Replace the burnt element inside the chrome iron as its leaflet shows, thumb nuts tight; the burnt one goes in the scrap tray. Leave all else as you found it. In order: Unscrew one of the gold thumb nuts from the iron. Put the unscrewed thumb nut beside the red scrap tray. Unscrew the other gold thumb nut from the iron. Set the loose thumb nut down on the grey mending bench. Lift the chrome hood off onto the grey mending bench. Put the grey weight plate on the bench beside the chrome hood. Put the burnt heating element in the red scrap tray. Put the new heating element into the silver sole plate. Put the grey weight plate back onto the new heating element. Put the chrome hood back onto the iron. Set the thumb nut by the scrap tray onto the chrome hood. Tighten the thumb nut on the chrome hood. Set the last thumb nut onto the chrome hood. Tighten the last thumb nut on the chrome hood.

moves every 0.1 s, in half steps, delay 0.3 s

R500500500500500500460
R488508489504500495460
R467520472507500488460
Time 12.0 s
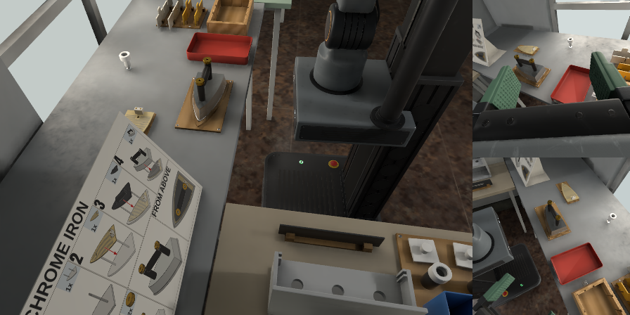C552 R539601527406506466466497594094e578548476

R444534451513498477500
R430544438518498466500
R427550433521498460460
R426554432525498455500
R427554433527496451500
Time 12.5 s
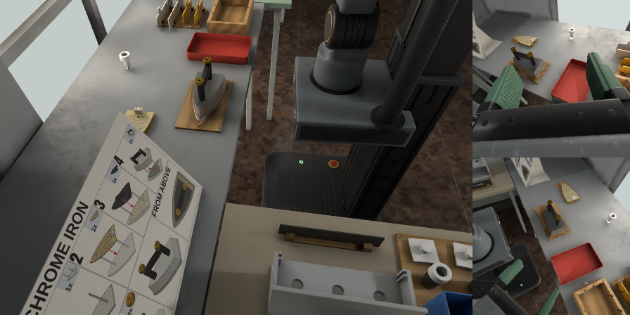C552 R530606520408520466465495594082e576546471

R428552435528494448500
R428554435528494445500
R428554435528494445500
R429552437528492448500
R429550437528492448500
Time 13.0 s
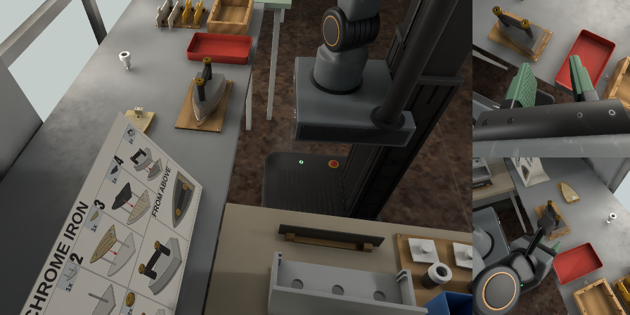C552 R511620502427563473458491590046e574543452

R429550437526492449500
R429550437523492451500
R427552438520492453500
R429554437517494457500
R440550446516494466500
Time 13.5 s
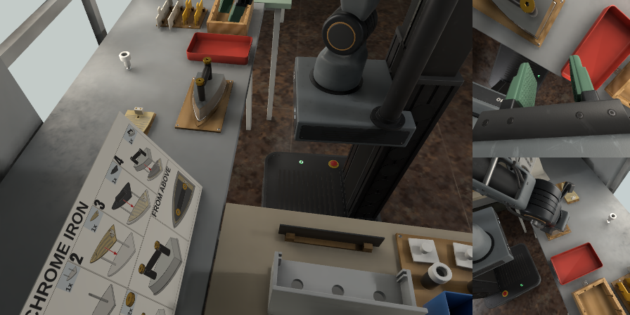C552 R493634485467594488448493585046e572544452

R455546458511496476500
R475532476506498487500
R489514491
hold
hold
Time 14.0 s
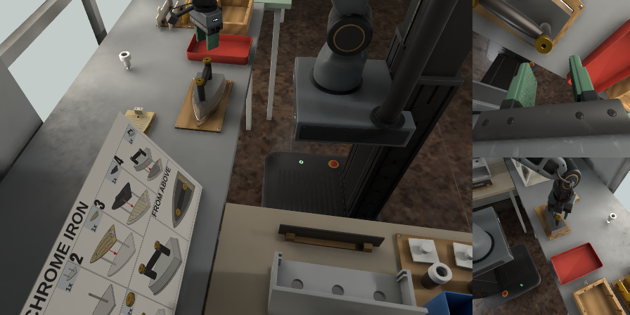C552 R478647472499600500442499582046e547549456

R499502498
R501518490
R502534484
R501546487
R501548494
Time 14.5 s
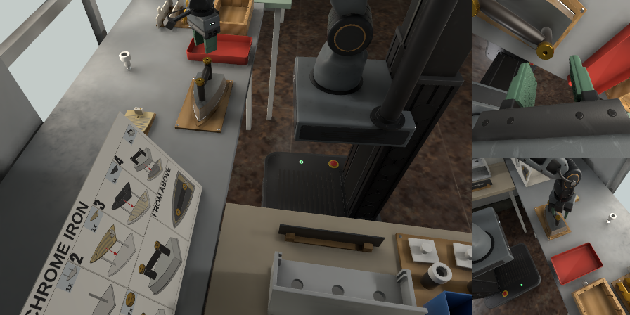C552 R477648471499600500442500581046e545550456

R502540499
R500528500
R500514500
hold
R500500500
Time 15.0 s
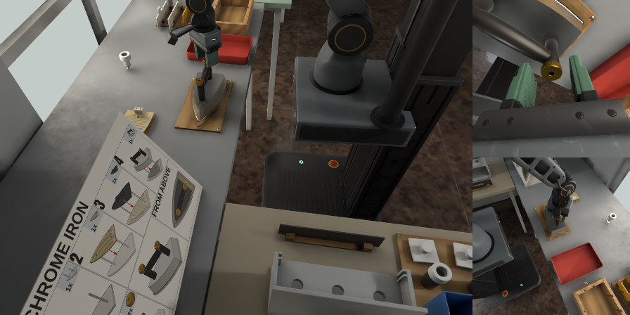C552 R477659469500600500442500581046e539553457

R500500500499500498460
R500500500499500498460
R500500500500500500460
R500500500500500500460
R500500500500500500465
hold
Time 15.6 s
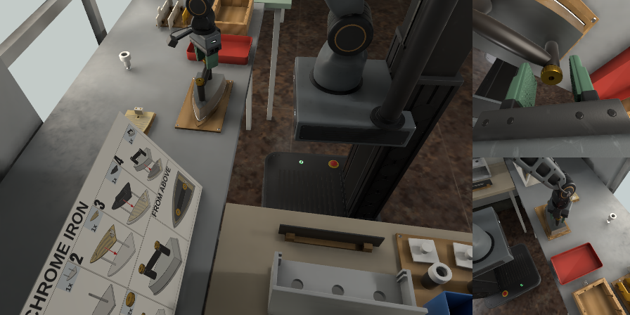C552 R477661469500600500442500581043e538553457

hold
hold
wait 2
R500500500500454500500
R500500500500406500500
R500500500500386500500
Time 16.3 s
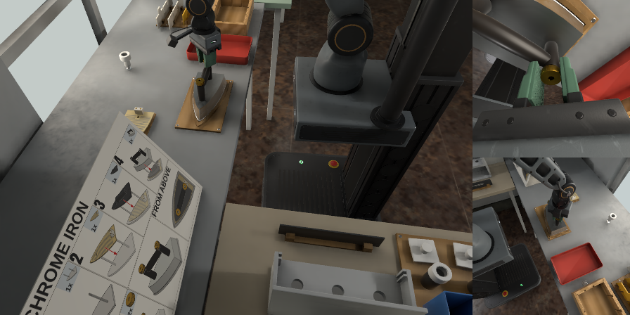C552 R477661469500600500442500581024e538553457

R500500500500386500500
R500500500500386500500
R500500500500384500500
R500500500499386498500
R500500500499386498500
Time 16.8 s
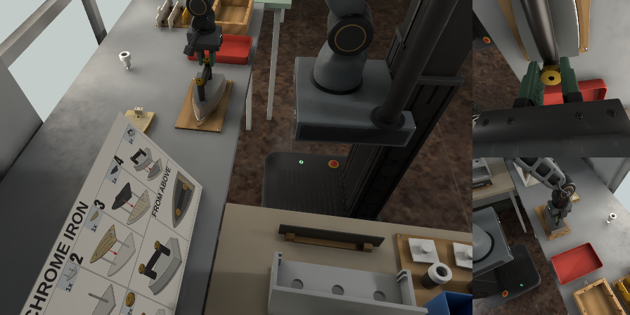C552 R477660469500600500401500510024e538553457

R500500500500384500500
R500500500500384500500
R500500500502386499500
R500500500502386499500
R500500500502386499500
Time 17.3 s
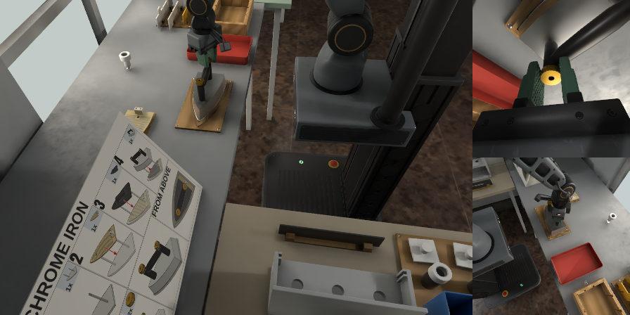C552 R477660469500600500441500419024e538553457

R500500500502386499500
R499500498502384499500
R499500498502384499500
R499500498502384499500
R499500498500386500500
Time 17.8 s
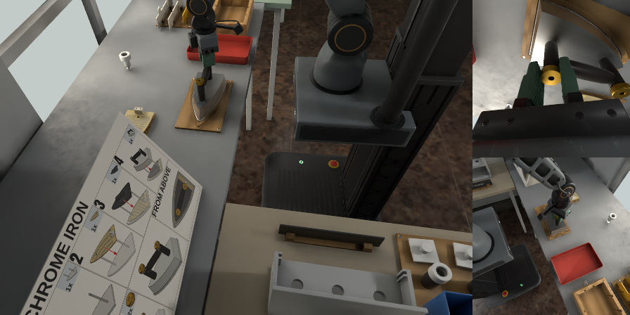C552 R477660469500600500540500408024e538553457

R499500498500386500500
R499500498500384500500
R499500498499384498500
R499500498499386498500
R500500500500386500500
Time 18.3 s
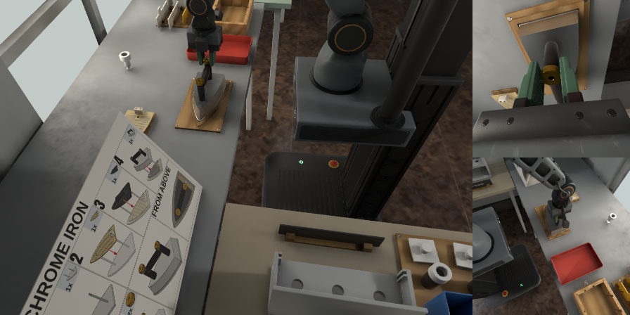C552 R477660469500600500599500489024e538553457

R500500500500392500510
R500500500502424499500
R500500500502462499500
R500500500500486500500
R500500500
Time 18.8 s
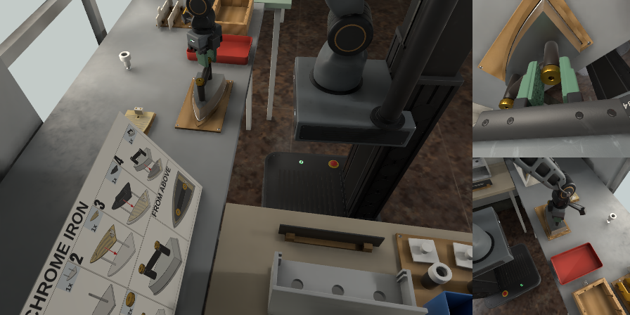C552 R477660469500600500563501578024e538553457

hold
hold
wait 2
R500500500500548500500
R500500500500594500500
R500500500500614500500
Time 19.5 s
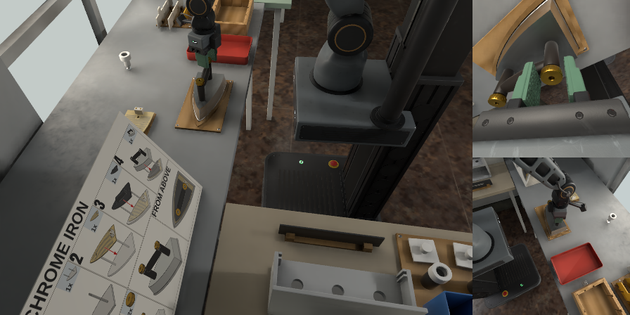C552 R477660469500600500555500584034e538553457

R500500500500614500500
R500500500500616500500
R500500500500614500500
R500500500500614500500
R500500500500616500500
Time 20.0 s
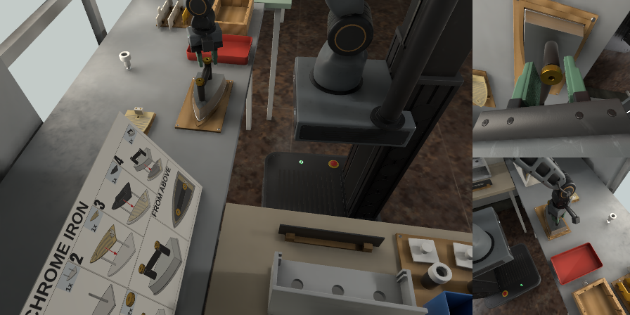C552 R477660469500600500599500514034e538553457

R500500500500616500500
R500500500500614500500
R500500500500614500500
R500500500500614500500
R500500500500614500500
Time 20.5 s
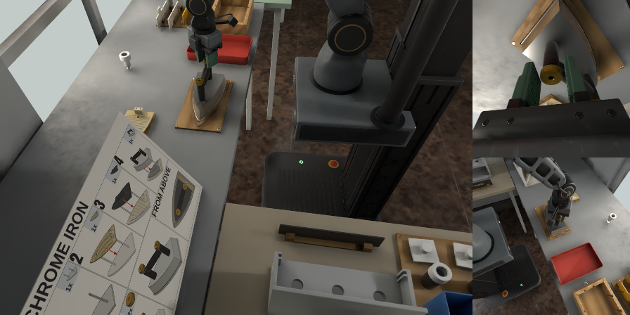C552 R477660469500600500562500421034e538553457

R500500500500614500500
R500500500500616500500
R500500500500614500500
R500500500500616500500
R500500500500614500500
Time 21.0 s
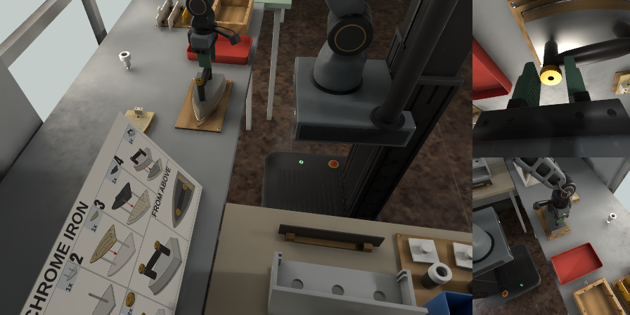C552 R477660469500600500463500407034e538553457

R500500500501614502500
R500500500501616502500
R500500500500614500500
R500500500500614500500
R500500500500616500500
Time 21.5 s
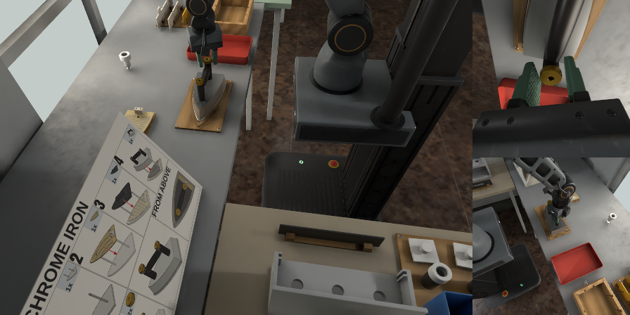C552 R477660469500600500401500485034e538553457

R500498500500616500500
R500500500500614500500
R500500500500608500466
R500500500500574500500
R500500500500538500500
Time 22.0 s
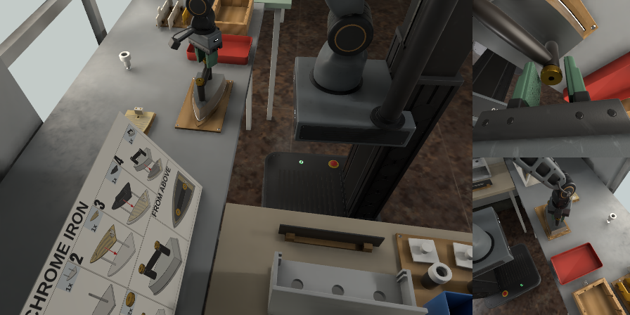C552 R477660469500600500438500578034e538553457

R500500500500514500500
hold
hold
hold
hold
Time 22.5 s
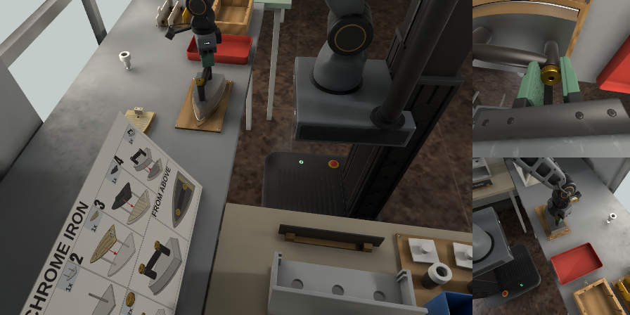C552 R477660469500600500480500598025e538553457

R500500500500452500500
R500500500500406500500
R500500500500386500500
R500500500500386500500
R500500500500386500500
R500500500500386500500
R500500500500386500500
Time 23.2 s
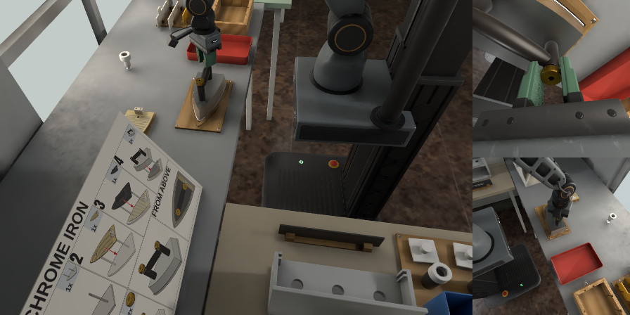C552 R477660469500600500432500574025e538553457

R500500500500386500500
R500500500500384500500
R500500500500384500500
R500500500499384498500
R498500501501386497500
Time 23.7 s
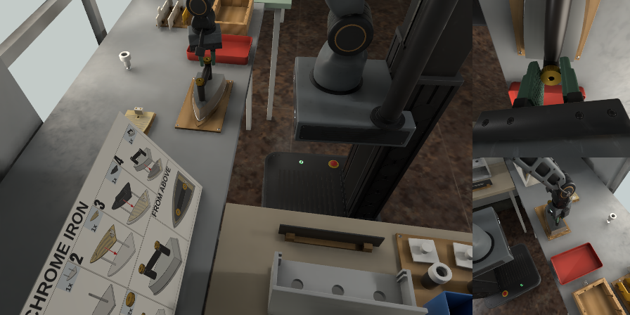C552 R477660469500600500402500479025e538553457

R498500501502386499500
R498500501500386500500
R498500501500384500500
R500500500500386500500
R499500498500384500500
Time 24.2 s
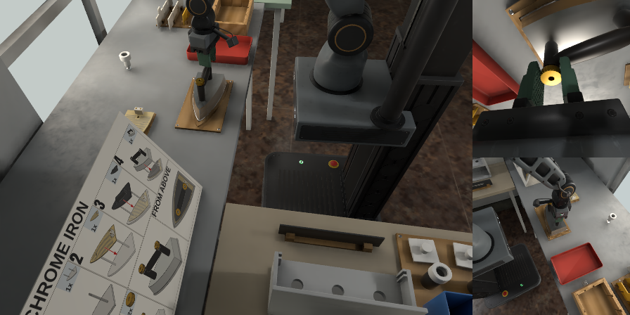C552 R477660469500600500469500405025e538553457

R499500498500384500500
R499500498500384500500
R499500498500386500500
R499500498500386500500
R499500498500386500500
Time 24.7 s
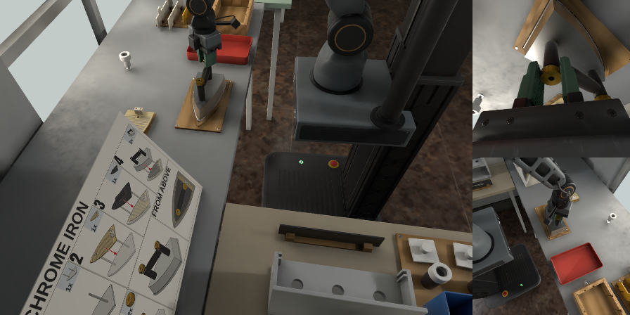C552 R477660469500600500567500426025e538553457

R499500498502384499500
R499500498502386499500
R500500500499386498500
R500500500499392498510
R500500500500424500500
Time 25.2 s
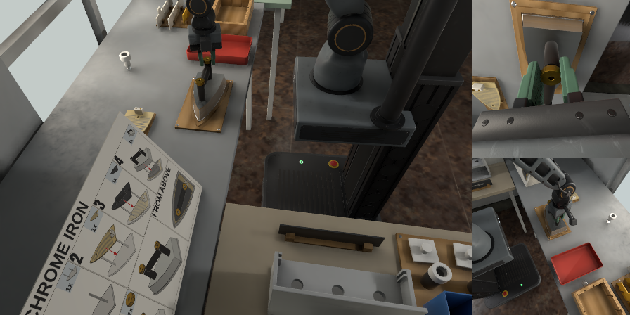C552 R477660469500600500598500520025e538553457

R500500500500462500500
R500500500502486499500
hold
hold
hold
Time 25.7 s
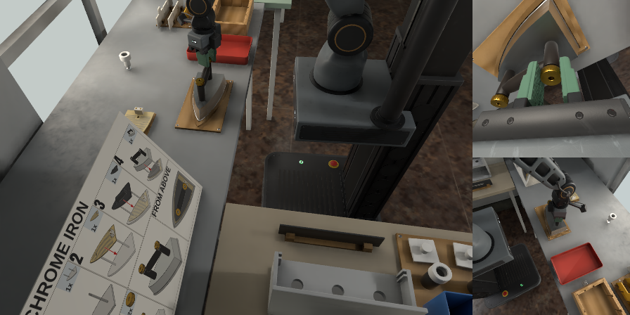C552 R477660469499600500557500583024e538553457

hold
hold
hold
R500500500500546500500
R500500500498592501500
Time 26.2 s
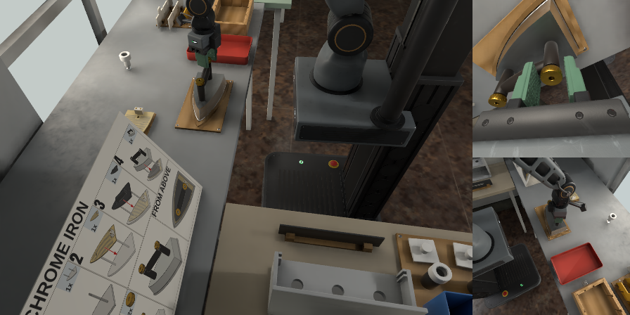C552 R477660469500600500555500583034e538553457

R500500500498614501500
R500500500500614500500
R500500500500616500500
R500500500500616500500
R500500500500614500500
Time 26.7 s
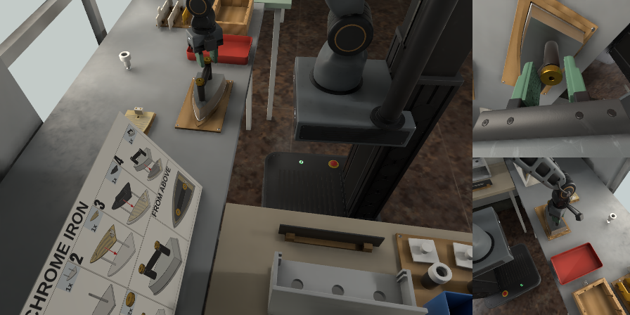C552 R477660469500600500594500535035e538553457

R500500500500616500500
R500500500500616500500
R500500500500614500500
R500500500500614500500
R500500500500614500500
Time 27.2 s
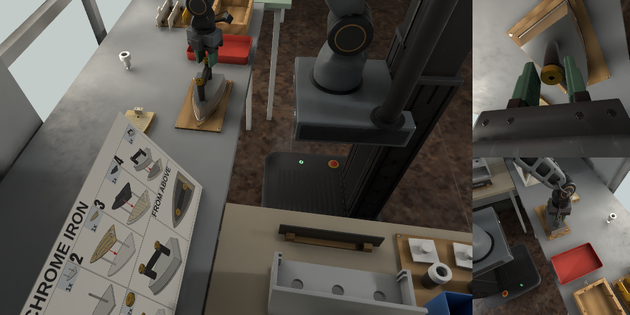C552 R477660469500600500577500436035e538553457

R500500500500616500500
R500500500500616500500
R500500500500616500500
R500500500500614500500
R500500500500614500500
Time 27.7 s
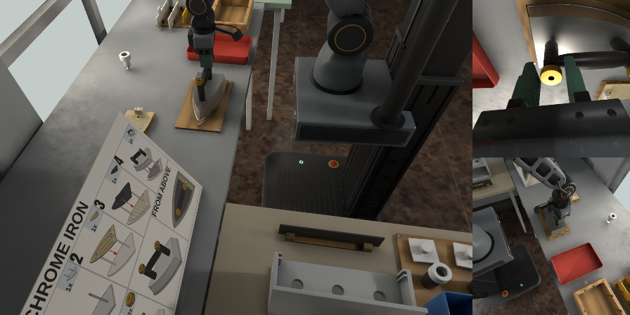C552 R477660469500600500483500401035e538553457

R500500500501614502500
R500500500501614502500
R500498500500614500500
R500500500500616500500
R500500500500616500500
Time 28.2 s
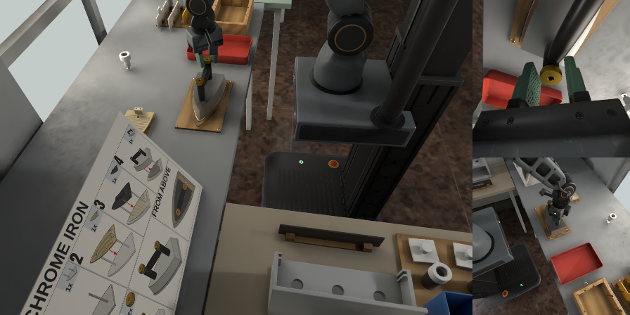C552 R477660469500600500406500465035e538553457

R502500499500614500500
R500500500500614500500
R500500500501614502500
R500500500501608502465
R500500500500576500500
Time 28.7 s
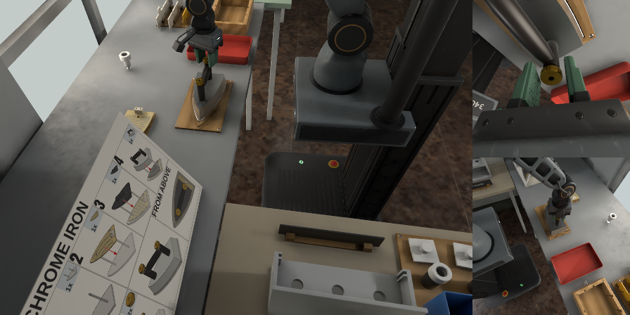C552 R477660469500600500423500563035e538553457

R500500500500538500500
R500500500500512500500
R500500500500504500500
hold
hold
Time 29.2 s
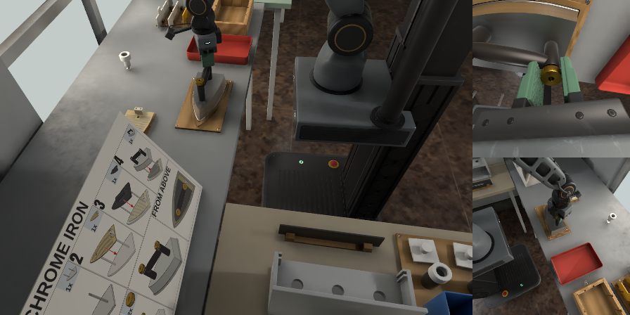C552 R477660469500600500479500598025e538553457

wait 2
R500498500500452500500
R500498500500406500500
R500498500500388500500
R500498500500386500500
R500498500500384500500
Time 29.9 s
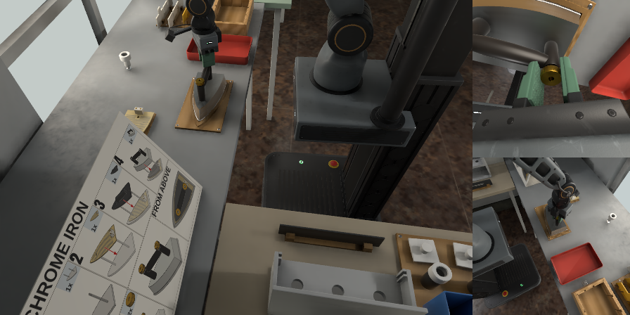C552 R477660469500600500458500591025e538553457

R500498500499384498500
R500498500499386498500
R500498500500386500500
R500498500502386499500
R500498500502386499500
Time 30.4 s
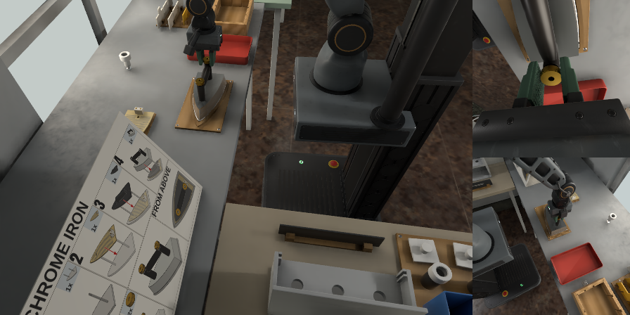C552 R477660469500600500400500510025e538553457

R500498500501384497500
R500498500501384497500
R500498500500384500500
R500498500500386500500
R500498500500386500500
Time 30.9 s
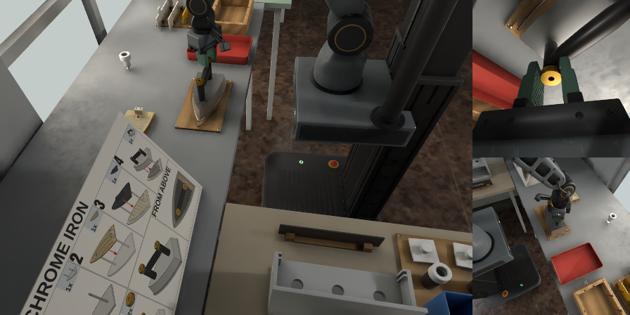C552 R477660469500600500441500419025e538553457

R500498500500384500500
R500498500500384500500
R500498500500384500500
R499498498502386499500
R499498498502386499500
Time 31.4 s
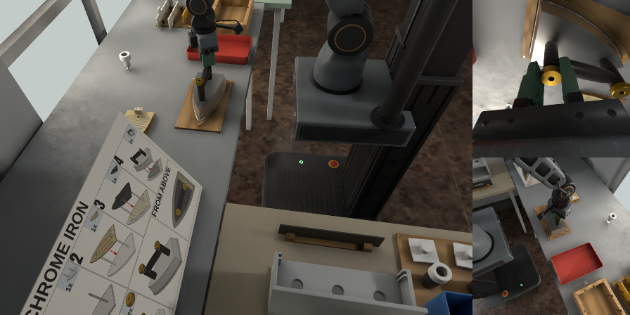C552 R477660469500600500541500409025e538553457

R499498498500386500500
R499498498499386498500
R500498500499386498500
R500500500499384498500
R500498500500384500500
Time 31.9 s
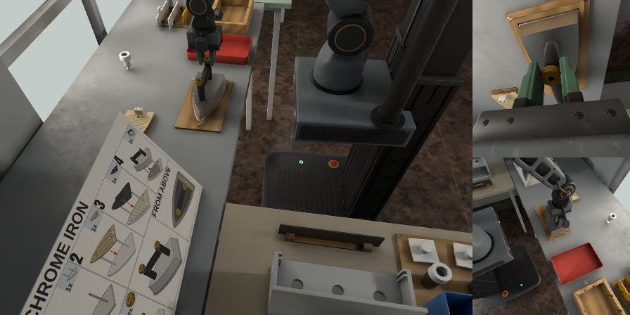C552 R477660469500600500599500489025e538553457

R500498500500390500510
R500500500500424500500
R500500500500462500500
hold
hold
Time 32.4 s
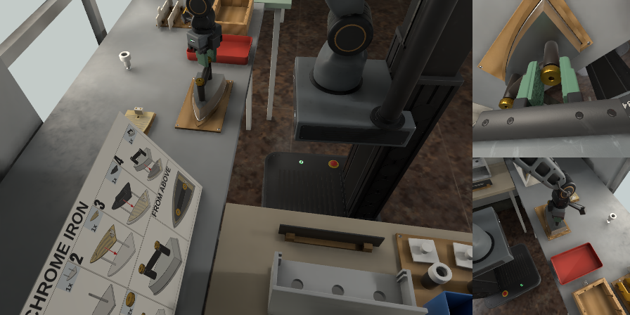C552 R477660469500600500563500578025e538553457

hold
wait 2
R500500500500546500500
R500498500500592500500
R500498500500614500500
R500500500500614500500
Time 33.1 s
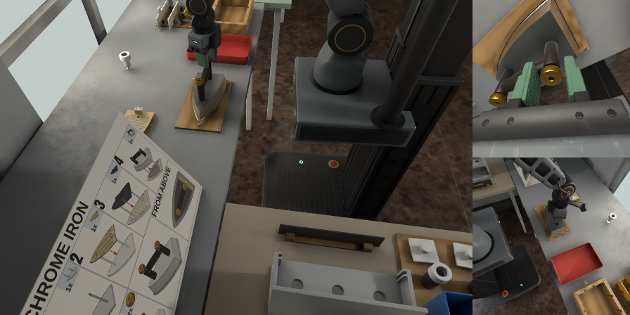C552 R477660469499600500555500583035e538553457

R500500500500614500500
R500500500500616500500
R500500500500614500500
R500500500500614500500
R500500500500616500500
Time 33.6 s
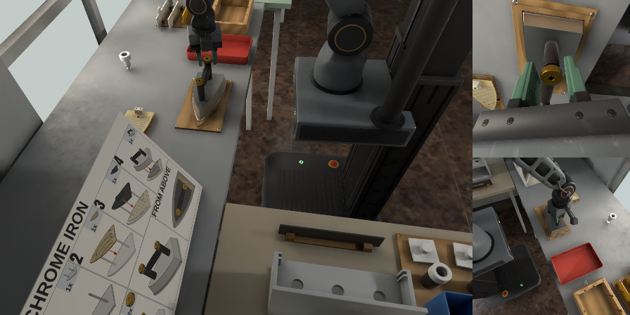C552 R477660469500600500600500504035e538553457

R500500500500614500500
R500500500500614500500
R500500500500616500500
R500500500500616500500
R500500500500614500500
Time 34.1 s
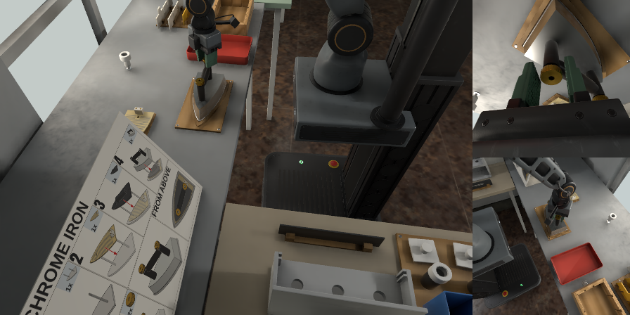C552 R477660469500600500554500416035e538553457

R500500500500614500500
R500500500501614502500
R500500500501614502500
R500500500500616500500
R500500500500614500500
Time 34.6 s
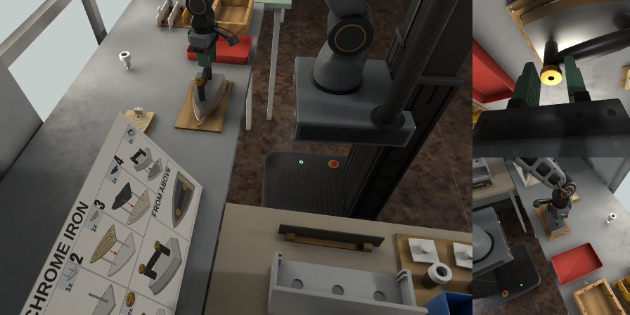C552 R477660469500600500454500411035e538553457

R500500500500614500500
R500500500500614500500
R500500500500616500500
R500500500501614502500
R500500500501614502500
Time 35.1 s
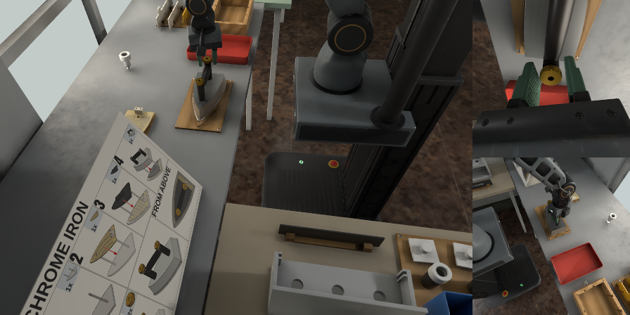C552 R477660469500600500400500495035e538553457

R500498500500616500500
R500500500500610500465
R500500500500574500500
R500500500500536500500
R500500500500514500500
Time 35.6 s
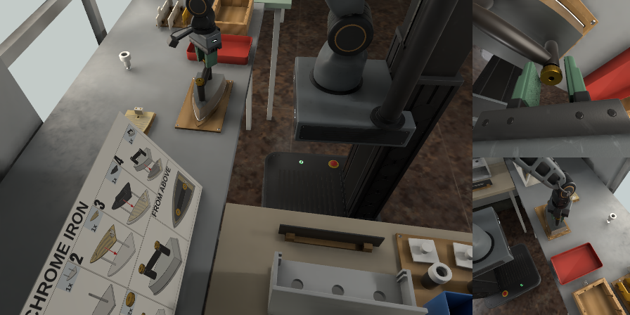C552 R477660469500600500446500584035e538553457

R500500500
hold
hold
hold
hold
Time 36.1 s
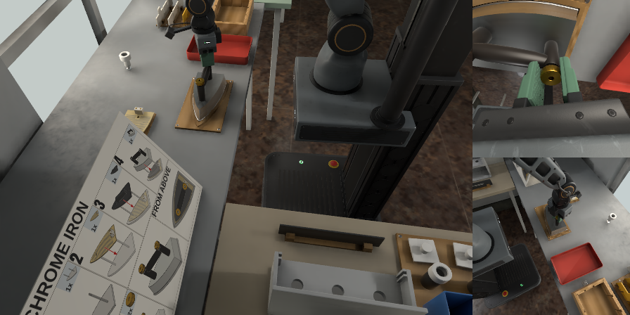C552 R477660469500600500480500598024e538553457

R500500500500452500500
R500500500500406500500
R500500500500388500500
R500500500500386500500
R500500500500386500500
R500500500500384500500
R500500500500384500500
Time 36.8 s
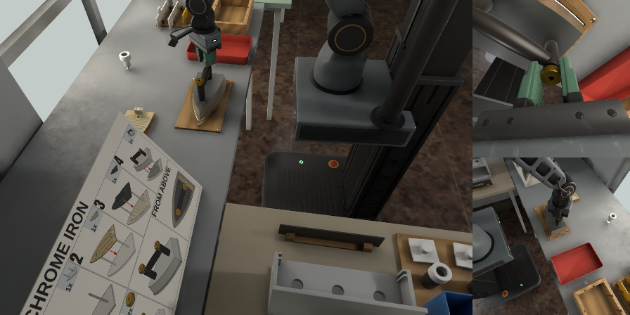C552 R477660469500600500433500574024e538553457

R500500500499386498500
R500500500499386498500
R500500500500386500500
R500500500500384500500
R500500500501384497500
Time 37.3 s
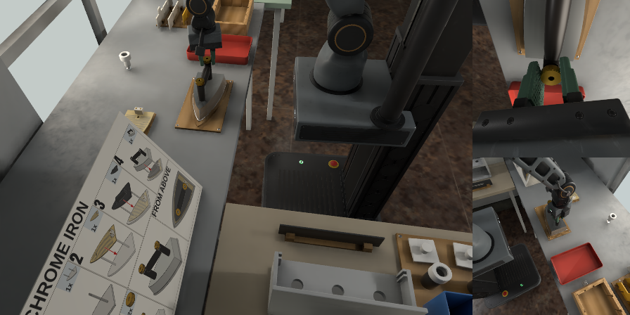C552 R477660469500600500402500479024e538553457

R500500500501384497500
R500500500500386500500
R500500500500386500500
R500500500502384499500
R500500500500384500500
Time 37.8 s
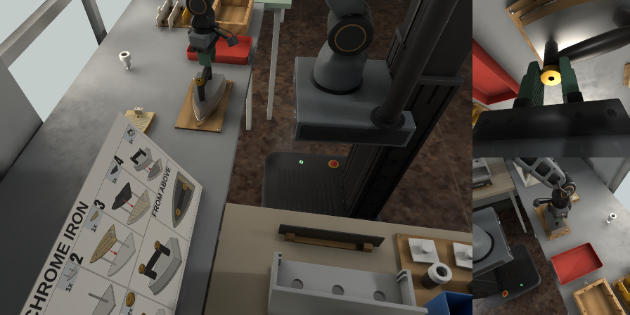C552 R477660469500600500469500405024e538553457

R500500500500384500500
R500500500502386499500
R500500500502384499500
R500500500500384500500
R500500500500384500500
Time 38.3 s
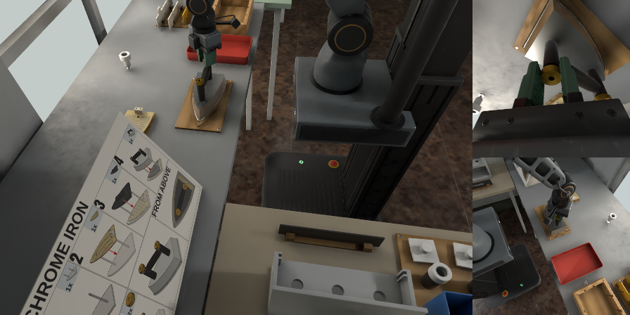C552 R477660469500600500566500425024e538553457

R500500500500386500500
R500500500500386500500
R500500500502384499500
R500500500502392499510
R500500500499426498500
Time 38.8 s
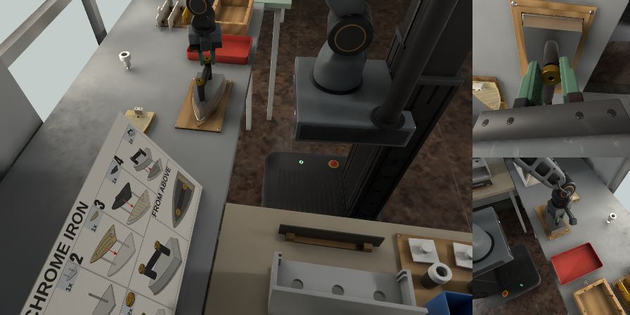C552 R477660469499600500598501520024e538553457

R500500500499462498500
R500500500502486499500
hold
hold
hold
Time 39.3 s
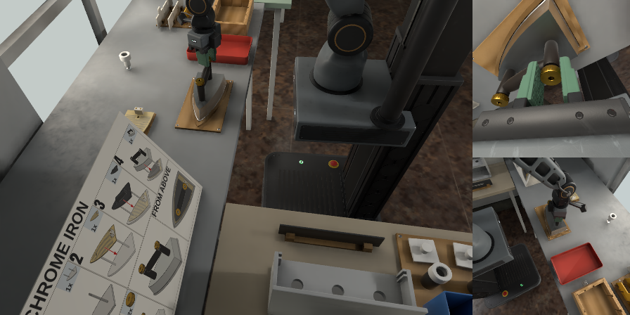C552 R477660469500600499557501582029e538553457

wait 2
R500500500500546500500
R500500500500592500500
R500500500500614500500
R500500500501616502500
R500500500501616502500
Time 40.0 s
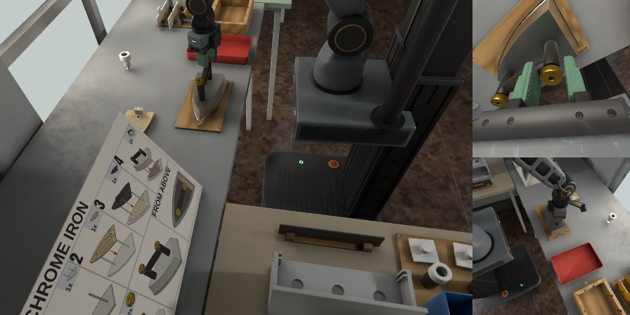C552 R477660469500600500565500576034e538553457

R500500500500614500500
R500500500500616500500
R500500500500616500500
R500500500501614502500
R500500500501616502500
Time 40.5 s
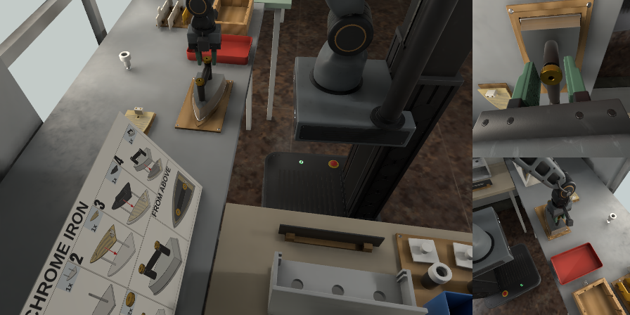C552 R477660469500600500599500483034e538553457

R500500500500614500500
R500498500500614500500
R500500500500616500500
R500500500501616502500
R500500500501614502500
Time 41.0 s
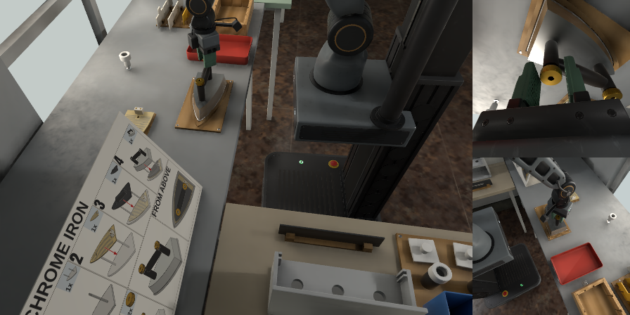C552 R477660469500600500535500406034e538553457

R500500500500614500500
R500500500498616501500
R500500500500614500500
R500500500500614500500
R500500500501616502500
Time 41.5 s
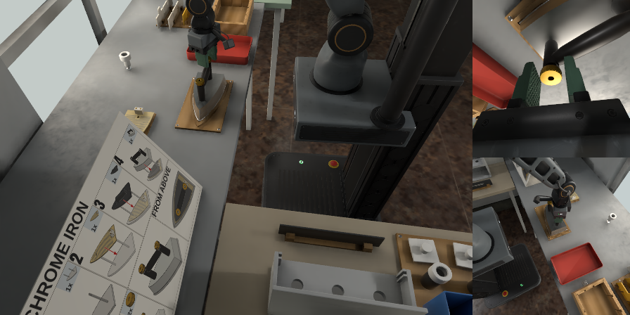C552 R477660469500600500436500423034e538553457

R500500500501616502500
R500498500500614500500
R500500500500614500500
R500500500501608502466
R500500500501574502500
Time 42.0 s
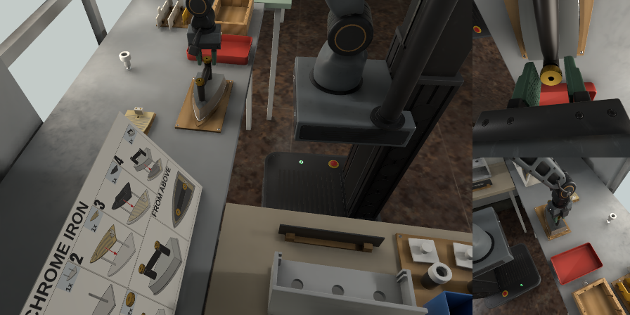C552 R477660469500600500401500517034e538553457

R500500500500538500500
R500500500500514500500
hold
hold
hold
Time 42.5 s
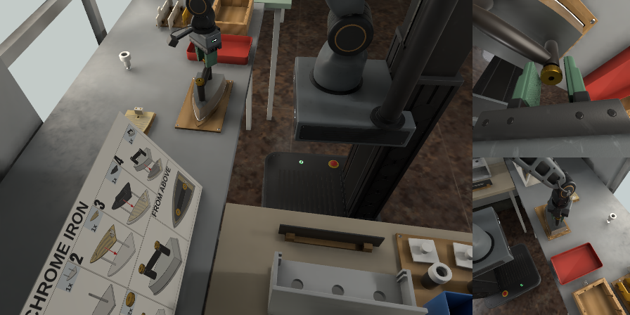C552 R477660469500600500440500580030e538553457

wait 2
R500500500500454500500
R500500500500406500500
R500500500500386500500
R500500500499386498500
R500500500499386498500
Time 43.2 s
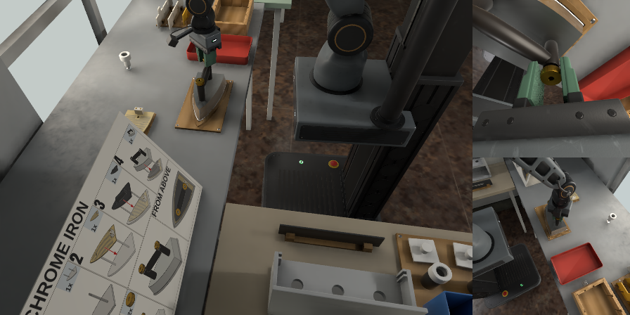C552 R477660469500600500433500574025e538553457

R500500500499386498500
R500500500499386498500
R500500500499384498500
R500498500500384500500
R500498500502384499500
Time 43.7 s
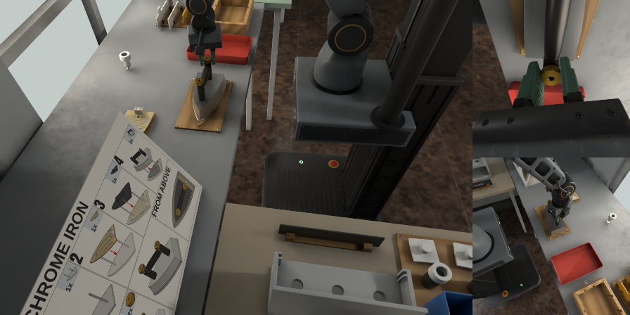C552 R477660469500600500402500479025e538553457

R500498500502386499500
R500498500502384499500
R500498500502386499500
R500498500502384499500
R500498500502384499500
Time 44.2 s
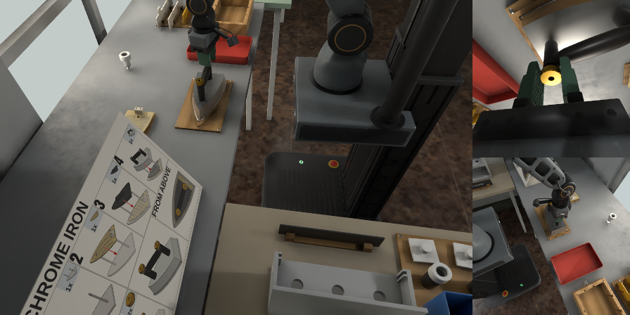C552 R477660469500600500469500405025e538553457

R500496500502384499500
R500496500500386500500
R500496500500384500500
R500496500500386500500
R500496500500384500500
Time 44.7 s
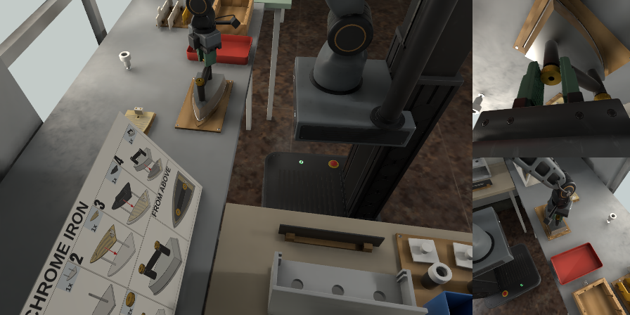C552 R477660469500600500566500425025e538553457

R500496500500386500500
R500498500502386499500
R500498500502386499500
R500498500500392500500
R500500500499432498500
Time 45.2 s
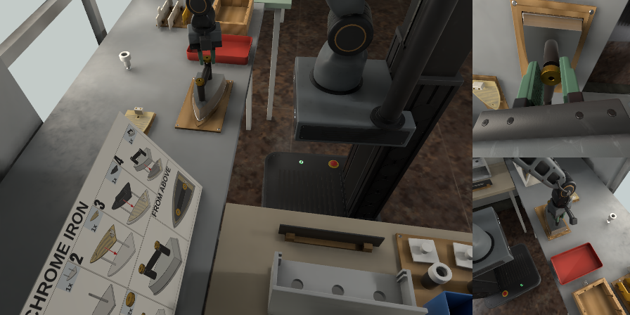C552 R477659469500600500598500521025e539553457

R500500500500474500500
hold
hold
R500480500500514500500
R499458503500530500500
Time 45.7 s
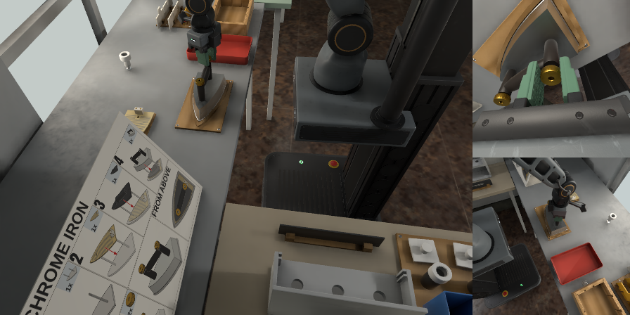C552 R477659469500600500560500580025e539553457

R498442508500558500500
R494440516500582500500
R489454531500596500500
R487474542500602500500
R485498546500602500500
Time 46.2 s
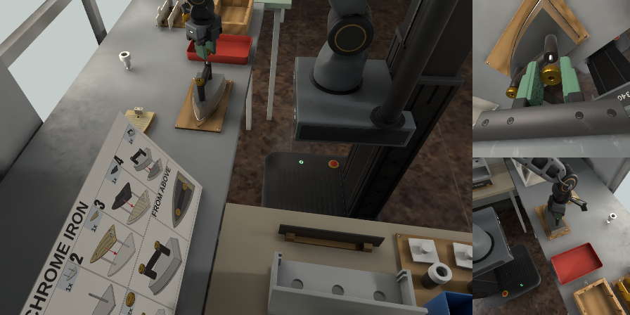C552 R477651469499600500576500565026e543551456

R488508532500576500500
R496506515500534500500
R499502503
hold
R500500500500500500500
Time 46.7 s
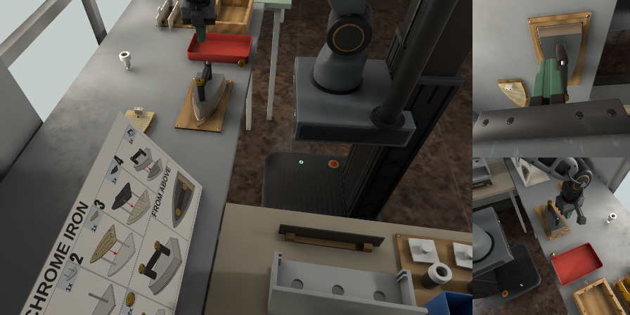C552 R474646478500600500599500486000e542551459

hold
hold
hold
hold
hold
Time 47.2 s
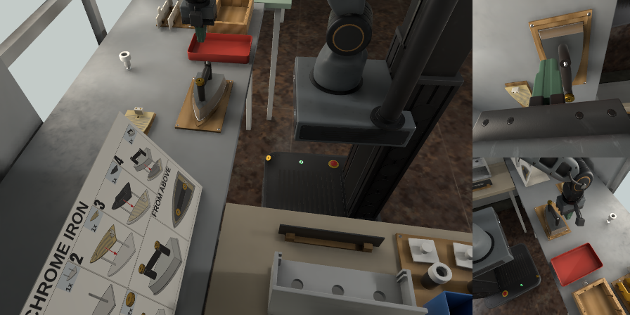C552 R474646479500600500598500482000e542551459

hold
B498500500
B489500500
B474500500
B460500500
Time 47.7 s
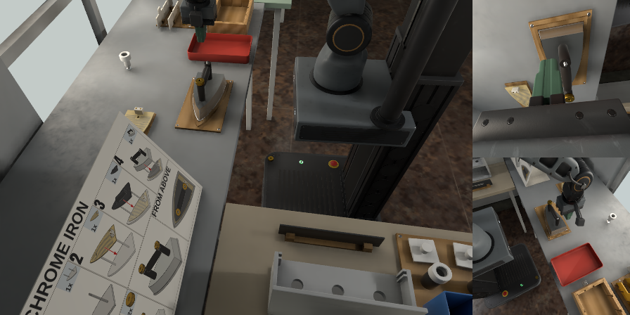C552 R474646479500600500598500483000e542551459

B453500500
B455500501
B465500501
B480500500
hold
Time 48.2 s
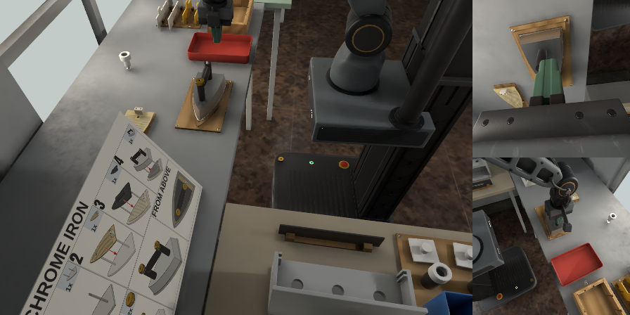C552 R488646477500600500598500483000e557551457

hold
hold
hold
R529498519500502500500
R559498538500504500540
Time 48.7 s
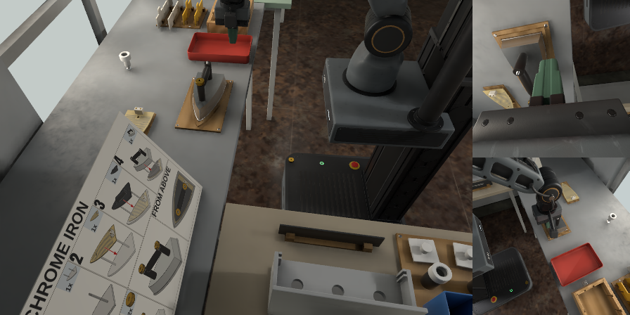C552 R498646476500600500598500483000e567551456

R580500552500504500540
R585506556500504500540
R588518560500506500540
R588528560500506500534
R583542556501506497500
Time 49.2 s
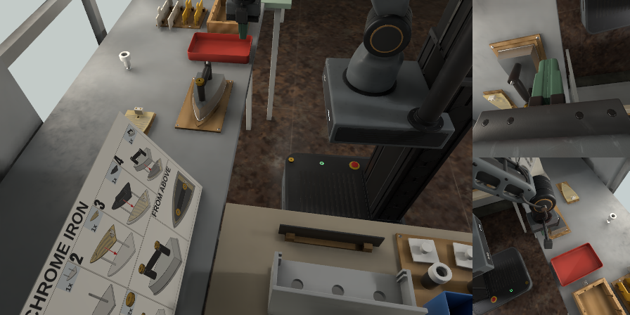C552 R508646483500600500598500481003e573549457

R576554553501506497500
R570568547500508500500
R562578543500508500500
R553586537502506499500
R546594530502506499500
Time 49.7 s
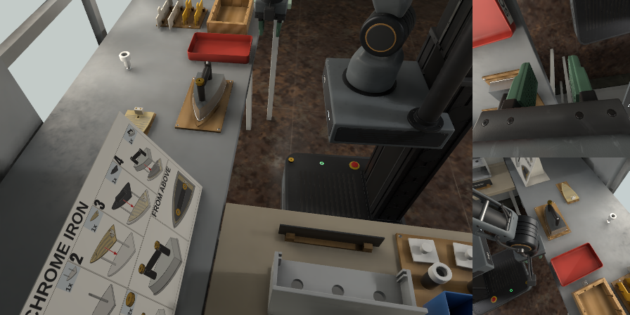C552 R530655498500600500597500475046e580547461

R540598521500506500500
R536604515500506500500
R530606509502506499500
R525608505502506499500
R522606500501506502500
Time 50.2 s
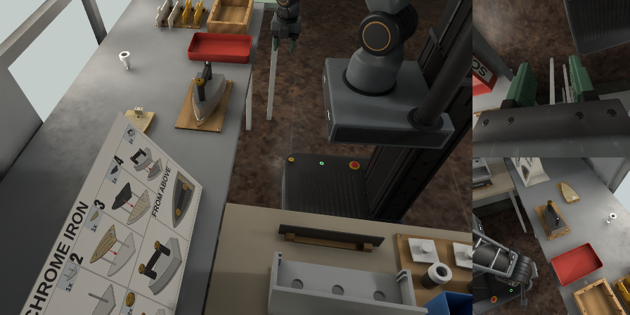C552 R543678506500600499595500469046e572554476

R521606496501506502500
R521606491500506500500
R518606488500506500500
R519606485
R517604482501504502500
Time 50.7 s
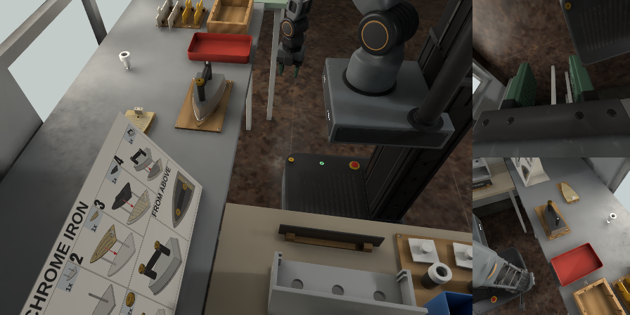C552 R550706508500600500593500464046e561573495

R519602478501506502500
R519602475500506500500
R520602472500506500500
R519602471
R521600467500504500500
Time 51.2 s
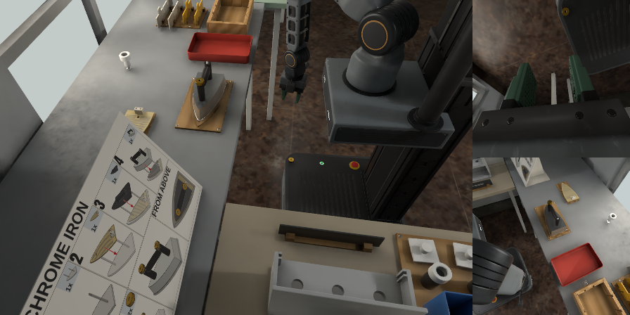C552 R555734504500600500592500460046e554600506

R523596466500504500500
R523586466500504500500
R521572470500504500500
R511540483
hold
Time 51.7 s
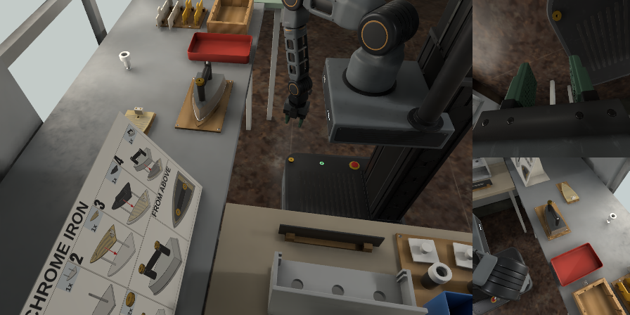C552 R560761496500600500590500456046e551628508

hold
hold
R500500500
R500506500e500506500
R500518500e500518500
R500530500e500530500
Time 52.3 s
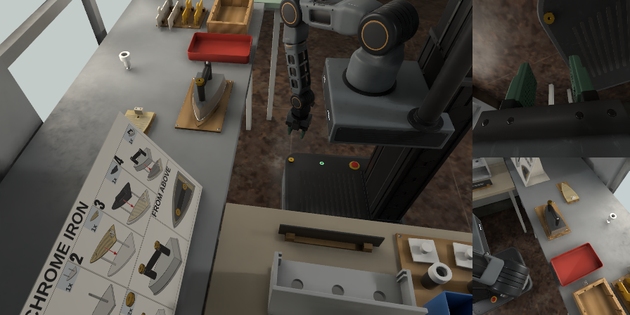C552 R563771492500600500589500454046e552638507

R500540500e500542500
R500550500e502552499
R500554500e502554499
R502548499e500548500
R502546499e500546500
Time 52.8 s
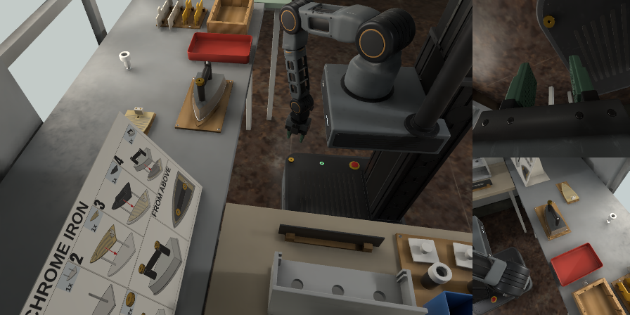C552 R563778492500600500589500454046e552645507

R500544500e500544500
R500544500e500544500
R500542500e500544500
R500542500e500544500
R498542501e500542500
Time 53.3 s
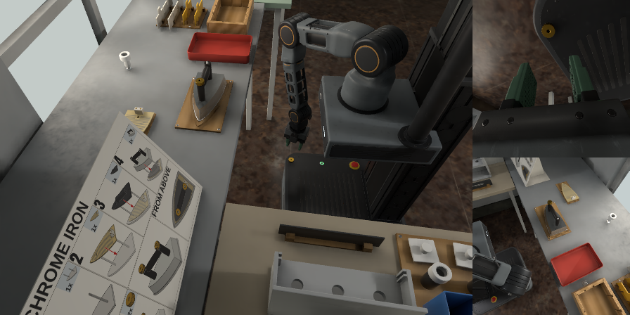C552 R563791492500600500589500454046e552658507

R500544500e500544500
R500542500e500542500
R500540500e500542500
R500540500e500540500
R500538500e500538500
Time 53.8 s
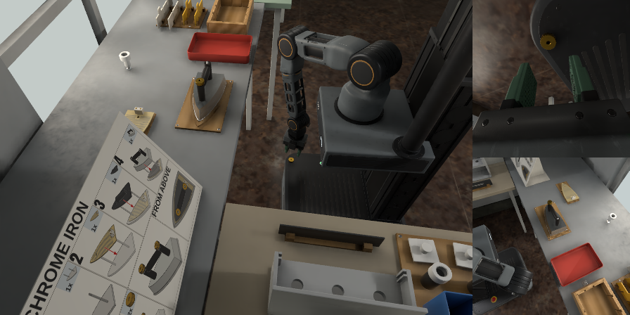C552 R563803492500600499589500454046e552669507

R500528500e498530501
R500516500e497516502
hold
hold
hold
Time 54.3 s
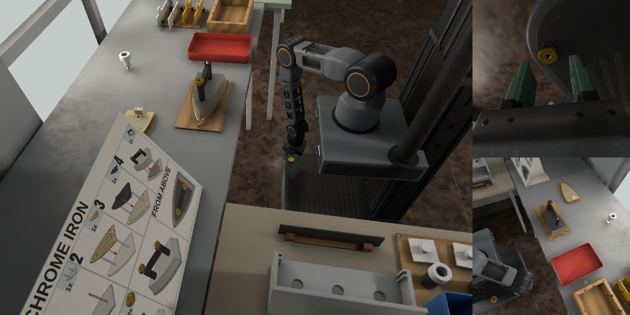C552 R563812492500600500589500454046e552679507

hold
hold
R500512507
R499524513
R499530510
R499528503
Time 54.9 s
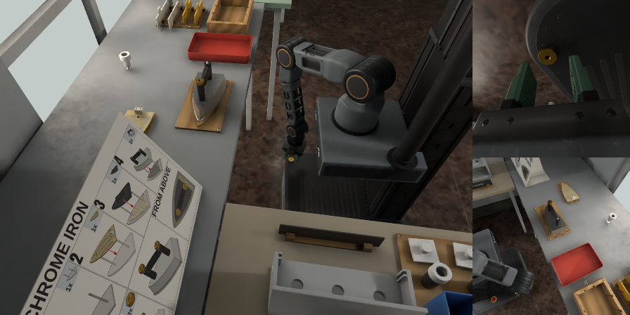C552 R563812492500600500589500454046e552680507

R498522501
R500516500
R500510500
hold
hold
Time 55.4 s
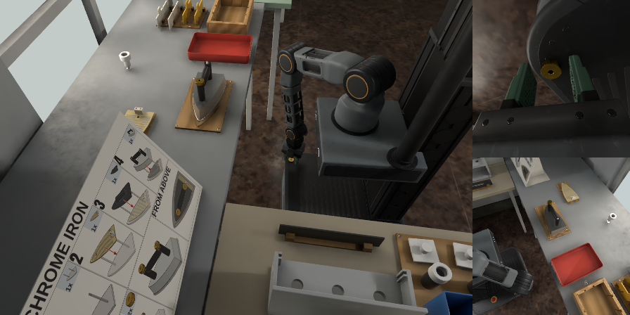C552 R563818493500600499589500454046e554686507

R500500500501500502460
R500500500501500502460
R500500500500500500460
hold
hold
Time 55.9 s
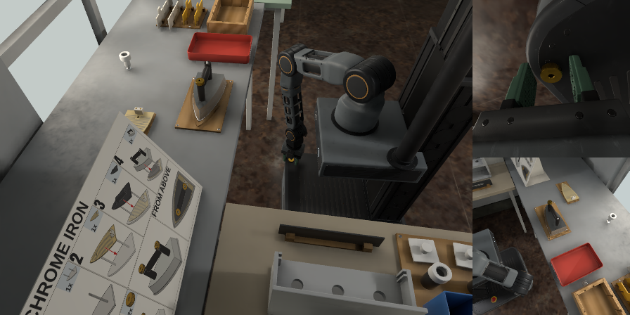C552 R563820493500600500589500454046e554687506

R500500500500500500460
hold
hold
hold
hold
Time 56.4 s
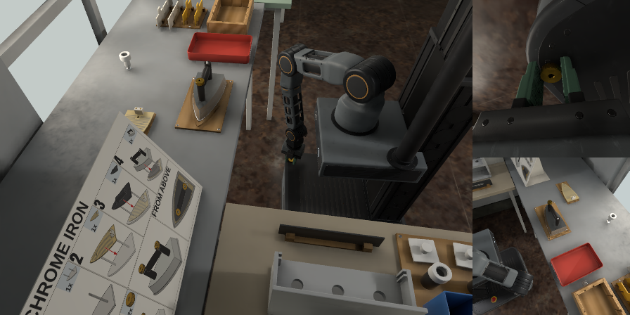C552 R563820493500600500589500454025e554687506

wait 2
R500496500e499496498
R500488500e499488498
R500476500e499476498
R500464500e500464500
R501454502e498454501
R501448502e497448502
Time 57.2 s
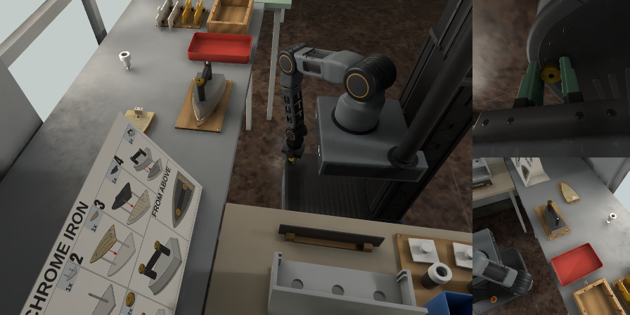C552 R563818493500600500589500454025e554686506

R500456500e498456501
R500460500e499460498
R500458500e499458498
R500454500e499454498
R500456500e499456498
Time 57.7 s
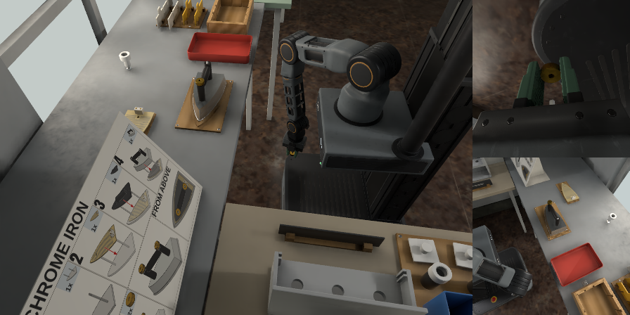C552 R563806493500600500589500454025e554674507

R500456500e499456498
R500454500e499454498
R500452500e497452499
R500456500e499456498
R500458500e499458498
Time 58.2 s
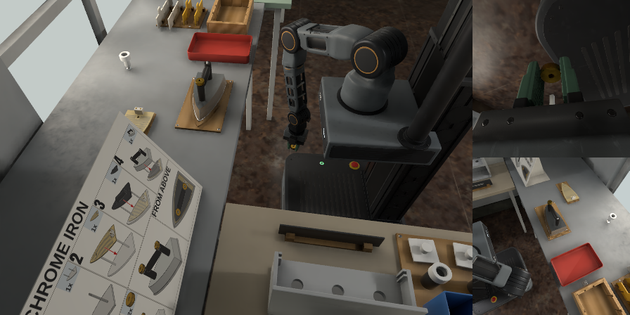C552 R563794493500600500589500454025e554663507

R500458500e499458498
R500458500e499458498
R500464500e501464497
R500474500e501474497
R502486499e501488497
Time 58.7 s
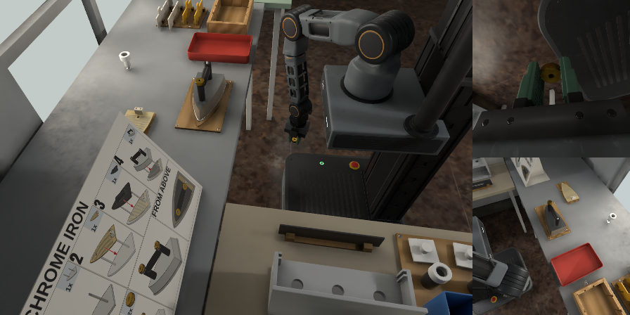C552 R563782493500600500589500454025e554651507

hold
hold
hold
hold
R492468513
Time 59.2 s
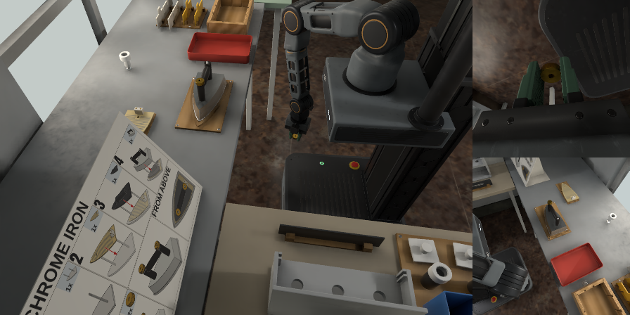C552 R563778493500600500589500454025e554645506

R482436527500498500500
R477414534
R479406533500498500500
R479400533500498500500
R481398532
R483396528499496498500
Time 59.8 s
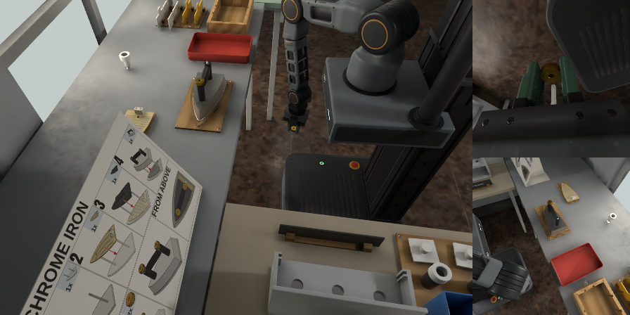C552 R560767498500600500589500455025e553634509

R486396526
R485394524
R486394522500498500500
R486394519500496500500
R487394516
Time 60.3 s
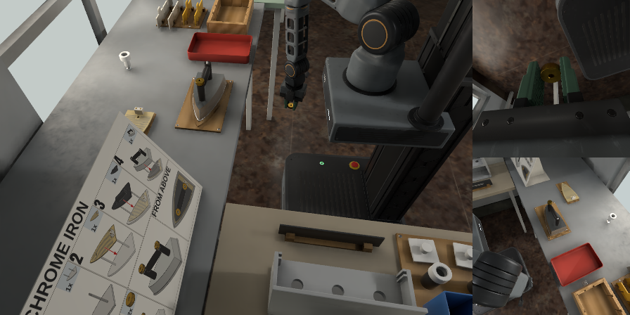C552 R555740506500600500590500457025e554606509

R486394514499498498500
R484394513500496500500
R484394508500496500500
R482394505
R475392502499496498500
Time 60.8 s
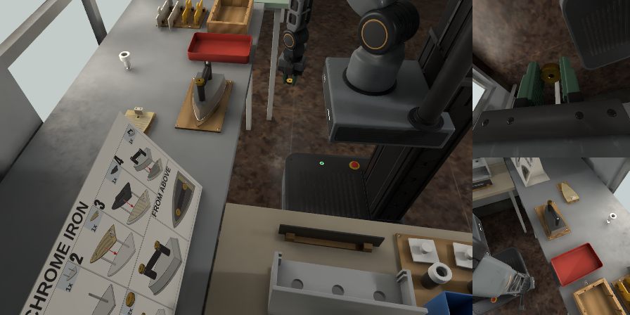C552 R552712510500600500591500459025e560579500

R473394499
R465398494500496500500
R456402488500496500500
R443412483500496500500
R431426479497496499500
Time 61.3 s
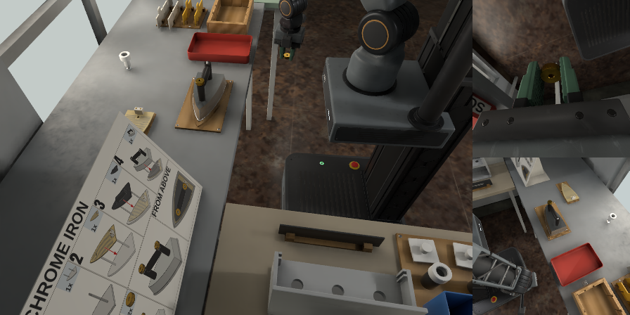C552 R546684511500600500593500462025e570558483

R415446473497494499500
R404464468
R400488465500496500500
R398508469501496502500
R398524469
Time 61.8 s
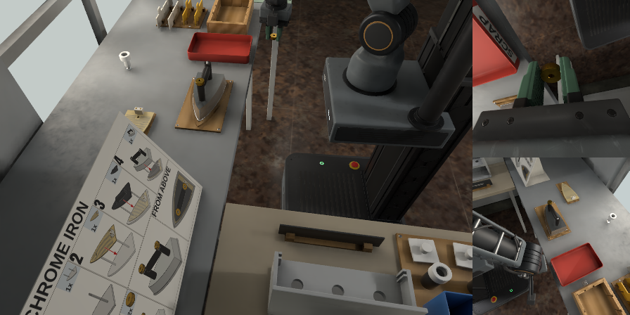C552 R530663507500600500594500466025e573551469

R401532470498498501500
R413536474498498501500
R426534479501498502500
R456522488501498502500
hold
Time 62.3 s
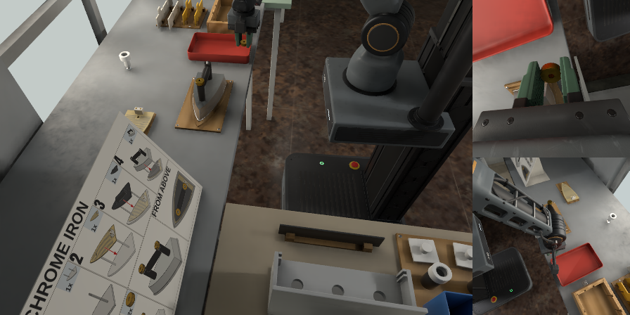C552 R504665498501600500595499469025e559558469

hold
hold
B501500500
B509500500
B524500500
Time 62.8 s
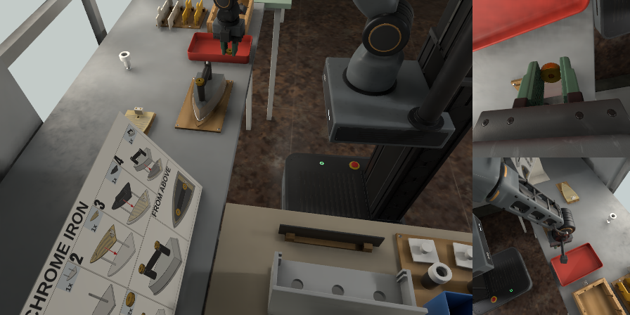C552 R494669495500600500595500470025e551563469

R496502501 B539500499
B549500499
B550500499
B544500500
B531500500
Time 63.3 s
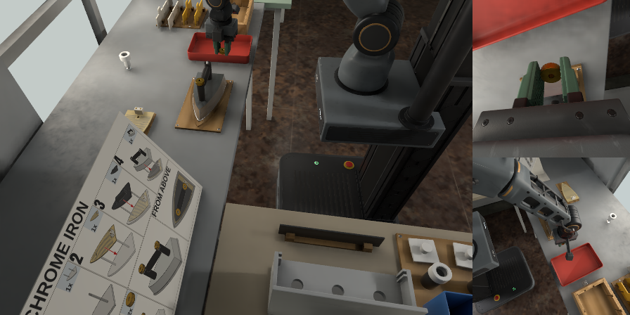C552 R486669496500600500595500470025e543563470

B515500500
hold
hold
hold
hold
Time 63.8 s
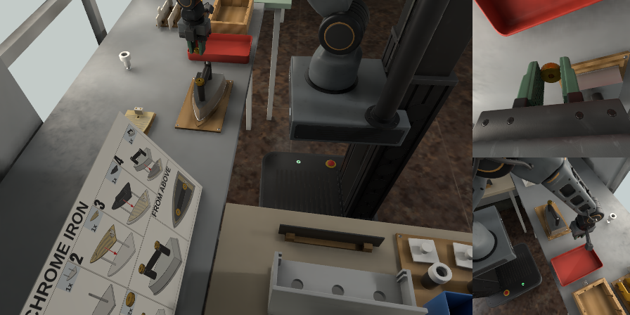C552 R466670499500600500595500470025e524563472

hold
R502526499
R502554499
R502572499
R502570499
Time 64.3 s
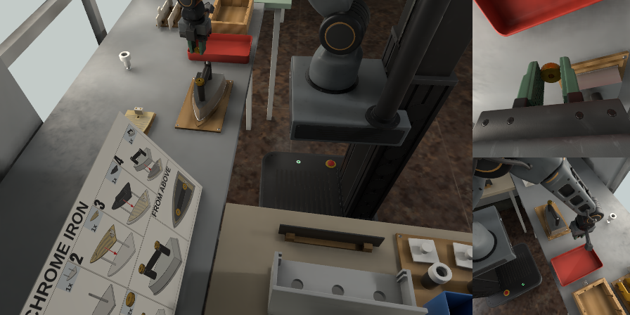C552 R467670499500600500595500470025e524563472

R502552499
R500534500500500500522
R500514500
hold
hold
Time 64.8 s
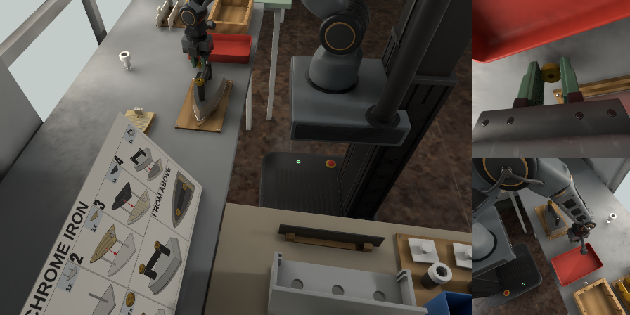C552 R467685498500600500595500470025e517571475

hold
hold
hold
hold
R499476498500508500500
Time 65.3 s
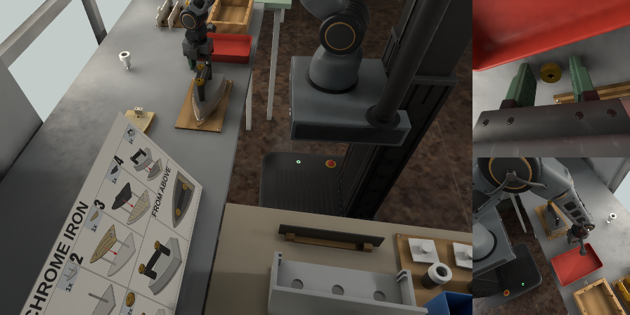C552 R467687498500600500595500470047e516572476

R499450498500520500500
R501426494501548502500
R502416489500578500500
R501418480500594500500
R501428473500598500500
R503436465500600500500
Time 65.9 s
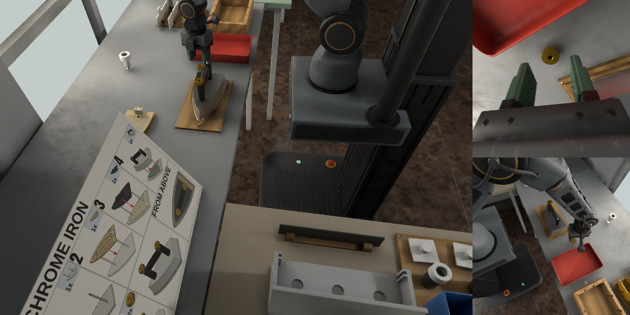C552 R467676497500600500585501447047e520567474

R504444459500600500500
R504452452500602500500
R503460447500602500500
R505466446500600500500
R506472443498600501500
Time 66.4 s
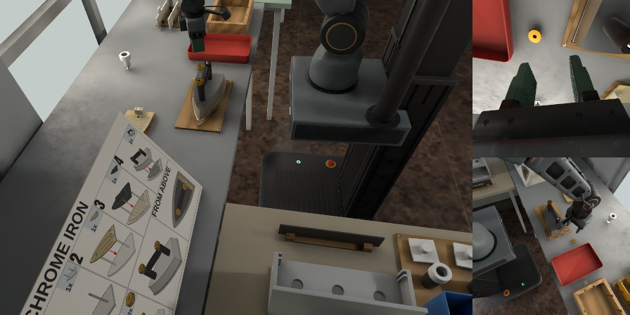C552 R468658489500600501511501401047e530557466

R505478439498602501500
R504484437500602500500
R506488436500602500500
R506492433498600501500
R508498430498600501500
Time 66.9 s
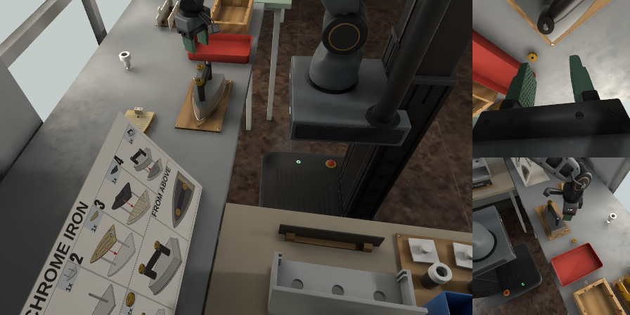C552 R470650473500600500428500431047e536552459

R506504426500602500500
R506510422500600500500
R507514423498594501500
R507522438498574501500
R506526455500554500500
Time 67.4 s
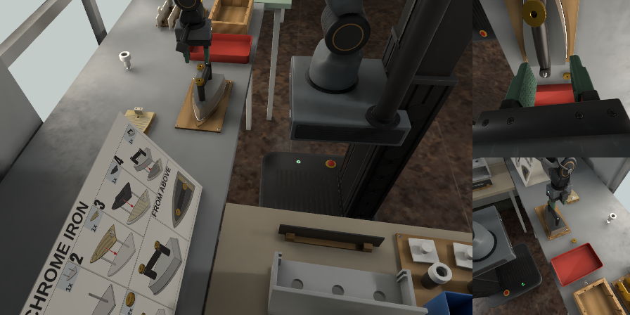C552 R471650455500600500401500515047e539550452

R502518474500530500500
hold
R500500500
hold
R500502500
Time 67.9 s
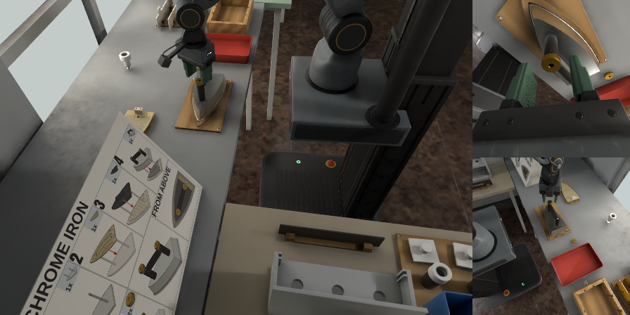C552 R473654442500600500421500561047e537551447

R501514502
R501526502
R501530502
R502524499
R502514499
hold
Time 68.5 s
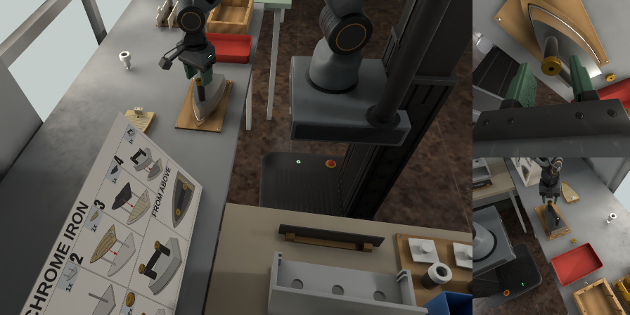C552 R473657443500600500421500561047e536552447

hold
R500500500500500500460
R500500500500500500460
R498500501500500500460
hold
R500500500500500500461
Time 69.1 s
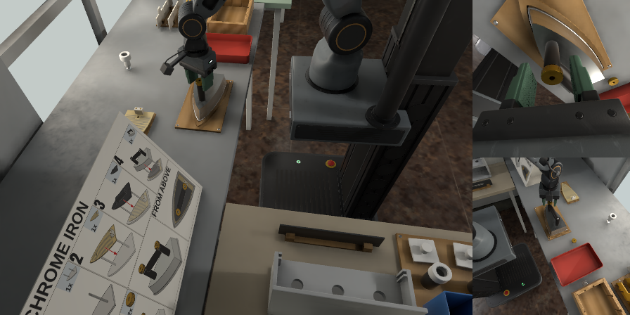C552 R473661443500600500421500561047e534553447

hold
hold
hold
hold
hold
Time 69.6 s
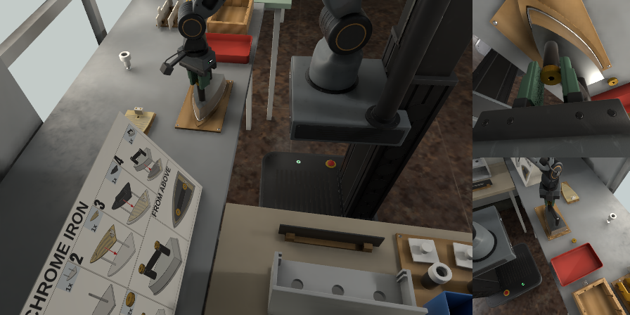C552 R473661443500600500421500561025e534553447

R502500499500454500500
R502500499500408500500
R500500500500386500500
R500500500499386498500
R502500499499384498500
R502500499499384498500
R502500499499386498500
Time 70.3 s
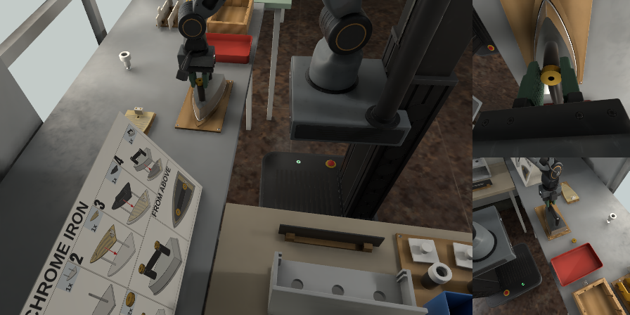C552 R473661443500600500400500503025e534553447

R502500499501386497500
R502500499502384499500
R502500499502384499500
R502500499501386497500
R502500499501386497500
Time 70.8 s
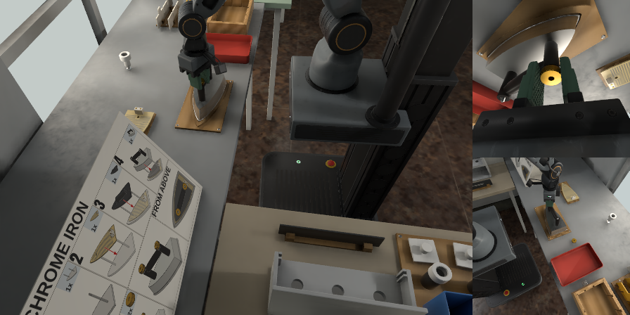C552 R473661443500600500448500415025e534553447

R500500500502386499500
R500500500500386500500
R500500500502384499500
R500500500502384499500
R500500500500386500500
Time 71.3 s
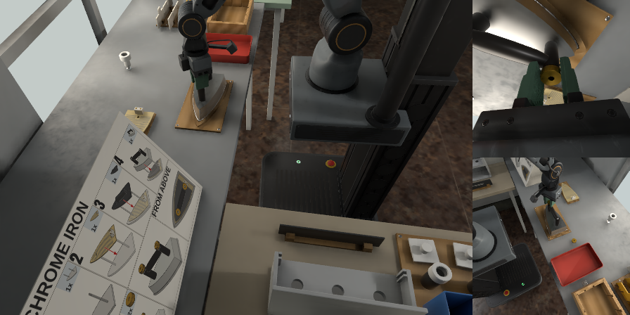C552 R473661443500600500547500412025e534553447

R502500499500386500500
R502500499500386500500
R502500499500386500500
R500500500500386500500
R500500500500384500500
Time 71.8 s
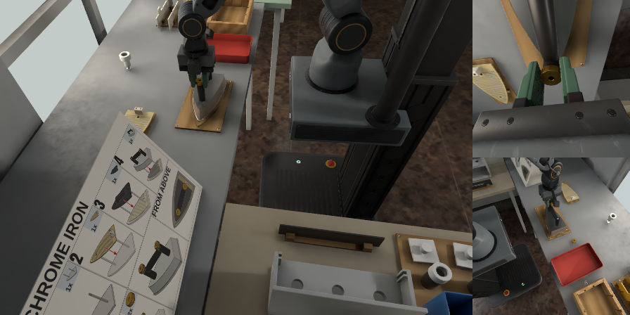C552 R473661443500600500600500497025e534553447

R500500500502384499500
R500500500502392499510
R500500500502424499509
R500500500500462500500
hold
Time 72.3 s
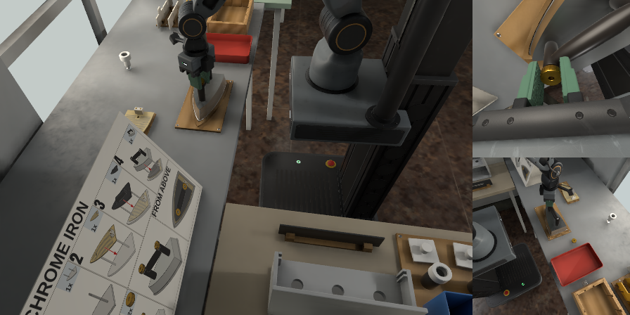C552 R473660443499600500553500585025e534553447

hold
R500500500502500499500
hold
hold
hold
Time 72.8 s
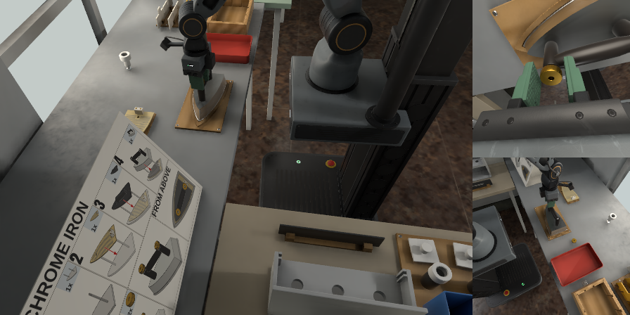C552 R473660443499600500529500596034e534553447

R501500502500546500500
R500500500500592500500
R500500500500614500500
R500500500500614500500
R500500500500616500500
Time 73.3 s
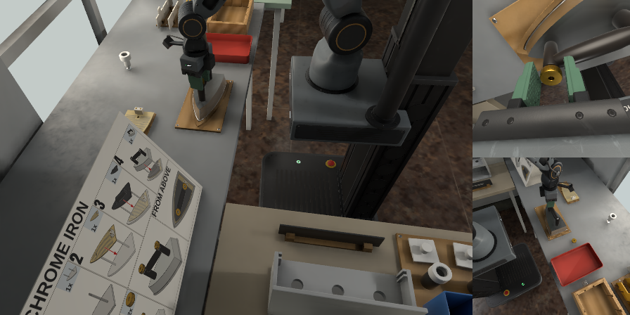C552 R473661443500600500549500587034e534553447

R500500500500614500500
R500500500501616502500
R500500500501616502500
R500498500500614500500
R500500500498614501500
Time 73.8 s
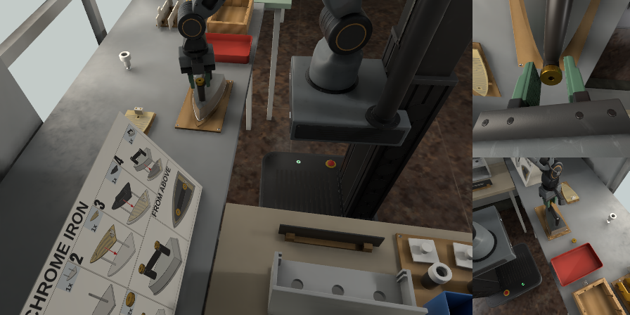C552 R473661443500600500600500501034e534553447

R500500500500614500500
R500500500500614500500
R500500500500614500500
R501500502501616502500
R500500500501616502500
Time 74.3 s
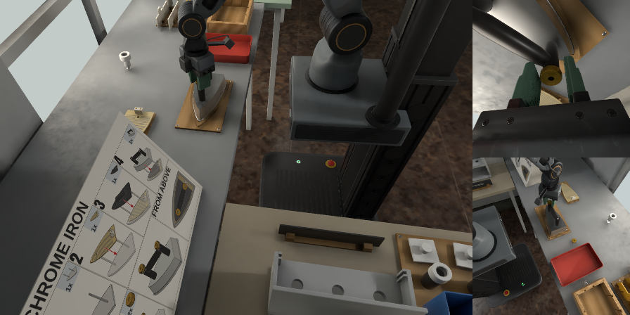C552 R473660443500600500552500414034e534553447

R500500500500614500500
R500500500500614500500
R500500500500616500500
R500500500500616500500
R500500500501616502500
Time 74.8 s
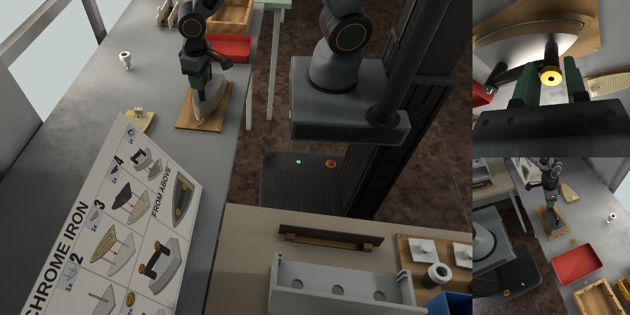C552 R473660443500600500452500412034e534553447

R500500500501614502500
R502500499499614503500
R500500500498614501500
R500498500500616500500
R500498500500614500500
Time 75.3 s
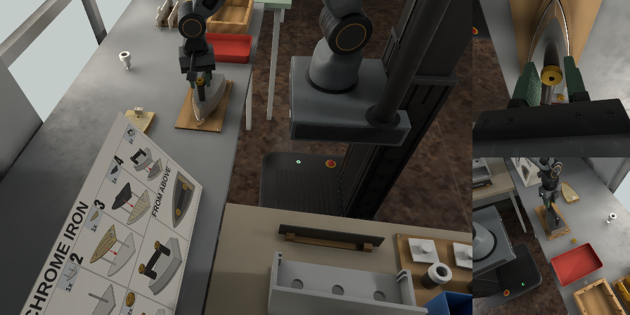C552 R473661443500600500400500498034e534553447

R500500500500608500466
R500500500500576500500
R500500500500538500500
R500500500
hold
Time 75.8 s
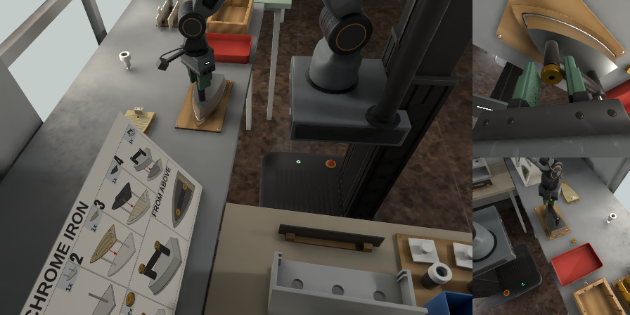C552 R473660443500600500444500583033e534553447

R500500500500500500500
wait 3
R500500500500454500500
R500500500500406500500
R500500500500386500500
R500500500500386500500
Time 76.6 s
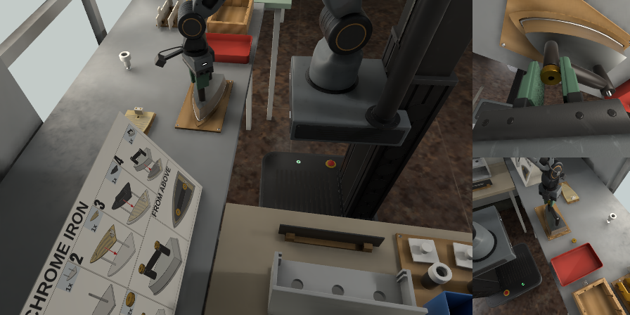C552 R473660443500600500450500587024e534553447

R500500500500386500500
R500500500500386500500
R500500500500386500500
R500500500500386500500
R500500500500384500500
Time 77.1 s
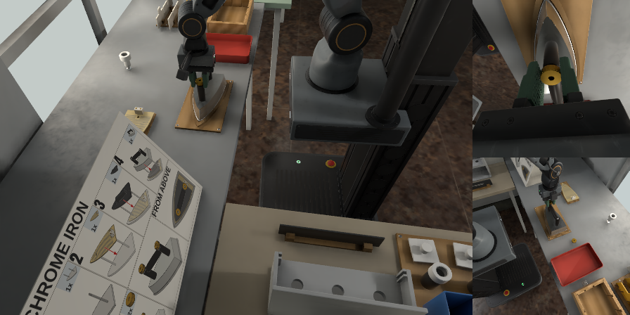C552 R473660443500600500400500502024e534553447

R500500500502386499500
R500500500502386499500
R500500500501386497500
R500500500502386499500
R500500500502384499500
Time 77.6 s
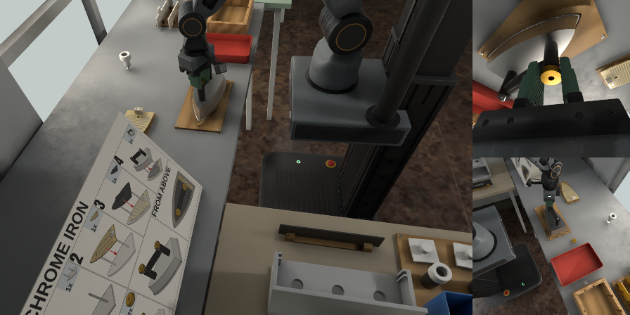C552 R473660443500600500448500415024e534553447

R500500500500384500500
R500500500500384500500
R500500500500386500500
R500500500500386500500
R500500500502384499500
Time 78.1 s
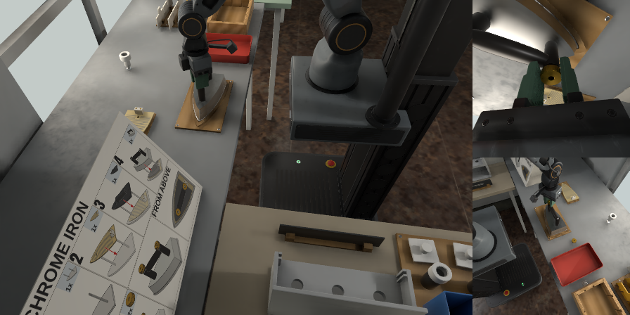C552 R473660443500600500548500412024e534553447

R500500500502384499500
R500500500500386500500
R500500500499384498500
R500500500499386498500
R500500500500386500500
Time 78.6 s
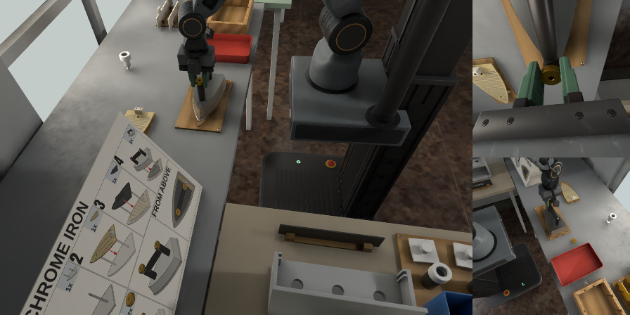C552 R473660443500600500600500497024e534553447

R500500500502386499500
R500500500502392499510
R500500500500424500500
R500500500500462500500
R500500500502486499500
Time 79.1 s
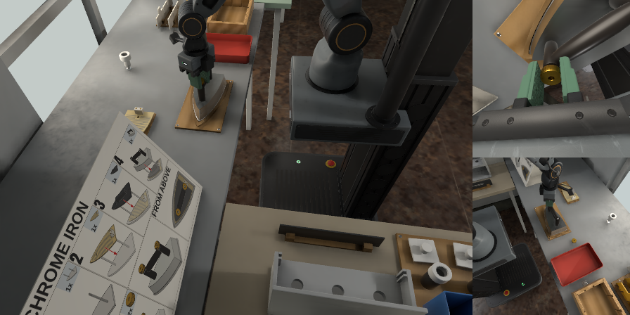C552 R473660443500600500553500585024e534552447

hold
R500500500500500500500
hold
hold
hold
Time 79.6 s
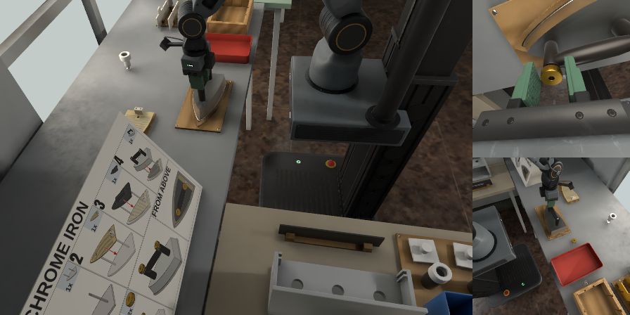C552 R473660443500600500529500596034e534553447

R500500500500546500500
R500500500500592500500
R500500500500614500500
R500500500500614500500
R500500500500616500500
R500500500501614502500
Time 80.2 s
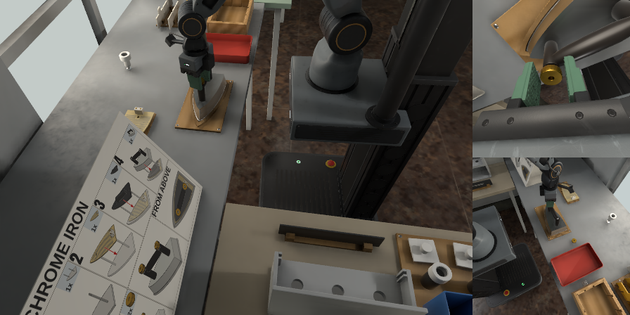C552 R473660443500600500558500582034e534553447

R501500502501614502500
R500500500500614500500
R500500500500614500500
R500500500500614500500
R500500500500614500500
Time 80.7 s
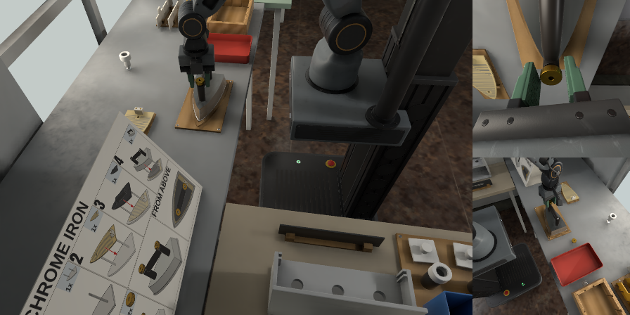C552 R473660443500600500600500491034e534552447

R500500500500616500500
R500500500500616500500
R500500500500616500500
R500500500501614502500
R500500500501614502500
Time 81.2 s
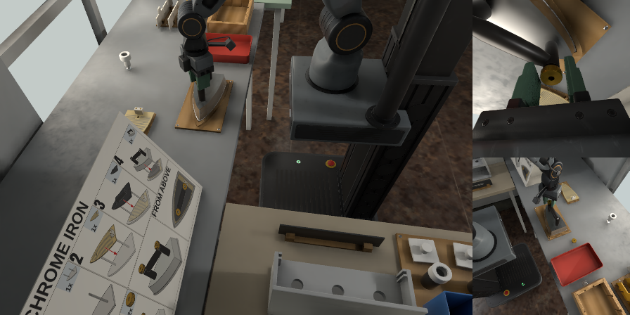C552 R473660443500600500542500409034e534553447

R500500500500614500500
R500500500498616501500
R500500500500614500500
R500500500500614500500
R500500500501614502500
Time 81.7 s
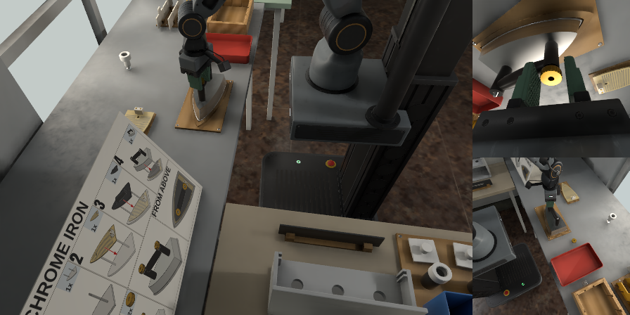C552 R473660443500600500443500418034e534553447

R501500502501616502500
R500498500500616500500
R500500500500614500500
R500500500500614500500
R502500499501608502466
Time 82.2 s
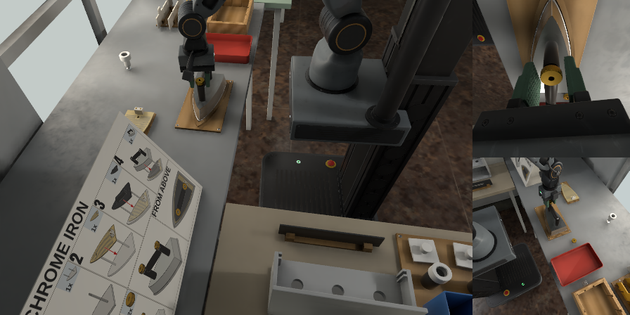C552 R473660443500600500400500509034e534553447

R500500500501576502500
R500500500500538500500
hold
R500500500500504500500
hold
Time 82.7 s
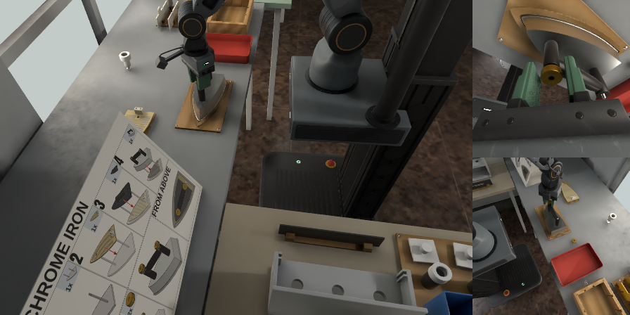C552 R473660443500600500448500585034e534553447

hold
hold
hold
R500500500500452500500
R500500500500406500500
R500500500500386500500
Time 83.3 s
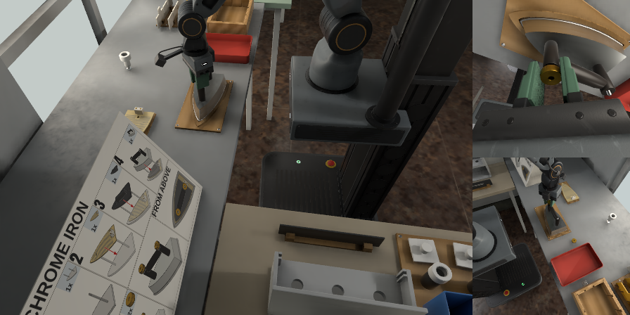C552 R473660443500600500453500588024e534553447

R500500500500386500500
R500500500499386498500
R500500500499386498500
R500500500499386498500
R500500500499386498500
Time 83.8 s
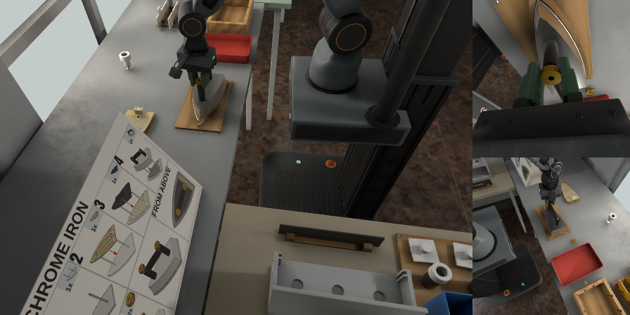C552 R473660443500600500403500523024e534552447

R500500500499386498500
R500500500502384499500
R500500500502384499500
R500500500502384499500
R500500500502384499500
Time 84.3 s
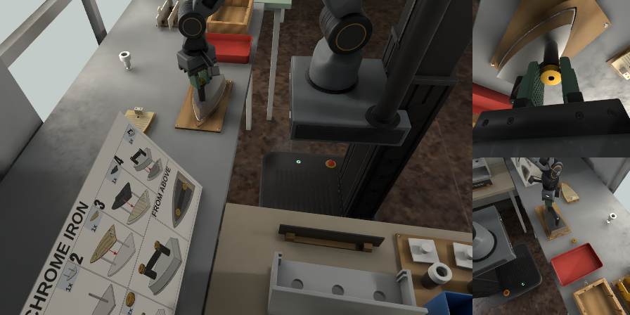C552 R473660443500600499431499428024e534552447

R501500502502386499500
R501500502502386499500
R501500502502384499500
R501500502502386499500
R501500502502386499500
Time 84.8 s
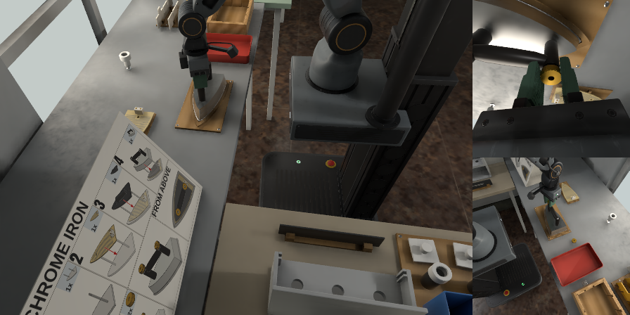C552 R473660443500600500528500404024e534552447

R501500502502384499500
R500500500502384499500
R500500500500386500500
R500500500500386500500
R501500502500386500500
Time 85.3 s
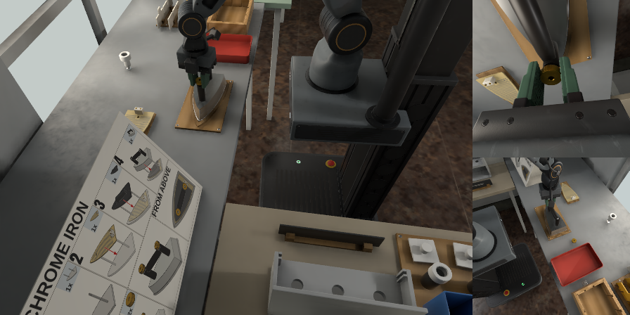C552 R473660443500600500597500476024e534552447

R501500502500384500500
R500500500502384499500
R500500500502392499510
R500500500500424500500
R500500500500462500500
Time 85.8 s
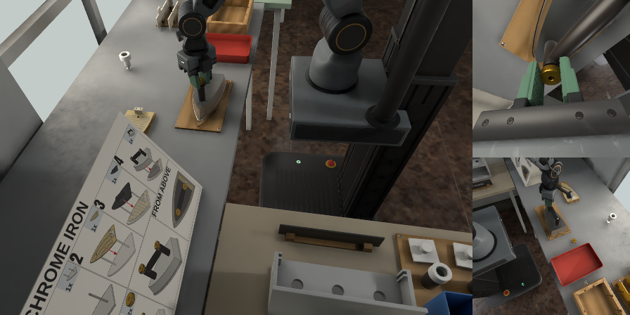C552 R473660443500600500569500572024e534552447

R500500500500486500500
hold
hold
hold
hold
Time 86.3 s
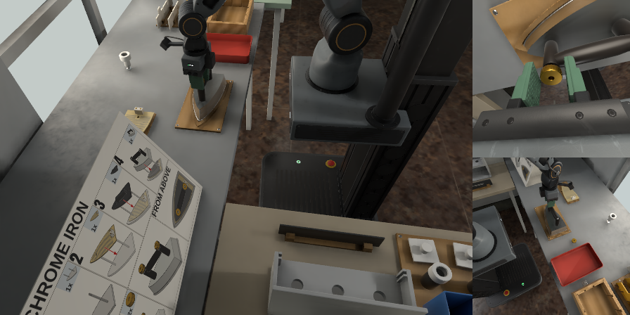C552 R473660443499600500529500596034e534552447

R500500500500548500500
R500500500500594500500
R500500500500614500500
R500500500500614500500
R500500500500614500500
R500500500500616500500
R500500500500616500500
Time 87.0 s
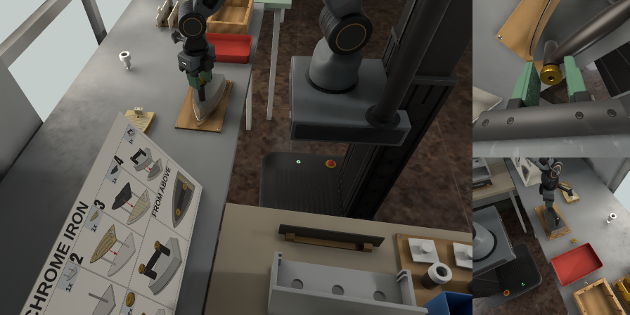C552 R473660443500600500574500568034e534552447

R501500502500614500500
R501500502500614500500
R500500500500614500500
R500500500500616500500
R500500500500616500500
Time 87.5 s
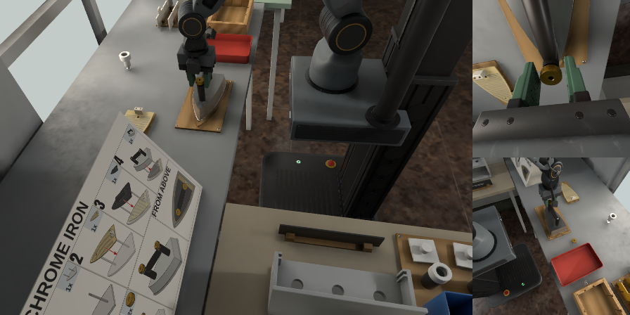C552 R473660443500600500595500470034e534552447

R500500500500614500500
R500500500500614500500
R500500500500614500500
R500500500501614502500
R500500500501616502500
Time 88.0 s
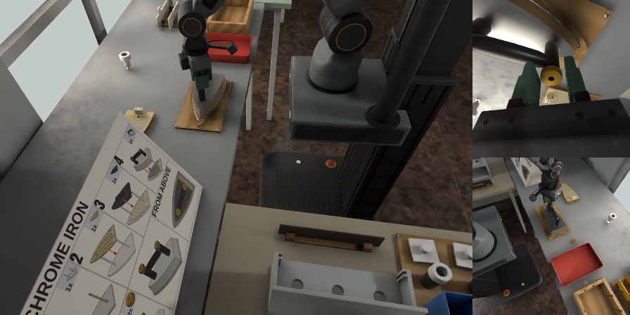C552 R473660443500600500522500403034e534552447

R500500500500614500500
R500500500500616500500
R500500500500616500500
R500500500500614500500
R500500500501614502500
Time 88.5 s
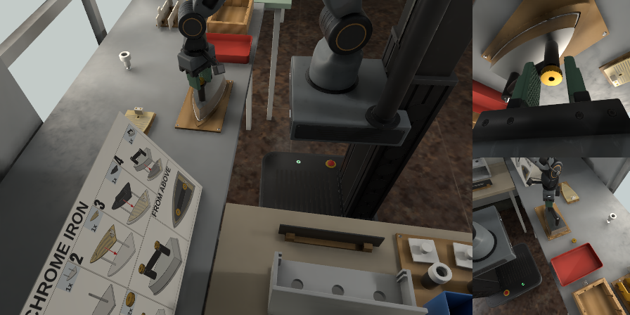C552 R473660443500600500427500432034e534552447

R500500500501614502500
R500498500499616503500
R500498500498614501500
R500500500500608500466
R500500500500574500500
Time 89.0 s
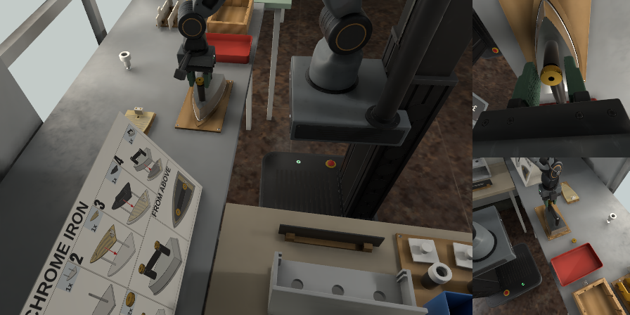C552 R473660443500600500404500529034e534553447

R500500500500536500500
R500500500500514500500
hold
hold
hold
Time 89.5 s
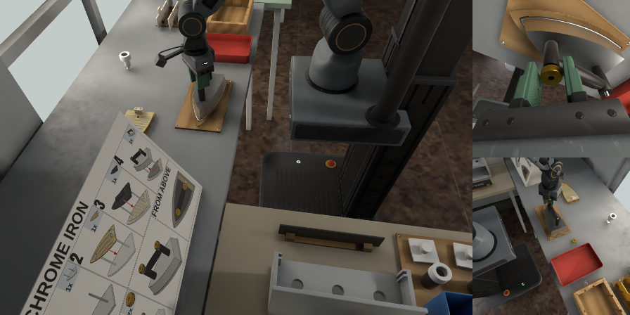C552 R473660443500600500451500587026e534552447

hold
R500500500500454500500
R500500500500406500500
R500500500500386500500
R500500500500386500500
R500500500500384500500
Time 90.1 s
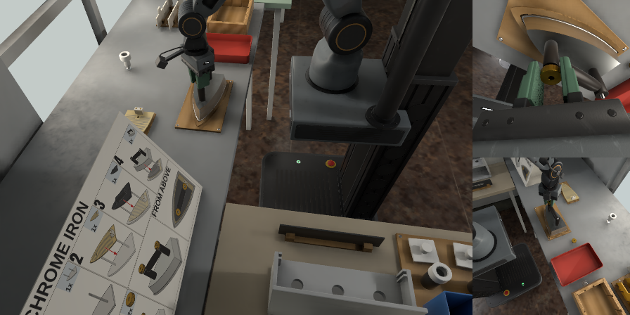C552 R473660443500600500435500576025e534552447

R500500500500384500500
R500500500502384499500
R500500500502386499500
R500500500499386498500
R502500499501384497500
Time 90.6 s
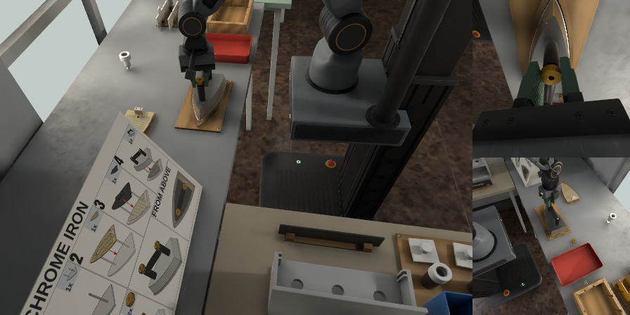C552 R473660443500600500402500482025e534552447

R502500499502386499500
R502500499502386499500
R502500499502386499500
R501500502502384499500
R501500502502386499500
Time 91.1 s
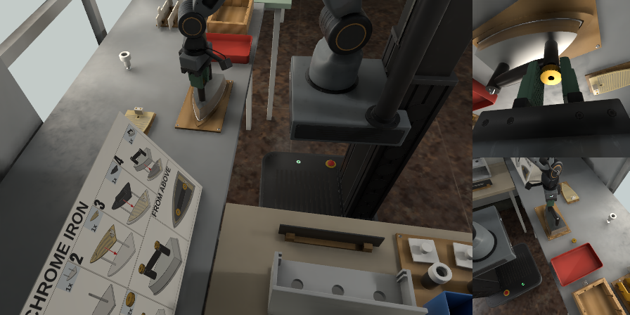C552 R473660443500600500466500406025e534552447

R501500502502386499500
R501500502502386499500
R501500502502384499500
R501500502502384499500
R501500502502386499500
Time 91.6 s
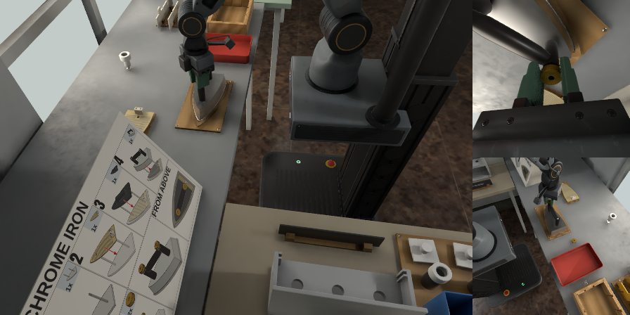C552 R473660443500600500564500423025e534552447

R501500502500386500500
R501500502500386500500
R501500502502386499500
R501500502502384499500
R500500500500384500500
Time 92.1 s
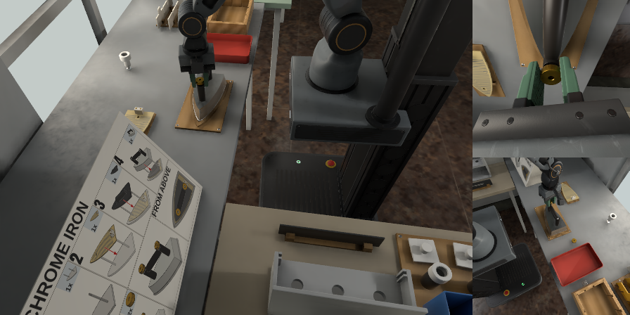C552 R473660443500600500598500517025e534552447

R500500500500392500510
R500500500502424499509
R500500500502462499500
R500500500500486500500
hold
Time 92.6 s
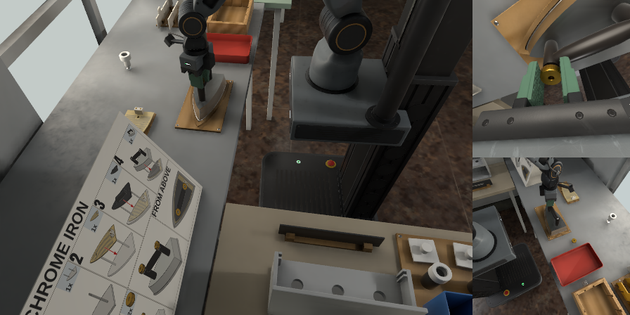C552 R473660443500600500539500592025e535552447

hold
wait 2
R500500500500548500500
R500500500500594500500
R500500500500612500500
R500500500500614500500
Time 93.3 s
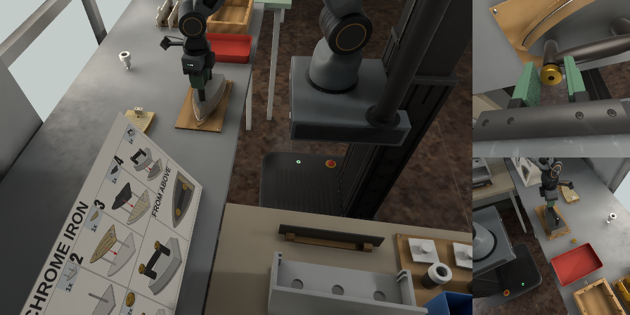C552 R473660443500600500529500596034e535552447

R500500500500614500500
R500500500500616500500
R501500502500616500500
R501500502500614500500
R500500500500614500500
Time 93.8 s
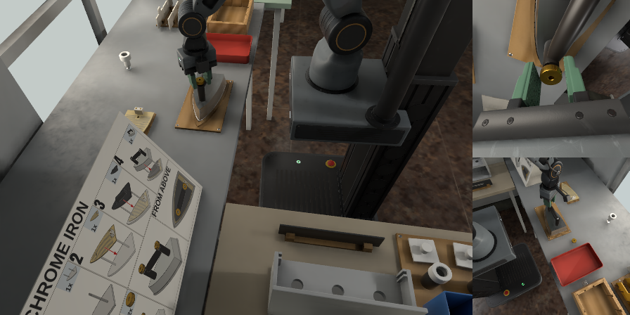C552 R473660443500600500595500532034e534552447

R500500500501614502500
R500500500501616502500
R500500500500614500500
R498500501500614500500
R498500501500614500500
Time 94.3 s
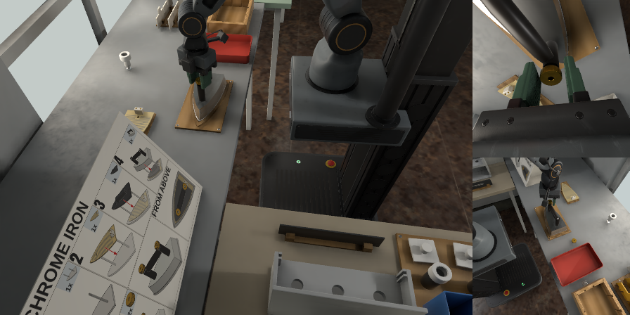C552 R473660443500600500575500434034e534552447

R500500500500614500500
R500500500500616500500
R500500500500616500500
R500500500501616502500
R500500500501614502500
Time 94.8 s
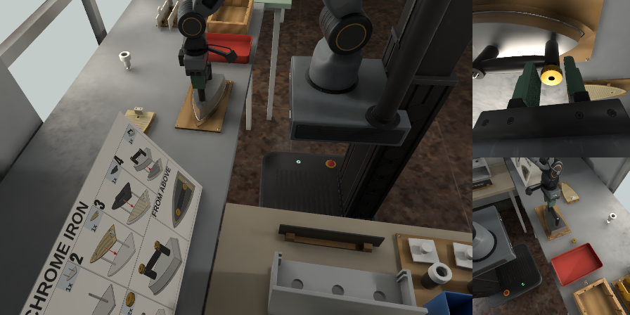C552 R473660443500600500481500402034e534552447

R502500499498614501500
R500500500498614501500
R500500500500614500500
R500500500500614500500
R500500500501608502466
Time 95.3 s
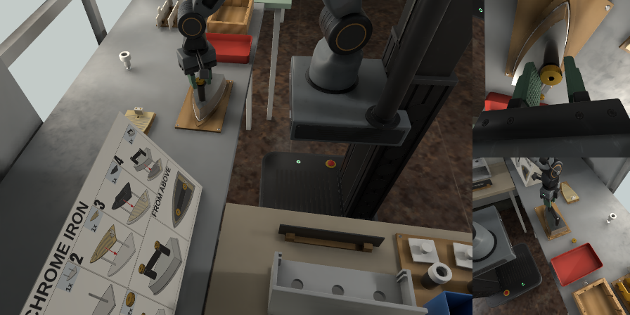C552 R473660443500600500405500467034e534552447

R500498500501574502500
R500498500500538500500
R500500500
R500500500500504500500
hold
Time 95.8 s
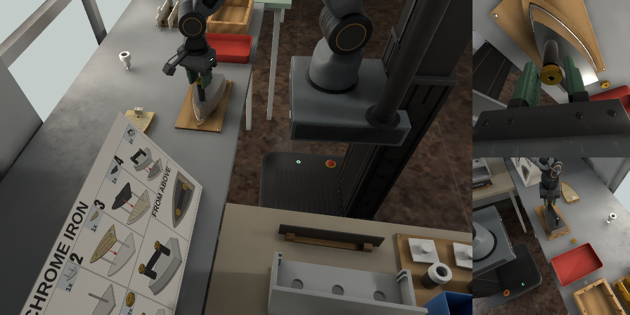C552 R473660443500600500417500556034e534552447

hold
hold
hold
R500500500500454500500
R500500500500406500500
R500500500500386500500
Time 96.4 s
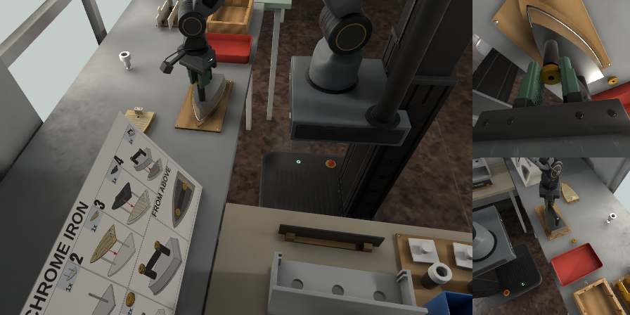C552 R473660443500600500421500561024e534552447

R500500500500386500500
R500500500499386498500
R500500500501384497500
R500500500502384499500
R500500500500386500500
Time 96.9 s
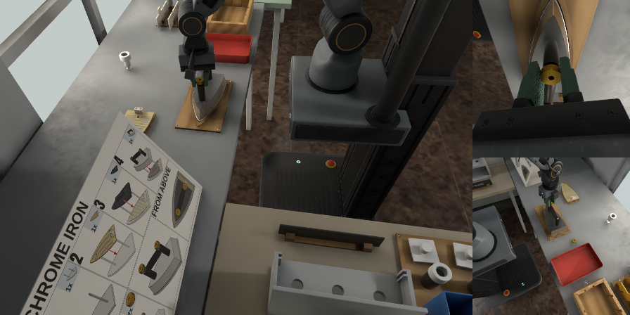C552 R473660443500600500402500482024e535552447

R500500500499386498500
R500500500502386499500
R500500500502384499500
R500500500502384499500
R501500502502386499500
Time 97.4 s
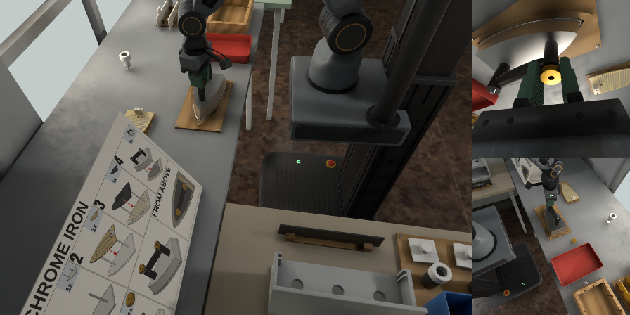C552 R473660443500600500466500406024e534552447

R501498502502386499500
R501498502502386499500
R501498502502386499500
R501498502500386500500
R501498502500384500500
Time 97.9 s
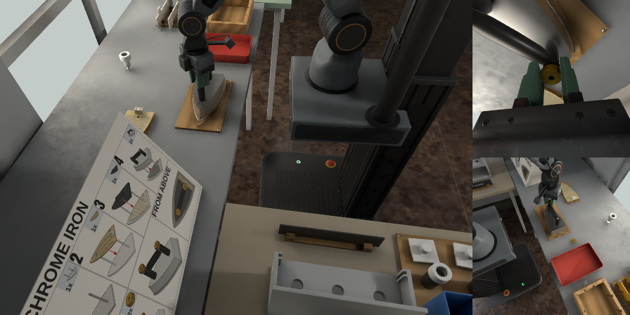C552 R473660443500600500565500424024e535552447

R500498500502384499500
R500496500502386499500
R500496500500384500500
R500498500500386500500
R501500502500386500500
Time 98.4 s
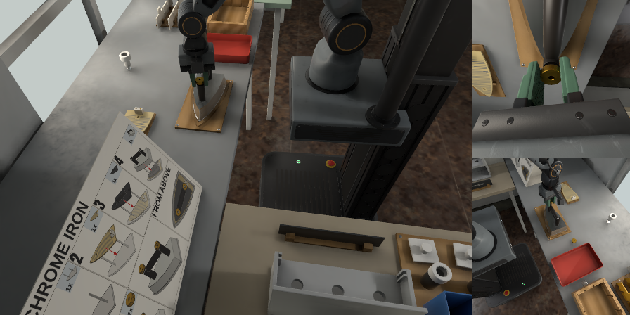C552 R473659443500600500598500518024e535552447

R500500500499394498500
R500498500499432498500
R500500500500472500500
R500500500
hold
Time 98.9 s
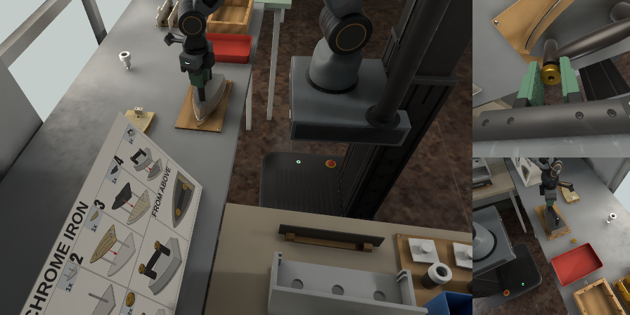C552 R473659443500600500540500592024e535552447

R500496500500502500500
R499476498500510500500
R497458492500522500500
R495462474500538500500
R491480453500554500500
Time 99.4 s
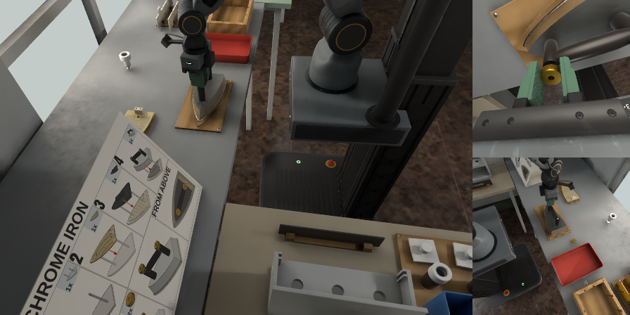C552 R473658443500600500535500593024e535552447

R487506437500574500500
R488526431500590500500
R487538434500598500500
R488542438498600501500
R490544442499600503500
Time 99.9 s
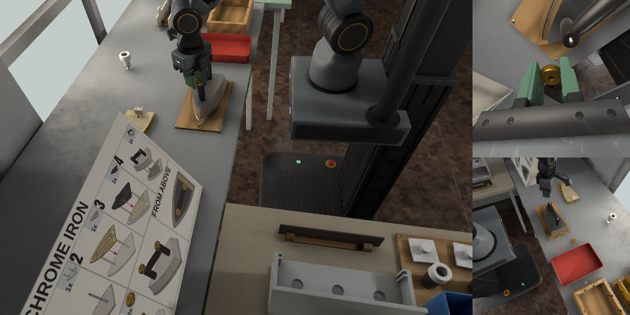C552 R471654432500600500575500566024e537551444

R490546445499600503500
R491550446500600500500
R490556449498602501500
R491562451498602501500
R491566453498596501500
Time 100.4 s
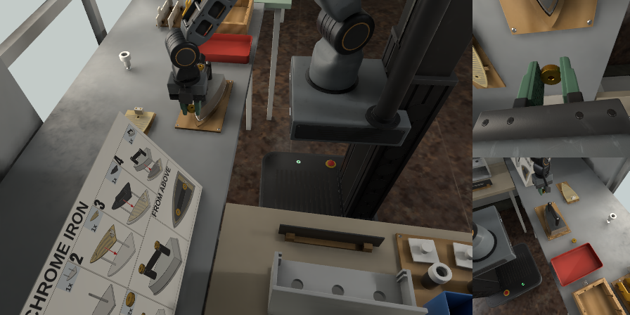C552 R468665416500600501598500481024e528558436

R495568463500584500500
R497564473500566500500
R498548487498540501500
R498530497498518501522
R500516500
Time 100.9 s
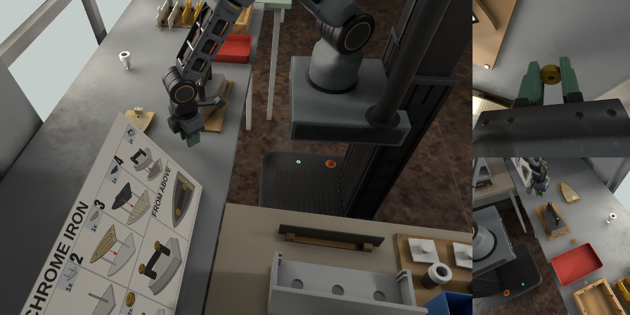C552 R466682404501600501551500414024e518569427

hold
hold
hold
R501500502
hold
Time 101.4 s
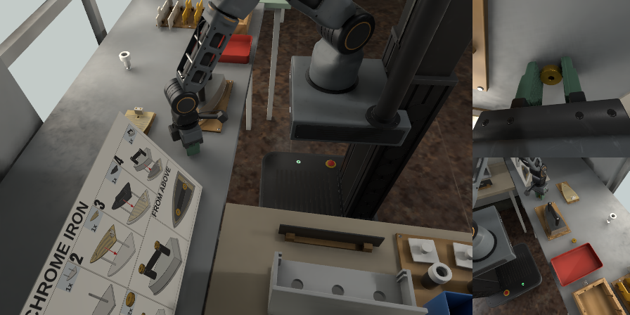C552 R465688403500600500540500408032e515573425

hold
hold
R500476500500504500500
R500450500496512501500
R502420506487530502500
R502406513477550501500
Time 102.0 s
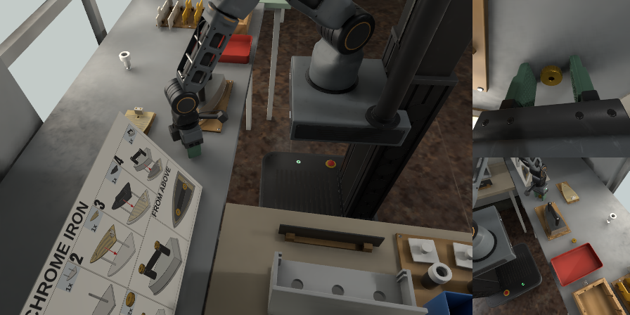C552 R465688403500600500540500408046e515573425

R505406526472562497500
R507416536468568492500
R508428548466568489500
R509438554467566486500
R511450560466566482500
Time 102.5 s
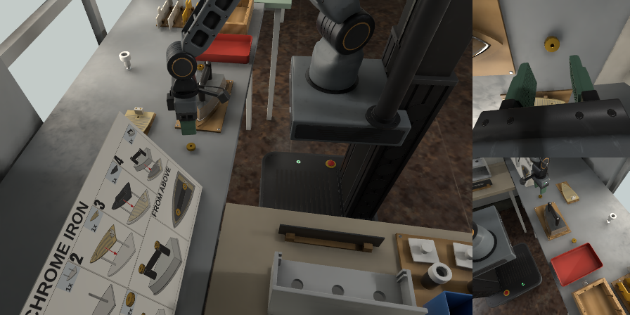C552 R466666407497598483502483401046e525561434

R510458563467566479500
R511468567465564476500
R513474570465560473500
R514480572465558468500
R513484573462556465500
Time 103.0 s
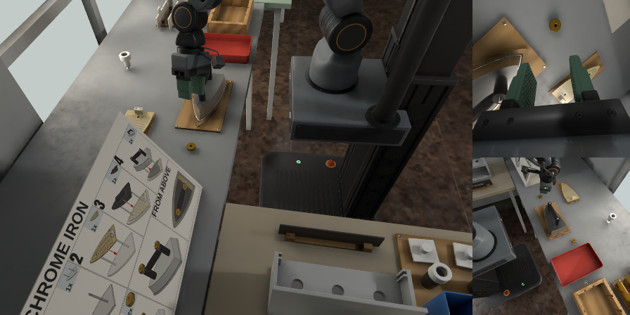C552 R469652422493589456442460429046e535552447

R515492577463554462500
R516496583463552459500
R518504589464546457500
R516512590464542457500
R514520575471532464500
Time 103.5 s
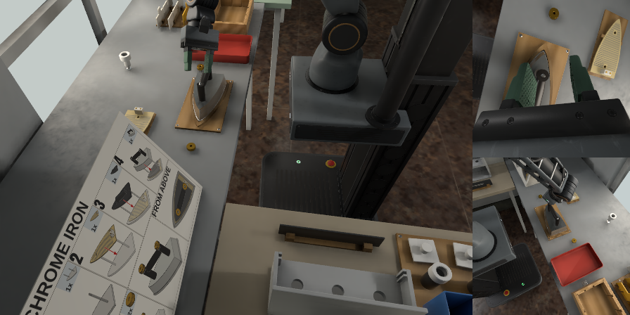C552 R473647442488573433406469483046e537552459

R510524551481522474500
R504516524
R500508507498502497500
R500500500500500500500
hold
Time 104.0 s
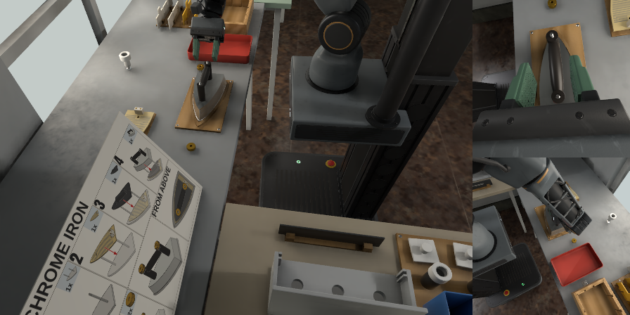C552 R476651461486557419401500517046e531558473

R501502497
R496516483
R492534474
R495548477
R497552488
R499544496
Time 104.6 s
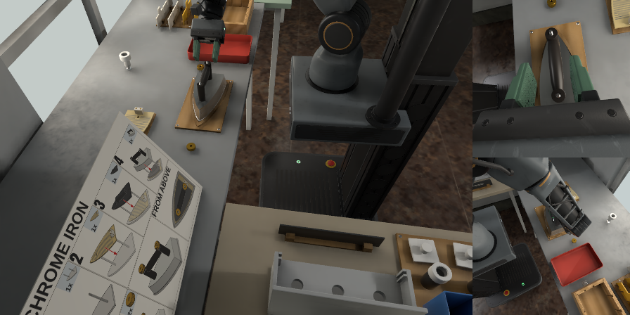C552 R476653460486557419401500517046e530560474

R500534500
R500518500
R500506500
hold
R500500500500500500460
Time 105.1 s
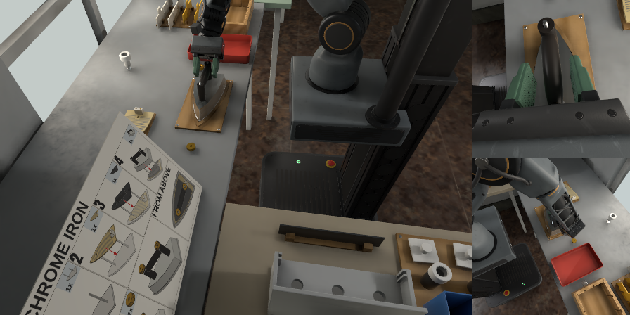C552 R475664457486557419401500517046e523566476

R500500500500500500460
R500500500500500500460
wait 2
R500498500500500500461
hold
R500500500
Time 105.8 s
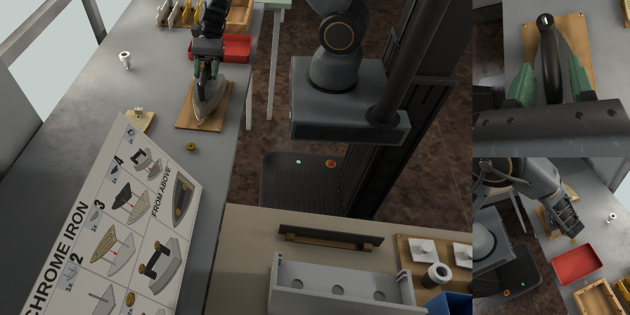C552 R475665457486557419401500517039e523566476

hold
hold
R500474500
R498446501
R500418500
R500404500
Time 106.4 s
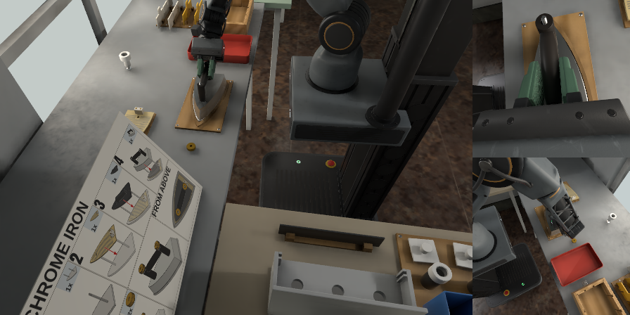C552 R475665457486557419401500517023e523566476

R498396501
R498400504
R486416512498498501500
R471440524500494500500
R445474544500492500500
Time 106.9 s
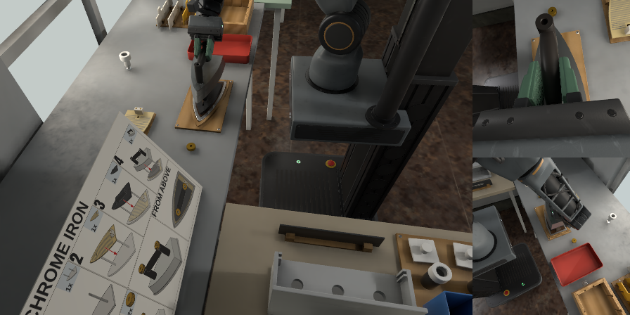C552 R475645457486558419401500517023e534556470

R428504558498490501500
R422534564497488499500
R424552563500486500500
R431566558500486500500
R436576552498486501500
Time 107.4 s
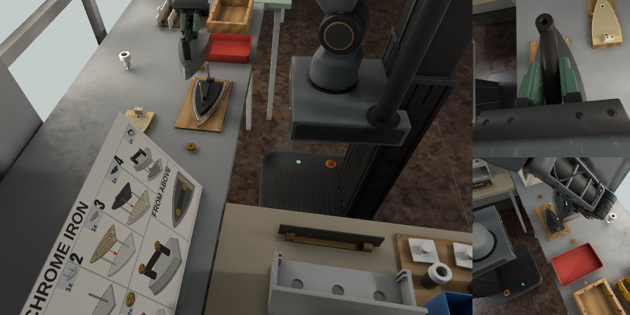C552 R464633465491558419401500511023e531558472

R446588545498488501500
R455596537501488502500
R469596525501490502500
R481586515500492500500
R492564506
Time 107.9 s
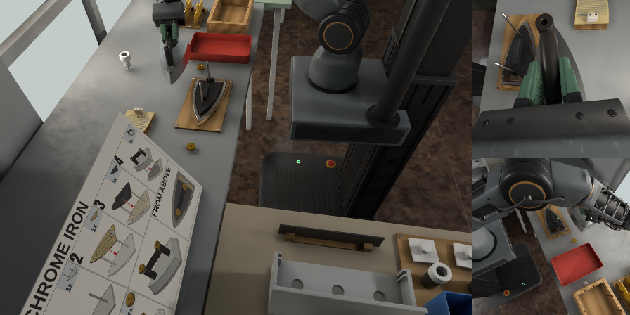C552 R447650480502557418400501497023e512584484

R498540501498498501523
R500518500499500503500
hold
hold
hold
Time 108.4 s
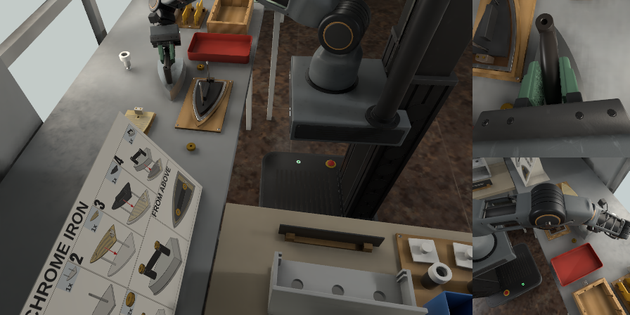C552 R442669484507557418400500491023e505604488

hold
hold
hold
hold
hold
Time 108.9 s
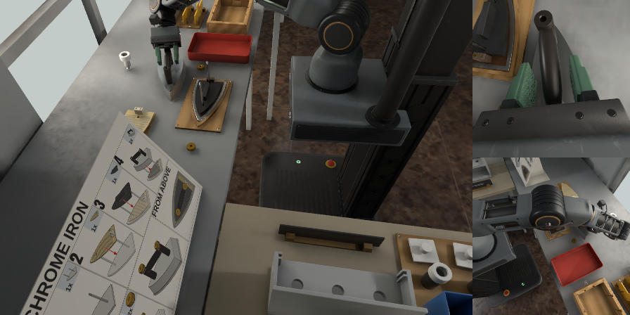C552 R442670484507557418400500491046e505605488

R500476500
R502454499
R507444496504500499500
R511448488511502498500
R529452471526504495500
R550460452540506495500
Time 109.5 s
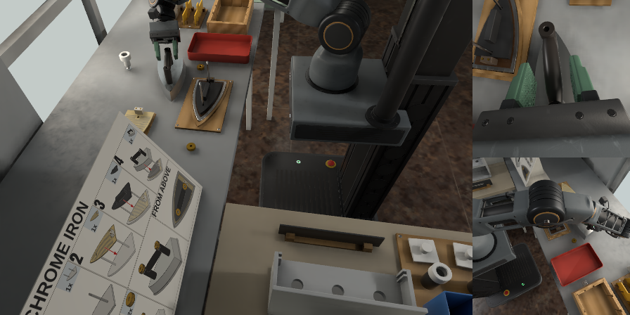C552 R442664484507558418400500492046e506601487

R564470438553510496500
R571478436560512496500
R574486434565514497500
R574492434565514497500
R574506434562514500500
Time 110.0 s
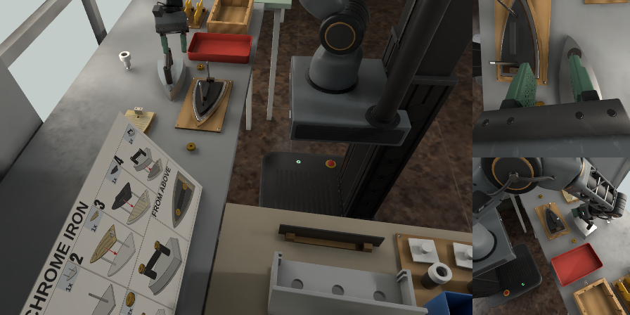C552 R454654473504581441400505499046e515573476

R568518440556512501500
R549532455542510501500
R527538475526508502500
R511528491513504501500
hold
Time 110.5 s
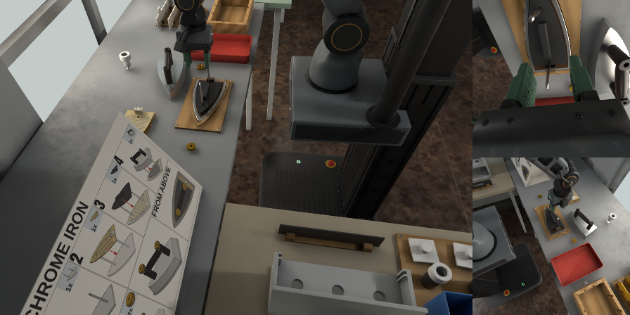C552 R472655456500600491401502514046e535552455

R502502499
hold
R500504500
R501520502
R499540503
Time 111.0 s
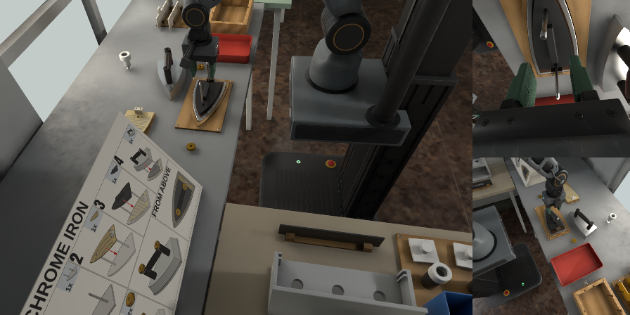C552 R475660454500600500401500517046e536552452

R498554501
R500560500
R502558499
R502554499
R500544500
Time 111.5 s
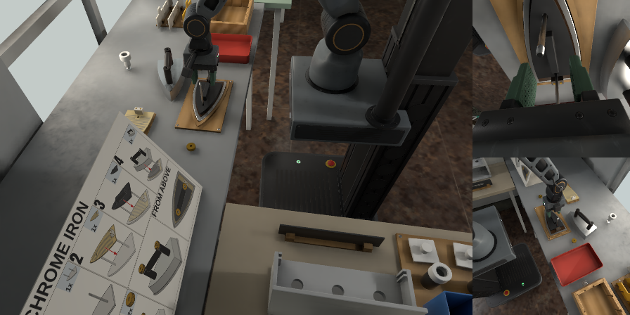C552 R475669454500600500401500517046e531554452

R500530500
R500514500
R500504500
hold
R500500500500500500460
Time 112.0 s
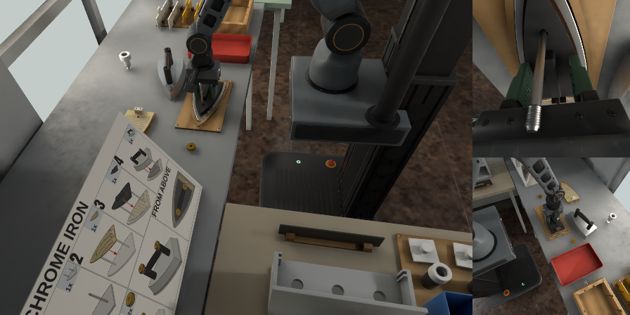C552 R475681454500600500401500517046e522561452

R500500500500500500460
R500500500500500500460
R500500500500500500460
R500500500500500500465
hold
hold
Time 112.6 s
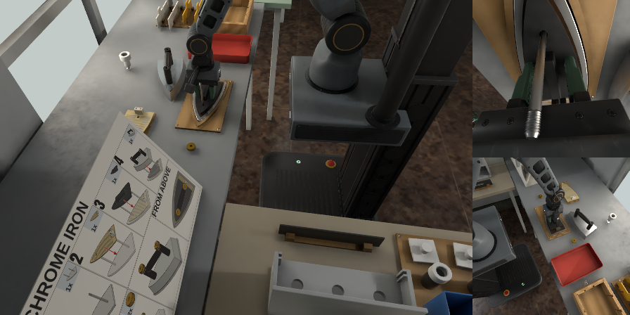C552 R475681454500600500401500517030e522561452

hold
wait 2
R501476502
R501450502
R498418501
R498400501
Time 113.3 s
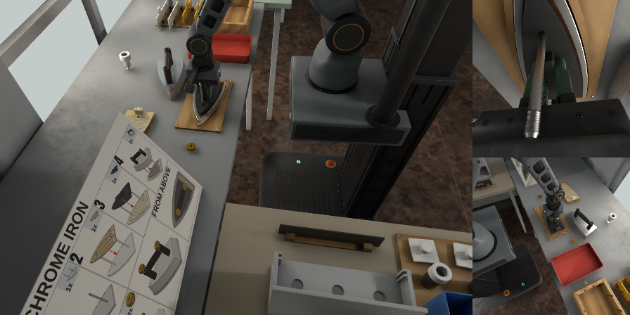C552 R475681454500600500401500517014e522561452

R498396501502502499500
R497406502
R482426505500498500500
R464440512500492500500
R437450520500488500500
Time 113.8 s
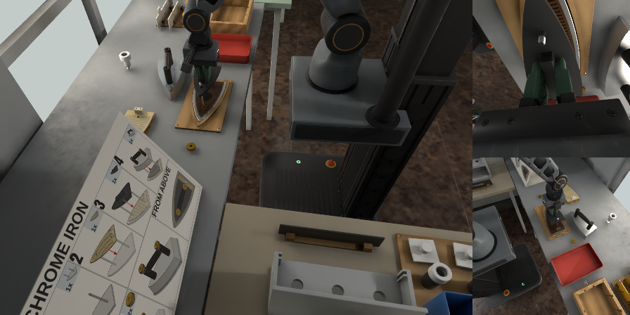C552 R475661454500600500401500517014e535552452

R414456526500486500500
R400468530500484500500
R396478531501480502500
R394494532501478502500
R396510531501480502500
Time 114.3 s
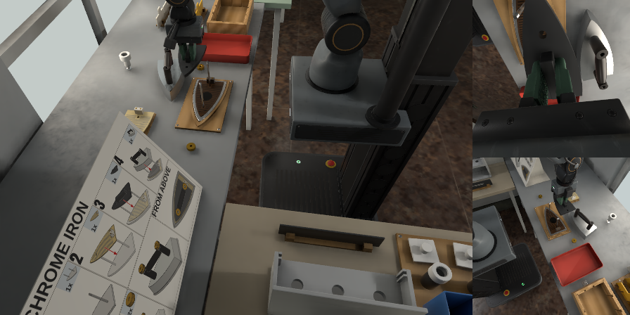C552 R463646458501600499400501510014e534552453

R400532530501478502500
R410550526501478502500
R425568524501478502500
R437584520501480502500
R455594515500480500500
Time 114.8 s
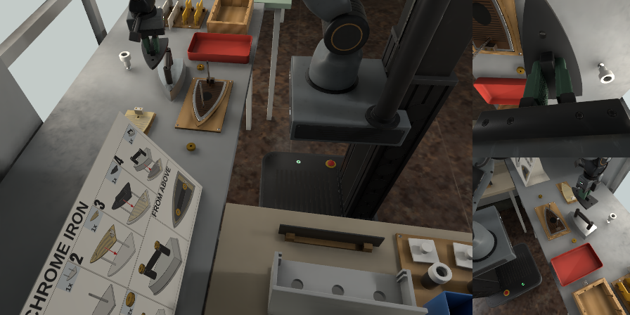C552 R435647466501600500400501491014e514569457

R468600509500482500500
R480598506501484502500
R489590502499488503500
R496564501499492503500
R500542500501496502532
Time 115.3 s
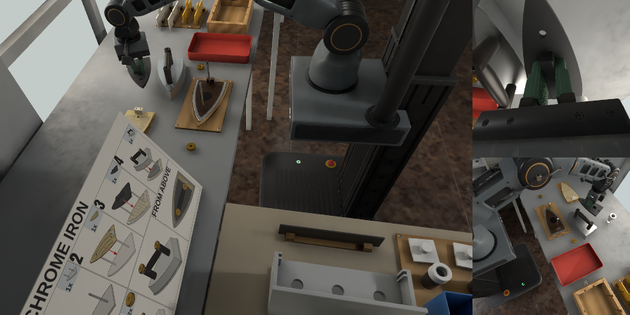C552 R420670471501600500404501472014e499593460

R500516500
hold
hold
hold
hold
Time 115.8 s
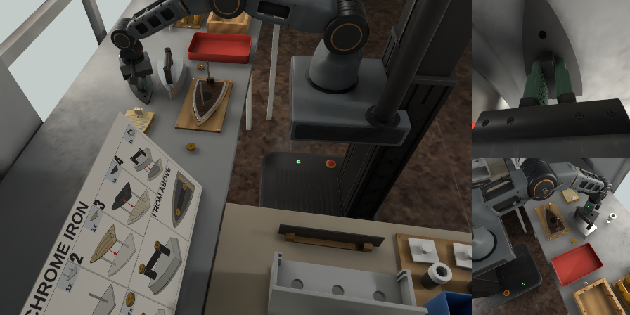C552 R419685471500600500406500466015e496603461

hold
hold
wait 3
R500476500
R500450500
R504432499497502499500
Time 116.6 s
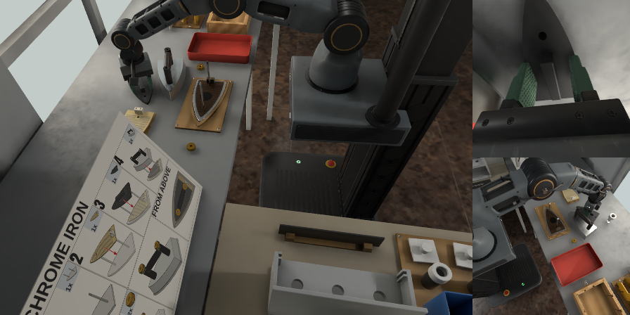C552 R419686471500600500406500466046e496603461

R512428499493504500500
R535426498484508501500
R559426499476512504500
R579430500466518503500
R591434500461520502500
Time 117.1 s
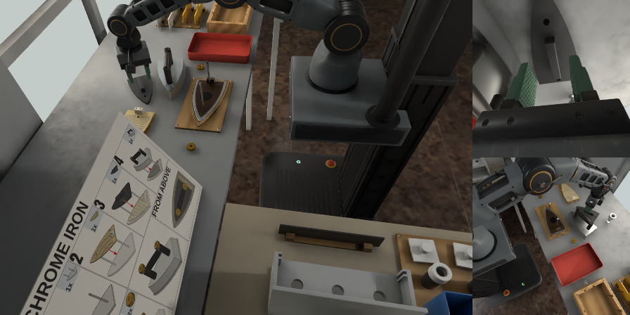C552 R420673471500600498405499468046e499595461

R595442499457522500500
R600448499456522498500
R605458500453522495500
R609468497451522494500
R607488499452520493500
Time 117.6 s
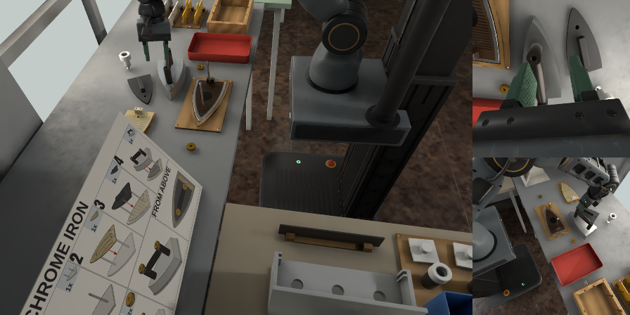C552 R440656471494595469402489484046e515570466

R605512500454518492500
R588544499458514492500
R567568499461512492500
R539578498468510492500
R521574498477508494500
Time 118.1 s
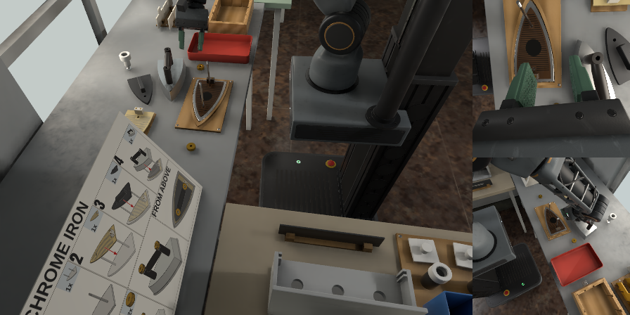C552 R468650470489575435401491508046e530559472

R507544500488504496500
R503516501
hold
hold
R496518493509500499500
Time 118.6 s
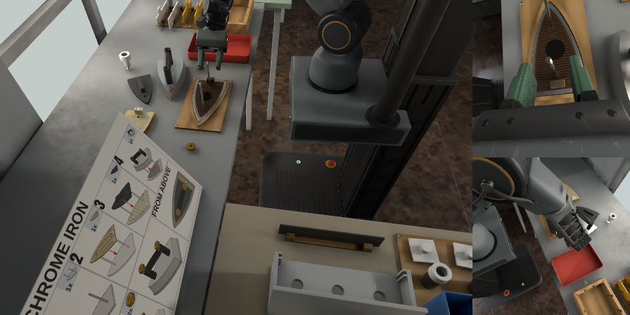C552 R477667470486557419401500517046e524569483

R493536490519500497500
R494546492524500496500
R499546498524498496500
R501540502521500496500
R499530503515500497500
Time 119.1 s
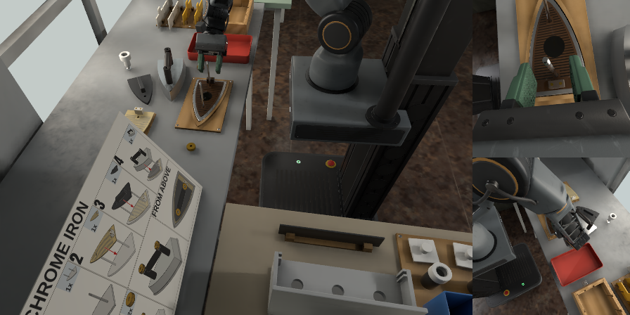C552 R477671469487562423401500517046e523569482

R501516502509500499500
hold
hold
R500500500500500500460
R498500501500500500460
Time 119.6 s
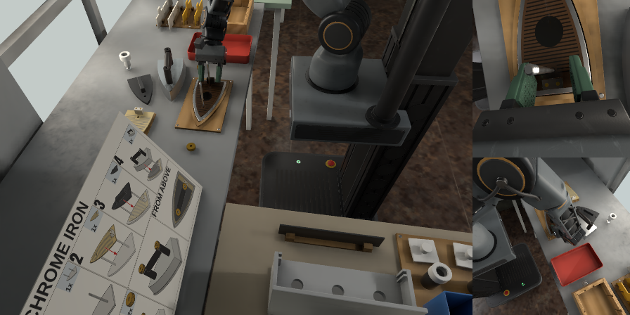C552 R477680469489574434401500517046e520571480

R500500500500500500460
R500500500
R500500500500500500460
hold
hold
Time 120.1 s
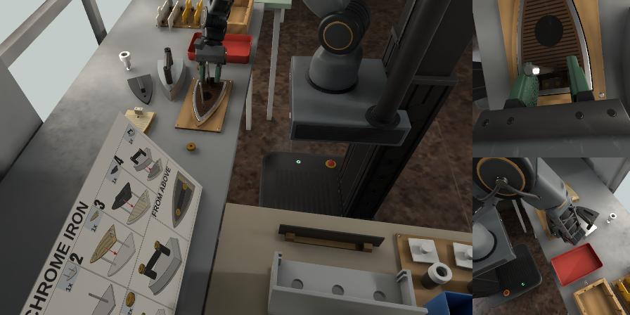C552 R477680469489574434401500517035e520571480

hold
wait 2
R500476500
R500450500
R500426500
R500412500
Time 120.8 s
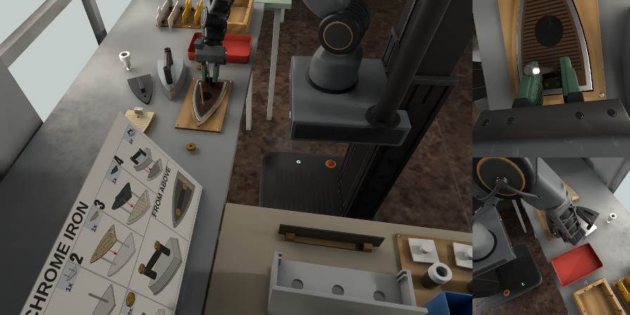C552 R477680469489574434401500517025e520571480

R500406500
R501410502
R504430509500506500500
R509452521500514500500
R519468547498528501500
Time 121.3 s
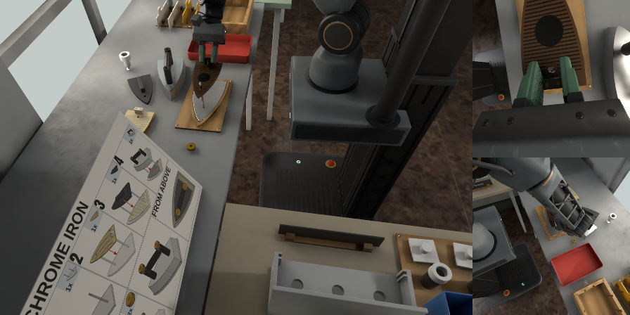C552 R477658469489574434401500517025e530560474

R531480573498540501500
R538490586500548500500
R538498586502554499500
R534506581500556500500
R534512581500556500500
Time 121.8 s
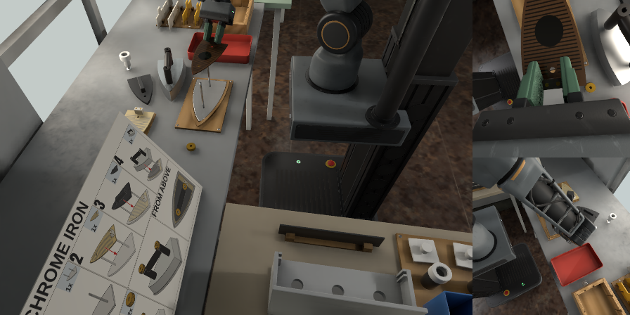C552 R482648481473574438408500539025e541553473

R533518579500556500500
R531524576502556499500
R531532576502558499500
R533542574500556500500
R532558570500556500500
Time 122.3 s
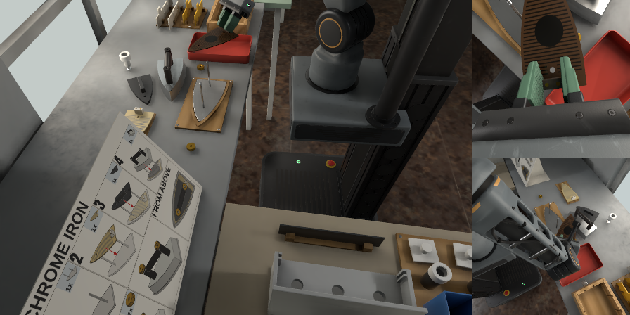C552 R491651502447574459439500579025e551551477

R526572562502554499500
R518574541502544499500
R511566524500532500500
R504540509500516500500
hold
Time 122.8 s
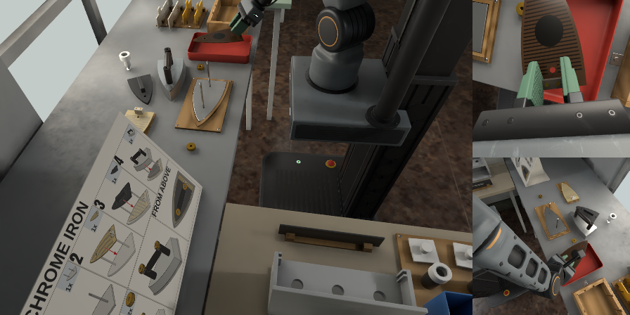C552 R499665520434574490485500599025e552555486

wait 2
R500500500500500500500
hold
R498510501
R496526505
R497540507500498500500
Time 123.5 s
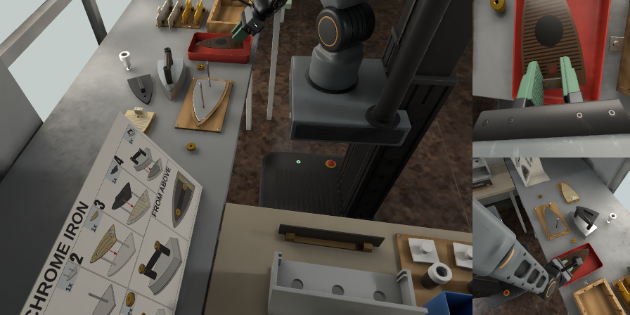C552 R500672522433574497495500600025e550559492

R498544504
R500538500
R502530499
R500516500500500500521
R500506500
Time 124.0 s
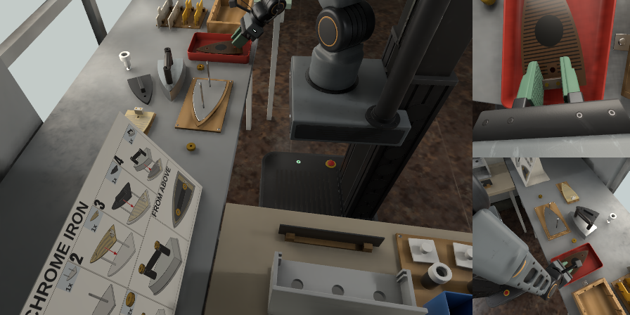C552 R499679523433574496494500600025e547564497

hold
hold
hold
hold
hold
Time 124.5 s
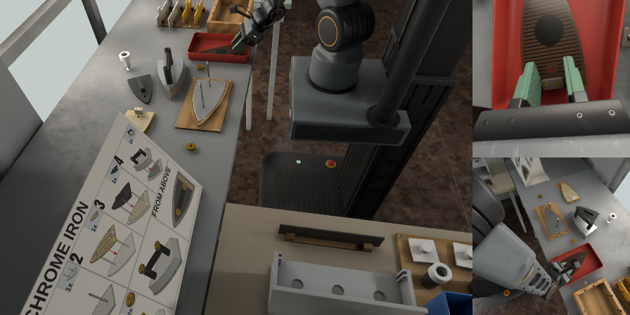C552 R499683523433574496494500600037e546567500

hold
R500476500
R498452501
R495436496500498500500
R488432486500494500500
R467436464499486503500
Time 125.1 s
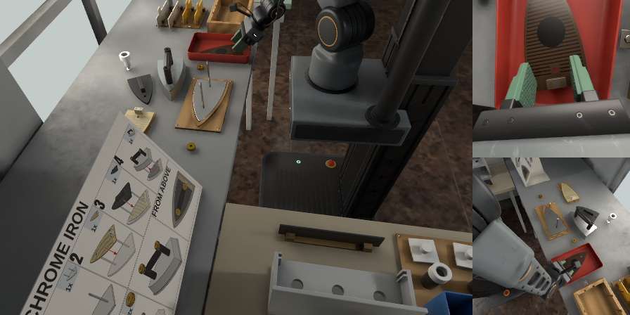C552 R499680523433574496494500600046e547566499

R448442443499478506500
R434454429499472506500
R430462424499470506500
R428468421497468507500
R427474419497466507500
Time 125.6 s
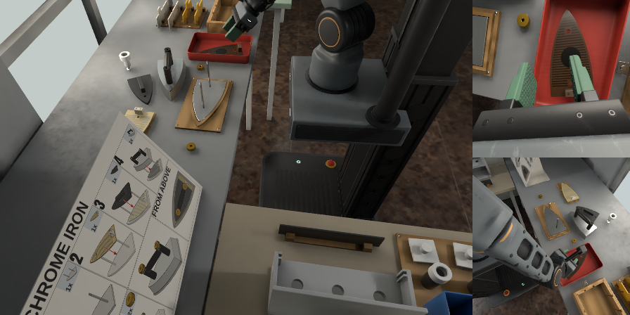C552 R491664514433573488482500598046e549556486

R426478417497462507500
R428480416497462507500
R429484418494462506500
R426486417494460506500
R426490417494460506500
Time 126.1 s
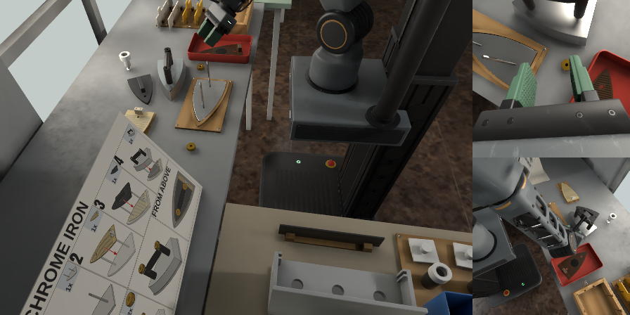C552 R472656493436569466453500588046e542554477

R428492416494460506500
R428496416494460506500
R426500417493460507500
R426504417492462506500
R429508418493464504500
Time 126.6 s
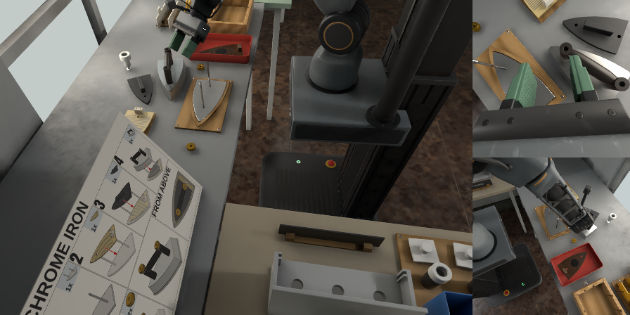C552 R453653471450564443425500566046e531559473

R430514419495466503500
R428522421494466502500
R431536426494470502500
R437550431493472504500
R457558449495478503500
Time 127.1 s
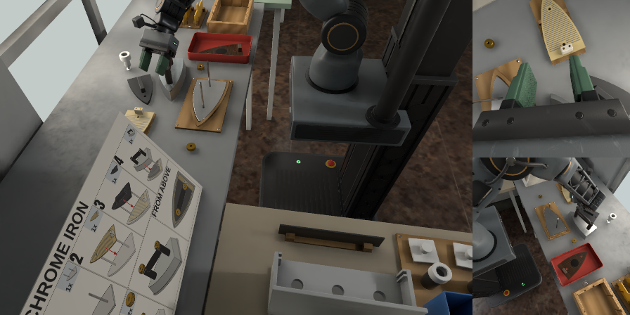C552 R434655449470560426407500537046e514571468

R476558471497486502500
R491538489498494501500
R497514499498498501500
hold
R498500501
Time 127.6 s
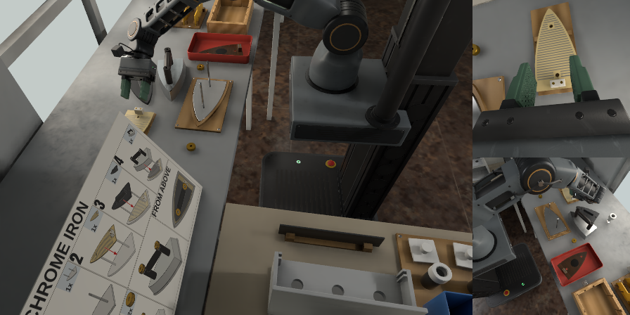C552 R422668435485556419402500518046e500592463

hold
R500504500
R499516498
R498532497
R498542497
R501542497
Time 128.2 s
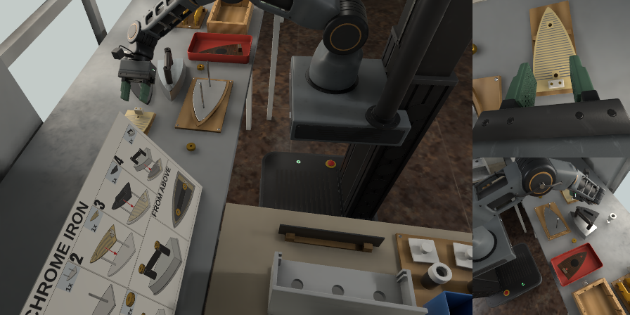C552 R422668435486556418402500517046e499595464

R502534499
R500524500
R500512500
R500504500
hold
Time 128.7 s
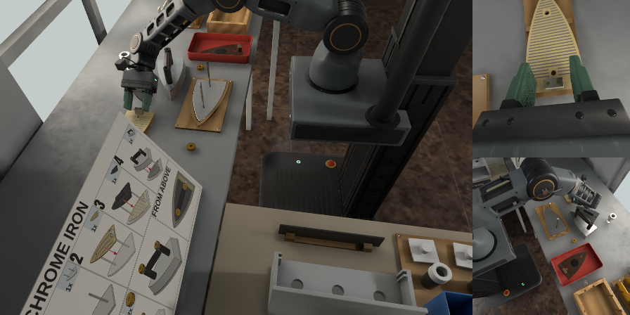C552 R422678435486556418402500517046e497601464

R500500500500500500460
R500500500500500500460
R500500500500500500460
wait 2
R500500500500500500463
hold
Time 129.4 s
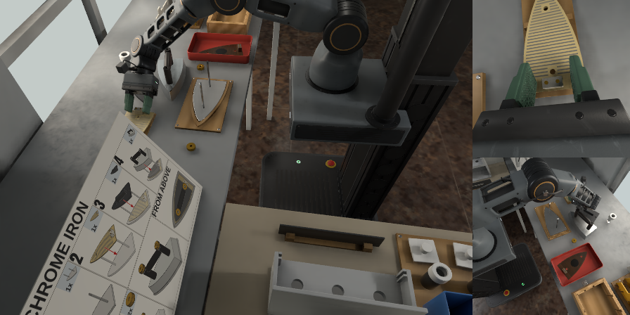C552 R422679435485556418402500517042e497602464

hold
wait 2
R501476502
R505450504
R518422512
R534414523
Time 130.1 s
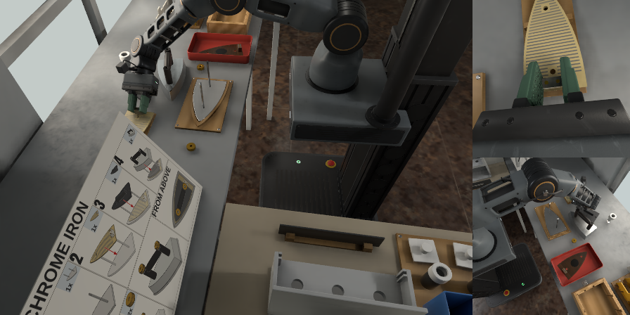C552 R422679435485556418402500517025e497602464

R552416535
R568430544
R579444551
R586456553499498498500
R591466557
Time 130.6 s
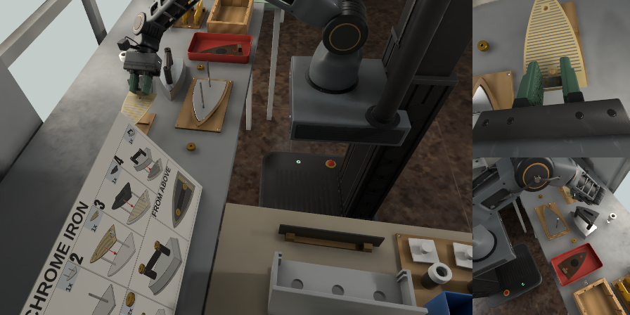C552 R429661439485556419402499518025e504585465

R591474557
R592482559
R593488561
R593496561
R588504557
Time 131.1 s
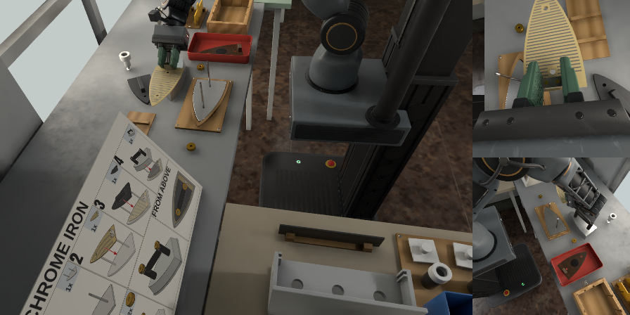C552 R451650453485556418402500518025e518568471

R573514545
R553518532
R525514517
R509508506
hold
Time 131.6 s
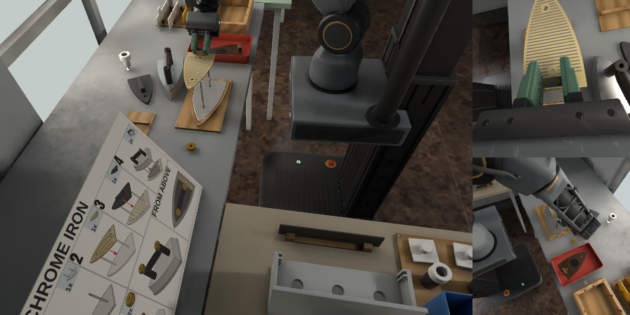C552 R473650468485556418402500518025e530561477

R500500500
hold
R500504500
R500510500
R500514500
R500514500
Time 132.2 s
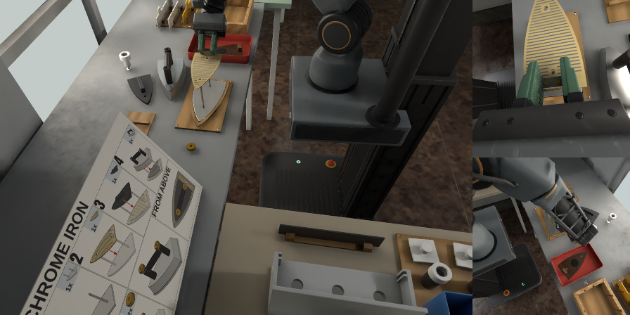C552 R477652470486556419401500517025e530561479

R500512500
R500512500
hold
hold
hold
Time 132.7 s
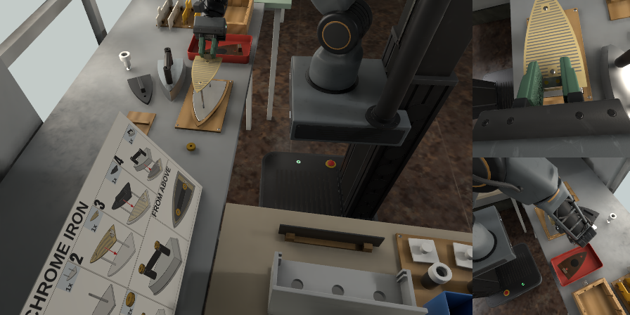C552 R477655470486556418401500517025e529563480

R500524500
R500552500
R500568500
R500570500
R502568499
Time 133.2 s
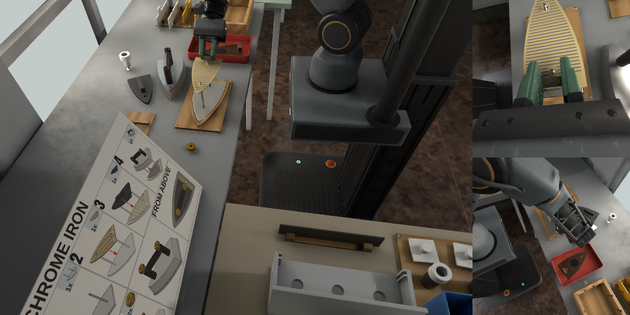C552 R477658470486556419402500517025e528564480

R502562499
R501546502
R501530502500500500521
R500514500
hold
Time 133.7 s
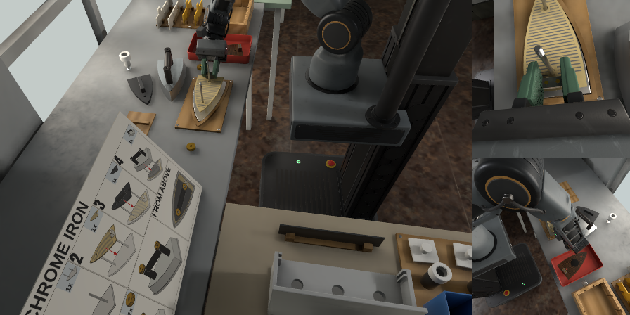C552 R477675469486556418401500517025e520575486

hold
hold
hold
hold
hold
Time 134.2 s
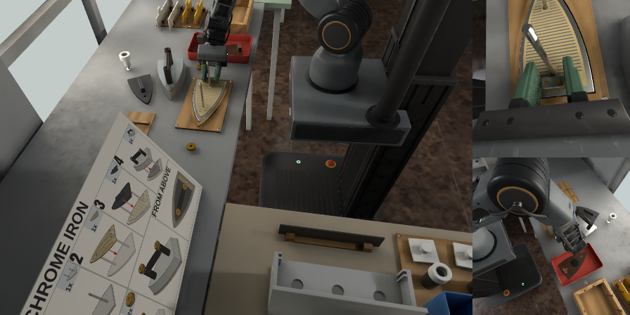C552 R477679470486556418401500517036e518578487

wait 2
R503486512
R504470524
R504454528501500502500
R502448525506498501500
R497434517513496501500
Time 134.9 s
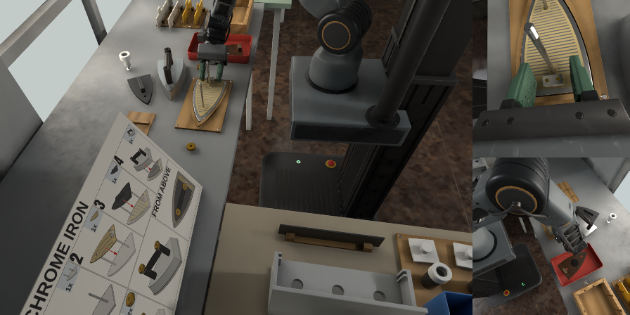C552 R477678471486556418402500517046e519578487

R486422507521494506500
R466418499529490507500
R446424495533488507500
R423444493538486506500
R409464493540484507500
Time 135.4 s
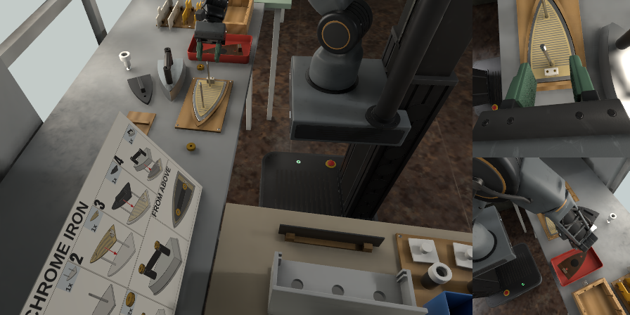C552 R476661476486565425401495514046e527566483

R399488493542482506500
R398508491543480503500
R400526490543480503500
R401536491543480503500
R406546493540480502500
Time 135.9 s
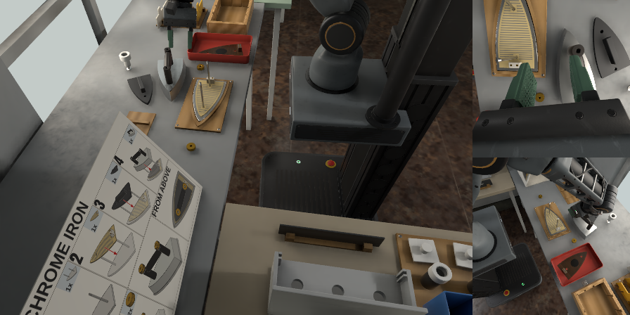C552 R454650474492587451401489496046e525562471

R409554493538482499500
R415564494535482498500
R427570495532484498500
R450568497525488498500
R470560498516492499500
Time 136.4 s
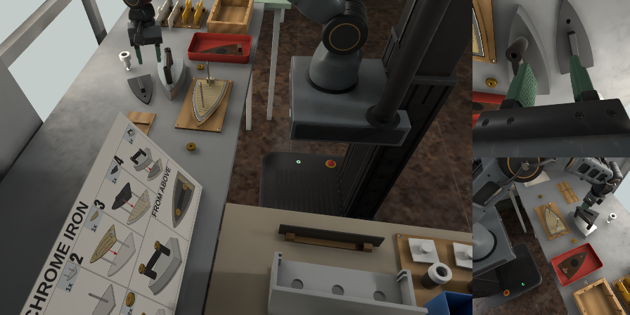C552 R429661471498599484403494475046e508578464

R487536502507494500500
R497516502
hold
hold
hold
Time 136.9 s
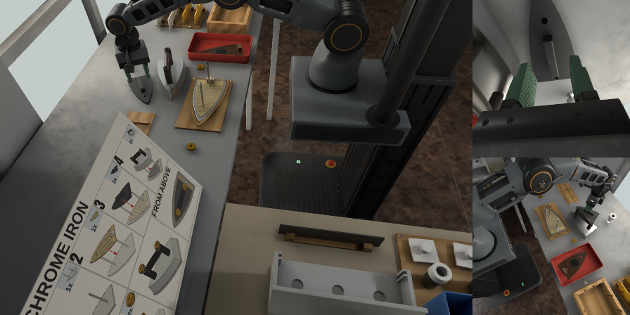C552 R419674471500600500406500466046e498597460

hold
R502516499
R502534499
R500544500
R500542500
R500534500
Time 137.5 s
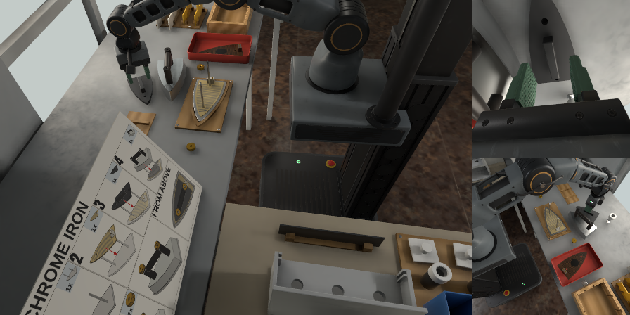C552 R419677471500600500406500466046e498597461

R500526500
R500514500
hold
hold
R500500500500500500460
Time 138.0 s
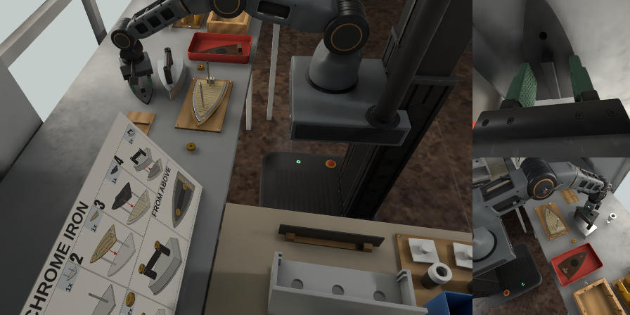C552 R419686471500600500406500466046e496603461

R500500500500500500460
R500500500502500499460
hold
R500500500500500500461
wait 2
R500500500
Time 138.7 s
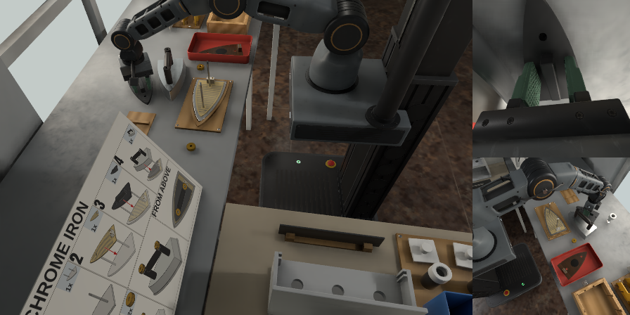C552 R419686471500600500406500466030e496603461

hold
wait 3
R500478500
R500456500
R498428501
R500412500
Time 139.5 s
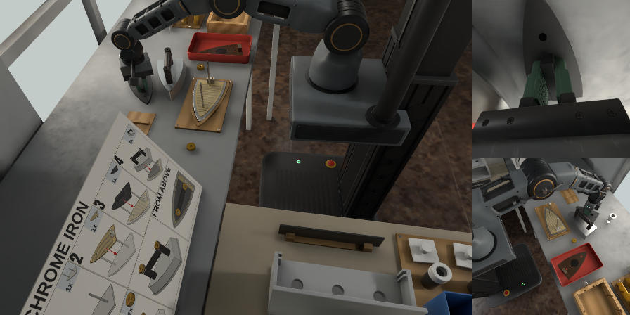C552 R419686471500600500406500466014e496603461

R509404496500506500500
R523408492500512500500
R548420485500516500500
R568432479500520500500
R584446475500524500500
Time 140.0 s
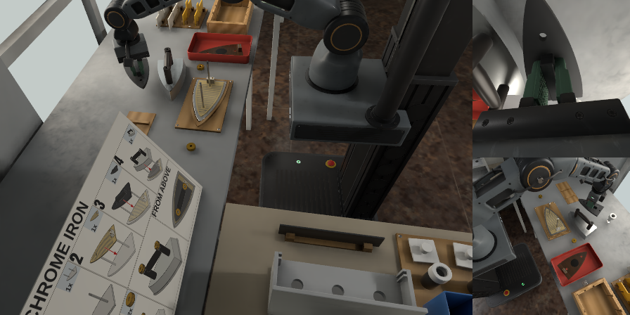C552 R420667470500600500405500468014e499593460

R592458472500526500500
R595470470500526500500
R597476469502526499500
R597484469502526499500
R598490471500526500500
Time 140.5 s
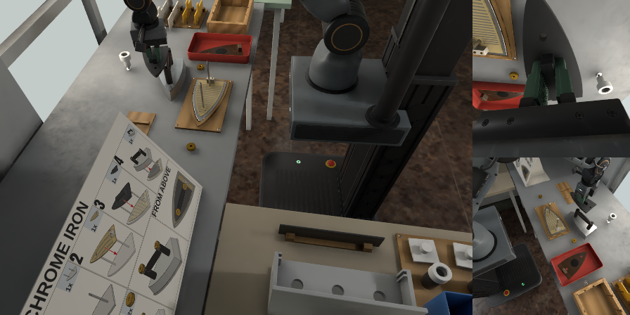C552 R440653464500600499401500488014e514569457

R597498472500524500500
R594504471500520500500
R574512477499514498500
R551516486499510498500
R523510492
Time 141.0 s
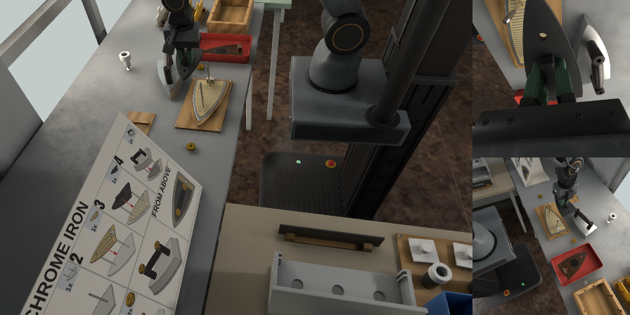C552 R466651457499600500401499511014e533553453

R508502497502502499500
R500496500
hold
hold
R500500500
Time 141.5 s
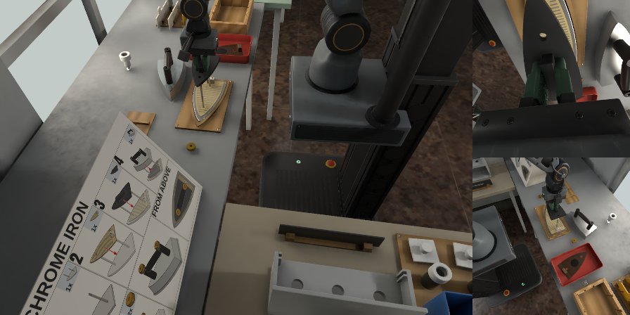C552 R475654454500600500402500517014e539550451

R500506500
R500510500
R500510500
R500510500
R500508500
hold
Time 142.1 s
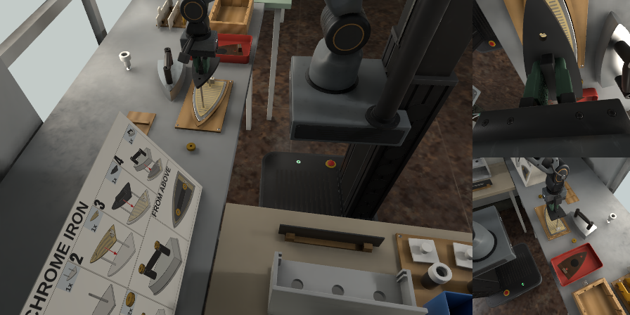C552 R474656454500600500402500517014e538551451

R503498501
hold
hold
R500520500
R500544500
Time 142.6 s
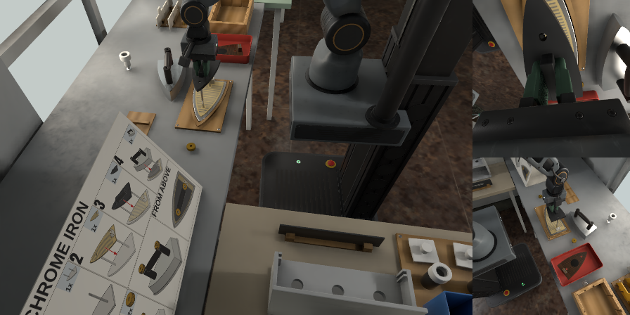C552 R474659454500600500402500517014e536551451

R500562500
R500564500
R503562501
R502556499
R502540499
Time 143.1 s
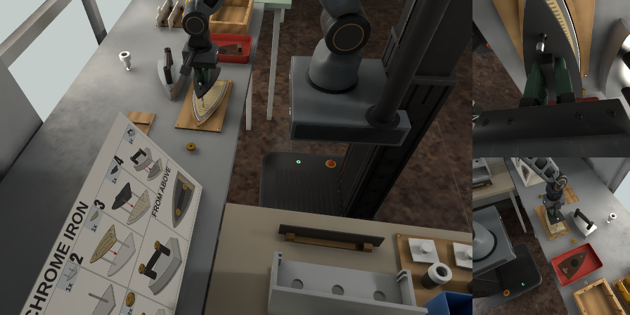C552 R474667454500600500402500517014e531554452

R500528500500500500532
R501512502
R501502502
hold
hold
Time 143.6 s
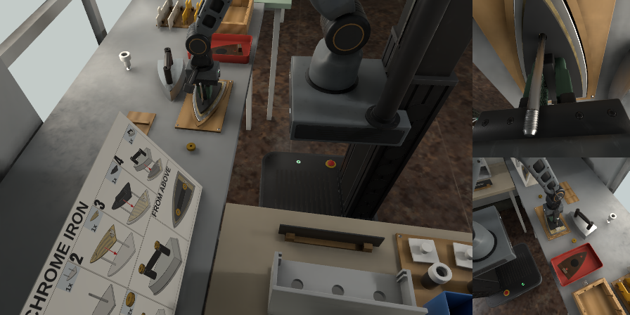C552 R474681454500600500402500517014e521561452

hold
hold
hold
hold
hold
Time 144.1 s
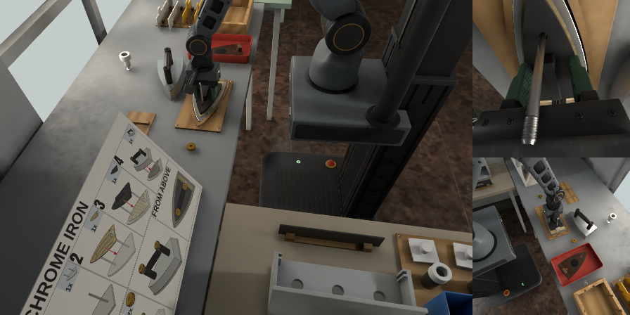C552 R475681454500600500402500517046e521561452

R500478500
R500452500496498501500
R498424501486496500500
R492410506474494498500
R481404515467492498500
R472406526460490498500
R459422539456488498500
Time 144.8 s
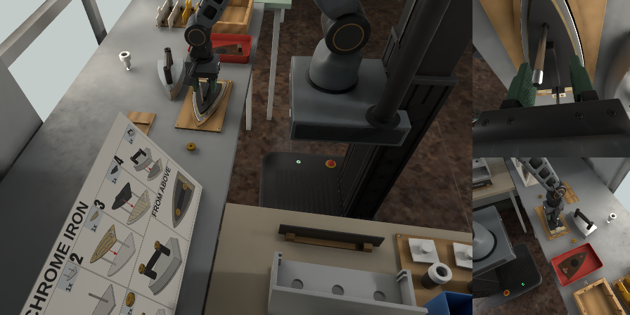C552 R475672454500600496401501516046e527557453

R448438551454488499500
R440460561452488500500
R434478568451490502500
R432496571452490503500
R432510571455490504500
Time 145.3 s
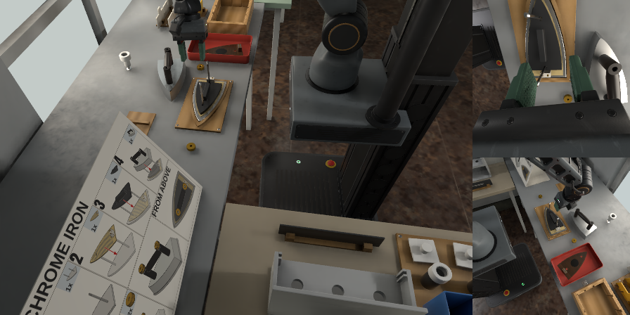C552 R466650462503592461400506505046e531556462

R435524569459492503500
R439534567462494504500
R457538550471496503500
R472538533479498502500
R486526514
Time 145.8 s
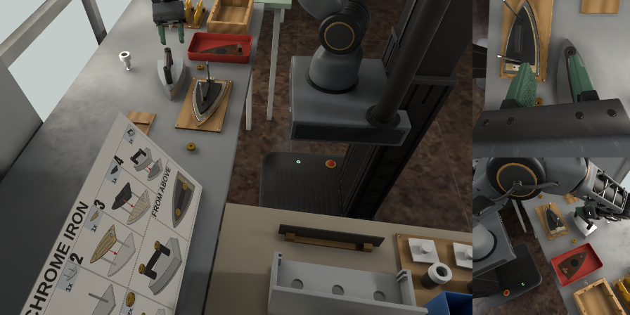C552 R449649480506569428400503494046e513579481

hold
R500500500
hold
R499504498
R501518487
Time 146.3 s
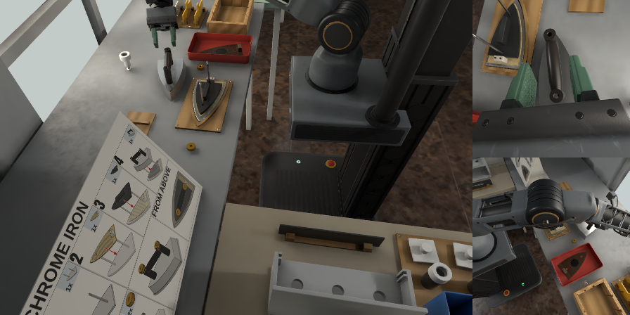C552 R442655488507557418400500491046e507599488

R503536476
R503550479
R502554489
R501548497
R500534500
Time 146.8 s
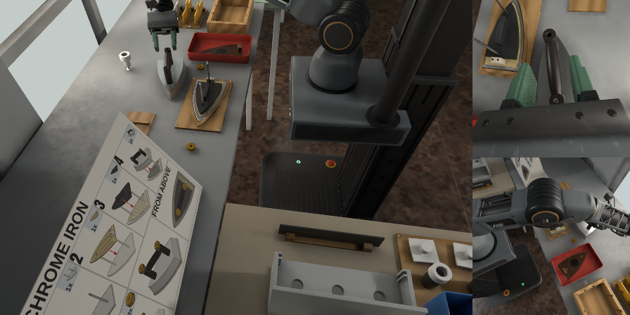C552 R442659485507557418400500491046e507599487

R500518500
hold
hold
R500500500500500500460
R500500500500500500460
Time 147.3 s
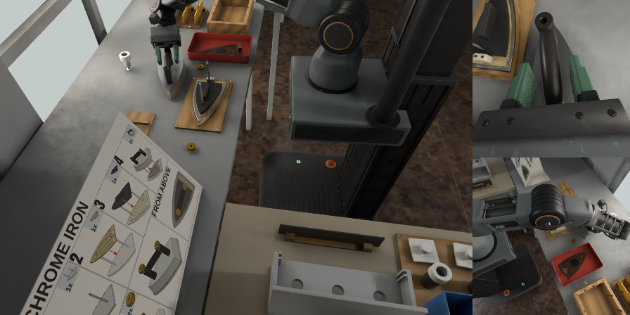C552 R442670484507557418400500491046e505604488

R500500500500500500460
R500500500500500500460
R500500500500500500467
hold
hold
hold
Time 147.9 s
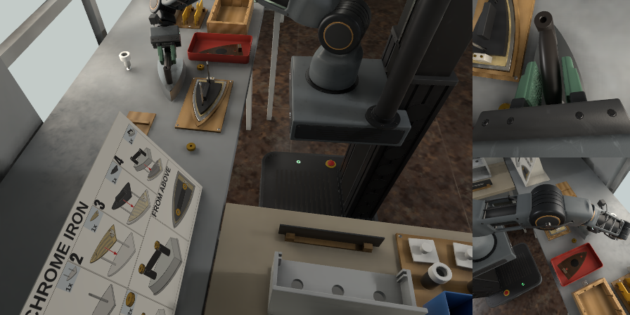C552 R442670484507557418400500491024e505604488

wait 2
R500476500
R503448498500502500500
R509418492500506500500
R519402485500510500500
R531400475500512500500
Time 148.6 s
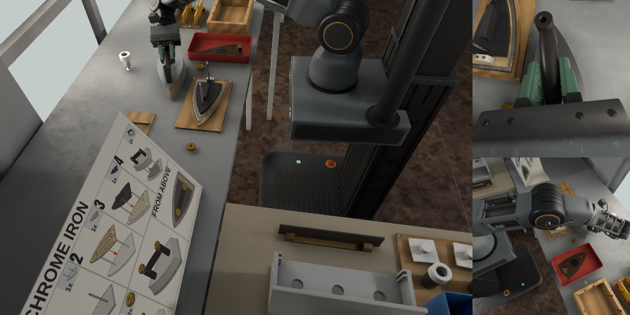C552 R442667484507557418400500492023e505603488

R545408463498512501500
R556418454498512501500
R564428448500512500500
R571442444500514500500
R576456440499514498500
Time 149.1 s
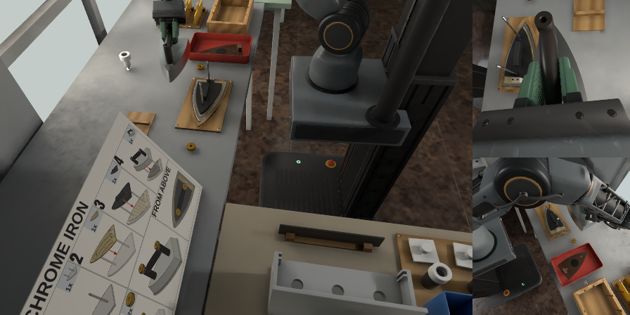C552 R450644477498557418400500502023e514579482

R577476439499512498500
R572496442500508500500
R552520459500506500500
R531532475499504498500
R513526491
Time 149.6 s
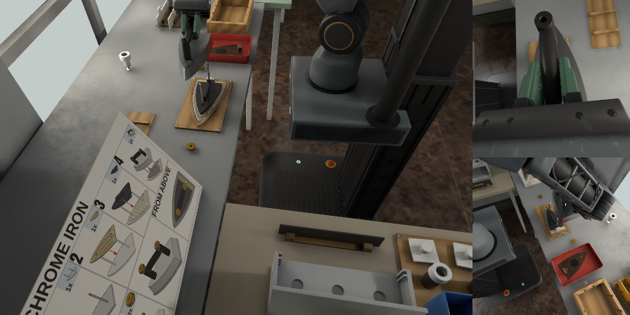C552 R469633462488558419401500514023e533556471

hold
hold
R500498500
R500502500
R500520500498502501500
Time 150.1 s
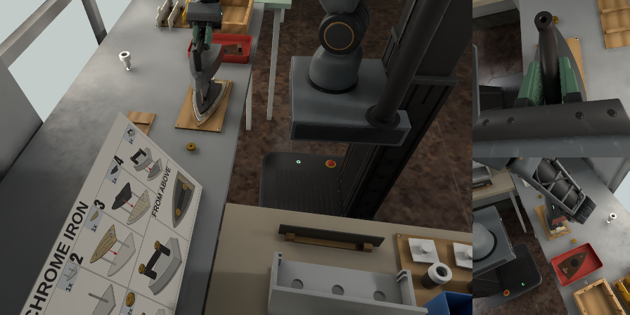C552 R475638457487558419401501516023e537553468

R500538500
R500540500
R500530500
R500522500
R500518500
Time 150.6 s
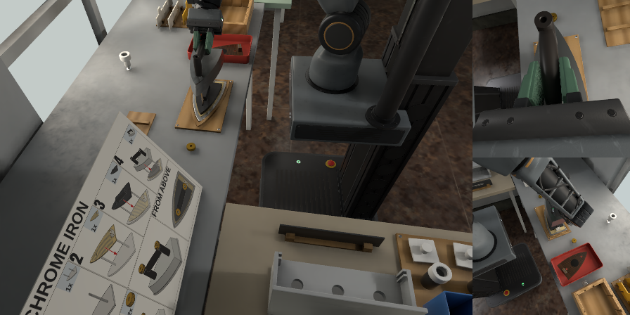C552 R475643457486557419402500517023e535555469

R500516500
R500514500
R500508500
hold
hold
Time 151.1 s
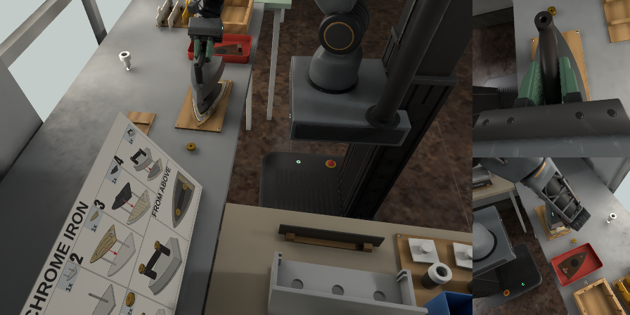C552 R475649457486557419402500517023e532557471

R500524500
R500550500
R499566498
R500558500
R500544500
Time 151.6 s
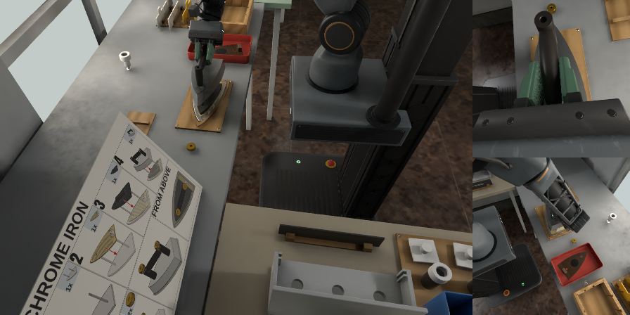C552 R475653457486557419402500517023e530559472

R500530500500500500523
R500514500
hold
hold
hold
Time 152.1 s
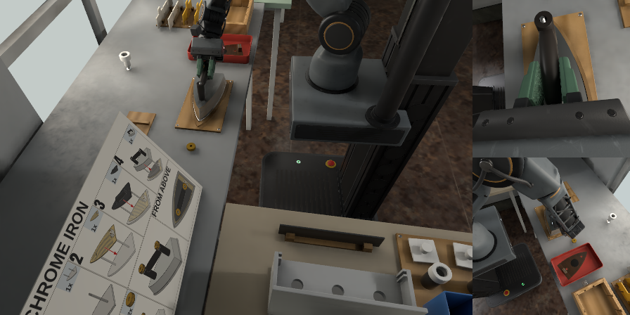C552 R475666457486557419401500517023e523566476

hold
hold
hold
R500478500
R500452500502498503500
R501432504511486517500
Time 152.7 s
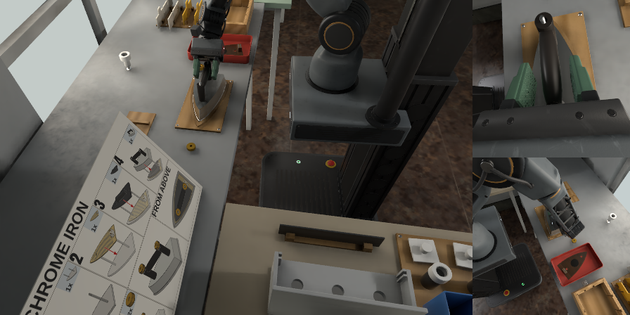C552 R475665457486557419401500517046e522566476

R499426510519472533500
R496434522527460544500
R493450536531450551500
R490478547534446552500
R488500554533442550500
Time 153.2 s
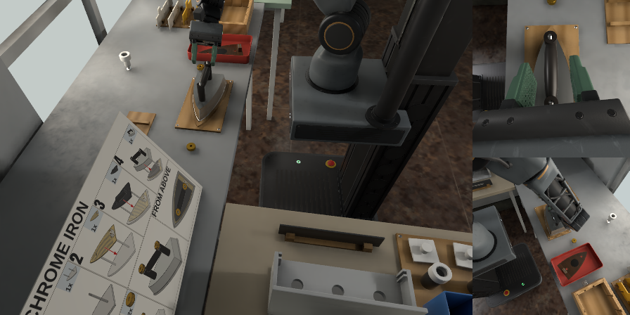C552 R474651458487563423402483503046e530558472

R489516553534440547500
R490524550533438546500
R492528546532434541500
R491532544533432538500
R492534542532432534500
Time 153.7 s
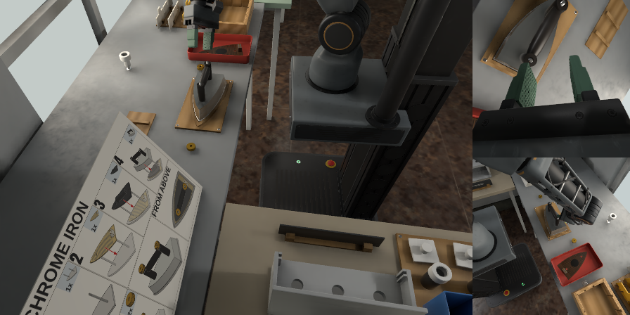C552 R472649471490579439431450447046e535555470

R492534539531430532500
R494536538530428531500
R494536538529426526500
R494538538530424523500
R493540536529424519500
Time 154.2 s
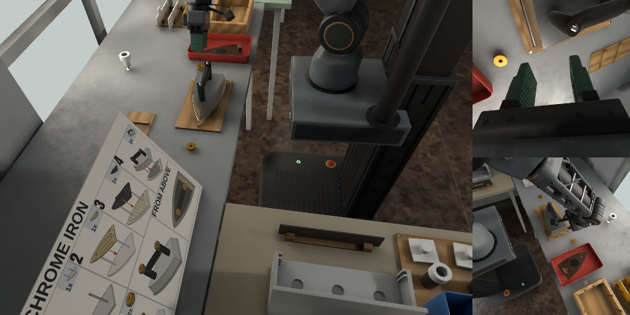C552 R470657482493591459495459409046e531558472

R494544535529424514500
R494546535528424513500
R494552535527422508500
R495556532525424505500
R496554522523434502500
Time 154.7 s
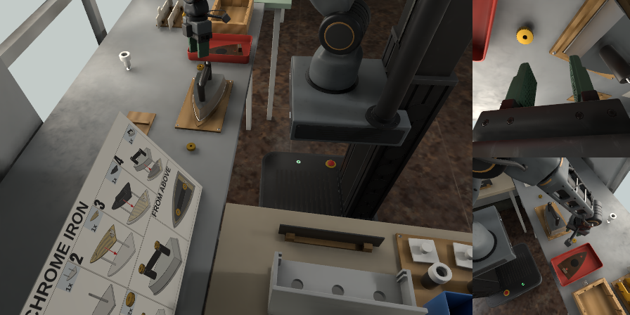C552 R468668492497598481562487423046e526562473

R498548516517448501500
R498528508510470501500
hold
hold
hold
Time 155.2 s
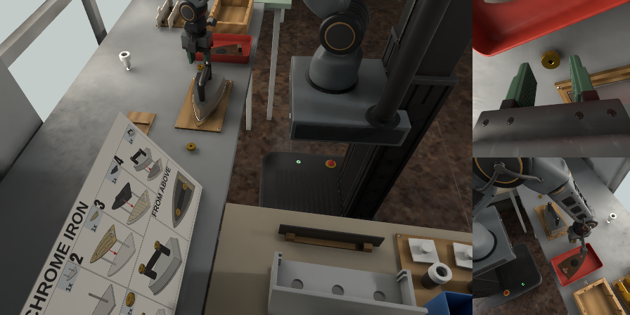C552 R467682498500600499595500469046e519569475

R502514499
R502526499
R502530499
R500522500
R500514500
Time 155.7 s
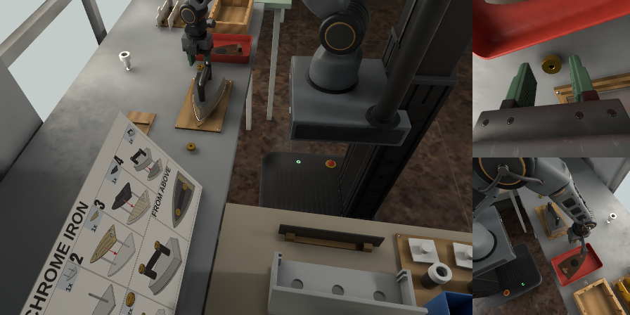C552 R467684498500600500595500470046e518570475

hold
hold
R500498500500500500460
R500500500500500500460
R500500500500500500460
R500500500500500500460
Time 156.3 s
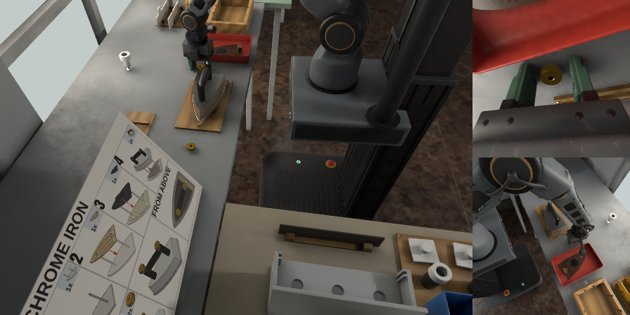C552 R467688498500600500595500470046e516573476

hold
hold
hold
hold
hold
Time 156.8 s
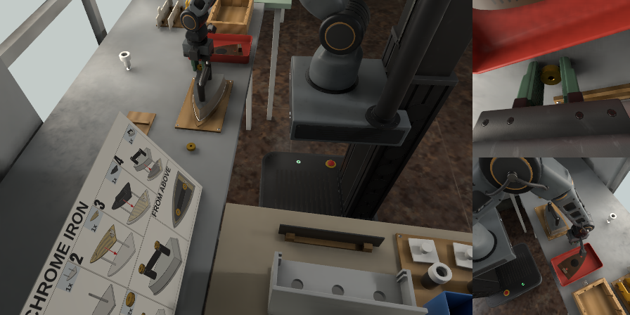C552 R467688498500600500595500470025e516573476

hold
R501474497500492500500
R503446493500480500500
R507420481500460500500
R513410465501440497500
R516404448501424497500
R520408439499414498500
R522414432499412498500
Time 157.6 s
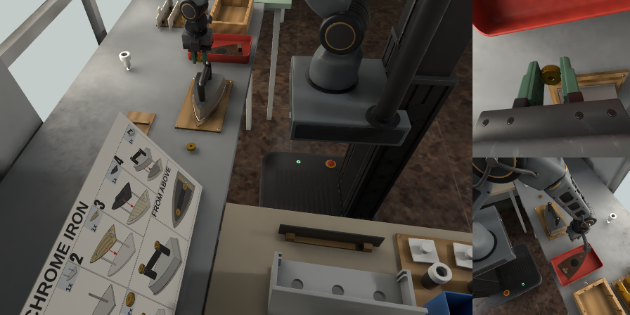C552 R468676496499600500600501490024e521567473

R525422426499414498500
R526442423499426498500
R523464427499440498500
R516498448499456498500
R509522470498472501500
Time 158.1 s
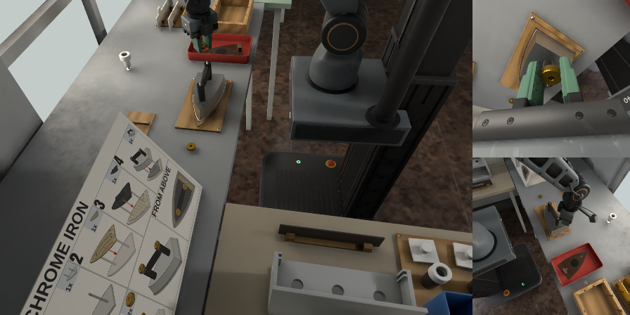C552 R474653478500600501579500561024e536552461

R504522488498486501500
R502508496500494500500
hold
hold
R499516498
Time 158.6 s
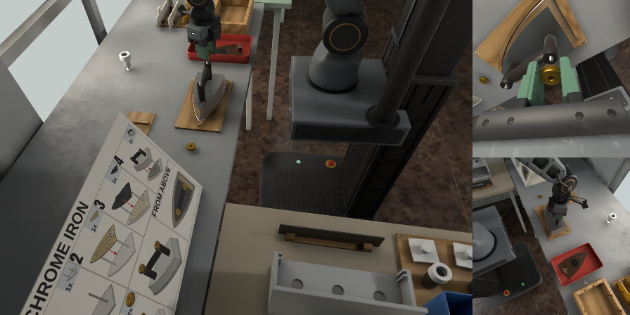C552 R477654469500600500558500581025e541550456

R499530498
R500532500
R500522500500508500500
R500510500500546500500
R500504500500590500500
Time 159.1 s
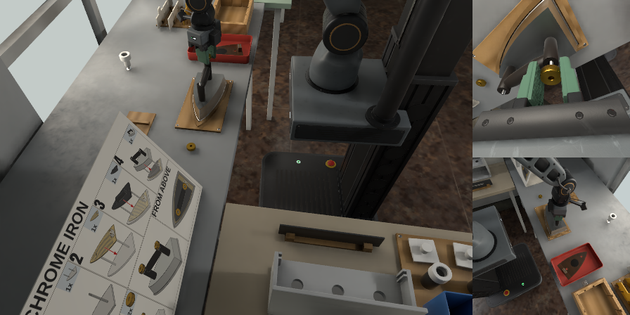C552 R477658468500600500558500582025e538551456

R500504500500612500500
R500504500500616500500
R500504500501616502500
R500504500501616502500
R500504500500614500500
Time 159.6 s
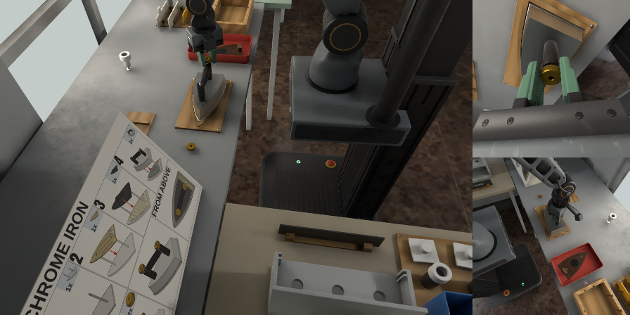C552 R477660469500600500595500532024e537551457

R500504500500616500500
R500504500500616500500
R500504500500616500500
R500504500501616502500
R500504500501618502500
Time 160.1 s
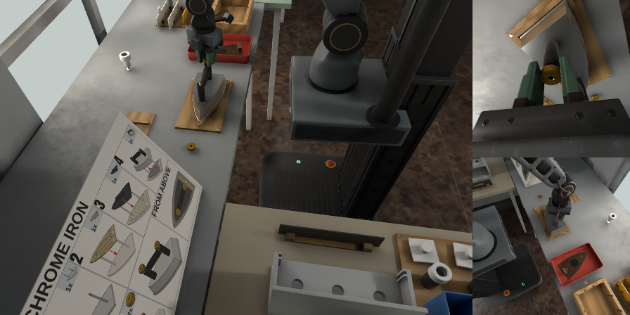C552 R477660469500600500575500434024e537551457

R500504500501618502500
R500502500500616500500
R500502500500616500500
R500502500501616502500
R500502500501616502500
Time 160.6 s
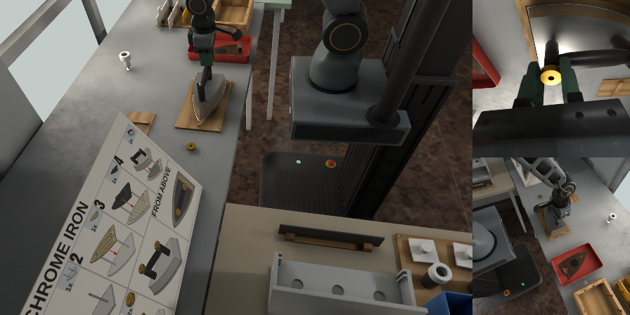C552 R477660469500600500480500402024e537551457

R500500500500616500500
R500500500500616500500
R500500500500616500500
R500498500500616500500
R499498498501614502500
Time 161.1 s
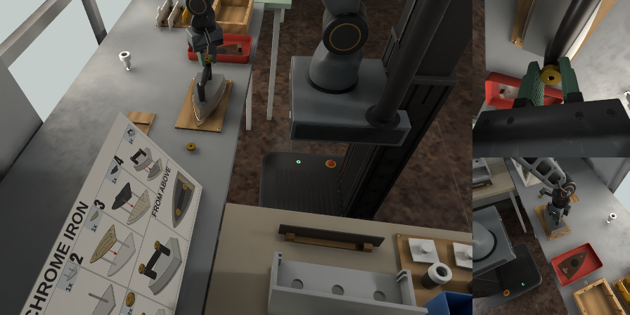C552 R477660469500600500405500468024e537551457

R499498498501614502500
R499496498500614500500
R500496500500616500500
R500496500501606502500
R500496500501568502500
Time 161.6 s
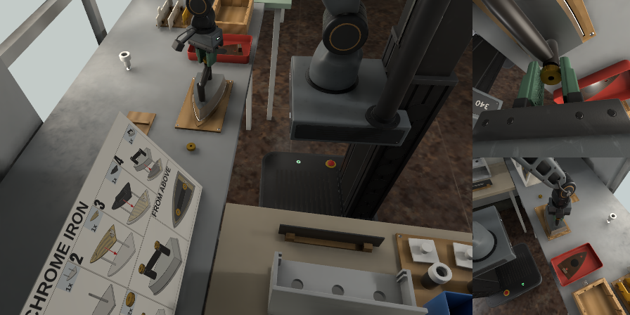C552 R477660469500600500425500566024e537551457

R500496500500526500500
hold
hold
R500496500501500502510
hold
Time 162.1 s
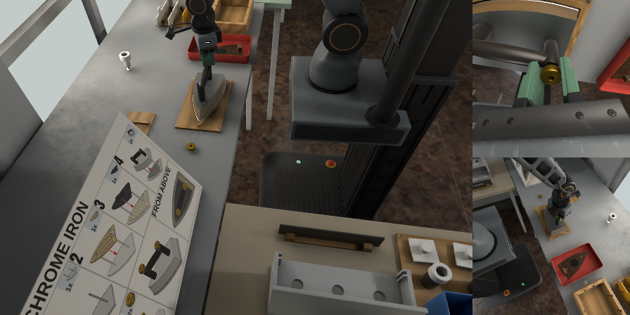C552 R477660469500600500477501597024e537551457

R499496498500500500500
hold
R500498500
hold
R501500502500492500500
R500500500500454500500
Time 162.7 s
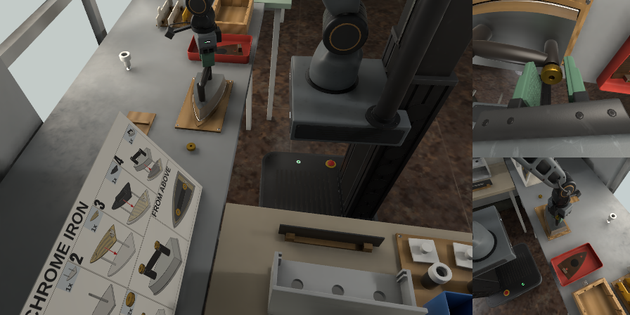C552 R477659468500600500477500597034e537551457

R500500500500412500500
R500502500500390500500
R500502500500386500500
R500500500500384500500
R500500500500384500500
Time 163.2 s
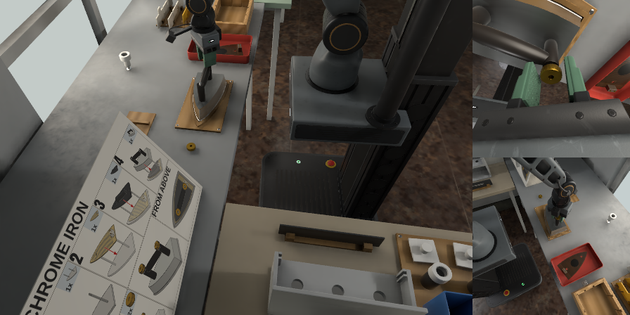C552 R477659469500600500447500585034e537551457

R500500500499386498500
R500500500499386498500
R500500500500386500500
R500500500500386500500
R500500500500386500500
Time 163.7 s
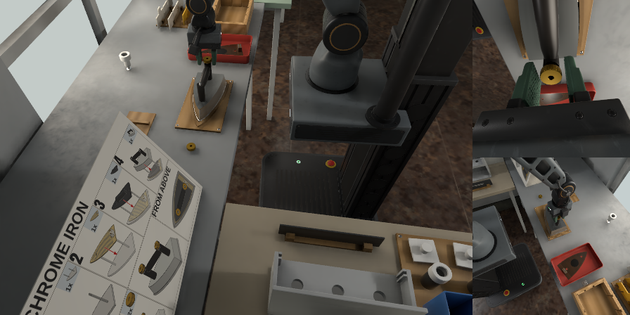C552 R477659468500600500400500497034e537551457

R500502500500386500500
R501502502500386500500
R500500500500384500500
R500500500500386500500
R500500500502386499500
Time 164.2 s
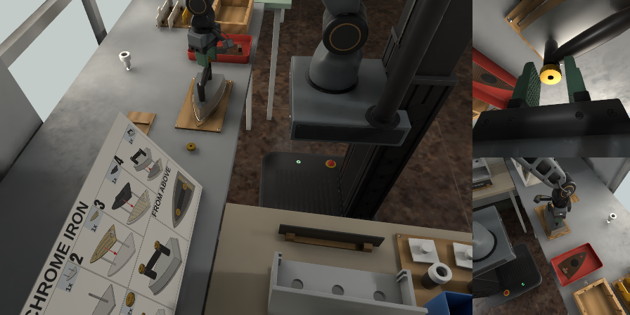C552 R477660469500600500452500412034e537551457

R500500500502384499500
R500500500500384500500
R500500500499386498500
R500500500499386498500
R500500500500386500500
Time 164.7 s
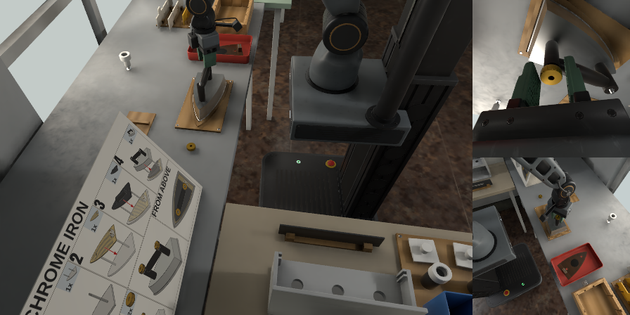C552 R477660469500600500552500414034e537551457

R500500500500384500500
R500500500500384500500
R500502500500384500500
R500502500500386500500
R500500500500392500466
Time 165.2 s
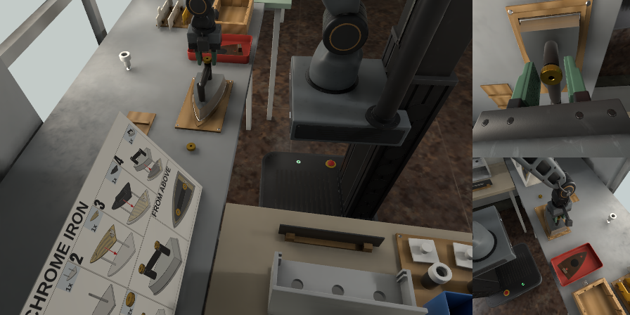C552 R477660469500600500600500501034e537551457

R500500500500426500500
R500500500500462500500
hold
hold
R500500500500500500500
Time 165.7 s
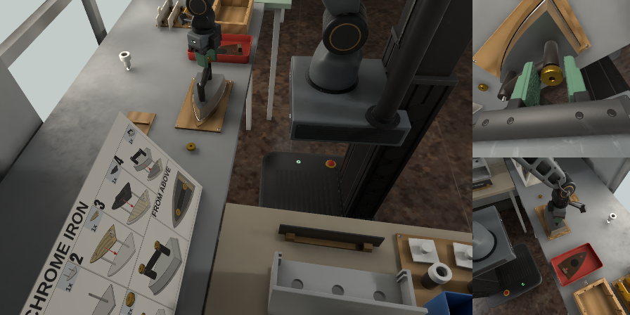C552 R477660468500600500558500582033e537551457

hold
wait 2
R500500500500546500500
R500500500500594500500
R500500500500614500500
R500500500500614500500
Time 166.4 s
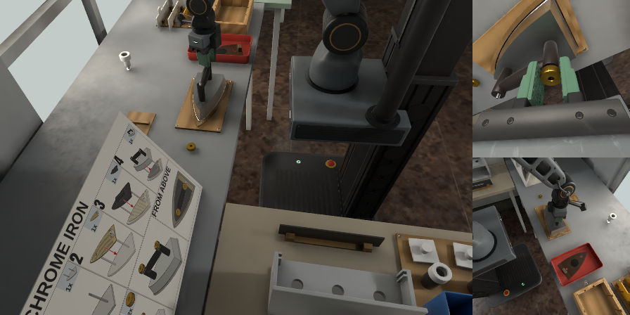C552 R477660469500600500555500583025e537551457

R500500500500614500500
R500500500500616500500
R500500500500614500500
R500500500501616502500
R500500500501614502500
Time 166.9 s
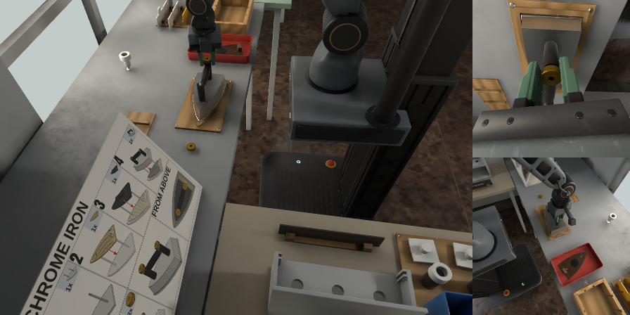C552 R477660469500600500600500496025e537552457

R500500500500614500500
R500500500501614502500
R500500500501616502500
R500500500500616500500
R500500500500616500500
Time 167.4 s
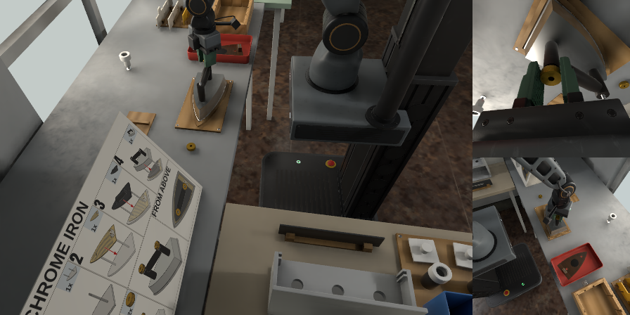C552 R477660469500600500547500412025e536552457

R500500500500614500500
R500500500500616500500
R500500500500616500500
R500500500500614500500
R500500500502614499500
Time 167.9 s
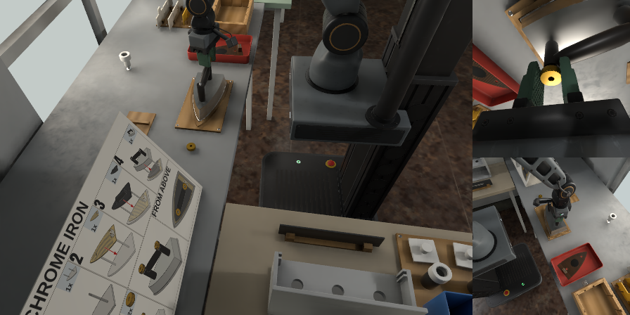C552 R477660469500600500447500415025e536552457

R500500500502616499500
R500500500500614500500
R500500500500616500500
R500500500500614500500
R500500500501616502500
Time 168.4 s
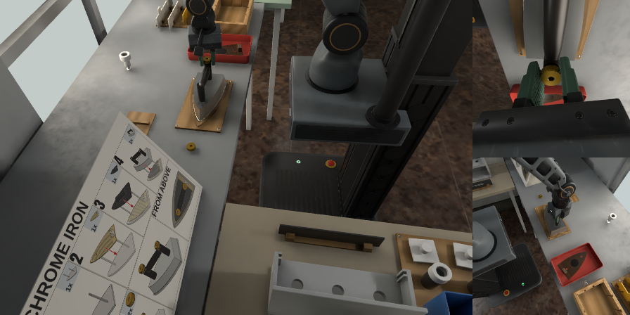C552 R477660469500600500400500504025e536552457

R500500500501614502500
R500500500500608500510
R500500500500574500500
R500500500500538500500
hold
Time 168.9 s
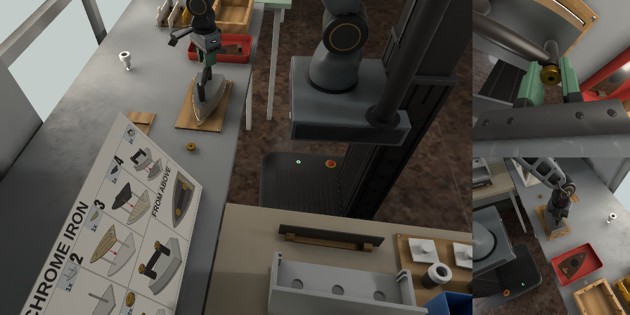C552 R477660469500600500453500588025e537552457

hold
hold
hold
hold
hold
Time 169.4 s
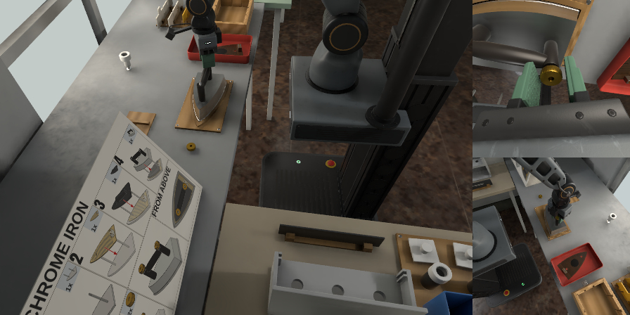C552 R477660469500600499477501597035e536552457

R500500500500454500500
R500500500500408500500
R500500500500388500500
R500500500500386500500
R500498500500386500500
R500498500500384500500
R500500500500384500500
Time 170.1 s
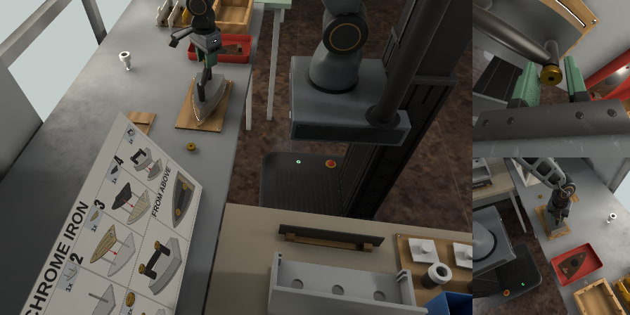C552 R477660469500600500431500572035e536552457

R500500500500384500500
R500500500500386500500
R500500500500386500500
R500500500502386499500
R500500500501386497500
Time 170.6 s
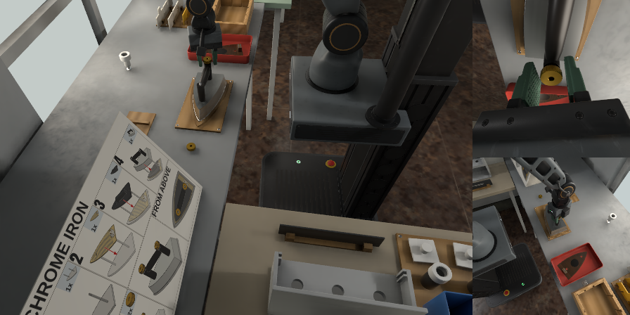C552 R477660469500600500403500476035e537552457

R500500500499384498500
R498500501500384500500
R500500500500384500500
R500500500500386500500
R500500500499386498500
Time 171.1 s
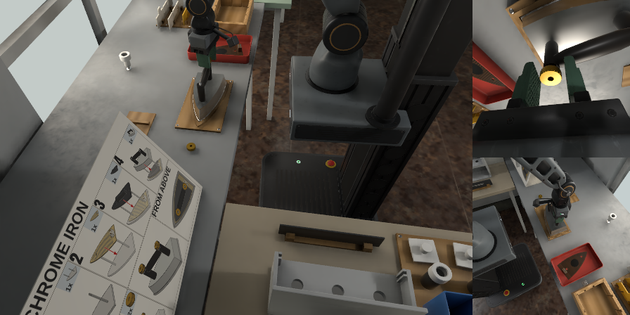C552 R477660468500600500471500404035e536552457

R501500502500386500500
R500500500500386500500
R500500500500386500500
R500500500500386500500
R500500500500384500500
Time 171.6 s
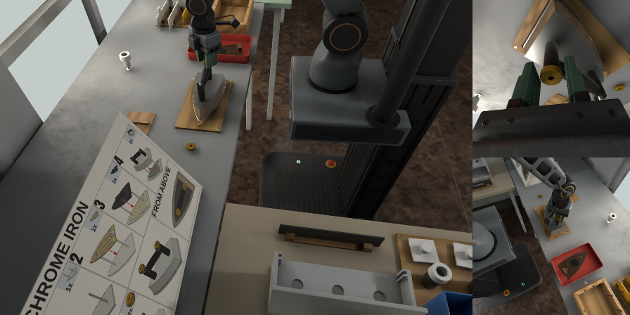C552 R477660469500600500569500427035e536552457

R500500500500386500500
R500500500500384500500
R500500500500386500500
R500500500502392499465
R500500500502424499500
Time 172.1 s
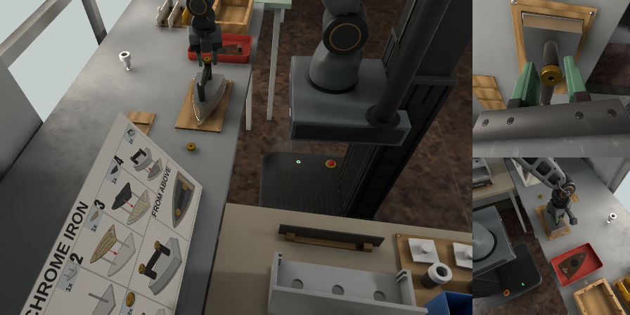C552 R477660469500600500597500523035e537552457

R500500500500462500500
hold
hold
R500500500500500500500
hold
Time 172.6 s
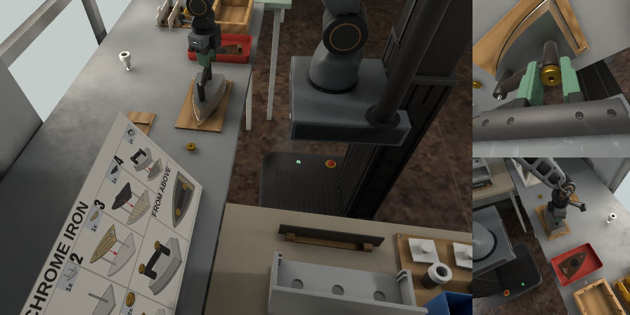C552 R477660469500600500554500584025e537552457

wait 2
R500500500500546500500
R500500500500594500500
R500500500500614500500
R500500500500614500500
R500500500500614500500
R500500500501616502500
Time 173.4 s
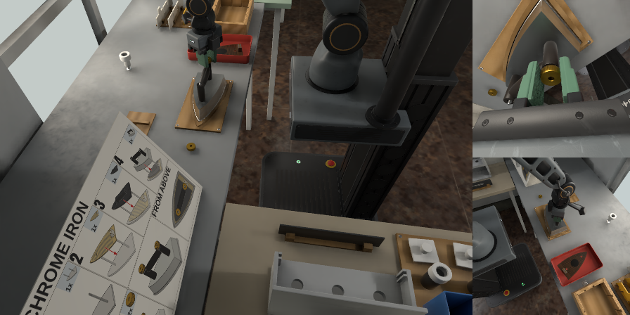C552 R477660468500600500577500564024e536552457

R500500500501614502500
R500500500501614502500
R500500500498614501500
R500500500501616502500
R500500500501616502500
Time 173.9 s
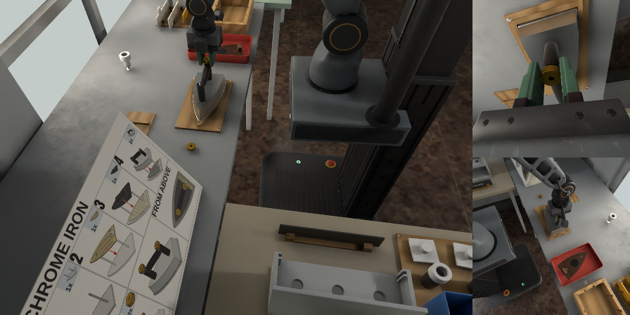C552 R477660468500600500594500465024e536552457

R500500500501616502500
R500500500501614502500
R500500500501614502500
R500500500501614502500
R500500500500614500500
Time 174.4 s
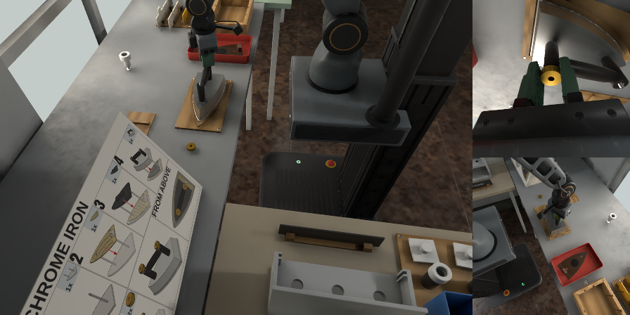C552 R477660469500600500517500401024e536552457

R500500500500614500500
R500500500500616500500
R500500500501616502500
R500500500501614502500
R500500500500616500500
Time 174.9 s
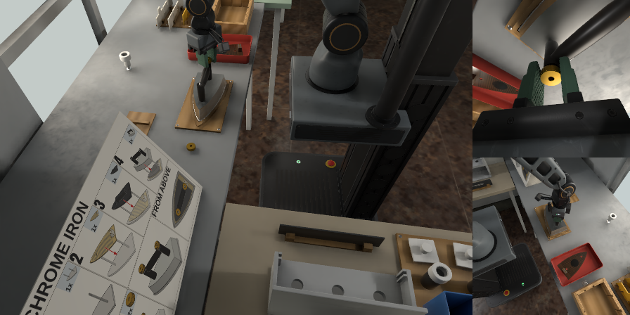C552 R477660469500600500424500435024e536552457

R500500500500616500500
R500500500500614500500
R500500500501614502500
R500500500501616502500
R500500500501608502510
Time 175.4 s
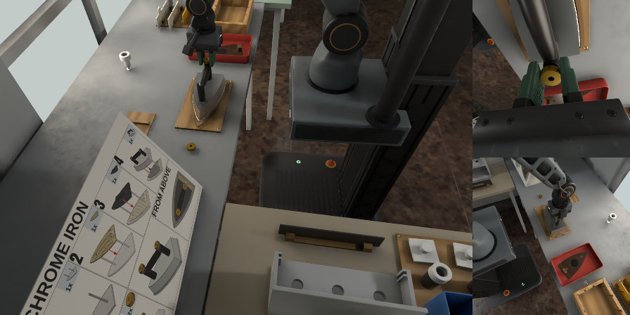C552 R477660469500600500406500534024e536552457

R500500500501574502500
R500500500501538502500
hold
hold
hold
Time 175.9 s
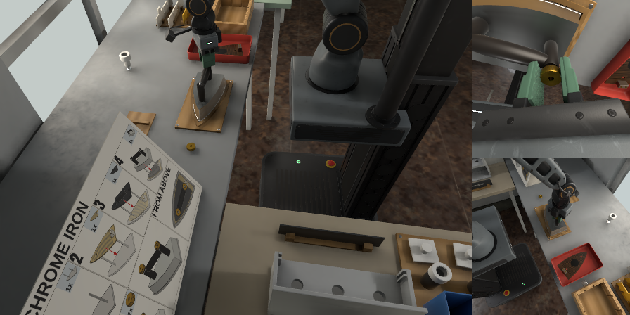C552 R477661469500600500471500596029e536552457

hold
hold
R500500500499454498500
R500500500499408498500
R498500501500388500500
R500500500500386500500
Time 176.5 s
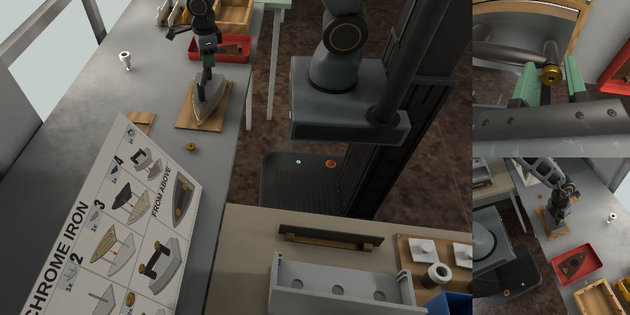C552 R477661469500600500474500597034e536552457

R500500500500384500500
R500500500500384500500
R500498500500386500500
R500498500499386498500
R500500500499386498500
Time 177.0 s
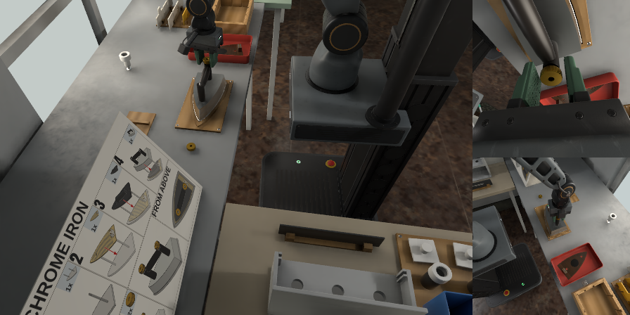C552 R477661469500600500404500528034e536552457

R500502500500384500500
R500500500500386500500
R500500500500384500500
R500500500500384500500
R500500500500386500500
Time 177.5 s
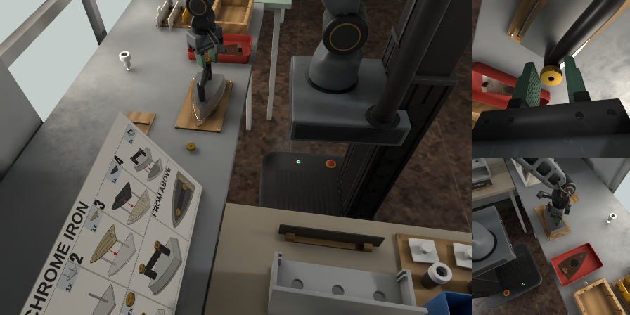C552 R477661469500600500427500431034e536552457

R500498500502386499500
R500500500502384499500
R500500500499384498500
R500500500499386498500
R500500500500386500500
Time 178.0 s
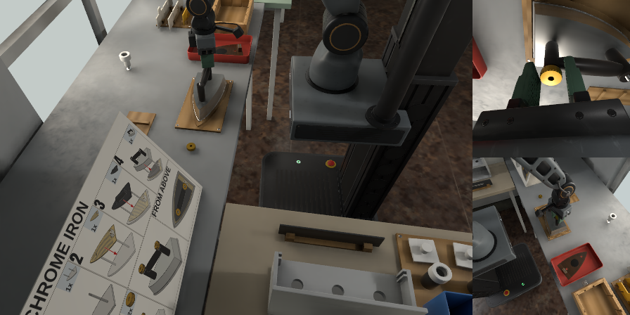C552 R477660468500600500523500403034e536552457

R500500500500386500500
R500500500500386500500
R499500503500384500500
R500500500500386500500
R500500500500386500500
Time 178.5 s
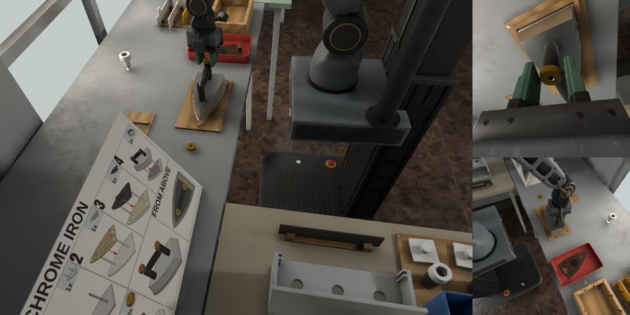C552 R477660468500600500596500471034e536552457

R500500500500384500500
R500500500500392500466
R500500500500426500500
R500500500500462500500
R500500500500486500500
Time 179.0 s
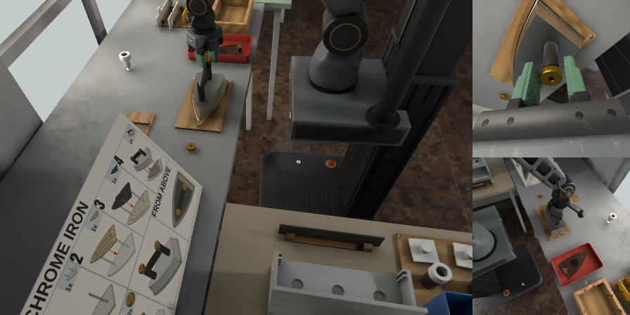C552 R477660469500600500573500568034e536552457

hold
hold
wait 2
R500500500500546500500
R500500500500594500500
R500500500500614500500
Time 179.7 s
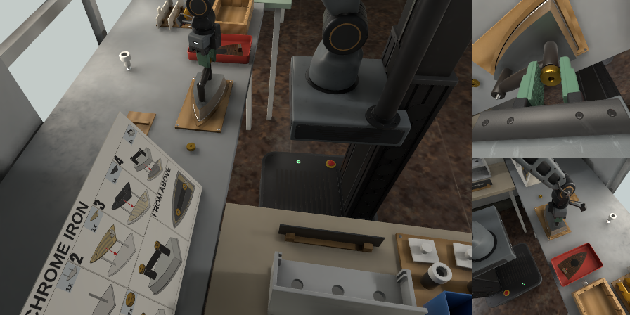C552 R477660469500600500553500585025e536552457

R500500500500614500500
R500500500500614500500
R500500500500614500500
R500500500500614500500
R500500500500616500500
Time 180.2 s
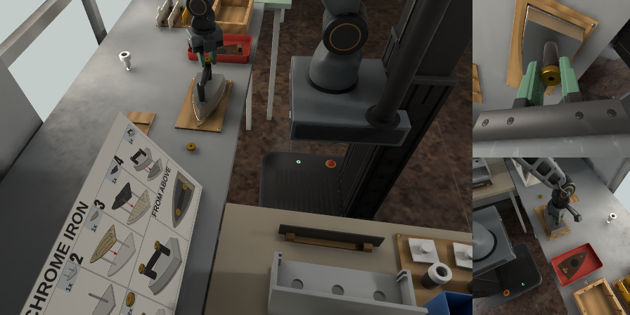C552 R477661469500600500596500527025e536552457

R500500500501614502500
R500500500501616502500
R500500500501616502500
R500500500501616502500
R500500500501614502500
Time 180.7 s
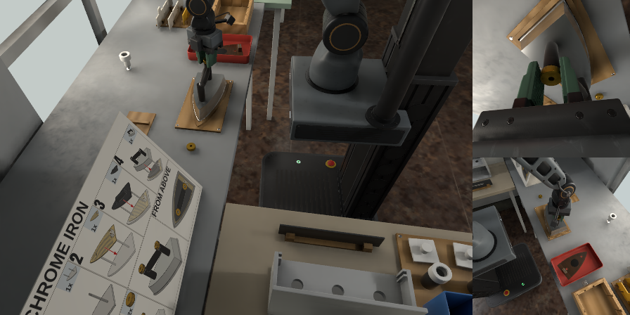C552 R477661469500600500572500430025e536552457

R500500500501614502500
R500500500500616500500
R500500500500616500500
R500500500500614500500
R500500500500614500500
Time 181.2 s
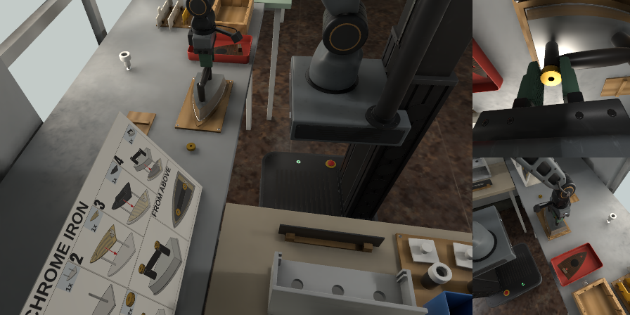C552 R477661469500600500476500403025e536552457

R500500500500616500500
R500500500500616500500
R500500500502614499500
R500500500502614499500
R500500500500616500500
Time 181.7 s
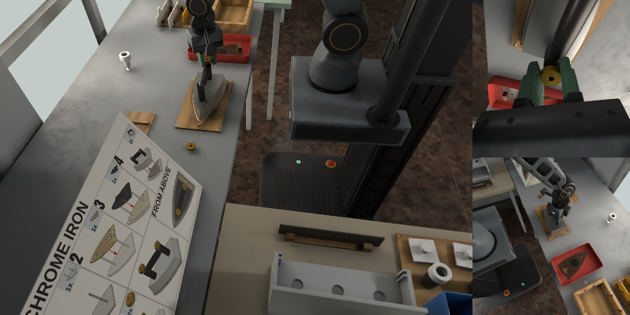C552 R477661468500600499404500473025e536552457

R500500500500616500500
R500500500501616502500
R500500500501608502510
R500500500500574500509
R500500500500538500500
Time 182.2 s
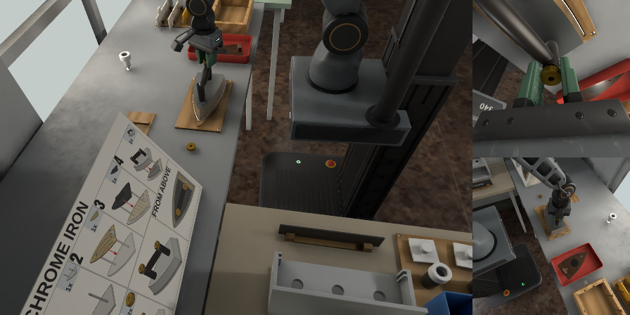C552 R477661469500600500428500569025e536552457

hold
hold
R500500500500500500500
hold
hold
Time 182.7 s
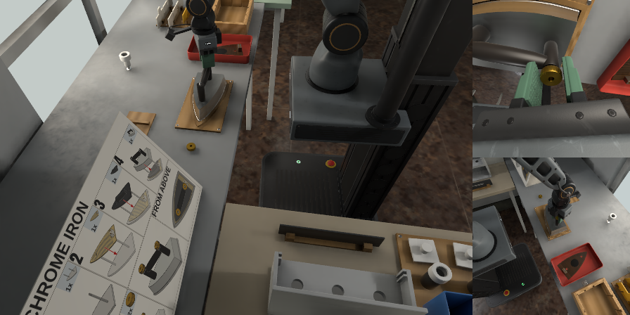C552 R477661469500600500477500597034e536552457

hold
R500500500500454500500
R500500500500408500500
R500498500500386500500
R500498500500386500500
R500500500500386500500
R500502500500384500500
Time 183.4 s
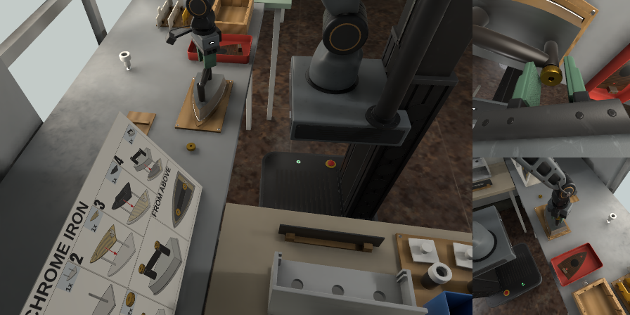C552 R477661468500600500447500585034e536552457

R500500500500386500500
R500500500500386500500
R501500502500384500500
R501500502499386498500
R500500500501386497500
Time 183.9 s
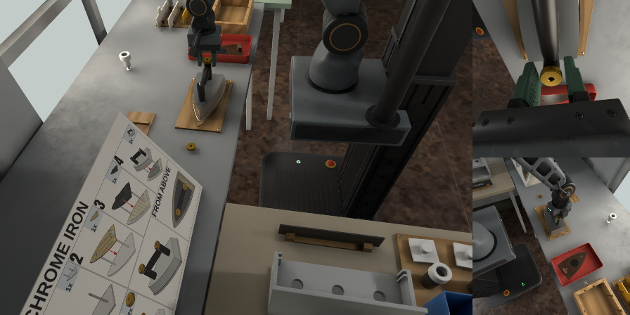C552 R477661468500600500400500498034e536552457

R499500498500386500500
R500500500500386500500
R501498502500384500500
R500500500500384500500
R500500500500386500500
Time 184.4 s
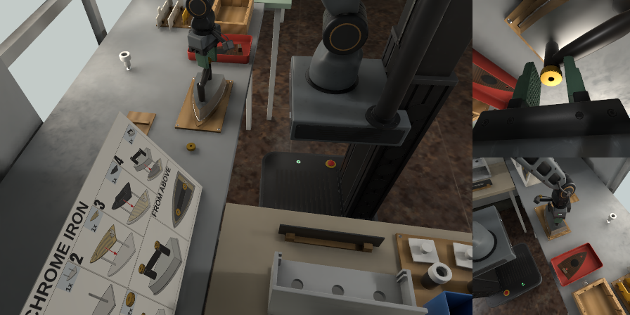C552 R477661468500600500452500412034e536552457

R500500500500386500500
R500500500500386500500
R500500500502386499500
R500500500502384499500
R500500500499384498500
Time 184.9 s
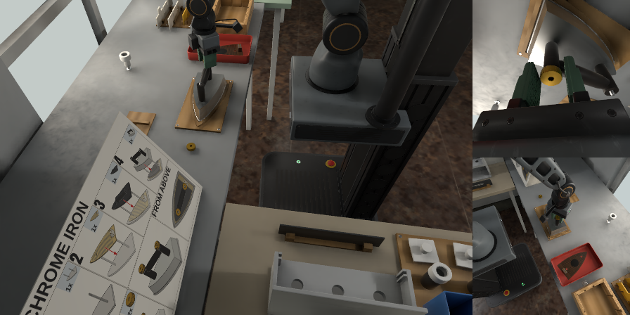C552 R477661469500600500552500415034e536552457

R498500501499386498500
R498500501500386500500
R500500500500392500466
R502500499500424500500
R500500500500462500500
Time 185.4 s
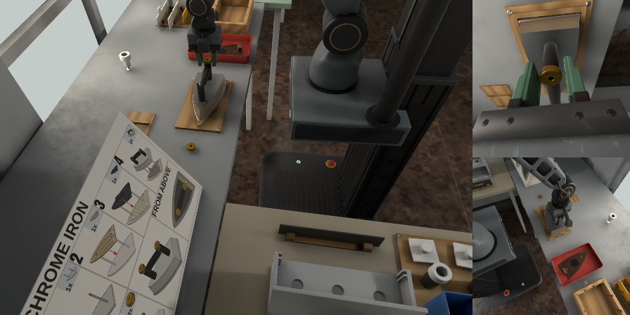C552 R477661469500600500600500502034e536552457

hold
hold
R500500500500500500500
hold
hold
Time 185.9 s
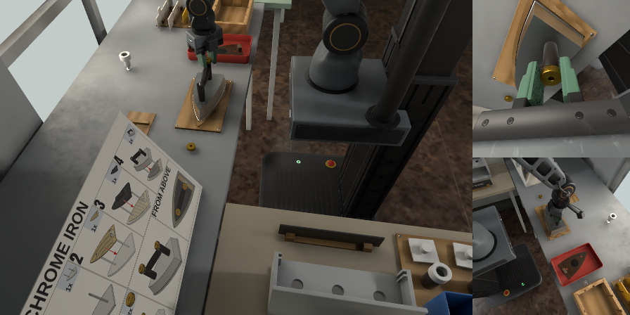C552 R477661469500600500583500556025e536552457

hold
R500500500500546500500
R500500500500592500500
R500500500500614500500
R500500500500616500500
R500500500501616502500
R500500500501614502500
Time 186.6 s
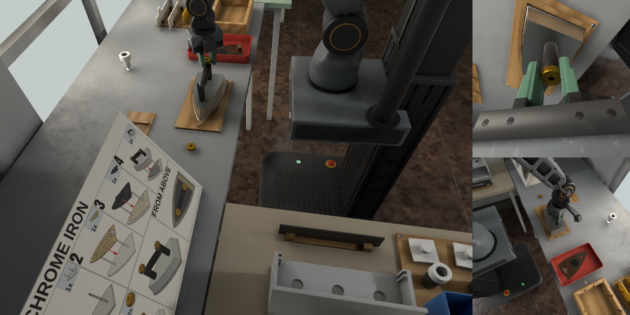C552 R477661469500600500596500527024e536552457

R500500500501614502500
R500500500501614502500
R500500500501616502500
R500500500501614502500
R500500500501614502500
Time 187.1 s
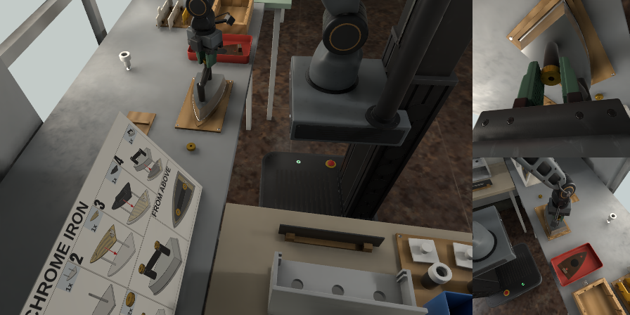C552 R477661469500600500572500431024e536552457

R500500500501616502500
R500500500501614502500
R500500500500616500500
R500500500500614500500
R500500500500614500500
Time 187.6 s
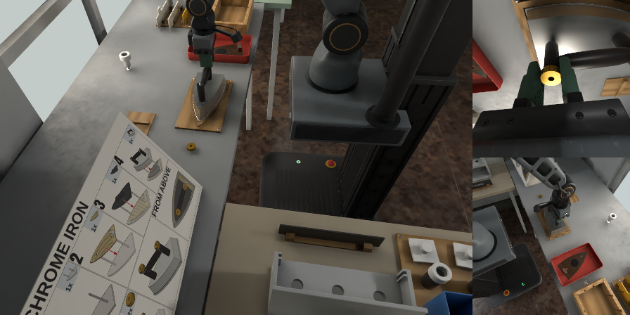C552 R477661469500600500476500403024e536552457

R500500500500616500500
R500500500500614500500
R500500500500614500500
R500500500500616500500
R500500500500618500500
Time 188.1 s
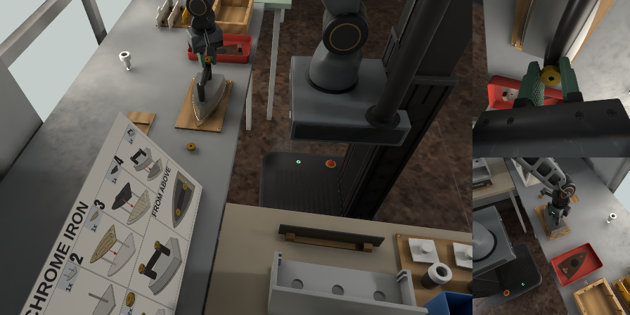C552 R477661469500600500404500473024e536552457

R500500500500618500500
R500500500502618499500
R500500500502610499500
R498500501501570502500
hold
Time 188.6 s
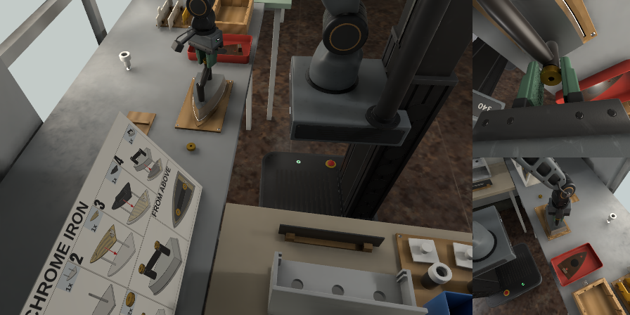C552 R477661468500600499427500568025e536552457

R500500500500506500500
hold
R500500500500502500500
R500500500500502500510
R500500500500502500508
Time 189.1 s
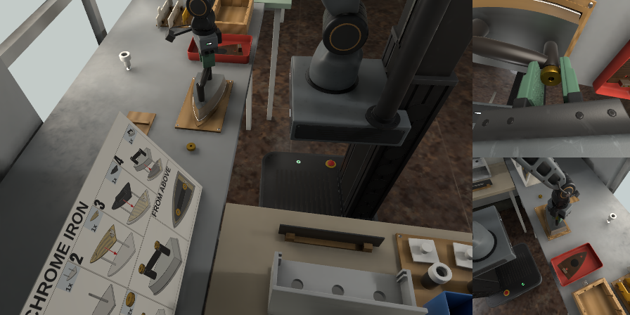C552 R477661468500600500471500596025e536552457

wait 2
R500496500500500500512
R500476500500498500500
R499456498500492500500
R497448481500472500500
R492452459500450500500
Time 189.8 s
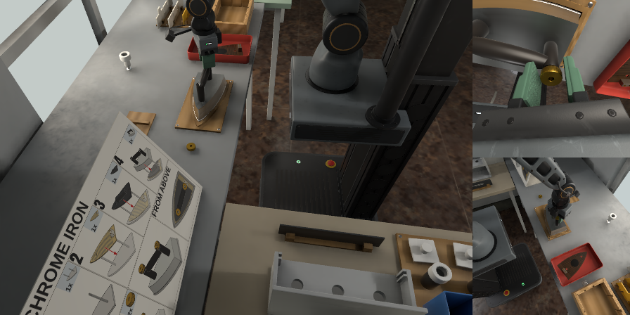C552 R477661468500600500471500596033e536552457

R489466436500428500500
R485482419500414500500
R484498415499406498500
R485508419499402498500
R485514423500402500500
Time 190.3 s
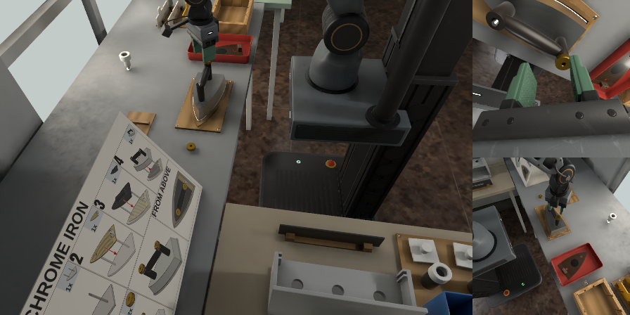C552 R476649461500600500441500581046e543549453

R486518425500404500500
R489522428499402498500
R489524433499402498500
R487526434497402499500
R487530434498402501500
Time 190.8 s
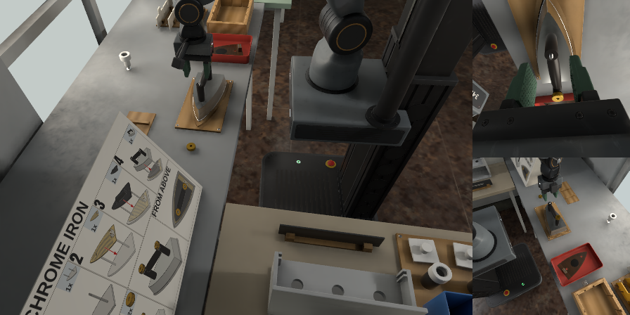C552 R472651439500600501400500506046e539550446

R487534434498404501500
R489538436500402500500
R489544436500402500500
R490552437500402500500
R490564442499404498500
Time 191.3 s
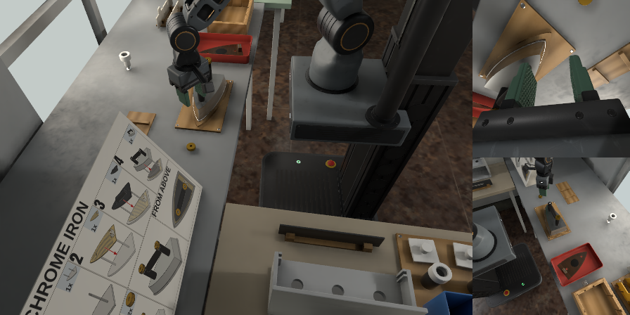C552 R469659422500600500433500426046e531555439

R491572451499410498500
R494572466500422500500
R497562481498442501500
R500536493498468501500
hold
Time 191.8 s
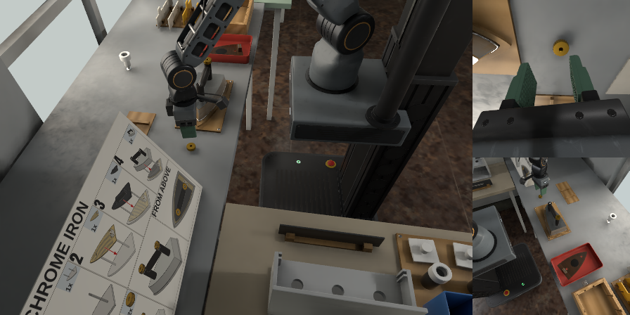C552 R466674406501600500514500401046e521565429

R500500500
hold
hold
hold
R500512500
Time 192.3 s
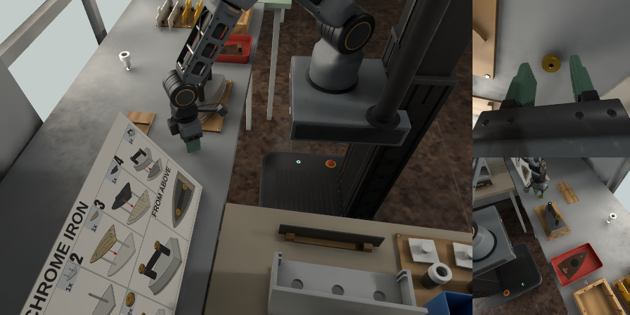C552 R465682403500600500540500409046e517570426

R500526500
R500530500
R500524500
hold
R500504500
hold
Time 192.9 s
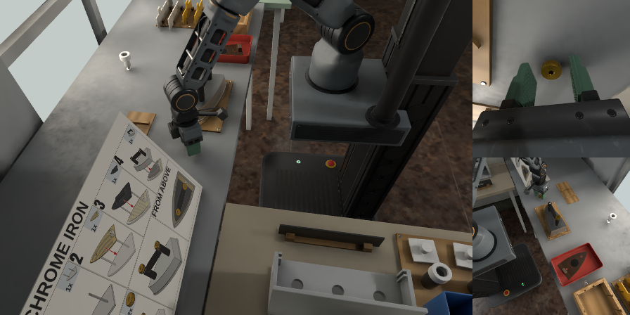C552 R465686403500600500540500408046e515572426

R500500500500500500460
R500500500500500500460
R500500500500500500460
hold
R501500502500500500460
R501500502500500500466
R500500500
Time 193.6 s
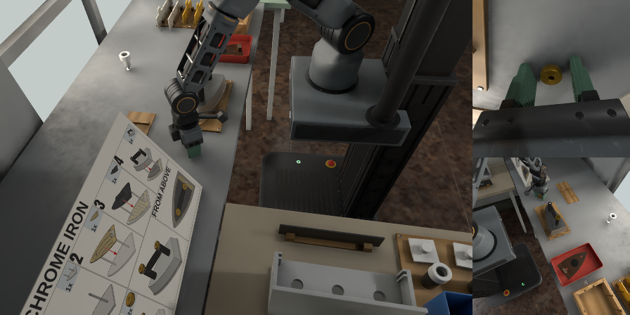C552 R465688403500600500540500408043e515573425

hold
hold
hold
R499476503500488500500
R501450509500470500500
R504428521500442500500
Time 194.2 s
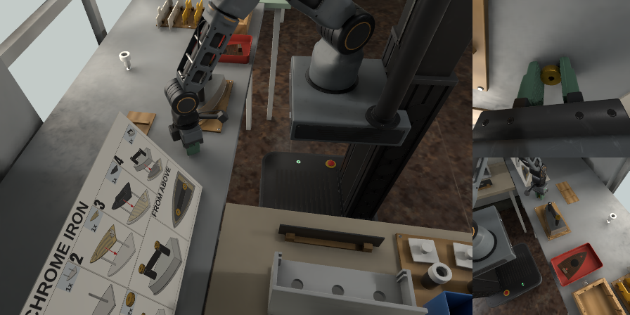C552 R465688403500600500540500408024e515573425

R506422534502418499500
R508426545502404499500
R509434549501400497500
R510442551501400497500
R508446552500400500500
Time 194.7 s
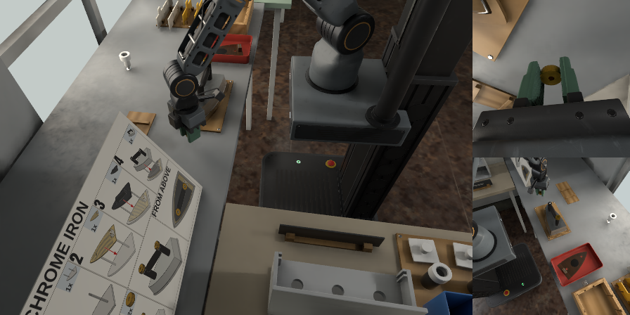C552 R466675407500600500572500430024e521565430

R509450554500400500500
R510452558502398499500
R512456562502398499500
R513460566500400500500
R513468570500408500500
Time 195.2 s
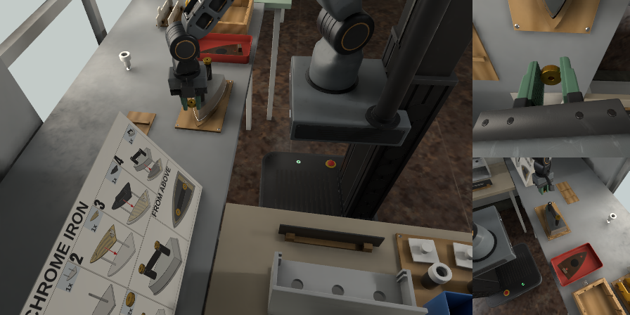C552 R469660421500600500599500514024e531555439

R512480569502418499500
R509504554502434499500
R506524534500452500500
R503522515500476500500
hold
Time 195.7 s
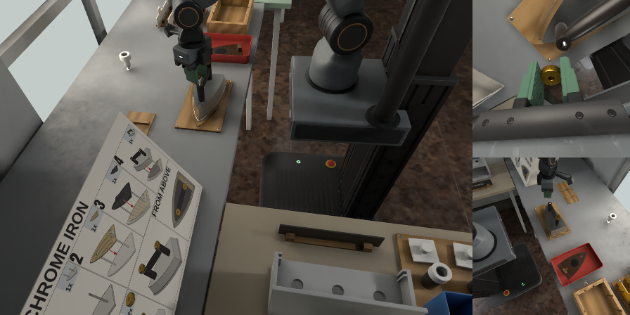C552 R472650438500600500554500584024e539550446

hold
hold
R499516498
R498532497
R499532498
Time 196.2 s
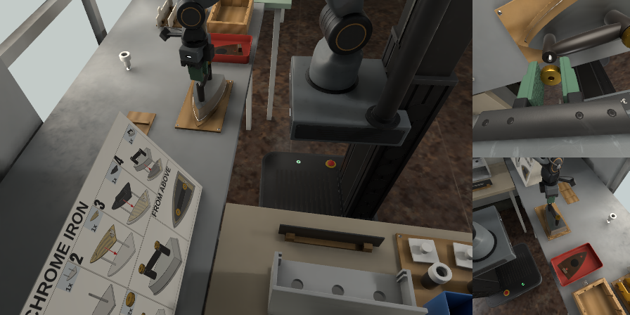C552 R473654443500600500535500594024e538550448

R500520500500506500500
R500510500500546500500
R500504500500588500500
R500504500500610500500
R500504500500616500500
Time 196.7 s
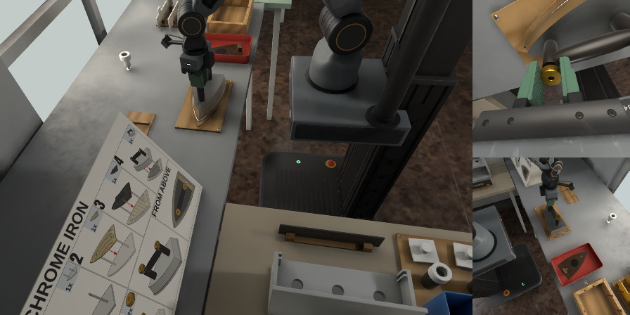C552 R472660443500600500539500592024e534552447

R500504500500616500500
R500504500500616500500
R500504500500616500500
R500504500500618500500
R500504500501616502500
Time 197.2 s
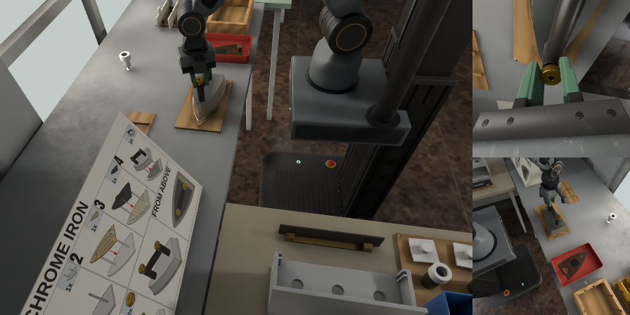C552 R472660443500600500598500518024e534552447

R500504500501616502500
R500504500500614500500
R500502500500616500500
R500502500500616500500
R500502500500616500500
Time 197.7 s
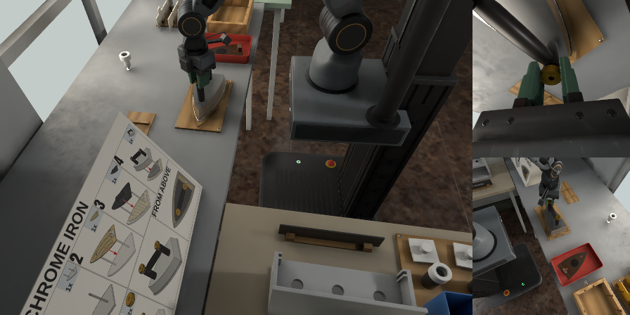C552 R472660443500600500564500424024e534552447

R500502500500616500500
R500500500500616500500
R500500500501616502500
R500500500501616502500
R500500500500616500500
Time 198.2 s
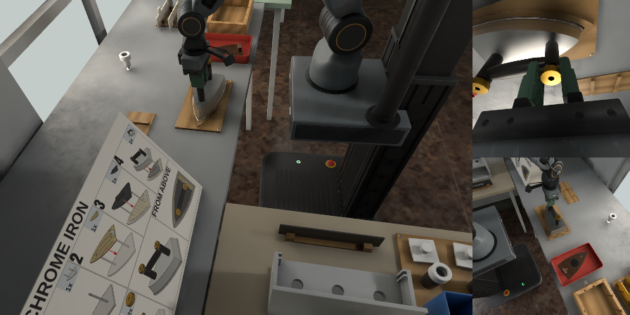C552 R472660443500600500466500406024e534553447

R500498500500616500500
R500498500500614500500
R500498500501614502500
R500496500501616502500
R500496500499616503500
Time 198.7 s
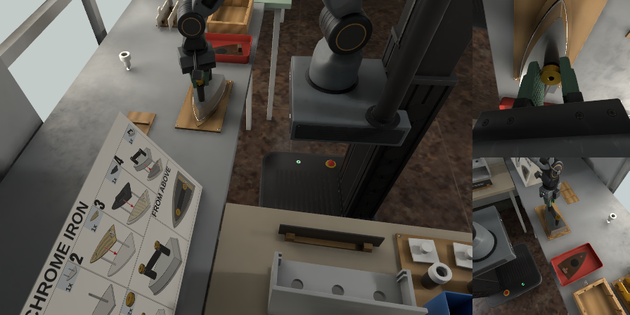C552 R472660443500600500402500482024e534553447

R500496500499614503500
R500496500500606500500
R500496500500568500500
R500496500501526502500
hold
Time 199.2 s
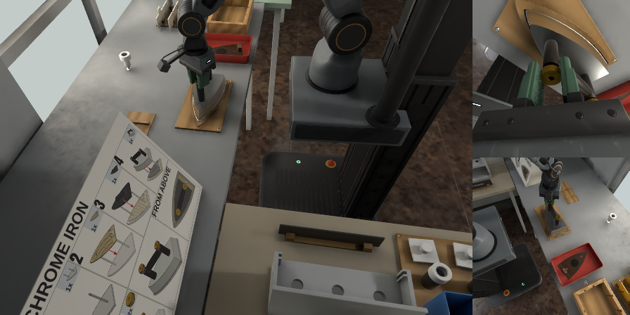C552 R472660443500600500435500576024e534552447

R500496500500500500500
hold
hold
R500496500500500500510
hold
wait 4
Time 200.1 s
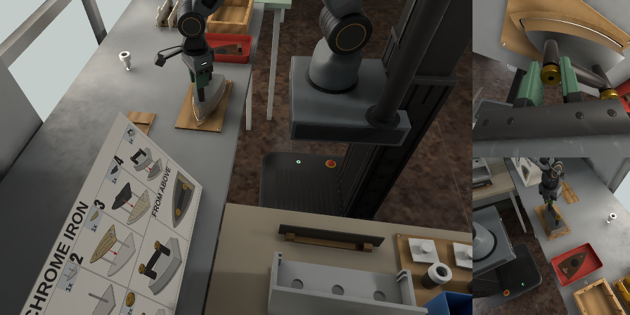C552 R472660443500600500452500588024e534552447

R500500500500492500500
R500500500500454500500
R500500500500412500500
R500500500500390500500
R500500500500386500500
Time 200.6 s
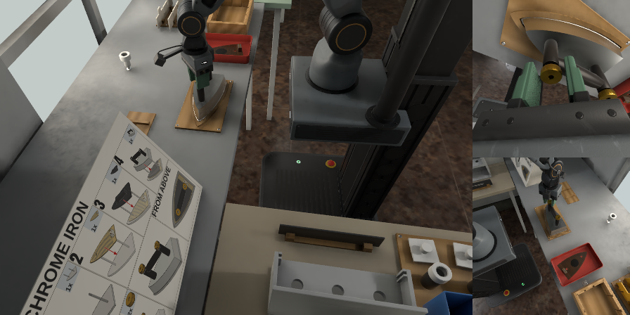C552 R472659443500600500447500585034e534552447

R500500500500386500500
R500502500502386499500
R500502500502384499500
R500500500499384498500
R500500500499384498500
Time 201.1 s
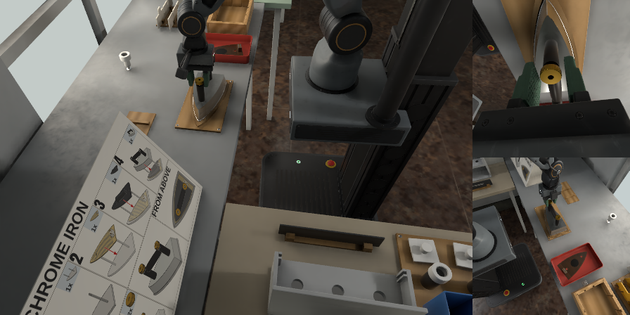C552 R472659443500600500400500503034e534552447

R500500500500386500500
R500500500500386500500
R501500502500386500500
R501500502500384500500
R500500500502384499500
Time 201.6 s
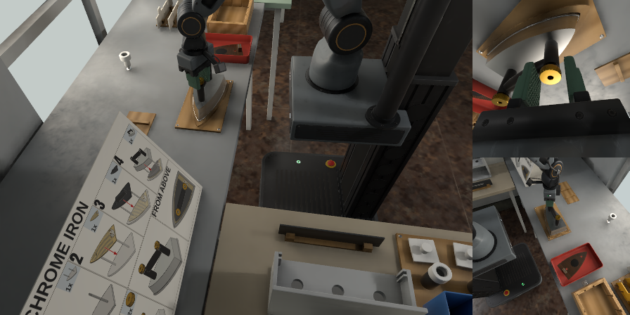C552 R472660442500600500448500415034e534552447

R500500500502384499500
R500500500499386498500
R500500500499386498500
R500500500500384500500
R500502500500386500500
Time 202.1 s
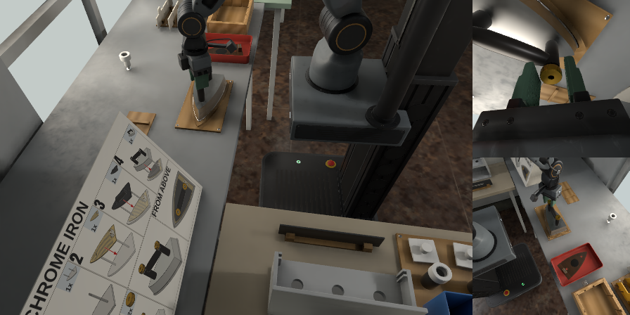C552 R472660443500600500548500412034e534552447

R500500500500386500500
R500500500500386500500
R500500500500384500500
R500500500500386500500
R500500500500386500500
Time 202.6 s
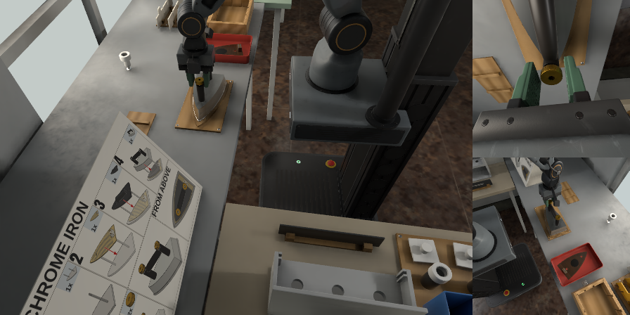C552 R472660443500600500600500497034e534552447

R500500500500386500500
R500502500500390500466
R500500500500424500500
R500500500500462500500
R500500500500488500500
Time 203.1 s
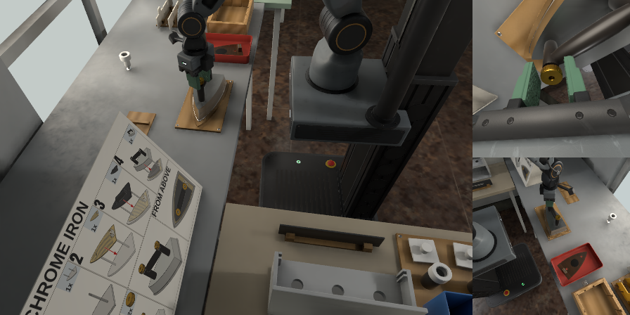C552 R472660443500600500553500585034e534552447

hold
hold
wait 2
R500500500500546500500
R500500500500592500500
R500500500500614500500
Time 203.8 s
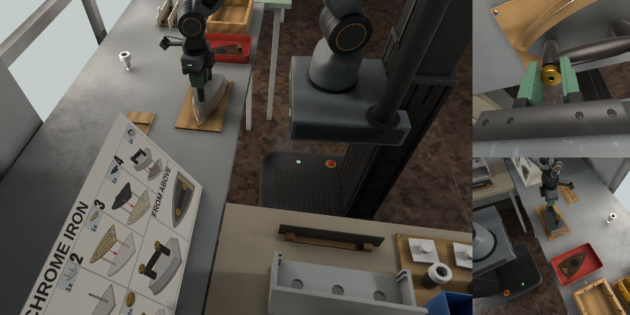C552 R472660443500600500529500596025e534553447

R500500500500614500500
R500500500500616500500
R500500500500616500500
R500500500500616500500
R500500500500614500500
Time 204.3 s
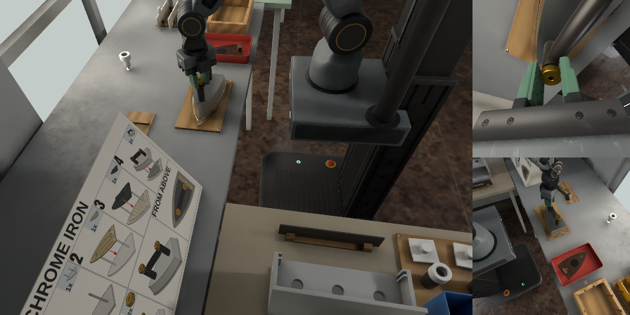C552 R472660443500600500590500543025e534553447

R500500500501614502500
R500500500501616502500
R500500500500614500500
R500500500500616500500
R500500500501616502500
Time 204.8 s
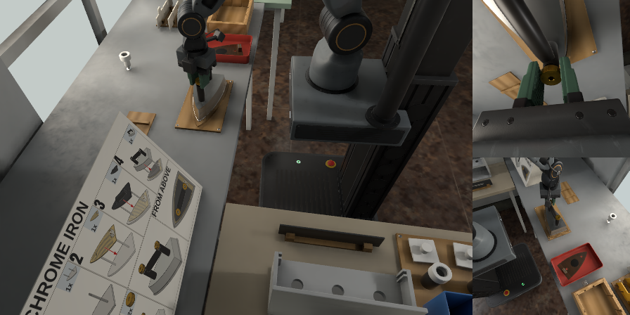C552 R472660443500600500582500443025e534553447

R500500500501614502500
R500500500501616502500
R500500500500614500500
R500500500500614500500
R500500500500616500500
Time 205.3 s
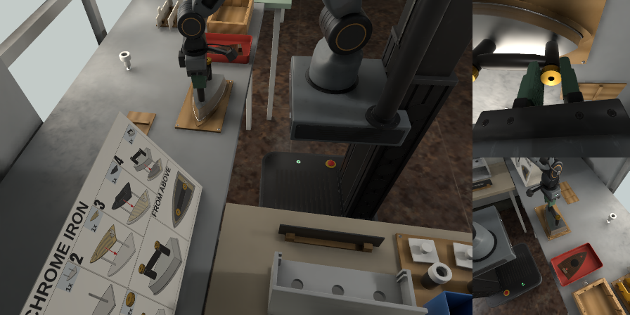C552 R472660443500600500492500400025e534553447

R500500500500616500500
R500500500501614502500
R500500500501614502500
R500500500500614500500
R500500500500616500500
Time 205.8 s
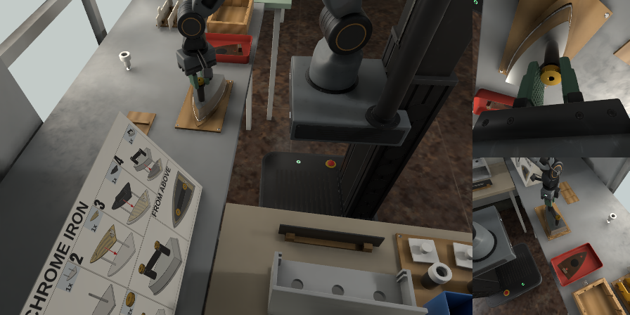C552 R472660443500600500409500458025e534553447

R500500500500616500500
R500500500500614500500
R500500500501608502510
R500500500501576502500
R500500500500538500500
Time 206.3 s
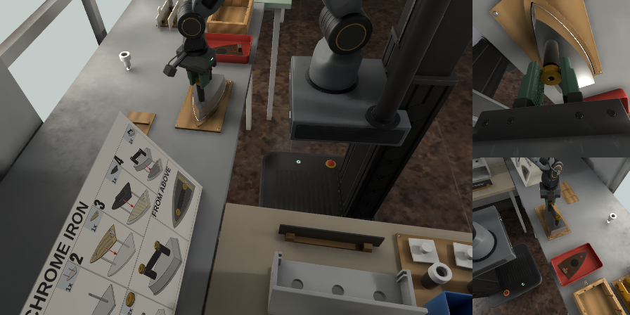C552 R472660443500600500418500557025e534553447

hold
hold
hold
hold
hold
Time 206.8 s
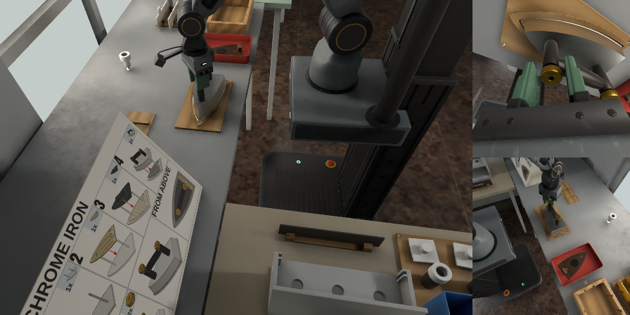C552 R472660443500600500452500588035e534553447

R500500500500454500500
R500500500500408500500
R500500500500388500500
R500500500500386500500
R500500500500384500500
R500500500499384498500
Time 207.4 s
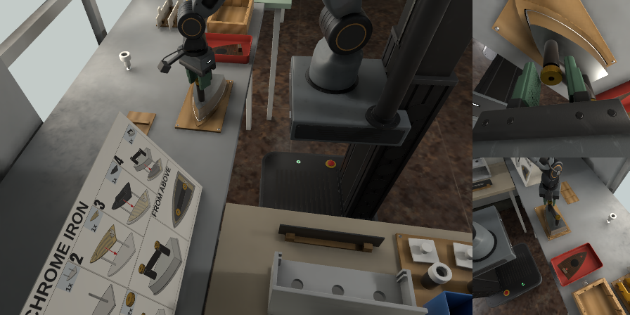C552 R472660443500600500420500561035e534553447

R500500500499384498500
R500500500500384500500
R500500500500386500500
R500500500500386500500
R500500500500386500500
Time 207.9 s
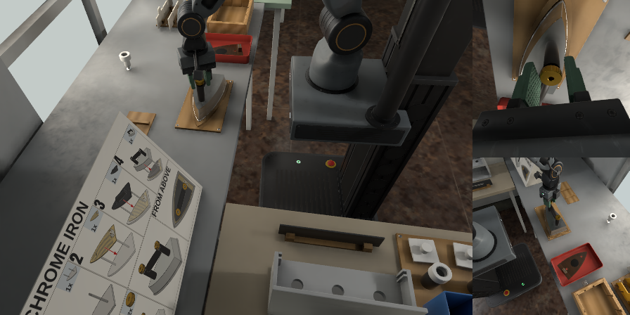C552 R472660443500600500408500461035e534553447

R500500500500384500500
R500500500502386499500
R500500500502386499500
R500500500500384500500
R500500500499384498500
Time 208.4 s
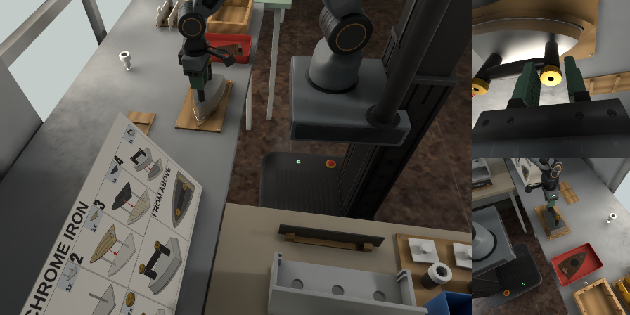C552 R472660442500600500487500401035e534553447

R500500500499386498500
R500500500500386500500
R501500502500386500500
R500498500500386500500
R498500501500386500500
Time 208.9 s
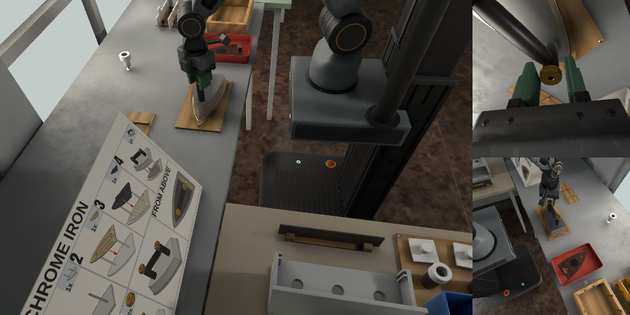C552 R472660442500600500579500439035e534553447

R500500500500384500500
R500500500500386500500
R500500500500386500500
R500500500500386500500
R500500500500390500465
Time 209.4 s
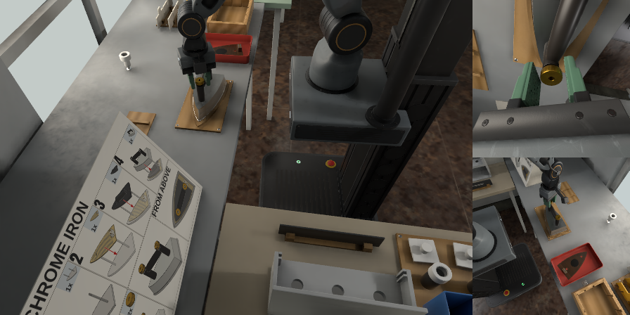C552 R472660443500600500592500538035e534553447

R500500500500426500500
R500500500500462500500
hold
hold
R500500500500500500500
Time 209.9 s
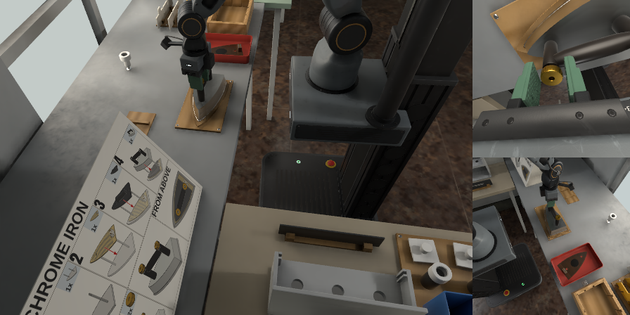C552 R472660442500600500532500595035e534553447

hold
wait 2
R500500500500546500500
R500500500500594500500
R500500500500614500500
R500500500500614500500
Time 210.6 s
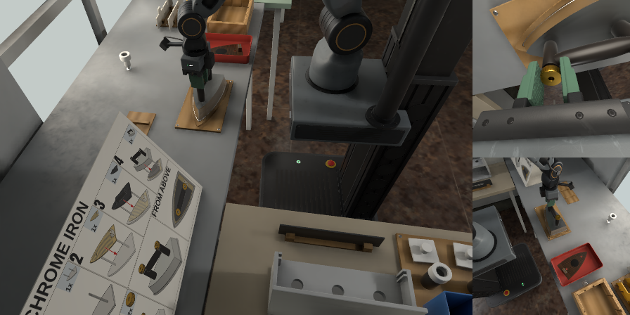C552 R472660443500600500529500596024e534553447

R500500500500614500500
R500500500500616500500
R500500500501616502500
R500500500501614502500
R500500500500614500500
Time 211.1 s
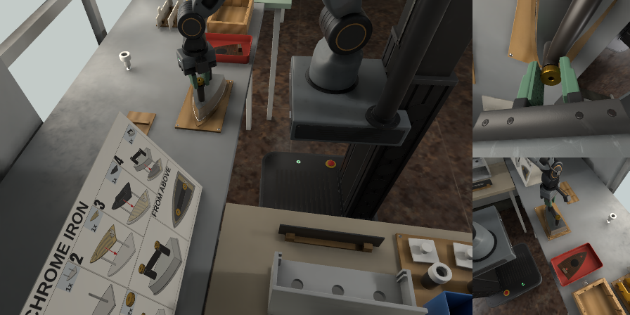C552 R472660443500600500595500533024e534553447

R500500500500614500500
R500500500501614502500
R500500500501616502500
R500500500501614502500
R500500500501614502500
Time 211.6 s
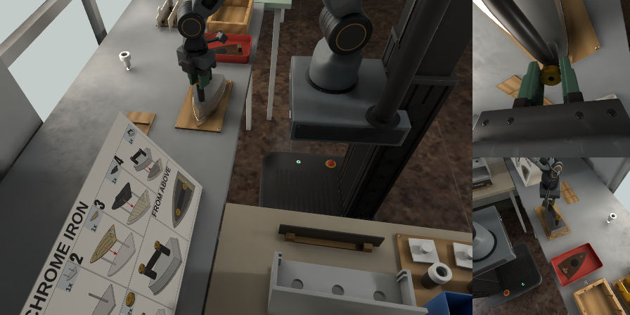C552 R472660443500600500576500435024e534553447

R500500500501616502500
R500500500500614500500
R500500500500616500500
R500500500500616500500
R500500500500614500500
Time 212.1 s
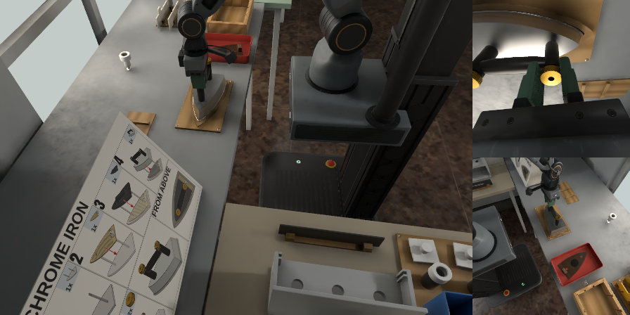C552 R472660443500600500481500402024e534553447

R500500500500614500500
R500500500500616500500
R500500500500614500500
R500500500501616502500
R500500500501614502500
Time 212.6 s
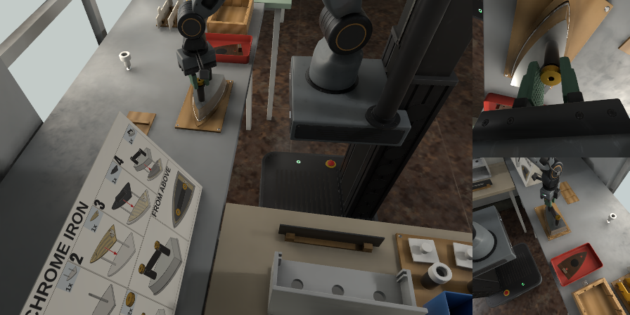C552 R472660443500600500406500467024e534553447

R500500500500614500500
R500500500501610502510
R500500500501574502500
R500500500500538500500
R500500500500514500500
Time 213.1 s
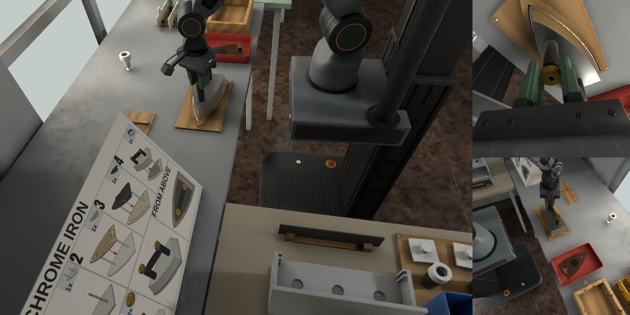C552 R472660443500600500424500565024e534553447

hold
hold
hold
hold
R500498500500454500500
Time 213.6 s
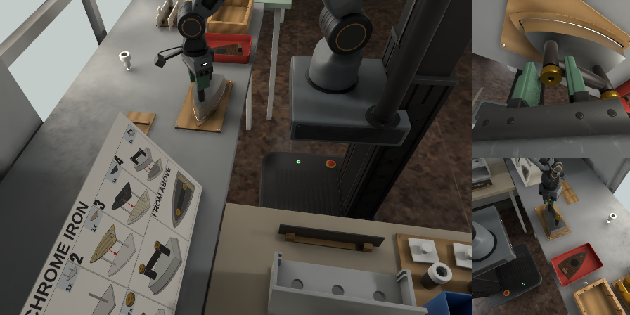C552 R472660443500600500453500588034e534553447

R500498500500406500500
R500500500500386500500
R500500500500386500500
R500500500500384500500
R500500500500386500500
R500500500502386499500
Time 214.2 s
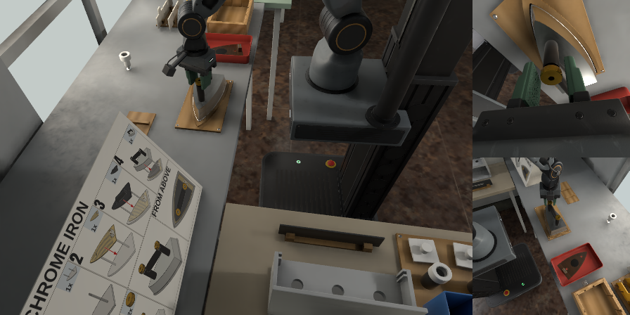C552 R472660443500600500410500543034e534553447

R500500500502386499500
R500500500499386498500
R500500500499384498500
R500500500500384500500
R500500500500384500500
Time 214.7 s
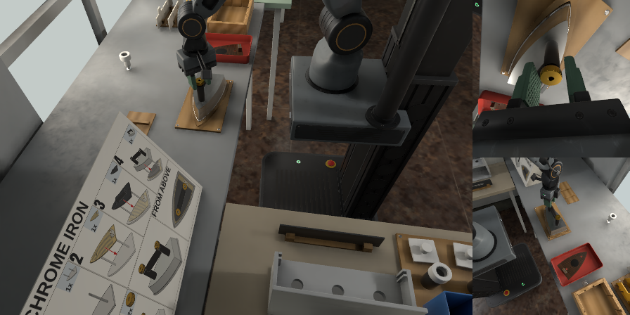C552 R472660442500600500418500443034e534553447

R500500500500386500500
R498500501502386499500
R500500500502386499500
R500500500499386498500
R500500500499386498500
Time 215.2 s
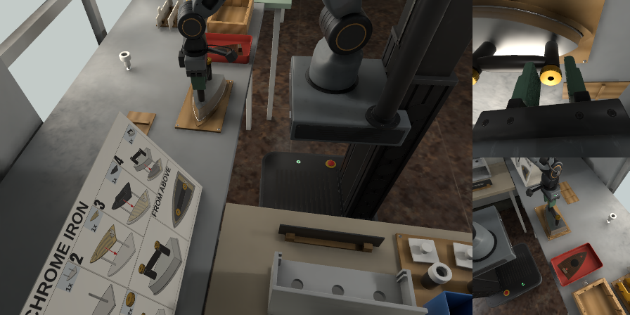C552 R472660443500600500508500400034e534553447

R500500500500386500500
R500500500500386500500
R500500500500386500500
R500500500500386500500
R500500500500384500500
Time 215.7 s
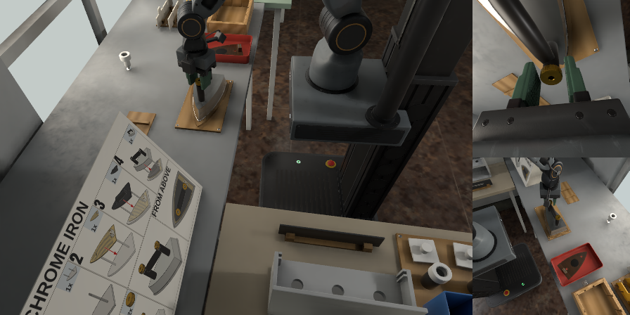C552 R472660442500600500590500457034e534553447

R500500500500384500500
R501500502500386500500
R501500502500388500500
R500500500500392500465
R500500500500426500500
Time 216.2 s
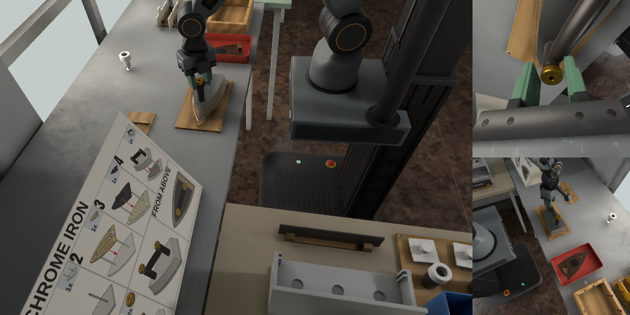C552 R472660442500600500582500557034e534553447

R500500500500462500500
hold
R500500500500496500500
hold
hold
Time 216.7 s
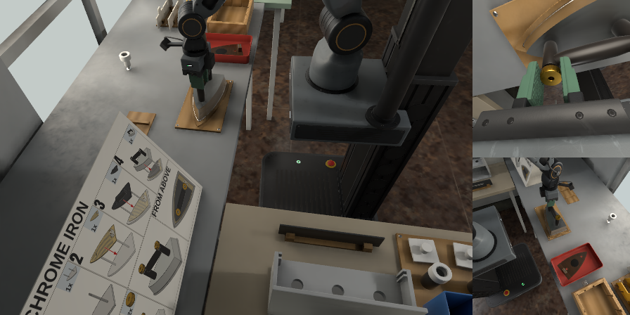C552 R472660443500600500529500596025e534553447

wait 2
R500500500500548500500
R500500500500594500500
R500500500500614500500
R500500500500614500500
R500500500500614500500
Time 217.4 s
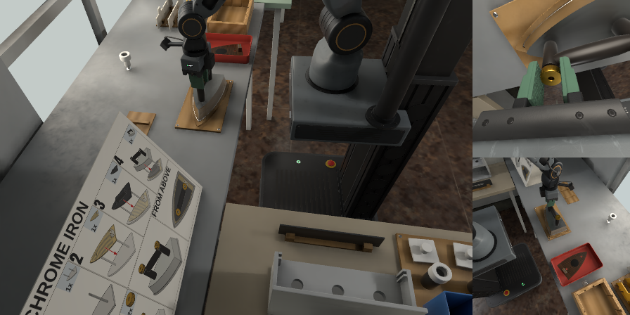C552 R472660443500600500540500592024e534553447

R500500500500614500500
R500500500500614500500
R500500500500616500500
R500500500501616502500
R500500500501614502500
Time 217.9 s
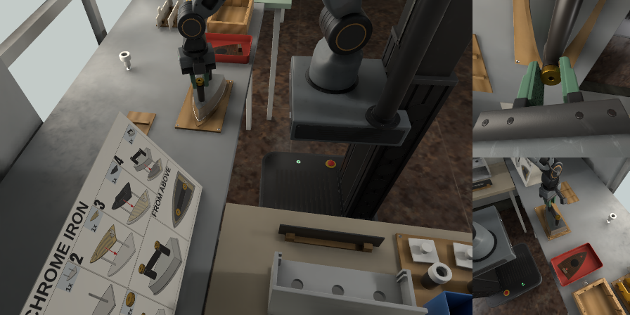C552 R472660443500600500599500513024e534553447

R500500500500614500500
R500500500500616500500
R500500500501616502500
R500500500501614502500
R500500500501614502500
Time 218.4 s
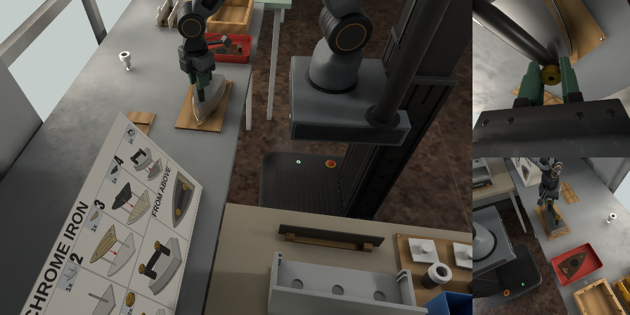C552 R472661443500600500561500420024e534553447

R500500500500614500500
R500500500500614500500
R500500500501616502500
R500500500501616502500
R500500500500616500500
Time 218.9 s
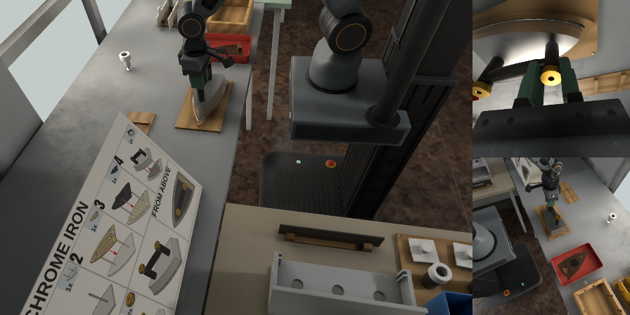C552 R472661443500600500462500408024e534553447

R500500500500616500500
R500500500500614500500
R500500500501614502500
R500500500501614502500
R500500500501614502500
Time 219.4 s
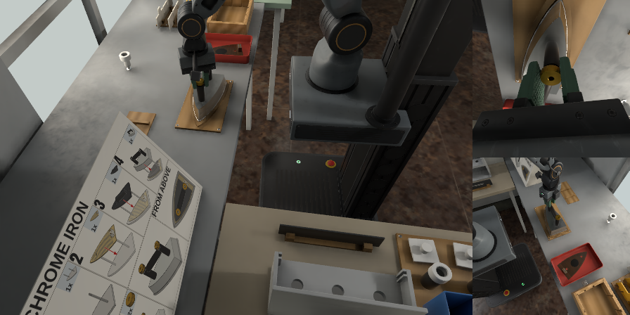C552 R472661443500600500401500488024e534553447

R499500498501608502510
R499500498501576502500
R500500500499538503500
hold
hold
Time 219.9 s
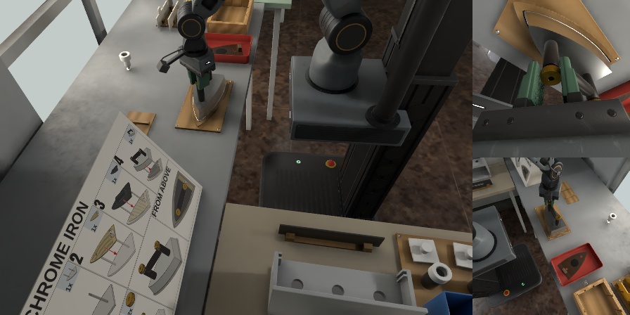C552 R472661443501600500438500579024e533553447

R500500500500500500500
hold
hold
hold
R500498500500452500500
R500498500500406500500
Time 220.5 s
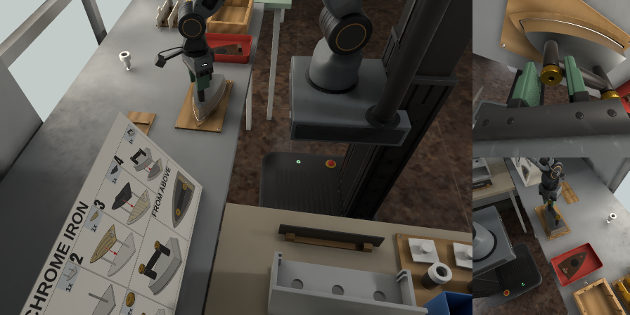C552 R472661443500600500453500588034e534553447

R500500500500386500500
R500500500500386500500
R500500500502386499500
R500500500502384499500
R500500500499386498500
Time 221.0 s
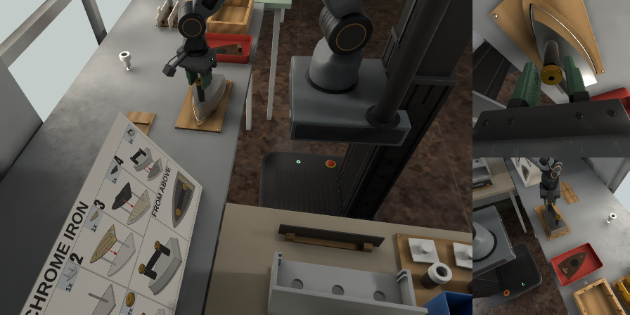C552 R472661443500600500410500543034e534553447

R500500500499384498500
R500500500500386500500
R500500500500386500500
R500500500500384500500
R498500501500386500500
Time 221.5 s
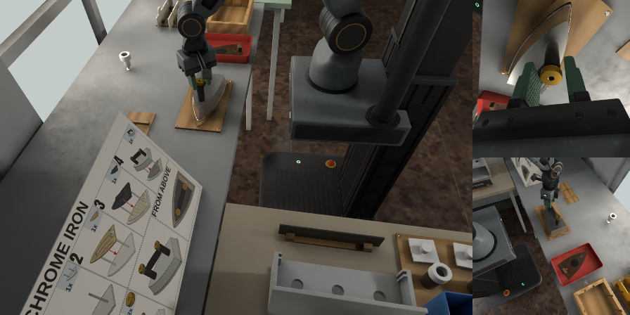C552 R472660443500600500418500443034e534553447

R500500500500386500500
R500500500502386499500
R500500500502386499500
R500500500499386498500
R500500500499386498500
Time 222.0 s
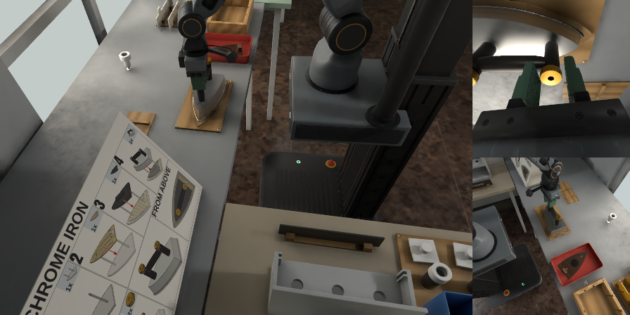C552 R472661443500600500508500400034e534553447

R500500500500384500500
R500500500500384500500
R500500500500386500500
R500500500500386500500
R500500500500386500500
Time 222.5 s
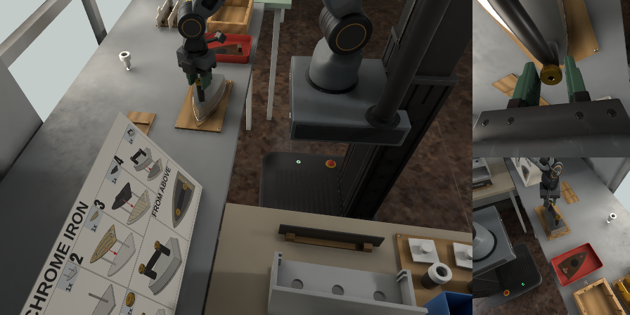C552 R472661442500600500590500457034e534553447

R500500500500384500500
R500500500500392500466
R500500500500426500500
R500500500500462500500
hold
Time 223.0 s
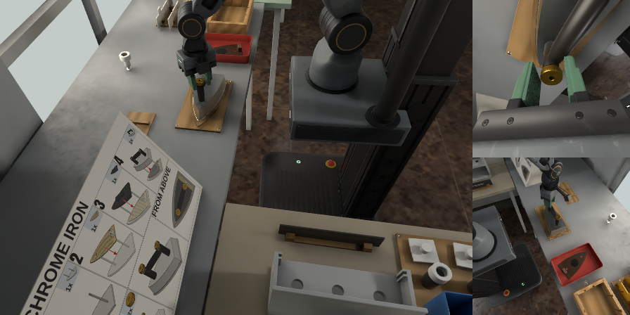C552 R472661442500600500583500556034e534553447

R500500500500496500500
hold
hold
hold
hold
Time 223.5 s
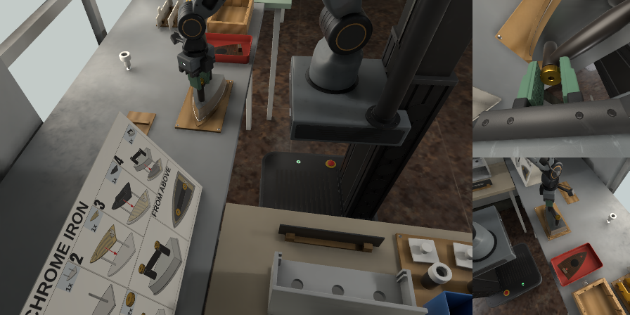C552 R473661443500600500565500576024e534553447

R500500500500548500500
R500500500500594500500
R500500500500614500500
R500500500500614500500
R500500500500614500500
R500500500500614500500
R500500500501614502500
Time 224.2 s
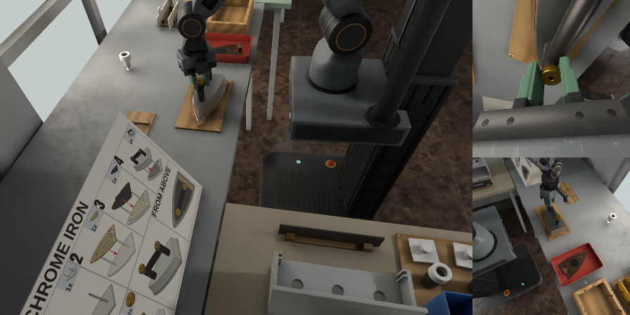C552 R472661443500600500595500532024e534553447

R500500500501614502500
R500500500500616500500
R500500500500614500500
R500500500500614500500
R500500500501616502500
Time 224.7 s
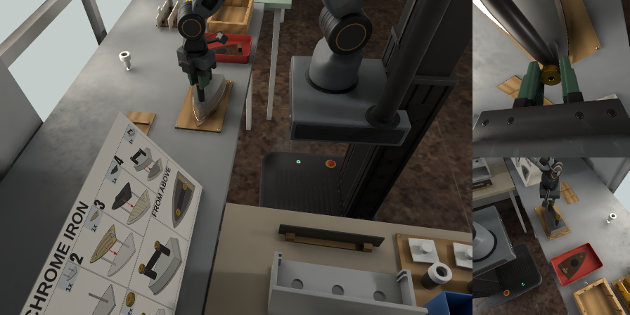C552 R472661443500600500575500434024e534553447

R500500500501616502500
R500500500500616500500
R500500500500614500500
R500500500500614500500
R500500500500614500500
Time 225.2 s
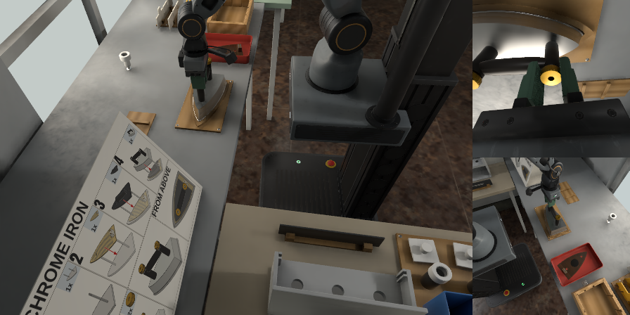C552 R472661443500600500481500402024e534553447

R500500500500616500500
R500500500500616500500
R500500500500616500500
R500500500501616502500
R499500498501618502500
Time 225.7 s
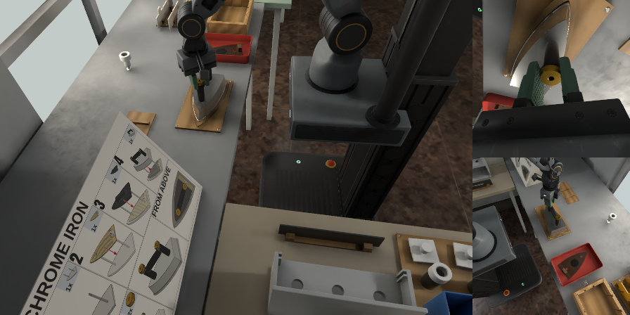C552 R472661443500600500406500466024e533553447

R499500498500618500500
R500500500500610500500
R501500502500572500500
hold
hold
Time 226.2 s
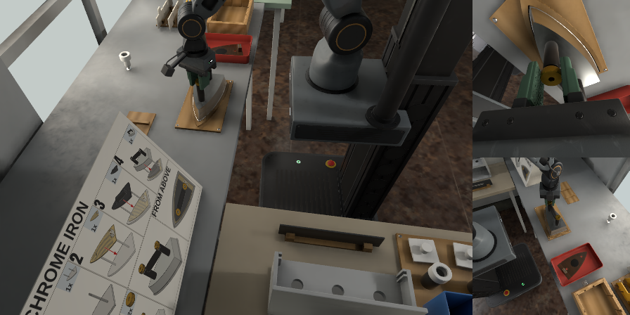C552 R472661442500600500423500564026e533553447

hold
R500500500500502500510
R500500500500502500508
hold
hold
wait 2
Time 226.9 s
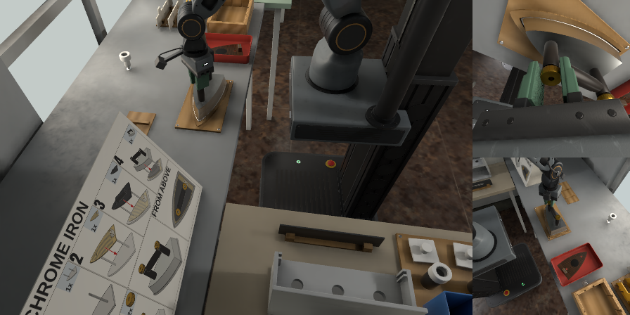C552 R472661443500600500446500584024e533553447

R500488500500500500540
R500466500498500501540
R499446498487494509540
R499438498469482523540
R500440500456474532540
R502444503454474535540
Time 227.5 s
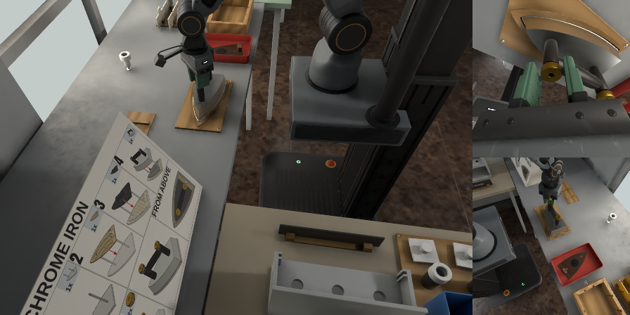C552 R472658443500600499447500585032e535552447

R504448507456474539539
R508452512457474540500
R511456517458476542500
R513460523459480544500
R514474524466482542500
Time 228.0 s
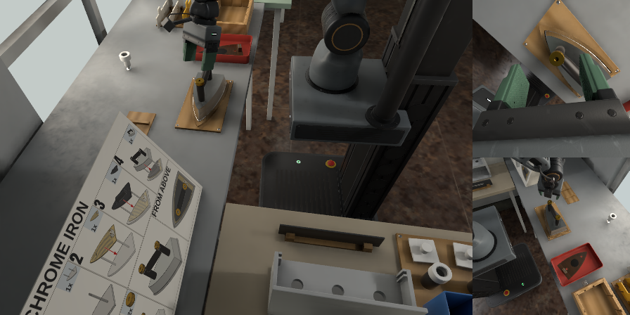C552 R473643443477590464430510570073e550546453

R512498521474488534500
R508510512483492521500
R505508504
hold
hold
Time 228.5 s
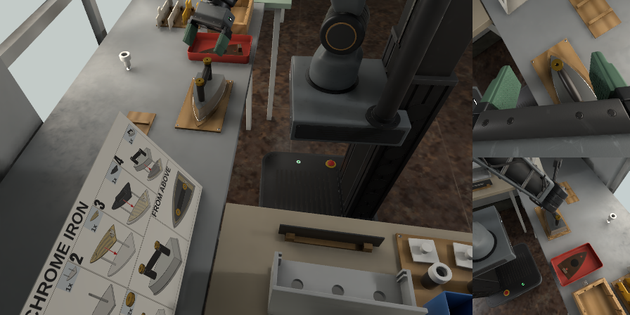C552 R476635449457561433416502555094e553546458

hold
hold
hold
hold
hold
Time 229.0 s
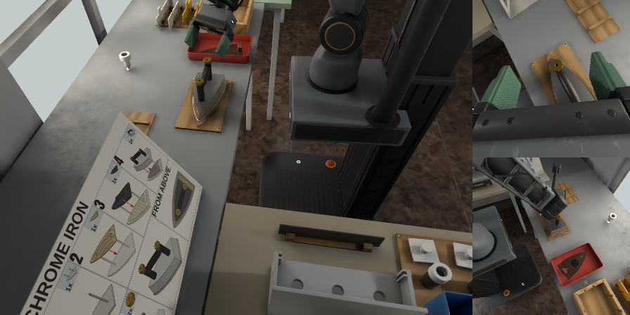C552 R477636449456557431415500553094e551546459

hold
hold
hold
hold
hold
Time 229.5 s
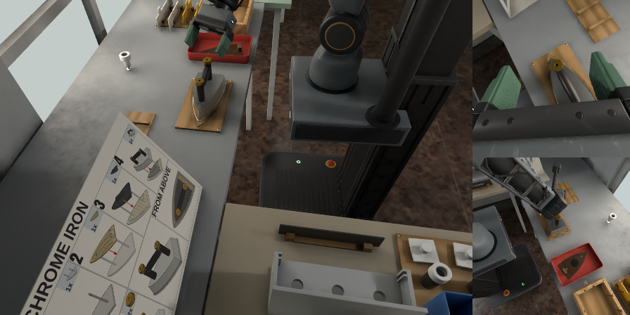C552 R477636449456557431415500553094e551546459

done
